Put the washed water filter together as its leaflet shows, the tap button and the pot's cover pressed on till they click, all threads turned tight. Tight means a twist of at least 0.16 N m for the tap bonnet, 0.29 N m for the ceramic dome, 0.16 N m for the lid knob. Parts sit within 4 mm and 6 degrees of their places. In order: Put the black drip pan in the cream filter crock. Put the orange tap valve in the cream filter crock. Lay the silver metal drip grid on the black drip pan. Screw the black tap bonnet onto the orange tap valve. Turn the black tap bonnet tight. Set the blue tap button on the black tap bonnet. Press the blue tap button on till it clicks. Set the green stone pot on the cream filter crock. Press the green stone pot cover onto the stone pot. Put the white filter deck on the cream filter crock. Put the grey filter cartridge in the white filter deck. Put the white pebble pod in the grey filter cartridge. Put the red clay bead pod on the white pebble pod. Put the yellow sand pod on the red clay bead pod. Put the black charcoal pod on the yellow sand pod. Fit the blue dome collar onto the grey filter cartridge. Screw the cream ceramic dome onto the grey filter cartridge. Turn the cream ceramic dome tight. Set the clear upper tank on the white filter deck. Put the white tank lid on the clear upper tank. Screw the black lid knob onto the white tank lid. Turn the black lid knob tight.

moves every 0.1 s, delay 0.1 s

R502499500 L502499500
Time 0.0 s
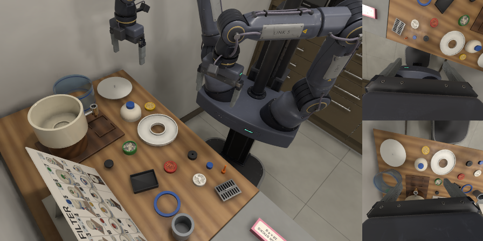C547 R467635449500600500583500445110e527569498 L541634401500600500417500555110e619569409

L503493500
L504484499
L512480494
L524482487
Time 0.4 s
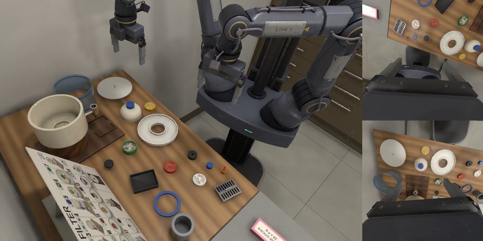C547 R467635448500600500583500445110e527569498 L542630401500600500417500555110e619569409

L535486480
L541489478
L545491475
R501499501 L545494475
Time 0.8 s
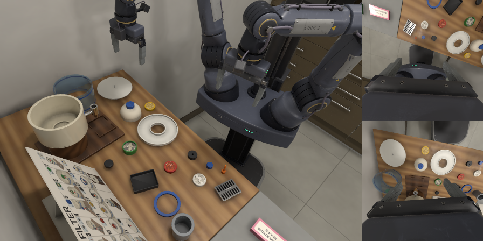C547 R467635448500600500583500445110e527569498 L556624392500600500417500555110e631567408

L545497475
L545498476
L546500475
L545502475
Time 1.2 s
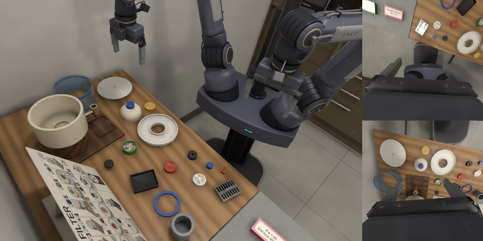C547 R467635449500600500583500445110e527569498 L576623381500600500417500555110e647567410

L542504477
L538505479
L530505484
L519503490
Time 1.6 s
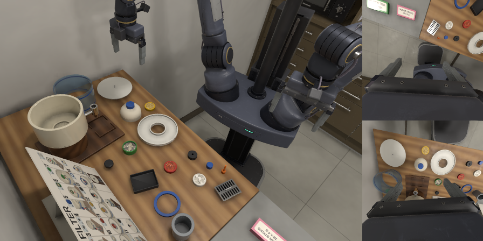C547 R467635448500600500583500445110e527569498 L593625372500600500417500555110e658569413

L510501496
L504500499
hold
hold
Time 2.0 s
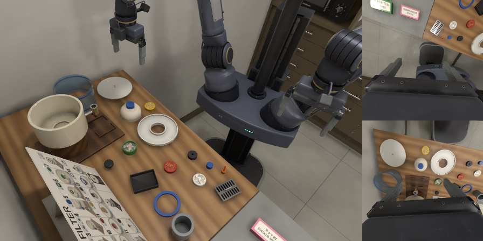C547 R467635448500600500583500445110e527569498 L596626370500600500417500555110e661569414

hold
hold
hold
L501499502
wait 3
B503502494
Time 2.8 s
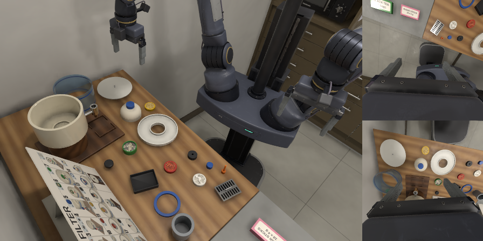C547 R467635448500600500583500445110e527569498 L596626370500600500417500555110e661569414

B512507480
B524513462
L501500497 B533517448
B538520440
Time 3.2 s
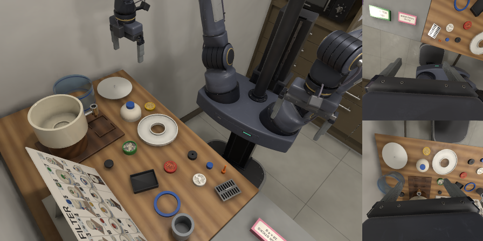C547 R465634452500600500579500438110e528569497 L588625364500600500421500562110e657569405

L500500499 B537519440
B532517448
B522512464
B511506482
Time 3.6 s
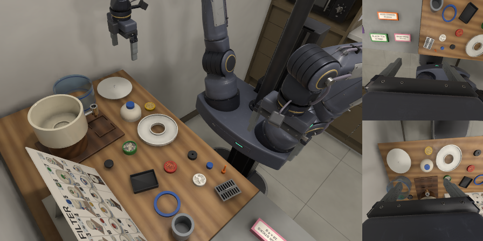C547 R461635458500600500568500426110e531569492 L568626350500600500432500574110e643569380

hold
hold
hold
hold
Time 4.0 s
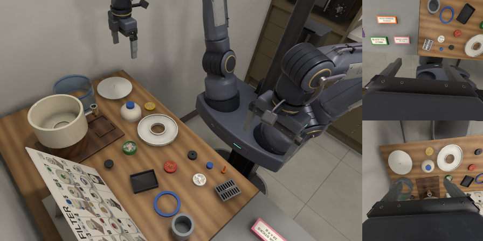C547 R461634459500600500566500425110e532569492 L566625351500600500434500575110e640569376

hold
hold
hold
R502491499500499500496 L506494498
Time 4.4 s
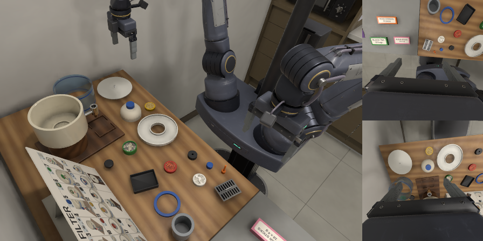C547 R461635459500600500566500425110e532569491 L566626350500600500433500575110e640569376

R502486495499498501500 L512489493
R505494485498494502500 L523492486
R507508476498491503500 L533499481
R510521465497487503500 L535505479
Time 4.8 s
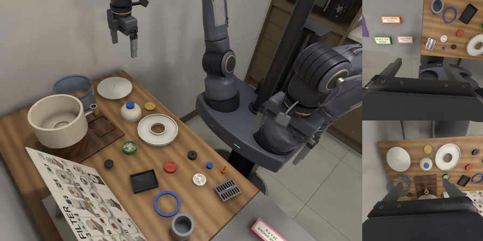C547 R462632454498600498571500429106e532569492 L573623346500600500434500575110e643570377

R511529459495484504500 L531507481
R511532456495483504500 L522506487
R511532457495483503500 L513503493
R512533455494482503500 L506501497
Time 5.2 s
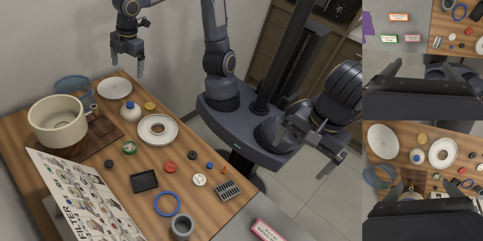C547 R466645437495599492585500447106e531569489 L584626339500600500434500575110e650571380

R512532455493483503500
R512531457494484503500
R512532458494483502500
R513533456493483502500
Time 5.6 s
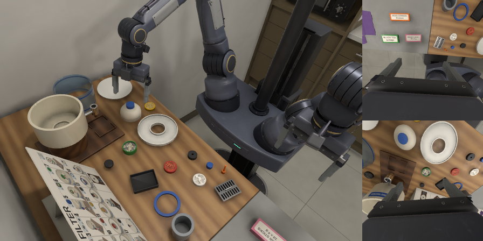C547 R471659418494598482596500471106e525570482 L585626338500600500434500575110e651571380

R512532458493484501500
R513533457493483501500
R512533457493483501500
R513533457493483500500
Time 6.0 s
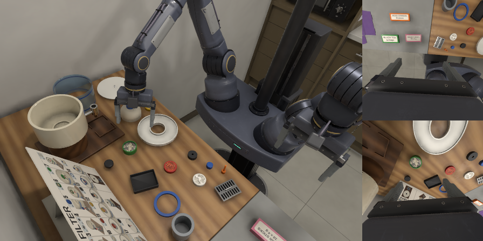C547 R477674399499596471600500496106e516573471 L585626338500600500434500575110e651571380

R512533458494484500500
R512533459494484500500
R512533459494484499500
R511533464494486499500
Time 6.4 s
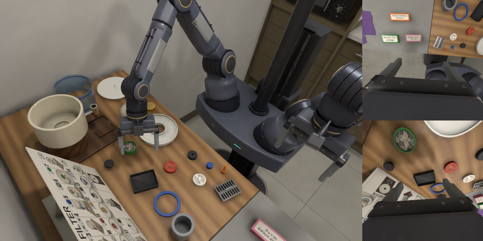C547 R482688380508593464598500520106e505582457 L585626338500600500434500575110e651571380

R510533470495488499500
R506525482497493499500
R502515494
R501507500499499500500
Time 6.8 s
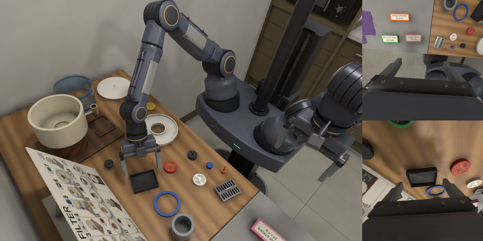C547 R486701369515591461594500534106e496594448 L585626338500600500434500575110e651571380

hold
hold
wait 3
R501499502
hold
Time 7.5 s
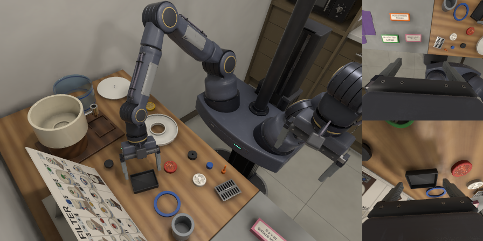C547 R486702369515591460594500535106e494595447 L585626338500600500434500575110e651571380

hold
R500499501
hold
R500500501
R500506499
R500513498
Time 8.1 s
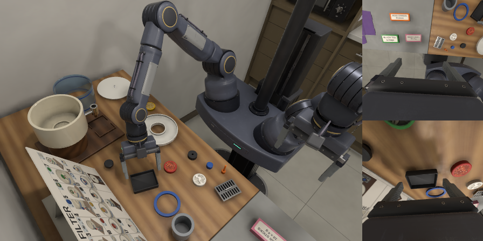C547 R486702370515591460594500535106e494595448 L585626338500600500434500575110e651571380

R500513499
R500509500
hold
hold
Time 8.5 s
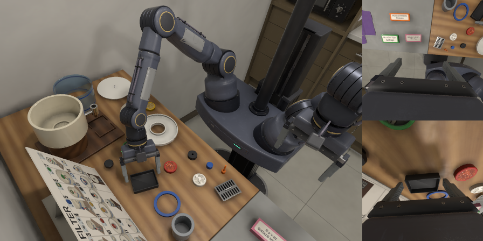C547 R486707369515591460594500535106e493598446 L585626338500600500434500575110e651571380

hold
R501499501500500500460
R501499501500500500460
R500499501500500500460
hold
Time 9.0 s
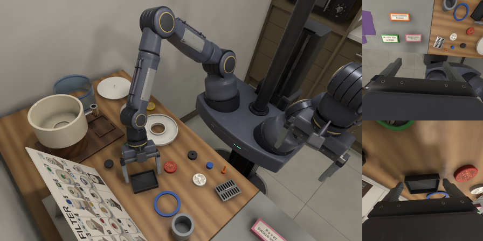C547 R486707369515591460594500535105e493598446 L585626338500600500434500575110e651571380

R500500500500500500460
R501500500500500500490
R501499501500500500490
R501498501500500500490
R500493502500501500500
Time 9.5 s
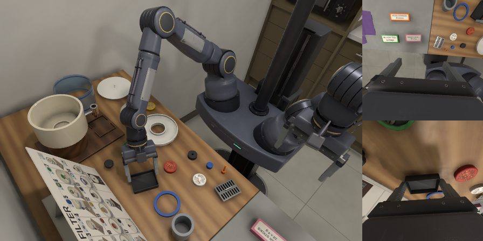C547 R486707369515591461594500535089e493598445 L585626338500600500434500575110e651571380

R499484503500502500500
R496480508500505500500
R491483514500510500500
R487488520500514500500
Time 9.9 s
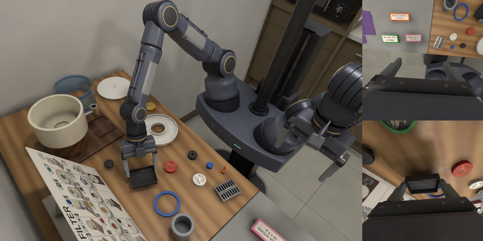C547 R484701371513591460596500529089e495595448 L585626338500600500434500575110e651571380

R484491524500517500500
R482492528500519500500
R482493528500519500500
R482493528500519500500
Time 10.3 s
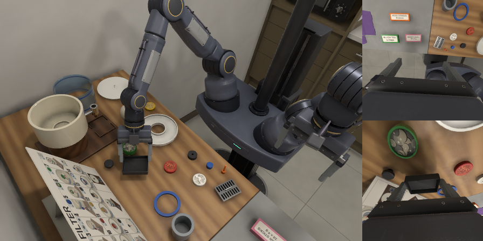C547 R477697381502591458600500504089e498588455 L585626338500600500434500575110e651571380

R482494528500519500500
R482495528500519501500
R482496528500519501500
R482497528500519500500
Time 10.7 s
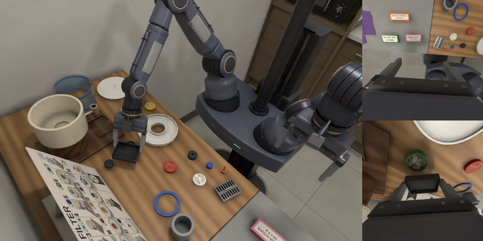C547 R469695393490591459597500476089e503583460 L585626338500600500434500575110e651571380

R482498529500519500500
R483499528500518500500
R483499529500519500500
R483500528500518500500
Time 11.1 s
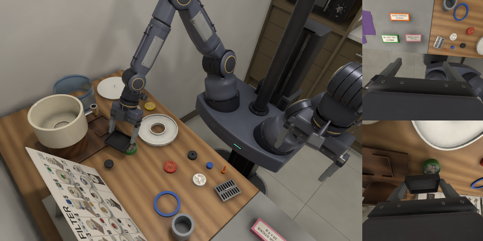C547 R461695405479591463586500450089e506580462 L585626338500600500434500575110e651571380

R484501526501517500500
R481503528501514500500
R475504530500508500500
R470505532500504501500
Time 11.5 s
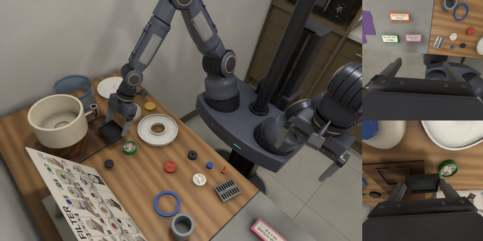C547 R453696416472591469573500432089e507580462 L585626338500600500434500575110e651571380

R467506533
R473505527
R482503519
R491501510
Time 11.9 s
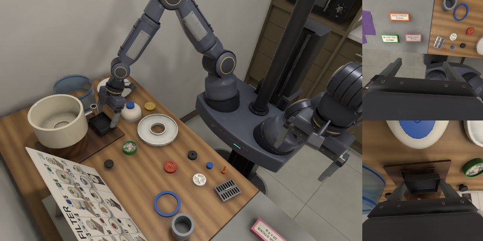C547 R440698429470591470571500430089e500584471 L585626338500600500434500575110e651571380

hold
hold
hold
hold
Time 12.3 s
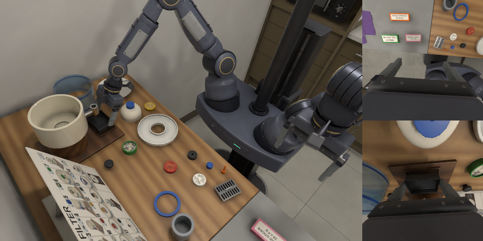C547 R438699430470591470572500430089e499585472 L585626338500600500434500575110e651571380

hold
hold
R501499500
hold
R501499500
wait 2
R501503500
R501507500
R501510500
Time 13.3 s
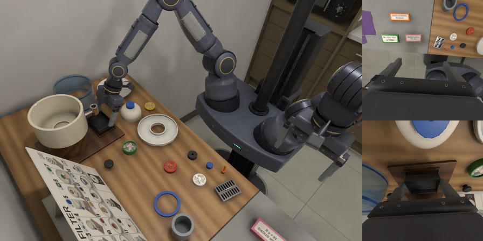C547 R438700430470591470572500430089e499585472 L585626338500600500434500575110e651571380

R500509500499499500500
R500507501
R500505501500500500500
R501503500
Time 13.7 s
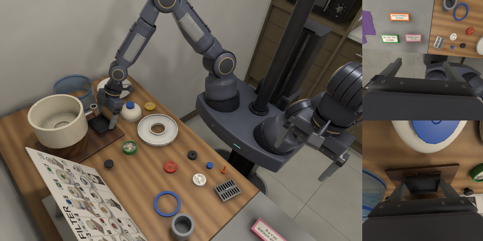C547 R438704430471590469572500431089e496588473 L585626338500600500434500575110e651571380

hold
hold
R501500500500500500517
hold
hold
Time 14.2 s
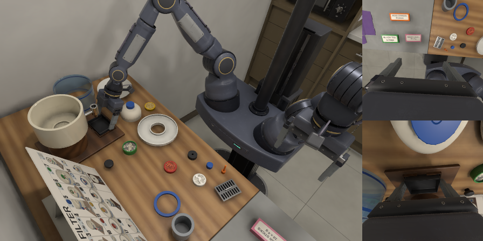C547 R438704430471591469572500431091e496588472 L585626338500600500434500575110e651571380

hold
hold
hold
R503493503
R506483506e513488502
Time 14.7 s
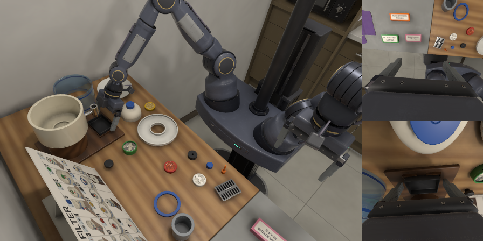C547 R439704430471591470572500431106e495588472 L585626338500600500434500575110e651571380

R513476505500498500500
R522473500501495499500
R533477493502491498500
R543483484503486497500
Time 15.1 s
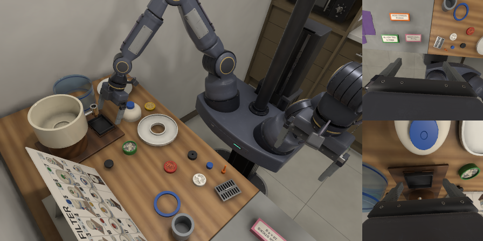C547 R445694431473591469575500434106e503582474 L585626338500600500434500575110e651571380

R549487479504483497500
R551489477505482497500
R551490478505482497500
R551491478505482498500
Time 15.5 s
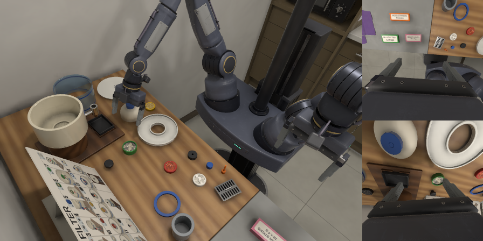C547 R466689422484594470589500455106e513575474 L585626338500600500434500575110e651571380

R552492478505482498500
R552493478505482498500
R552494477505482498500
R552495477505482499500
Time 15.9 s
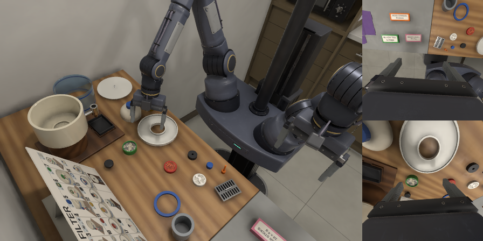C547 R488686412494596474598501480106e520572472 L585626338500600500434500575110e651571380

R551496479505482499500
R550498479505482499500
R550499478505482500500
R550500478505482500500
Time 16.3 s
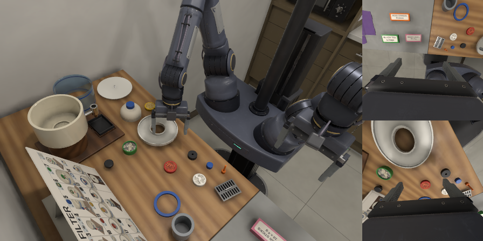C547 R510685403501598481600500507106e524570467 L585626338500600500434500575110e651571380

R551501479505482500500
R551502479504482501500
R550503479504482501500
R550504478505481501500e518504465
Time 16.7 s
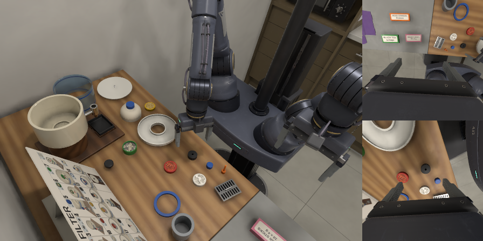C547 R532686394503599489594501533106e528570456 L585626338500600500434500575110e651571380

R549506478505481502500e521506463
R549507479504482502500
R545509481503484502500
R537512484503487502500
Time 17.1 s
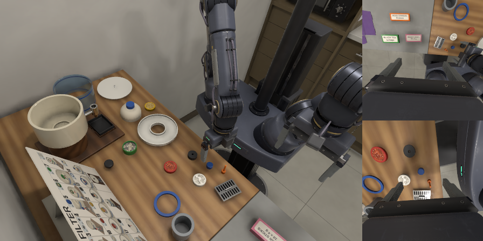C547 R553689384502600497582500558106e536573440 L585626338500600500434500575110e651571380

R525514490502491502500
R512514496501495501500
R504511500
R500505501
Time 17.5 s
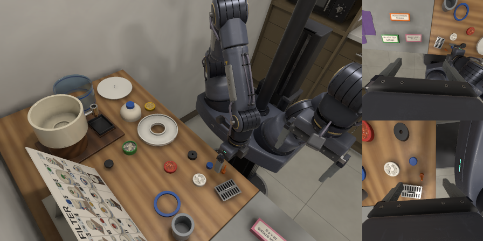C547 R562695380500600501574500567106e543577429 L585626338500600500434500575110e651571380

hold
hold
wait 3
R499499502
hold
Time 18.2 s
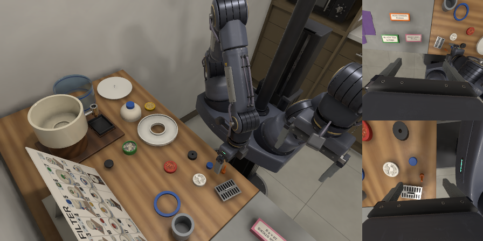C547 R562695380500600500575500567106e543578428 L585626338500600500434500575110e651571380

hold
hold
R499504501499500500460
R499509500499500500460
R499513501500500500460
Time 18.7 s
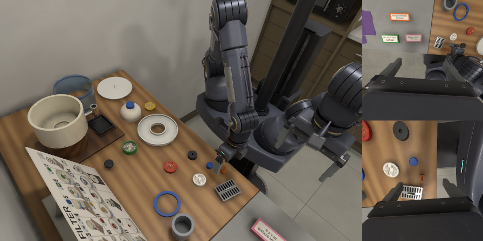C547 R561697380500600500575500567106e543578428 L585626338500600500434500575110e651571380

R500513501
R500510501500500500460
R500506501500500500460
R500502502500500500460
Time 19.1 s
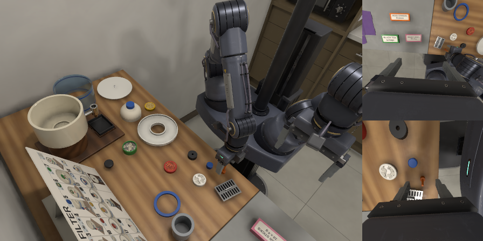C547 R561702380500600500575500567066e543581425 L585626338500600500434500575110e651571380

R500500502500500500461
hold
R500499501
hold
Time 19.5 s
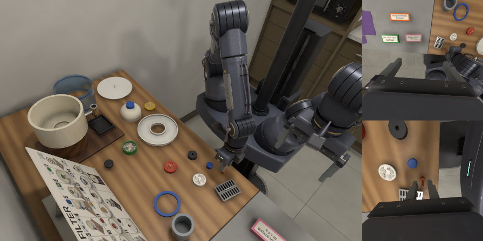C547 R561702380500600500575500567026e543581424 L585626338500600500434500575110e651571380

hold
hold
R500499501499500500474
hold
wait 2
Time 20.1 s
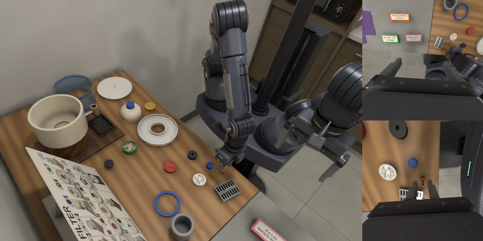C547 R561702380500600500575500567026e543581424 L585626338500600500434500575110e651571380

hold
hold
hold
hold
R500494502
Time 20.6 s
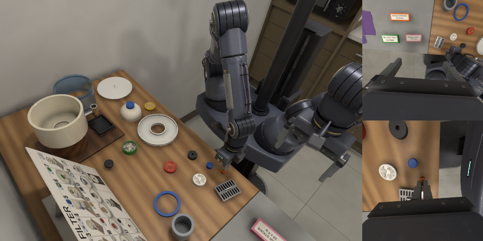C547 R561702380500600500575500567005e543581424 L585626338500600500434500575110e651571380

R498484503
R489477506
R475476510
R464478514501499500500
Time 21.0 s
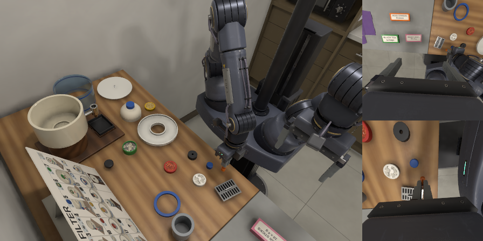C547 R559696381500600499575500567005e541578429 L585626338500600500434500575110e651571380

R457479517
R456480518500499500500
R454480518
R454480519
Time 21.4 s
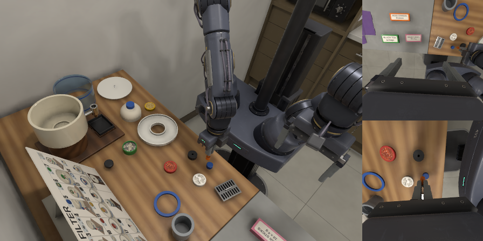C547 R542687387500600500574500568005e531574442 L585626338500600500434500575110e651571380

R455481518
R453482518500499501500
R454483518
R453483518500499500500
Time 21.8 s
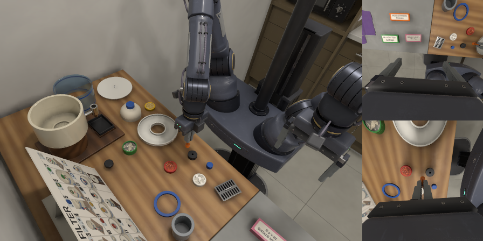C547 R522679394500600500573500568005e524572455 L585626338500600500434500575110e651571380

R454484518
R453485518
R454485518500499501500
R454486518
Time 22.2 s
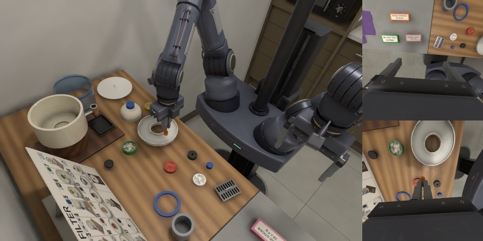C547 R501672401501600500573500569005e520572465 L585626338500600500434500575110e651571380

R454487518
R453488518
R452488519500499500500
R452489519
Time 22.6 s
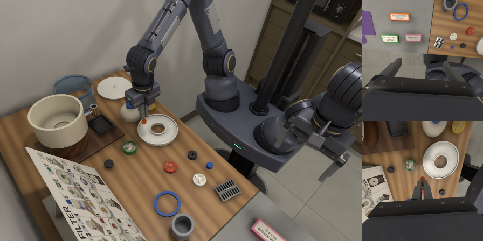C547 R481667408500600500572500569005e517573469 L585626338500600500434500575110e651572380

R453490518
R452490518500499501500
R453491518
R452491519
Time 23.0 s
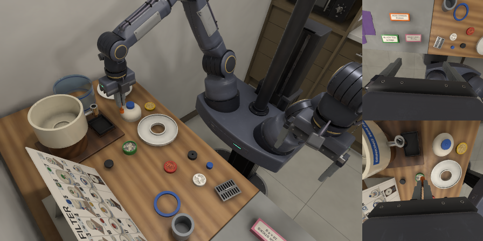C547 R460662416501600500571500571005e511576468 L585626338500600500434500575110e651572380

R452492519
R458496516500499500500
R466502513
R479507509e488510492
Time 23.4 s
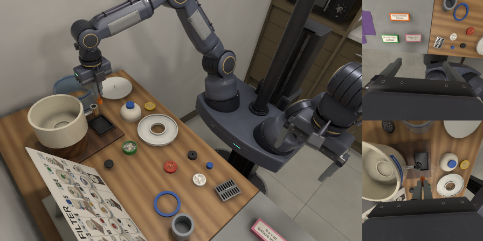C547 R439659423501600500570500571005e502583466 L585626338500600500434500575110e651572380

R490510505
R497508501
hold
R501501500
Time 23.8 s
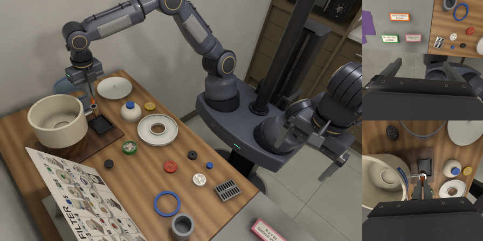C547 R433663425501600500570500572005e499586464 L585626338500600500434500575110e651571380

hold
hold
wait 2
R502499500
hold
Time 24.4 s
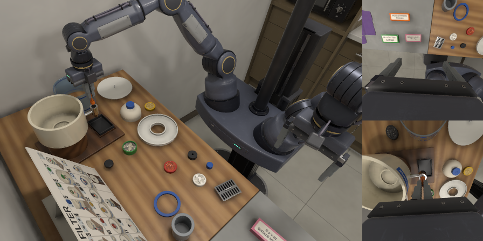C547 R433664425500600500570500572005e499586464 L585626338500600500434500575110e651571380

hold
hold
R501503500
R501506500
R501509500
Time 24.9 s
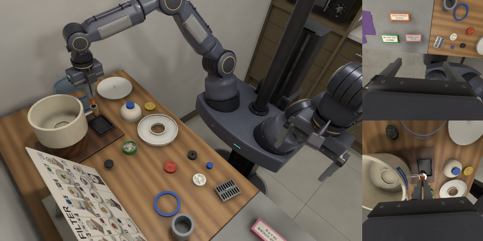C547 R433664425500600500570500572005e499586464 L585626338500600500434500575110e651571380

R501509501
R501512501
R501513501
R501511500
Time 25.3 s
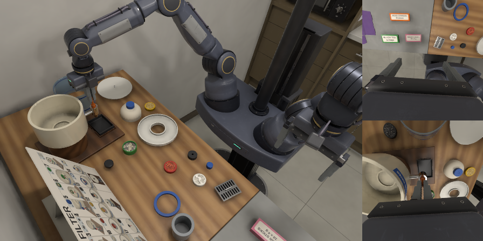C547 R433669425500600500570500572005e498587463 L585626338500600500434500575110e651571380

R501507500
hold
hold
R501500501
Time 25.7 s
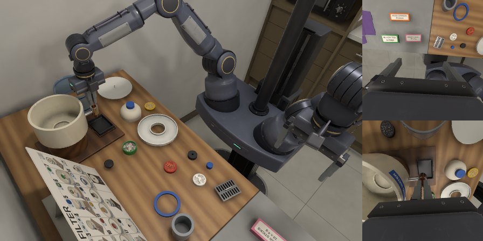C547 R434672425500600500570500571005e497588463 L585626338500600500434500575110e651571380

hold
R501500501500500500521
hold
hold
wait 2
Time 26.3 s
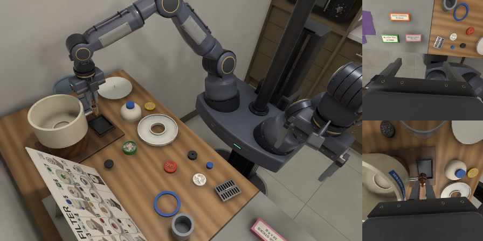C547 R434672425500600500570500572021e497588463 L585626338500600500434500575110e651571380

R501499500
R501497500
R503490499500499500500
R507482497499498500500
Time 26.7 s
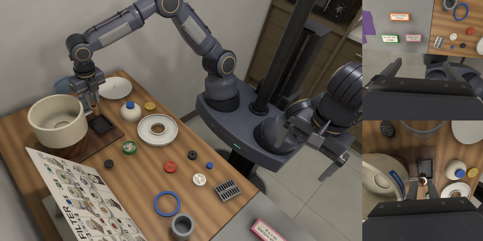C547 R434672425501600500570500572026e497588463 L585626338500600500434500575110e651571380

R519484490498495498500
R531491484497492496500
R541498478495489494500
R547501474495487493500
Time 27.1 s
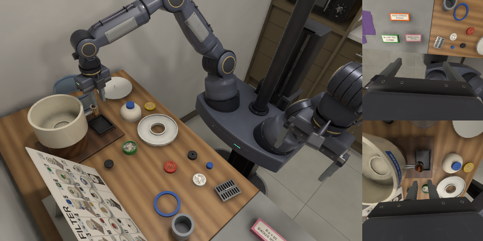C547 R443667420504600497563500578026e501584465 L585626338500600500434500575110e651571380

R550503473495486493500
R550504474495485493500
R550504475496486492500
R550505474496486492500
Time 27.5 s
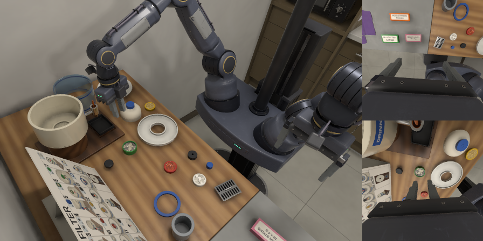C547 R464668408516598492545500589026e504581466 L585626338500600500434500575110e651571380

R549506474496486492500
R550507475497486492500 L501500501
R549507476498487491500
R549508476498487491500
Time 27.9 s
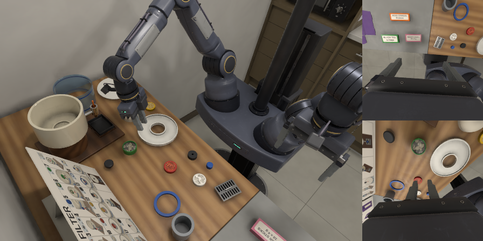C547 R486671397529595492526500597026e505581463 L585626338500600500434500575110e651571380

R549510476498486491500
R548510477498486492500
R548510477499487492500e498510474
R548511477500487492500e498512470
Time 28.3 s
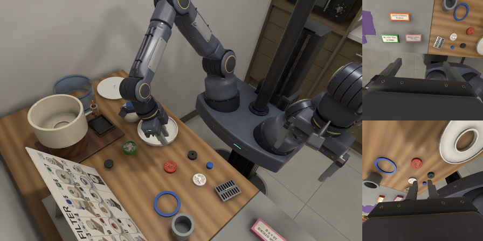C547 R507676387542591498505500600026e503584455 L585626338500600500434500575110e651571380

R548512477500487491500e497515468
R548513477500486491500
R546513478500487492500
R547514479501487492500
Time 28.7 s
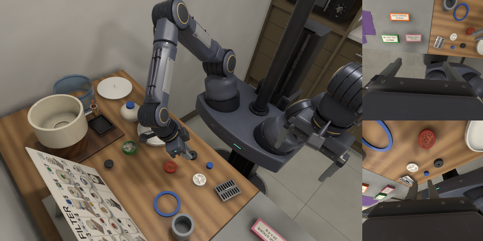C547 R527681377553584508485500599026e502590441 L585626338500600500434500575110e651571380

R547515479501487492500
R545515479502487492500
R545516478502487492500
R544517479502488493500
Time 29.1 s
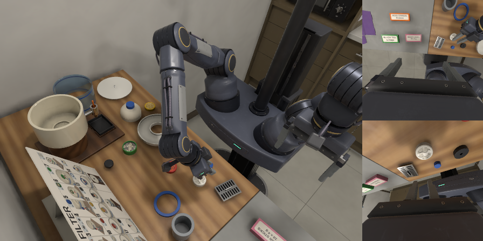C547 R547688368560577522466500594026e504601424 L585626338500600500434500575110e651571380

R539519483502489494500
R531520487502491495500
R517517493501496497500
R506513498500499499500
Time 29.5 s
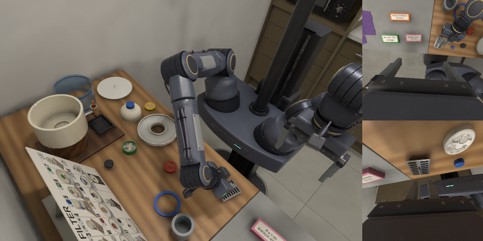C547 R562697361562571534452500588026e511615409 L585626338500600500434500575110e651571380

R500507501
hold
R500500501500500500500
R500499501
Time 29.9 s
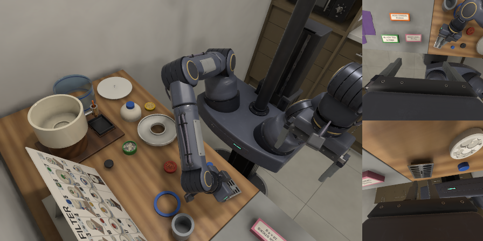C547 R563699360562571534452500588026e512619407 L585626338500600500434500575110e651571380

hold
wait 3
R499499502
hold
hold
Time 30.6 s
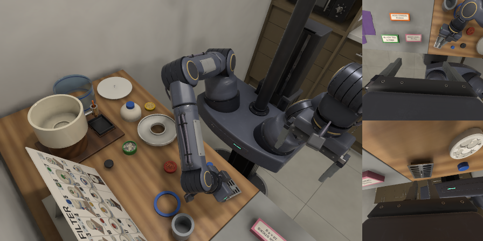C547 R563699360562571534452500588026e512619407 L585626338500600500434500575110e651571380

hold
R499507501
R498514500
R499514500
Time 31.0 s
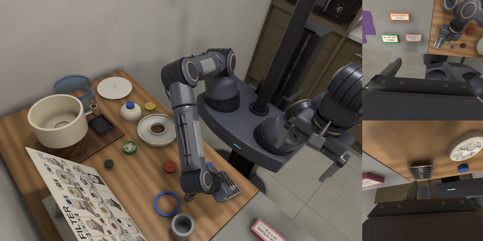C547 R562701360562571534452500588026e512619407 L585626338500600500434500575110e651571380

R500509501
R500504501
hold
hold
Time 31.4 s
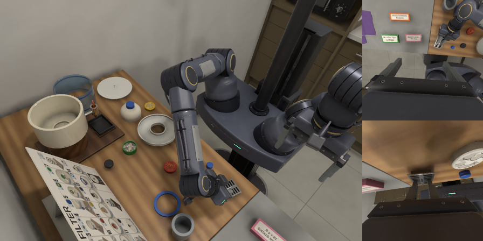C547 R562705360562571534452500588026e512622405 L585626338500600500434500575110e651571380

hold
R500500502500500500474
hold
R500499501
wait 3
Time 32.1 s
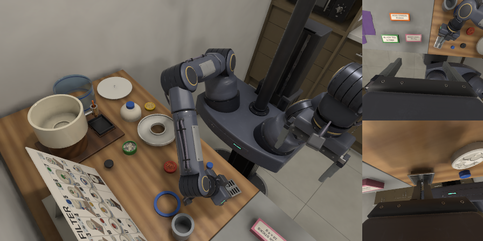C547 R562705360562571534452500588004e512622405 L585626338500600500434500575110e651571380

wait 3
R500498501
R500493502
R499485502499501500500
R497482503499504501500
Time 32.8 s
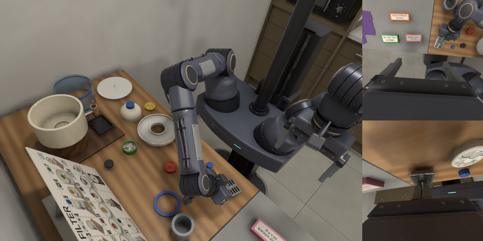C547 R562703360562571534452500588003e512622406 L585626338500600500434500575110e651571380

R493486505498508503500
R489491506498512505500e494475518
R486494507498516506500
R486495508498517507500
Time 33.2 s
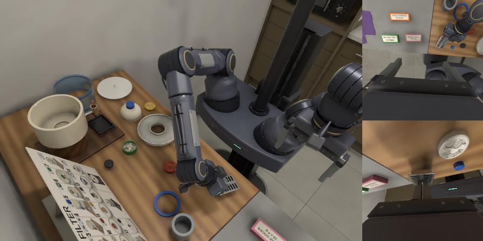C547 R558698362562575524465500594003e509613412 L585626338500600500434500575110e651571380

R485496509498518507500
R485495509499518507500
R484496510499517507500
R484496510500517507500
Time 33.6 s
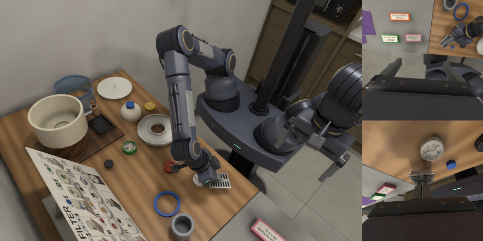C547 R552696365558581506491500600003e507602422 L585626338500600500434500575110e651571380

R484495510500518506500
R484495509500518506500
R484496510501518506500
R483496510502518505500
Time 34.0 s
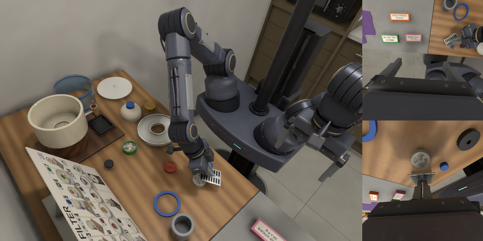C547 R545695369549587491518500598003e507593431 L585626338500600500434500575110e651571380

R483495510502517505500
R484496510502518505500
R484496511502518505500
R483497511502518504500
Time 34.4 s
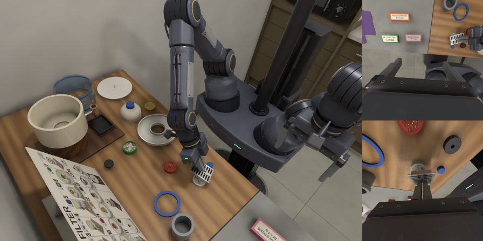C547 R538694373539590481544500590003e511586438 L585626338500600500434500575110e651571380

R483497511502518504500
R484497512502518503500
R483496512503519503500
R483497512503518503500
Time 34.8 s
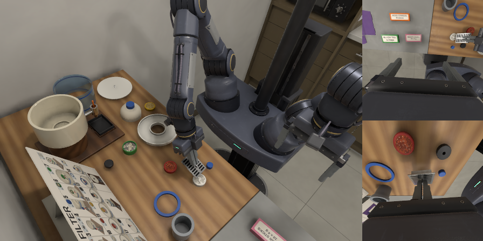C547 R530692377528593475566500575003e515580443 L585626338500600500434500575110e651571380

R483497512503519503500
R483497512502519502500e514491506
R484497511502518501500
R484497512502518501500
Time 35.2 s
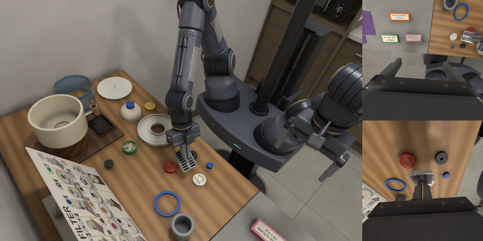C547 R522691382518594472585500553003e521576447 L585626338500600500434500575110e651571380

R483497512502519501500
R483497513502519501500
R484498513502519501500
R483498512502519501500
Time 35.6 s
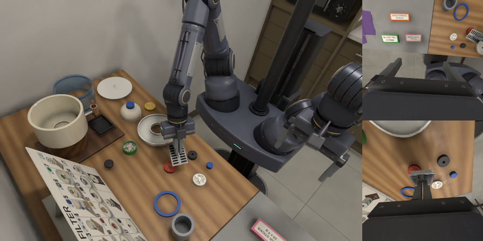C547 R515690387509595471596500528003e525573449 L585626338500600500434500575110e651571380

R483498512501519500500
R484498512501518500500
R483498513501519500500
R484497513500519501500
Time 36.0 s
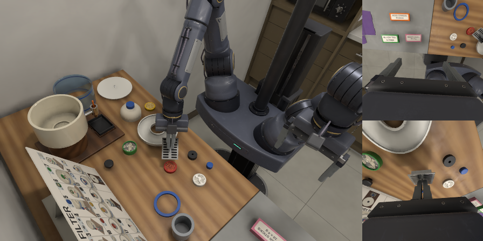C547 R508690391500596472600500500003e528572451 L585626338500600500434500575110e651571380

R484498513500519501500
R483498513500519500500
R483499512499519500500
R484499512499519501500
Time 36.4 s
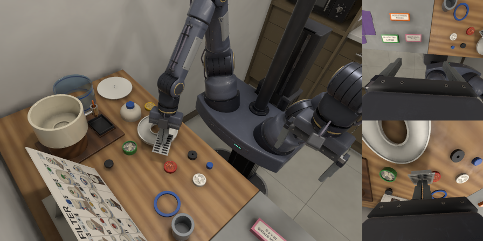C547 R500689396492596473596500471003e531570451 L585626338500600500434500575110e651571380

R484499513499519501500
R484498513499518501500
R483499513499519501500
R483499513499519501500
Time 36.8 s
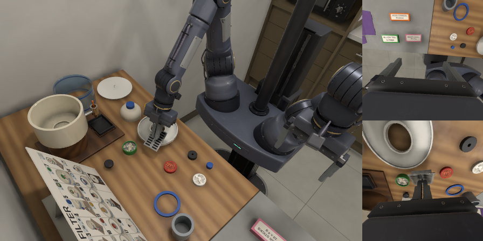C547 R493689402483595475584500446003e534570450 L585626338500600500434500575110e651571380

R484499513498519502500
R484499514498519502500
R484500514498519502500
R483500513498519503500
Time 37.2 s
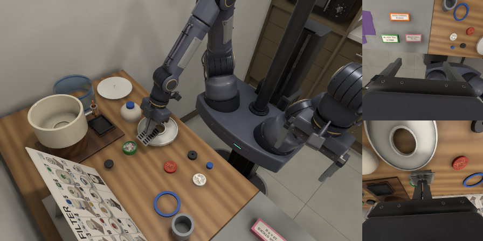C547 R486689407475594478565500424003e537570447 L585626338500600500434500575110e651571380

R483500513498518503500
R484499513499518503500
R484499513499518503500
R484500513498519504500
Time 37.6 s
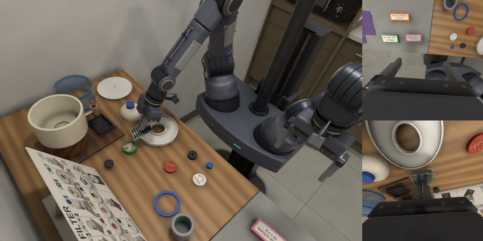C547 R478689412466593484542500409003e540571442 L585626338500600500434500575110e651571380

R483500514498519505500
R484500514499518505500
R484500514500518505500
R484500514500518505500e511516471
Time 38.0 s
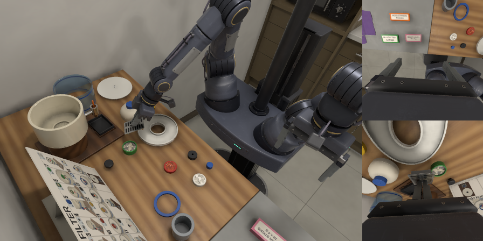C547 R471689417457590493515500401003e544575434 L585626338500600500434500575110e651571380

R484500514500518505500e511518470
R485500514500518506500e510521470
R485501515500518506500e509524469
R485501515501518506500e508527468
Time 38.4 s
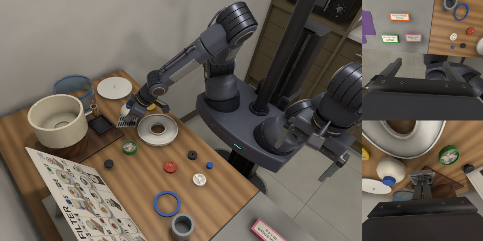C547 R464690423449586506488500401003e548582421 L585626338500600500434500575110e651571380

R484501515502518506500e508531467
R485501515502518506500e507535468
R486501515502518506500
R486501515503517507500
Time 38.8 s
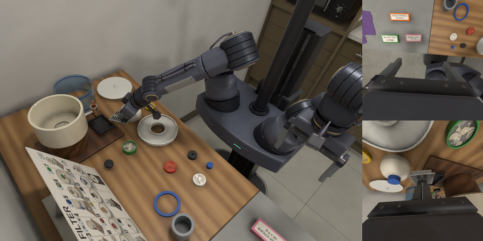C547 R457690429446581522462500408003e551595408 L585626338500600500434500575110e651571380

R486501515504517507500
R487501514504517506500
R487501513504516505500
R487502509503513504500
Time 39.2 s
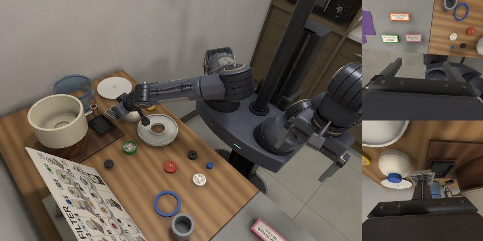C547 R451691435447574541439500420003e553614396 L585626338500600500434500575110e651571380

R485502501502509503500
R479504491502505502500
R473506481501502501500
R474506479
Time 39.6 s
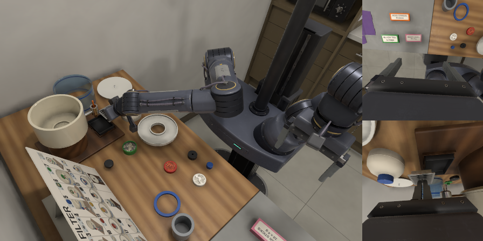C547 R443693433449571550430500428003e548627392 L585626338500600500434500575110e651571380

R481504485
R490502492
hold
hold
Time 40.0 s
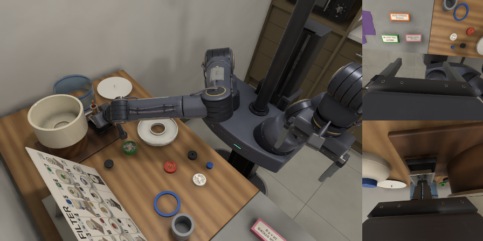C547 R436694427449571550430500428003e541632391 L585626338500600500434500575110e651571380

hold
R500503500
R499508500
R499511500
R500510501
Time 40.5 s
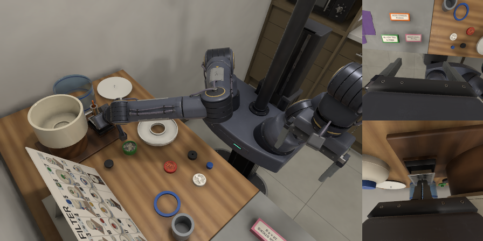C547 R436696426449571549430500428003e541633391 L585626338500600500434500575110e651571380

R501510501
R501509501
R500505501
R500501501
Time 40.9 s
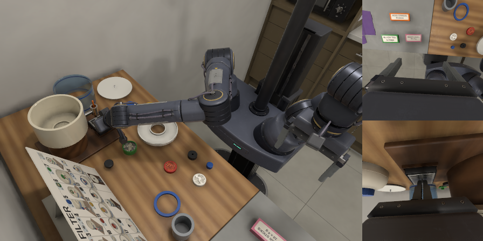C547 R436701426449571549430500428003e540635391 L585626338500600500434500575110e651571380

hold
hold
R500500501500500500540
R500500501500500500540
R500500501500500500540
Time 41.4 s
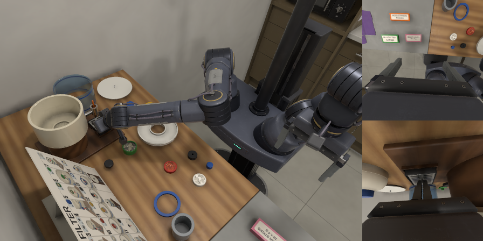C547 R436701426449571549430500428005e540636391 L585626338500600500434500575110e651571380

R501499501500500500540
R501499501500500500527
hold
hold
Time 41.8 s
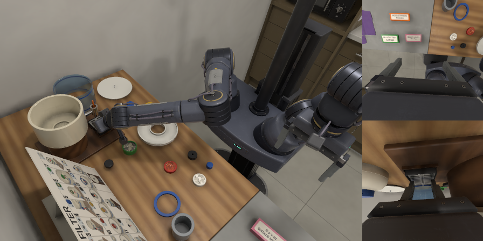C547 R436701426449571549430500428045e540636391 L585626338500600500434500575110e651571380

hold
R503495498
R509487493e511496499
R515482488499498500500e518491499
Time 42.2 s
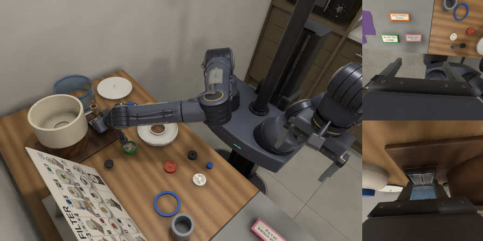C547 R437700425449571549430500428054e541635391 L585626338500600500434500575110e651571380

R518482487498496499500e521486500
R520485488498492497500
R521492491497488496500
R523495492496485495500
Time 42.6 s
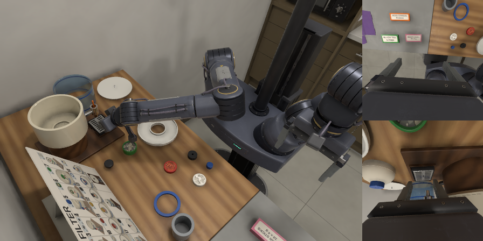C547 R445693420447573543437500422054e550629391 L585626338500600500434500575110e651572380

R524496492496484495500
R525497492497483494500
R526498492497483494500
R526498492497483494500
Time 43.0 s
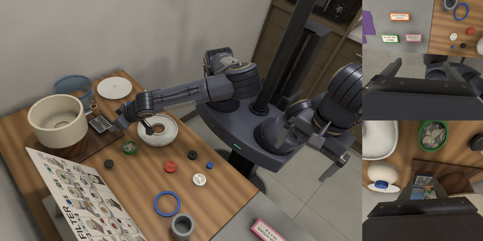C547 R455692416445579526458500409054e557612397 L585626338500600500434500575110e651572380

R527498492498483494500
R526498492499483493500
R526499492499483493500
R526499493498483493500
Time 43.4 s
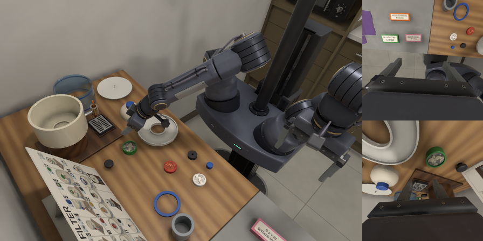C547 R467691412448585510482501402054e559596408 L585626338500600500434500575110e651572380

R527499493499483493500
R526500493500484493500
R527500493500483493500
R527500494500483494500
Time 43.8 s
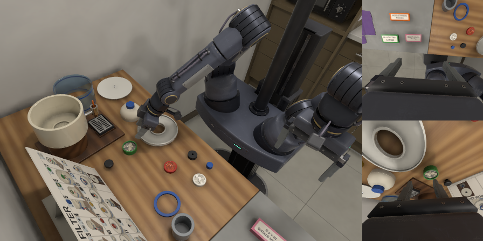C547 R478691409456590497508500400054e557583420 L585626338500600500434500575110e651572380

R528501494501483493500
R527501493502483493500
R527501493502483494500
R528502494502483494500
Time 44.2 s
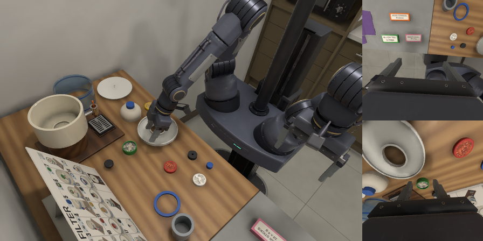C547 R490692406467594489533500406054e555576430 L585626338500600500434500575110e651572380

R528502495503484493500
R527503495503484494500
R528503494503483494500e498496506
R528503495504483494500
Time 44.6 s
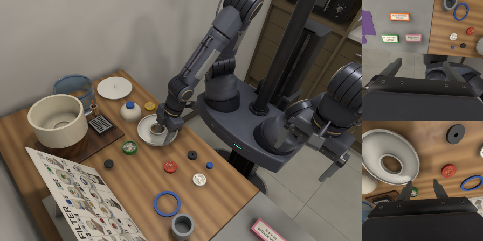C547 R502693403478597486556500417054e553573436 L585626338500600500434500575110e651572380

R527503495504483495500
R527504495504483495500
R527504496505483495500
R527505496505483495500
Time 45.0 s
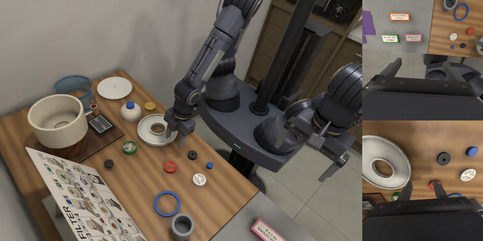C547 R513695401489599488575500434054e553572437 L585626338500600500434500575110e651571380

R527505496505483496500
R526505497505484496500
R527506496505484497500
R523508497505485497500
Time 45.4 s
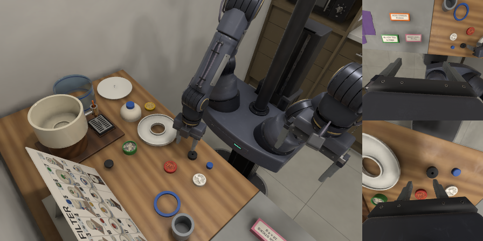C547 R525697399497600494589500454054e554573436 L585626338500600500434500575110e651571380

R518510498504488498500
R512512499503492499500
R506513500
R502510501500499499500
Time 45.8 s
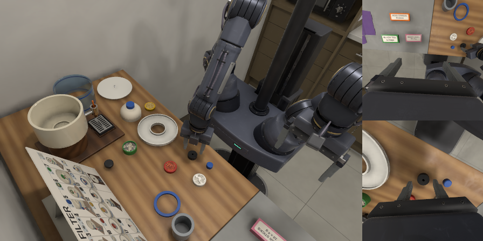C547 R532702397499600500595501469054e555575431 L585626338500600500434500575110e651571380

hold
hold
hold
R500504500
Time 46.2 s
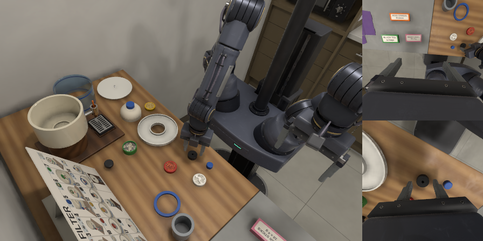C547 R532704397500600500595500469054e554577429 L585626338500600500434500575110e651571380

R500509499
R500512499
R500513500
R500510501
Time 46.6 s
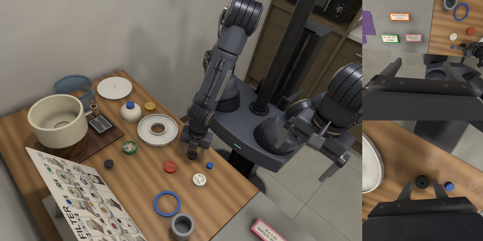C547 R532708397500600500595500469054e552579426 L585626338500600500434500575110e651571380

R500506501
hold
R500500501
hold
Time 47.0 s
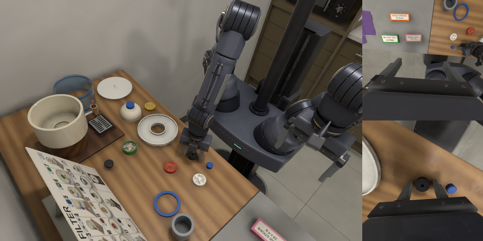C547 R532710397500600500595500469054e551580423 L585626338500600500434500575110e651571380

hold
R500499501500500500460
R500499501500500500460
R500499501500500500460
hold
R501500502500500500461
hold
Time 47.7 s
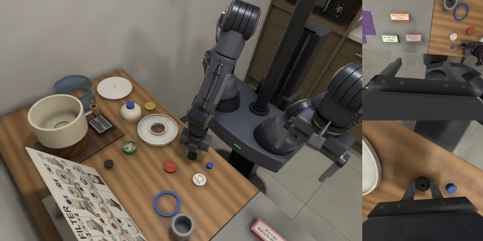C547 R532710397500600500595500469037e551580423 L585626338500600500434500575110e651571380

R500494502500499500500
R498483502500498500500
R492477504500495500500e505488518
R484479506500490500500
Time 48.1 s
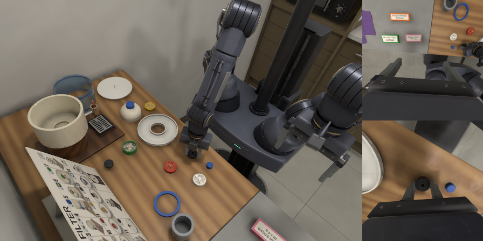C547 R531707397500600500595500470037e552579426 L585626338500600500434500575110e651571380

R478482507500486500500
R473483509500483500500
R472484510500482501500
R471484510500481501500
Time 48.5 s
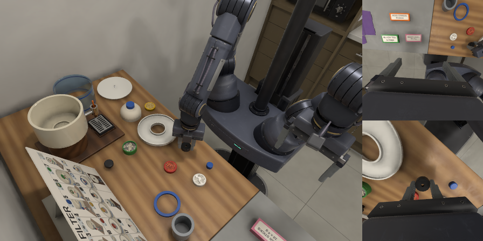C547 R522699399501600500599499489037e547574434 L585626338500600500434500575110e651571380

R471483510500481500500
R471484510500481500500
R471484510500481500500
R472484510500481500500
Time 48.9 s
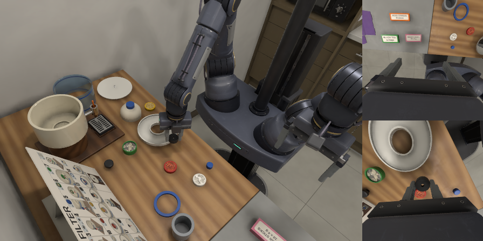C547 R510692403500600500598500518037e538572443 L585626338500600500434500575110e651571380

R472485510500481501500
R471485510500481501500
R471485509500481500500
R471485509500481500500
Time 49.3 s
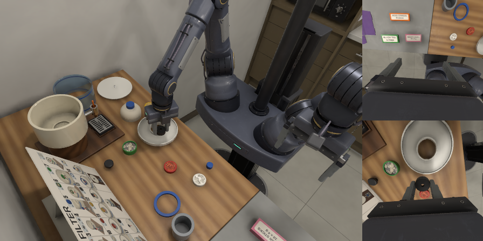C547 R497685407500600500589500545037e531571450 L585626338500600500434500575110e651571380

R471486509500481500500
R471486510500481500500e490502508
R471486510500481500500
R471486509500481500500
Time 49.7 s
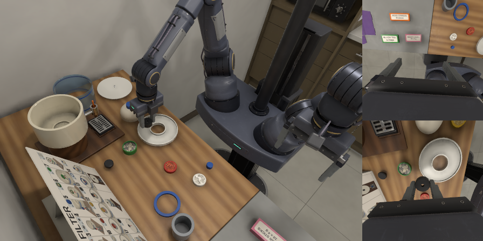C547 R484679410500600500573500568037e525571455 L585626338500600500434500575110e651571380

R472487509500481500500
R472488509500481501500
R472488510499481501500
R471487510499481500500
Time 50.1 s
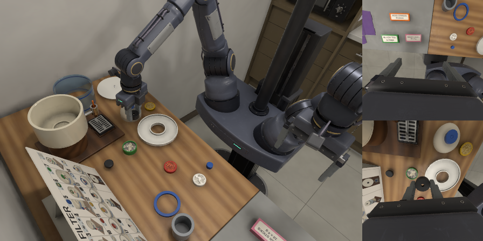C547 R472674414500600500551500586037e521573458 L585626338500600500434500575110e651571380

R471487510500481500500
R471488509500481500500
R471489509500481501500
R472489509500481501500
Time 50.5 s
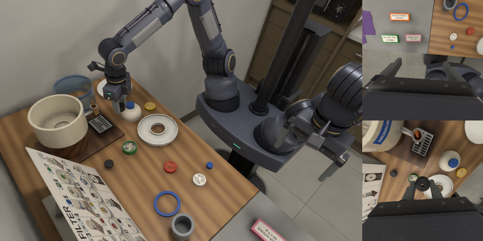C547 R459668418500600500525500597037e515575460 L585626338500600500434500575110e651571380

R472489509500481500500
R471489510500481500500
R472490509500481500500
R472490510500481500500
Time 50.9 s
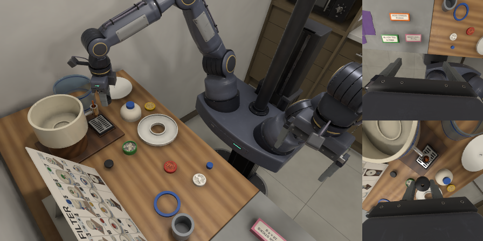C547 R446664421500600500497500600037e509579460 L585626338500600500434500575110e651572380

R476493508500483500500
R481498507500487501500
R487504505500491501500
R494509503e495505495
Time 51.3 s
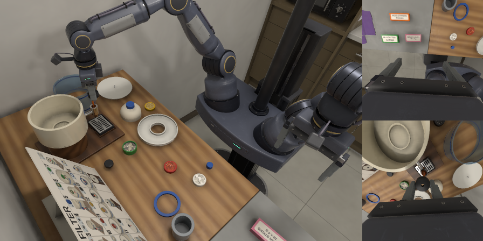C547 R436662425500600500472500596037e503583460 L585626338500600500434500575110e651572380

R498510501500498500500
hold
hold
hold
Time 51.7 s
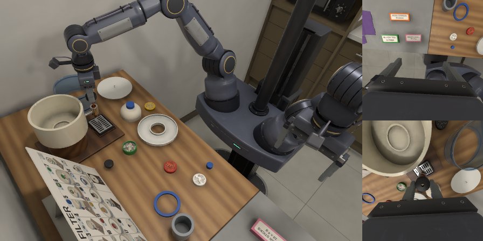C547 R434665425500600500468500595037e501585459 L585626338500600500434500575110e651572380

hold
hold
R502499500
hold
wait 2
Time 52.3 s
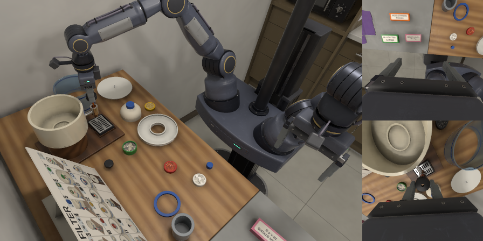C547 R434665425500600500468500595037e501585459 L585626338500600500434500575110e651572380

R501504500
R501509500
R501511500
R501512500
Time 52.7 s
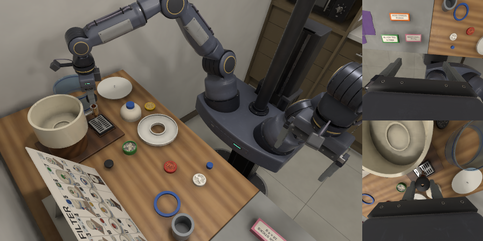C547 R434667425500600500468500595037e501585459 L585626338500600500434500575110e651572380

R501514501
R501515501e493505504
R501513501
R501510501
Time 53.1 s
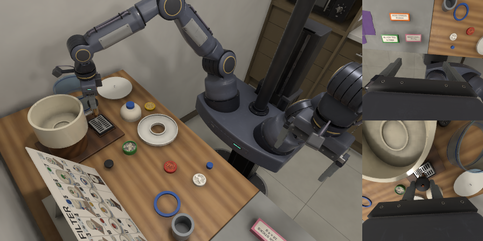C547 R434674425500600500468500595037e499587459 L585626338500600500434500575110e651572380

hold
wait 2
R501501500
R501501500500504500500
R501501500500523500500
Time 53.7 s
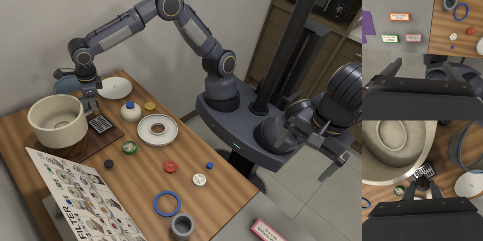C547 R434676425500600500468500595037e498587459 L585626338500600500434500575110e651571380

R501502500500544500500
R501502500500554500500
R501502500500555500500
R501502500500557500500
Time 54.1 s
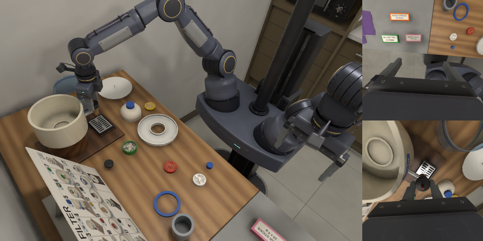C547 R434676425500600500519500598037e499587456 L585626338500600500434500575110e651571380

R501502500500557500500e505500484
R501501500500557500500
R501501500500557500500
R500501500500556500500
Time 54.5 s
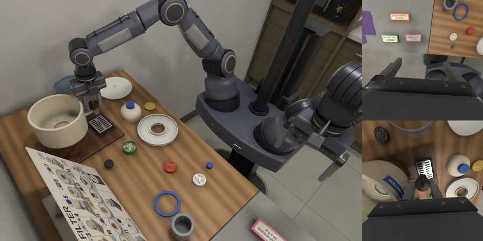C547 R434676425500600500585500552037e501587451 L585626338500600500434500575110e651571380

R500501500500558500500
R500501500500557500500e506503483
R500501501500556500500
R500501501500556500500
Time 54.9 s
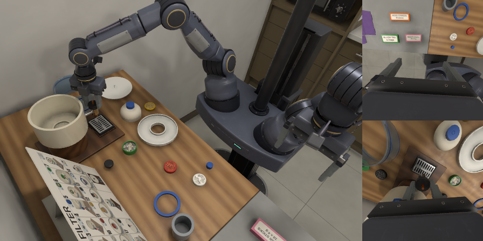C547 R434676425500600500596500472037e503588445 L585626338500600500434500575110e651571380

R501501501500557500500
R501501501500556500500e505506482
R501501501500557500500
R501501501500557500500
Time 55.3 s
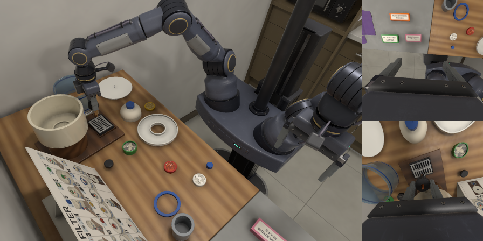C547 R434676425500600500545500411037e505589439 L585626338500600500434500575110e651571380

R501501501500556500500
R501501501500557500500
R501501501500556500500e504510481
R501501501500556500500
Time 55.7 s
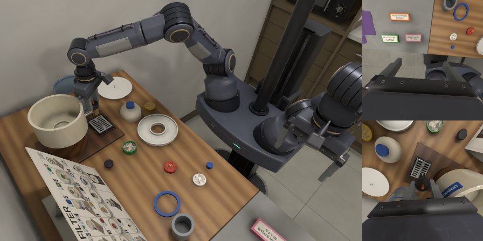C547 R434676425500600500465500406037e507592433 L585626338500600500434500575110e651571380

R501501501500556500500
R502501501500557500500
R502501501500557500500
R502501501500557500500e502514483
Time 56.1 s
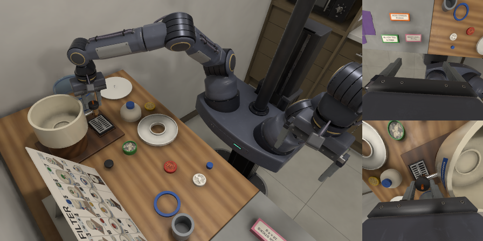C547 R434676425500600500408500461037e509595426 L585626338500600500434500575110e651571380

R502501501500556500500
R502501500500557500500
R502501500500557500500
R501501500500556500500e501515487
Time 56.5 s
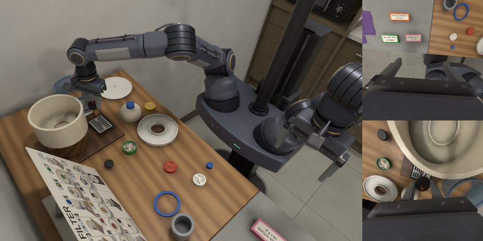C547 R434676425500600500409500542037e510600420 L585626338500600500434500575110e651571380

R501501500500556500500
R501501500500556500500
R501501500500554500500
R501500500500534500500e500510492
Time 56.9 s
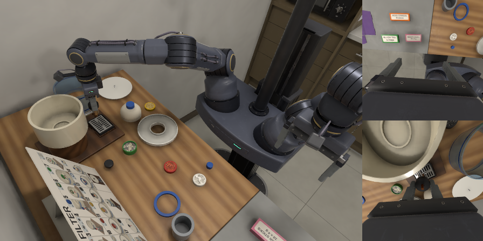C547 R434676425500600500469500595037e511605416 L585626338500600500434500575110e651572380

R501499500500513500500
hold
hold
R501499500500500500510
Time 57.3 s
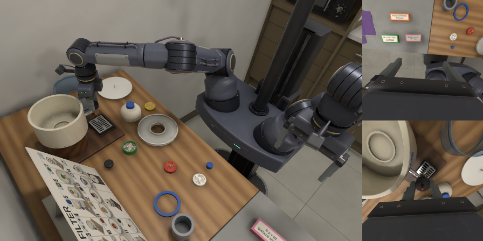C547 R434676425500600500499500600037e511608414 L585626338500600500434500575110e651571380

hold
hold
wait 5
R501499501500496500500
R500499502500477500500
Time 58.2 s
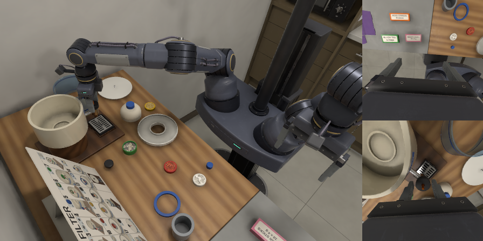C547 R434676424500600500499500600047e511608414 L585626338500600500434500575110e651571380

R500499502500456500500
R500500501500447500500e498490509
R500500501500445500500
R500499501500445500500
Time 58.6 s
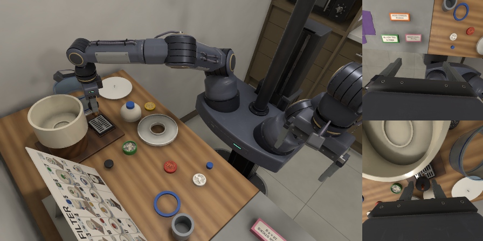C547 R434676425500600500447500585047e511604417 L585626338500600500434500575110e651571380

R500499501500444500500e499489511
R501499501500445500500
R501500501500445500500
R501499501499444500500e497491512
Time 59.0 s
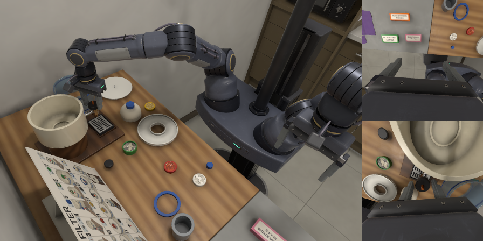C547 R434676425500600500402500520047e510599421 L585626338500600500434500575110e651571380

R501499501500445500500
R501499500500444500500
R501499500500443500500
R500499501500445500500
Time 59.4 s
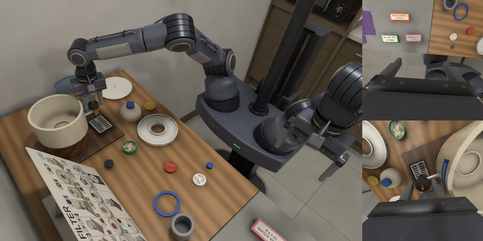C547 R434676425500600500419500441047e509594427 L585626338500600500434500575110e651572380

R500500501500444500500e496494513
R501499501500444500500
R501499501500446500500
R501499501500444500500
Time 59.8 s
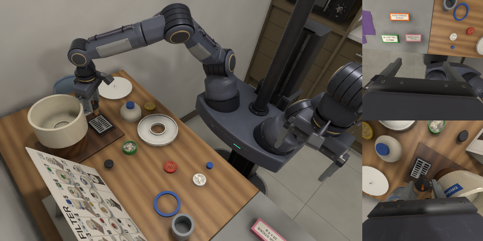C547 R434676425500600500488500401047e507591433 L585626338500600500434500575110e651572380

R501500501500444500500
R501500500500445500500e495497512
R500499501500445500500
R501499500500444500500
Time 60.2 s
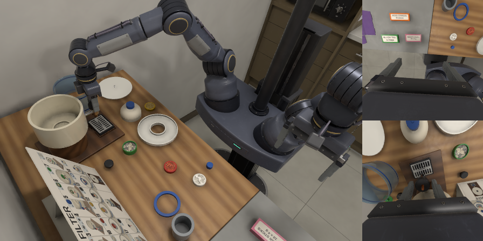C547 R434676425500600500564500423047e505589440 L585626338500600500434500575110e651572380

R501499501500445500500
R501499501500443500500
R500499501500444500500e495499511
R501499500500445500500
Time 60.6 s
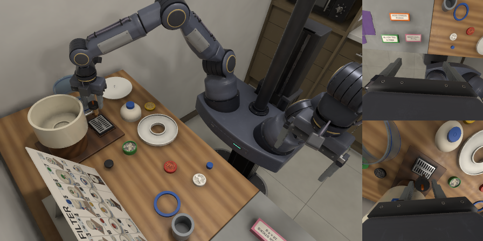C547 R434676425500600500600500497047e503587447 L585626338500600500434500575110e651572380

R501499500500445500500
R501499501500445500500
R500500501500445500500
R501500501499444500500
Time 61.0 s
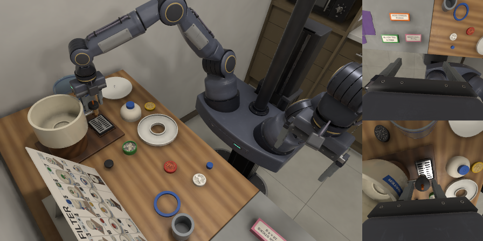C547 R434676425500600500571500570047e501587453 L585626338500600500434500575110e651571380

R501499500499444500500e496501510
R501499500500444500500
R501499500500448500500
R501499501500468500500
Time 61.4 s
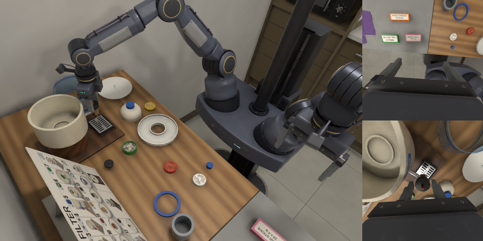C547 R434676425500600500496500600047e498587457 L585626338500600500434500575110e651571380

R501499501500488500500
hold
hold
R501500501500500500460
R501500501500500500460
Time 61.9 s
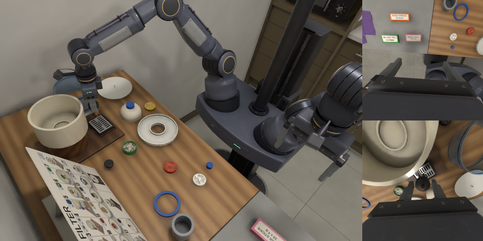C547 R434676425500600500467500594047e498588459 L585626338500600500434500575110e651571380

R501499500500500500460
hold
R501499500500500500461
hold
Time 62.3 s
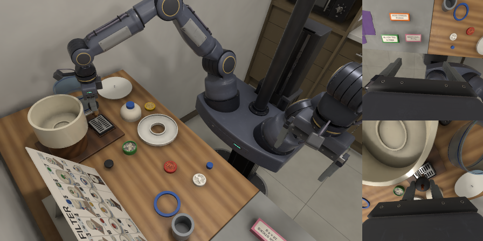C547 R434676425500600500467500594037e498588459 L585626338500600500434500575110e651571380

hold
R500500500
R500500501500504501500
R500501501500523501500
R500501501500544500500
R500501501500554500500
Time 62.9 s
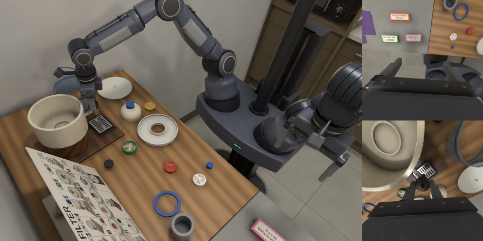C547 R434676425500600500489500599037e498588459 L585626338500600500434500575110e651571380

R500501501500557500500e506499485
R500501501500556500500
R500501501500556500500
R500501501500555500500
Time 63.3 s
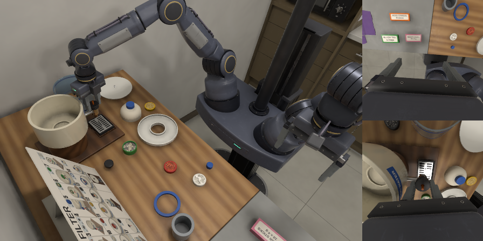C547 R434676425500600500565500576037e500587453 L585626338500600500434500575110e651571380

R500501501501556500500
R500501501501557500500e506502483
R501501501500556500500
R501501501500556500500
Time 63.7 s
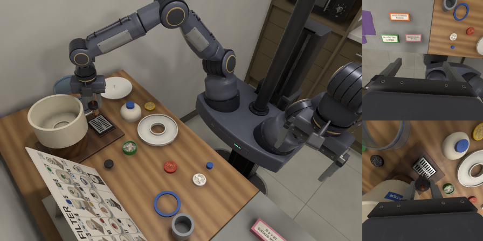C547 R434676425500600500600500503037e502587448 L585626338500600500434500575110e651571380

R501501501501556500500
R501501501500556500500e505505482
R501500501500556500500
R501500501500557500500
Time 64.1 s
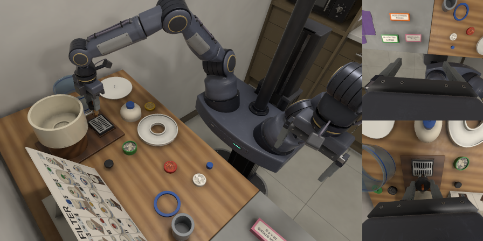C547 R434676425500600500571500430037e504588442 L585626338500600500434500575110e651571380

R501500501500557500500
R501500501500555500500
R501500501500556500500e504509481
R501500501500555500500
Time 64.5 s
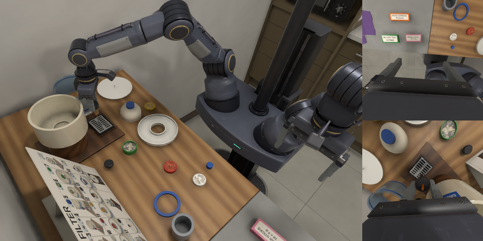C547 R434676425500600500496500400037e507590436 L585626338500600500434500575110e651572380

R501500501500556500500
R501500501500556500500
R501500501500555500500
R501500501500556500500e502512483
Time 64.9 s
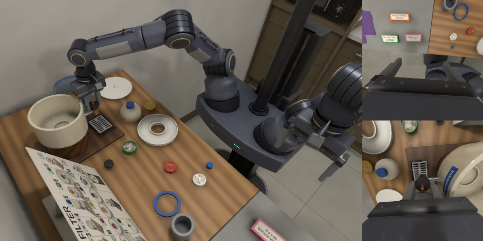C547 R434677425500600500423500436037e508594429 L585626338500600500434500575110e651572380

R501500500500556500500
R501500500500555500500
R501500500500556500500
R501500501500555500500e501514486
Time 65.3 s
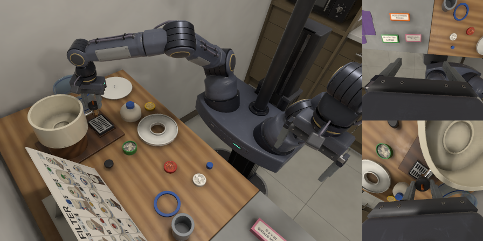C547 R434677425500600500401500513037e510598422 L585626338500600500434500575110e651571380

R500500501500555500500
R500500501500555500500
R500500501500556500500
R500500501500556500500e501514489
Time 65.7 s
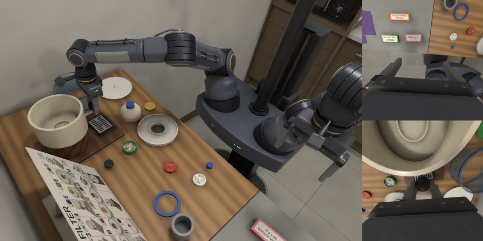C547 R434677425500600500442500582037e510603417 L585626338500600500434500575110e651572380

R500500501500551500500
R500499501500534500500
hold
R500498501
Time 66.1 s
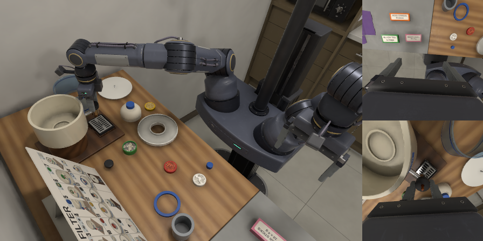C547 R434677425500600500498500600037e510608414 L585626338500600500434500575110e651572380

hold
hold
R500498501500500500510
hold
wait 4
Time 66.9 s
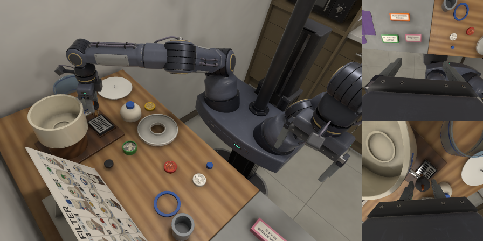C547 R434676425500600500499500600047e510608414 L585626338500600500434500575110e651571380

R501500501500487500500
R501500501500466500500
R501499501500450500500e500491507
R501499501500446500500
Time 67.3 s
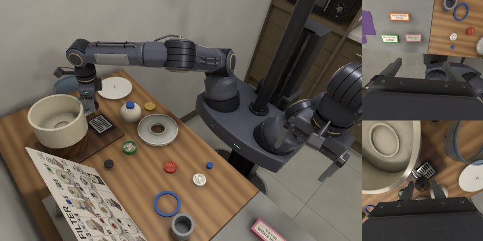C547 R434677425500600500475500597047e510606415 L585626338500600500434500575110e651572380

R501499500499445500500
R500500500499443500500e498489510
R500500501500445500500
R500499501500444500500
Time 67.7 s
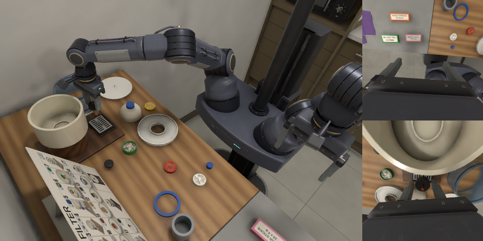C547 R434676425500600500413500549047e510601419 L585626338500600500434500575110e651571380

R501499501500445500500
R501499501500444500500e498490513
R501499501500444500500
R501499501500444500500
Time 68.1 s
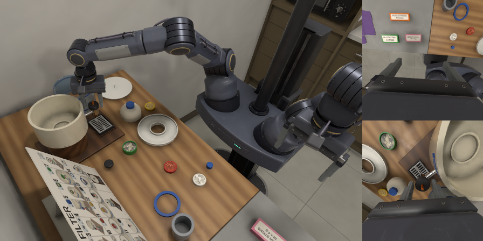C547 R434677425500600500405500469047e509596425 L585626338500600500434500575110e651571380

R501499501500445500500e497492513
R500500501500444500500
R501500500500445500500
R501499501500444500500
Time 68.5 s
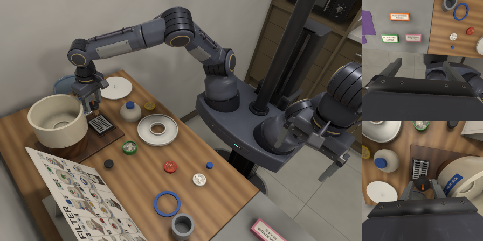C547 R434677425500600500458500409047e508592431 L585626338500600500434500575110e651571380

R501499501500445500500e496495514
R501499500500445500500
R500499500500444500500
R500499501500445500500
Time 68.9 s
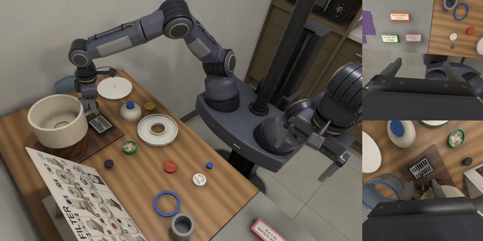C547 R434677425500600500539500408047e506590438 L585626338500600500434500575110e651572380

R501499501500444500500e495497513
R501499501500444500500
R501500500500444500500
R501500501500444500500
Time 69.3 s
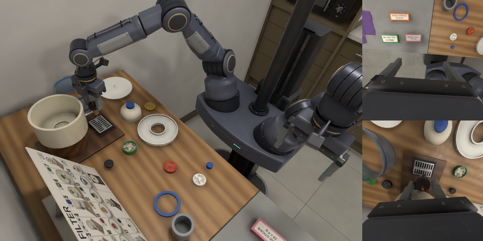C547 R434676425500600500594500465047e504588444 L585626338500600500434500575110e651572380

R501499501500444500500e495499512
R501499501500444500500
R500499500500444500500
R500499500500444500500
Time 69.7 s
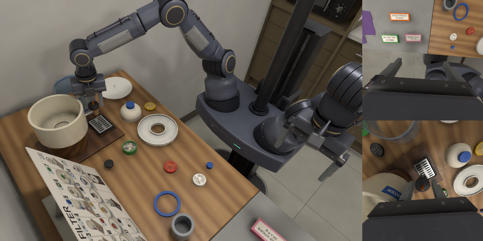C547 R434677425500600500589500545047e502587450 L585626338500600500434500575110e651571380

R501499501500445500500
R501499501500445500500e496501510
R501499501500444500500
R501500500500444500500
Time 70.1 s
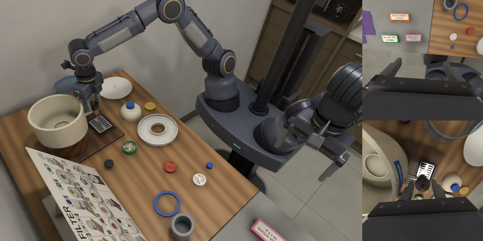C547 R434676425500600500527500596047e499587456 L585626338500600500434500575110e651572380

R501499500499456500500
R501499500499478500500
hold
hold
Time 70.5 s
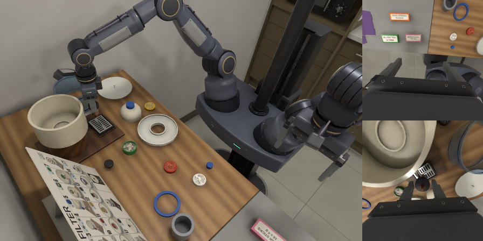C547 R434676425500600500468500595047e497588460 L585626338500600500434500575110e651572380

R501499501500501500460
R501499501500500500460
R501499501500500500460
hold
R501500501500500500463
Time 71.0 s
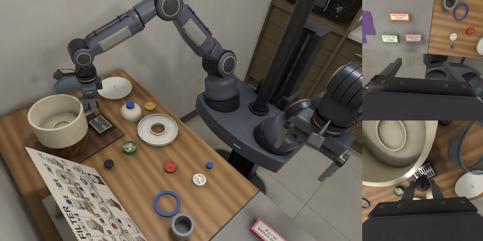C547 R434676425500600500467500595037e498588460 L585626338500600500434500575110e651572380

hold
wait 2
R501501501500504500500
R501501501500523500500
R501501501500544500500
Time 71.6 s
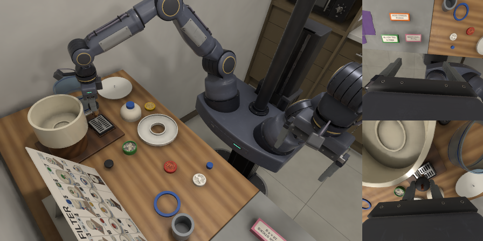C547 R434676425500600500473500596037e498588460 L585626338500600500434500575110e651572380

R501501501500554500500e505499484
R501501501500556500500
R501501501500555500500
R501501501500556500500
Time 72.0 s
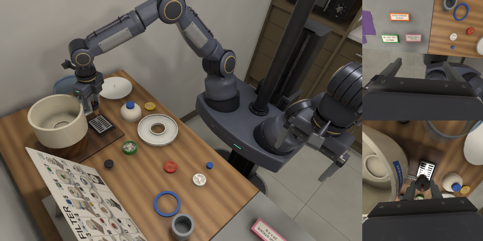C547 R434676425500600500548500588037e500587455 L585626338500600500434500575110e651572380

R501501501500556500500
R501501501500556500500
R501501501500556500500e505502483
R501501501500557500500
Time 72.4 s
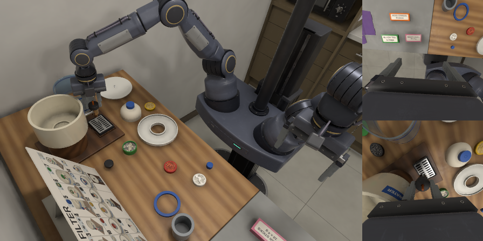C547 R434677425500600500597500525037e502587450 L585626338500600500434500575110e651572380

R501501501500556500500
R501501501500557500500
R501501501500556500500
R501501501500555500500e504506481
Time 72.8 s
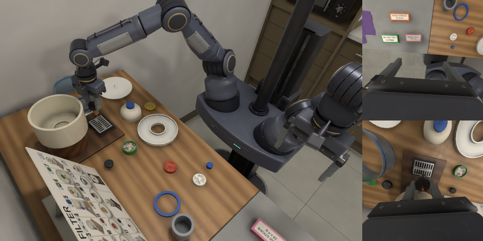C547 R434677425500600500585500447037e504588444 L585626338500600500434500575110e651572380

R501501501500557500500
R501501501500556500500
R501501501500556499500
R501501501500555500500
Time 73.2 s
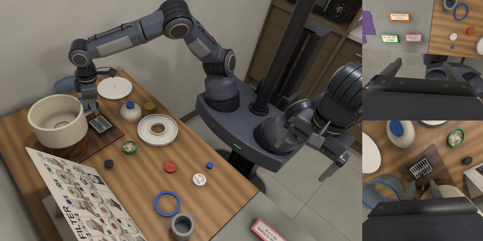C547 R434677425500600500518500402037e506590437 L585626338500600500434500575110e651572380

R501501501500556500500e504509482
R501501501500556500500
R501501501500556500500
R501501501500555500500
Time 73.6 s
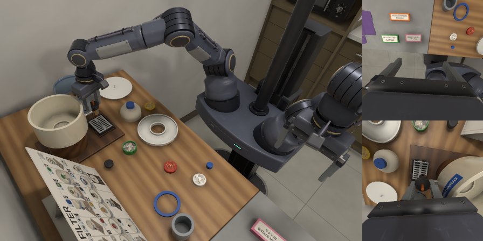C547 R434677425500600500440500420037e508593430 L585626338500600500434500575110e651571380

R501501501500556500500e503512483
R501501501500557500500
R501501501500557500500
R501501501500556500500
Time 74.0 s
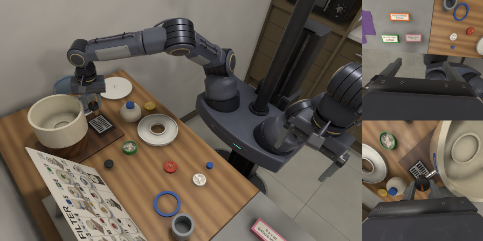C547 R434677425500600500401500489037e509597424 L585626338500600500434500575110e651571380

R501501501500556500500e502514485
R501501501500557500500
R500501501500556500500
R500500501500553500500
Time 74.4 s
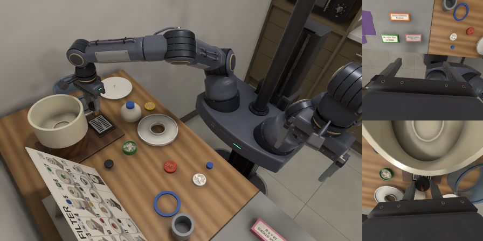C547 R434677425500600500423500564038e510602419 L585626338500600500434500575110e651571380

R501500501500538500500
R500500501500519500500e500508494
R501500501500508500500
hold
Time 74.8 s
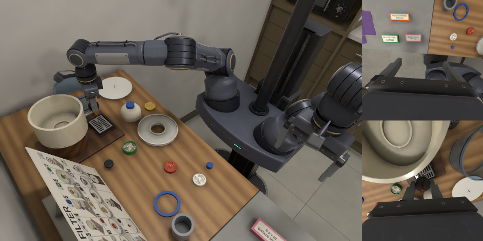C547 R434677425500600500458500591037e510605416 L585626338500600500434500575110e651571380

hold
hold
hold
R501500501500502500517
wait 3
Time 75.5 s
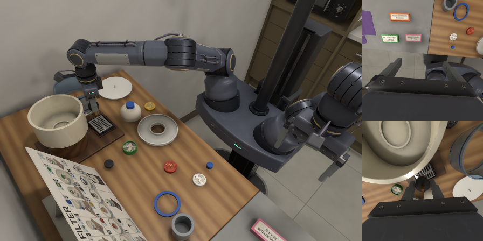C547 R434677425500600500459500591048e511606415 L585626338500600500434500575110e651571380

hold
hold
R500493501
R501481500
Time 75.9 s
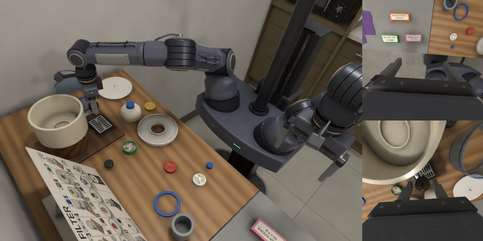C547 R434677425500600500460500592054e511606415 L585626338500600500434500575110e651571380

R505473499500498500500
R513471496500494500500
R523479493500489500500
R533490489500485500500
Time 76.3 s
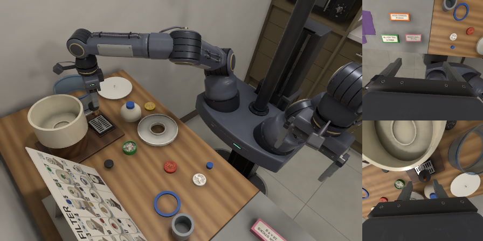C547 R437667424500600500455500589054e514601417 L585626338500600500434500575110e651571380

R539500488500482500500
R540506487500481500500e536489491
R540509487500481500500
R540510487500481500500
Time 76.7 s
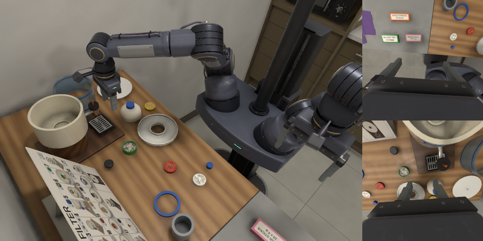C547 R454667418499600500433500574054e529594414 L585626338500600500434500575110e651571380

R541510487500481499500
R541510486501481499500
R540510487500481500500
R541510487500481500500
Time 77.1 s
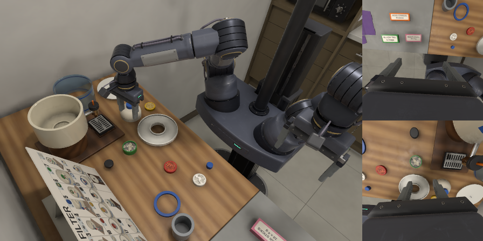C547 R471672412500600500415500552054e544590414 L585626338500600500434500575110e651571380

R541510487500481500500e533495504
R540510487500481500500e531497504
R539510487500481500500
R540510487500481499500
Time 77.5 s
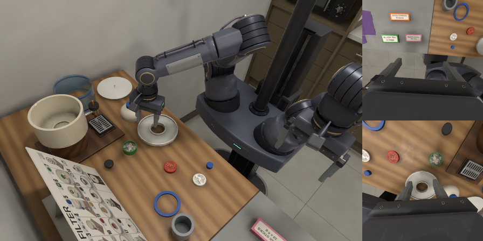C547 R488676406499600500403499526054e558587416 L585626338500600500434500575110e651571380

R541511487500481499500
R541512487500481500500
R540512487500481500500
R540512487500481500500
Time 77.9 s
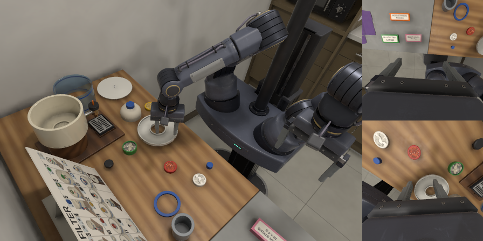C547 R506682400499600500400499497054e570585420 L585626338500600500434500575110e651571380

R540513487500481500500
R539514488499482499500e521502507
R540515487499481499500
R540515487500481500500
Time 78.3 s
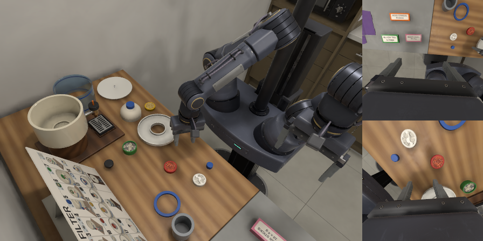C547 R523688394500600500405500469054e580585424 L585626338500600500434500575110e651571380

R540515487500481500500
R540516487500481500500
R538518488500482499500
R532519490500485499500
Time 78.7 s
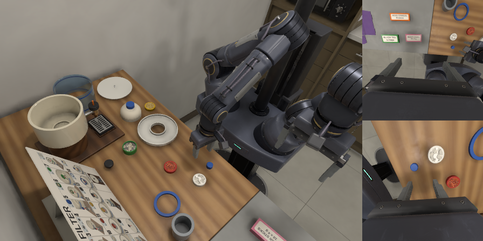C547 R541695389499600500418500443054e588587426 L585626338500600500434500575110e651571380

R521519494499490500500
R511517497499495500500
R503511500
hold
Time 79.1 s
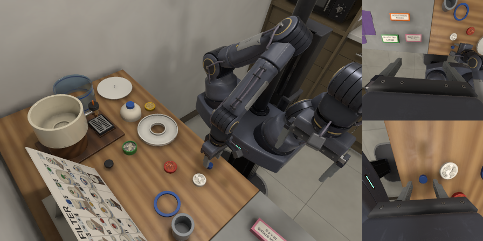C547 R549703386499600500425500433054e591590425 L585626338500600500434500575110e651571380

hold
hold
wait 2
R499500502
hold
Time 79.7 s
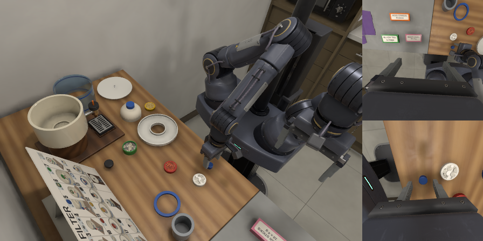C547 R549703386500600500425500434054e591591424 L585626338500600500434500575110e651571380

hold
hold
R499504500500500500488
R499509500e500507492
R499513500e500508490
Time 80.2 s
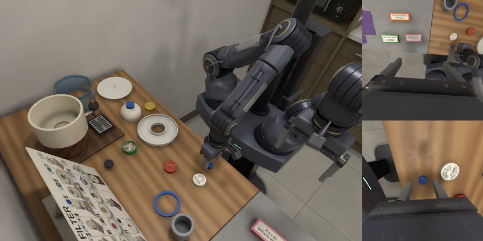C547 R548705386500600500425500433054e591591423 L585626338500600500434500575110e651571380

R500513501e498507491
R500510501e497505494
R499506501e498503496
Re499502498
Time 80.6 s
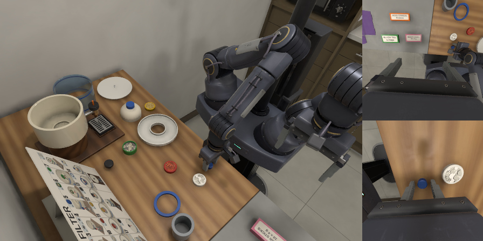C547 R548710386500600500425500434042e590594419 L585626338500600500433500575110e651571380

hold
hold
R501499501500500500460
R501500501500500500460
R500500501500500500460
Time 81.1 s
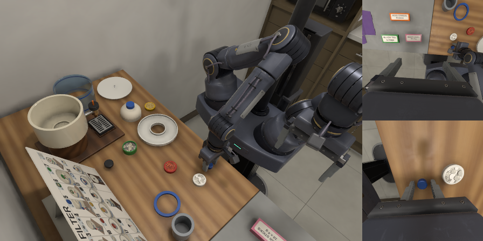C547 R548710386500600500425500434041e590594419 L585626338500600500434500575110e651571380

R500500502500500500465
R500499502
hold
R499494501
R497484502
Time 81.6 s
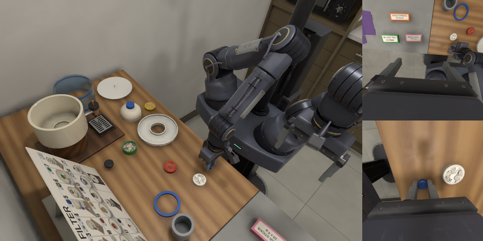C547 R548710386500600500425500434025e590594419 L585626338500600500434500575110e651571380

R488476505
R475474510
R465476514500499500500
R459476516
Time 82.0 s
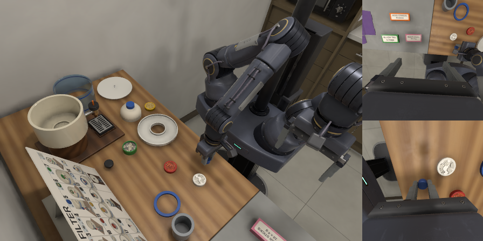C547 R543702388500600500425500433025e587589423 L585626338500600500434500575110e651571380

R456477516e476487503
R455477517500499500500e475489502
R456478517
R455479517
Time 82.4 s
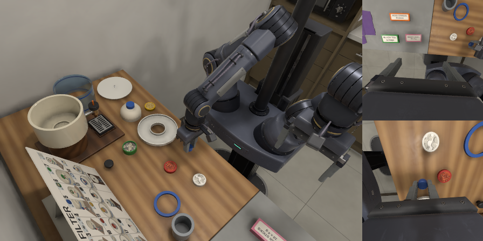C547 R524692394500600500426500432025e576583424 L585626338500600500434500575110e651571380

R455479517
R455479518500499501500
R455480518
R454481518500499500500
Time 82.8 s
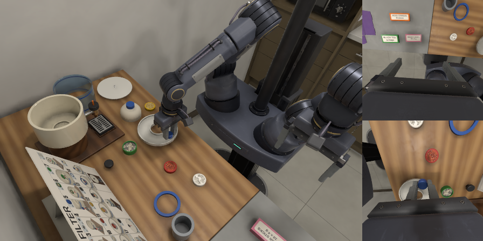C547 R505683401500600500427500432025e563579426 L585626338500600500434500575110e651571380

R454481517500499500500e470499501
R454482517e471501500
R454482518500499500500
R455483518
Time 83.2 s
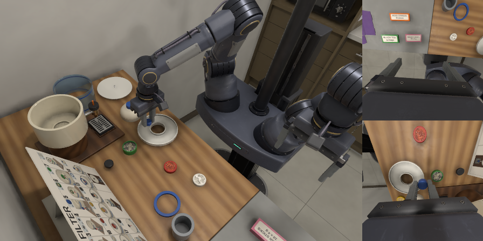C547 R484675407500600500428500431025e550578427 L585626338500600500434500575110e651571380

R454484518
R454485517500499501500
R453485517
R453485518
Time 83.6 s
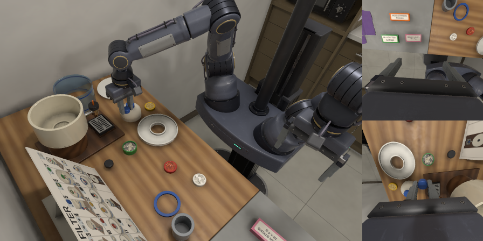C547 R464668414500600500429500430025e535579429 L585626338500600500434500575110e651571380

R453486518500499500500e463514502
R453487518e462517503
R459492515e465517504
R469498512e473515504
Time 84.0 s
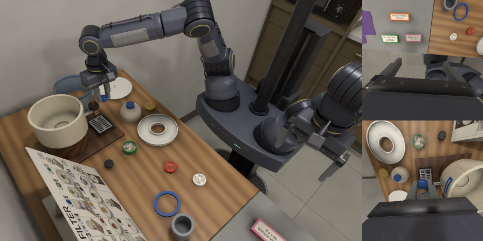C547 R444662422501600500430501429025e519585430 L585626338500600500434500575110e651571380

R479504508500499501500
R490509505
R498509502
hold
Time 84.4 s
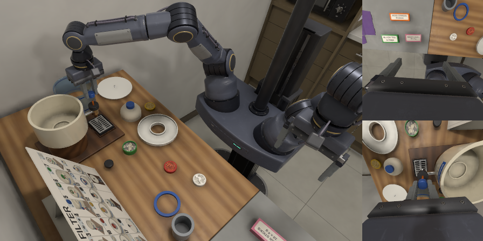C547 R434663425500600500430500429025e510590431 L585626338500600500434500575110e651571380

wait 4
R501499500
hold
hold
hold
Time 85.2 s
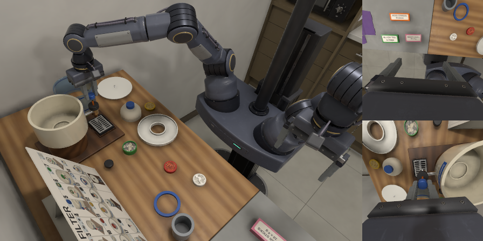C547 R434664425500600500430500429025e510590431 L585626338500600500434500575110e651571380

R502503500
R502507500
R501509500
R500509500
R501508501
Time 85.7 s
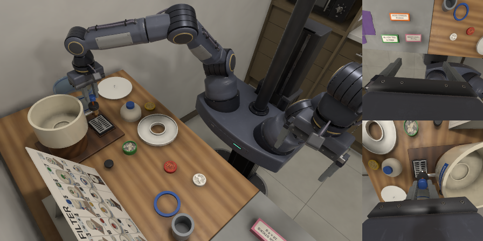C547 R434667425500600500430500428025e510591430 L585626338500600500434500575110e651571380

R501506501
R501503501
hold
hold
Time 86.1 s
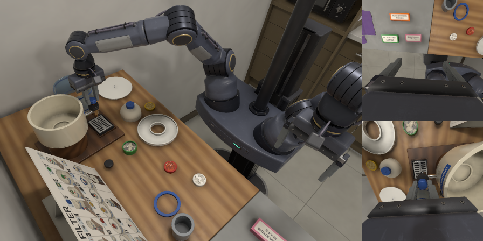C547 R434670425500600500430500429025e510592430 L585626338500600500434500575110e651571380

R500500500499500500510
R500500500499500500509
R501500501500500500500
R501499501
hold
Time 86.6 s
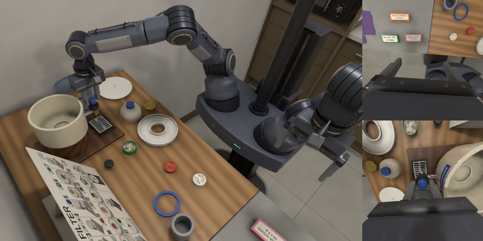C547 R434670425500600500430500429035e510591430 L585626338500600500434500575110e651571380

R501494501
R501490501
R500488500
R500490501
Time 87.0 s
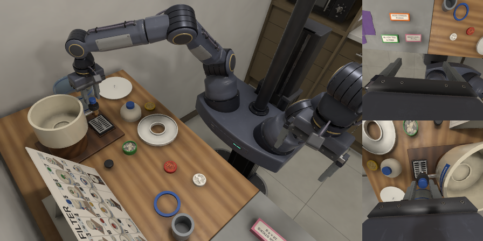C547 R434668425500600500430500429034e510591430 L585626338500600500434500575110e651571380

R501494501
R501497501
hold
hold
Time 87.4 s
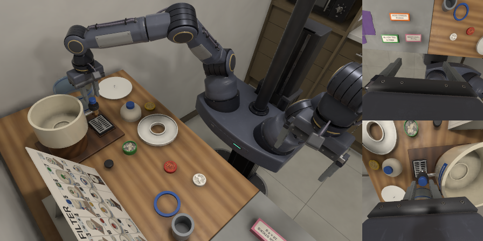C547 R434665425500600500430500429034e510590431 L585626338500600500434500575110e651571380

R501500501500500500466
hold
hold
hold
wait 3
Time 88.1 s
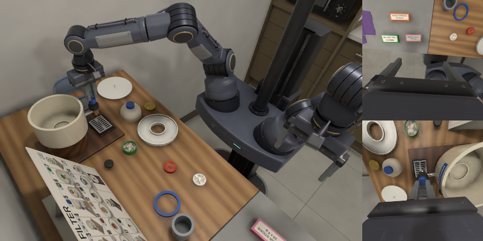C547 R434665425500600500430500429008e510590431 L585626338500600500434500575110e651571380

hold
hold
R500503501
R500507501
R501509500
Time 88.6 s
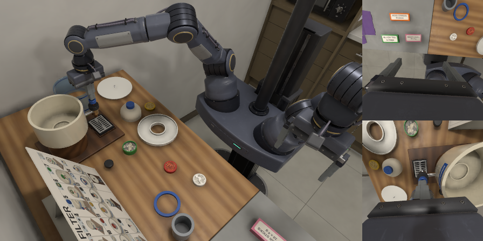C547 R434666425500600500430500429000e510590431 L585626338500600500434500575110e651571380

R501510500
R501513500
R501515500
hold
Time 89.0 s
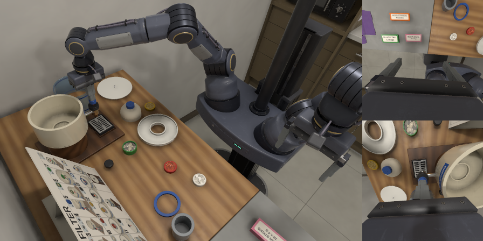C547 R434667425499600500430499429000e510591431 L585626338500600500434500575110e651571380

hold
R501511500
R501506500
R501499500
R501493501
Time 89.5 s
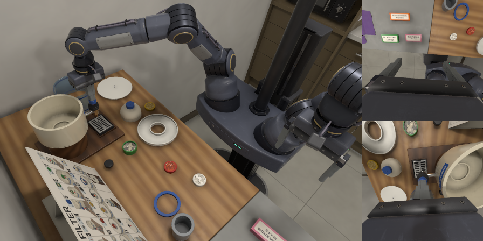C547 R434667425499600500430500429000e510591431 L585626338500600500434500575110e651571380

R501492501
hold
hold
hold
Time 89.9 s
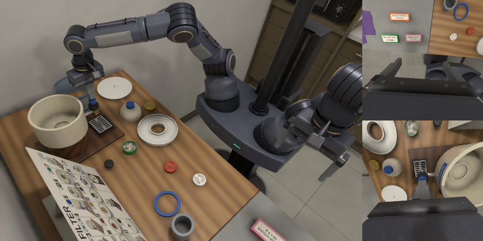C547 R434665425500600500430500429000e510590431 L585626338500600500433500575110e651572380

R502491501500499500500e502499499
R504485503500498500500e505496501
R509488506500494500500e508491504
R515497510500490500500e511488506
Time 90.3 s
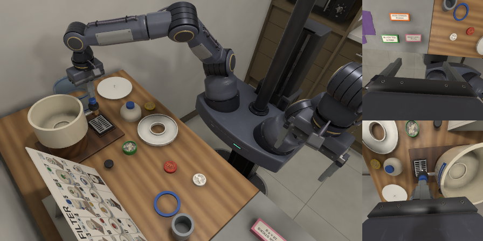C547 R434662425500600500431500428000e511589432 L585626338500600500434500575110e651571380

R520504513500486500500
R523508516500484500500
R524510517500483500500
R524511517500483500500
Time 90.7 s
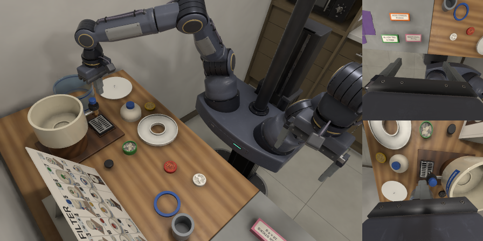C547 R442663430500600500446500416000e517583436 L585626338500600500434500575110e651571380

R525512516500483500500
R525512516500483500500
R525513517500483500500
R525514517500482500500
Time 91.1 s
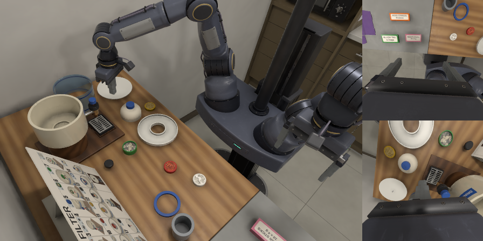C547 R452668437500600500469500405000e523576443 L585626338500600500434500575110e651571380

R523513515500484499500e508492513
R519511513500487499500
R514508509500490500500
R509505506500494500500
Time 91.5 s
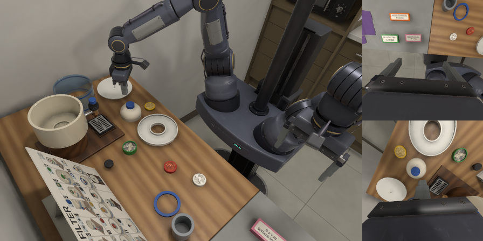C547 R462674443500600500492500400000e527572450 L585626338500600500434500575110e651571380

hold
hold
hold
R501497501 L501497501
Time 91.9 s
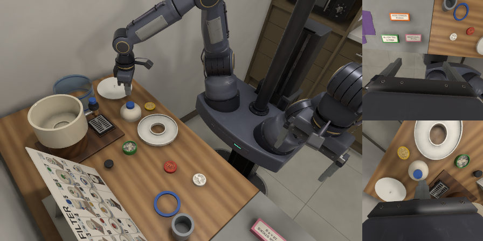C547 R464675445500600500498500400000e527572451 L585626338500600500434500575110e651571380

R501490501e501491500 L501490501e501492500
R500482501e500483499 L501482501e500483500
R500476501e501478500 L501476501e500478500
R501475501e502478501 L501475501e500479500
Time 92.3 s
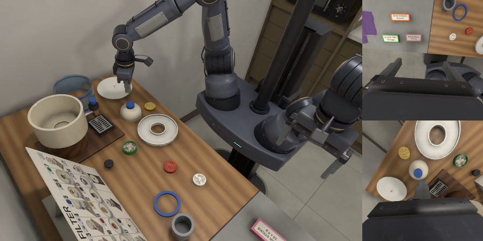C547 R464671445500600500498500400000e528568452 L585622338500600500434500575110e651568380

R501477501e501479501 L500477501e500479500
R501483501e498480498 L500483501e500479500
R500491500e497486497 L500491501e500485500
L501497500
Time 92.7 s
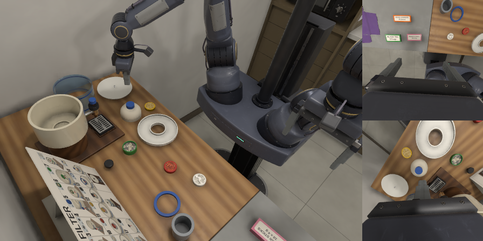C547 R464662445500600500498500400000e528559452 L585612338500600500434500575110e651559380

R501499501
hold
hold
hold
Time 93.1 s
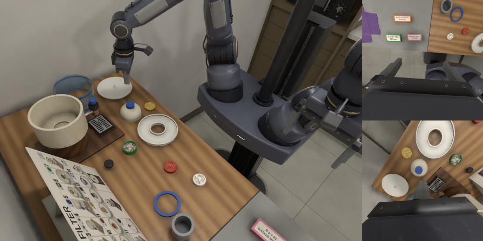C547 R464661445500600500498500400000e527558451 L585612338500600500434500575110e651557380

B505495500
B515486500
B526475500
L495500502 B534467500
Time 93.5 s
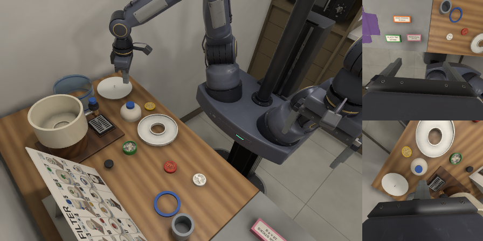C547 R461661445500600500498500400000e524558451 L583611338500600500434500575110e647557380

B539463500
B536465500
B531471500
B521480500
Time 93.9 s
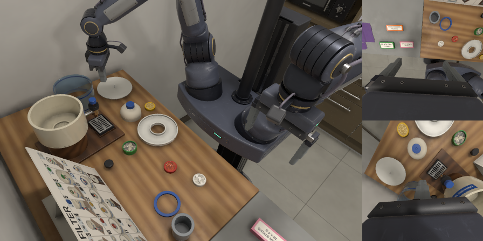C547 R438662446501600500498500400000e502558452 L559612339500600500434500575110e626557381

B509492500
hold
hold
hold
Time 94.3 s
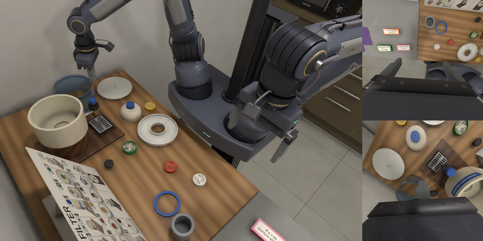C547 R431661446500600500498500400000e495557453 L553611340500600500434500575110e619558381

hold
hold
hold
hold
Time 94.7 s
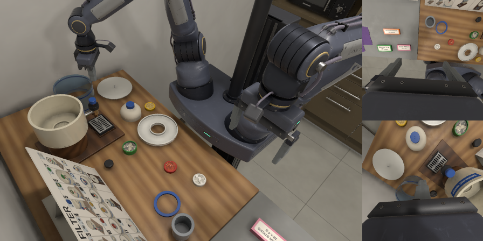C547 R431661446500600500498500400000e495558452 L553612339500600500434500575110e619557381

hold
hold
R502491499500500500540
R504485497500500500540
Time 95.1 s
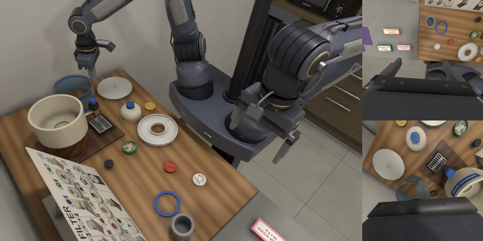C547 R431661446500600500498500400000e495558452 L553612339500600500434500575110e619557381

R510491490500500500540
R517503482500500500540
R523513473500501500540
R527520468500501500540
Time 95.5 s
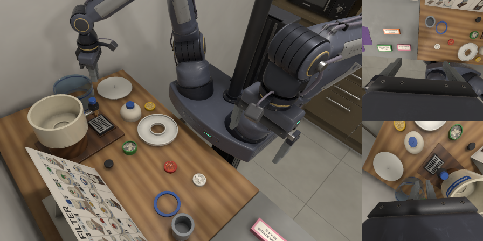C547 R435659441500600500498500400023e499556453 L553612339500600500434500575110e619557381

R529527466500501500534
R529530468
R527532469e506510471
R526532470
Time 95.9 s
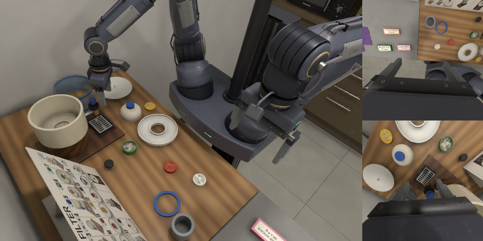C547 R447670427500600500496500400072e503558443 L553612339500600500434500575110e619557381

R527533469
R527532469499501500500
R526532470
R526533470500501500500
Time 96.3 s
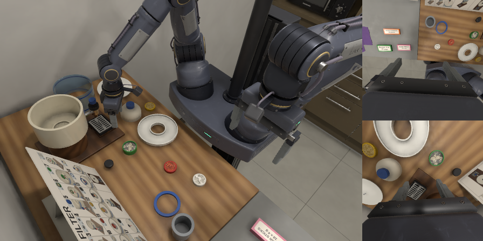C547 R459684414500600500495500400072e505564431 L553612339500600500434500575110e619557381

R522532474
R518531479
R510523490
R504514497
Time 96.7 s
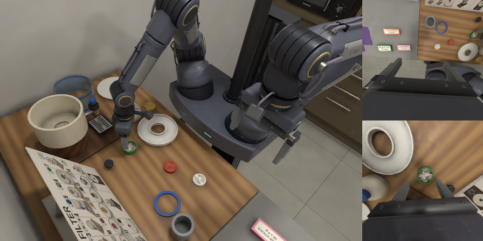C547 R468698402500600501495501400072e506573419 L553612339500600500434500575110e619557381

R501506500499500500500
hold
hold
hold
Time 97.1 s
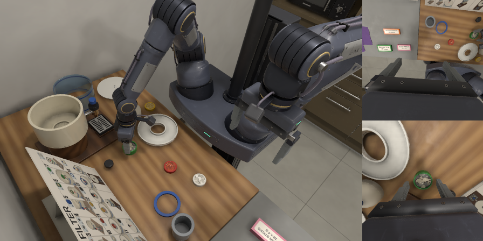C547 R469702401500600500494500400072e505575417 L553612339500600500434500575110e619557381

hold
hold
R499500501
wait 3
R500504501
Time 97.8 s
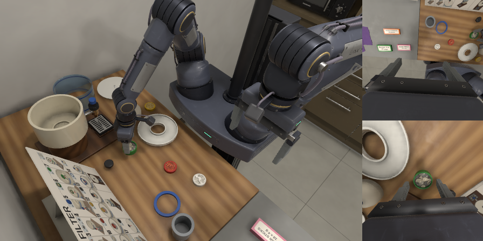C547 R469702401500600500494500400072e504575417 L553612339500600500434500575110e619557381

R500508500
R501511500
R501511501
R500509502
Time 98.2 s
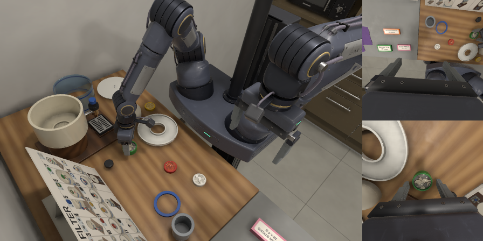C547 R469705401500600500494500400072e503577415 L553612339500600500434500575110e619557381

R500505501
R501502501
hold
hold
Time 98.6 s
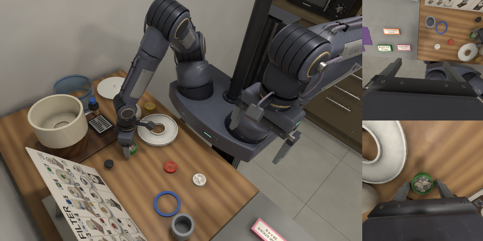C547 R469708401500600500494500400072e501579414 L553612339500600500434500575110e619557381

hold
R500500501500500500460
R500500501500500500460
R500499501500500500460
R500499501
hold
R500500501500500500460
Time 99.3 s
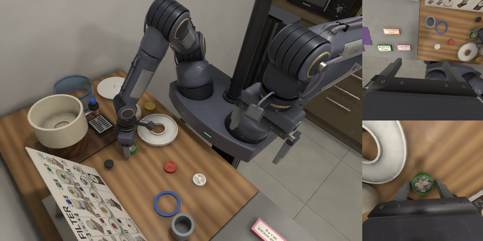C547 R469708401500600500494500400062e501579414 L553612339500600500434500575110e619557381

R500500501500500500490
R500500501499500500490
R499493501499500500490
R498481501500500500500
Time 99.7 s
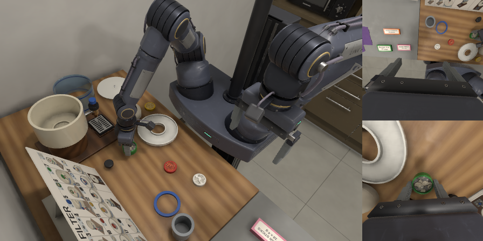C547 R469708401500600500494500400055e500579414 L553612339500600500434500575110e619557381

R493467501e518484510
R484457501
R477452501500499500500
R474450501
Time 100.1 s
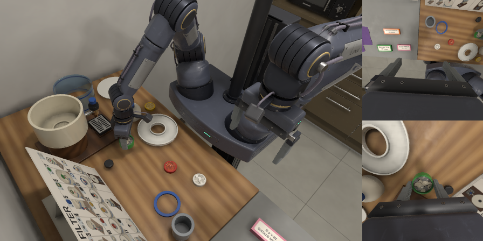C547 R466696401500600500494500400055e506573419 L553612339500600500434500575110e619557381

R473451502500499500500
R473451502
R473452502500499500500
R473451501e499492512
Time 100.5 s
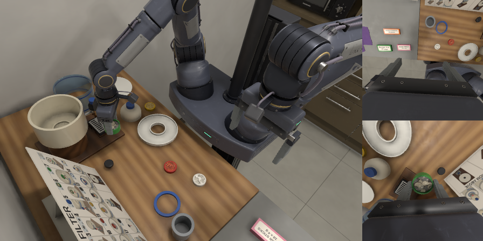C547 R454675401500600500496500400055e507565428 L553612339500600500434500575110e619557381

R471457501500499500500
R468466501
R459477502500499500500
R451490502500498501500
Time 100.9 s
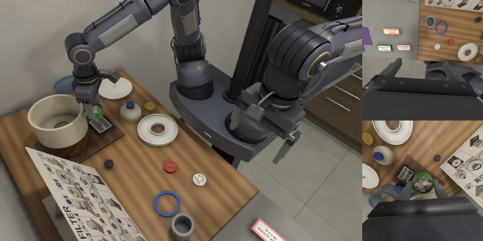C547 R441657401501600500497500400055e504563432 L553612339500600500433500575110e619557381

R447499502500498501500
R446503501500498500500
R456510501
R469521501499499501500
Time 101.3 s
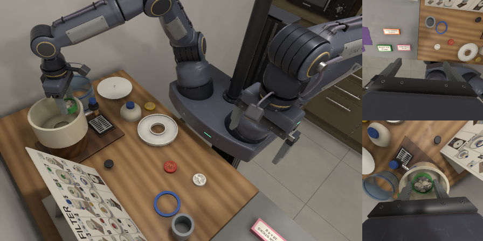C547 R419654401501600501500501400055e488572429 L553612339500600500433500575110e619557381

R484532501499499501500
R495539501e489518489
R500537500
R501525501
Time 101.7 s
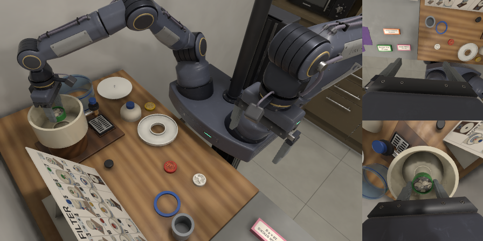C547 R410668401500600500501500400055e479581425 L553612339500600500434500575110e619557381

R502512501
R501504501
hold
hold
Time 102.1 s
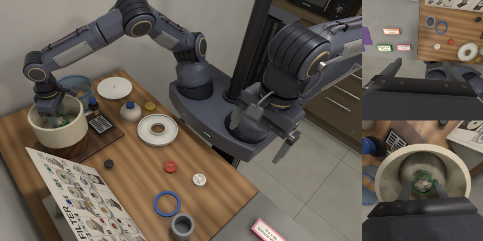C547 R410675401500600500501500400055e478583424 L553612339500600500434500575110e619557381

R501499501
R501501501
R501505501
R501508501
R501509501
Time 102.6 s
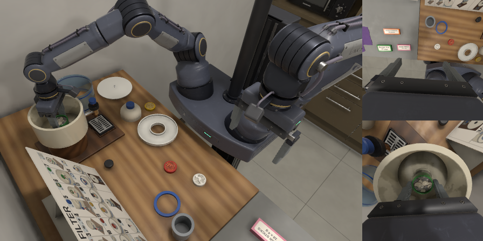C547 R410676401500600500501500400055e478584423 L553612339500600500434500575110e619557381

R501508501
R501507501
R501504500
hold
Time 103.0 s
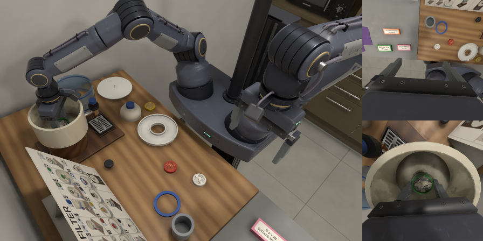C547 R411680401500600500501500400055e477585423 L553612339500600500434500575110e619557381

hold
R500499501
hold
R500500501500500500517
R501500501
hold
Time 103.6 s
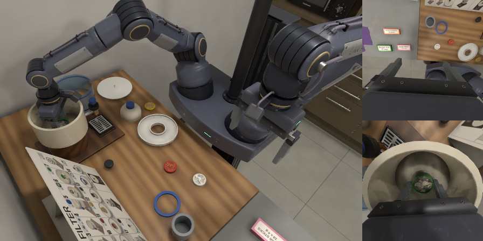C547 R410681401500600500501500400055e477586422 L553612339500600500434500575110e619557381

hold
hold
hold
R500492501
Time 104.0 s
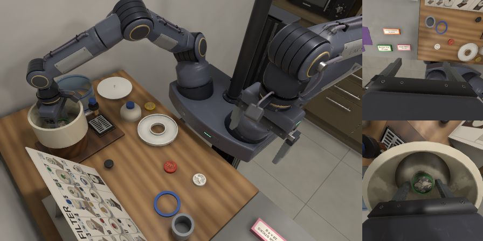C547 R411681401500600500501500400072e477586422 L553612339500600500434500575110e619557381

R500480501
R501467501
R501455501
R497455505e506487509
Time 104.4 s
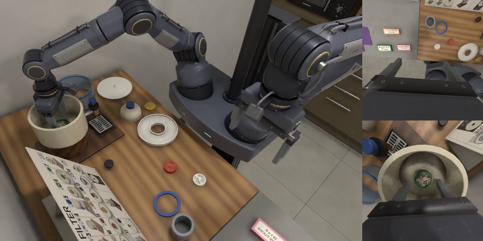C547 R411671401500600500501500400072e479582424 L553612339500600500434500575110e619557381

R491462512e500492509
R482477523500501500500
R472489534500502500500
R466497541500502500500
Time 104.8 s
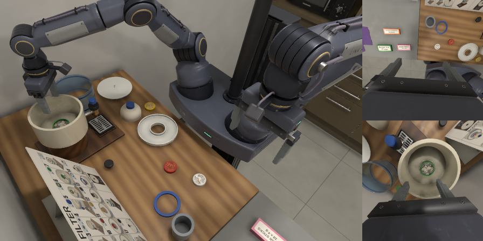C547 R405657408500600500500500400072e479578429 L553612339500600500434500575110e619557381

R465499543500502500500
R467504541
R471513537500501500500
R475525531500501500500
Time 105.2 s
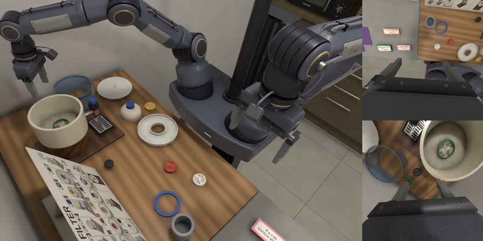C547 R390658425500600500498500400072e467583437 L553612339500600500433500575110e619557381

R478536527500501500500e477527506
R480543525500501501500
R481545524500501501500
R481543523
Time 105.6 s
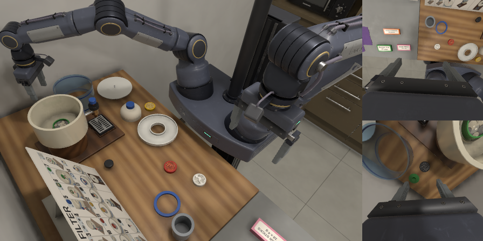C547 R380674436500600500496500400072e457594440 L553612339500600500434500575110e619557381

R480545525500501500500
R482543523
R486541519500501501500
R491533513
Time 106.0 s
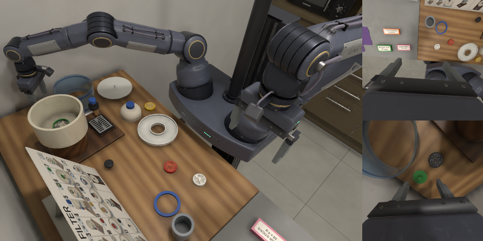C547 R372694446501600500495500400072e447609446 L553612339500600500434500575110e619557381

R496523507
R499511502
hold
hold
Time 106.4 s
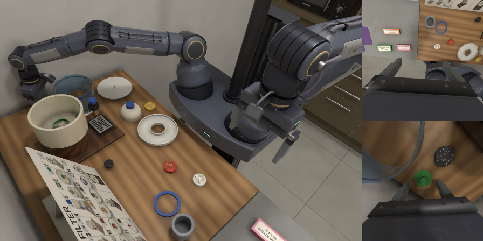C547 R370703449500600500495500400072e444617449 L553612339500600500434500575110e619557381

R501499500
hold
R502503500500500500464
R502510499
R502514499
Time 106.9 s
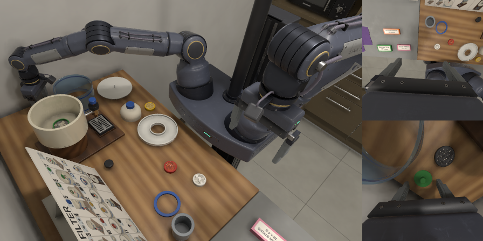C547 R370704448500600500495500400072e444618449 L553612339500600500434500575110e619557381

R502512500
R501507500
hold
hold
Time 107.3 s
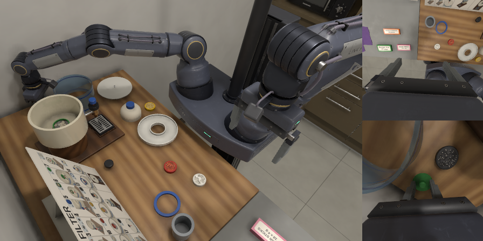C547 R370709448500600500495500400036e443621449 L553612339500600500434500575110e619557381

hold
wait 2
R502498500
hold
hold
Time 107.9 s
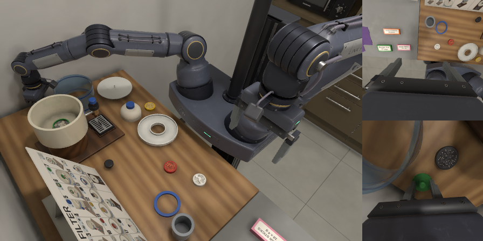C547 R370708448500600500495500400036e443621449 L553612339500600500434500575110e619557381

hold
R501500500500500500464
hold
hold
hold
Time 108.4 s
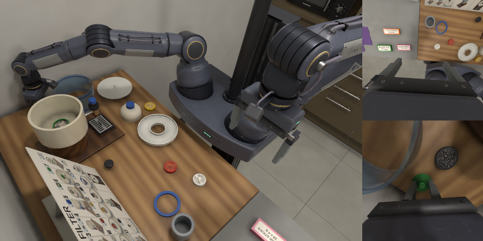C547 R370708448500600500495500400024e443621449 L553612339500600500434500575110e619557381

hold
hold
R501497501
R502487500
R504476497499499500500
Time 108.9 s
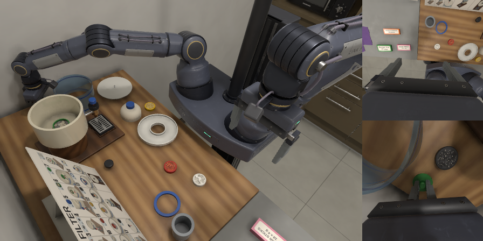C547 R370708448500600500495500400017e443620449 L553612339500600500434500575110e619557381

R509465491500496500500e509475489
R514459485500492500500
R517454481500490500500
R519454480500489499500
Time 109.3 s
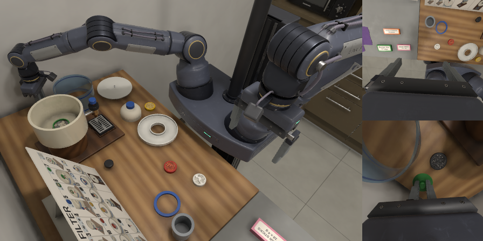C547 R373695444500600500501500400017e447609445 L553612339500600500433500575110e619557381

R519455480500489499500
R518455479500489500500
R518456480500490500500
R519455479500489500500
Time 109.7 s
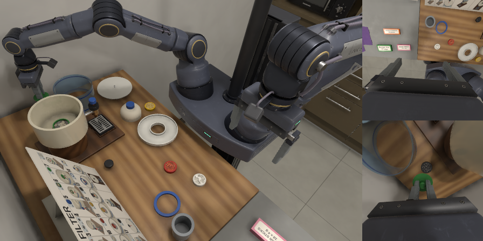C547 R381676436500600500517500401017e456594442 L553612339500600500434500575110e619557381

R520456479500489500500
R520460478500488500500e520481493
R522473475500487499500e519486490
R525486472500485499500
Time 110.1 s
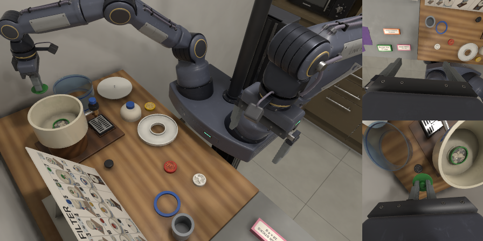C547 R389658426500600500533500406017e465583440 L553612339500600500433500575110e619558381

R528494469500483500500
R529498468500483500500
R530500466500483500500
R528503468500483500500
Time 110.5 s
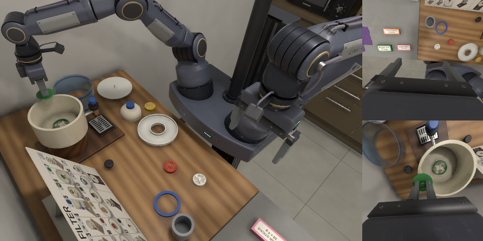C547 R400654413500600500555500416017e473577436 L553612339500600500434500575110e619557381

R523511474500486500500
R516520482500491500500
R508529492500495500500
R503533498
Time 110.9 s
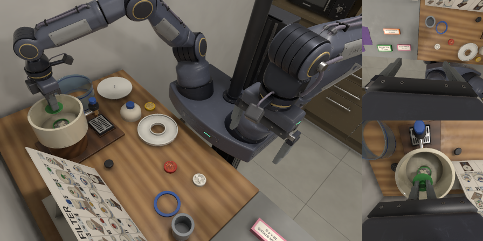C547 R410659402500600500570500429017e478576432 L553612339500600500434500575110e619557381

R501528501
R501517501
Re500504496
R500501501
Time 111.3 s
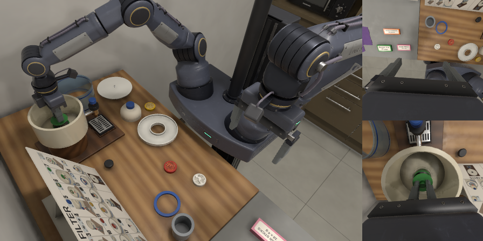C547 R411671401500600500572500430017e476579430 L553612339500600500434500575110e619557381

hold
hold
hold
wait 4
R500503502
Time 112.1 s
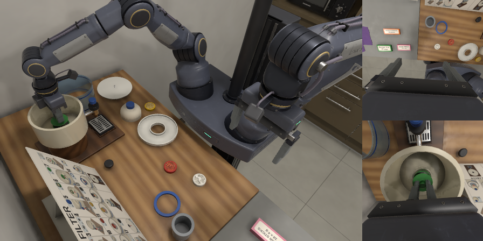C547 R411671401500600500572500430017e477580429 L553612339500600500434500575110e619558381

R500507502
R500509501
R501508501
R501506501
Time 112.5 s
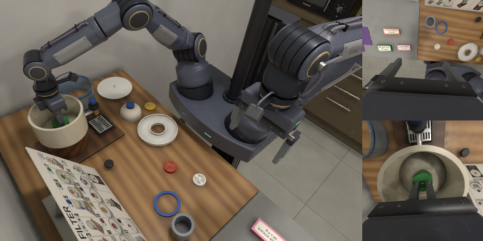C547 R410674401500600500572500430017e476581429 L553612339500600500434500575110e619558381

R501505501
hold
R501501501
hold
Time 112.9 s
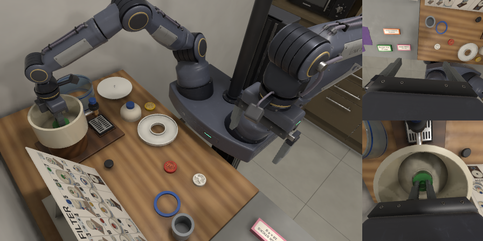C547 R411676401500600500572500430017e475582428 L553612339500600500434500575110e619558381

hold
R500504501
R500508501
R501511501
R501513501
R501516501
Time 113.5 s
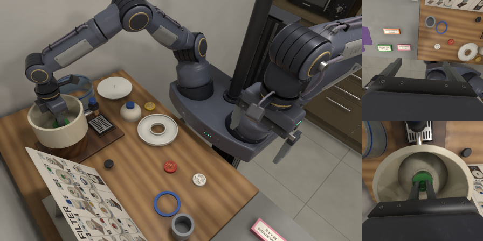C547 R411676401500600500572500430017e475582428 L553612339500600500434500575110e619557381

R501517501
hold
hold
R501512501
R501508501
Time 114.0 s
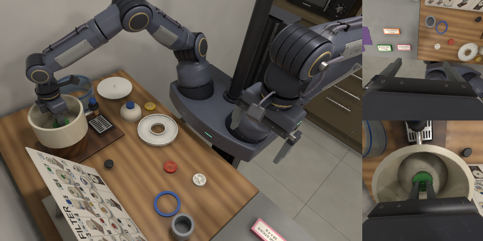C547 R411677401499600500572500430017e475582428 L553612339500600500434500575110e619557381

R501504501
R501502501
R501501501
hold
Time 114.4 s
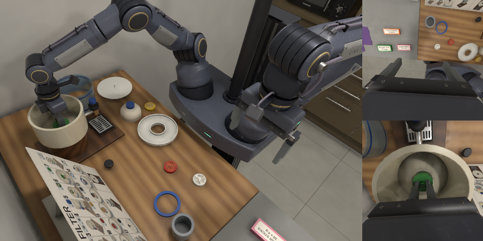C547 R411677401500600500572500430017e475582428 L553612339500600500433500575110e619558381

hold
R501501501500500500519
hold
hold
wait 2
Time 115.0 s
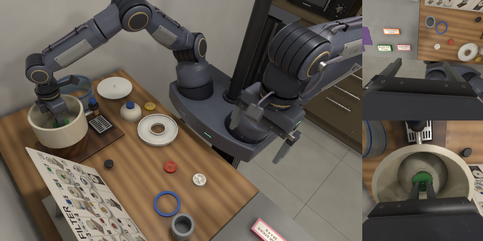C547 R411677401500600500572500430017e475582428 L553612339500600500434500575110e619558381

hold
hold
hold
R501494500
R501482500
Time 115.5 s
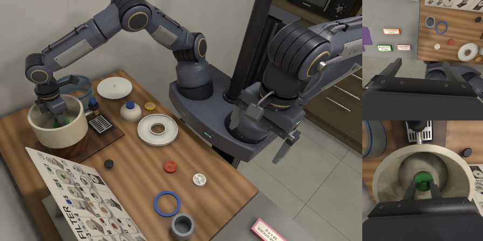C547 R411677401500600500572500430035e475582428 L553612339500600500434500575110e619558381

R501468501
R502456502
R507459503500497500500e512483508
R515472505500492500500e515483508
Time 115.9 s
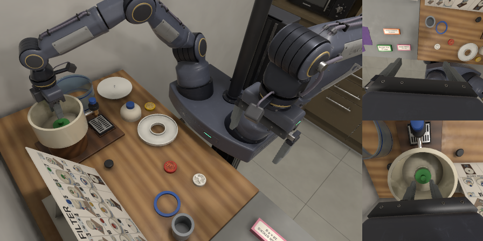C547 R411662402500600500572500430036e478577431 L553612339500600500434500575110e619558381

R524486508500487500500e517481511
R532494510500483500500
R536498511500482500500
R537499511500481499500
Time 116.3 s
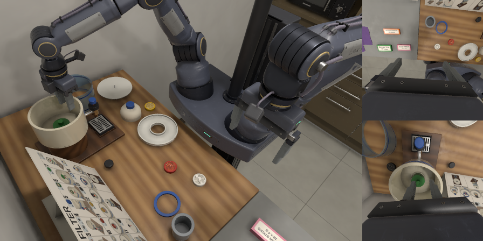C547 R422657405500600500585500447036e485568437 L553612339500600500433500575110e619557381

R537500511500480499500
R537501512500481500500
R538506512500481500500
R538515511500481500500
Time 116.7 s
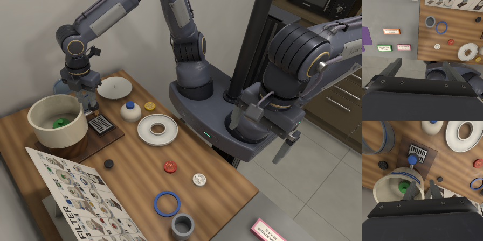C547 R438657410500600500596500473036e493560446 L553612339500600500434500575110e619557381

R537523511500481500500
R536527511500481500500e507496506
R537530512500480499500
R538531512500481500500
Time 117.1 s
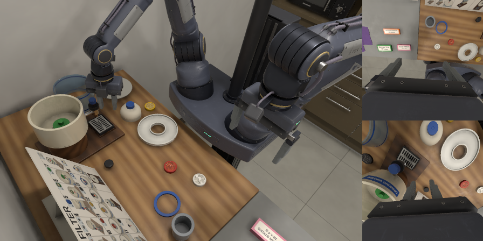C547 R453668414500600500600500501036e497557452 L553612339500600500434500575110e619557381

R537531512500481500500
R537530511500481500500
R536529511500481500500
R532526510500483500500
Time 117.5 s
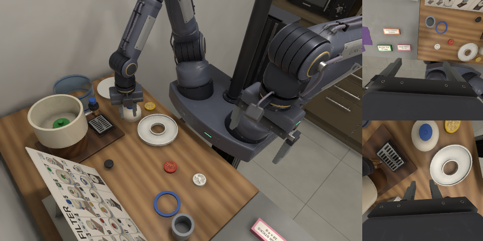C547 R469681419500600500595500530036e498557452 L553612339500600500434500575110e619557381

R527521509500486499500
R518514506500491499500
R510507504500495500500
hold
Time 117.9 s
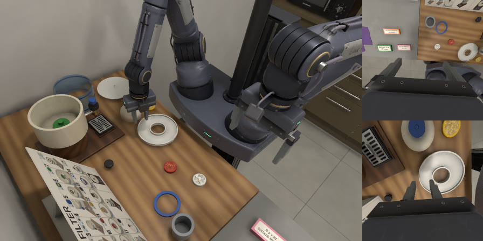C547 R479689422500600500589500547036e496559448 L553612339500600500434500575110e619557381

R501500501
hold
hold
hold
B500499500
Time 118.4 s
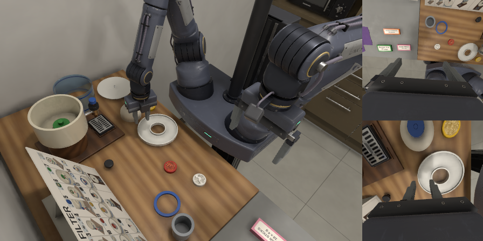C547 R479690422500600500588500547036e496559447 L553612339500600500434500575110e619557381

B500491500
B501479500
B501471501
B500475501
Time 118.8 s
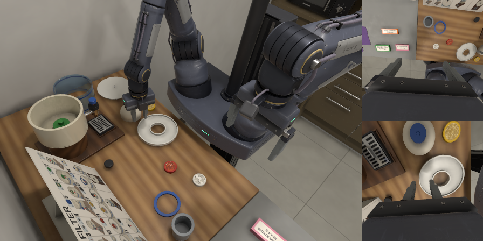C547 R476690426500600500588500547036e494559450 L550612343500600500433500575110e616557384

hold
hold
hold
hold
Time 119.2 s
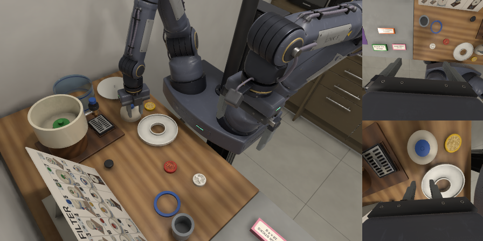C547 R472690429500600500588500547036e489559455 L546612347500600500433500575110e612557389

hold
hold
hold
hold
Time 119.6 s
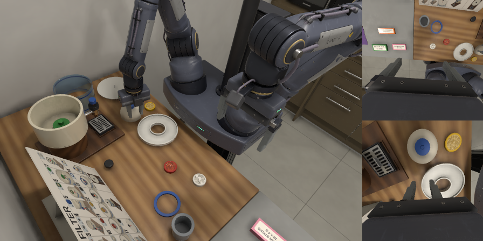C547 R472690429500600500588500547036e490559454 L546612347500600500433500575110e612557389

R505496500500502500540
R511493500500504500540
R520499500500507500540
R528509499500509500540
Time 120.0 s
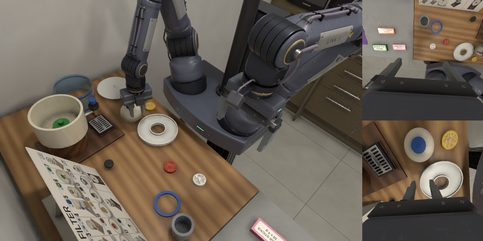C547 R475688429500600500590500544038e492558455 L546612347500600500433500575110e612557389

R534517497500512500540
R537521497500513500528
R532522498500511500500
R525521499500509500500
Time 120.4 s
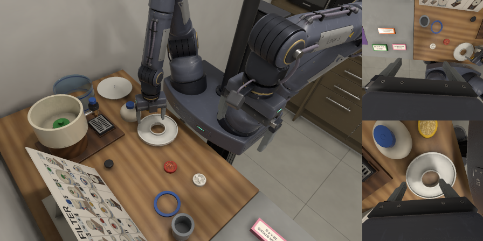C547 R490696428500600500596500527088e498560445 L546612347500600500433500575110e612557389

R516516500
R507511500499502499500
R502505501
hold
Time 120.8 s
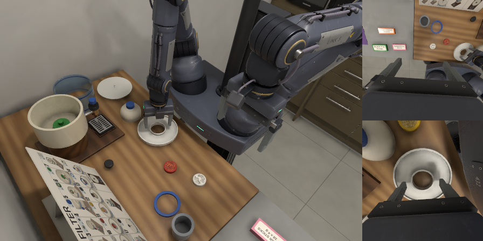C547 R495702427500600500598500521088e500566435 L546612347500600500433500575110e612557389

hold
hold
R500506500
R500513500
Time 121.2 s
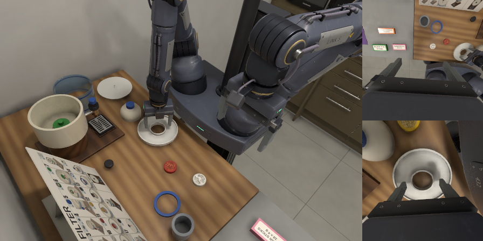C547 R495703427501600500598499521088e499566435 L546612347500600500433500575110e612557389

R500513500
R500508500
hold
hold
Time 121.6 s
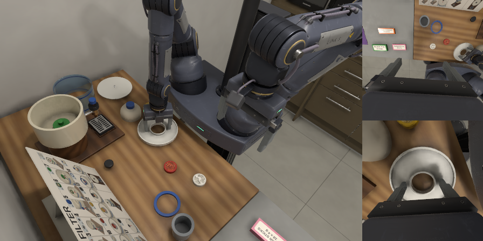C547 R495707427501600500598499521088e496570430 L546612347500600500433500575110e612557389

hold
R500500501500500500460
R500500501500500500460
R501500502500500500460
hold
R500499501500500501460
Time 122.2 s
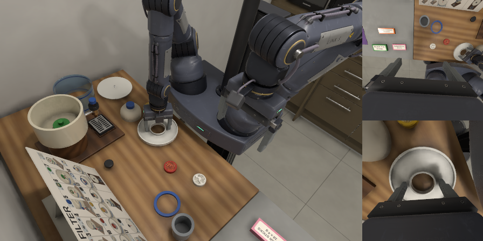C547 R495708427501600500598499521078e496571430 L546612347500600500433500575110e612557389

R500499501500500500490
R500499501500500500490
R500498501500500500490
R500492500
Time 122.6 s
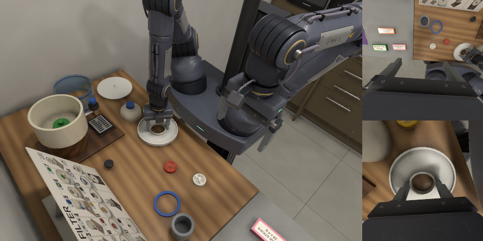C547 R495708427500600500598499521069e496571430 L546612347500600500433500575110e612557389

R499482499
R492472492
R483465482
R476462476
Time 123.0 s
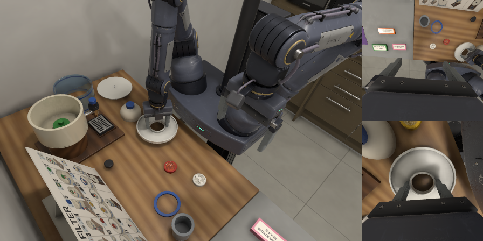C547 R494701425500600500598500521069e500565437 L546612347500600500433500575110e612557389

R473461474500499500500
R471461474e505489521
R470460475499499501500
R469460477
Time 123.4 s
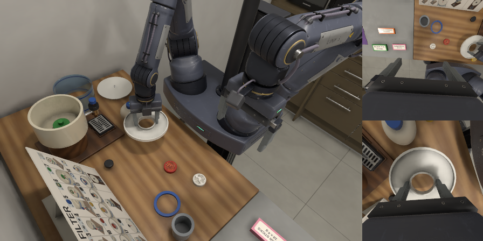C547 R483684414501600500598499521069e502558448 L546612347500600500433500575110e612557389

R468460480500499500500
R467460482
R467460484
R464462485500499501500
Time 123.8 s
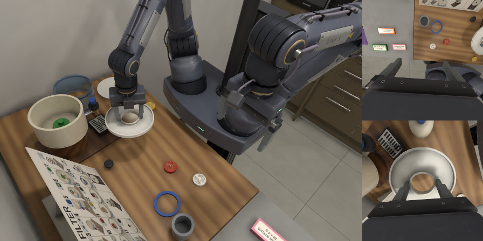C547 R469667405501600500597499523069e500556454 L546612347500600500433500575110e612557389

R461468488
R455476489
R450486492499499500500e480512484
R448492495
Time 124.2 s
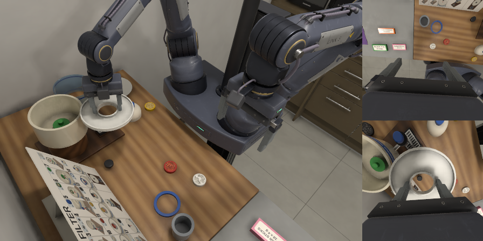C547 R452653399500600501597500524069e494558453 L546612347500600500433500575110e612557389

R447494500499499500500
R446494504500499501500
R446494508500499501500
R453496509
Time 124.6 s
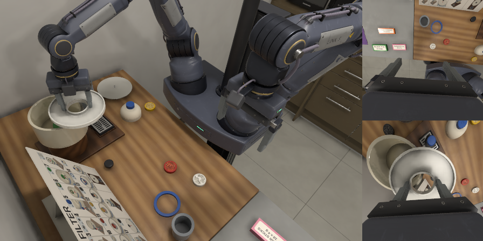C547 R429651398500600500597499526069e483565446 L546612347500600500433500575110e612557389

R461501510499499500500
R475506508
R488510504
R497509502500500501500
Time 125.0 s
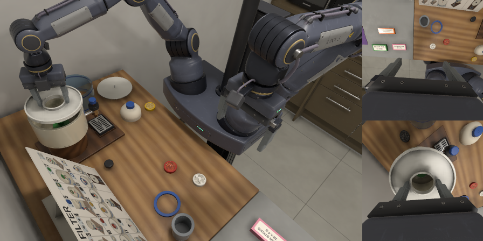C547 R412651401501600500596499527069e473572445 L546612347500600500433500575110e612558389

R500504501
hold
hold
R501499501
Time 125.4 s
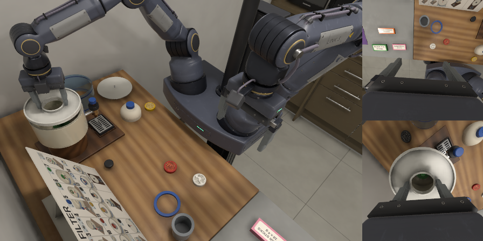C547 R411654401500600500596500527069e472572444 L546612347500600500433500575110e612557389

R501501501
R501505502
R501508502
R500508501
R500507501
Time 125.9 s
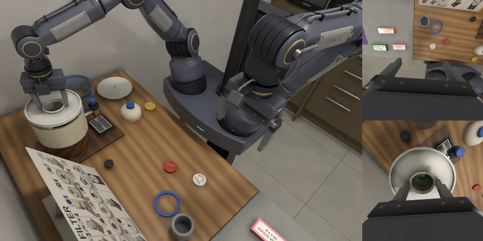C547 R411656401500600500596500527069e472573444 L546612347500600500433500575110e612557389

R501506501
R501504501
hold
hold
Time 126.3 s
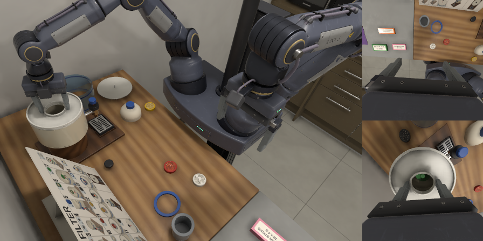C547 R411659401500600500596500527069e471574443 L546612347500600500433500575110e612557389

R500500501500500500519
hold
hold
hold
hold
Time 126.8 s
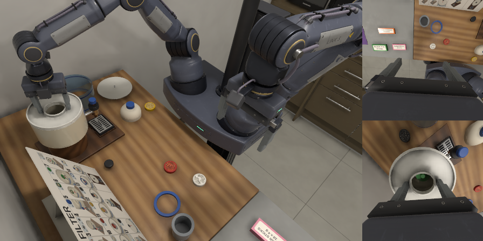C547 R411659401501600500596499527083e471574443 L546612347500600500433500575110e612557389

hold
R501497501
R503489499e505497499
R507482496499499500500e508494500
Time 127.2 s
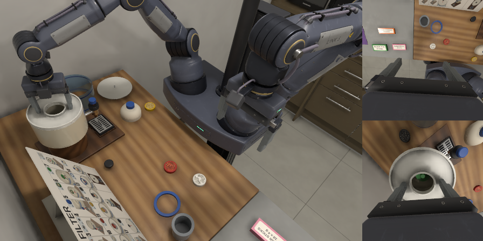C547 R411659401501600500596499527088e471574443 L546612347500600500433500575110e612557389

R518483488497498500500
R530490480496496499500
R540495472495495498500
R544499468494495498500
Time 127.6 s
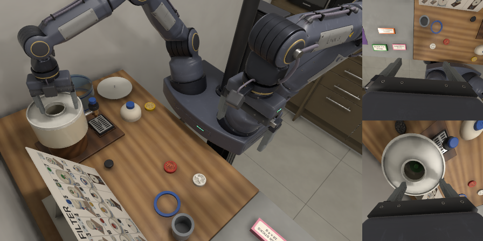C547 R420653395501600496595500531088e476570444 L546612347500600500433500575110e612557389

R546502467494495498500
R546504468494495498500e516495494
R546508467494494498500e515498491
R545512468494494498500e512500490
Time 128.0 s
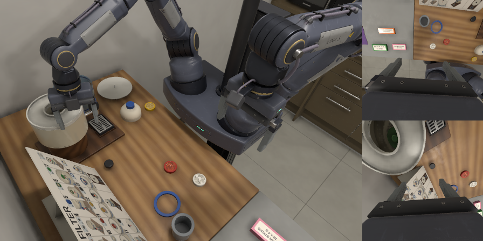C547 R439654380505599487592500538088e483567443 L546612347500600500433500575110e612557389

R545515469494495497500e510502489
R544515470495495497500
R544514469494495497500
R545514469494495497500
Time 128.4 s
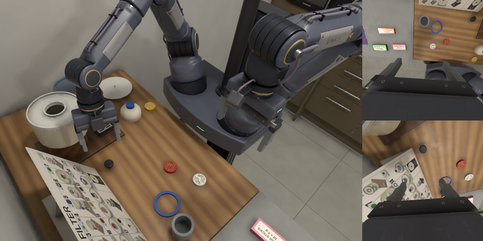C547 R459661367510598481589500546088e488567439 L546612347500600500433500575110e612557389

R544514469494495497500
R545514469495494497500
R543514470495495497500e510511481
R545515469494495497500e511512480
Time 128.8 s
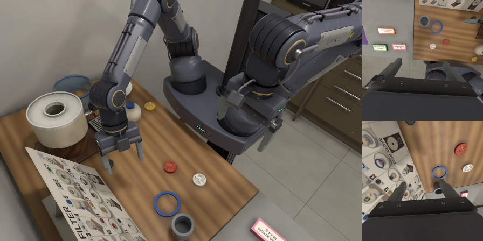C547 R478667353516595474585500552088e491570432 L546612347500600500433500575110e612557389

R544515470494495496500e509514481
R545515470494494496500
R543516470495495497500
R543517470495495497500
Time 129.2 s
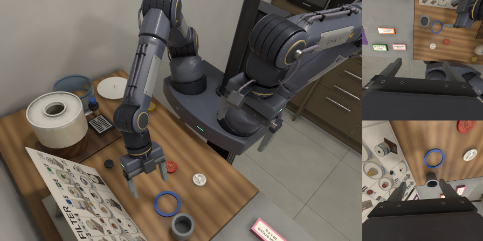C547 R497674340523592468581500559088e496576424 L546612347500600500433500575110e612558389

R543518471495495496500
R542519472495495496500
R536520476495496497500
R529521481496497497500
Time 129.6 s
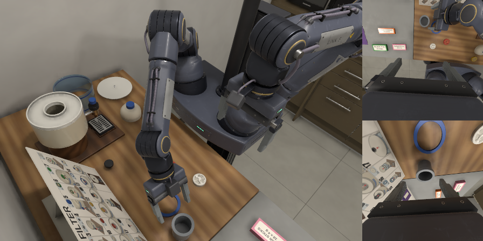C547 R516683327531588465576500565088e500586414 L546612347500600500433500575110e612558389

R517518489497498498500
R506514496
R501508501
R500502502500500500500
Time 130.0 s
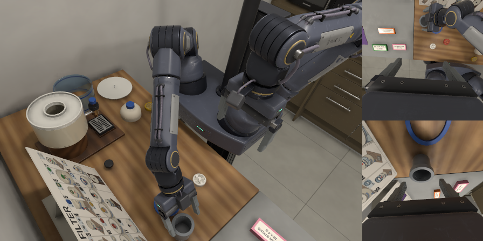C547 R522691322533587463575500567088e502594409 L546612347500600500433500575110e612558389

hold
hold
R499506501
R499512501
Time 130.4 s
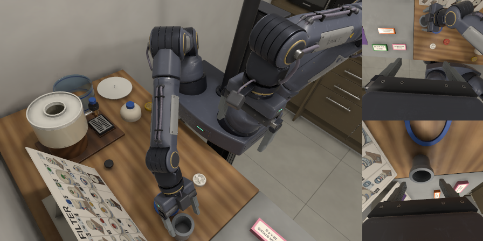C547 R522691322533587463575500567088e502595409 L546612347500600500433500575110e612558389

R500513501e502509495
R500508501
R501503501
R500500501
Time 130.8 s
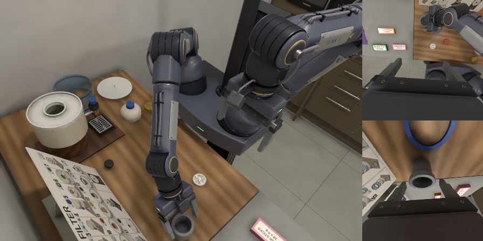C547 R522696322533587463575500567088e502598407 L546612347500600500433500575110e612558389

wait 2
R500499501500500500460
R500499501500500500460
R500499502500500500460
hold
R500499501500500500460
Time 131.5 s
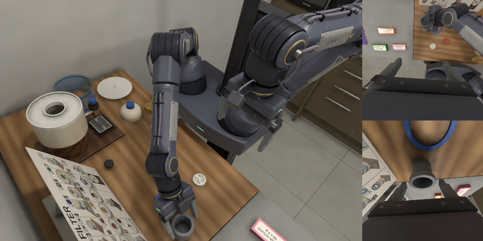C547 R522696322533587463575500567078e502598407 L546612347500600500433500575110e612558389

R500499501500500500490
R501498501499500500490
R501497501499500500490
R499492502
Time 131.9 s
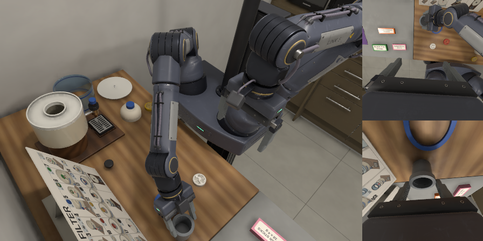C547 R522696322533587463575500567069e502598407 L546612347500600500433500575110e612558389

R497483504
R489476509
R478472517500501500500
R467472525500502500500
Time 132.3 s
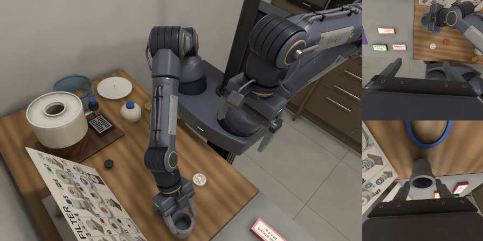C547 R520690324533586462575500567069e501593410 L546612347500600500433500575110e612558389

R463473528501502500500
R461474529501502500500
R460474530500502500500e481477527
R461475530
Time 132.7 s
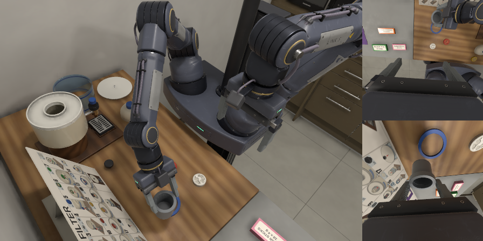C547 R504679334532587462577500564069e491582420 L546612347500600500433500575110e612558389

R461475530500502500500
R461475529
R461475529500502500500
R461475529500502500500
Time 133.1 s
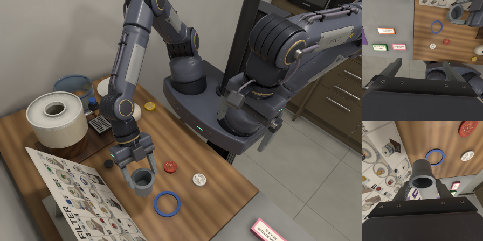C547 R487668346531586461578500562069e484573433 L546612347500600500433500575110e612557389

R462476529500502500500
R461475529500502500500e493490524
R461475530501502500500
R462475529501502500500
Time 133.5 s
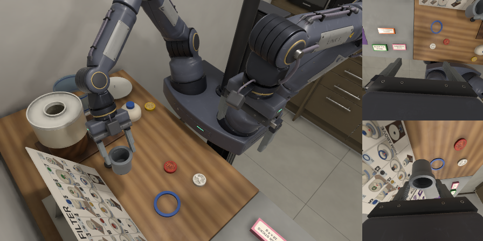C547 R470657359530586459580500560069e479568445 L546612347500600500433500575110e612557389

R460474529500502500500
R460475529500502500500
R461475529500502500500
R460477530500502500500
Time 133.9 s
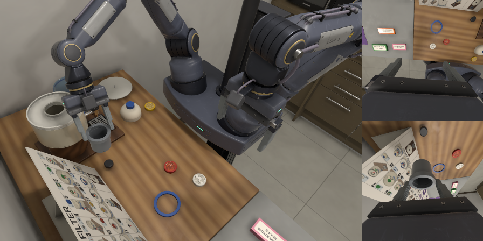C547 R453647370529587459582500557069e475565455 L546612347500600500433500575110e612558389

R460480530500502500500
R459484531500502500500
R459489531500502500500
R457491532500502500500e487507505
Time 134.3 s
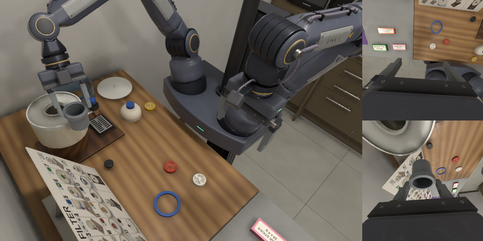C547 R435638383528587458584500555069e471565462 L546612347500600500433500575110e612558389

R458491531500502500500
R461494529500502500500
R470500523500502500500
R480505515
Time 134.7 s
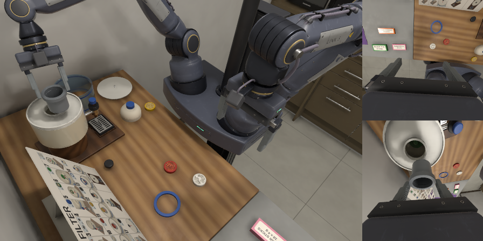C547 R417635396527587458585499552069e465569464 L546612347500600500433500575110e612557389

R491509508
R498509503
R501505501
hold
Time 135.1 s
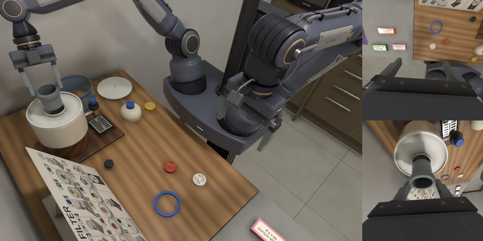C547 R411639400526587457586499551069e462572465 L546612347500600500433500575110e612557389

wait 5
R501499500
hold
hold
hold
R501503501
R501507501
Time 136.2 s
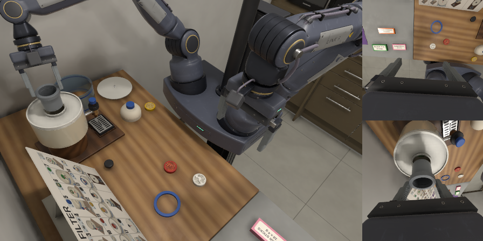C547 R411639400526587457586499551069e462572464 L546612347500600500433500575110e612557389

R501510501
R501511501
R500515501
R501520501
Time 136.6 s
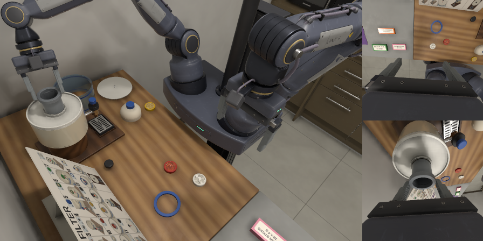C547 R411643400526587457586499551069e461572464 L546612347500600500433500575110e612557389

R501522501
R501521501
R501516501
R501510501
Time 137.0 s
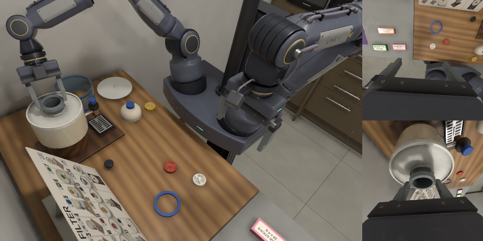C547 R411652400526587457586499552069e459575463 L546612347500600500433500575110e612557389

R501505501
hold
hold
R500500501500501500519
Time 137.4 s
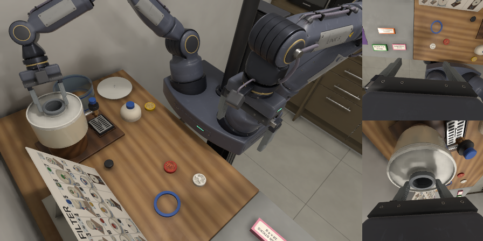C547 R411655400526587457586500551069e458575463 L546612347500600500433500575110e612557389

hold
R501500501500500500500
hold
hold
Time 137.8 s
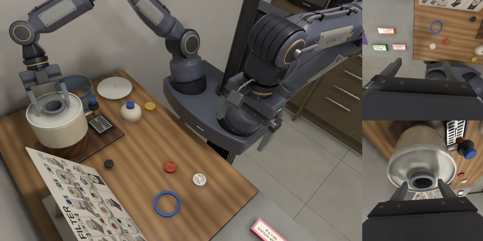C547 R411656400526587457586500551086e458575463 L546612347500600500433500575110e612557389

hold
R502493500
R504484500500499500500
R513482498501497501500
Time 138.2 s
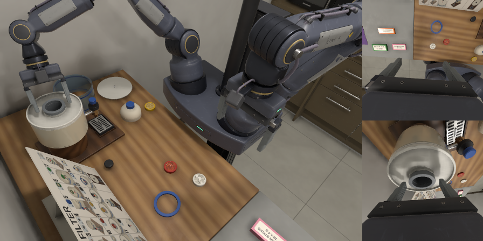C547 R412654400526587457586500551088e458575463 L546612347500600500433500575110e612557389

R526487495502495502500e516486497
R539494491503492503500
R547500489505490503500
R551506489505489503500
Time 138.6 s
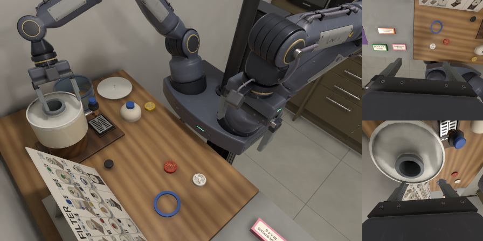C547 R424650397527589463581500559088e465569463 L546612347500600500433500575110e612557389

R551510489505488504500
R550514489504489504500
R549517489504489504500
R547519490504490504500
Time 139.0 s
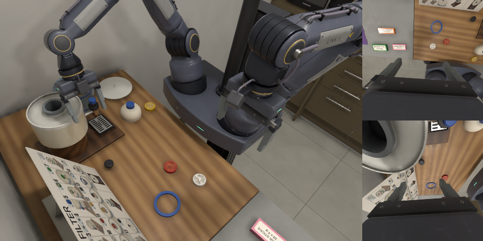C547 R445655392527593473570500571088e473564462 L546612347500600500433500575110e612557389

R548521489504490504500
R547521490503489504500
R546520490503489504500
R546520490503490504500e517500478
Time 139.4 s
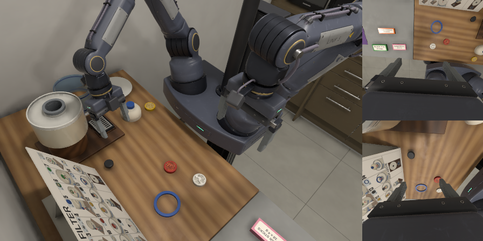C547 R466664387524595483558500582088e478563456 L546612347500600500433500575110e612557389

R546520489503490505500
R547521489503490505500
R546521490502490505500
R544520490502490504500
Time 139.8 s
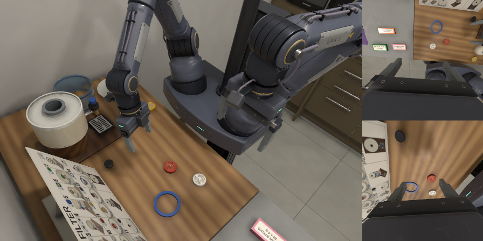C547 R486673383519598490545500589088e486563446 L546612347500600500433500575110e612557389

R545520489502490505500
R545520489502490505500
R546520490501490505500
R545521489501490505500e535512474
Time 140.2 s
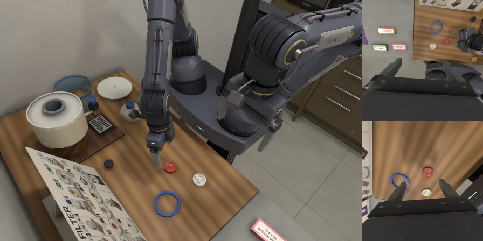C547 R505683378513599496531500595088e497567435 L546612347500600500433500575110e612557389

R545522489501489505500e539514474
R544522489501490505500
R544522490501490505500
R540523490500491505500
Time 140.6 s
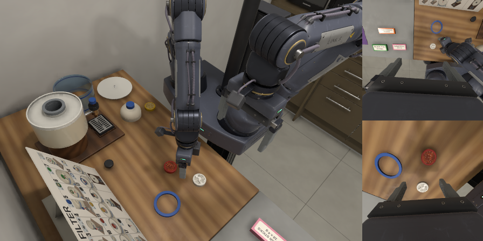C547 R524692373505600500516500599088e513573424 L546612347500600500433500575110e612557389

R535524492500492504500
R523522495500495502500
R511517498500498501500
R503510500499499500500
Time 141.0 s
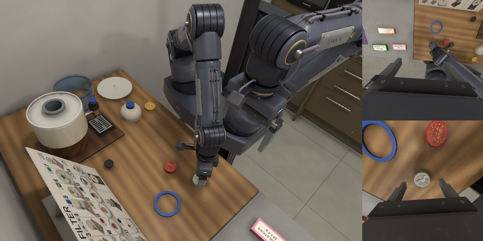C547 R537702370500600501506499600088e526581417 L546612347500600500433500575110e612557389

R500504501
hold
hold
hold
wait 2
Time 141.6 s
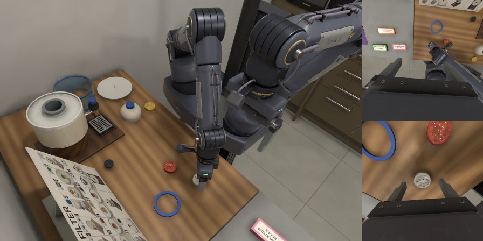C547 R538704369500600500506500600088e526583415 L546612347500600500433500575110e612557389

hold
R499499501
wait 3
R500506502500500500478
R500511502
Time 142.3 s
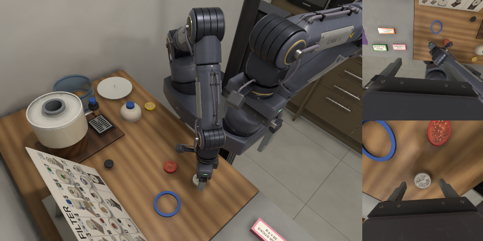C547 R537704369500600500506500600088e526583415 L546612347500600500433500575110e612557389

R500511501
R500507501
R500504502
hold
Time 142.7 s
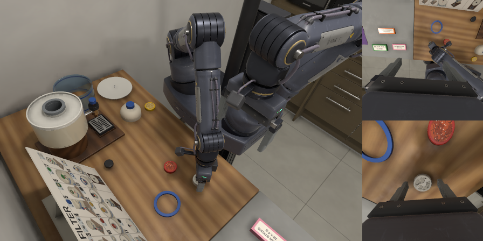C547 R537708369500600500505500600071e526586413 L546612347500600500433500575110e612557389

hold
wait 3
R501499501500500500460
R501499501500500500460
R500499501500500500460
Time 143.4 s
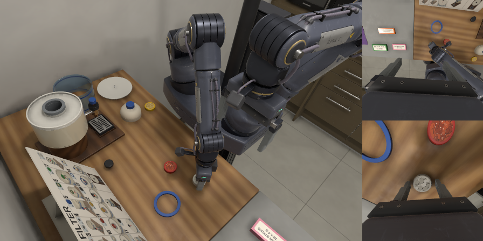C547 R537709370500600500506500600066e526586413 L546612347500600500433500575110e612557389

hold
R500499501500500500460
R500499501500500500490
R500499501500500500490
R500498501499500500490
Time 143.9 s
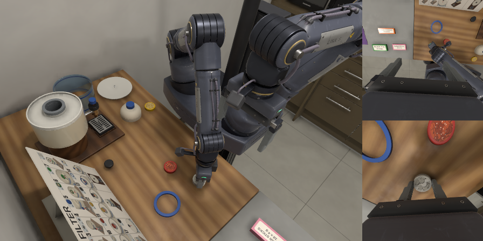C547 R537709370500600501506499600048e526586413 L546612347500600500433500575110e612557389

R499492502
R497483502
R488476504500502500500
R475473508501505500500
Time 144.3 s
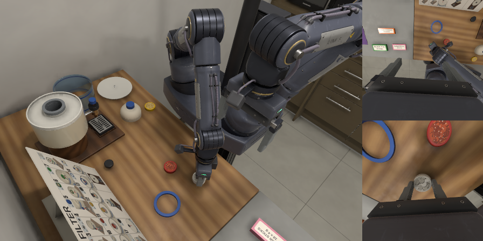C547 R536704370501600500506500600048e526583415 L546612347500600500433500575110e612557389

R463473511501506500500
R457473512500507500500e478479519
R455473513500507501500
R455474513500507501500
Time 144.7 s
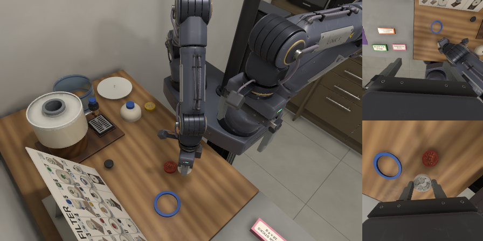C547 R520693374501600500515500599048e517574422 L546612347500600500433500575110e612557389

R454474513500507500500
R455475513500508500500
R455476514500508500500
R453475513500508500500
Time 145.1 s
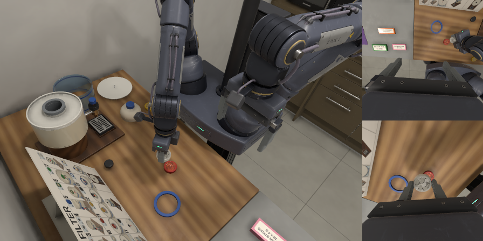C547 R500682379500600500526500597048e506567431 L546612347500600500433500575110e612557389

R453476513500507501500
R454476513500507501500
R455476513500508500500e486494517
R454476513501508500500
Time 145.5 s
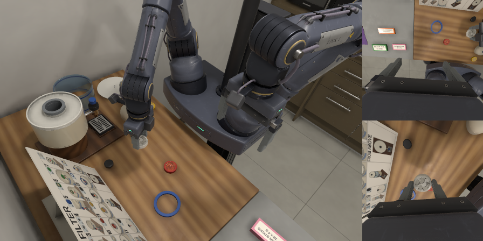C547 R480672384500600500537500593048e497563441 L546612347500600500433500575110e612557389

R454476513500507500500
R455477513500507500500
R454476514500508500500
R453476513500508501500
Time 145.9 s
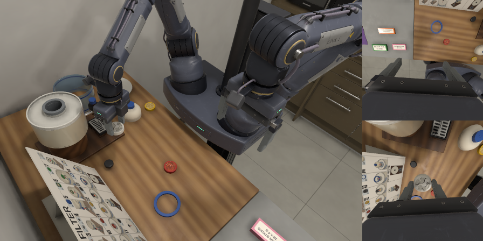C547 R460662389501600500547500588048e490561448 L546612347500600500433500575110e612557389

R454477513500508501500
R453478513500507500500
R452480514500508500500
R452484514500508500500e485509497
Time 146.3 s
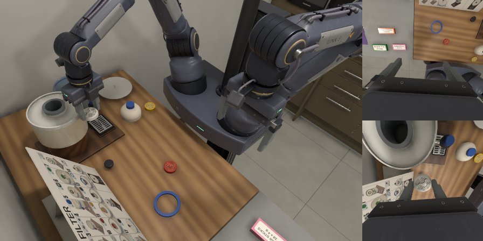C547 R440652394501600500557500582048e484562451 L546612347500600500433500575110e612557389

R452485514500508500500
R452486513500508501500
R457490512500507501500
R465496511500506500500
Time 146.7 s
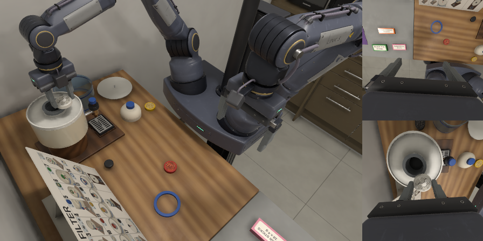C547 R419646399500600500566500575048e476567450 L546612347500600500433500575110e612557389

R478503507500503500500
R489508504500502501500
R498508501
hold
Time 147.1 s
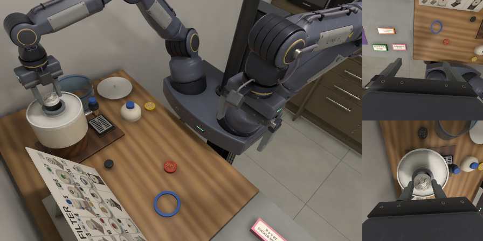C547 R410648401500600500570500572048e470571448 L546612347500600500433500575110e612557389

R501501501
hold
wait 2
R501503500
R501506500
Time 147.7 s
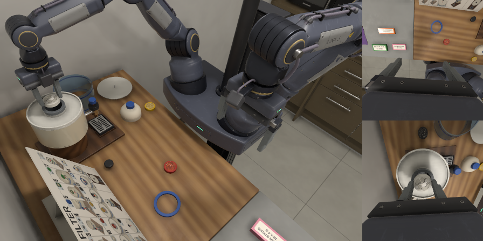C547 R410649401500600500570500572048e470571448 L546612347500600500433500575110e612557389

R501508500
R501508501
R501507501
R501505501
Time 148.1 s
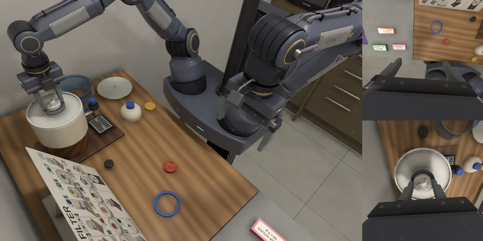C547 R410653401500600500570500571048e470572448 L546612347500600500433500575110e612557389

hold
R501500501
hold
hold
R501499501500500500518
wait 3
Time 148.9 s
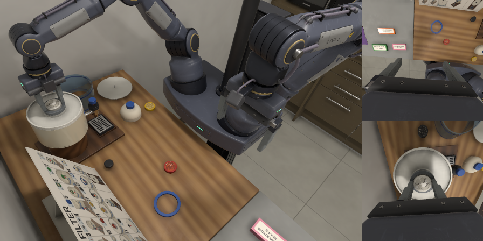C547 R411654401500600500570500571048e470572448 L546612347500600500433500575110e612557389

hold
hold
R502494500
R504486500
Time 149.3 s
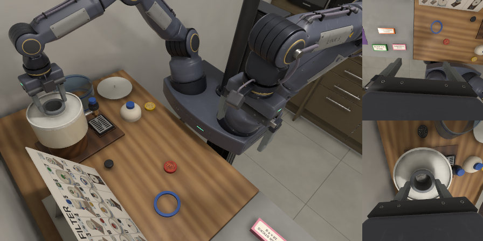C547 R411654401500600500570500572066e470572448 L546612347500600500433500575110e612557389

R513484498
R527492496
R541500493500501500500
R549506491e525484502
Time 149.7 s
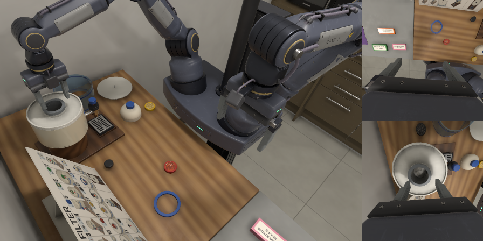C547 R416649400500600500570500571066e473569449 L546612347500600500433500575110e612557389

R552510491500501500500e525486501
R553513491e523489501
R551518491500501500500e520492498
R550524491e517495494
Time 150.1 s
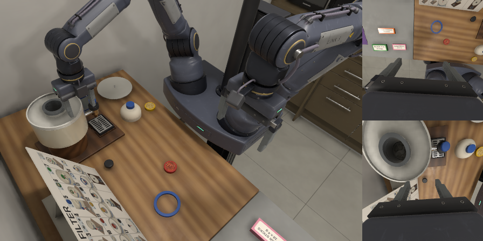C547 R438653396500600500571500571066e484563451 L546612347500600500433500575110e612557389

R548528491500501499500e515498490
R546529492500501499500e515501487
R546530492
R546530492500501500500
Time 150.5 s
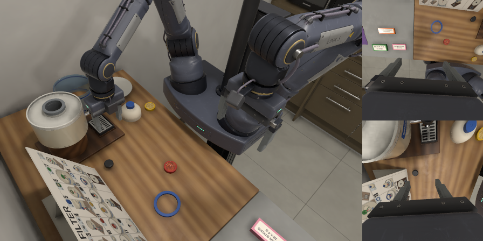C547 R459665392500600500572500569066e491561447 L546612347500600500433500575110e612557389

R546530492
R546530492499501500500
R546530492
R546529492500501500500
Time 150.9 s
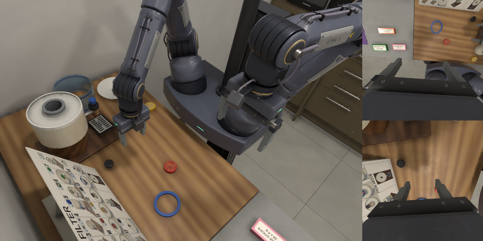C547 R479678388500600500573500568066e499564439 L546612347500600500433500575110e612557389

R546529492
R545529492500501499500
R543531493499501499500e526517476
R537531494
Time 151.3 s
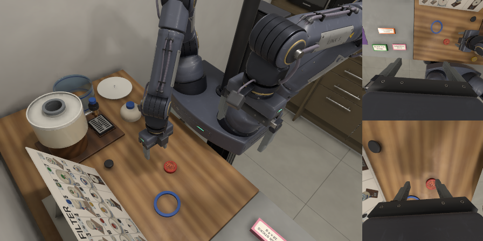C547 R498691384500600501574500567066e508569429 L546612347500600500433500575110e612557389

R527527496
R513520498
R504511500
R500504501
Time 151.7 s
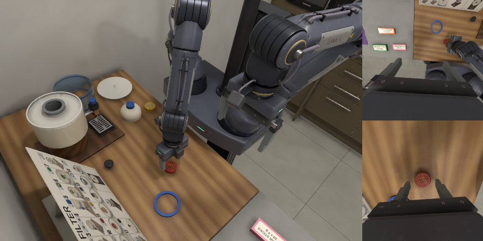C547 R510703382500600500574500567066e516576420 L546612347500600500433500575110e612557389

hold
hold
R500505501
R500511501
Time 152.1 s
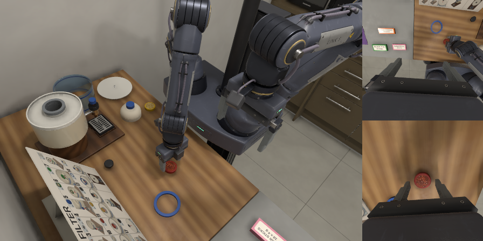C547 R510704382500600500574500567066e516577420 L546612347500600500433500575110e612557389

R500511501
R500508501
hold
hold
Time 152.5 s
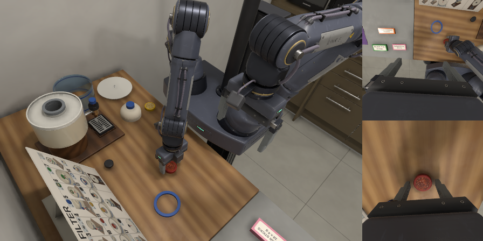C547 R510709382500600500574500567066e515580417 L546612347500600500433500575110e612557389

hold
R500499502500500500460
R500499502500500500460
R500500501500500500460
hold
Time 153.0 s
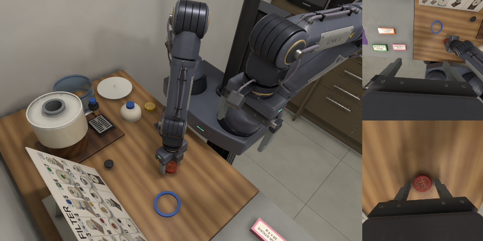C547 R510709382500600500574500567060e515580417 L546612347500600500433500575110e612557389

R500499501500500500460
R500499501500500500490
R500499501500500500490
R500498501500500500490
R499492502
R498483502
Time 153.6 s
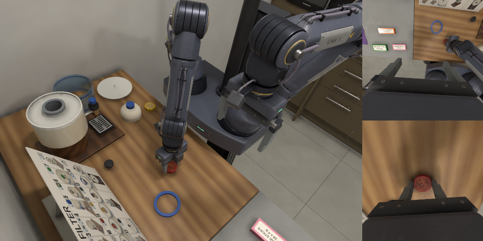C547 R510709382500600500574499567048e515580417 L546612347500600500433500575110e612557389

R489475504
R476471506
R465469508
R461469509500499500500
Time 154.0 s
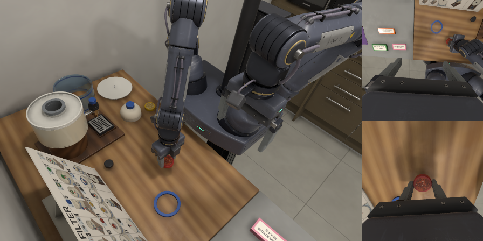C547 R505699383500600500574500567048e512574423 L546612347500600500433500575110e612557389

R459468510
R459468510
R458467509e484487523
R458468509500499501500
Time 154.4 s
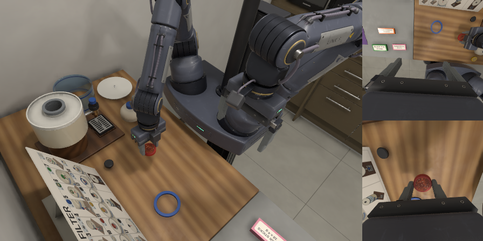C547 R487686386501600500574500568048e502566434 L546612347500600500433500575110e612557389

R458468510
R458469510500499500500
R458469509
R458468509500499500500
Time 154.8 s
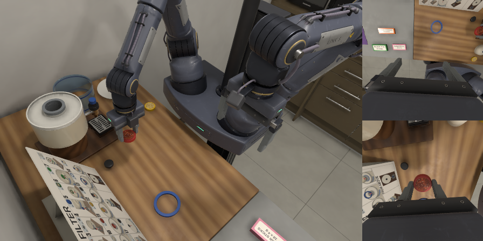C547 R470672390500600500573500569048e495562443 L546612347500600500433500575110e612557389

R459468509
R459469510
R459471510500499500500
R457473510
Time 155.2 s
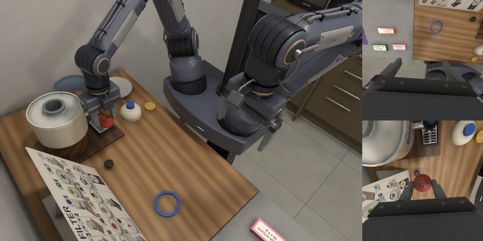C547 R451659393500600500572500569048e488561450 L546612347500600500433500575110e612557389

R454477510500499501500e486506500
R453482510
R452485510500499500500
R451486511500499500500
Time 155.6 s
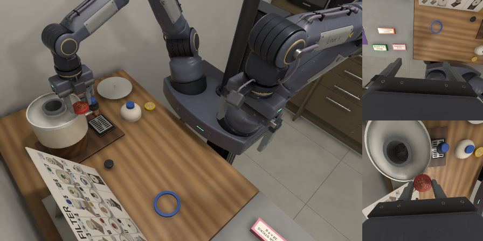C547 R432649397500600500571500571048e482563451 L546612347500600500433500575110e612557389

R456490510
R467496508
R479503505
R490509503
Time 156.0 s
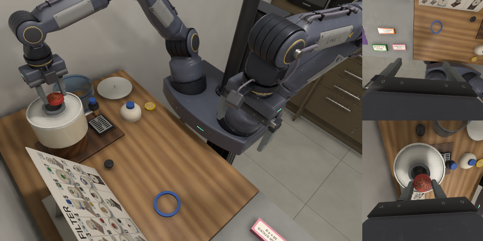C547 R413645400501600500570499571048e472570449 L546612347500600500433500575110e612557389

R497509501500499500500
R500504501
hold
hold
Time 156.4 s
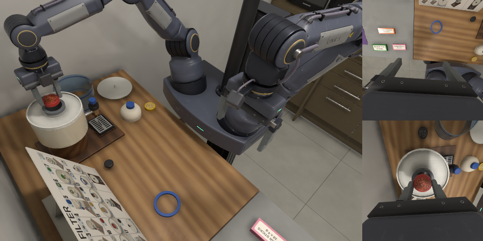C547 R410648401501600500570499572048e470572448 L546612347500600500433500575110e612557389

hold
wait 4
R501503501
R501507501
R501510501
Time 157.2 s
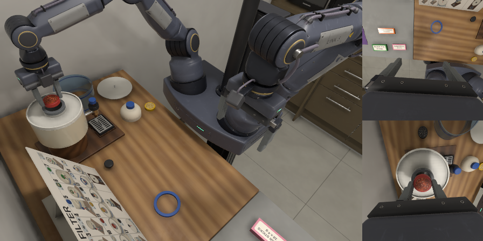C547 R411649401501600500570499572048e470572448 L546612347500600500433500575110e612557389

R501509501
R501507501
R501505501
R501503501
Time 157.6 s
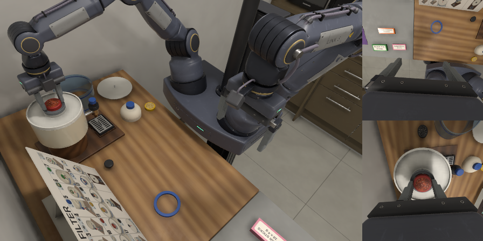C547 R411653401501600500570499572048e469572448 L546612347500600500433500575110e612557389

hold
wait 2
R500499501500500501518
hold
hold
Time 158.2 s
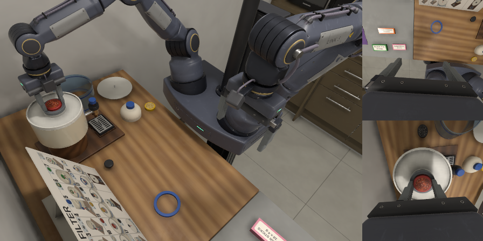C547 R411654401500600500570500572048e469572448 L546612347500600500433500575110e612557389

hold
hold
hold
R502494501
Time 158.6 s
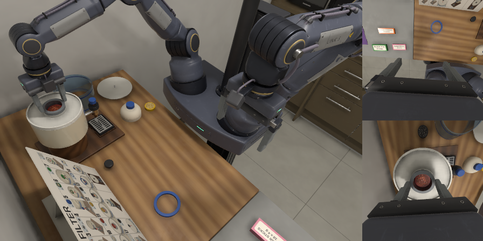C547 R411654401500600500570500572066e469572448 L546612347500600500433500575110e612557389

R503486502499499499500
R508484507499496498500
R516489513498493498500
R524496518497489497500e512483521
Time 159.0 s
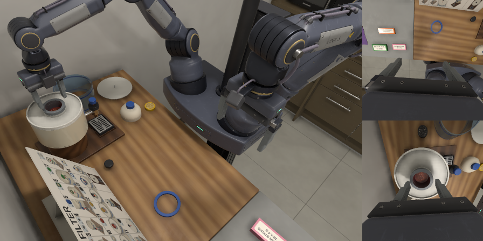C547 R412650402501600500568500573066e470570450 L546612347500600500433500575110e612557389

R530501524496486495500e512483526
R534504527496485494500
R535506527496484494500
R535508528497483494500
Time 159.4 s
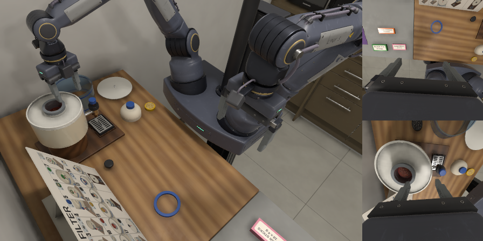C547 R424650411508600495553500585066e475563461 L546612347500600500433500575110e612557389

R536511528497483493500
R535516528498484493500
R534523528498485493500
R535528528498484493500
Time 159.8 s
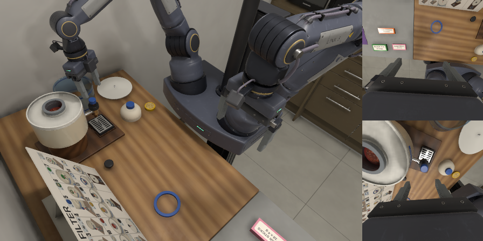C547 R439655423519598494530500595066e478559473 L546612347500600500433500575110e612557389

R535530528499484494500
R534530528500484494500
R533529527500485493500e495502499
R533530528500485493500e493503496
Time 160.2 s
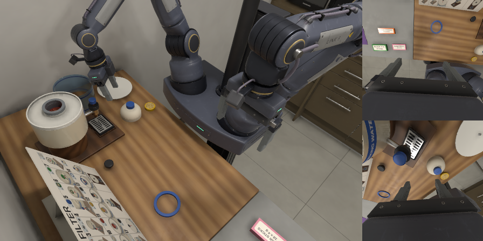C547 R453668435529596498507500600066e477559478 L546612347500600500433500575110e612557389

R534531529500484493500
R533529528501484494500
R534530529501484493500
R533529529501485494500
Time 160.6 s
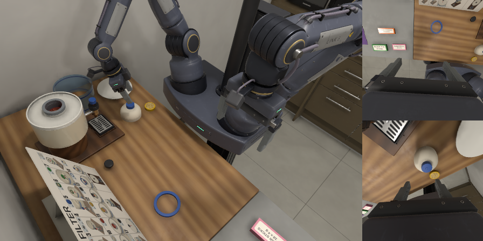C547 R467681447538592507483500599066e473561475 L546612347500600500433500575110e612557389

R534530530502485494500e478516491
R530529526502486494500e473521494
R524529521502488495500e470525494
R517526515501492497500e474524494
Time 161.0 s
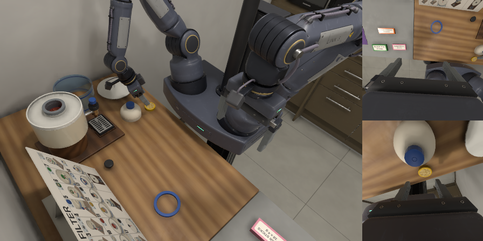C547 R481694459544588518462500592066e464568472 L546612347500600500433500575110e612557389

R509519508e481518495
R503510503500499500500e490510497
R501503501e496504499
Re500501500
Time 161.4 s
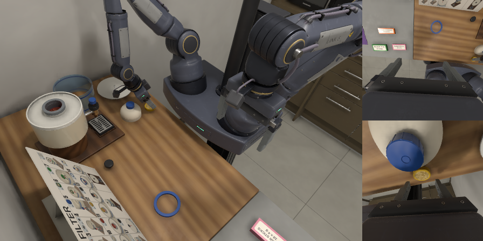C547 R485703463545586522455500589066e455576469 L546612347500600500433500575110e612557389

hold
hold
R500506500
R500512500
R500512500
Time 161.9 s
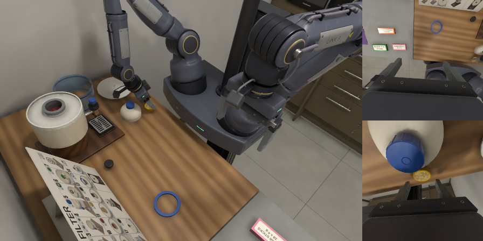C547 R485704463545587522455500589066e455577469 L546612347500600500433500575110e612557389

R500508500
hold
hold
hold
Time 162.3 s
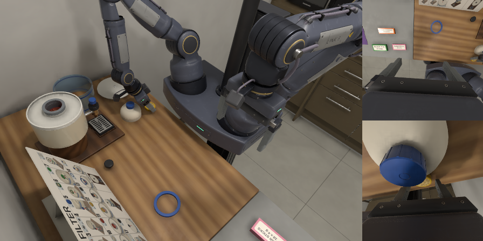C547 R485708463545586522455500589066e452581467 L546612347500600500433500575110e612557389

R501500501500500500460
R500500501500500500460
R500500501500500500460
hold
R501499500500500500460
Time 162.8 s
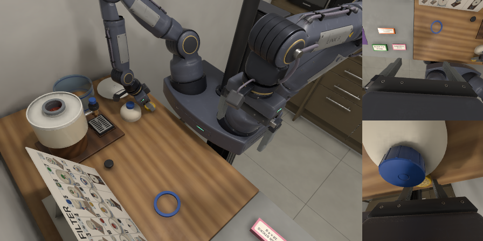C547 R485708463545586522455500589049e452581467 L546612347500600500433500575110e612557389

R501499500500500500490
R501499501500500500490
R501498501500500500490
R500492501
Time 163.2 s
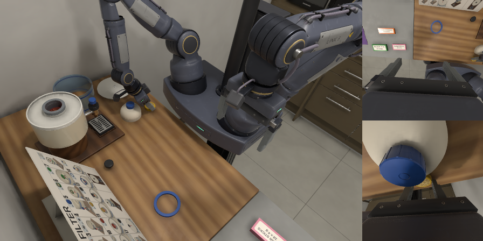C547 R485708463545586523455500589048e452581467 L546612347500600500433500575110e612557389

R498483501
R490474503500503500500
R478467506500506500500
R465467508500509500500
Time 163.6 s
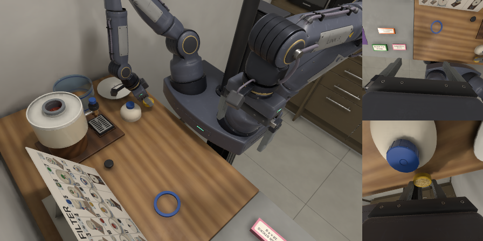C547 R482699464545586521457500591048e456575472 L546612347500600500433500575110e612557389

R458473508500510500500
R453476506500512500500
R452477504500513500500
R453477501500514500500
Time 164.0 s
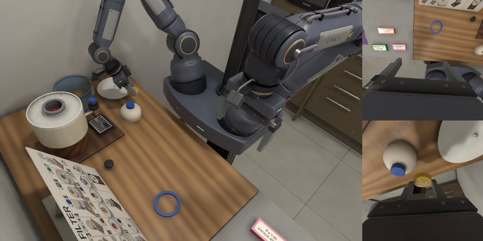C547 R463687466548587513473500596048e462569484 L546612347500600500433500575110e612557389

R455476498500514500500
R456475494500515500500
R457474490501516500500
R459473485501516500500e494505493
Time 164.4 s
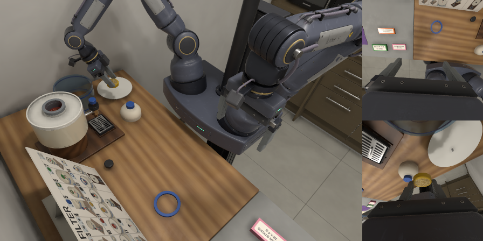C547 R443677464550586502495500600048e462569487 L546612347500600500433500575110e612557389

R460472479500516500500e493505491
R464471473500517500500e493505491
R467471469500517500500e493506490
R472472465500516501500
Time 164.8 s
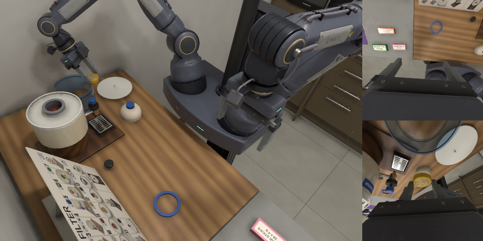C547 R426665454550586491520499598048e459572484 L546612347500600500433500575110e612557389

R476472461500516501500
R480473457499516500500
R483475454499516500500
R487478451500516500500
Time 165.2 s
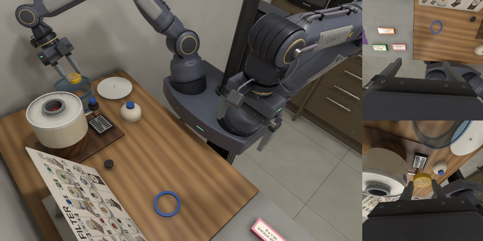C547 R416653436546587479542500591048e457574479 L546612347500600500433500575110e612557389

R491482450500515500500
R493484448499514500500
R495486447499513500500
R498490455500511501500
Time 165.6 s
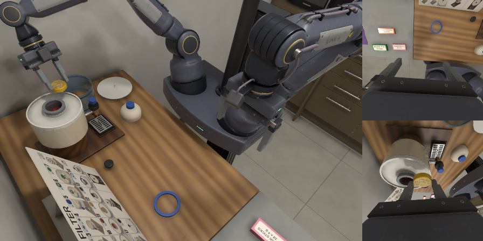C547 R412646415540586470561500580048e455576471 L546612347500600500433500575110e612557389

R500495463500509501500
R501503476500506500500
R501509488
R501509497499501500500
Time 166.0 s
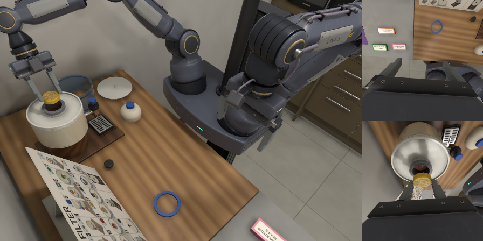C547 R412645400536587466569499572048e455579463 L546612347500600500433500575110e612557389

hold
hold
hold
hold
R500503501
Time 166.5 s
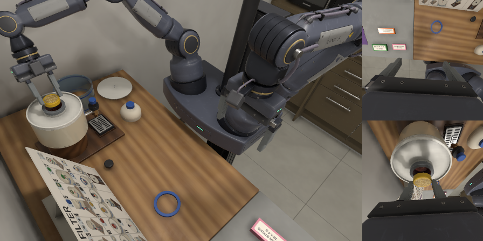C547 R412647400536586465570500572048e454579463 L546612347500600500433500575110e612557389

R500507502
R500509502
R501509501
R501508501
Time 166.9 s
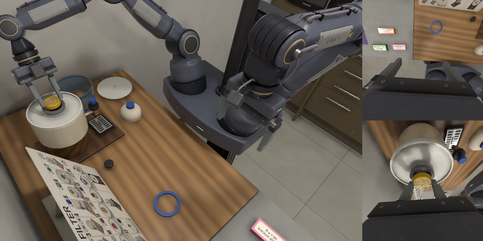C547 R411650400536586465570500572048e454580463 L546612347500600500433500575110e612557389

R501505501
R501502500
R501500500
hold
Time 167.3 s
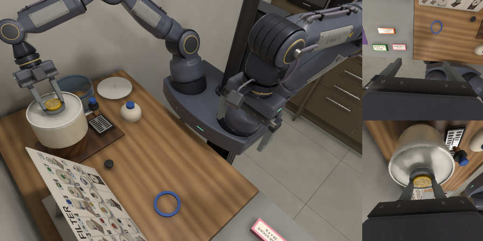C547 R412653400536586465570500572048e453581463 L546612347500600500433500575110e612557389

hold
R501499501500500500518
hold
hold
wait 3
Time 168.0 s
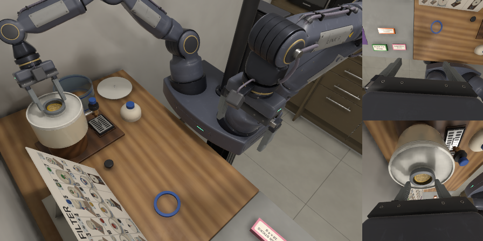C547 R412653400536586465570500572066e453581463 L546612347500600500433500575110e612557389

R500494501500501501500
R499486503501501501500e505495497
R496485507502503502500
R491492511504506504500
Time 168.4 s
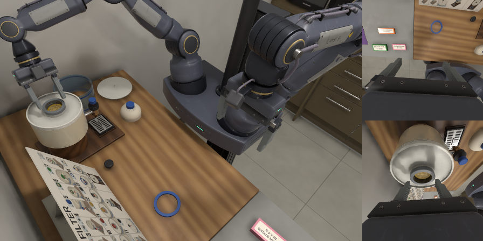C547 R411650401535587465570500571066e454580463 L546612347500600500433500575110e612557389

R486501517506509505500
R481505523508512506500
R479508526510513507500
R478509527510513507500
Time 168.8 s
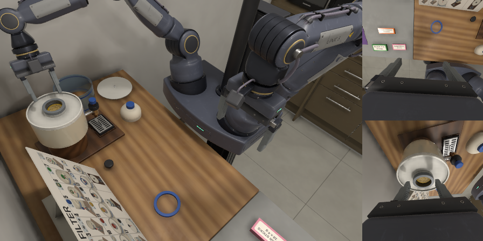C547 R405649407525592469579500562066e456577464 L546612347500600500433500575110e612557389

R478508527510514507500
R478508528511514506500
R481512525511512505500
R483519522510511504500
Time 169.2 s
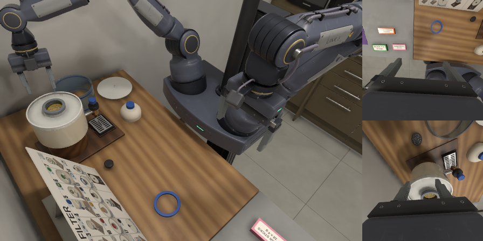C547 R395653418511597480590500545066e457576464 L546612347500600500433500575110e612557389

R487528518508509503500
R490540515506507503500
R492549513505506502500
R493551511504505502500
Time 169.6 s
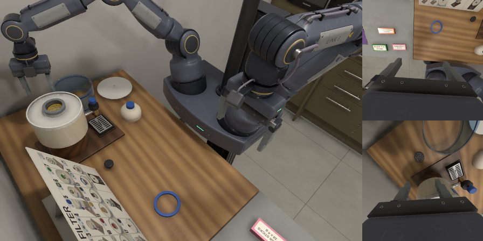C547 R389665426504600491595500531066e455580460 L546612347500600500433500575110e612557389

R493550510504505502500e487523487
R494550510504505501500e487526486
R495548509504504501500
R496544508503503501500
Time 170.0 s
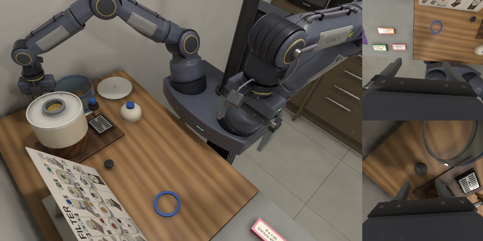C547 R385688430501600497597499524066e449590455 L546612347500600500433500575110e612557389

R498536505502502501500
R499522503
R500510501
R501503500
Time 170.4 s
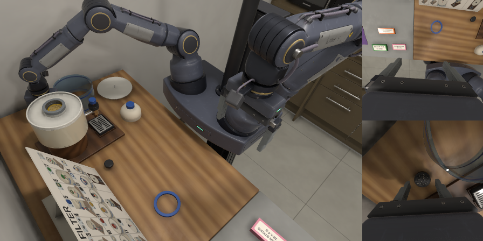C547 R384703433500600500598499521066e444599453 L546612347500600500433500575110e612557389

R501500500
hold
R501499501500501500500
hold
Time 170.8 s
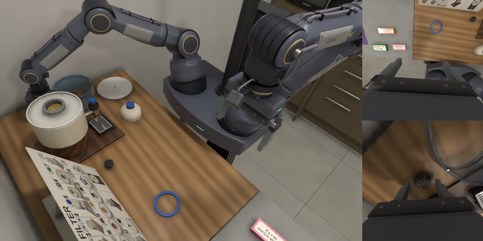C547 R384704433500600500598500521066e444600453 L546612347500600500433500575110e612557389

hold
R501505500
R501511500
R501511501
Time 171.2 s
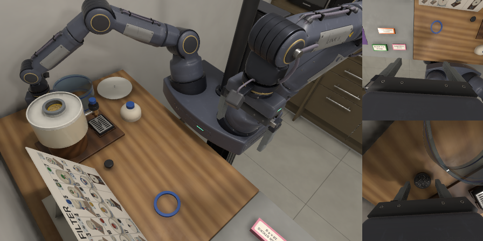C547 R384705433500600500598500520066e444600453 L546612347500600500433500575110e612557389

R500506501
R501503500
hold
R501499500
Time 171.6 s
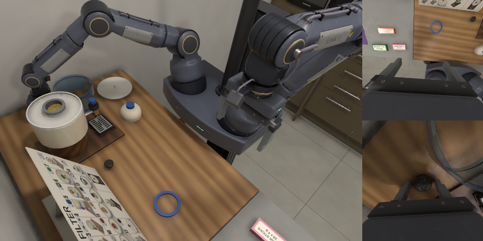C547 R384709433500600500598500520066e443603452 L546612347500600500433500575110e612557389

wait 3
R501499501500500500460
R501499501500500500460
R501499501500500500460
hold
hold
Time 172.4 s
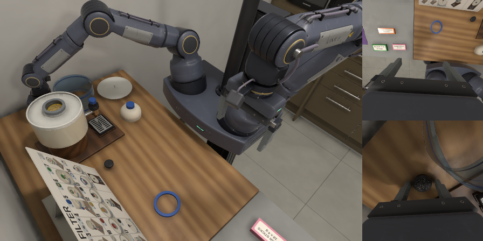C547 R384709433500600500598500520058e443602452 L546612347500600500433500575110e612557389

R501500500500500500460
R501500500500500500490
R501500500500500500490
R500499500500500500490
R500498500
R501492500
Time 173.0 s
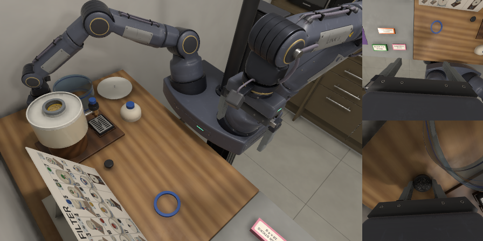C547 R384709433501600500598499520048e443603452 L546612347500600500433500575110e612557389

R501482500
R503469499
R504457497
R505449495500499500500
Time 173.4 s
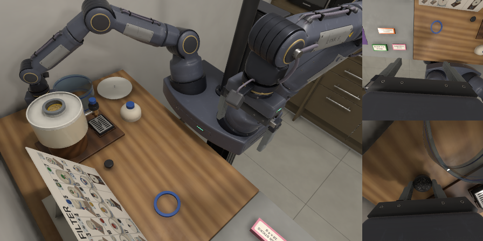C547 R384702432500600500598499520048e445598453 L546612347500600500433500575110e612557389

R506448494500499500500
R507448493e517475501
R507448494e517478500
R506447493
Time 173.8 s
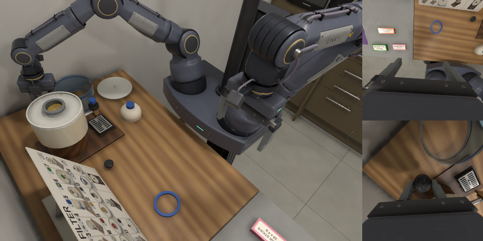C547 R386680430500600500598500521048e452586455 L546612347500600500433500575110e612557389

R506448494500499500500
R509453490
R514460484500499500500
R521470476500498500500
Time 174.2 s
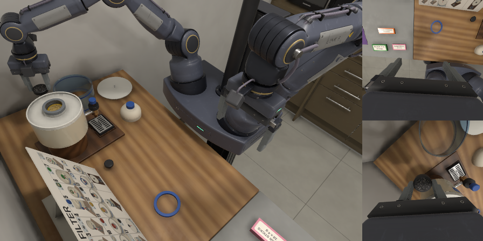C547 R389658426500600500598500522048e459578456 L546612347500600500433500575110e612557389

R528478468500498500500
R531484464500498500500
R533485462500498500500
R530489467500498499500
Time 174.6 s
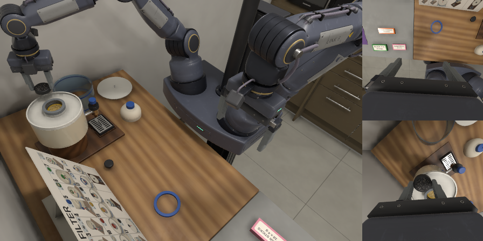C547 R400648413500600500597500524048e466572453 L546612347500600500433500575110e612557389

R522496475500498500500
R514503484
R508508492
R503508498
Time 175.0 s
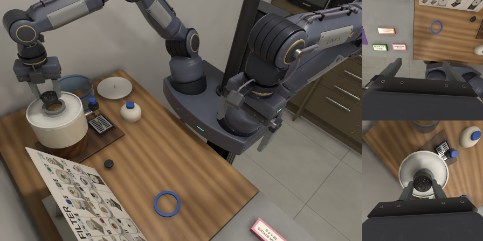C547 R410646402500600500596500527048e470571449 L546612347500600500433500575110e612557389

hold
hold
R501499501
hold
R500501501
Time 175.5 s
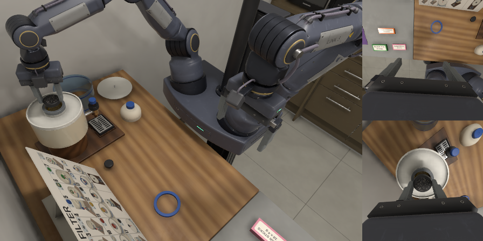C547 R411649401500600500596500527048e470571449 L546612347500600500433500575110e612557389

R500505502
R500508502e500502496
R501509501
R501508501
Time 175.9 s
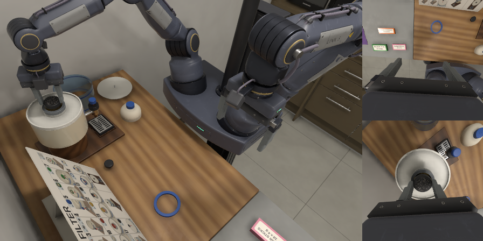C547 R411651401500600500596500527048e470571448 L546612347500600500433500575110e612557389

R501506501
R501504501
hold
hold
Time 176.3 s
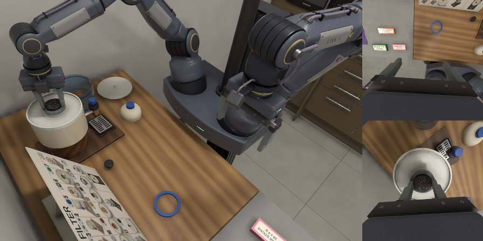C547 R411654401500600500596500527048e470572448 L546612347500600500433500575110e612557389

hold
R500499501500500500540
R500499501500500500540
R501499501500500500540
R501499501500500500540
R501499501500500500540
R500499501500500500540
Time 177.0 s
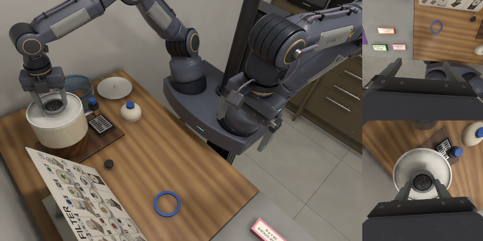C547 R411654401500600500596500527071e470572448 L546612347500600500433500575110e612557389

R500499501500500500530
hold
R501500501
hold
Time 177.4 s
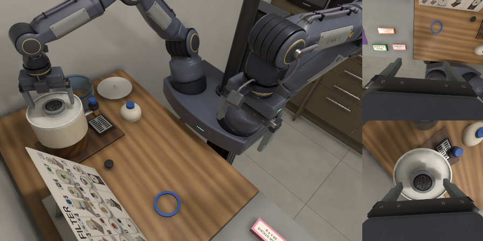C547 R411654401500600500596500527108e470572447 L546612347500600500433500575110e612557389

R502494500
R504485499
R512484495499499500500
R524492488
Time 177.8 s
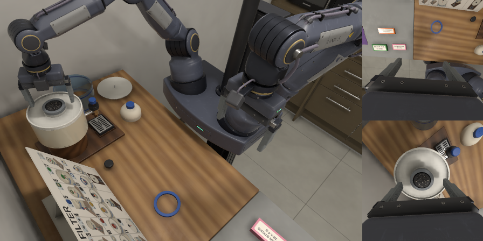C547 R412650401500600500596500527108e470571448 L546612347500600500433500575110e612557389

R535500481500498500500
R544505475500497500500
R548508474500497500500
R549510473500497500500
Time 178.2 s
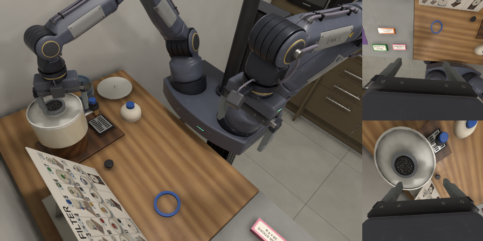C547 R427651392500600500595500530108e477568447 L546612347500600500433500575110e612557389

R547514474500497500500e520498484
R544519476
R542523477500498500500
R541526477500497499500
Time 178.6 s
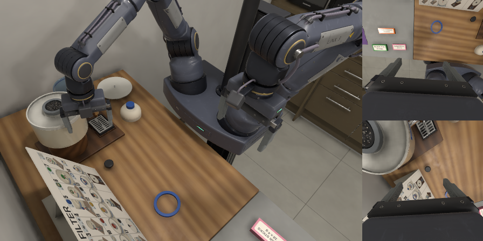C547 R447658381500600500594500534108e485566441 L546612347500600500433500575110e612557389

R541528478500497499500
R542529478
R542529478499498500500
R540527478499497500500
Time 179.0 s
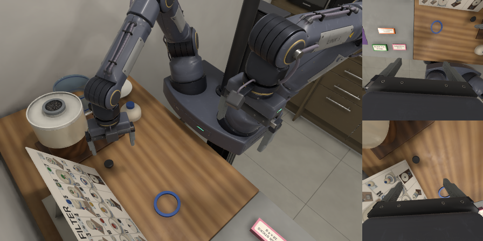C547 R465670371500600501593500537108e491570433 L546612347500600500433500575110e612557389

R542528477500497500500
R541528477500498500500e522518474
R542529477499498500500
R541528478499498500500
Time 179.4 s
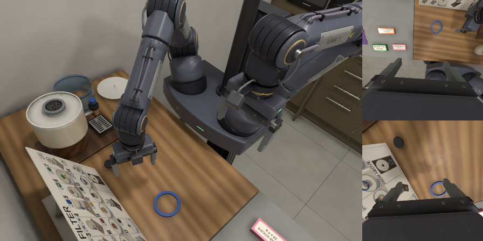C547 R483683361500600501591500540108e499576422 L546612347500600500433500575110e612557389

R540527478500498500500
R540528478500497500500
R538528479
R533529482499498500500
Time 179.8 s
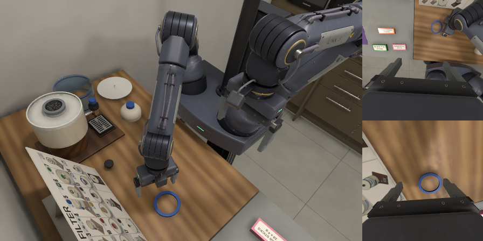C547 R501695351500600501590500544108e508586412 L546612347500600500433500575110e612557389

R523525488
R511520495
R503512499
hold
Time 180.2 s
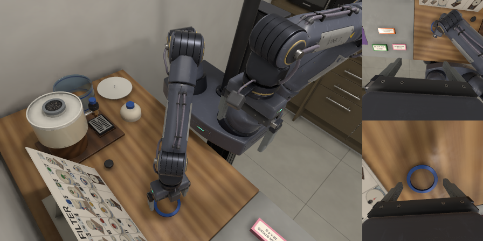C547 R509705346500600500589500545108e514596406 L546612347500600500433500575110e612557389

hold
hold
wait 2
R499499502
hold
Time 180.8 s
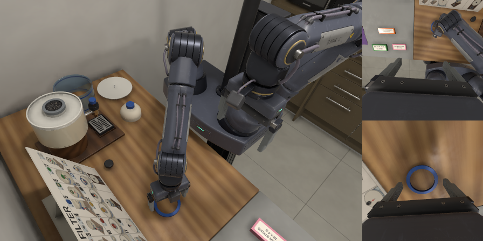C547 R509706346500600500589500545108e514597406 L546612347500600500433500575110e612557389

hold
hold
R500505501
R499510501
R499510501
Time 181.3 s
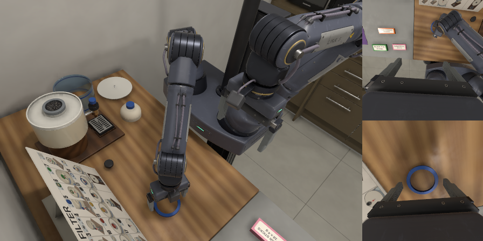C547 R509707346500600500589500545108e514597406 L546612347500600500433500575110e612557389

R500507501
hold
hold
hold
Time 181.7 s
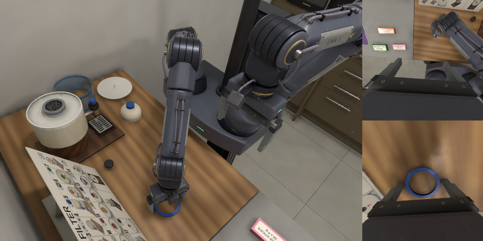C547 R508710346500600500589500545108e513600405 L546612347500600500433500575110e612557389

R500499501500500500460
R500499501500500500460
R500499501500500500460
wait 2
R500499501500500500460
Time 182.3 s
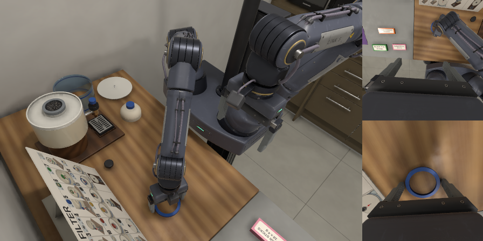C547 R508710346500600500589500545093e513600405 L546612347500600500433500575110e612557389

R500499501500500500490
R500499501500500500490
R500499501499500500490
R500498501
R499492502
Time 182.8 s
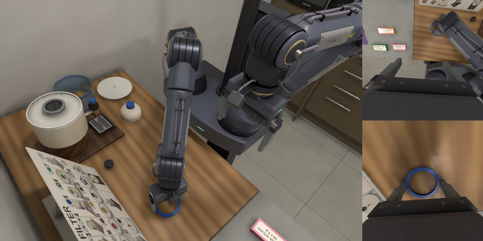C547 R508710346500600500589500545090e513600405 L546612347500600500433500575110e612557389

R498484503
R491476507
R479472514501499500500
R469470519e485475516
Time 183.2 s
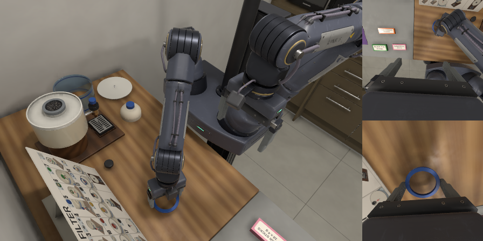C547 R506703348500600500589500545090e512595407 L546612347500600500433500575110e612557389

R464469522
R464470522500499500500
R462470523
R463471523
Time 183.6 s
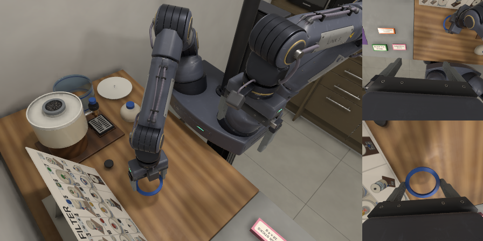C547 R490690356500600500589500546090e504584415 L546612347500600500433500575110e612557389

R462470523
R463470523500499500500
R463470523
R462470523500499500500
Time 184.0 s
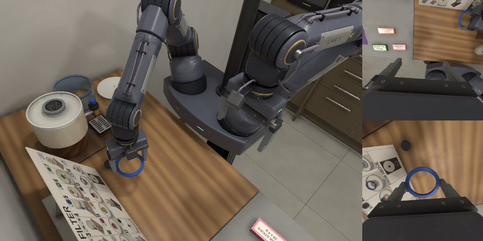C547 R474677366500600500588500547090e495575425 L546612347500600500433500575110e612557389

R463471523
R464471522e489490520
R463470522500499500500
R463470523
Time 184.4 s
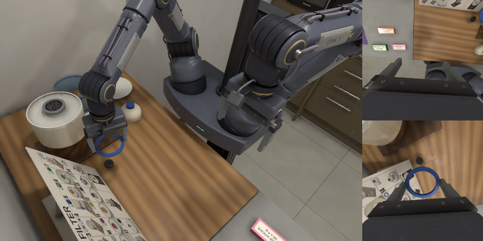C547 R458665375501600500588500548090e489569435 L546612347500600500433500575110e612557389

R463471523
R461474524500499501500
R460479524
R458483525
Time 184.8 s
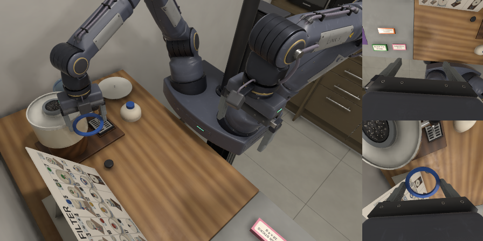C547 R441653384500600500587500549090e483566444 L546612347500600500433500575110e612557389

R457486526500499500500
R457488526
R456489526
R461493524e485509502
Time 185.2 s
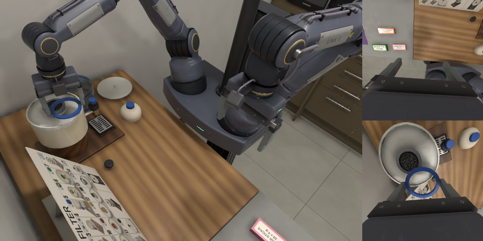C547 R422648395500600500586500550090e475568449 L546612347500600500433500575110e612557389

R470499519500499500500
R482505512
R491509507
R498509502
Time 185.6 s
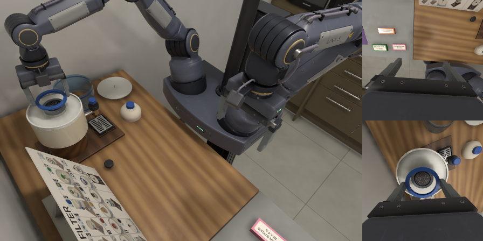C547 R410648401501600500586500551090e469571450 L546612347500600500433500575110e612558389

hold
hold
hold
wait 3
R502499500
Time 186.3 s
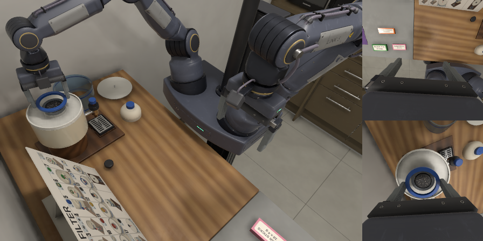C547 R410650401500600500586500551090e469572450 L546612347500600500433500575110e612558389

hold
R501499501
hold
R500500501
R501504501
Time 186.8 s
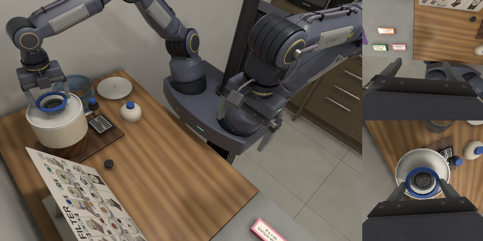C547 R411650401500600500586500551090e469572450 L546612347500600500433500575110e612558389

R501508501
R501510502
R500511501
R500511501
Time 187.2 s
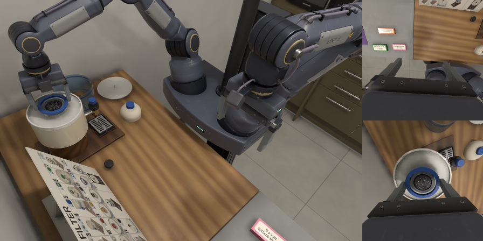C547 R411654401500600500586500551090e468572449 L546612347500600500433500575110e612558389

R501510501
R501509501
R501508501
R500505501
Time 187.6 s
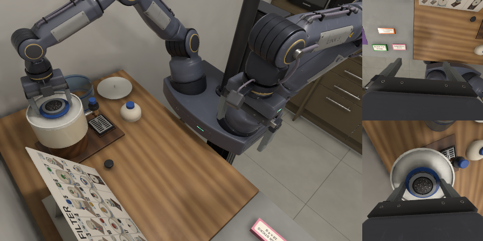C547 R411658401501600500586500551090e468573449 L546612347500600500433500575110e612558389

hold
hold
R501500501500500500518
hold
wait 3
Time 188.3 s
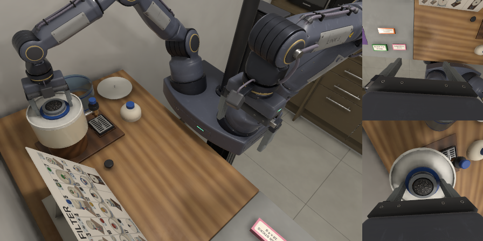C547 R410659401500600500586500551092e467574448 L546612347500600500433500575110e612557389

hold
R501497501
R502487502500499500500
R505477505500498500500
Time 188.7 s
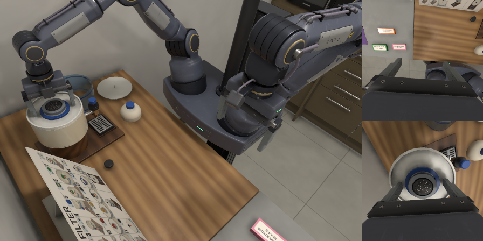C547 R411659401500600500586500551108e467574449 L546612347500600500433500575110e612558389

R514477513500493500500
R524483521500488500500
R531490528500484500500
R535497531500482500500
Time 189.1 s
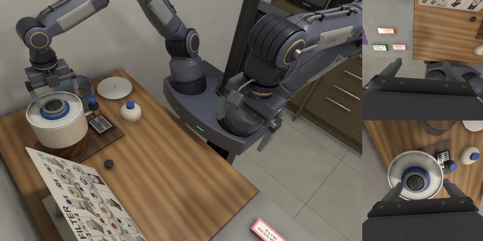C547 R416651406500600500580500559108e472567456 L546612347500600500433500575110e612558389

R537501532500481500500
R537504533500481500500
R537509533500481500500
R537515532501481500500
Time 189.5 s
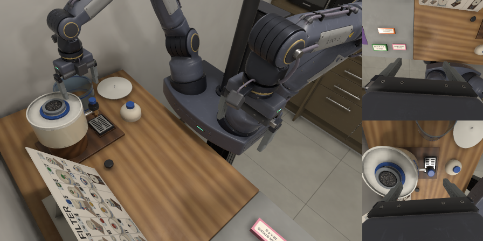C547 R431651420500600500561501579108e480559472 L546612347500600500433500575110e612557389

R535524531501482499500
R532532529500484499500
R530537527500485500500
R530538526500485500500
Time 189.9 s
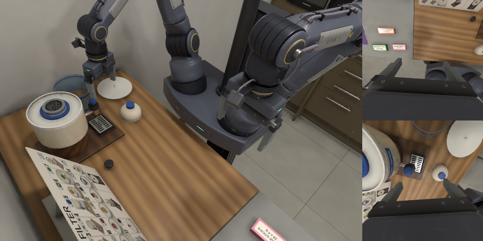C547 R446661433500600500538500593108e485556483 L546612347500600500433500575110e612557389

R530539527500485500500e499500498
R529539526500485500500
R526538523500487500500
R521535519500490500500
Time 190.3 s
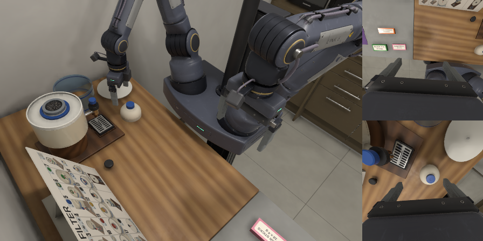C547 R458678444500600500516500599108e484556482 L546612347500600500433500575110e612557389

R513527512500494500500
R505517505
R501508502
R501502501500500500500
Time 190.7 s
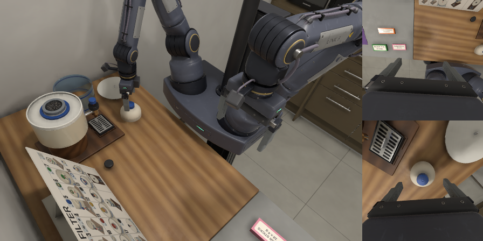C547 R464690449500600500506500600108e478559475 L546612347500600500433500575110e612557389

hold
hold
R500507500500500500460
R500514500500500500460
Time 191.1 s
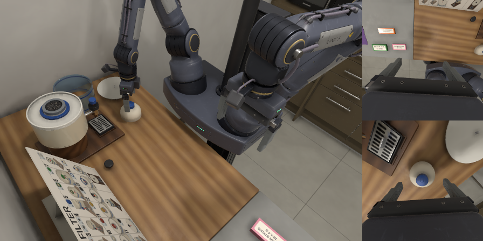C547 R464691450500600500506500600108e478559474 L546612347500600500433500575110e612557389

R500514500500500500460
R500509500
R500505501500500500460
R500501501500500500463
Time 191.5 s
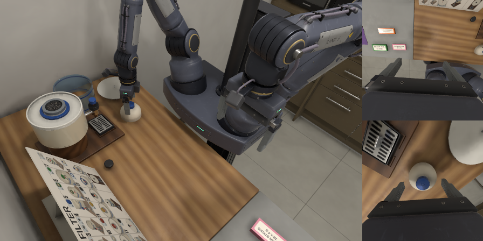C547 R464696449500600500506500600091e474562468 L546612347500600500433500575110e612557389

hold
hold
hold
hold
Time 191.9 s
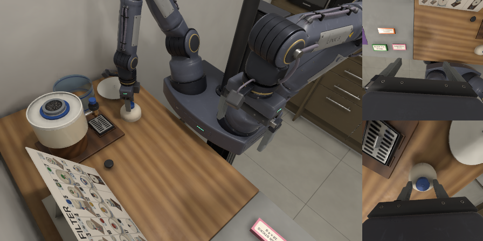C547 R463697449500600500506500600054e473563468 L546612347500600500433500575110e612557389

R501500501500500500460
R501500501500500500460
R501500501500500500460
hold
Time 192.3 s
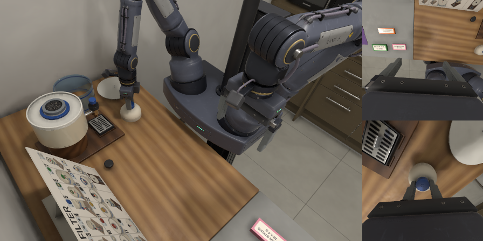C547 R464697449500600500506500600035e473563468 L546612347500600500433500575110e612557389

R500493500
R500481499
R496468496500498500500
R490457492500496500500
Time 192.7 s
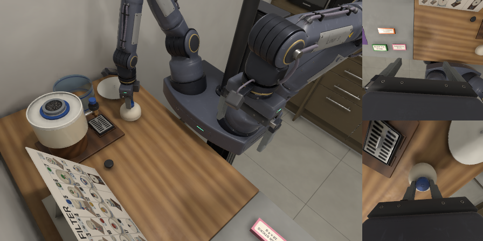C547 R463693449500600500506500600035e476561472 L546612347500600500433500575110e612557389

R485451488500494500500
R483450485500494500500
R483450485500494500500
R483451485499493500500
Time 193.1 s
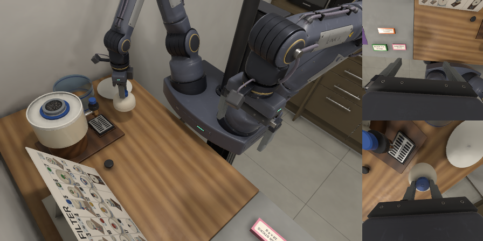C547 R458674444500600500498500600035e485556487 L546612347500600500433500575110e612557389

R482451484499493500500
R480453482500493500500
R476458479500491500500
R471465474500489500500
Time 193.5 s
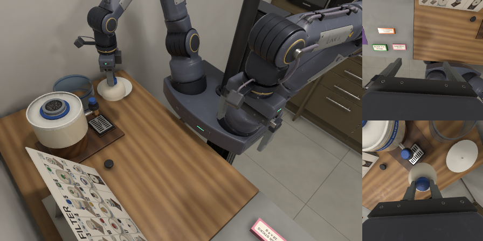C547 R450653437500600500488500599035e489555492 L546612347500600500433500575110e612557389

R467472471500488500500e486503471
R464475468500486501500
R463479466500486501500
R461483466500486501500
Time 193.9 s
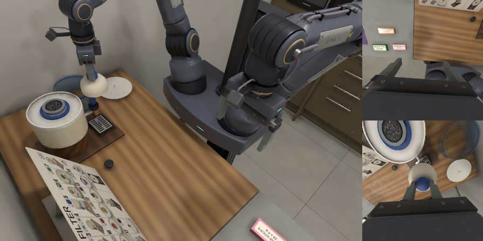C547 R436640424501600500470500595035e483556481 L546612347500600500433500575110e612557389

R461486466499486500500
R462487467499486500500
R465490470499487501500
R471496475499489501500
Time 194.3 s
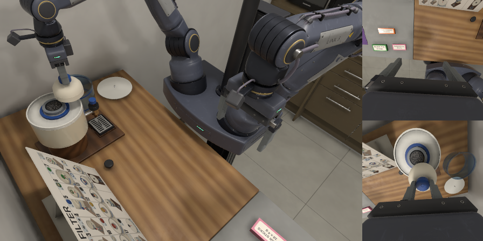C547 R420634409501600501450500587035e472564466 L546612347500600500433500575110e612557389

R481502484499493501500
R492508493500497501500
R498508498
hold
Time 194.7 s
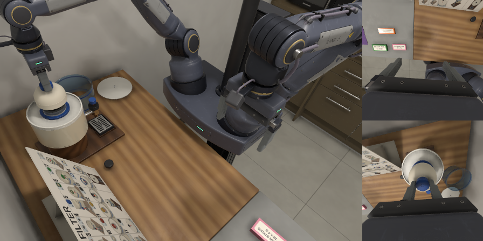C547 R411635401500600500441500581035e466571457 L546612347500600500433500575110e612557389

R500500501
hold
hold
R501503501
R501507501
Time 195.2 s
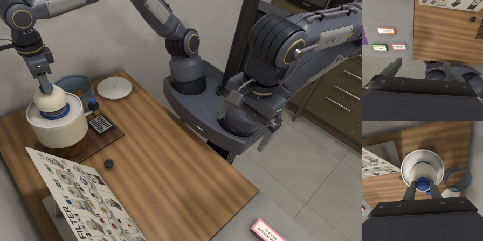C547 R410636401500600500441500581035e465571457 L546612347500600500433500575110e612557389

R500510501
R500510501
R501509501
R501507501
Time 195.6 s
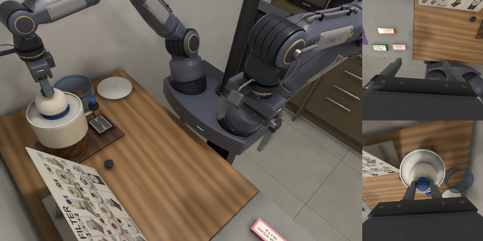C547 R410640401500600500441500581035e465572457 L546612347500600500433500575110e612557389

R501504501
hold
hold
R501503501
R501506501500503500500
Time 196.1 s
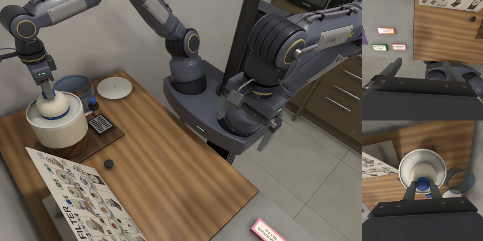C547 R410642401500600500441500581035e464572457 L546612347500600500433500575110e612557389

R501507501500522500500
R501507501500543500500
R501507501500554500500e507499489
R501507501500555499500e508499488
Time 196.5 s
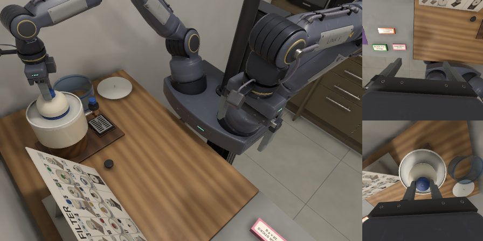C547 R410642401500600500479500598035e465572456 L546612347500600500433500575110e612557389

R500507500500555499500
R500507500500555500500
R500507500500556500500
R500507501500555500500
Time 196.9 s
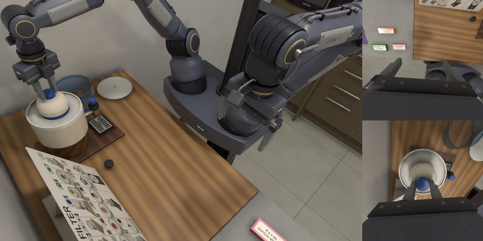C547 R410642401500600500556500583035e469571452 L546612347500600500433500575110e612557389

R500507501500555500500
R500507501500555500500
R500507501500555499500e507503486
R500507501500556499500
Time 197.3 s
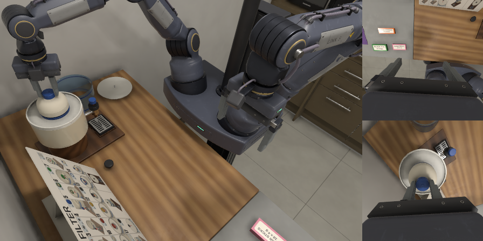C547 R410643401500600500599500516035e472570448 L546612347500600500433500575110e612557389

R500507501501554500500
R500507501501556500500
R500507501500556500500
R500507501500555500500
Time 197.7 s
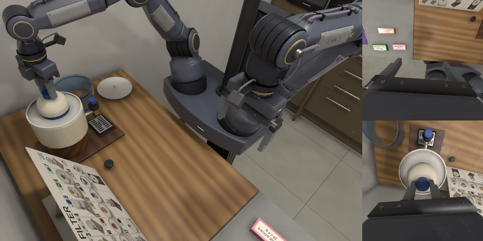C547 R411643401500600500580500439035e475571443 L546612347500600500433500575110e612557389

R500507501500555500500
R500507501500555500500e507505484
R500507501500556499500
R500507501500556499500
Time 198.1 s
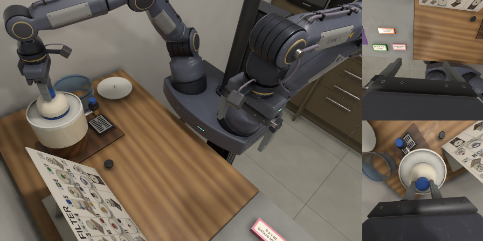C547 R411643401500600500512500401035e478572439 L546612347500600500433500575110e612557389

R500507501500556500500
R500506501500556500500
R500506502500556500500e506509484
R500506502500555500500
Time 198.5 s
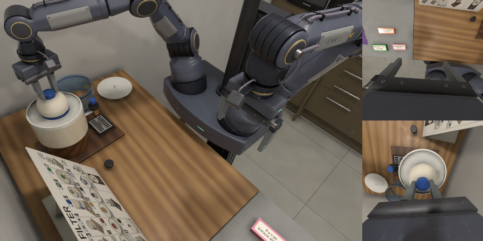C547 R411643401500600500436500423035e481574434 L546612347500600500433500575110e612557389

R500506501500556500500
R500506501500555500500
R500506501500556500500
R500506501500556499500
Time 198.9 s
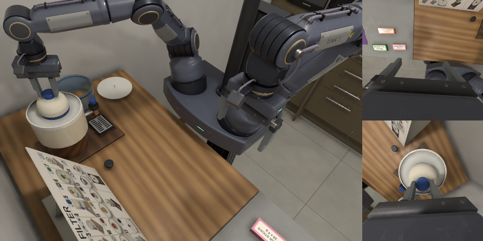C547 R411643401500600500400500493035e483577429 L546612347500600500433500575110e612558389

R500506501500555499500e504512485
R501506501500556500500
R501506501501557500500
R501506501501553500500
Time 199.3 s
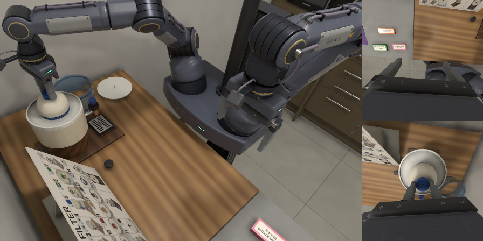C547 R410643401500600500426500567035e485581424 L546612347500600500433500575110e612557389

R501503501500534500500
R501500501
R501499501
hold
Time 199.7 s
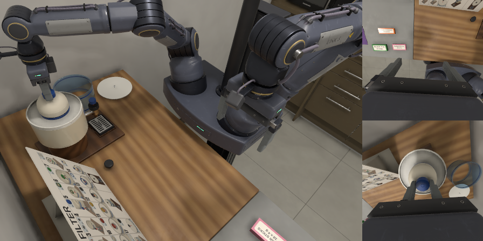C547 R410643401500600500458500591035e486583422 L546612347500600500433500575110e612557389

hold
R501500501500501499510
hold
R501500501500500500500
hold
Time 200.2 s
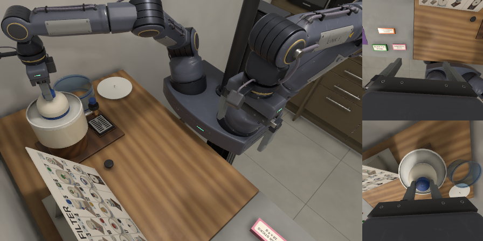C547 R410643401500600500459500591035e486583422 L546612347500600500433500575110e612557389

hold
R500499501
R500499501500488500500
R500499501500467500500
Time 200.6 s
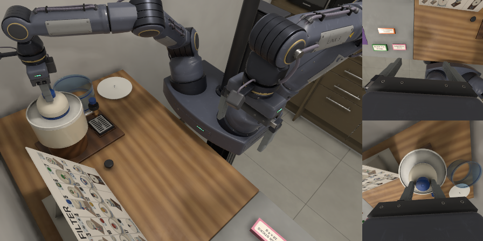C547 R410643401500600500457500590045e486583422 L546612347500600500433500575110e612557389

R500499502499452500500e497494507
R500499502499446500500
R501500501500445500500
R500500501500444500500
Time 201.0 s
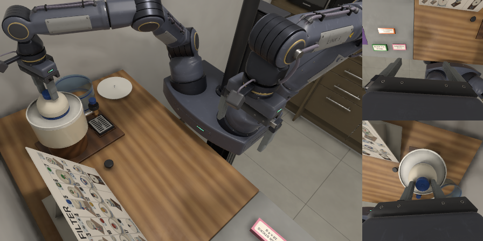C547 R410643401500600500409500541045e485580425 L546612347500600500433500575110e612557389

R500500501500445500500
R500499501500445500500
R501499501500446500500e496495509
R501499502500445500500
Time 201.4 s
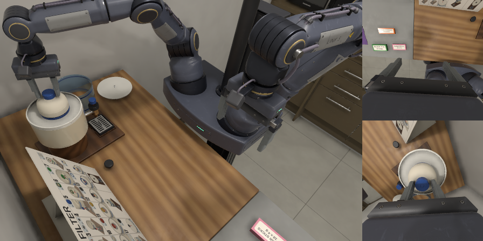C547 R410643401500600500408500462045e483576430 L546612347500600500433500575110e612557389

R501499501500445500500
R501499501500446500500
R500500501500446500500
R500500502500445499500e493497509
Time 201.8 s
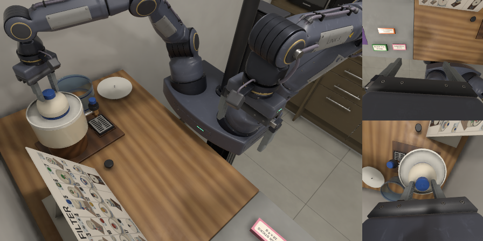C547 R410643401500600500465500406045e481574435 L546612347500600500433500575110e612557389

R501499501500446499500
R501499501500445500500
R500499501499445500500
R500499501499446500500
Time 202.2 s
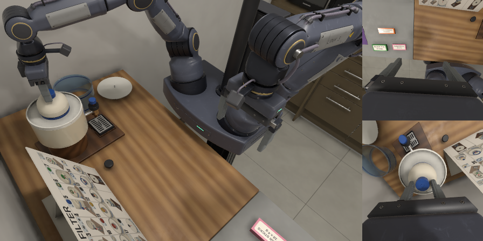C547 R410643401500600500543500410045e478572439 L546612347500600500433500575110e612557389

R501500501500445500500
R501500501500446500500e494500507
R501500501500444500500
R501499501500445500500
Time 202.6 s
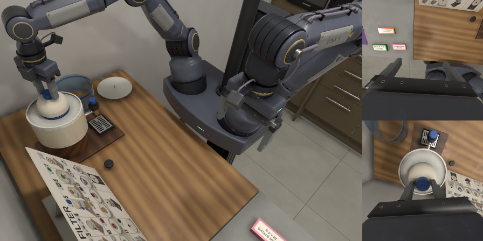C547 R410643401500600500595500469045e474571444 L546612347500600500433500575110e612557389

R501499501500445500500
R500499501500446500500
R500499501500445500500
R501499501499445500500e494501507
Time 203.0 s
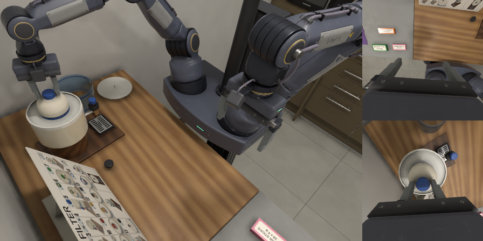C547 R410643401500600500588500548045e471571448 L546612347500600500433500575110e612557389

R501499501499446500500
R501500501500445500500
R500500501500445500500
R501499501500445500500
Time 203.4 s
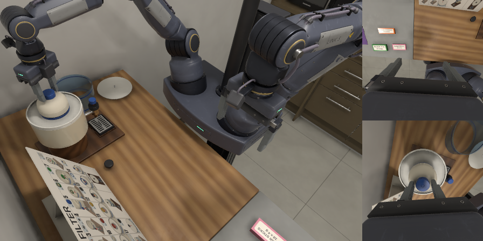C547 R410643401500600500526500597045e468571452 L546612347500600500433500575110e612558389

R501499501500446500500
R501499501500445500500
R500499501499457500500
R500499501499478500500
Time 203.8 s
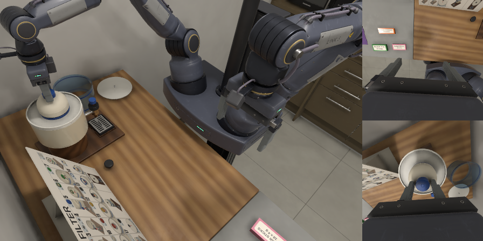C547 R410643401500600500449500586045e465572456 L546612347500600500433500575110e612558389

R501500501
hold
hold
R501499501500500500460
R501499501500500500460
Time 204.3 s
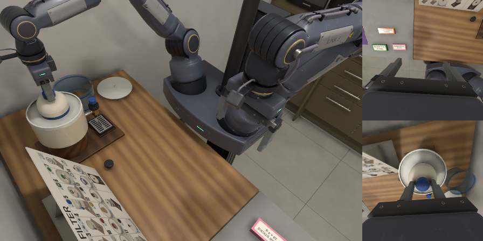C547 R410643401500600500440500580045e464572457 L546612347500600500433500575110e612558389

R500499501500500500460
R500499501500500500463
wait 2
R501501501
R501504501
R501506501500512500500e503499495
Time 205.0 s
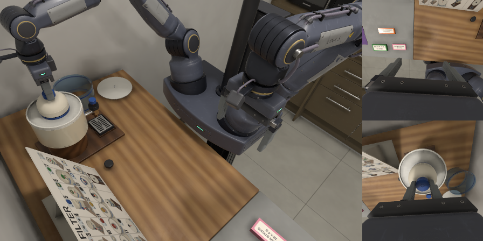C547 R410643401500600500440500580035e464572457 L546612347500600500433500575110e612557389

R501506501500534500500
R501506501500550500500
R501506501500554500500
R501506501500556500500
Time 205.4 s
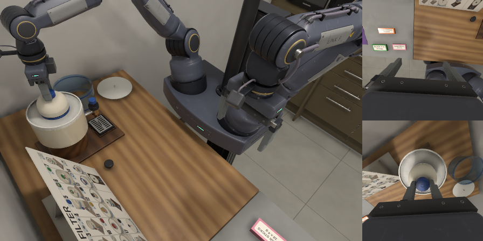C547 R410643401500600500478500597035e466571455 L546612347500600500433500575110e612557389

R501506501500556500500
R501506501500557500500
R501506501500555500500e508501487
R501506501500556500500e509501486
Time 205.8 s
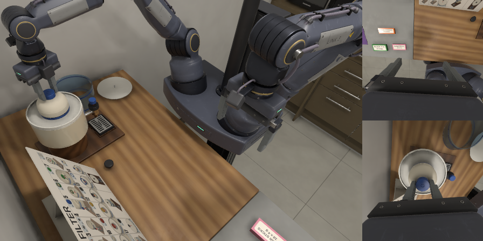C547 R410643401500600500556500583035e469571452 L546612347500600500433500575110e612557389

R501506501500556500500
R501506501500556499500
R501506501500555499500
R501506501500555500500
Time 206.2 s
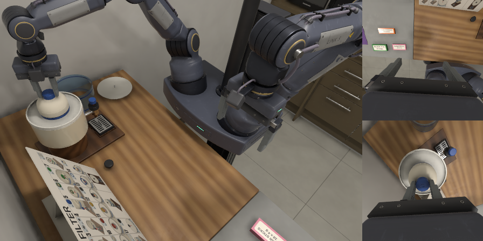C547 R410643401500600500599500516035e473571447 L546612347500600500433500575110e612557389

R501506501500555500500
R501506501500555499500e507503485
R501506501500556499500
R501506501500555500500
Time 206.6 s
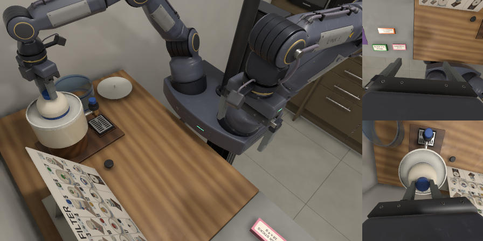C547 R410643401500600500580500440035e476571443 L546612347500600500433500575110e612557389

R501506501501556500500
R501506501501557499500
R501506501500556499500
R501506501500555500500e507507485
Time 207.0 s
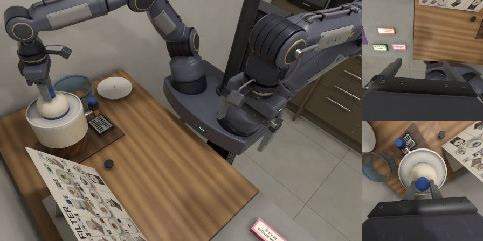C547 R410643401500600500511500401035e478572438 L546612347500600500433500575110e612557389

R501506501500555500500e508508484
R501506501500556500500e506508485
R501506501500557500500e505508486
R501506501500555500500e505509486
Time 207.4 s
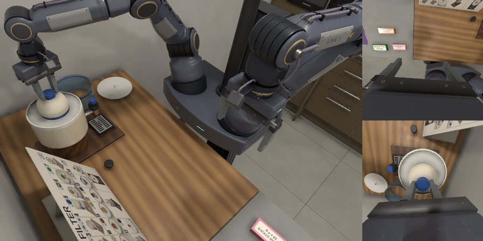C547 R410643401500600500435500424035e482575433 L546612347500600500433500575110e612557389

R501506501500555500500e505509486
R501506501500555500500e505510486
R501506501500556500500e504510486
R501506501500555500500e504510487
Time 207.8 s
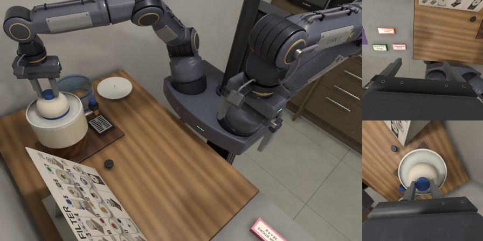C547 R410643401500600500400500494035e484578428 L546612347500600500433500575110e612557389

R501506501500556500500e504511487
R501506501500556499500e503512487
R501506501500556499500
R501504501500544500500
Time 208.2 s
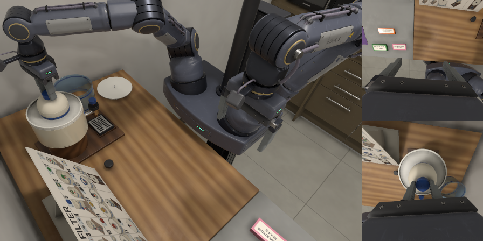C547 R410643401500600500426500568035e486582423 L546612347500600500433500575110e612557389

R501501501500522500500
R501499501
hold
hold
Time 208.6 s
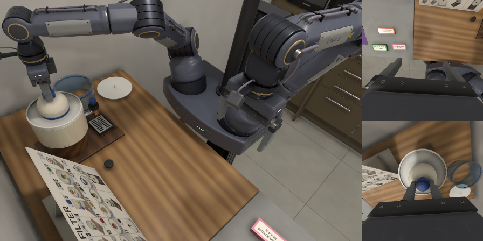C547 R410644401500600500459500591035e486583421 L546612347500600500433500575110e612557389

R501499501500500500510
hold
hold
hold
hold
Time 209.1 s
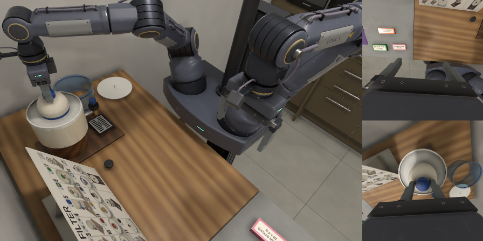C547 R411643401500600500459500591045e486583421 L546612347500600500433500575110e612557389

hold
R500500502500488500500
R500500502500467500500
R501499501500452500500
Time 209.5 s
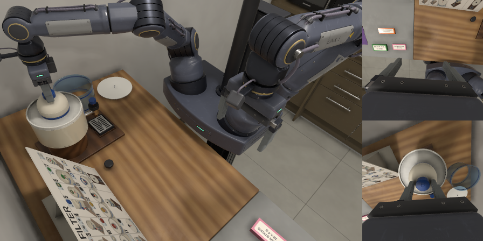C547 R410643401500600500447500585045e486583421 L546612347500600500433500575110e612557389

R501499501500447500500e496494508
R500499501500445500500
R500499501500446500500
R501499502500444500500
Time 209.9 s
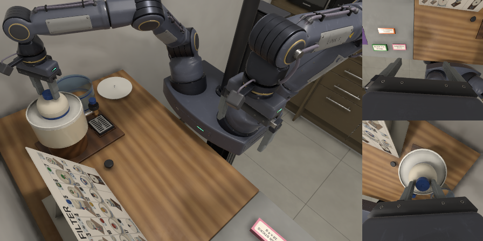C547 R410643401500600500403500522045e485580425 L546612347500600500433500575110e612558389

R501500502500445500500
R501500501500446500500e494495509
R500499501500446500500
R500499501500445500500
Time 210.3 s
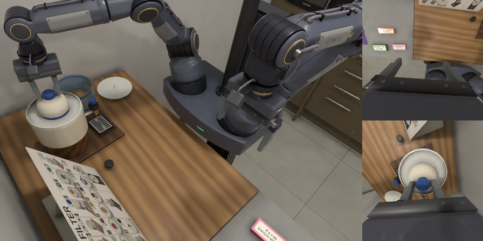C547 R411643401500600500417500444045e483576430 L546612347500600500433500575110e612558389

R501499501500446500500
R501500501500446499500e494496509
R500500501500446499500
R500499501500446500500
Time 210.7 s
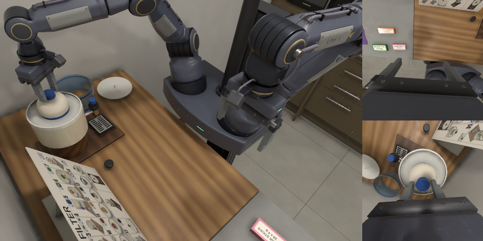C547 R411643401500600500484500401045e480573435 L546612347500600500433500575110e612557389

R501499501499446500500
R501499501500445500500
R501499501500445500500
R501500501500446500500e494499508
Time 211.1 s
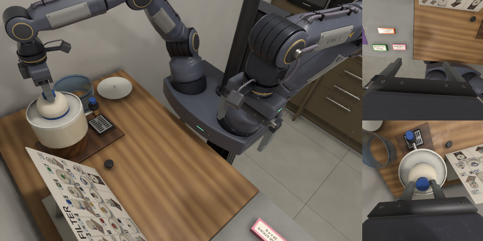C547 R410643401500600500561500421045e477571441 L546612347500600500433500575110e612557389

R500500502500447500500
R501500501500447500500
R501499501500446500500
R501499501500446500500
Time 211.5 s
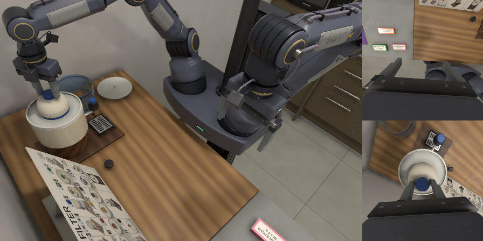C547 R411644401500600500599500488045e474571445 L546612347500600500433500575110e612557389

R500499501499445500500e493501507
R500499501499446500500
R501499501500445500500
R501499501500446500500
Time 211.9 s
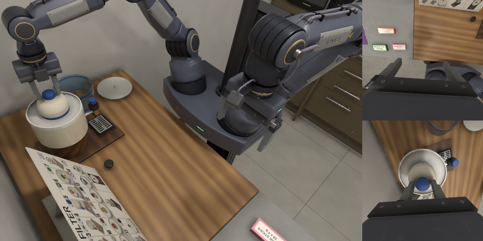C547 R410643401500600500577500564045e471571449 L546612347500600500433500575110e612558389

R501500501500444500500
R500500501500446500500
R501499501500446500500
R501499501500446500500
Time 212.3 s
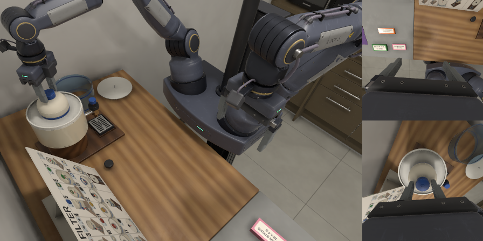C547 R410643401500600500507500600045e468571453 L546612347500600500433500575110e612558389

R501499501500445500500e494501505
R500499501500457500500
R501500501499479500500
R501500501
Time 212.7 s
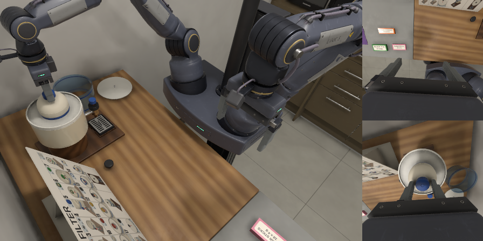C547 R410643401500600500442500582045e465572456 L546612347500600500433500575110e612557389

R501499501500500500500
hold
hold
R501500501500500500460
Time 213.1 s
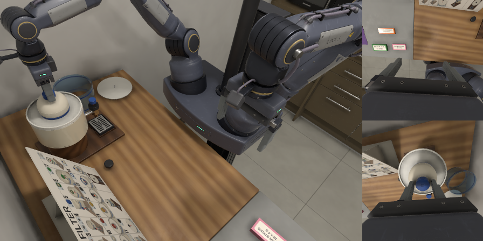C547 R411643401500600500441500581045e465572456 L546612347500600500433500575110e612557389

R501500501500500500460
R500499501500500500460
hold
R501499501500500500465
hold
R501502501
R501506501
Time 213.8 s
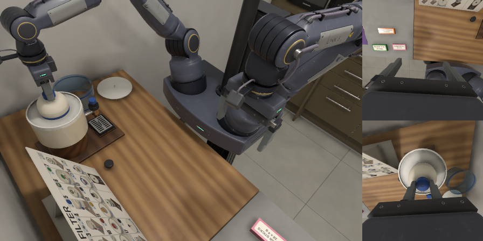C547 R410643401500600500441500581035e465572456 L546612347500600500433500575110e612557389

R500509501500512500500
R500509501500533500500
R500509501500548500500
R500509501500555500500
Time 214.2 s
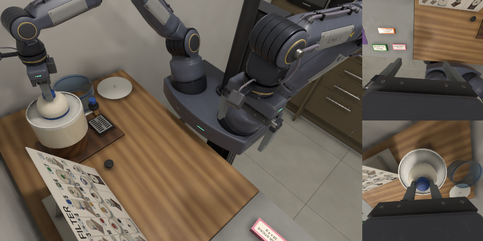C547 R410643401500600500469500595035e465572455 L546612347500600500433500575110e612557389

R500509501500554500500e508500489
R500509501500555500500
R500509501500555500500
R500509501500554500500
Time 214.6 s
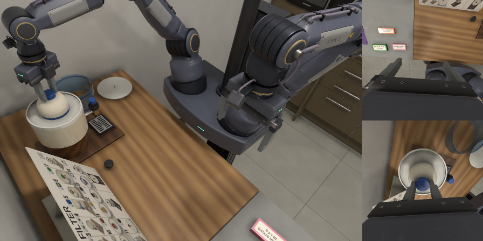C547 R410644401500600500546500589035e469571451 L546612347500600500433500575110e612557389

R501509501500554500500
R501509502500554500500
R501509502501554499500e508502486
R501509502501554499500
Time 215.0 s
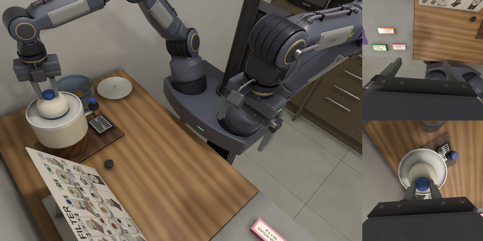C547 R410644401500600499595500530035e471571448 L546612347500600500433500575110e612557389

R501509502501555499500
R501509502501555499500
R501509502501554499500
R501509502501554499500
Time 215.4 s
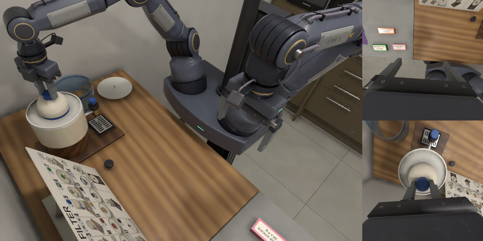C547 R410644401500600500589500453035e475571444 L546612347500600500433500575110e612557389

R501509502500555499500e507505485
R501509502500554499500
R501509502501554499500
R501509501501554499500
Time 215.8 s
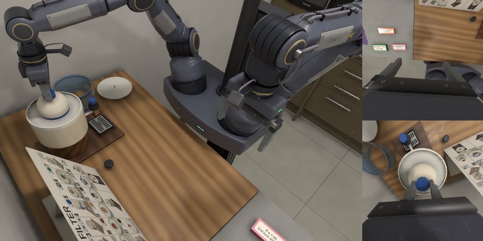C547 R410644401500600499528500404035e478572439 L546612347500600500433500575110e612557389

R501509501501554499500
R501509501500554499500
R501509501500554499500e507509484
R501509501500555499500
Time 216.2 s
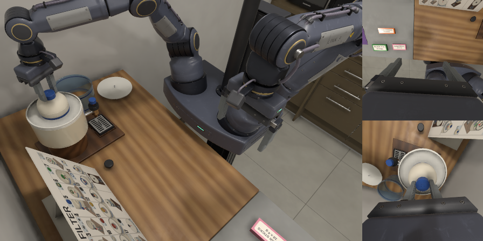C547 R410644401500600500451499413035e480574434 L546612347500600500433500575110e612557389

R501509501501554499500
R501509501501555500500
R501509501500554500500
R501509501500554500500
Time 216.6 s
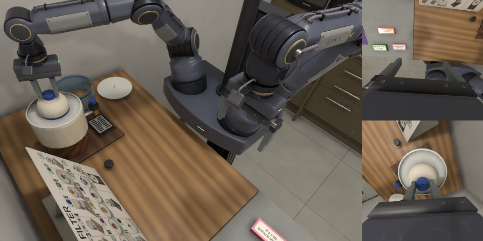C547 R410644401500600500404500473035e483577429 L546612347500600500433500575110e612557389

R501509501500554500500e505512485
R501509501500554500500e505513484
R501509501500554499500e504513486
R501509501500554499500
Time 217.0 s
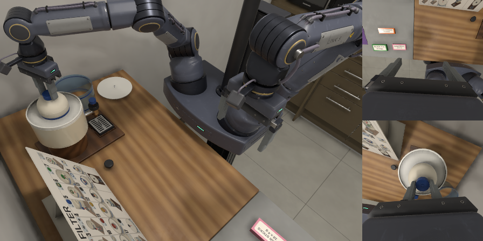C547 R410644401500600500414500551035e485580424 L546612347500600500433500575110e612557389

R500508501500544499500
R500508501501529500500
R500508502501513500500
hold
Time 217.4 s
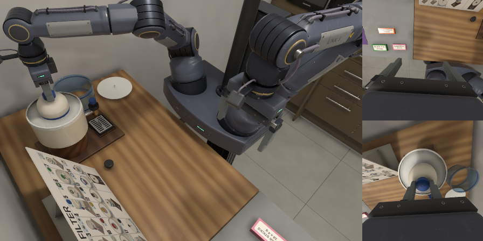C547 R411644401500600500449500586035e486583421 L546612347500600500433500575110e612557389

R500508502500503499500
hold
hold
R500504502
R500502502
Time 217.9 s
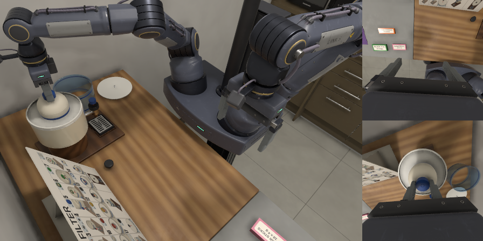C547 R411644401500600500450500587035e486584421 L546612347500600500433500575110e612557389

R500501502
hold
hold
R500501502500501500519
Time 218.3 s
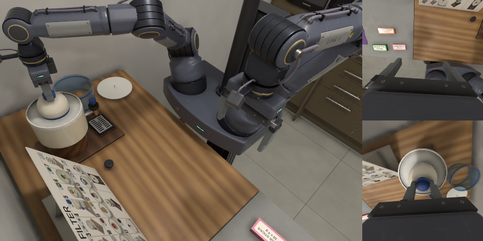C547 R411644401500600500451500587035e486584421 L546612347500600500433500575110e612558389

hold
hold
hold
hold
hold
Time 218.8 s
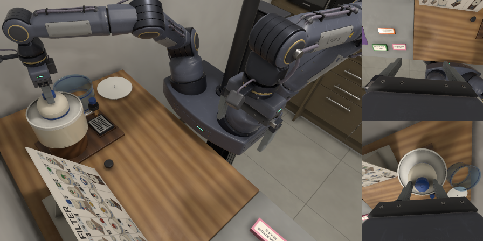C547 R410645401500600500452500588054e486584421 L546612347500600500433500575110e612558389

R501494502
R501484504500499500500
R503479513500496500500
R505483526500491500500
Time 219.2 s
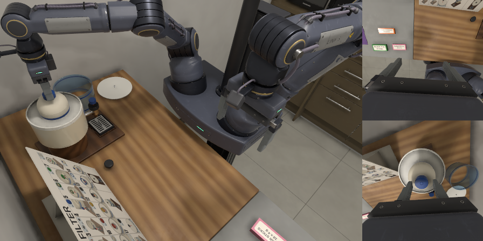C547 R411640402500600500451500587054e486582422 L546612347500600500433500575110e612558389

R507494536500487500500
R507509541500484500500e510485510
R508522543500483500500e508488508
R508531541500485500500
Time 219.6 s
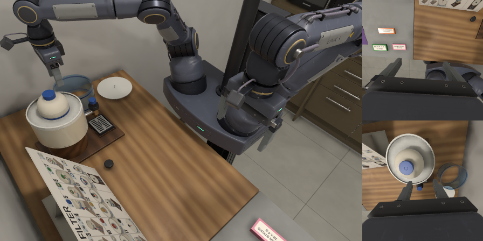C547 R413640417500600500434500575054e490575427 L546612347500600500433500575110e612557389

R508535540500485500500
R507536540500485500500
R507535539500486500500
R507535539500486500500
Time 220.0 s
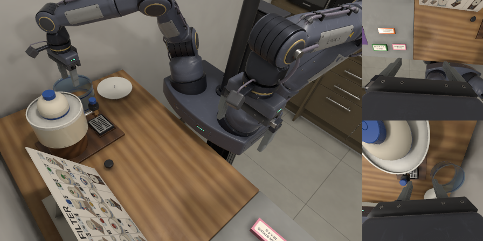C547 R416656434500600500419501559054e490571431 L546612347500600500433500575110e612557389

R507535538500485500500
R507536539500485500500
R507535536500487500500
R506535531500489501500
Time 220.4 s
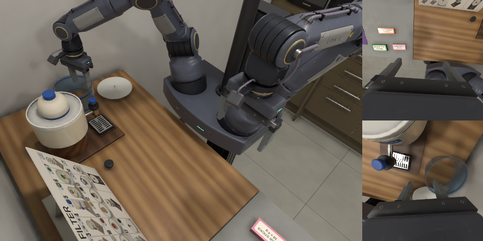C547 R419671450501600500409501540054e484570438 L546612347500600500433500575110e612557389

R504529520500492501500
R503520511
R501510504
R501504501
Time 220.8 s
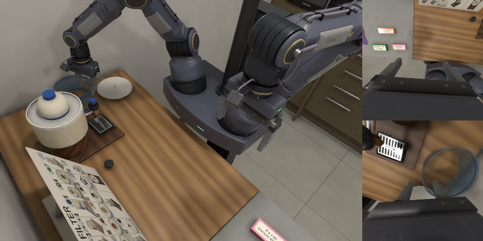C547 R420682458500600500405500532054e476571442 L546612347500600500433500575110e612557389

hold
hold
R500506500500500500472
R499514499
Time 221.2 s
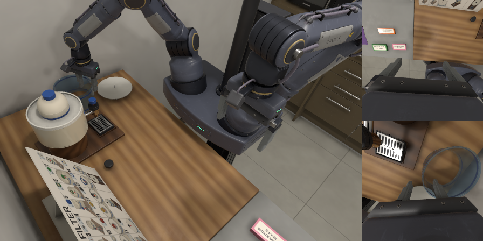C547 R420683458500600500405500532054e475572441 L546612347500600500433500575110e612557389

R499519499
R500521500
R501516501
R501510501
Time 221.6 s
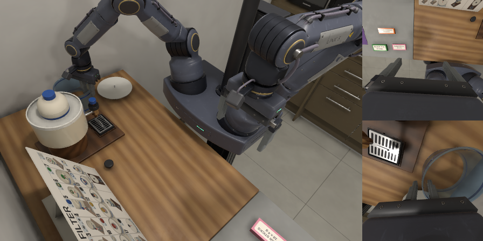C547 R419692457500600500405500532026e471576440 L546612347500600500433500575110e612557389

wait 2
R501499500
hold
R501500501500500500474
hold
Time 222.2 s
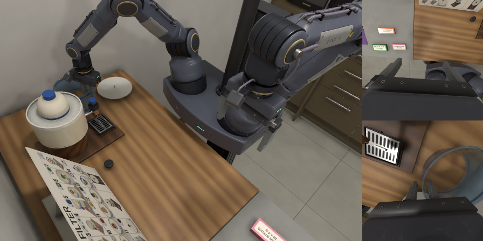C547 R419694457500600500405500532026e469577440 L546612347500600500433500575110e612557389

hold
hold
hold
hold
hold
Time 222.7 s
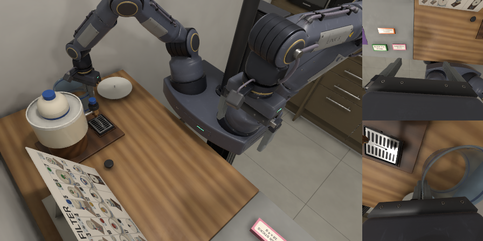C547 R420694458500600500405500532003e469577440 L546612347500600500433500575110e612557389

R500499500
R500497500e502502496
R501488500
R501476499500499500500
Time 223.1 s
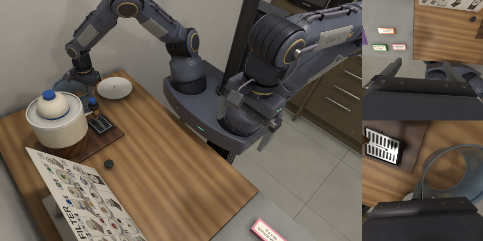C547 R420693457501600500405501532003e470577439 L546612347500600500433500575110e612557389

R502462495500498501500
R502453490500497501500
R503449487500496501500
R503449487501495500500
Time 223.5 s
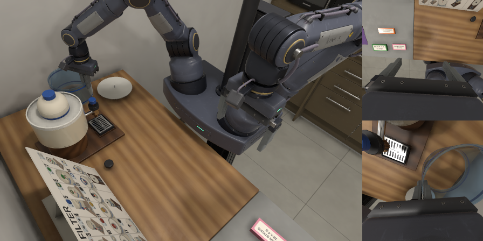C547 R420676454500600500404500528003e479570441 L546612347500600500433500575110e612557389

R502449487501495500500
R502449487500495500500
R503449487499495501500
R503450486500495501500
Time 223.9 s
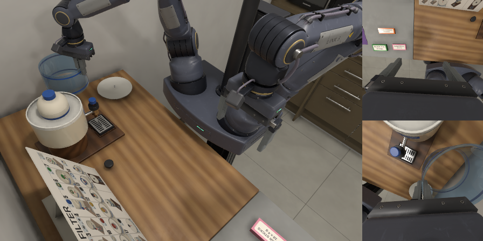C547 R421654448501600500402501521003e491563444 L546612347500600500433500575110e612557389

R503451483500494500500e517494503
R504452478500493500500
R505456474500491500500
R506459469500490501500
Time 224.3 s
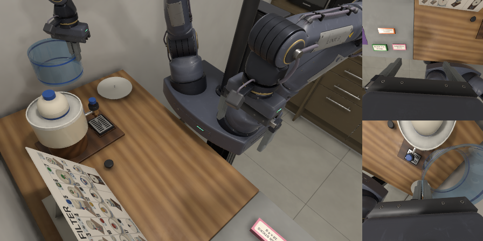C547 R423634440501600500401501512003e498560446 L546612347500600500433500575110e612557389

R507464466500489501500
R508471464500487500500
R508483459499486500500
R508495455499485500500
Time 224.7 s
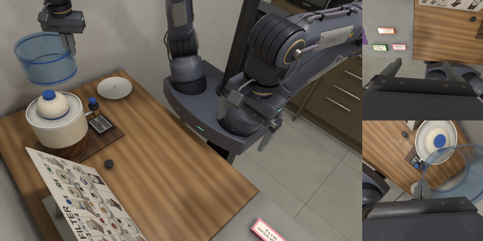C547 R426620425501600500400501494003e501559446 L546612347500600500433500575110e612557389

R508510459500486501500
R506521470500490501500
R505531480499493500500
R503535488499496501500
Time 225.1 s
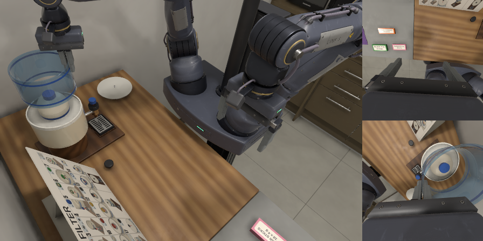C547 R429626408501600501403501476003e501563440 L546612347500600500433500575110e612557389

R501528495499498501500
R501517499
R500506501
hold
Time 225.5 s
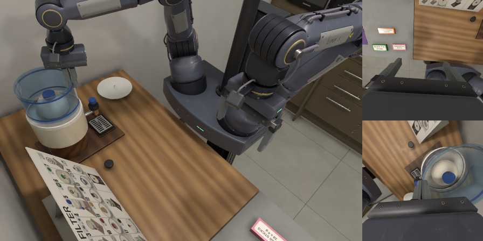C547 R430637406501600500404501473003e501565436 L546612347500600500433500575110e612557389

hold
R499502503500500501500e501503496
R498506504e500503495
R499508502
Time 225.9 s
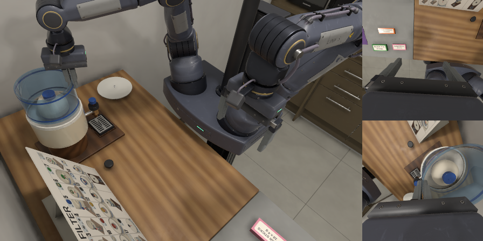C547 R429638406500600500404500473003e501565435 L546612347500600500433500575110e612558389

R500508501
R500508502
R500506502
R500503501
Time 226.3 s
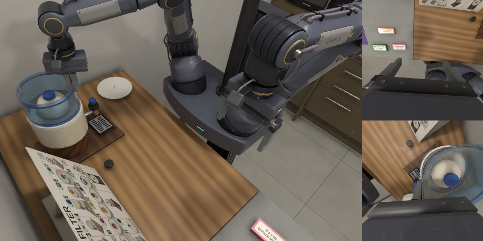C547 R429642407500600500404500473003e500566434 L546612347500600500433500575110e612557389

hold
hold
R501499501500500500523
hold
hold
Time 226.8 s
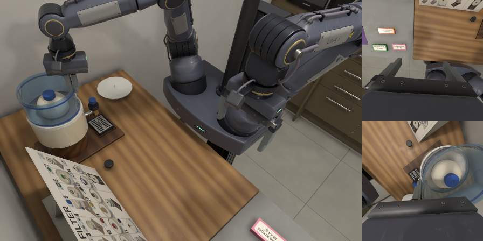C547 R429642406500600500404500473003e500566434 L546612347500600500433500575110e612557389

hold
hold
hold
R500498502
R500488502
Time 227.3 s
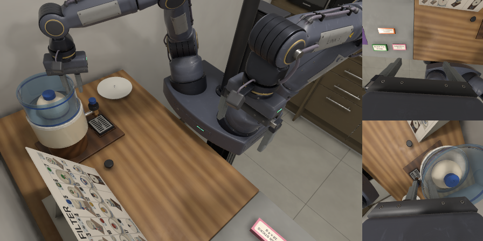C547 R429642406500600500404500473026e500566434 L546612347500600500433500575110e612557389

R500477503
R502473508500497500500
R503475516500493500500
R504484528500488500500
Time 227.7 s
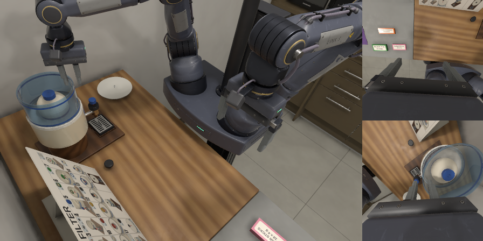C547 R429633409500600500405500470026e501564437 L546612347500600500433500575110e612557389

R505496538500485500500
R506510542500483500500
R506521543500482500500
R505529541500483500500
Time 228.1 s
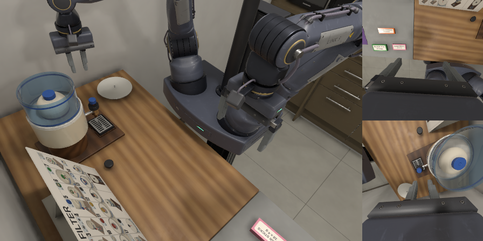C547 R431634424500600500414500450026e503558449 L546612347500600500433500575110e612557389

R505534541500484500500e495494520
R505536539500484500500
R506536538501484500500
R506536539501484500500
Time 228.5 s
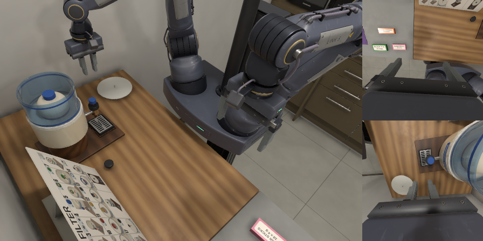C547 R433649441500600500429500430026e501555458 L546612347500600500433500575110e612557389

R506536540500484500500
R505535538500484500500
R505535538500484500500
R506536539500484500500
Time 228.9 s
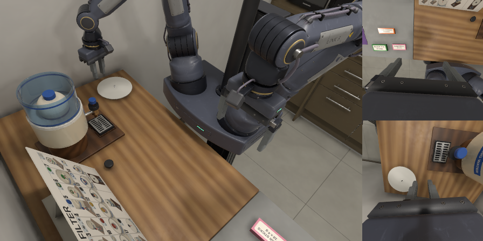C547 R435665457500600500447500415026e494554466 L546612347500600500433500575110e612557389

R506536540500484500500
R505535538500484500500
R505536539500484500500
R506536539500484501500
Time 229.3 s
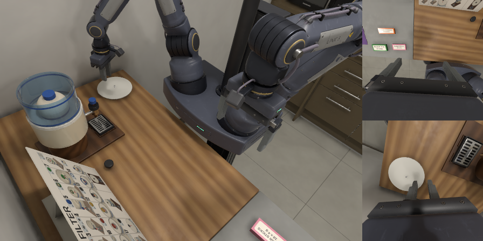C547 R437681474501600500469500405026e483557472 L546612347500600500433500575110e612557389

R506535538500485501500
R505535534500486500500
R504534528500489500500
R503525516500494500500
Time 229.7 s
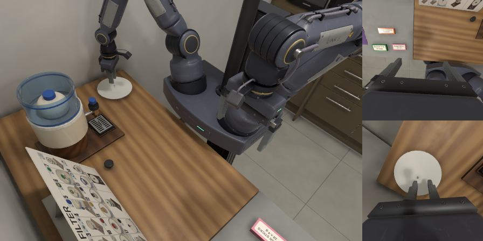C547 R438696488500600500490500400026e469564479 L546612347500600500433500575110e612557389

R502515507
R501507502
hold
hold
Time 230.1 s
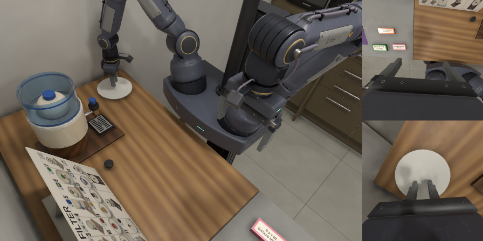C547 R439702491500600500494500400026e462569483 L546612347500600500433500575110e612557389

hold
R501506500
R500513500
R500513500500499500500
R500508501
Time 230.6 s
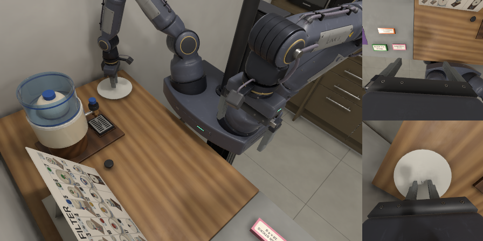C547 R439705491500600500494500400026e459572483 L546612347500600500433500575110e612557389

R501504501
hold
R501499500
hold
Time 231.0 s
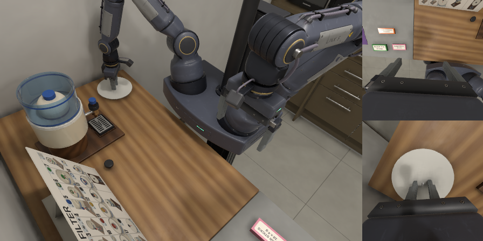C547 R438708491500600500494500400026e457574484 L546612347500600500433500575110e612557389

R501499500500500500474
hold
hold
hold
hold
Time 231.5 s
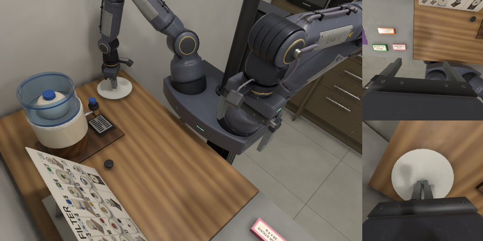C547 R438708491500600500494500400005e457573484 L546612347500600500433500575110e612557389

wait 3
R501496500
R500487499
R499477497500499500500
R497465488500495500500
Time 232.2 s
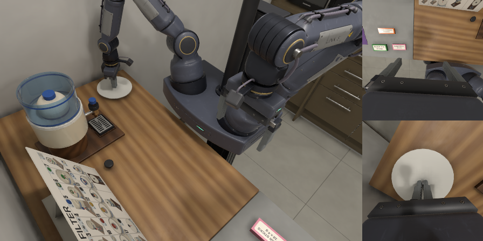C547 R438705491500600500494500400005e459572483 L546612347500600500433500575110e612557389

R495458480500491500500
R493455475500488500500
R492456473500488500500
R491456473500488500500
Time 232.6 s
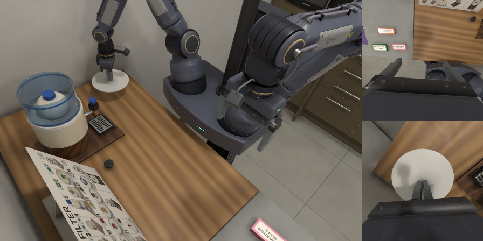C547 R436689483500600500506500400005e473561480 L546612347500600500433500575110e612557389

R492455473500488500500e529487507
R492456473500488500500
R491455472500487500500
R491455472500488500500
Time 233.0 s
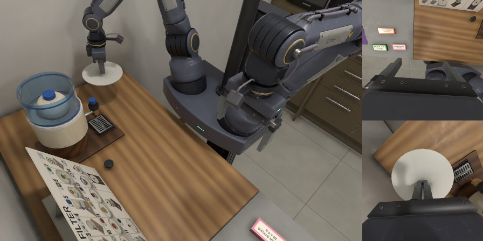C547 R432670471500600500524500403005e486555483 L546612347500600500433500575110e612557389

R492455472499488500500
R492455472499488500500
R492456473500488500500
R492457472500488500500
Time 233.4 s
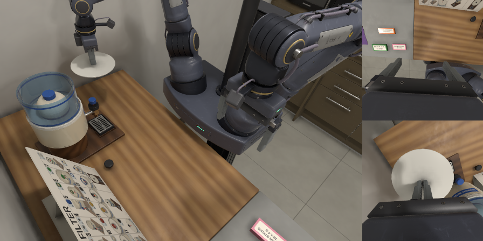C547 R428650459500600500541500409005e491554487 L546612347500600500433500575110e612557389

R492458472500487500500
R491461471500487500500
R490466467500485500500
R489479464500484500500
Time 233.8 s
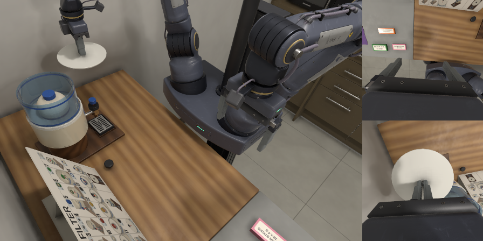C547 R425632447500600500558500418005e491554484 L546612347500600500433500575110e612557389

R488489461499483500500
R487494459499482500500
R487495458500481501500
R487495459500482501500
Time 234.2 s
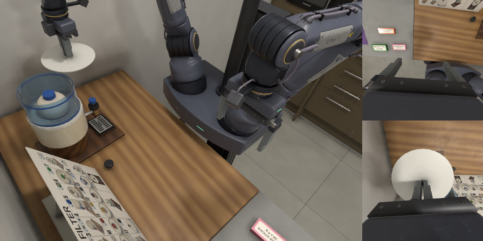C547 R419626430501600500577499436005e485556470 L546612347500600500433500575110e612557389

R487495459499482500500e485516466
R487495461499482500500
R488496462500483500500
R491500469500486500500
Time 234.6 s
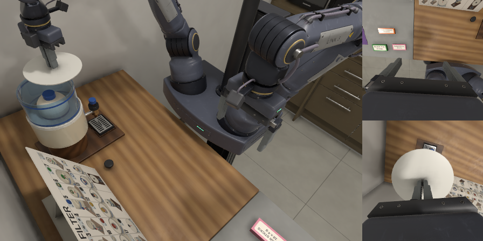C547 R414624412501600500591500459005e478563456 L546612347500600500433500575110e612557389

R493505477499489501500
R496508488499494501500
R499509496
R500507500
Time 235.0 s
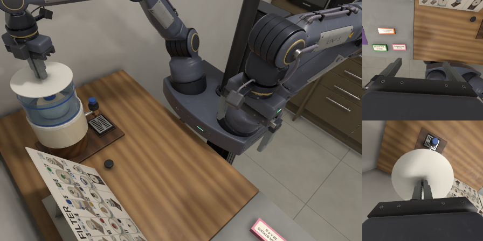C547 R410626401500600500597500475005e473569448 L546612347500600500433500575110e612557389

R501502501
hold
hold
R501502501
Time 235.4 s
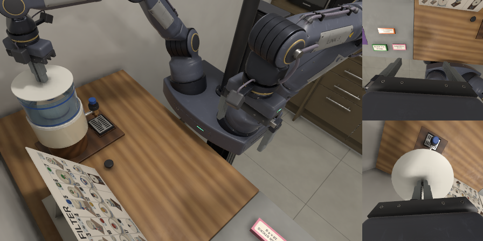C547 R410628401500600500597500475005e473570448 L546612347500600500433500575110e612557389

R501506501
R501509502
R501509502
R500506501
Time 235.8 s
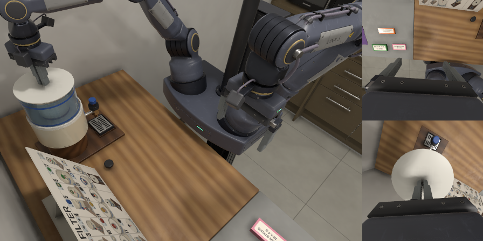C547 R411631401500600500597500475005e473570448 L546612347500600500433500575110e612557389

R501505501
hold
hold
R500499501
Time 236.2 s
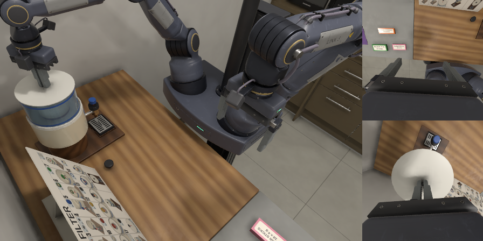C547 R410633401500600500597500475005e473570448 L546612347500600500433500575110e612557389

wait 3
R501499501500500500540
R501499501500500500540
R501499501500500500540
R501499501500500500540
R501499501500500500540
R500499501500500500536
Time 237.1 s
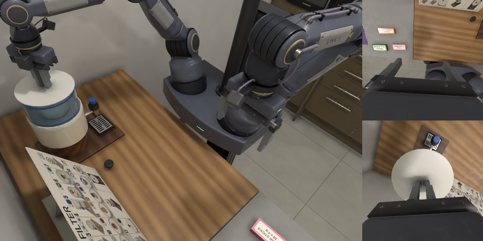C547 R411633401500600500597500475022e473570448 L546612347500600500433500575110e612557389

hold
hold
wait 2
R502494500500499500500
R504485499500498500500
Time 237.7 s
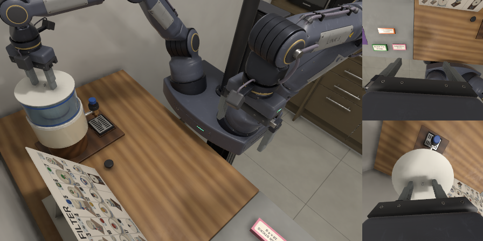C547 R410633401500600500597500475050e473570447 L546612347500600500433500575110e612557389

R511481496499495500500
R519486492499491500500
R529494488500487500500
R535500484501484500500
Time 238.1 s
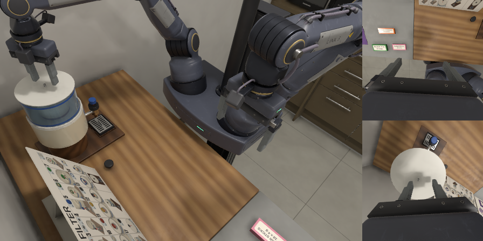C547 R415627399500600500598500482050e475568448 L546612347500600500433500575110e612557389

R538503482500481500500
R538505483500481500500
R537508483500482500500
R534512485500484500500e514495497
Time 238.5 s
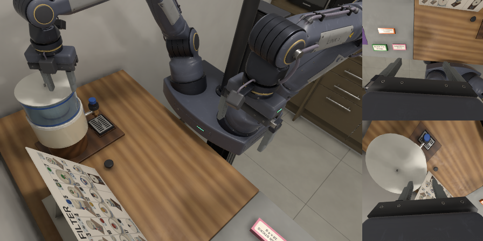C547 R430628391500600500600500508050e482564450 L546612347500600500433500575110e612557389

R527523488500487500500
R521537491500490500500
R516547493500492500500
R515550494499493499500
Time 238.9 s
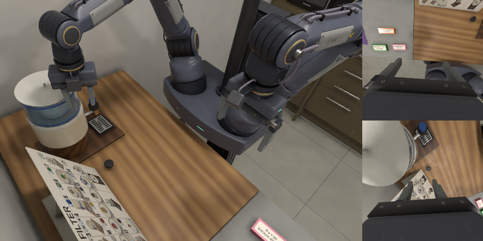C547 R442639386500600501596500528050e486563448 L546612347500600500433500575110e612557389

R514550495499494500500
R515552495499494500500
R513551495500494500500
R509551497500495500500e495516478
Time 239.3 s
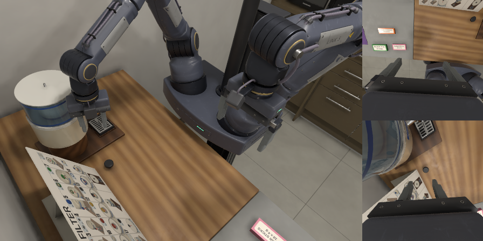C547 R448661383500600500593500538050e485566442 L546612347500600500433500575110e612557389

R507553498500496500500e494519477
R506553498499498500500e492522477
R505550499499498500500
R504547500
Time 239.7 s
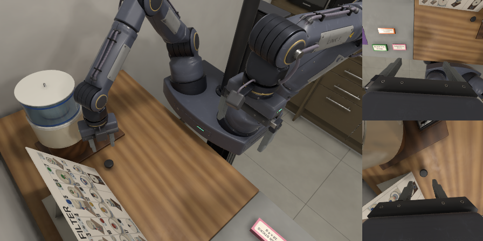C547 R452684381500600500590500543050e482575432 L546612347500600500433500575110e612557389

R503538500500499500500
R502525500500499500500
R501511500
R500503501
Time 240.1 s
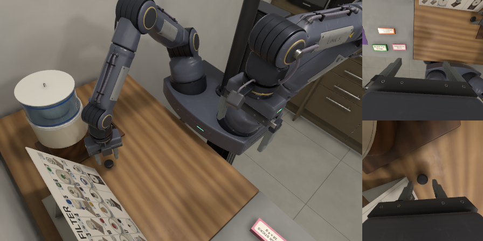C547 R453701380500600501589499545050e479583425 L546612347500600500433500575110e612557389

R500500502
hold
hold
hold
R500504501
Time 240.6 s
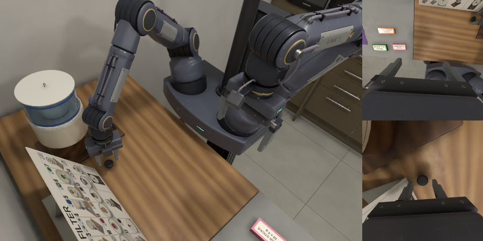C547 R453702381500600500589500545050e479584425 L546612347500600500433500575110e612557389

R500509501
R500512501
R500511500
R500509501
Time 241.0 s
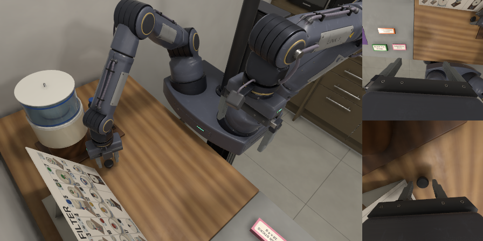C547 R453706381500600500589500545050e478586424 L546612347500600500433500575110e612557389

R500505501
R500502501
hold
hold
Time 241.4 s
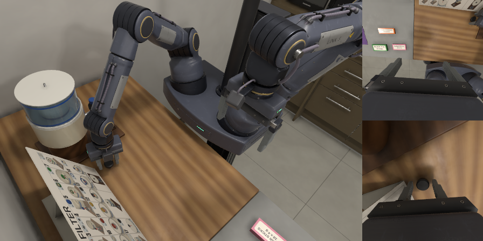C547 R453708380500600500589500545050e477588423 L546612347500600500433500575110e612557389

hold
hold
R501499501500500500460
R500499501500500500460
R500500501500500500460
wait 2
R500499501499500500461
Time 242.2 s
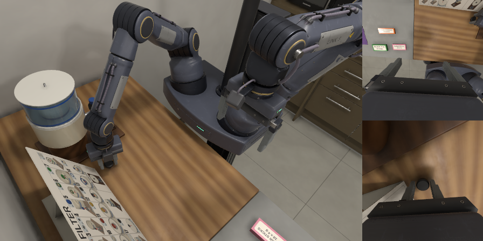C547 R453708380500600501589499545033e477588422 L546612347500600500433500575110e612557389

hold
hold
R501493501
R501481501
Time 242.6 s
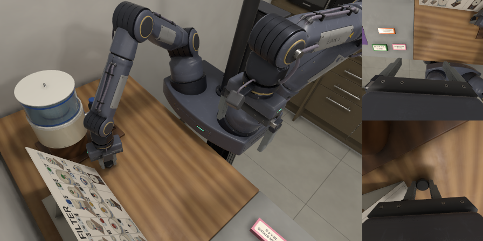C547 R453708380500600500589500545032e477588423 L546612347500600500433500575110e612557389

R500467501
R500455501
R500449501e514474518
R500447502501500500500e514475518
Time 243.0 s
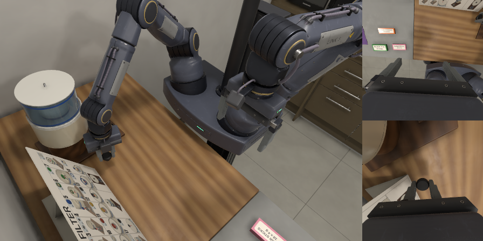C547 R453692380500600499589500545032e479580428 L546612347500600500433500575110e612557389

R500447501
R499447501500499500500
R495448503500494500500
R491452506500488500500
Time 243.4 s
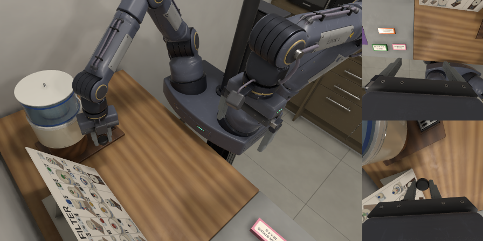C547 R452670381500600500589500546032e484570437 L546612347500600500433500575110e612557389

R486457508500484500500
R485459509500482500500
R485461509500482500500
R485460508500481500500
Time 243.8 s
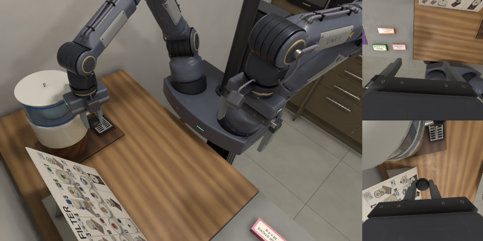C547 R446651384500600500575500566032e483565446 L546612347500600500433500575110e612557389

R485460508500481500500
R484460508500481500500
R485465509500482500500e497500505
R485470509500482500500
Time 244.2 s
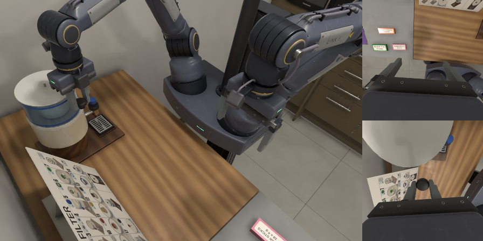C547 R439634387500600500553500585032e481563452 L546612347500600500433500575110e612557389

R486479508500482500500
R485487509500481500500
R485493509500481500500
R485494509500482500500
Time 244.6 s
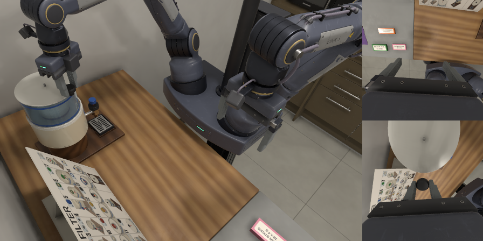C547 R433626390500600500528500596032e478564454 L546612347500600500433500575110e612557389

R485494509500482500500
R485495508500482500500
R485495508500482500500
R485495508500482501500
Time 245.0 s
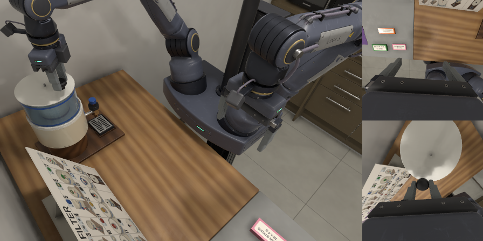C547 R426624393501600500501500600032e475566455 L546612347500600500433500575110e612557389

R486495509500482501500
R485494509500481500500
R485494509499482500500
R485495509500482500500
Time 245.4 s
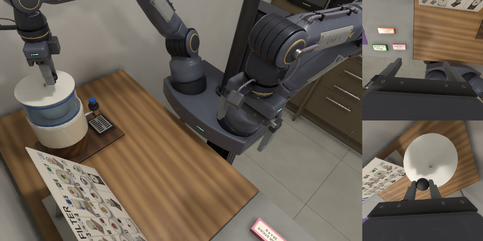C547 R419622396500600500474500597032e471568456 L546612347500600500433500575110e612557389

R486494509500482500500
R486495508500482500500
R487497507500484500500
R490502506500487500500
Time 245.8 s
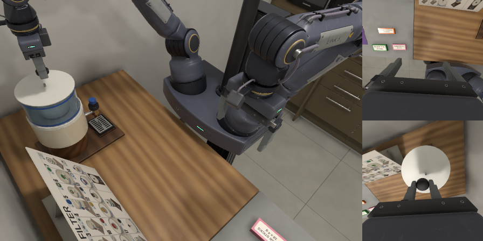C547 R413620400500600500449500586032e467570456 L546612347500600500433500575110e612557389

R494507504500492500500
R498510503500496500500
R500509502
R501504501
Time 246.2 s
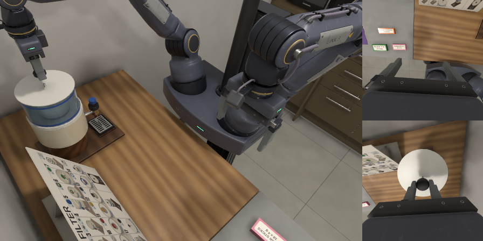C547 R410623401501600500440500580032e465572456 L546612347500600500433500575110e612557389

hold
hold
hold
R500503501
R500508501
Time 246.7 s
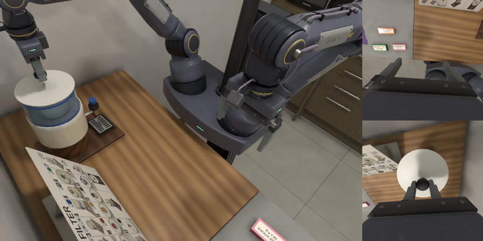C547 R410624401500600500441500580032e465572456 L546612347500600500433500575110e612557389

R501510501
R501509501
R501507501
R501506501
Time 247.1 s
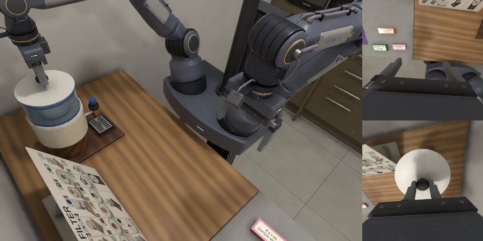C547 R410629401500600500441500580032e465572457 L546612347500600500433500575110e612557389

R501503501
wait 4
R501500501
hold
hold
R501503501
R501506501499504500500
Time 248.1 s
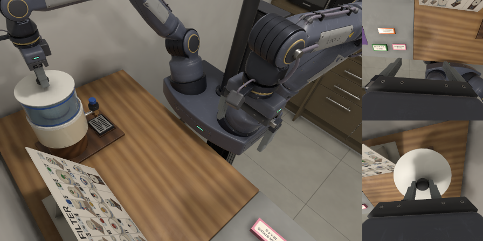C547 R410630401500600500441500580032e465572457 L546612347500600500433500575110e612557389

R501506501499522500500
R501507501500542499500
R501507501500551499500e506499491
R501507501500554499500
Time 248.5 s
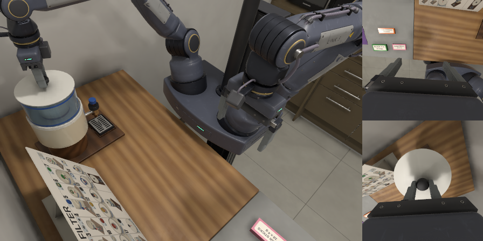C547 R410630401500600500478500598032e466571457 L546612347500600500433500575110e612557389

R501507501500554499500
R500507501500555499500
R500507501500556499500
R500507501500554500500
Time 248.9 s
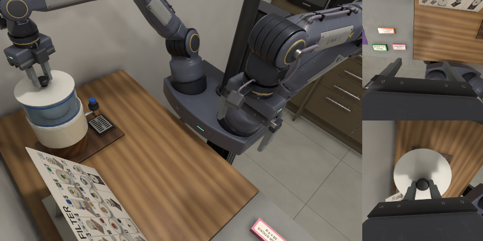C547 R410630401500600500554500584032e468571453 L546612347500600500433500575110e612557389

R500507501500555500500
R500507501500554499500
R500507502500554499500
R500507502500554500500e508499490
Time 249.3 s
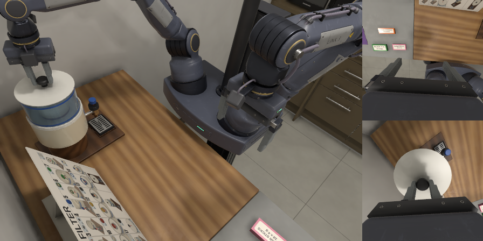C547 R410630401500600500598500521032e470570451 L546612347500600500433500575110e612557389

R500507502500555500500
R501507502501555499500
R501507502501556499500
R501507502500555500500
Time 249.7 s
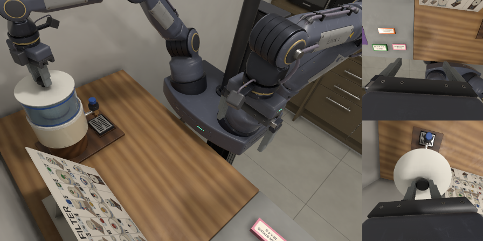C547 R410630401500600500583500444032e473570447 L546612347500600500433500575110e612557389

R501507502500554499500
R501507502500555499500
R501507502501554499500
R501507502500554499500
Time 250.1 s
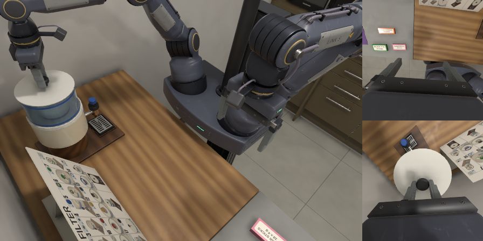C547 R410630401499600500518500402032e476570444 L546612347500600500433500575110e612557389

R501507502500555499500e507504487
R501507502500554499500
R501507502500555499500
R501507502500554499500
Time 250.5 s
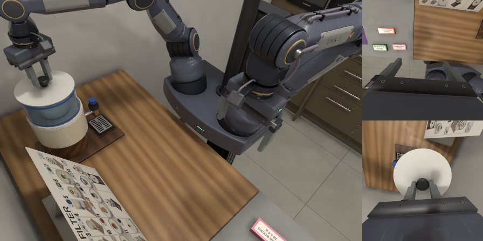C547 R410630401500600500442499419032e478571440 L546612347500600500433500575110e612557389

R501507501500554499500
R501507501500555499500
R501507501500554499500
R501507501500554499500
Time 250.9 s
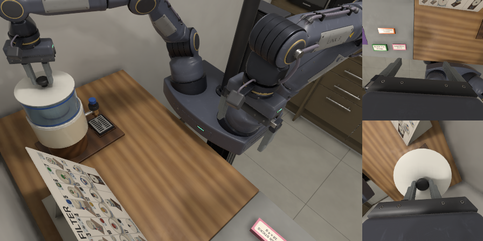C547 R410630401500600500401500485032e480573436 L546612347500600500433500575110e612557389

R501507501500555499500e506508486
R501507501500555499500
R501507501501554499500
R501506501500551499500
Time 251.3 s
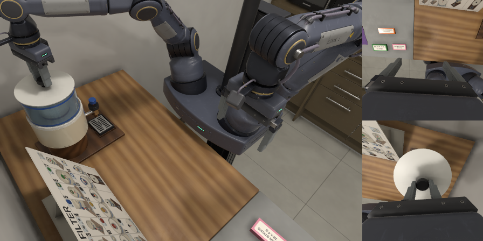C547 R410630401500600500420500560032e482575431 L546612347500600500433500575110e612557389

R501504501500533499500
R501501501
hold
hold
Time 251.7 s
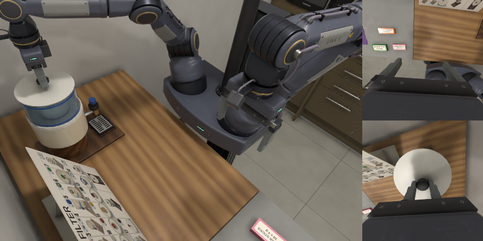C547 R410630401500600500448500586032e483577429 L546612347500600500433500575110e612557389

R501501501500501500511
hold
hold
hold
hold
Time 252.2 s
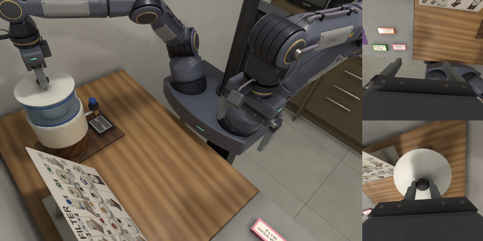C547 R410630401500600500449500586032e483577429 L546612347500600500433500575110e612557389

hold
R500499502500496500500
R500499502500478500500
R500499501500458500500
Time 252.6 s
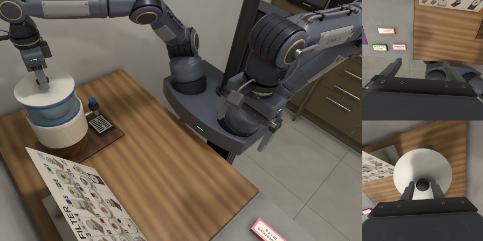C547 R410631401500600500447500585043e483577429 L546612347500600500433500575110e612557389

R500499501500449500500
R500499502500446500500
R501500501500446500500e496496507
R501500501500446500500
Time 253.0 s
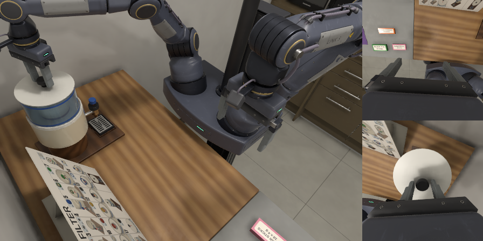C547 R410630401500600500405500532043e482574433 L546612347500600500433500575110e612557389

R501500501500446500500
R500499502500447499500
R500499502500446499500
R501499501499446500500e496498507
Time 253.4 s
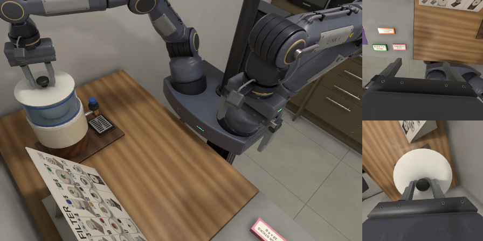C547 R410630401500600500411500454043e480572437 L546612347500600500433500575110e612557389

R501499501499447500500
R501499501500446500500
R500500501500445500500
R501500501500445500500
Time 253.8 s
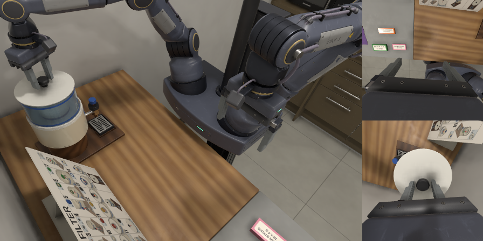C547 R410630401500600500470500404043e478571441 L546612347500600500433500575110e612558389

R501499501500446500500
R501499501500446500500
R500499501500446500500
R501500501500446500500
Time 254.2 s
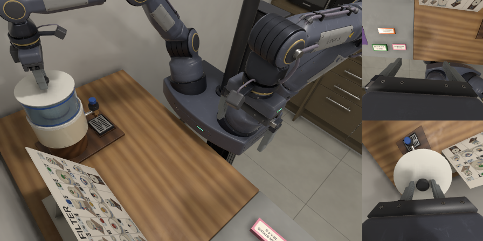C547 R410630401500600500548500412043e475570445 L546612347500600500433500575110e612558389

R501500501500447500500e495500505
R501499501500446500500
R501499501500446500500
R500499501500446500500
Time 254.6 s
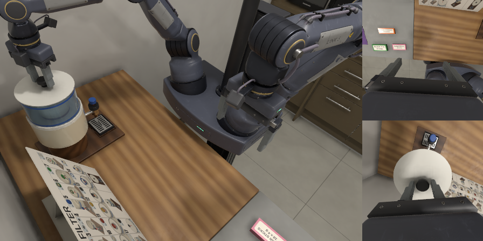C547 R410630401500600500596500473043e473570448 L546612347500600500433500575110e612558389

R500500501500447500500
R501500501500446500500
R501500501500445499500
R501499501500447500500e495501504
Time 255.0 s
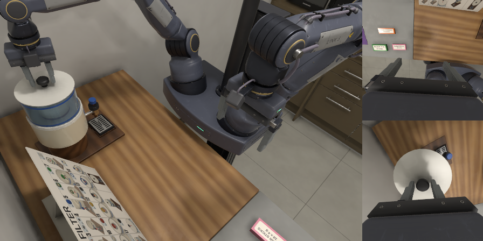C547 R410631401500600500586500551043e470570452 L546612347500600500433500575110e612558389

R500499501499446500500
R501499501499446500500
R501499501500446500500
R501500501500447500500
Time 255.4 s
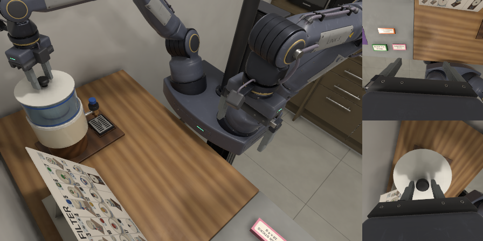C547 R410630401500600500523500597043e468571454 L546612347500600500433500575110e612557389

R501500501500447500500
R501499502500451500500
R501499501500469500500
R500499501500489500500
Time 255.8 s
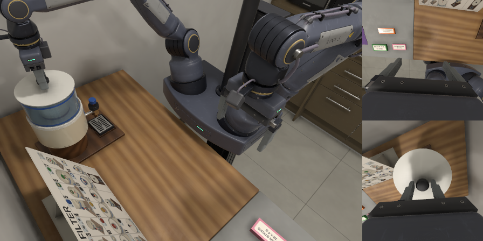C547 R410630401500600500448500586043e465571457 L546612347500600500433500575110e612557389

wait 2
R501500501500500500460
R501500501500500500460
R501500501500500500460
hold
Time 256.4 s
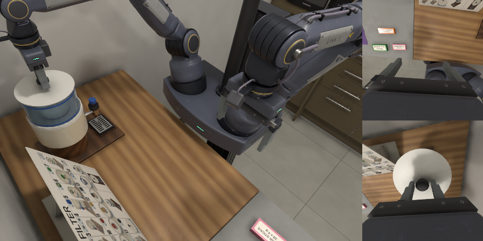C547 R410630401500600500440500580043e465572457 L546612347500600500433500575110e612557389

hold
R501499501500500500466
hold
R501502501
R501504501499504500500
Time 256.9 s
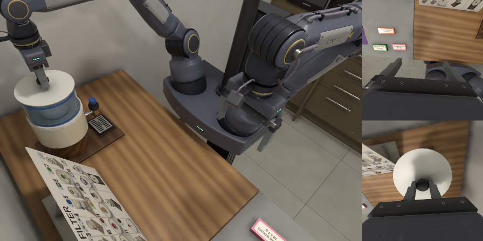C547 R410631401500600501440500580033e465572457 L546612347500600500433500575110e612557389

R501505501500522500500e504498496
R501505501500542500500e506498493
R501505501500552500500e506499493
R501505501500554500500e505499493
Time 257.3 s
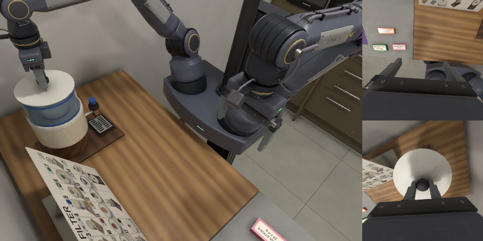C547 R410631401500600500468500595033e466571456 L546612347500600500433500575110e612557389

R501505501500555500500e505499493
R501505502500555500500e506499493
R501505502500555500500
R501505502500554500500
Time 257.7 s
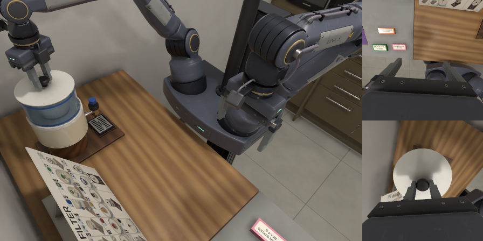C547 R410631401500600500545500589033e469570453 L546612347500600500433500575110e612557389

R501505502500554500500
R501505502500556500500
R501505502500555500500
R501505502500555500500
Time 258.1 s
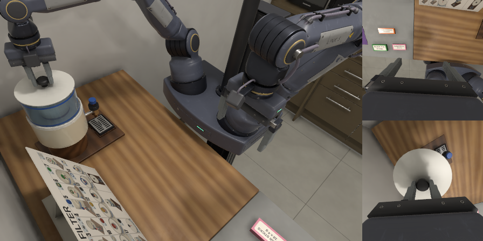C547 R410631401500600500595500530033e471570450 L546612347500600500433500575110e612558389

R501505502500554500500
R501505502500555500500e507500489
R501505502500555500500e508501488
R502505502500556500500e507501488
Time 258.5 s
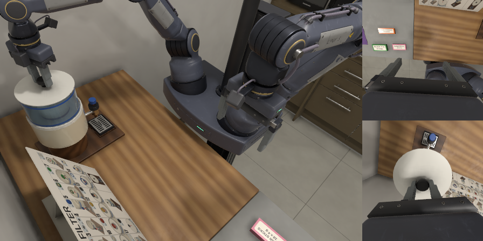C547 R410631401500600500588500453033e474570447 L546612347500600500433500575110e612557389

R502505502501555499500
R501505502500555499500
R501505502500555499500
R501505502500555499500
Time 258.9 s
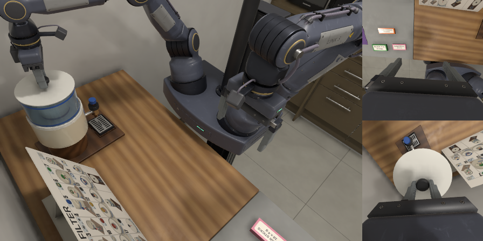C547 R410631401500600500528500404033e476570443 L546612347500600500433500575110e612557389

R501505501500554499500
R501505501500556499500
R501505501500555500500
R501505501500554500500e507505487
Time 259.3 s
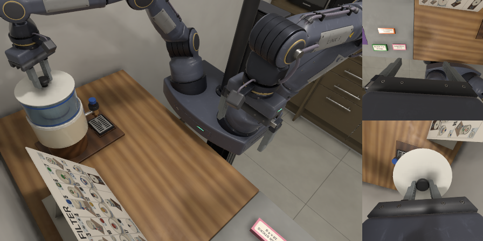C547 R410631401500600500450500413033e478571440 L546612347500600500433500575110e612557389

R501505501500555499500e506506486
R501505501500556500500
R501505501500556500500
R501505501500555499500
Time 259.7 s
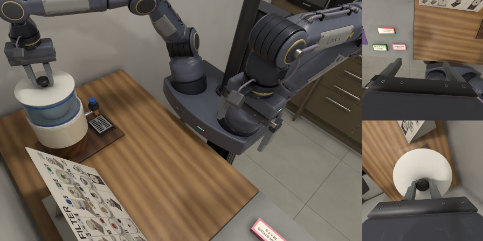C547 R410631401500600500403500475033e481573435 L546612347500600500433500575110e612557389

R501505501500554500500
R501505501500555500500
R501505501500555500500
R501505501500552500500e504509487
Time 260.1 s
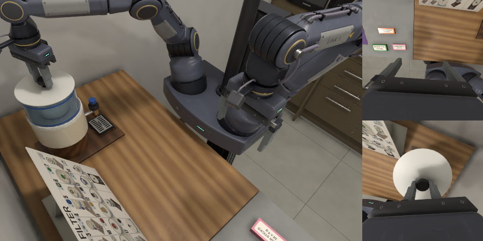C547 R410631401500600500414500551033e483575431 L546612347500600500433500575110e612557389

R501502501500533500500
R501500501
R500499501
hold
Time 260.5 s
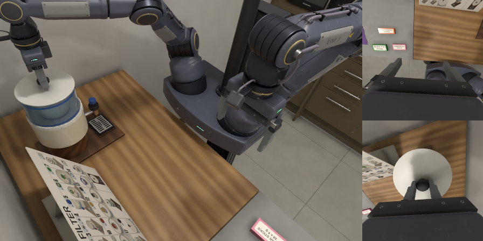C547 R410631401500600500449500586033e484577428 L546612347500600500433500575110e612557389

hold
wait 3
R501498502
hold
hold
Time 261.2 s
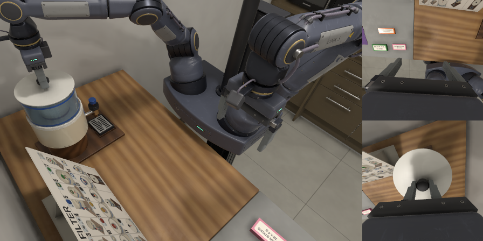C547 R410631401500600500449500586033e484577429 L546612347500600500433500575110e612557389

hold
R500499501500500500510
hold
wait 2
R501500501500489500500
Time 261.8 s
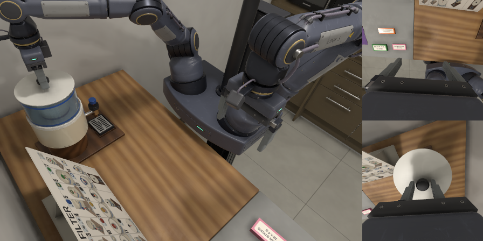C547 R410631401500600500449500586043e484577429 L546612347500600500433500575110e612557389

R501500501500467500500
R501500502500451499500
R500500502500447499500
R500499501499447500500
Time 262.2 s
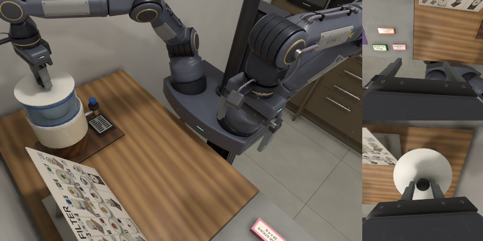C547 R411631401500600501418500558043e483575431 L546612347500600500433500575110e612557389

R501499501499447500500e497496507
R501499501500445500500
R500500501500446500500
R500499501500446500500
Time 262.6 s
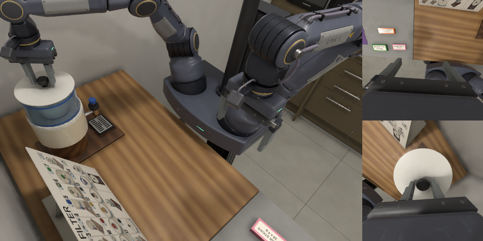C547 R410631401500600500401500483043e481573435 L546612347500600500433500575110e612557389

R501499502500446500500
R501499501500446500500
R500500501499446500500
R500500501500446500500
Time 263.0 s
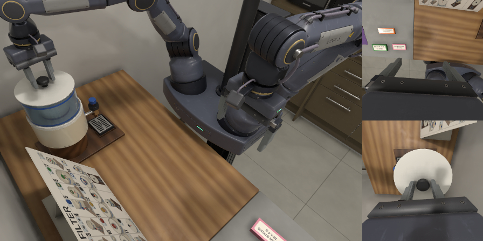C547 R410631401500600500444500417043e479571439 L546612347500600500433500575110e612557389

R501499501500446500500e495499506
R501499501500446500500
R501499501500446500500
R501500501500445500500
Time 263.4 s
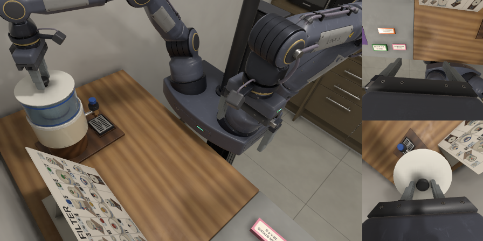C547 R410631401500600500519500402043e477570443 L546612347500600500433500575110e612557389

R500499501500446500500
R501499501500447500500
R501499501500447500500
R501500501500446500500e495501505
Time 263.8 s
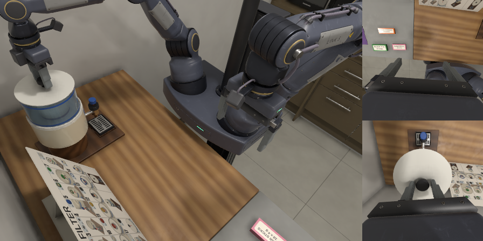C547 R410631401500600500584500446043e474570447 L546612347500600500433500575110e612557389

R500500501500445500500
R501499501500445500500
R501499502500446500500
R501499501500447500500
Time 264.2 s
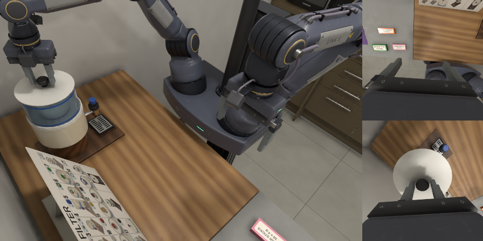C547 R410631401500600500597500523043e472570450 L546612347500600500433500575110e612558389

R500499501500447500500
R501499501500445500500
R501500501500446500500
R501500501500446500500e495501504
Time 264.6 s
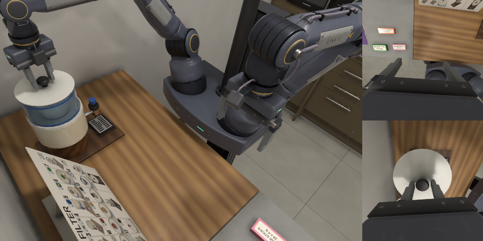C547 R410631401500600500552500585043e469570453 L546612347500600500433500575110e612558389

R501500501500447500500
R501499501500446500500
R500499501500445499500
R500499501500458499500
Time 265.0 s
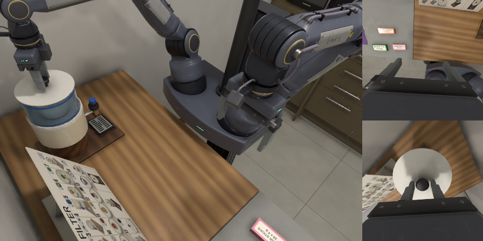C547 R410631401500600500475500597043e467571456 L546612347500600500433500575110e612557389

R501500501499479500500
hold
R501499501
R501499501500500500500
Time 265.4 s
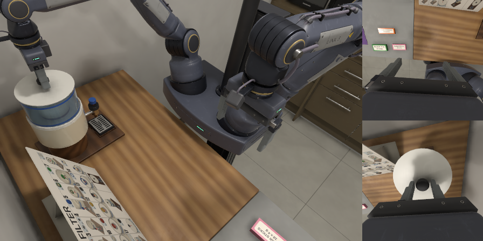C547 R410631401500600500441500580043e465571458 L546612347500600500433500575110e612557389

hold
R501499501500500500460
R501499501500500500460
R500499501500500500460
R500500500500500500461
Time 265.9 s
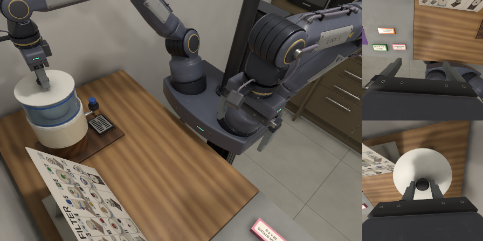C547 R410631401500600500440500580033e465571457 L546612347500600500433500575110e612557389

hold
R501499501
R501501501
R501504501
R501505501500512500500
R501506501500533500500
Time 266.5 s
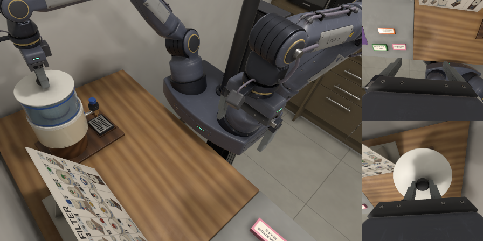C547 R410631401500600500442500581032e465571457 L546612347500600500433500575110e612557389

R501506501500548500500
R501506501501554500500e507499490
R501506501500554499500e507499490
R501506501500554499500
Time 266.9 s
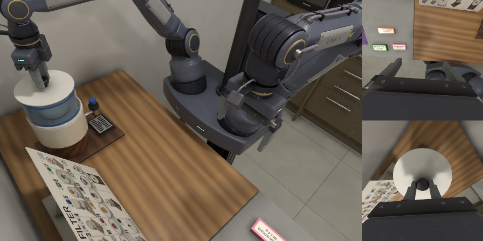C547 R410631401500600500508500600032e467571455 L546612347500600500433500575110e612557389

R501506501501555500500
R501506502501555500500
R501506502500555499500
R501506502500555499500
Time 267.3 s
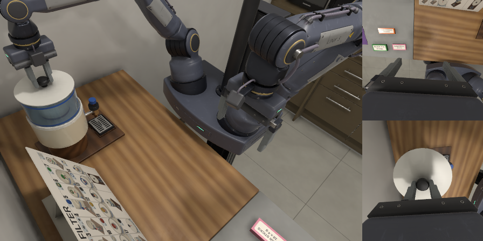C547 R410631401500600500577501564032e470570452 L546612347500600500433500575110e612557389

R501506502500555499500
R501506502501555499500
R502506502501554499500
R502506502500554499500e508500489
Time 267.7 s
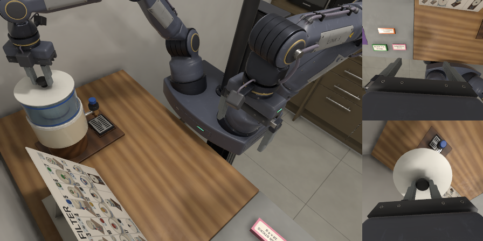C547 R410631401500600500600500490032e472570449 L546612347500600500433500575110e612557389

R502506502500556499500
R502506502501556499500
R502506502500554499500
R502506502500555499500
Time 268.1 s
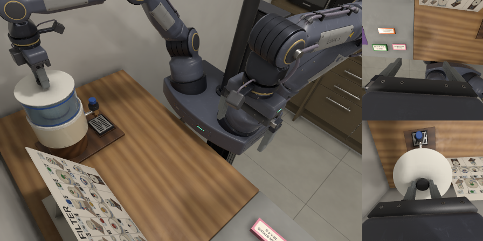C547 R410631401499600500562500422032e475570445 L546612347500600500433500575110e612557389

R502506502500555499500
R502506502500554499500
R502506501500555499500
R502506501500555499500e506505487
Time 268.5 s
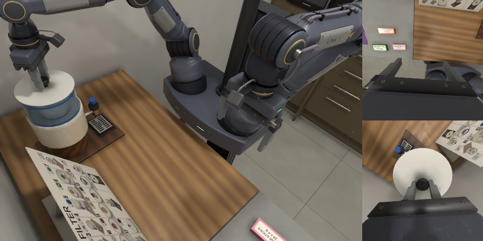C547 R410631401499600500487500401032e477570442 L546612347500600500433500575110e612557389

R502506501500555499500e507506487
R502506501500555499500e506506488
R502506500499554499500
R502506500500555500500
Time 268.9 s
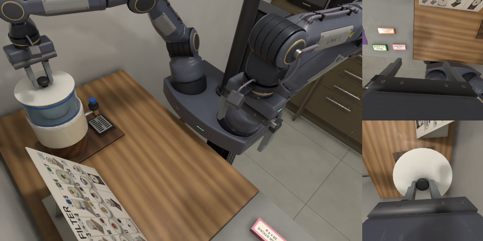C547 R410631401500600500420500440032e480572437 L546612347500600500433500575110e612557389

R502506500500555500500
R501506500500555500500
R501506500500555500500
R501506500500555500500e506508487
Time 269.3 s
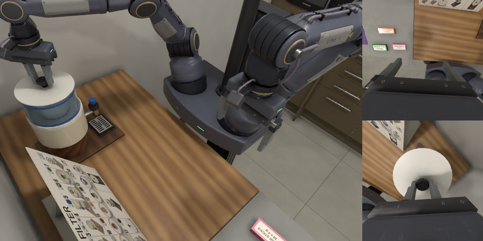C547 R410631401500600500401500516032e481574433 L546612347500600500433500575110e612557389

R501506500500555500500e506508486
R500506500500554500500e505508488
R500504500500542500500e503506492
R500501501500521500500e502504496
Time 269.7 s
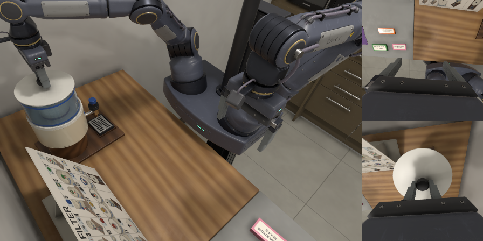C547 R410631401500600500441500581032e483577429 L546612347500600500433500575110e612557389

R500500501
hold
hold
hold
hold
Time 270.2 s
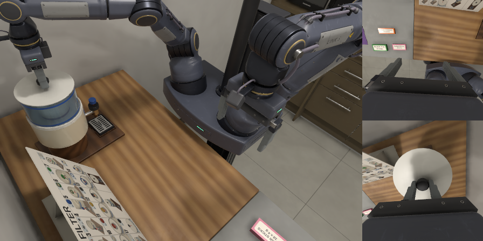C547 R410631401500600500450500587032e484578428 L546612347500600500433500575110e612557389

R501500501500500500511
hold
hold
hold
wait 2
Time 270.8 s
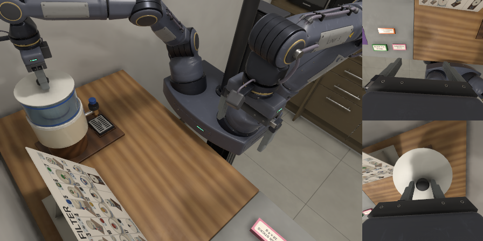C547 R410631401500600500450500587043e484578428 L546612347500600500433500575110e612557389

R500499501500488500500
R500499501500467500500
R500499502499452500500
R501499502499447500500
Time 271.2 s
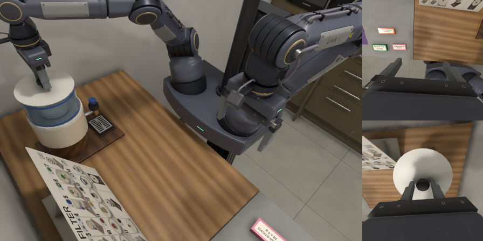C547 R410631401500600500425500567043e483577429 L546612347500600500433500575110e612557389

R501500501500447500500
R500500501500446500500
R500499501500446500500
R501499501500446500500e497497507
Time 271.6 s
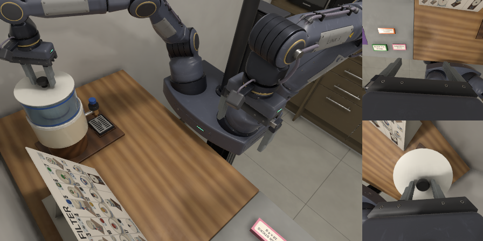C547 R410631401500600500400500494043e481574434 L546612347500600500433500575110e612557389

R501499501500446500500
R501500501499446500500
R500499501499446500500
R501499502500446500500
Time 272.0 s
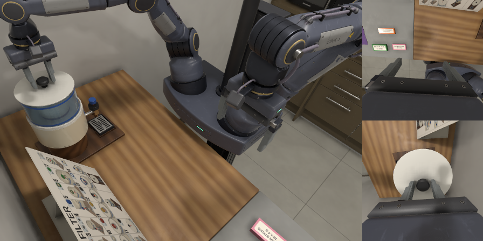C547 R410631401500600500435500424043e480572438 L546612347500600500433500575110e612557389

R500499502500446500500
R501500501500446500500e495499506
R500500501500445500500
R501500500500445500500
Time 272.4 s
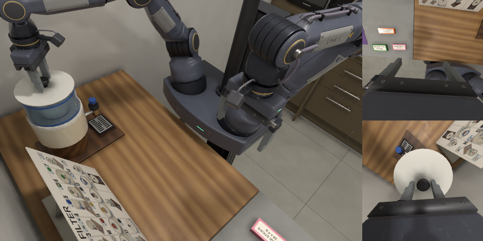C547 R410631401500600500508500400043e477571442 L546612347500600500433500575110e612557389

R501499501500445500500
R501499501500446500500
R501499501500447500500
R500500501500447500500
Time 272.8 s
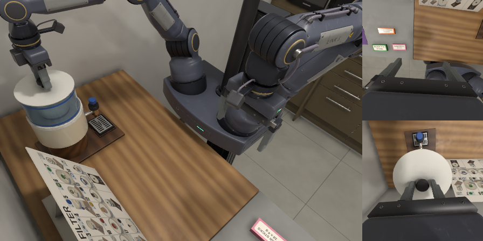C547 R410631401500600500578500438043e475570446 L546612347500600500433500575110e612557389

R500499501500447500500
R501499502500445500500e495500505
R501499501500446500500
R501500501500447500500
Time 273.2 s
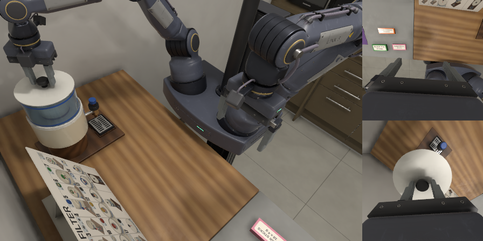C547 R410631401500600500599500513043e472570449 L546612347500600500433500575110e612557389

R501500501500447500500
R501499501500446500500
R501499501500447500500
R500499501500447500500
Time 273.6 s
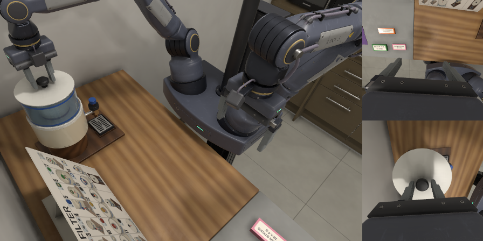C547 R410631401500600500560500580043e470570452 L546612347500600500433500575110e612557389

R500500501499446500500
R500500501499446500500e495502504
R501499501500446500500
R502499500500446500500
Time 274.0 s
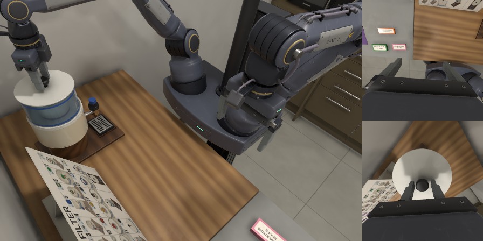C547 R410631401500600500486500599043e467571455 L546612347500600500433500575110e612558389

R501499501500457500500
R500500502500480500500
hold
hold
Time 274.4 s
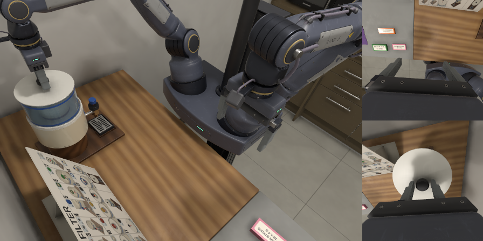C547 R410631401500600500441500580043e465571457 L546612347500600500433500575110e612558389

hold
R501499501
R501499501500500500460
R501499501500500500460
R501499501500500500460
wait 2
R501499501500500500466
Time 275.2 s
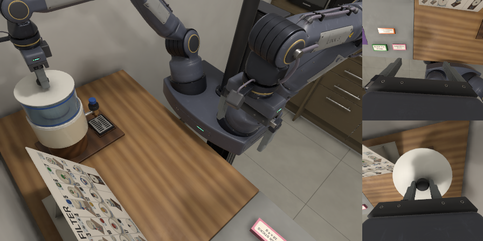C547 R410631401500600500441500581033e465571457 L546612347500600500433500575110e612558389

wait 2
R501502501
R501506501
R501508501500512500500
R501508501500533500500
R501508501500548499500
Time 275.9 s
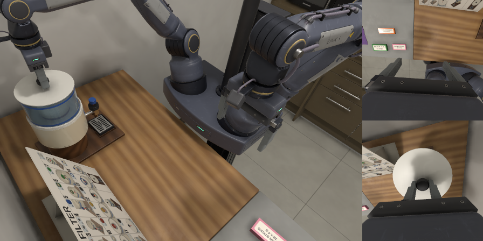C547 R410631401500600500446500584032e466571457 L546612347500600500433500575110e612557389

R501508501500553499500
R501508501500554499500
R501509501500554499500
R501509502500555499500e507499490
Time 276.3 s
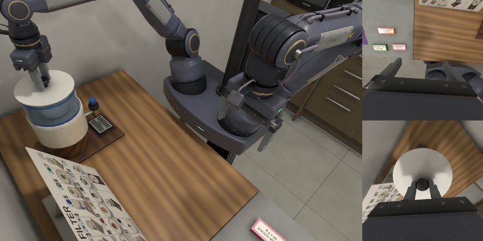C547 R410631401500600500516500599032e468571455 L546612347500600500433500575110e612557389

R501508502500555499500
R501508502501555499500
R501508502501555499500
R501508502500554499500
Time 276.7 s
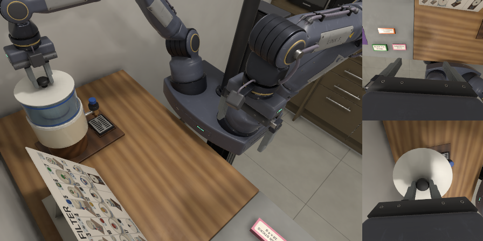C547 R410631401500600500582501557032e471570451 L546612347500600500433500575110e612558389

R502509503500555499500
R502509503501554499500
R502509503501554499500
R502508502501555499500e507501488
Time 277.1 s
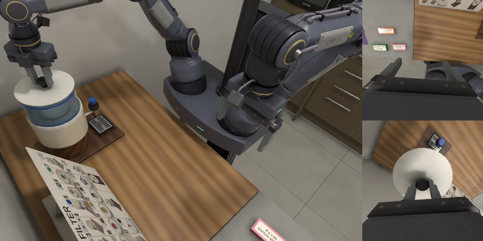C547 R410631401499600499598501482032e473570448 L546612347500600500433500575110e612558389

R502509502500555499500e507502487
R502509502500554499500e506503488
R503509502500555498500
R503509502500554498500
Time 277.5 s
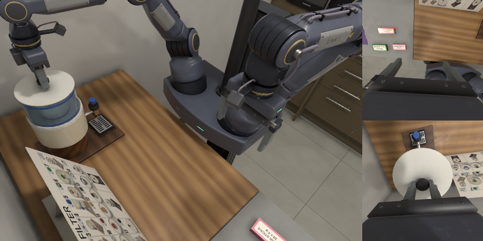C547 R410631401499600499556500417032e476570444 L546612347500600500433500575110e612557389

R503508502500554498500
R503508501500554498500
R503508501500555499500
R503508501500555499500
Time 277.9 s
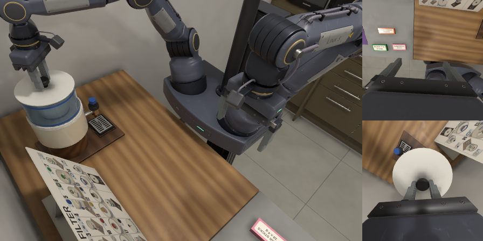C547 R410631401499600500481500402032e478571441 L546612347500600500433500575110e612557389

R503508501500554499500e506506486
R502508501500555499500e506507485
R502508500500555499500
R502508500499555499500
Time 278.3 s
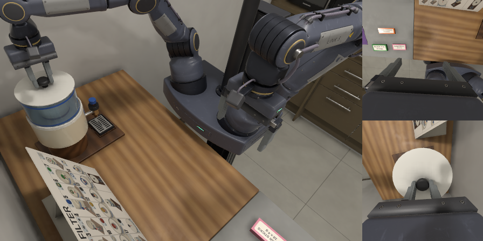C547 R410631401499600500417500445032e481573436 L546612347500600500433500575110e612557389

R502508500499554499500
R502508500500555499500
R501508500500554500500
R501508500500554500500e505509486
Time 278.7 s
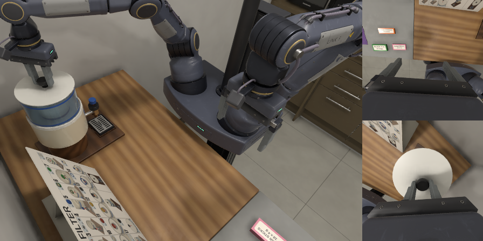C547 R410631401500600500402500522032e482575432 L546612347500600500433500575110e612557389

R501508500500554499500e504510486
R501508500500545499500e503508489
R500508501500527500500
R500508502500512500500
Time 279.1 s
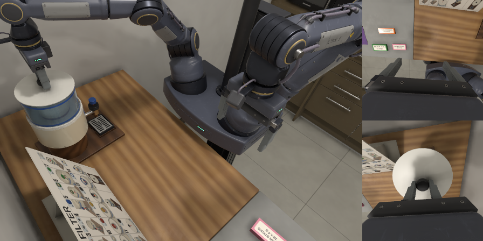C547 R411632401500600500441500581033e484577428 L546612347500600500433500575110e612557389

hold
R500507502501503499500
hold
hold
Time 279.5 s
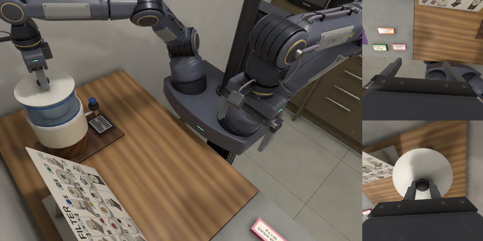C547 R411632401500600500449500586032e484578427 L546612347500600500433500575110e612557389

hold
R500503502
R500499502
R501499503
R502499504
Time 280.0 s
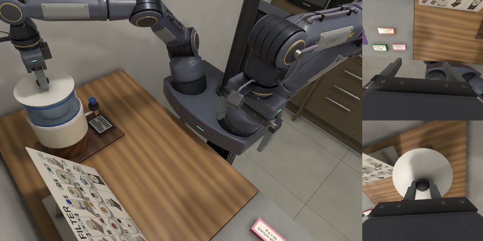C547 R410632401500600500451500587032e484578427 L546612347500600500433500575110e612557389

R502499504
hold
hold
R501499502500500500518
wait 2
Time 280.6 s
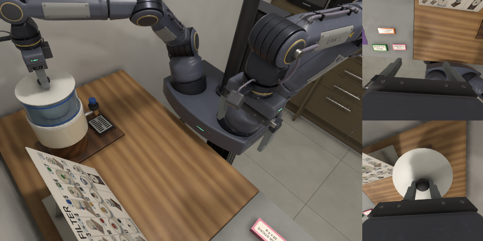C547 R411632402500600500451500587032e484577428 L546612347500600500433500575110e612557389

R500499501
hold
hold
R501498501
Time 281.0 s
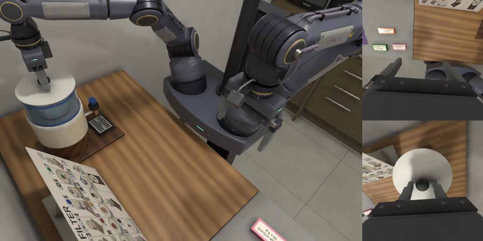C547 R411631402500600500451500587050e484577428 L546612347500600500433500575110e612557389

R502490502500499500500
R504482504500498500500
R508483510499494500500
R514490515499490500500
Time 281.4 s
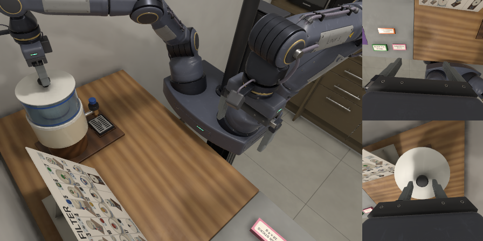C547 R412627403500600500449500586050e484576429 L546612347500600500433500575110e612557389

R519499521500486500500
R522505524500483500500
R524508526500482500500
R524509527500482500500e525483516
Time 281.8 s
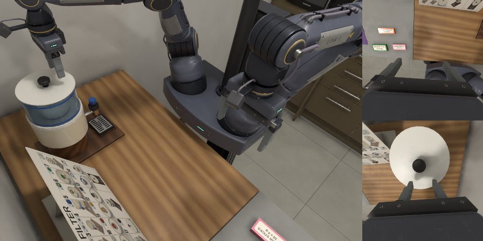C547 R420627411500600500431500572050e493568434 L546612347500600500433500575110e612557389

R523509526500483500500
R523509525501483500500
R524511526501482500500
R524512526500482500500
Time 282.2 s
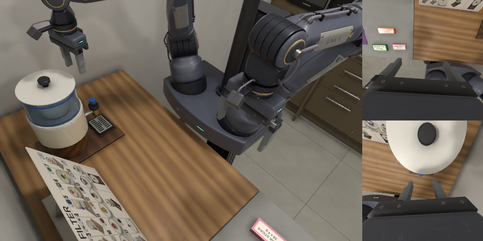C547 R430631422500600500415500552050e503561442 L546612347500600500433500575110e612557389

R524513527500482500500
R524513527500483500500
R524513526500483500500
R524513525500482500500
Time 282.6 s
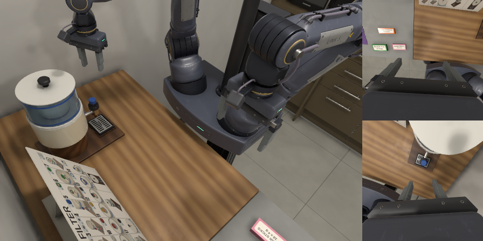C547 R440637433500600500404500528050e510555455 L546612347500600500433500575110e612557389

R523513525500483500500
R523513526501483500500
R522513524501484500500
R519512521500486499500
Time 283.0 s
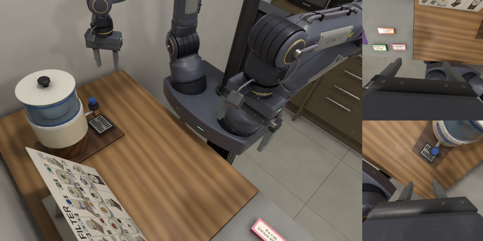C547 R449643444500600500400500502050e514551469 L546612347500600500433500575110e612557389

R514509515500490499500
R508505509500494500500
R504501504
hold
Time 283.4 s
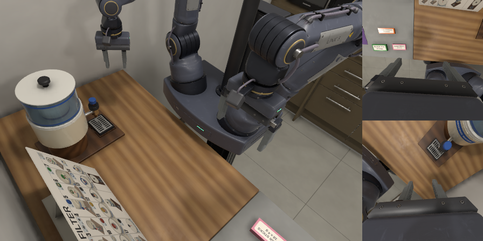C547 R454647449500600500401500489050e517550477 L546612347500600500433500575110e612557389

hold
R500500501
hold
hold
hold
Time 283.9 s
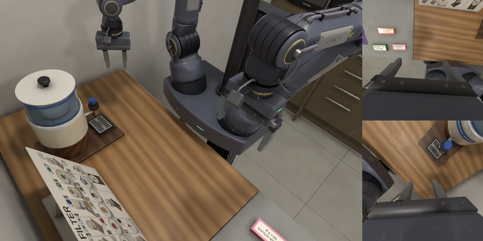C547 R454647449500600500401500489050e517550477 L546612347500600500433500575110e612557389

hold
hold
hold
hold
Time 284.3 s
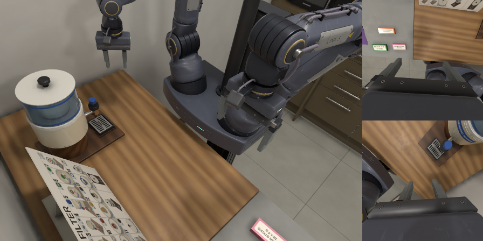C547 R454647449500600500401500489050e517550477 L546612347500600500433500575110e612557389

hold
hold
hold
hold
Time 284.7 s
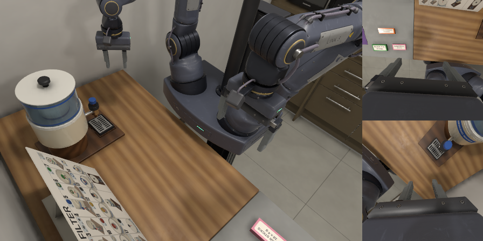C547 R454647449500600500401500489050e517550477 L546612347500600500433500575110e612557389

done
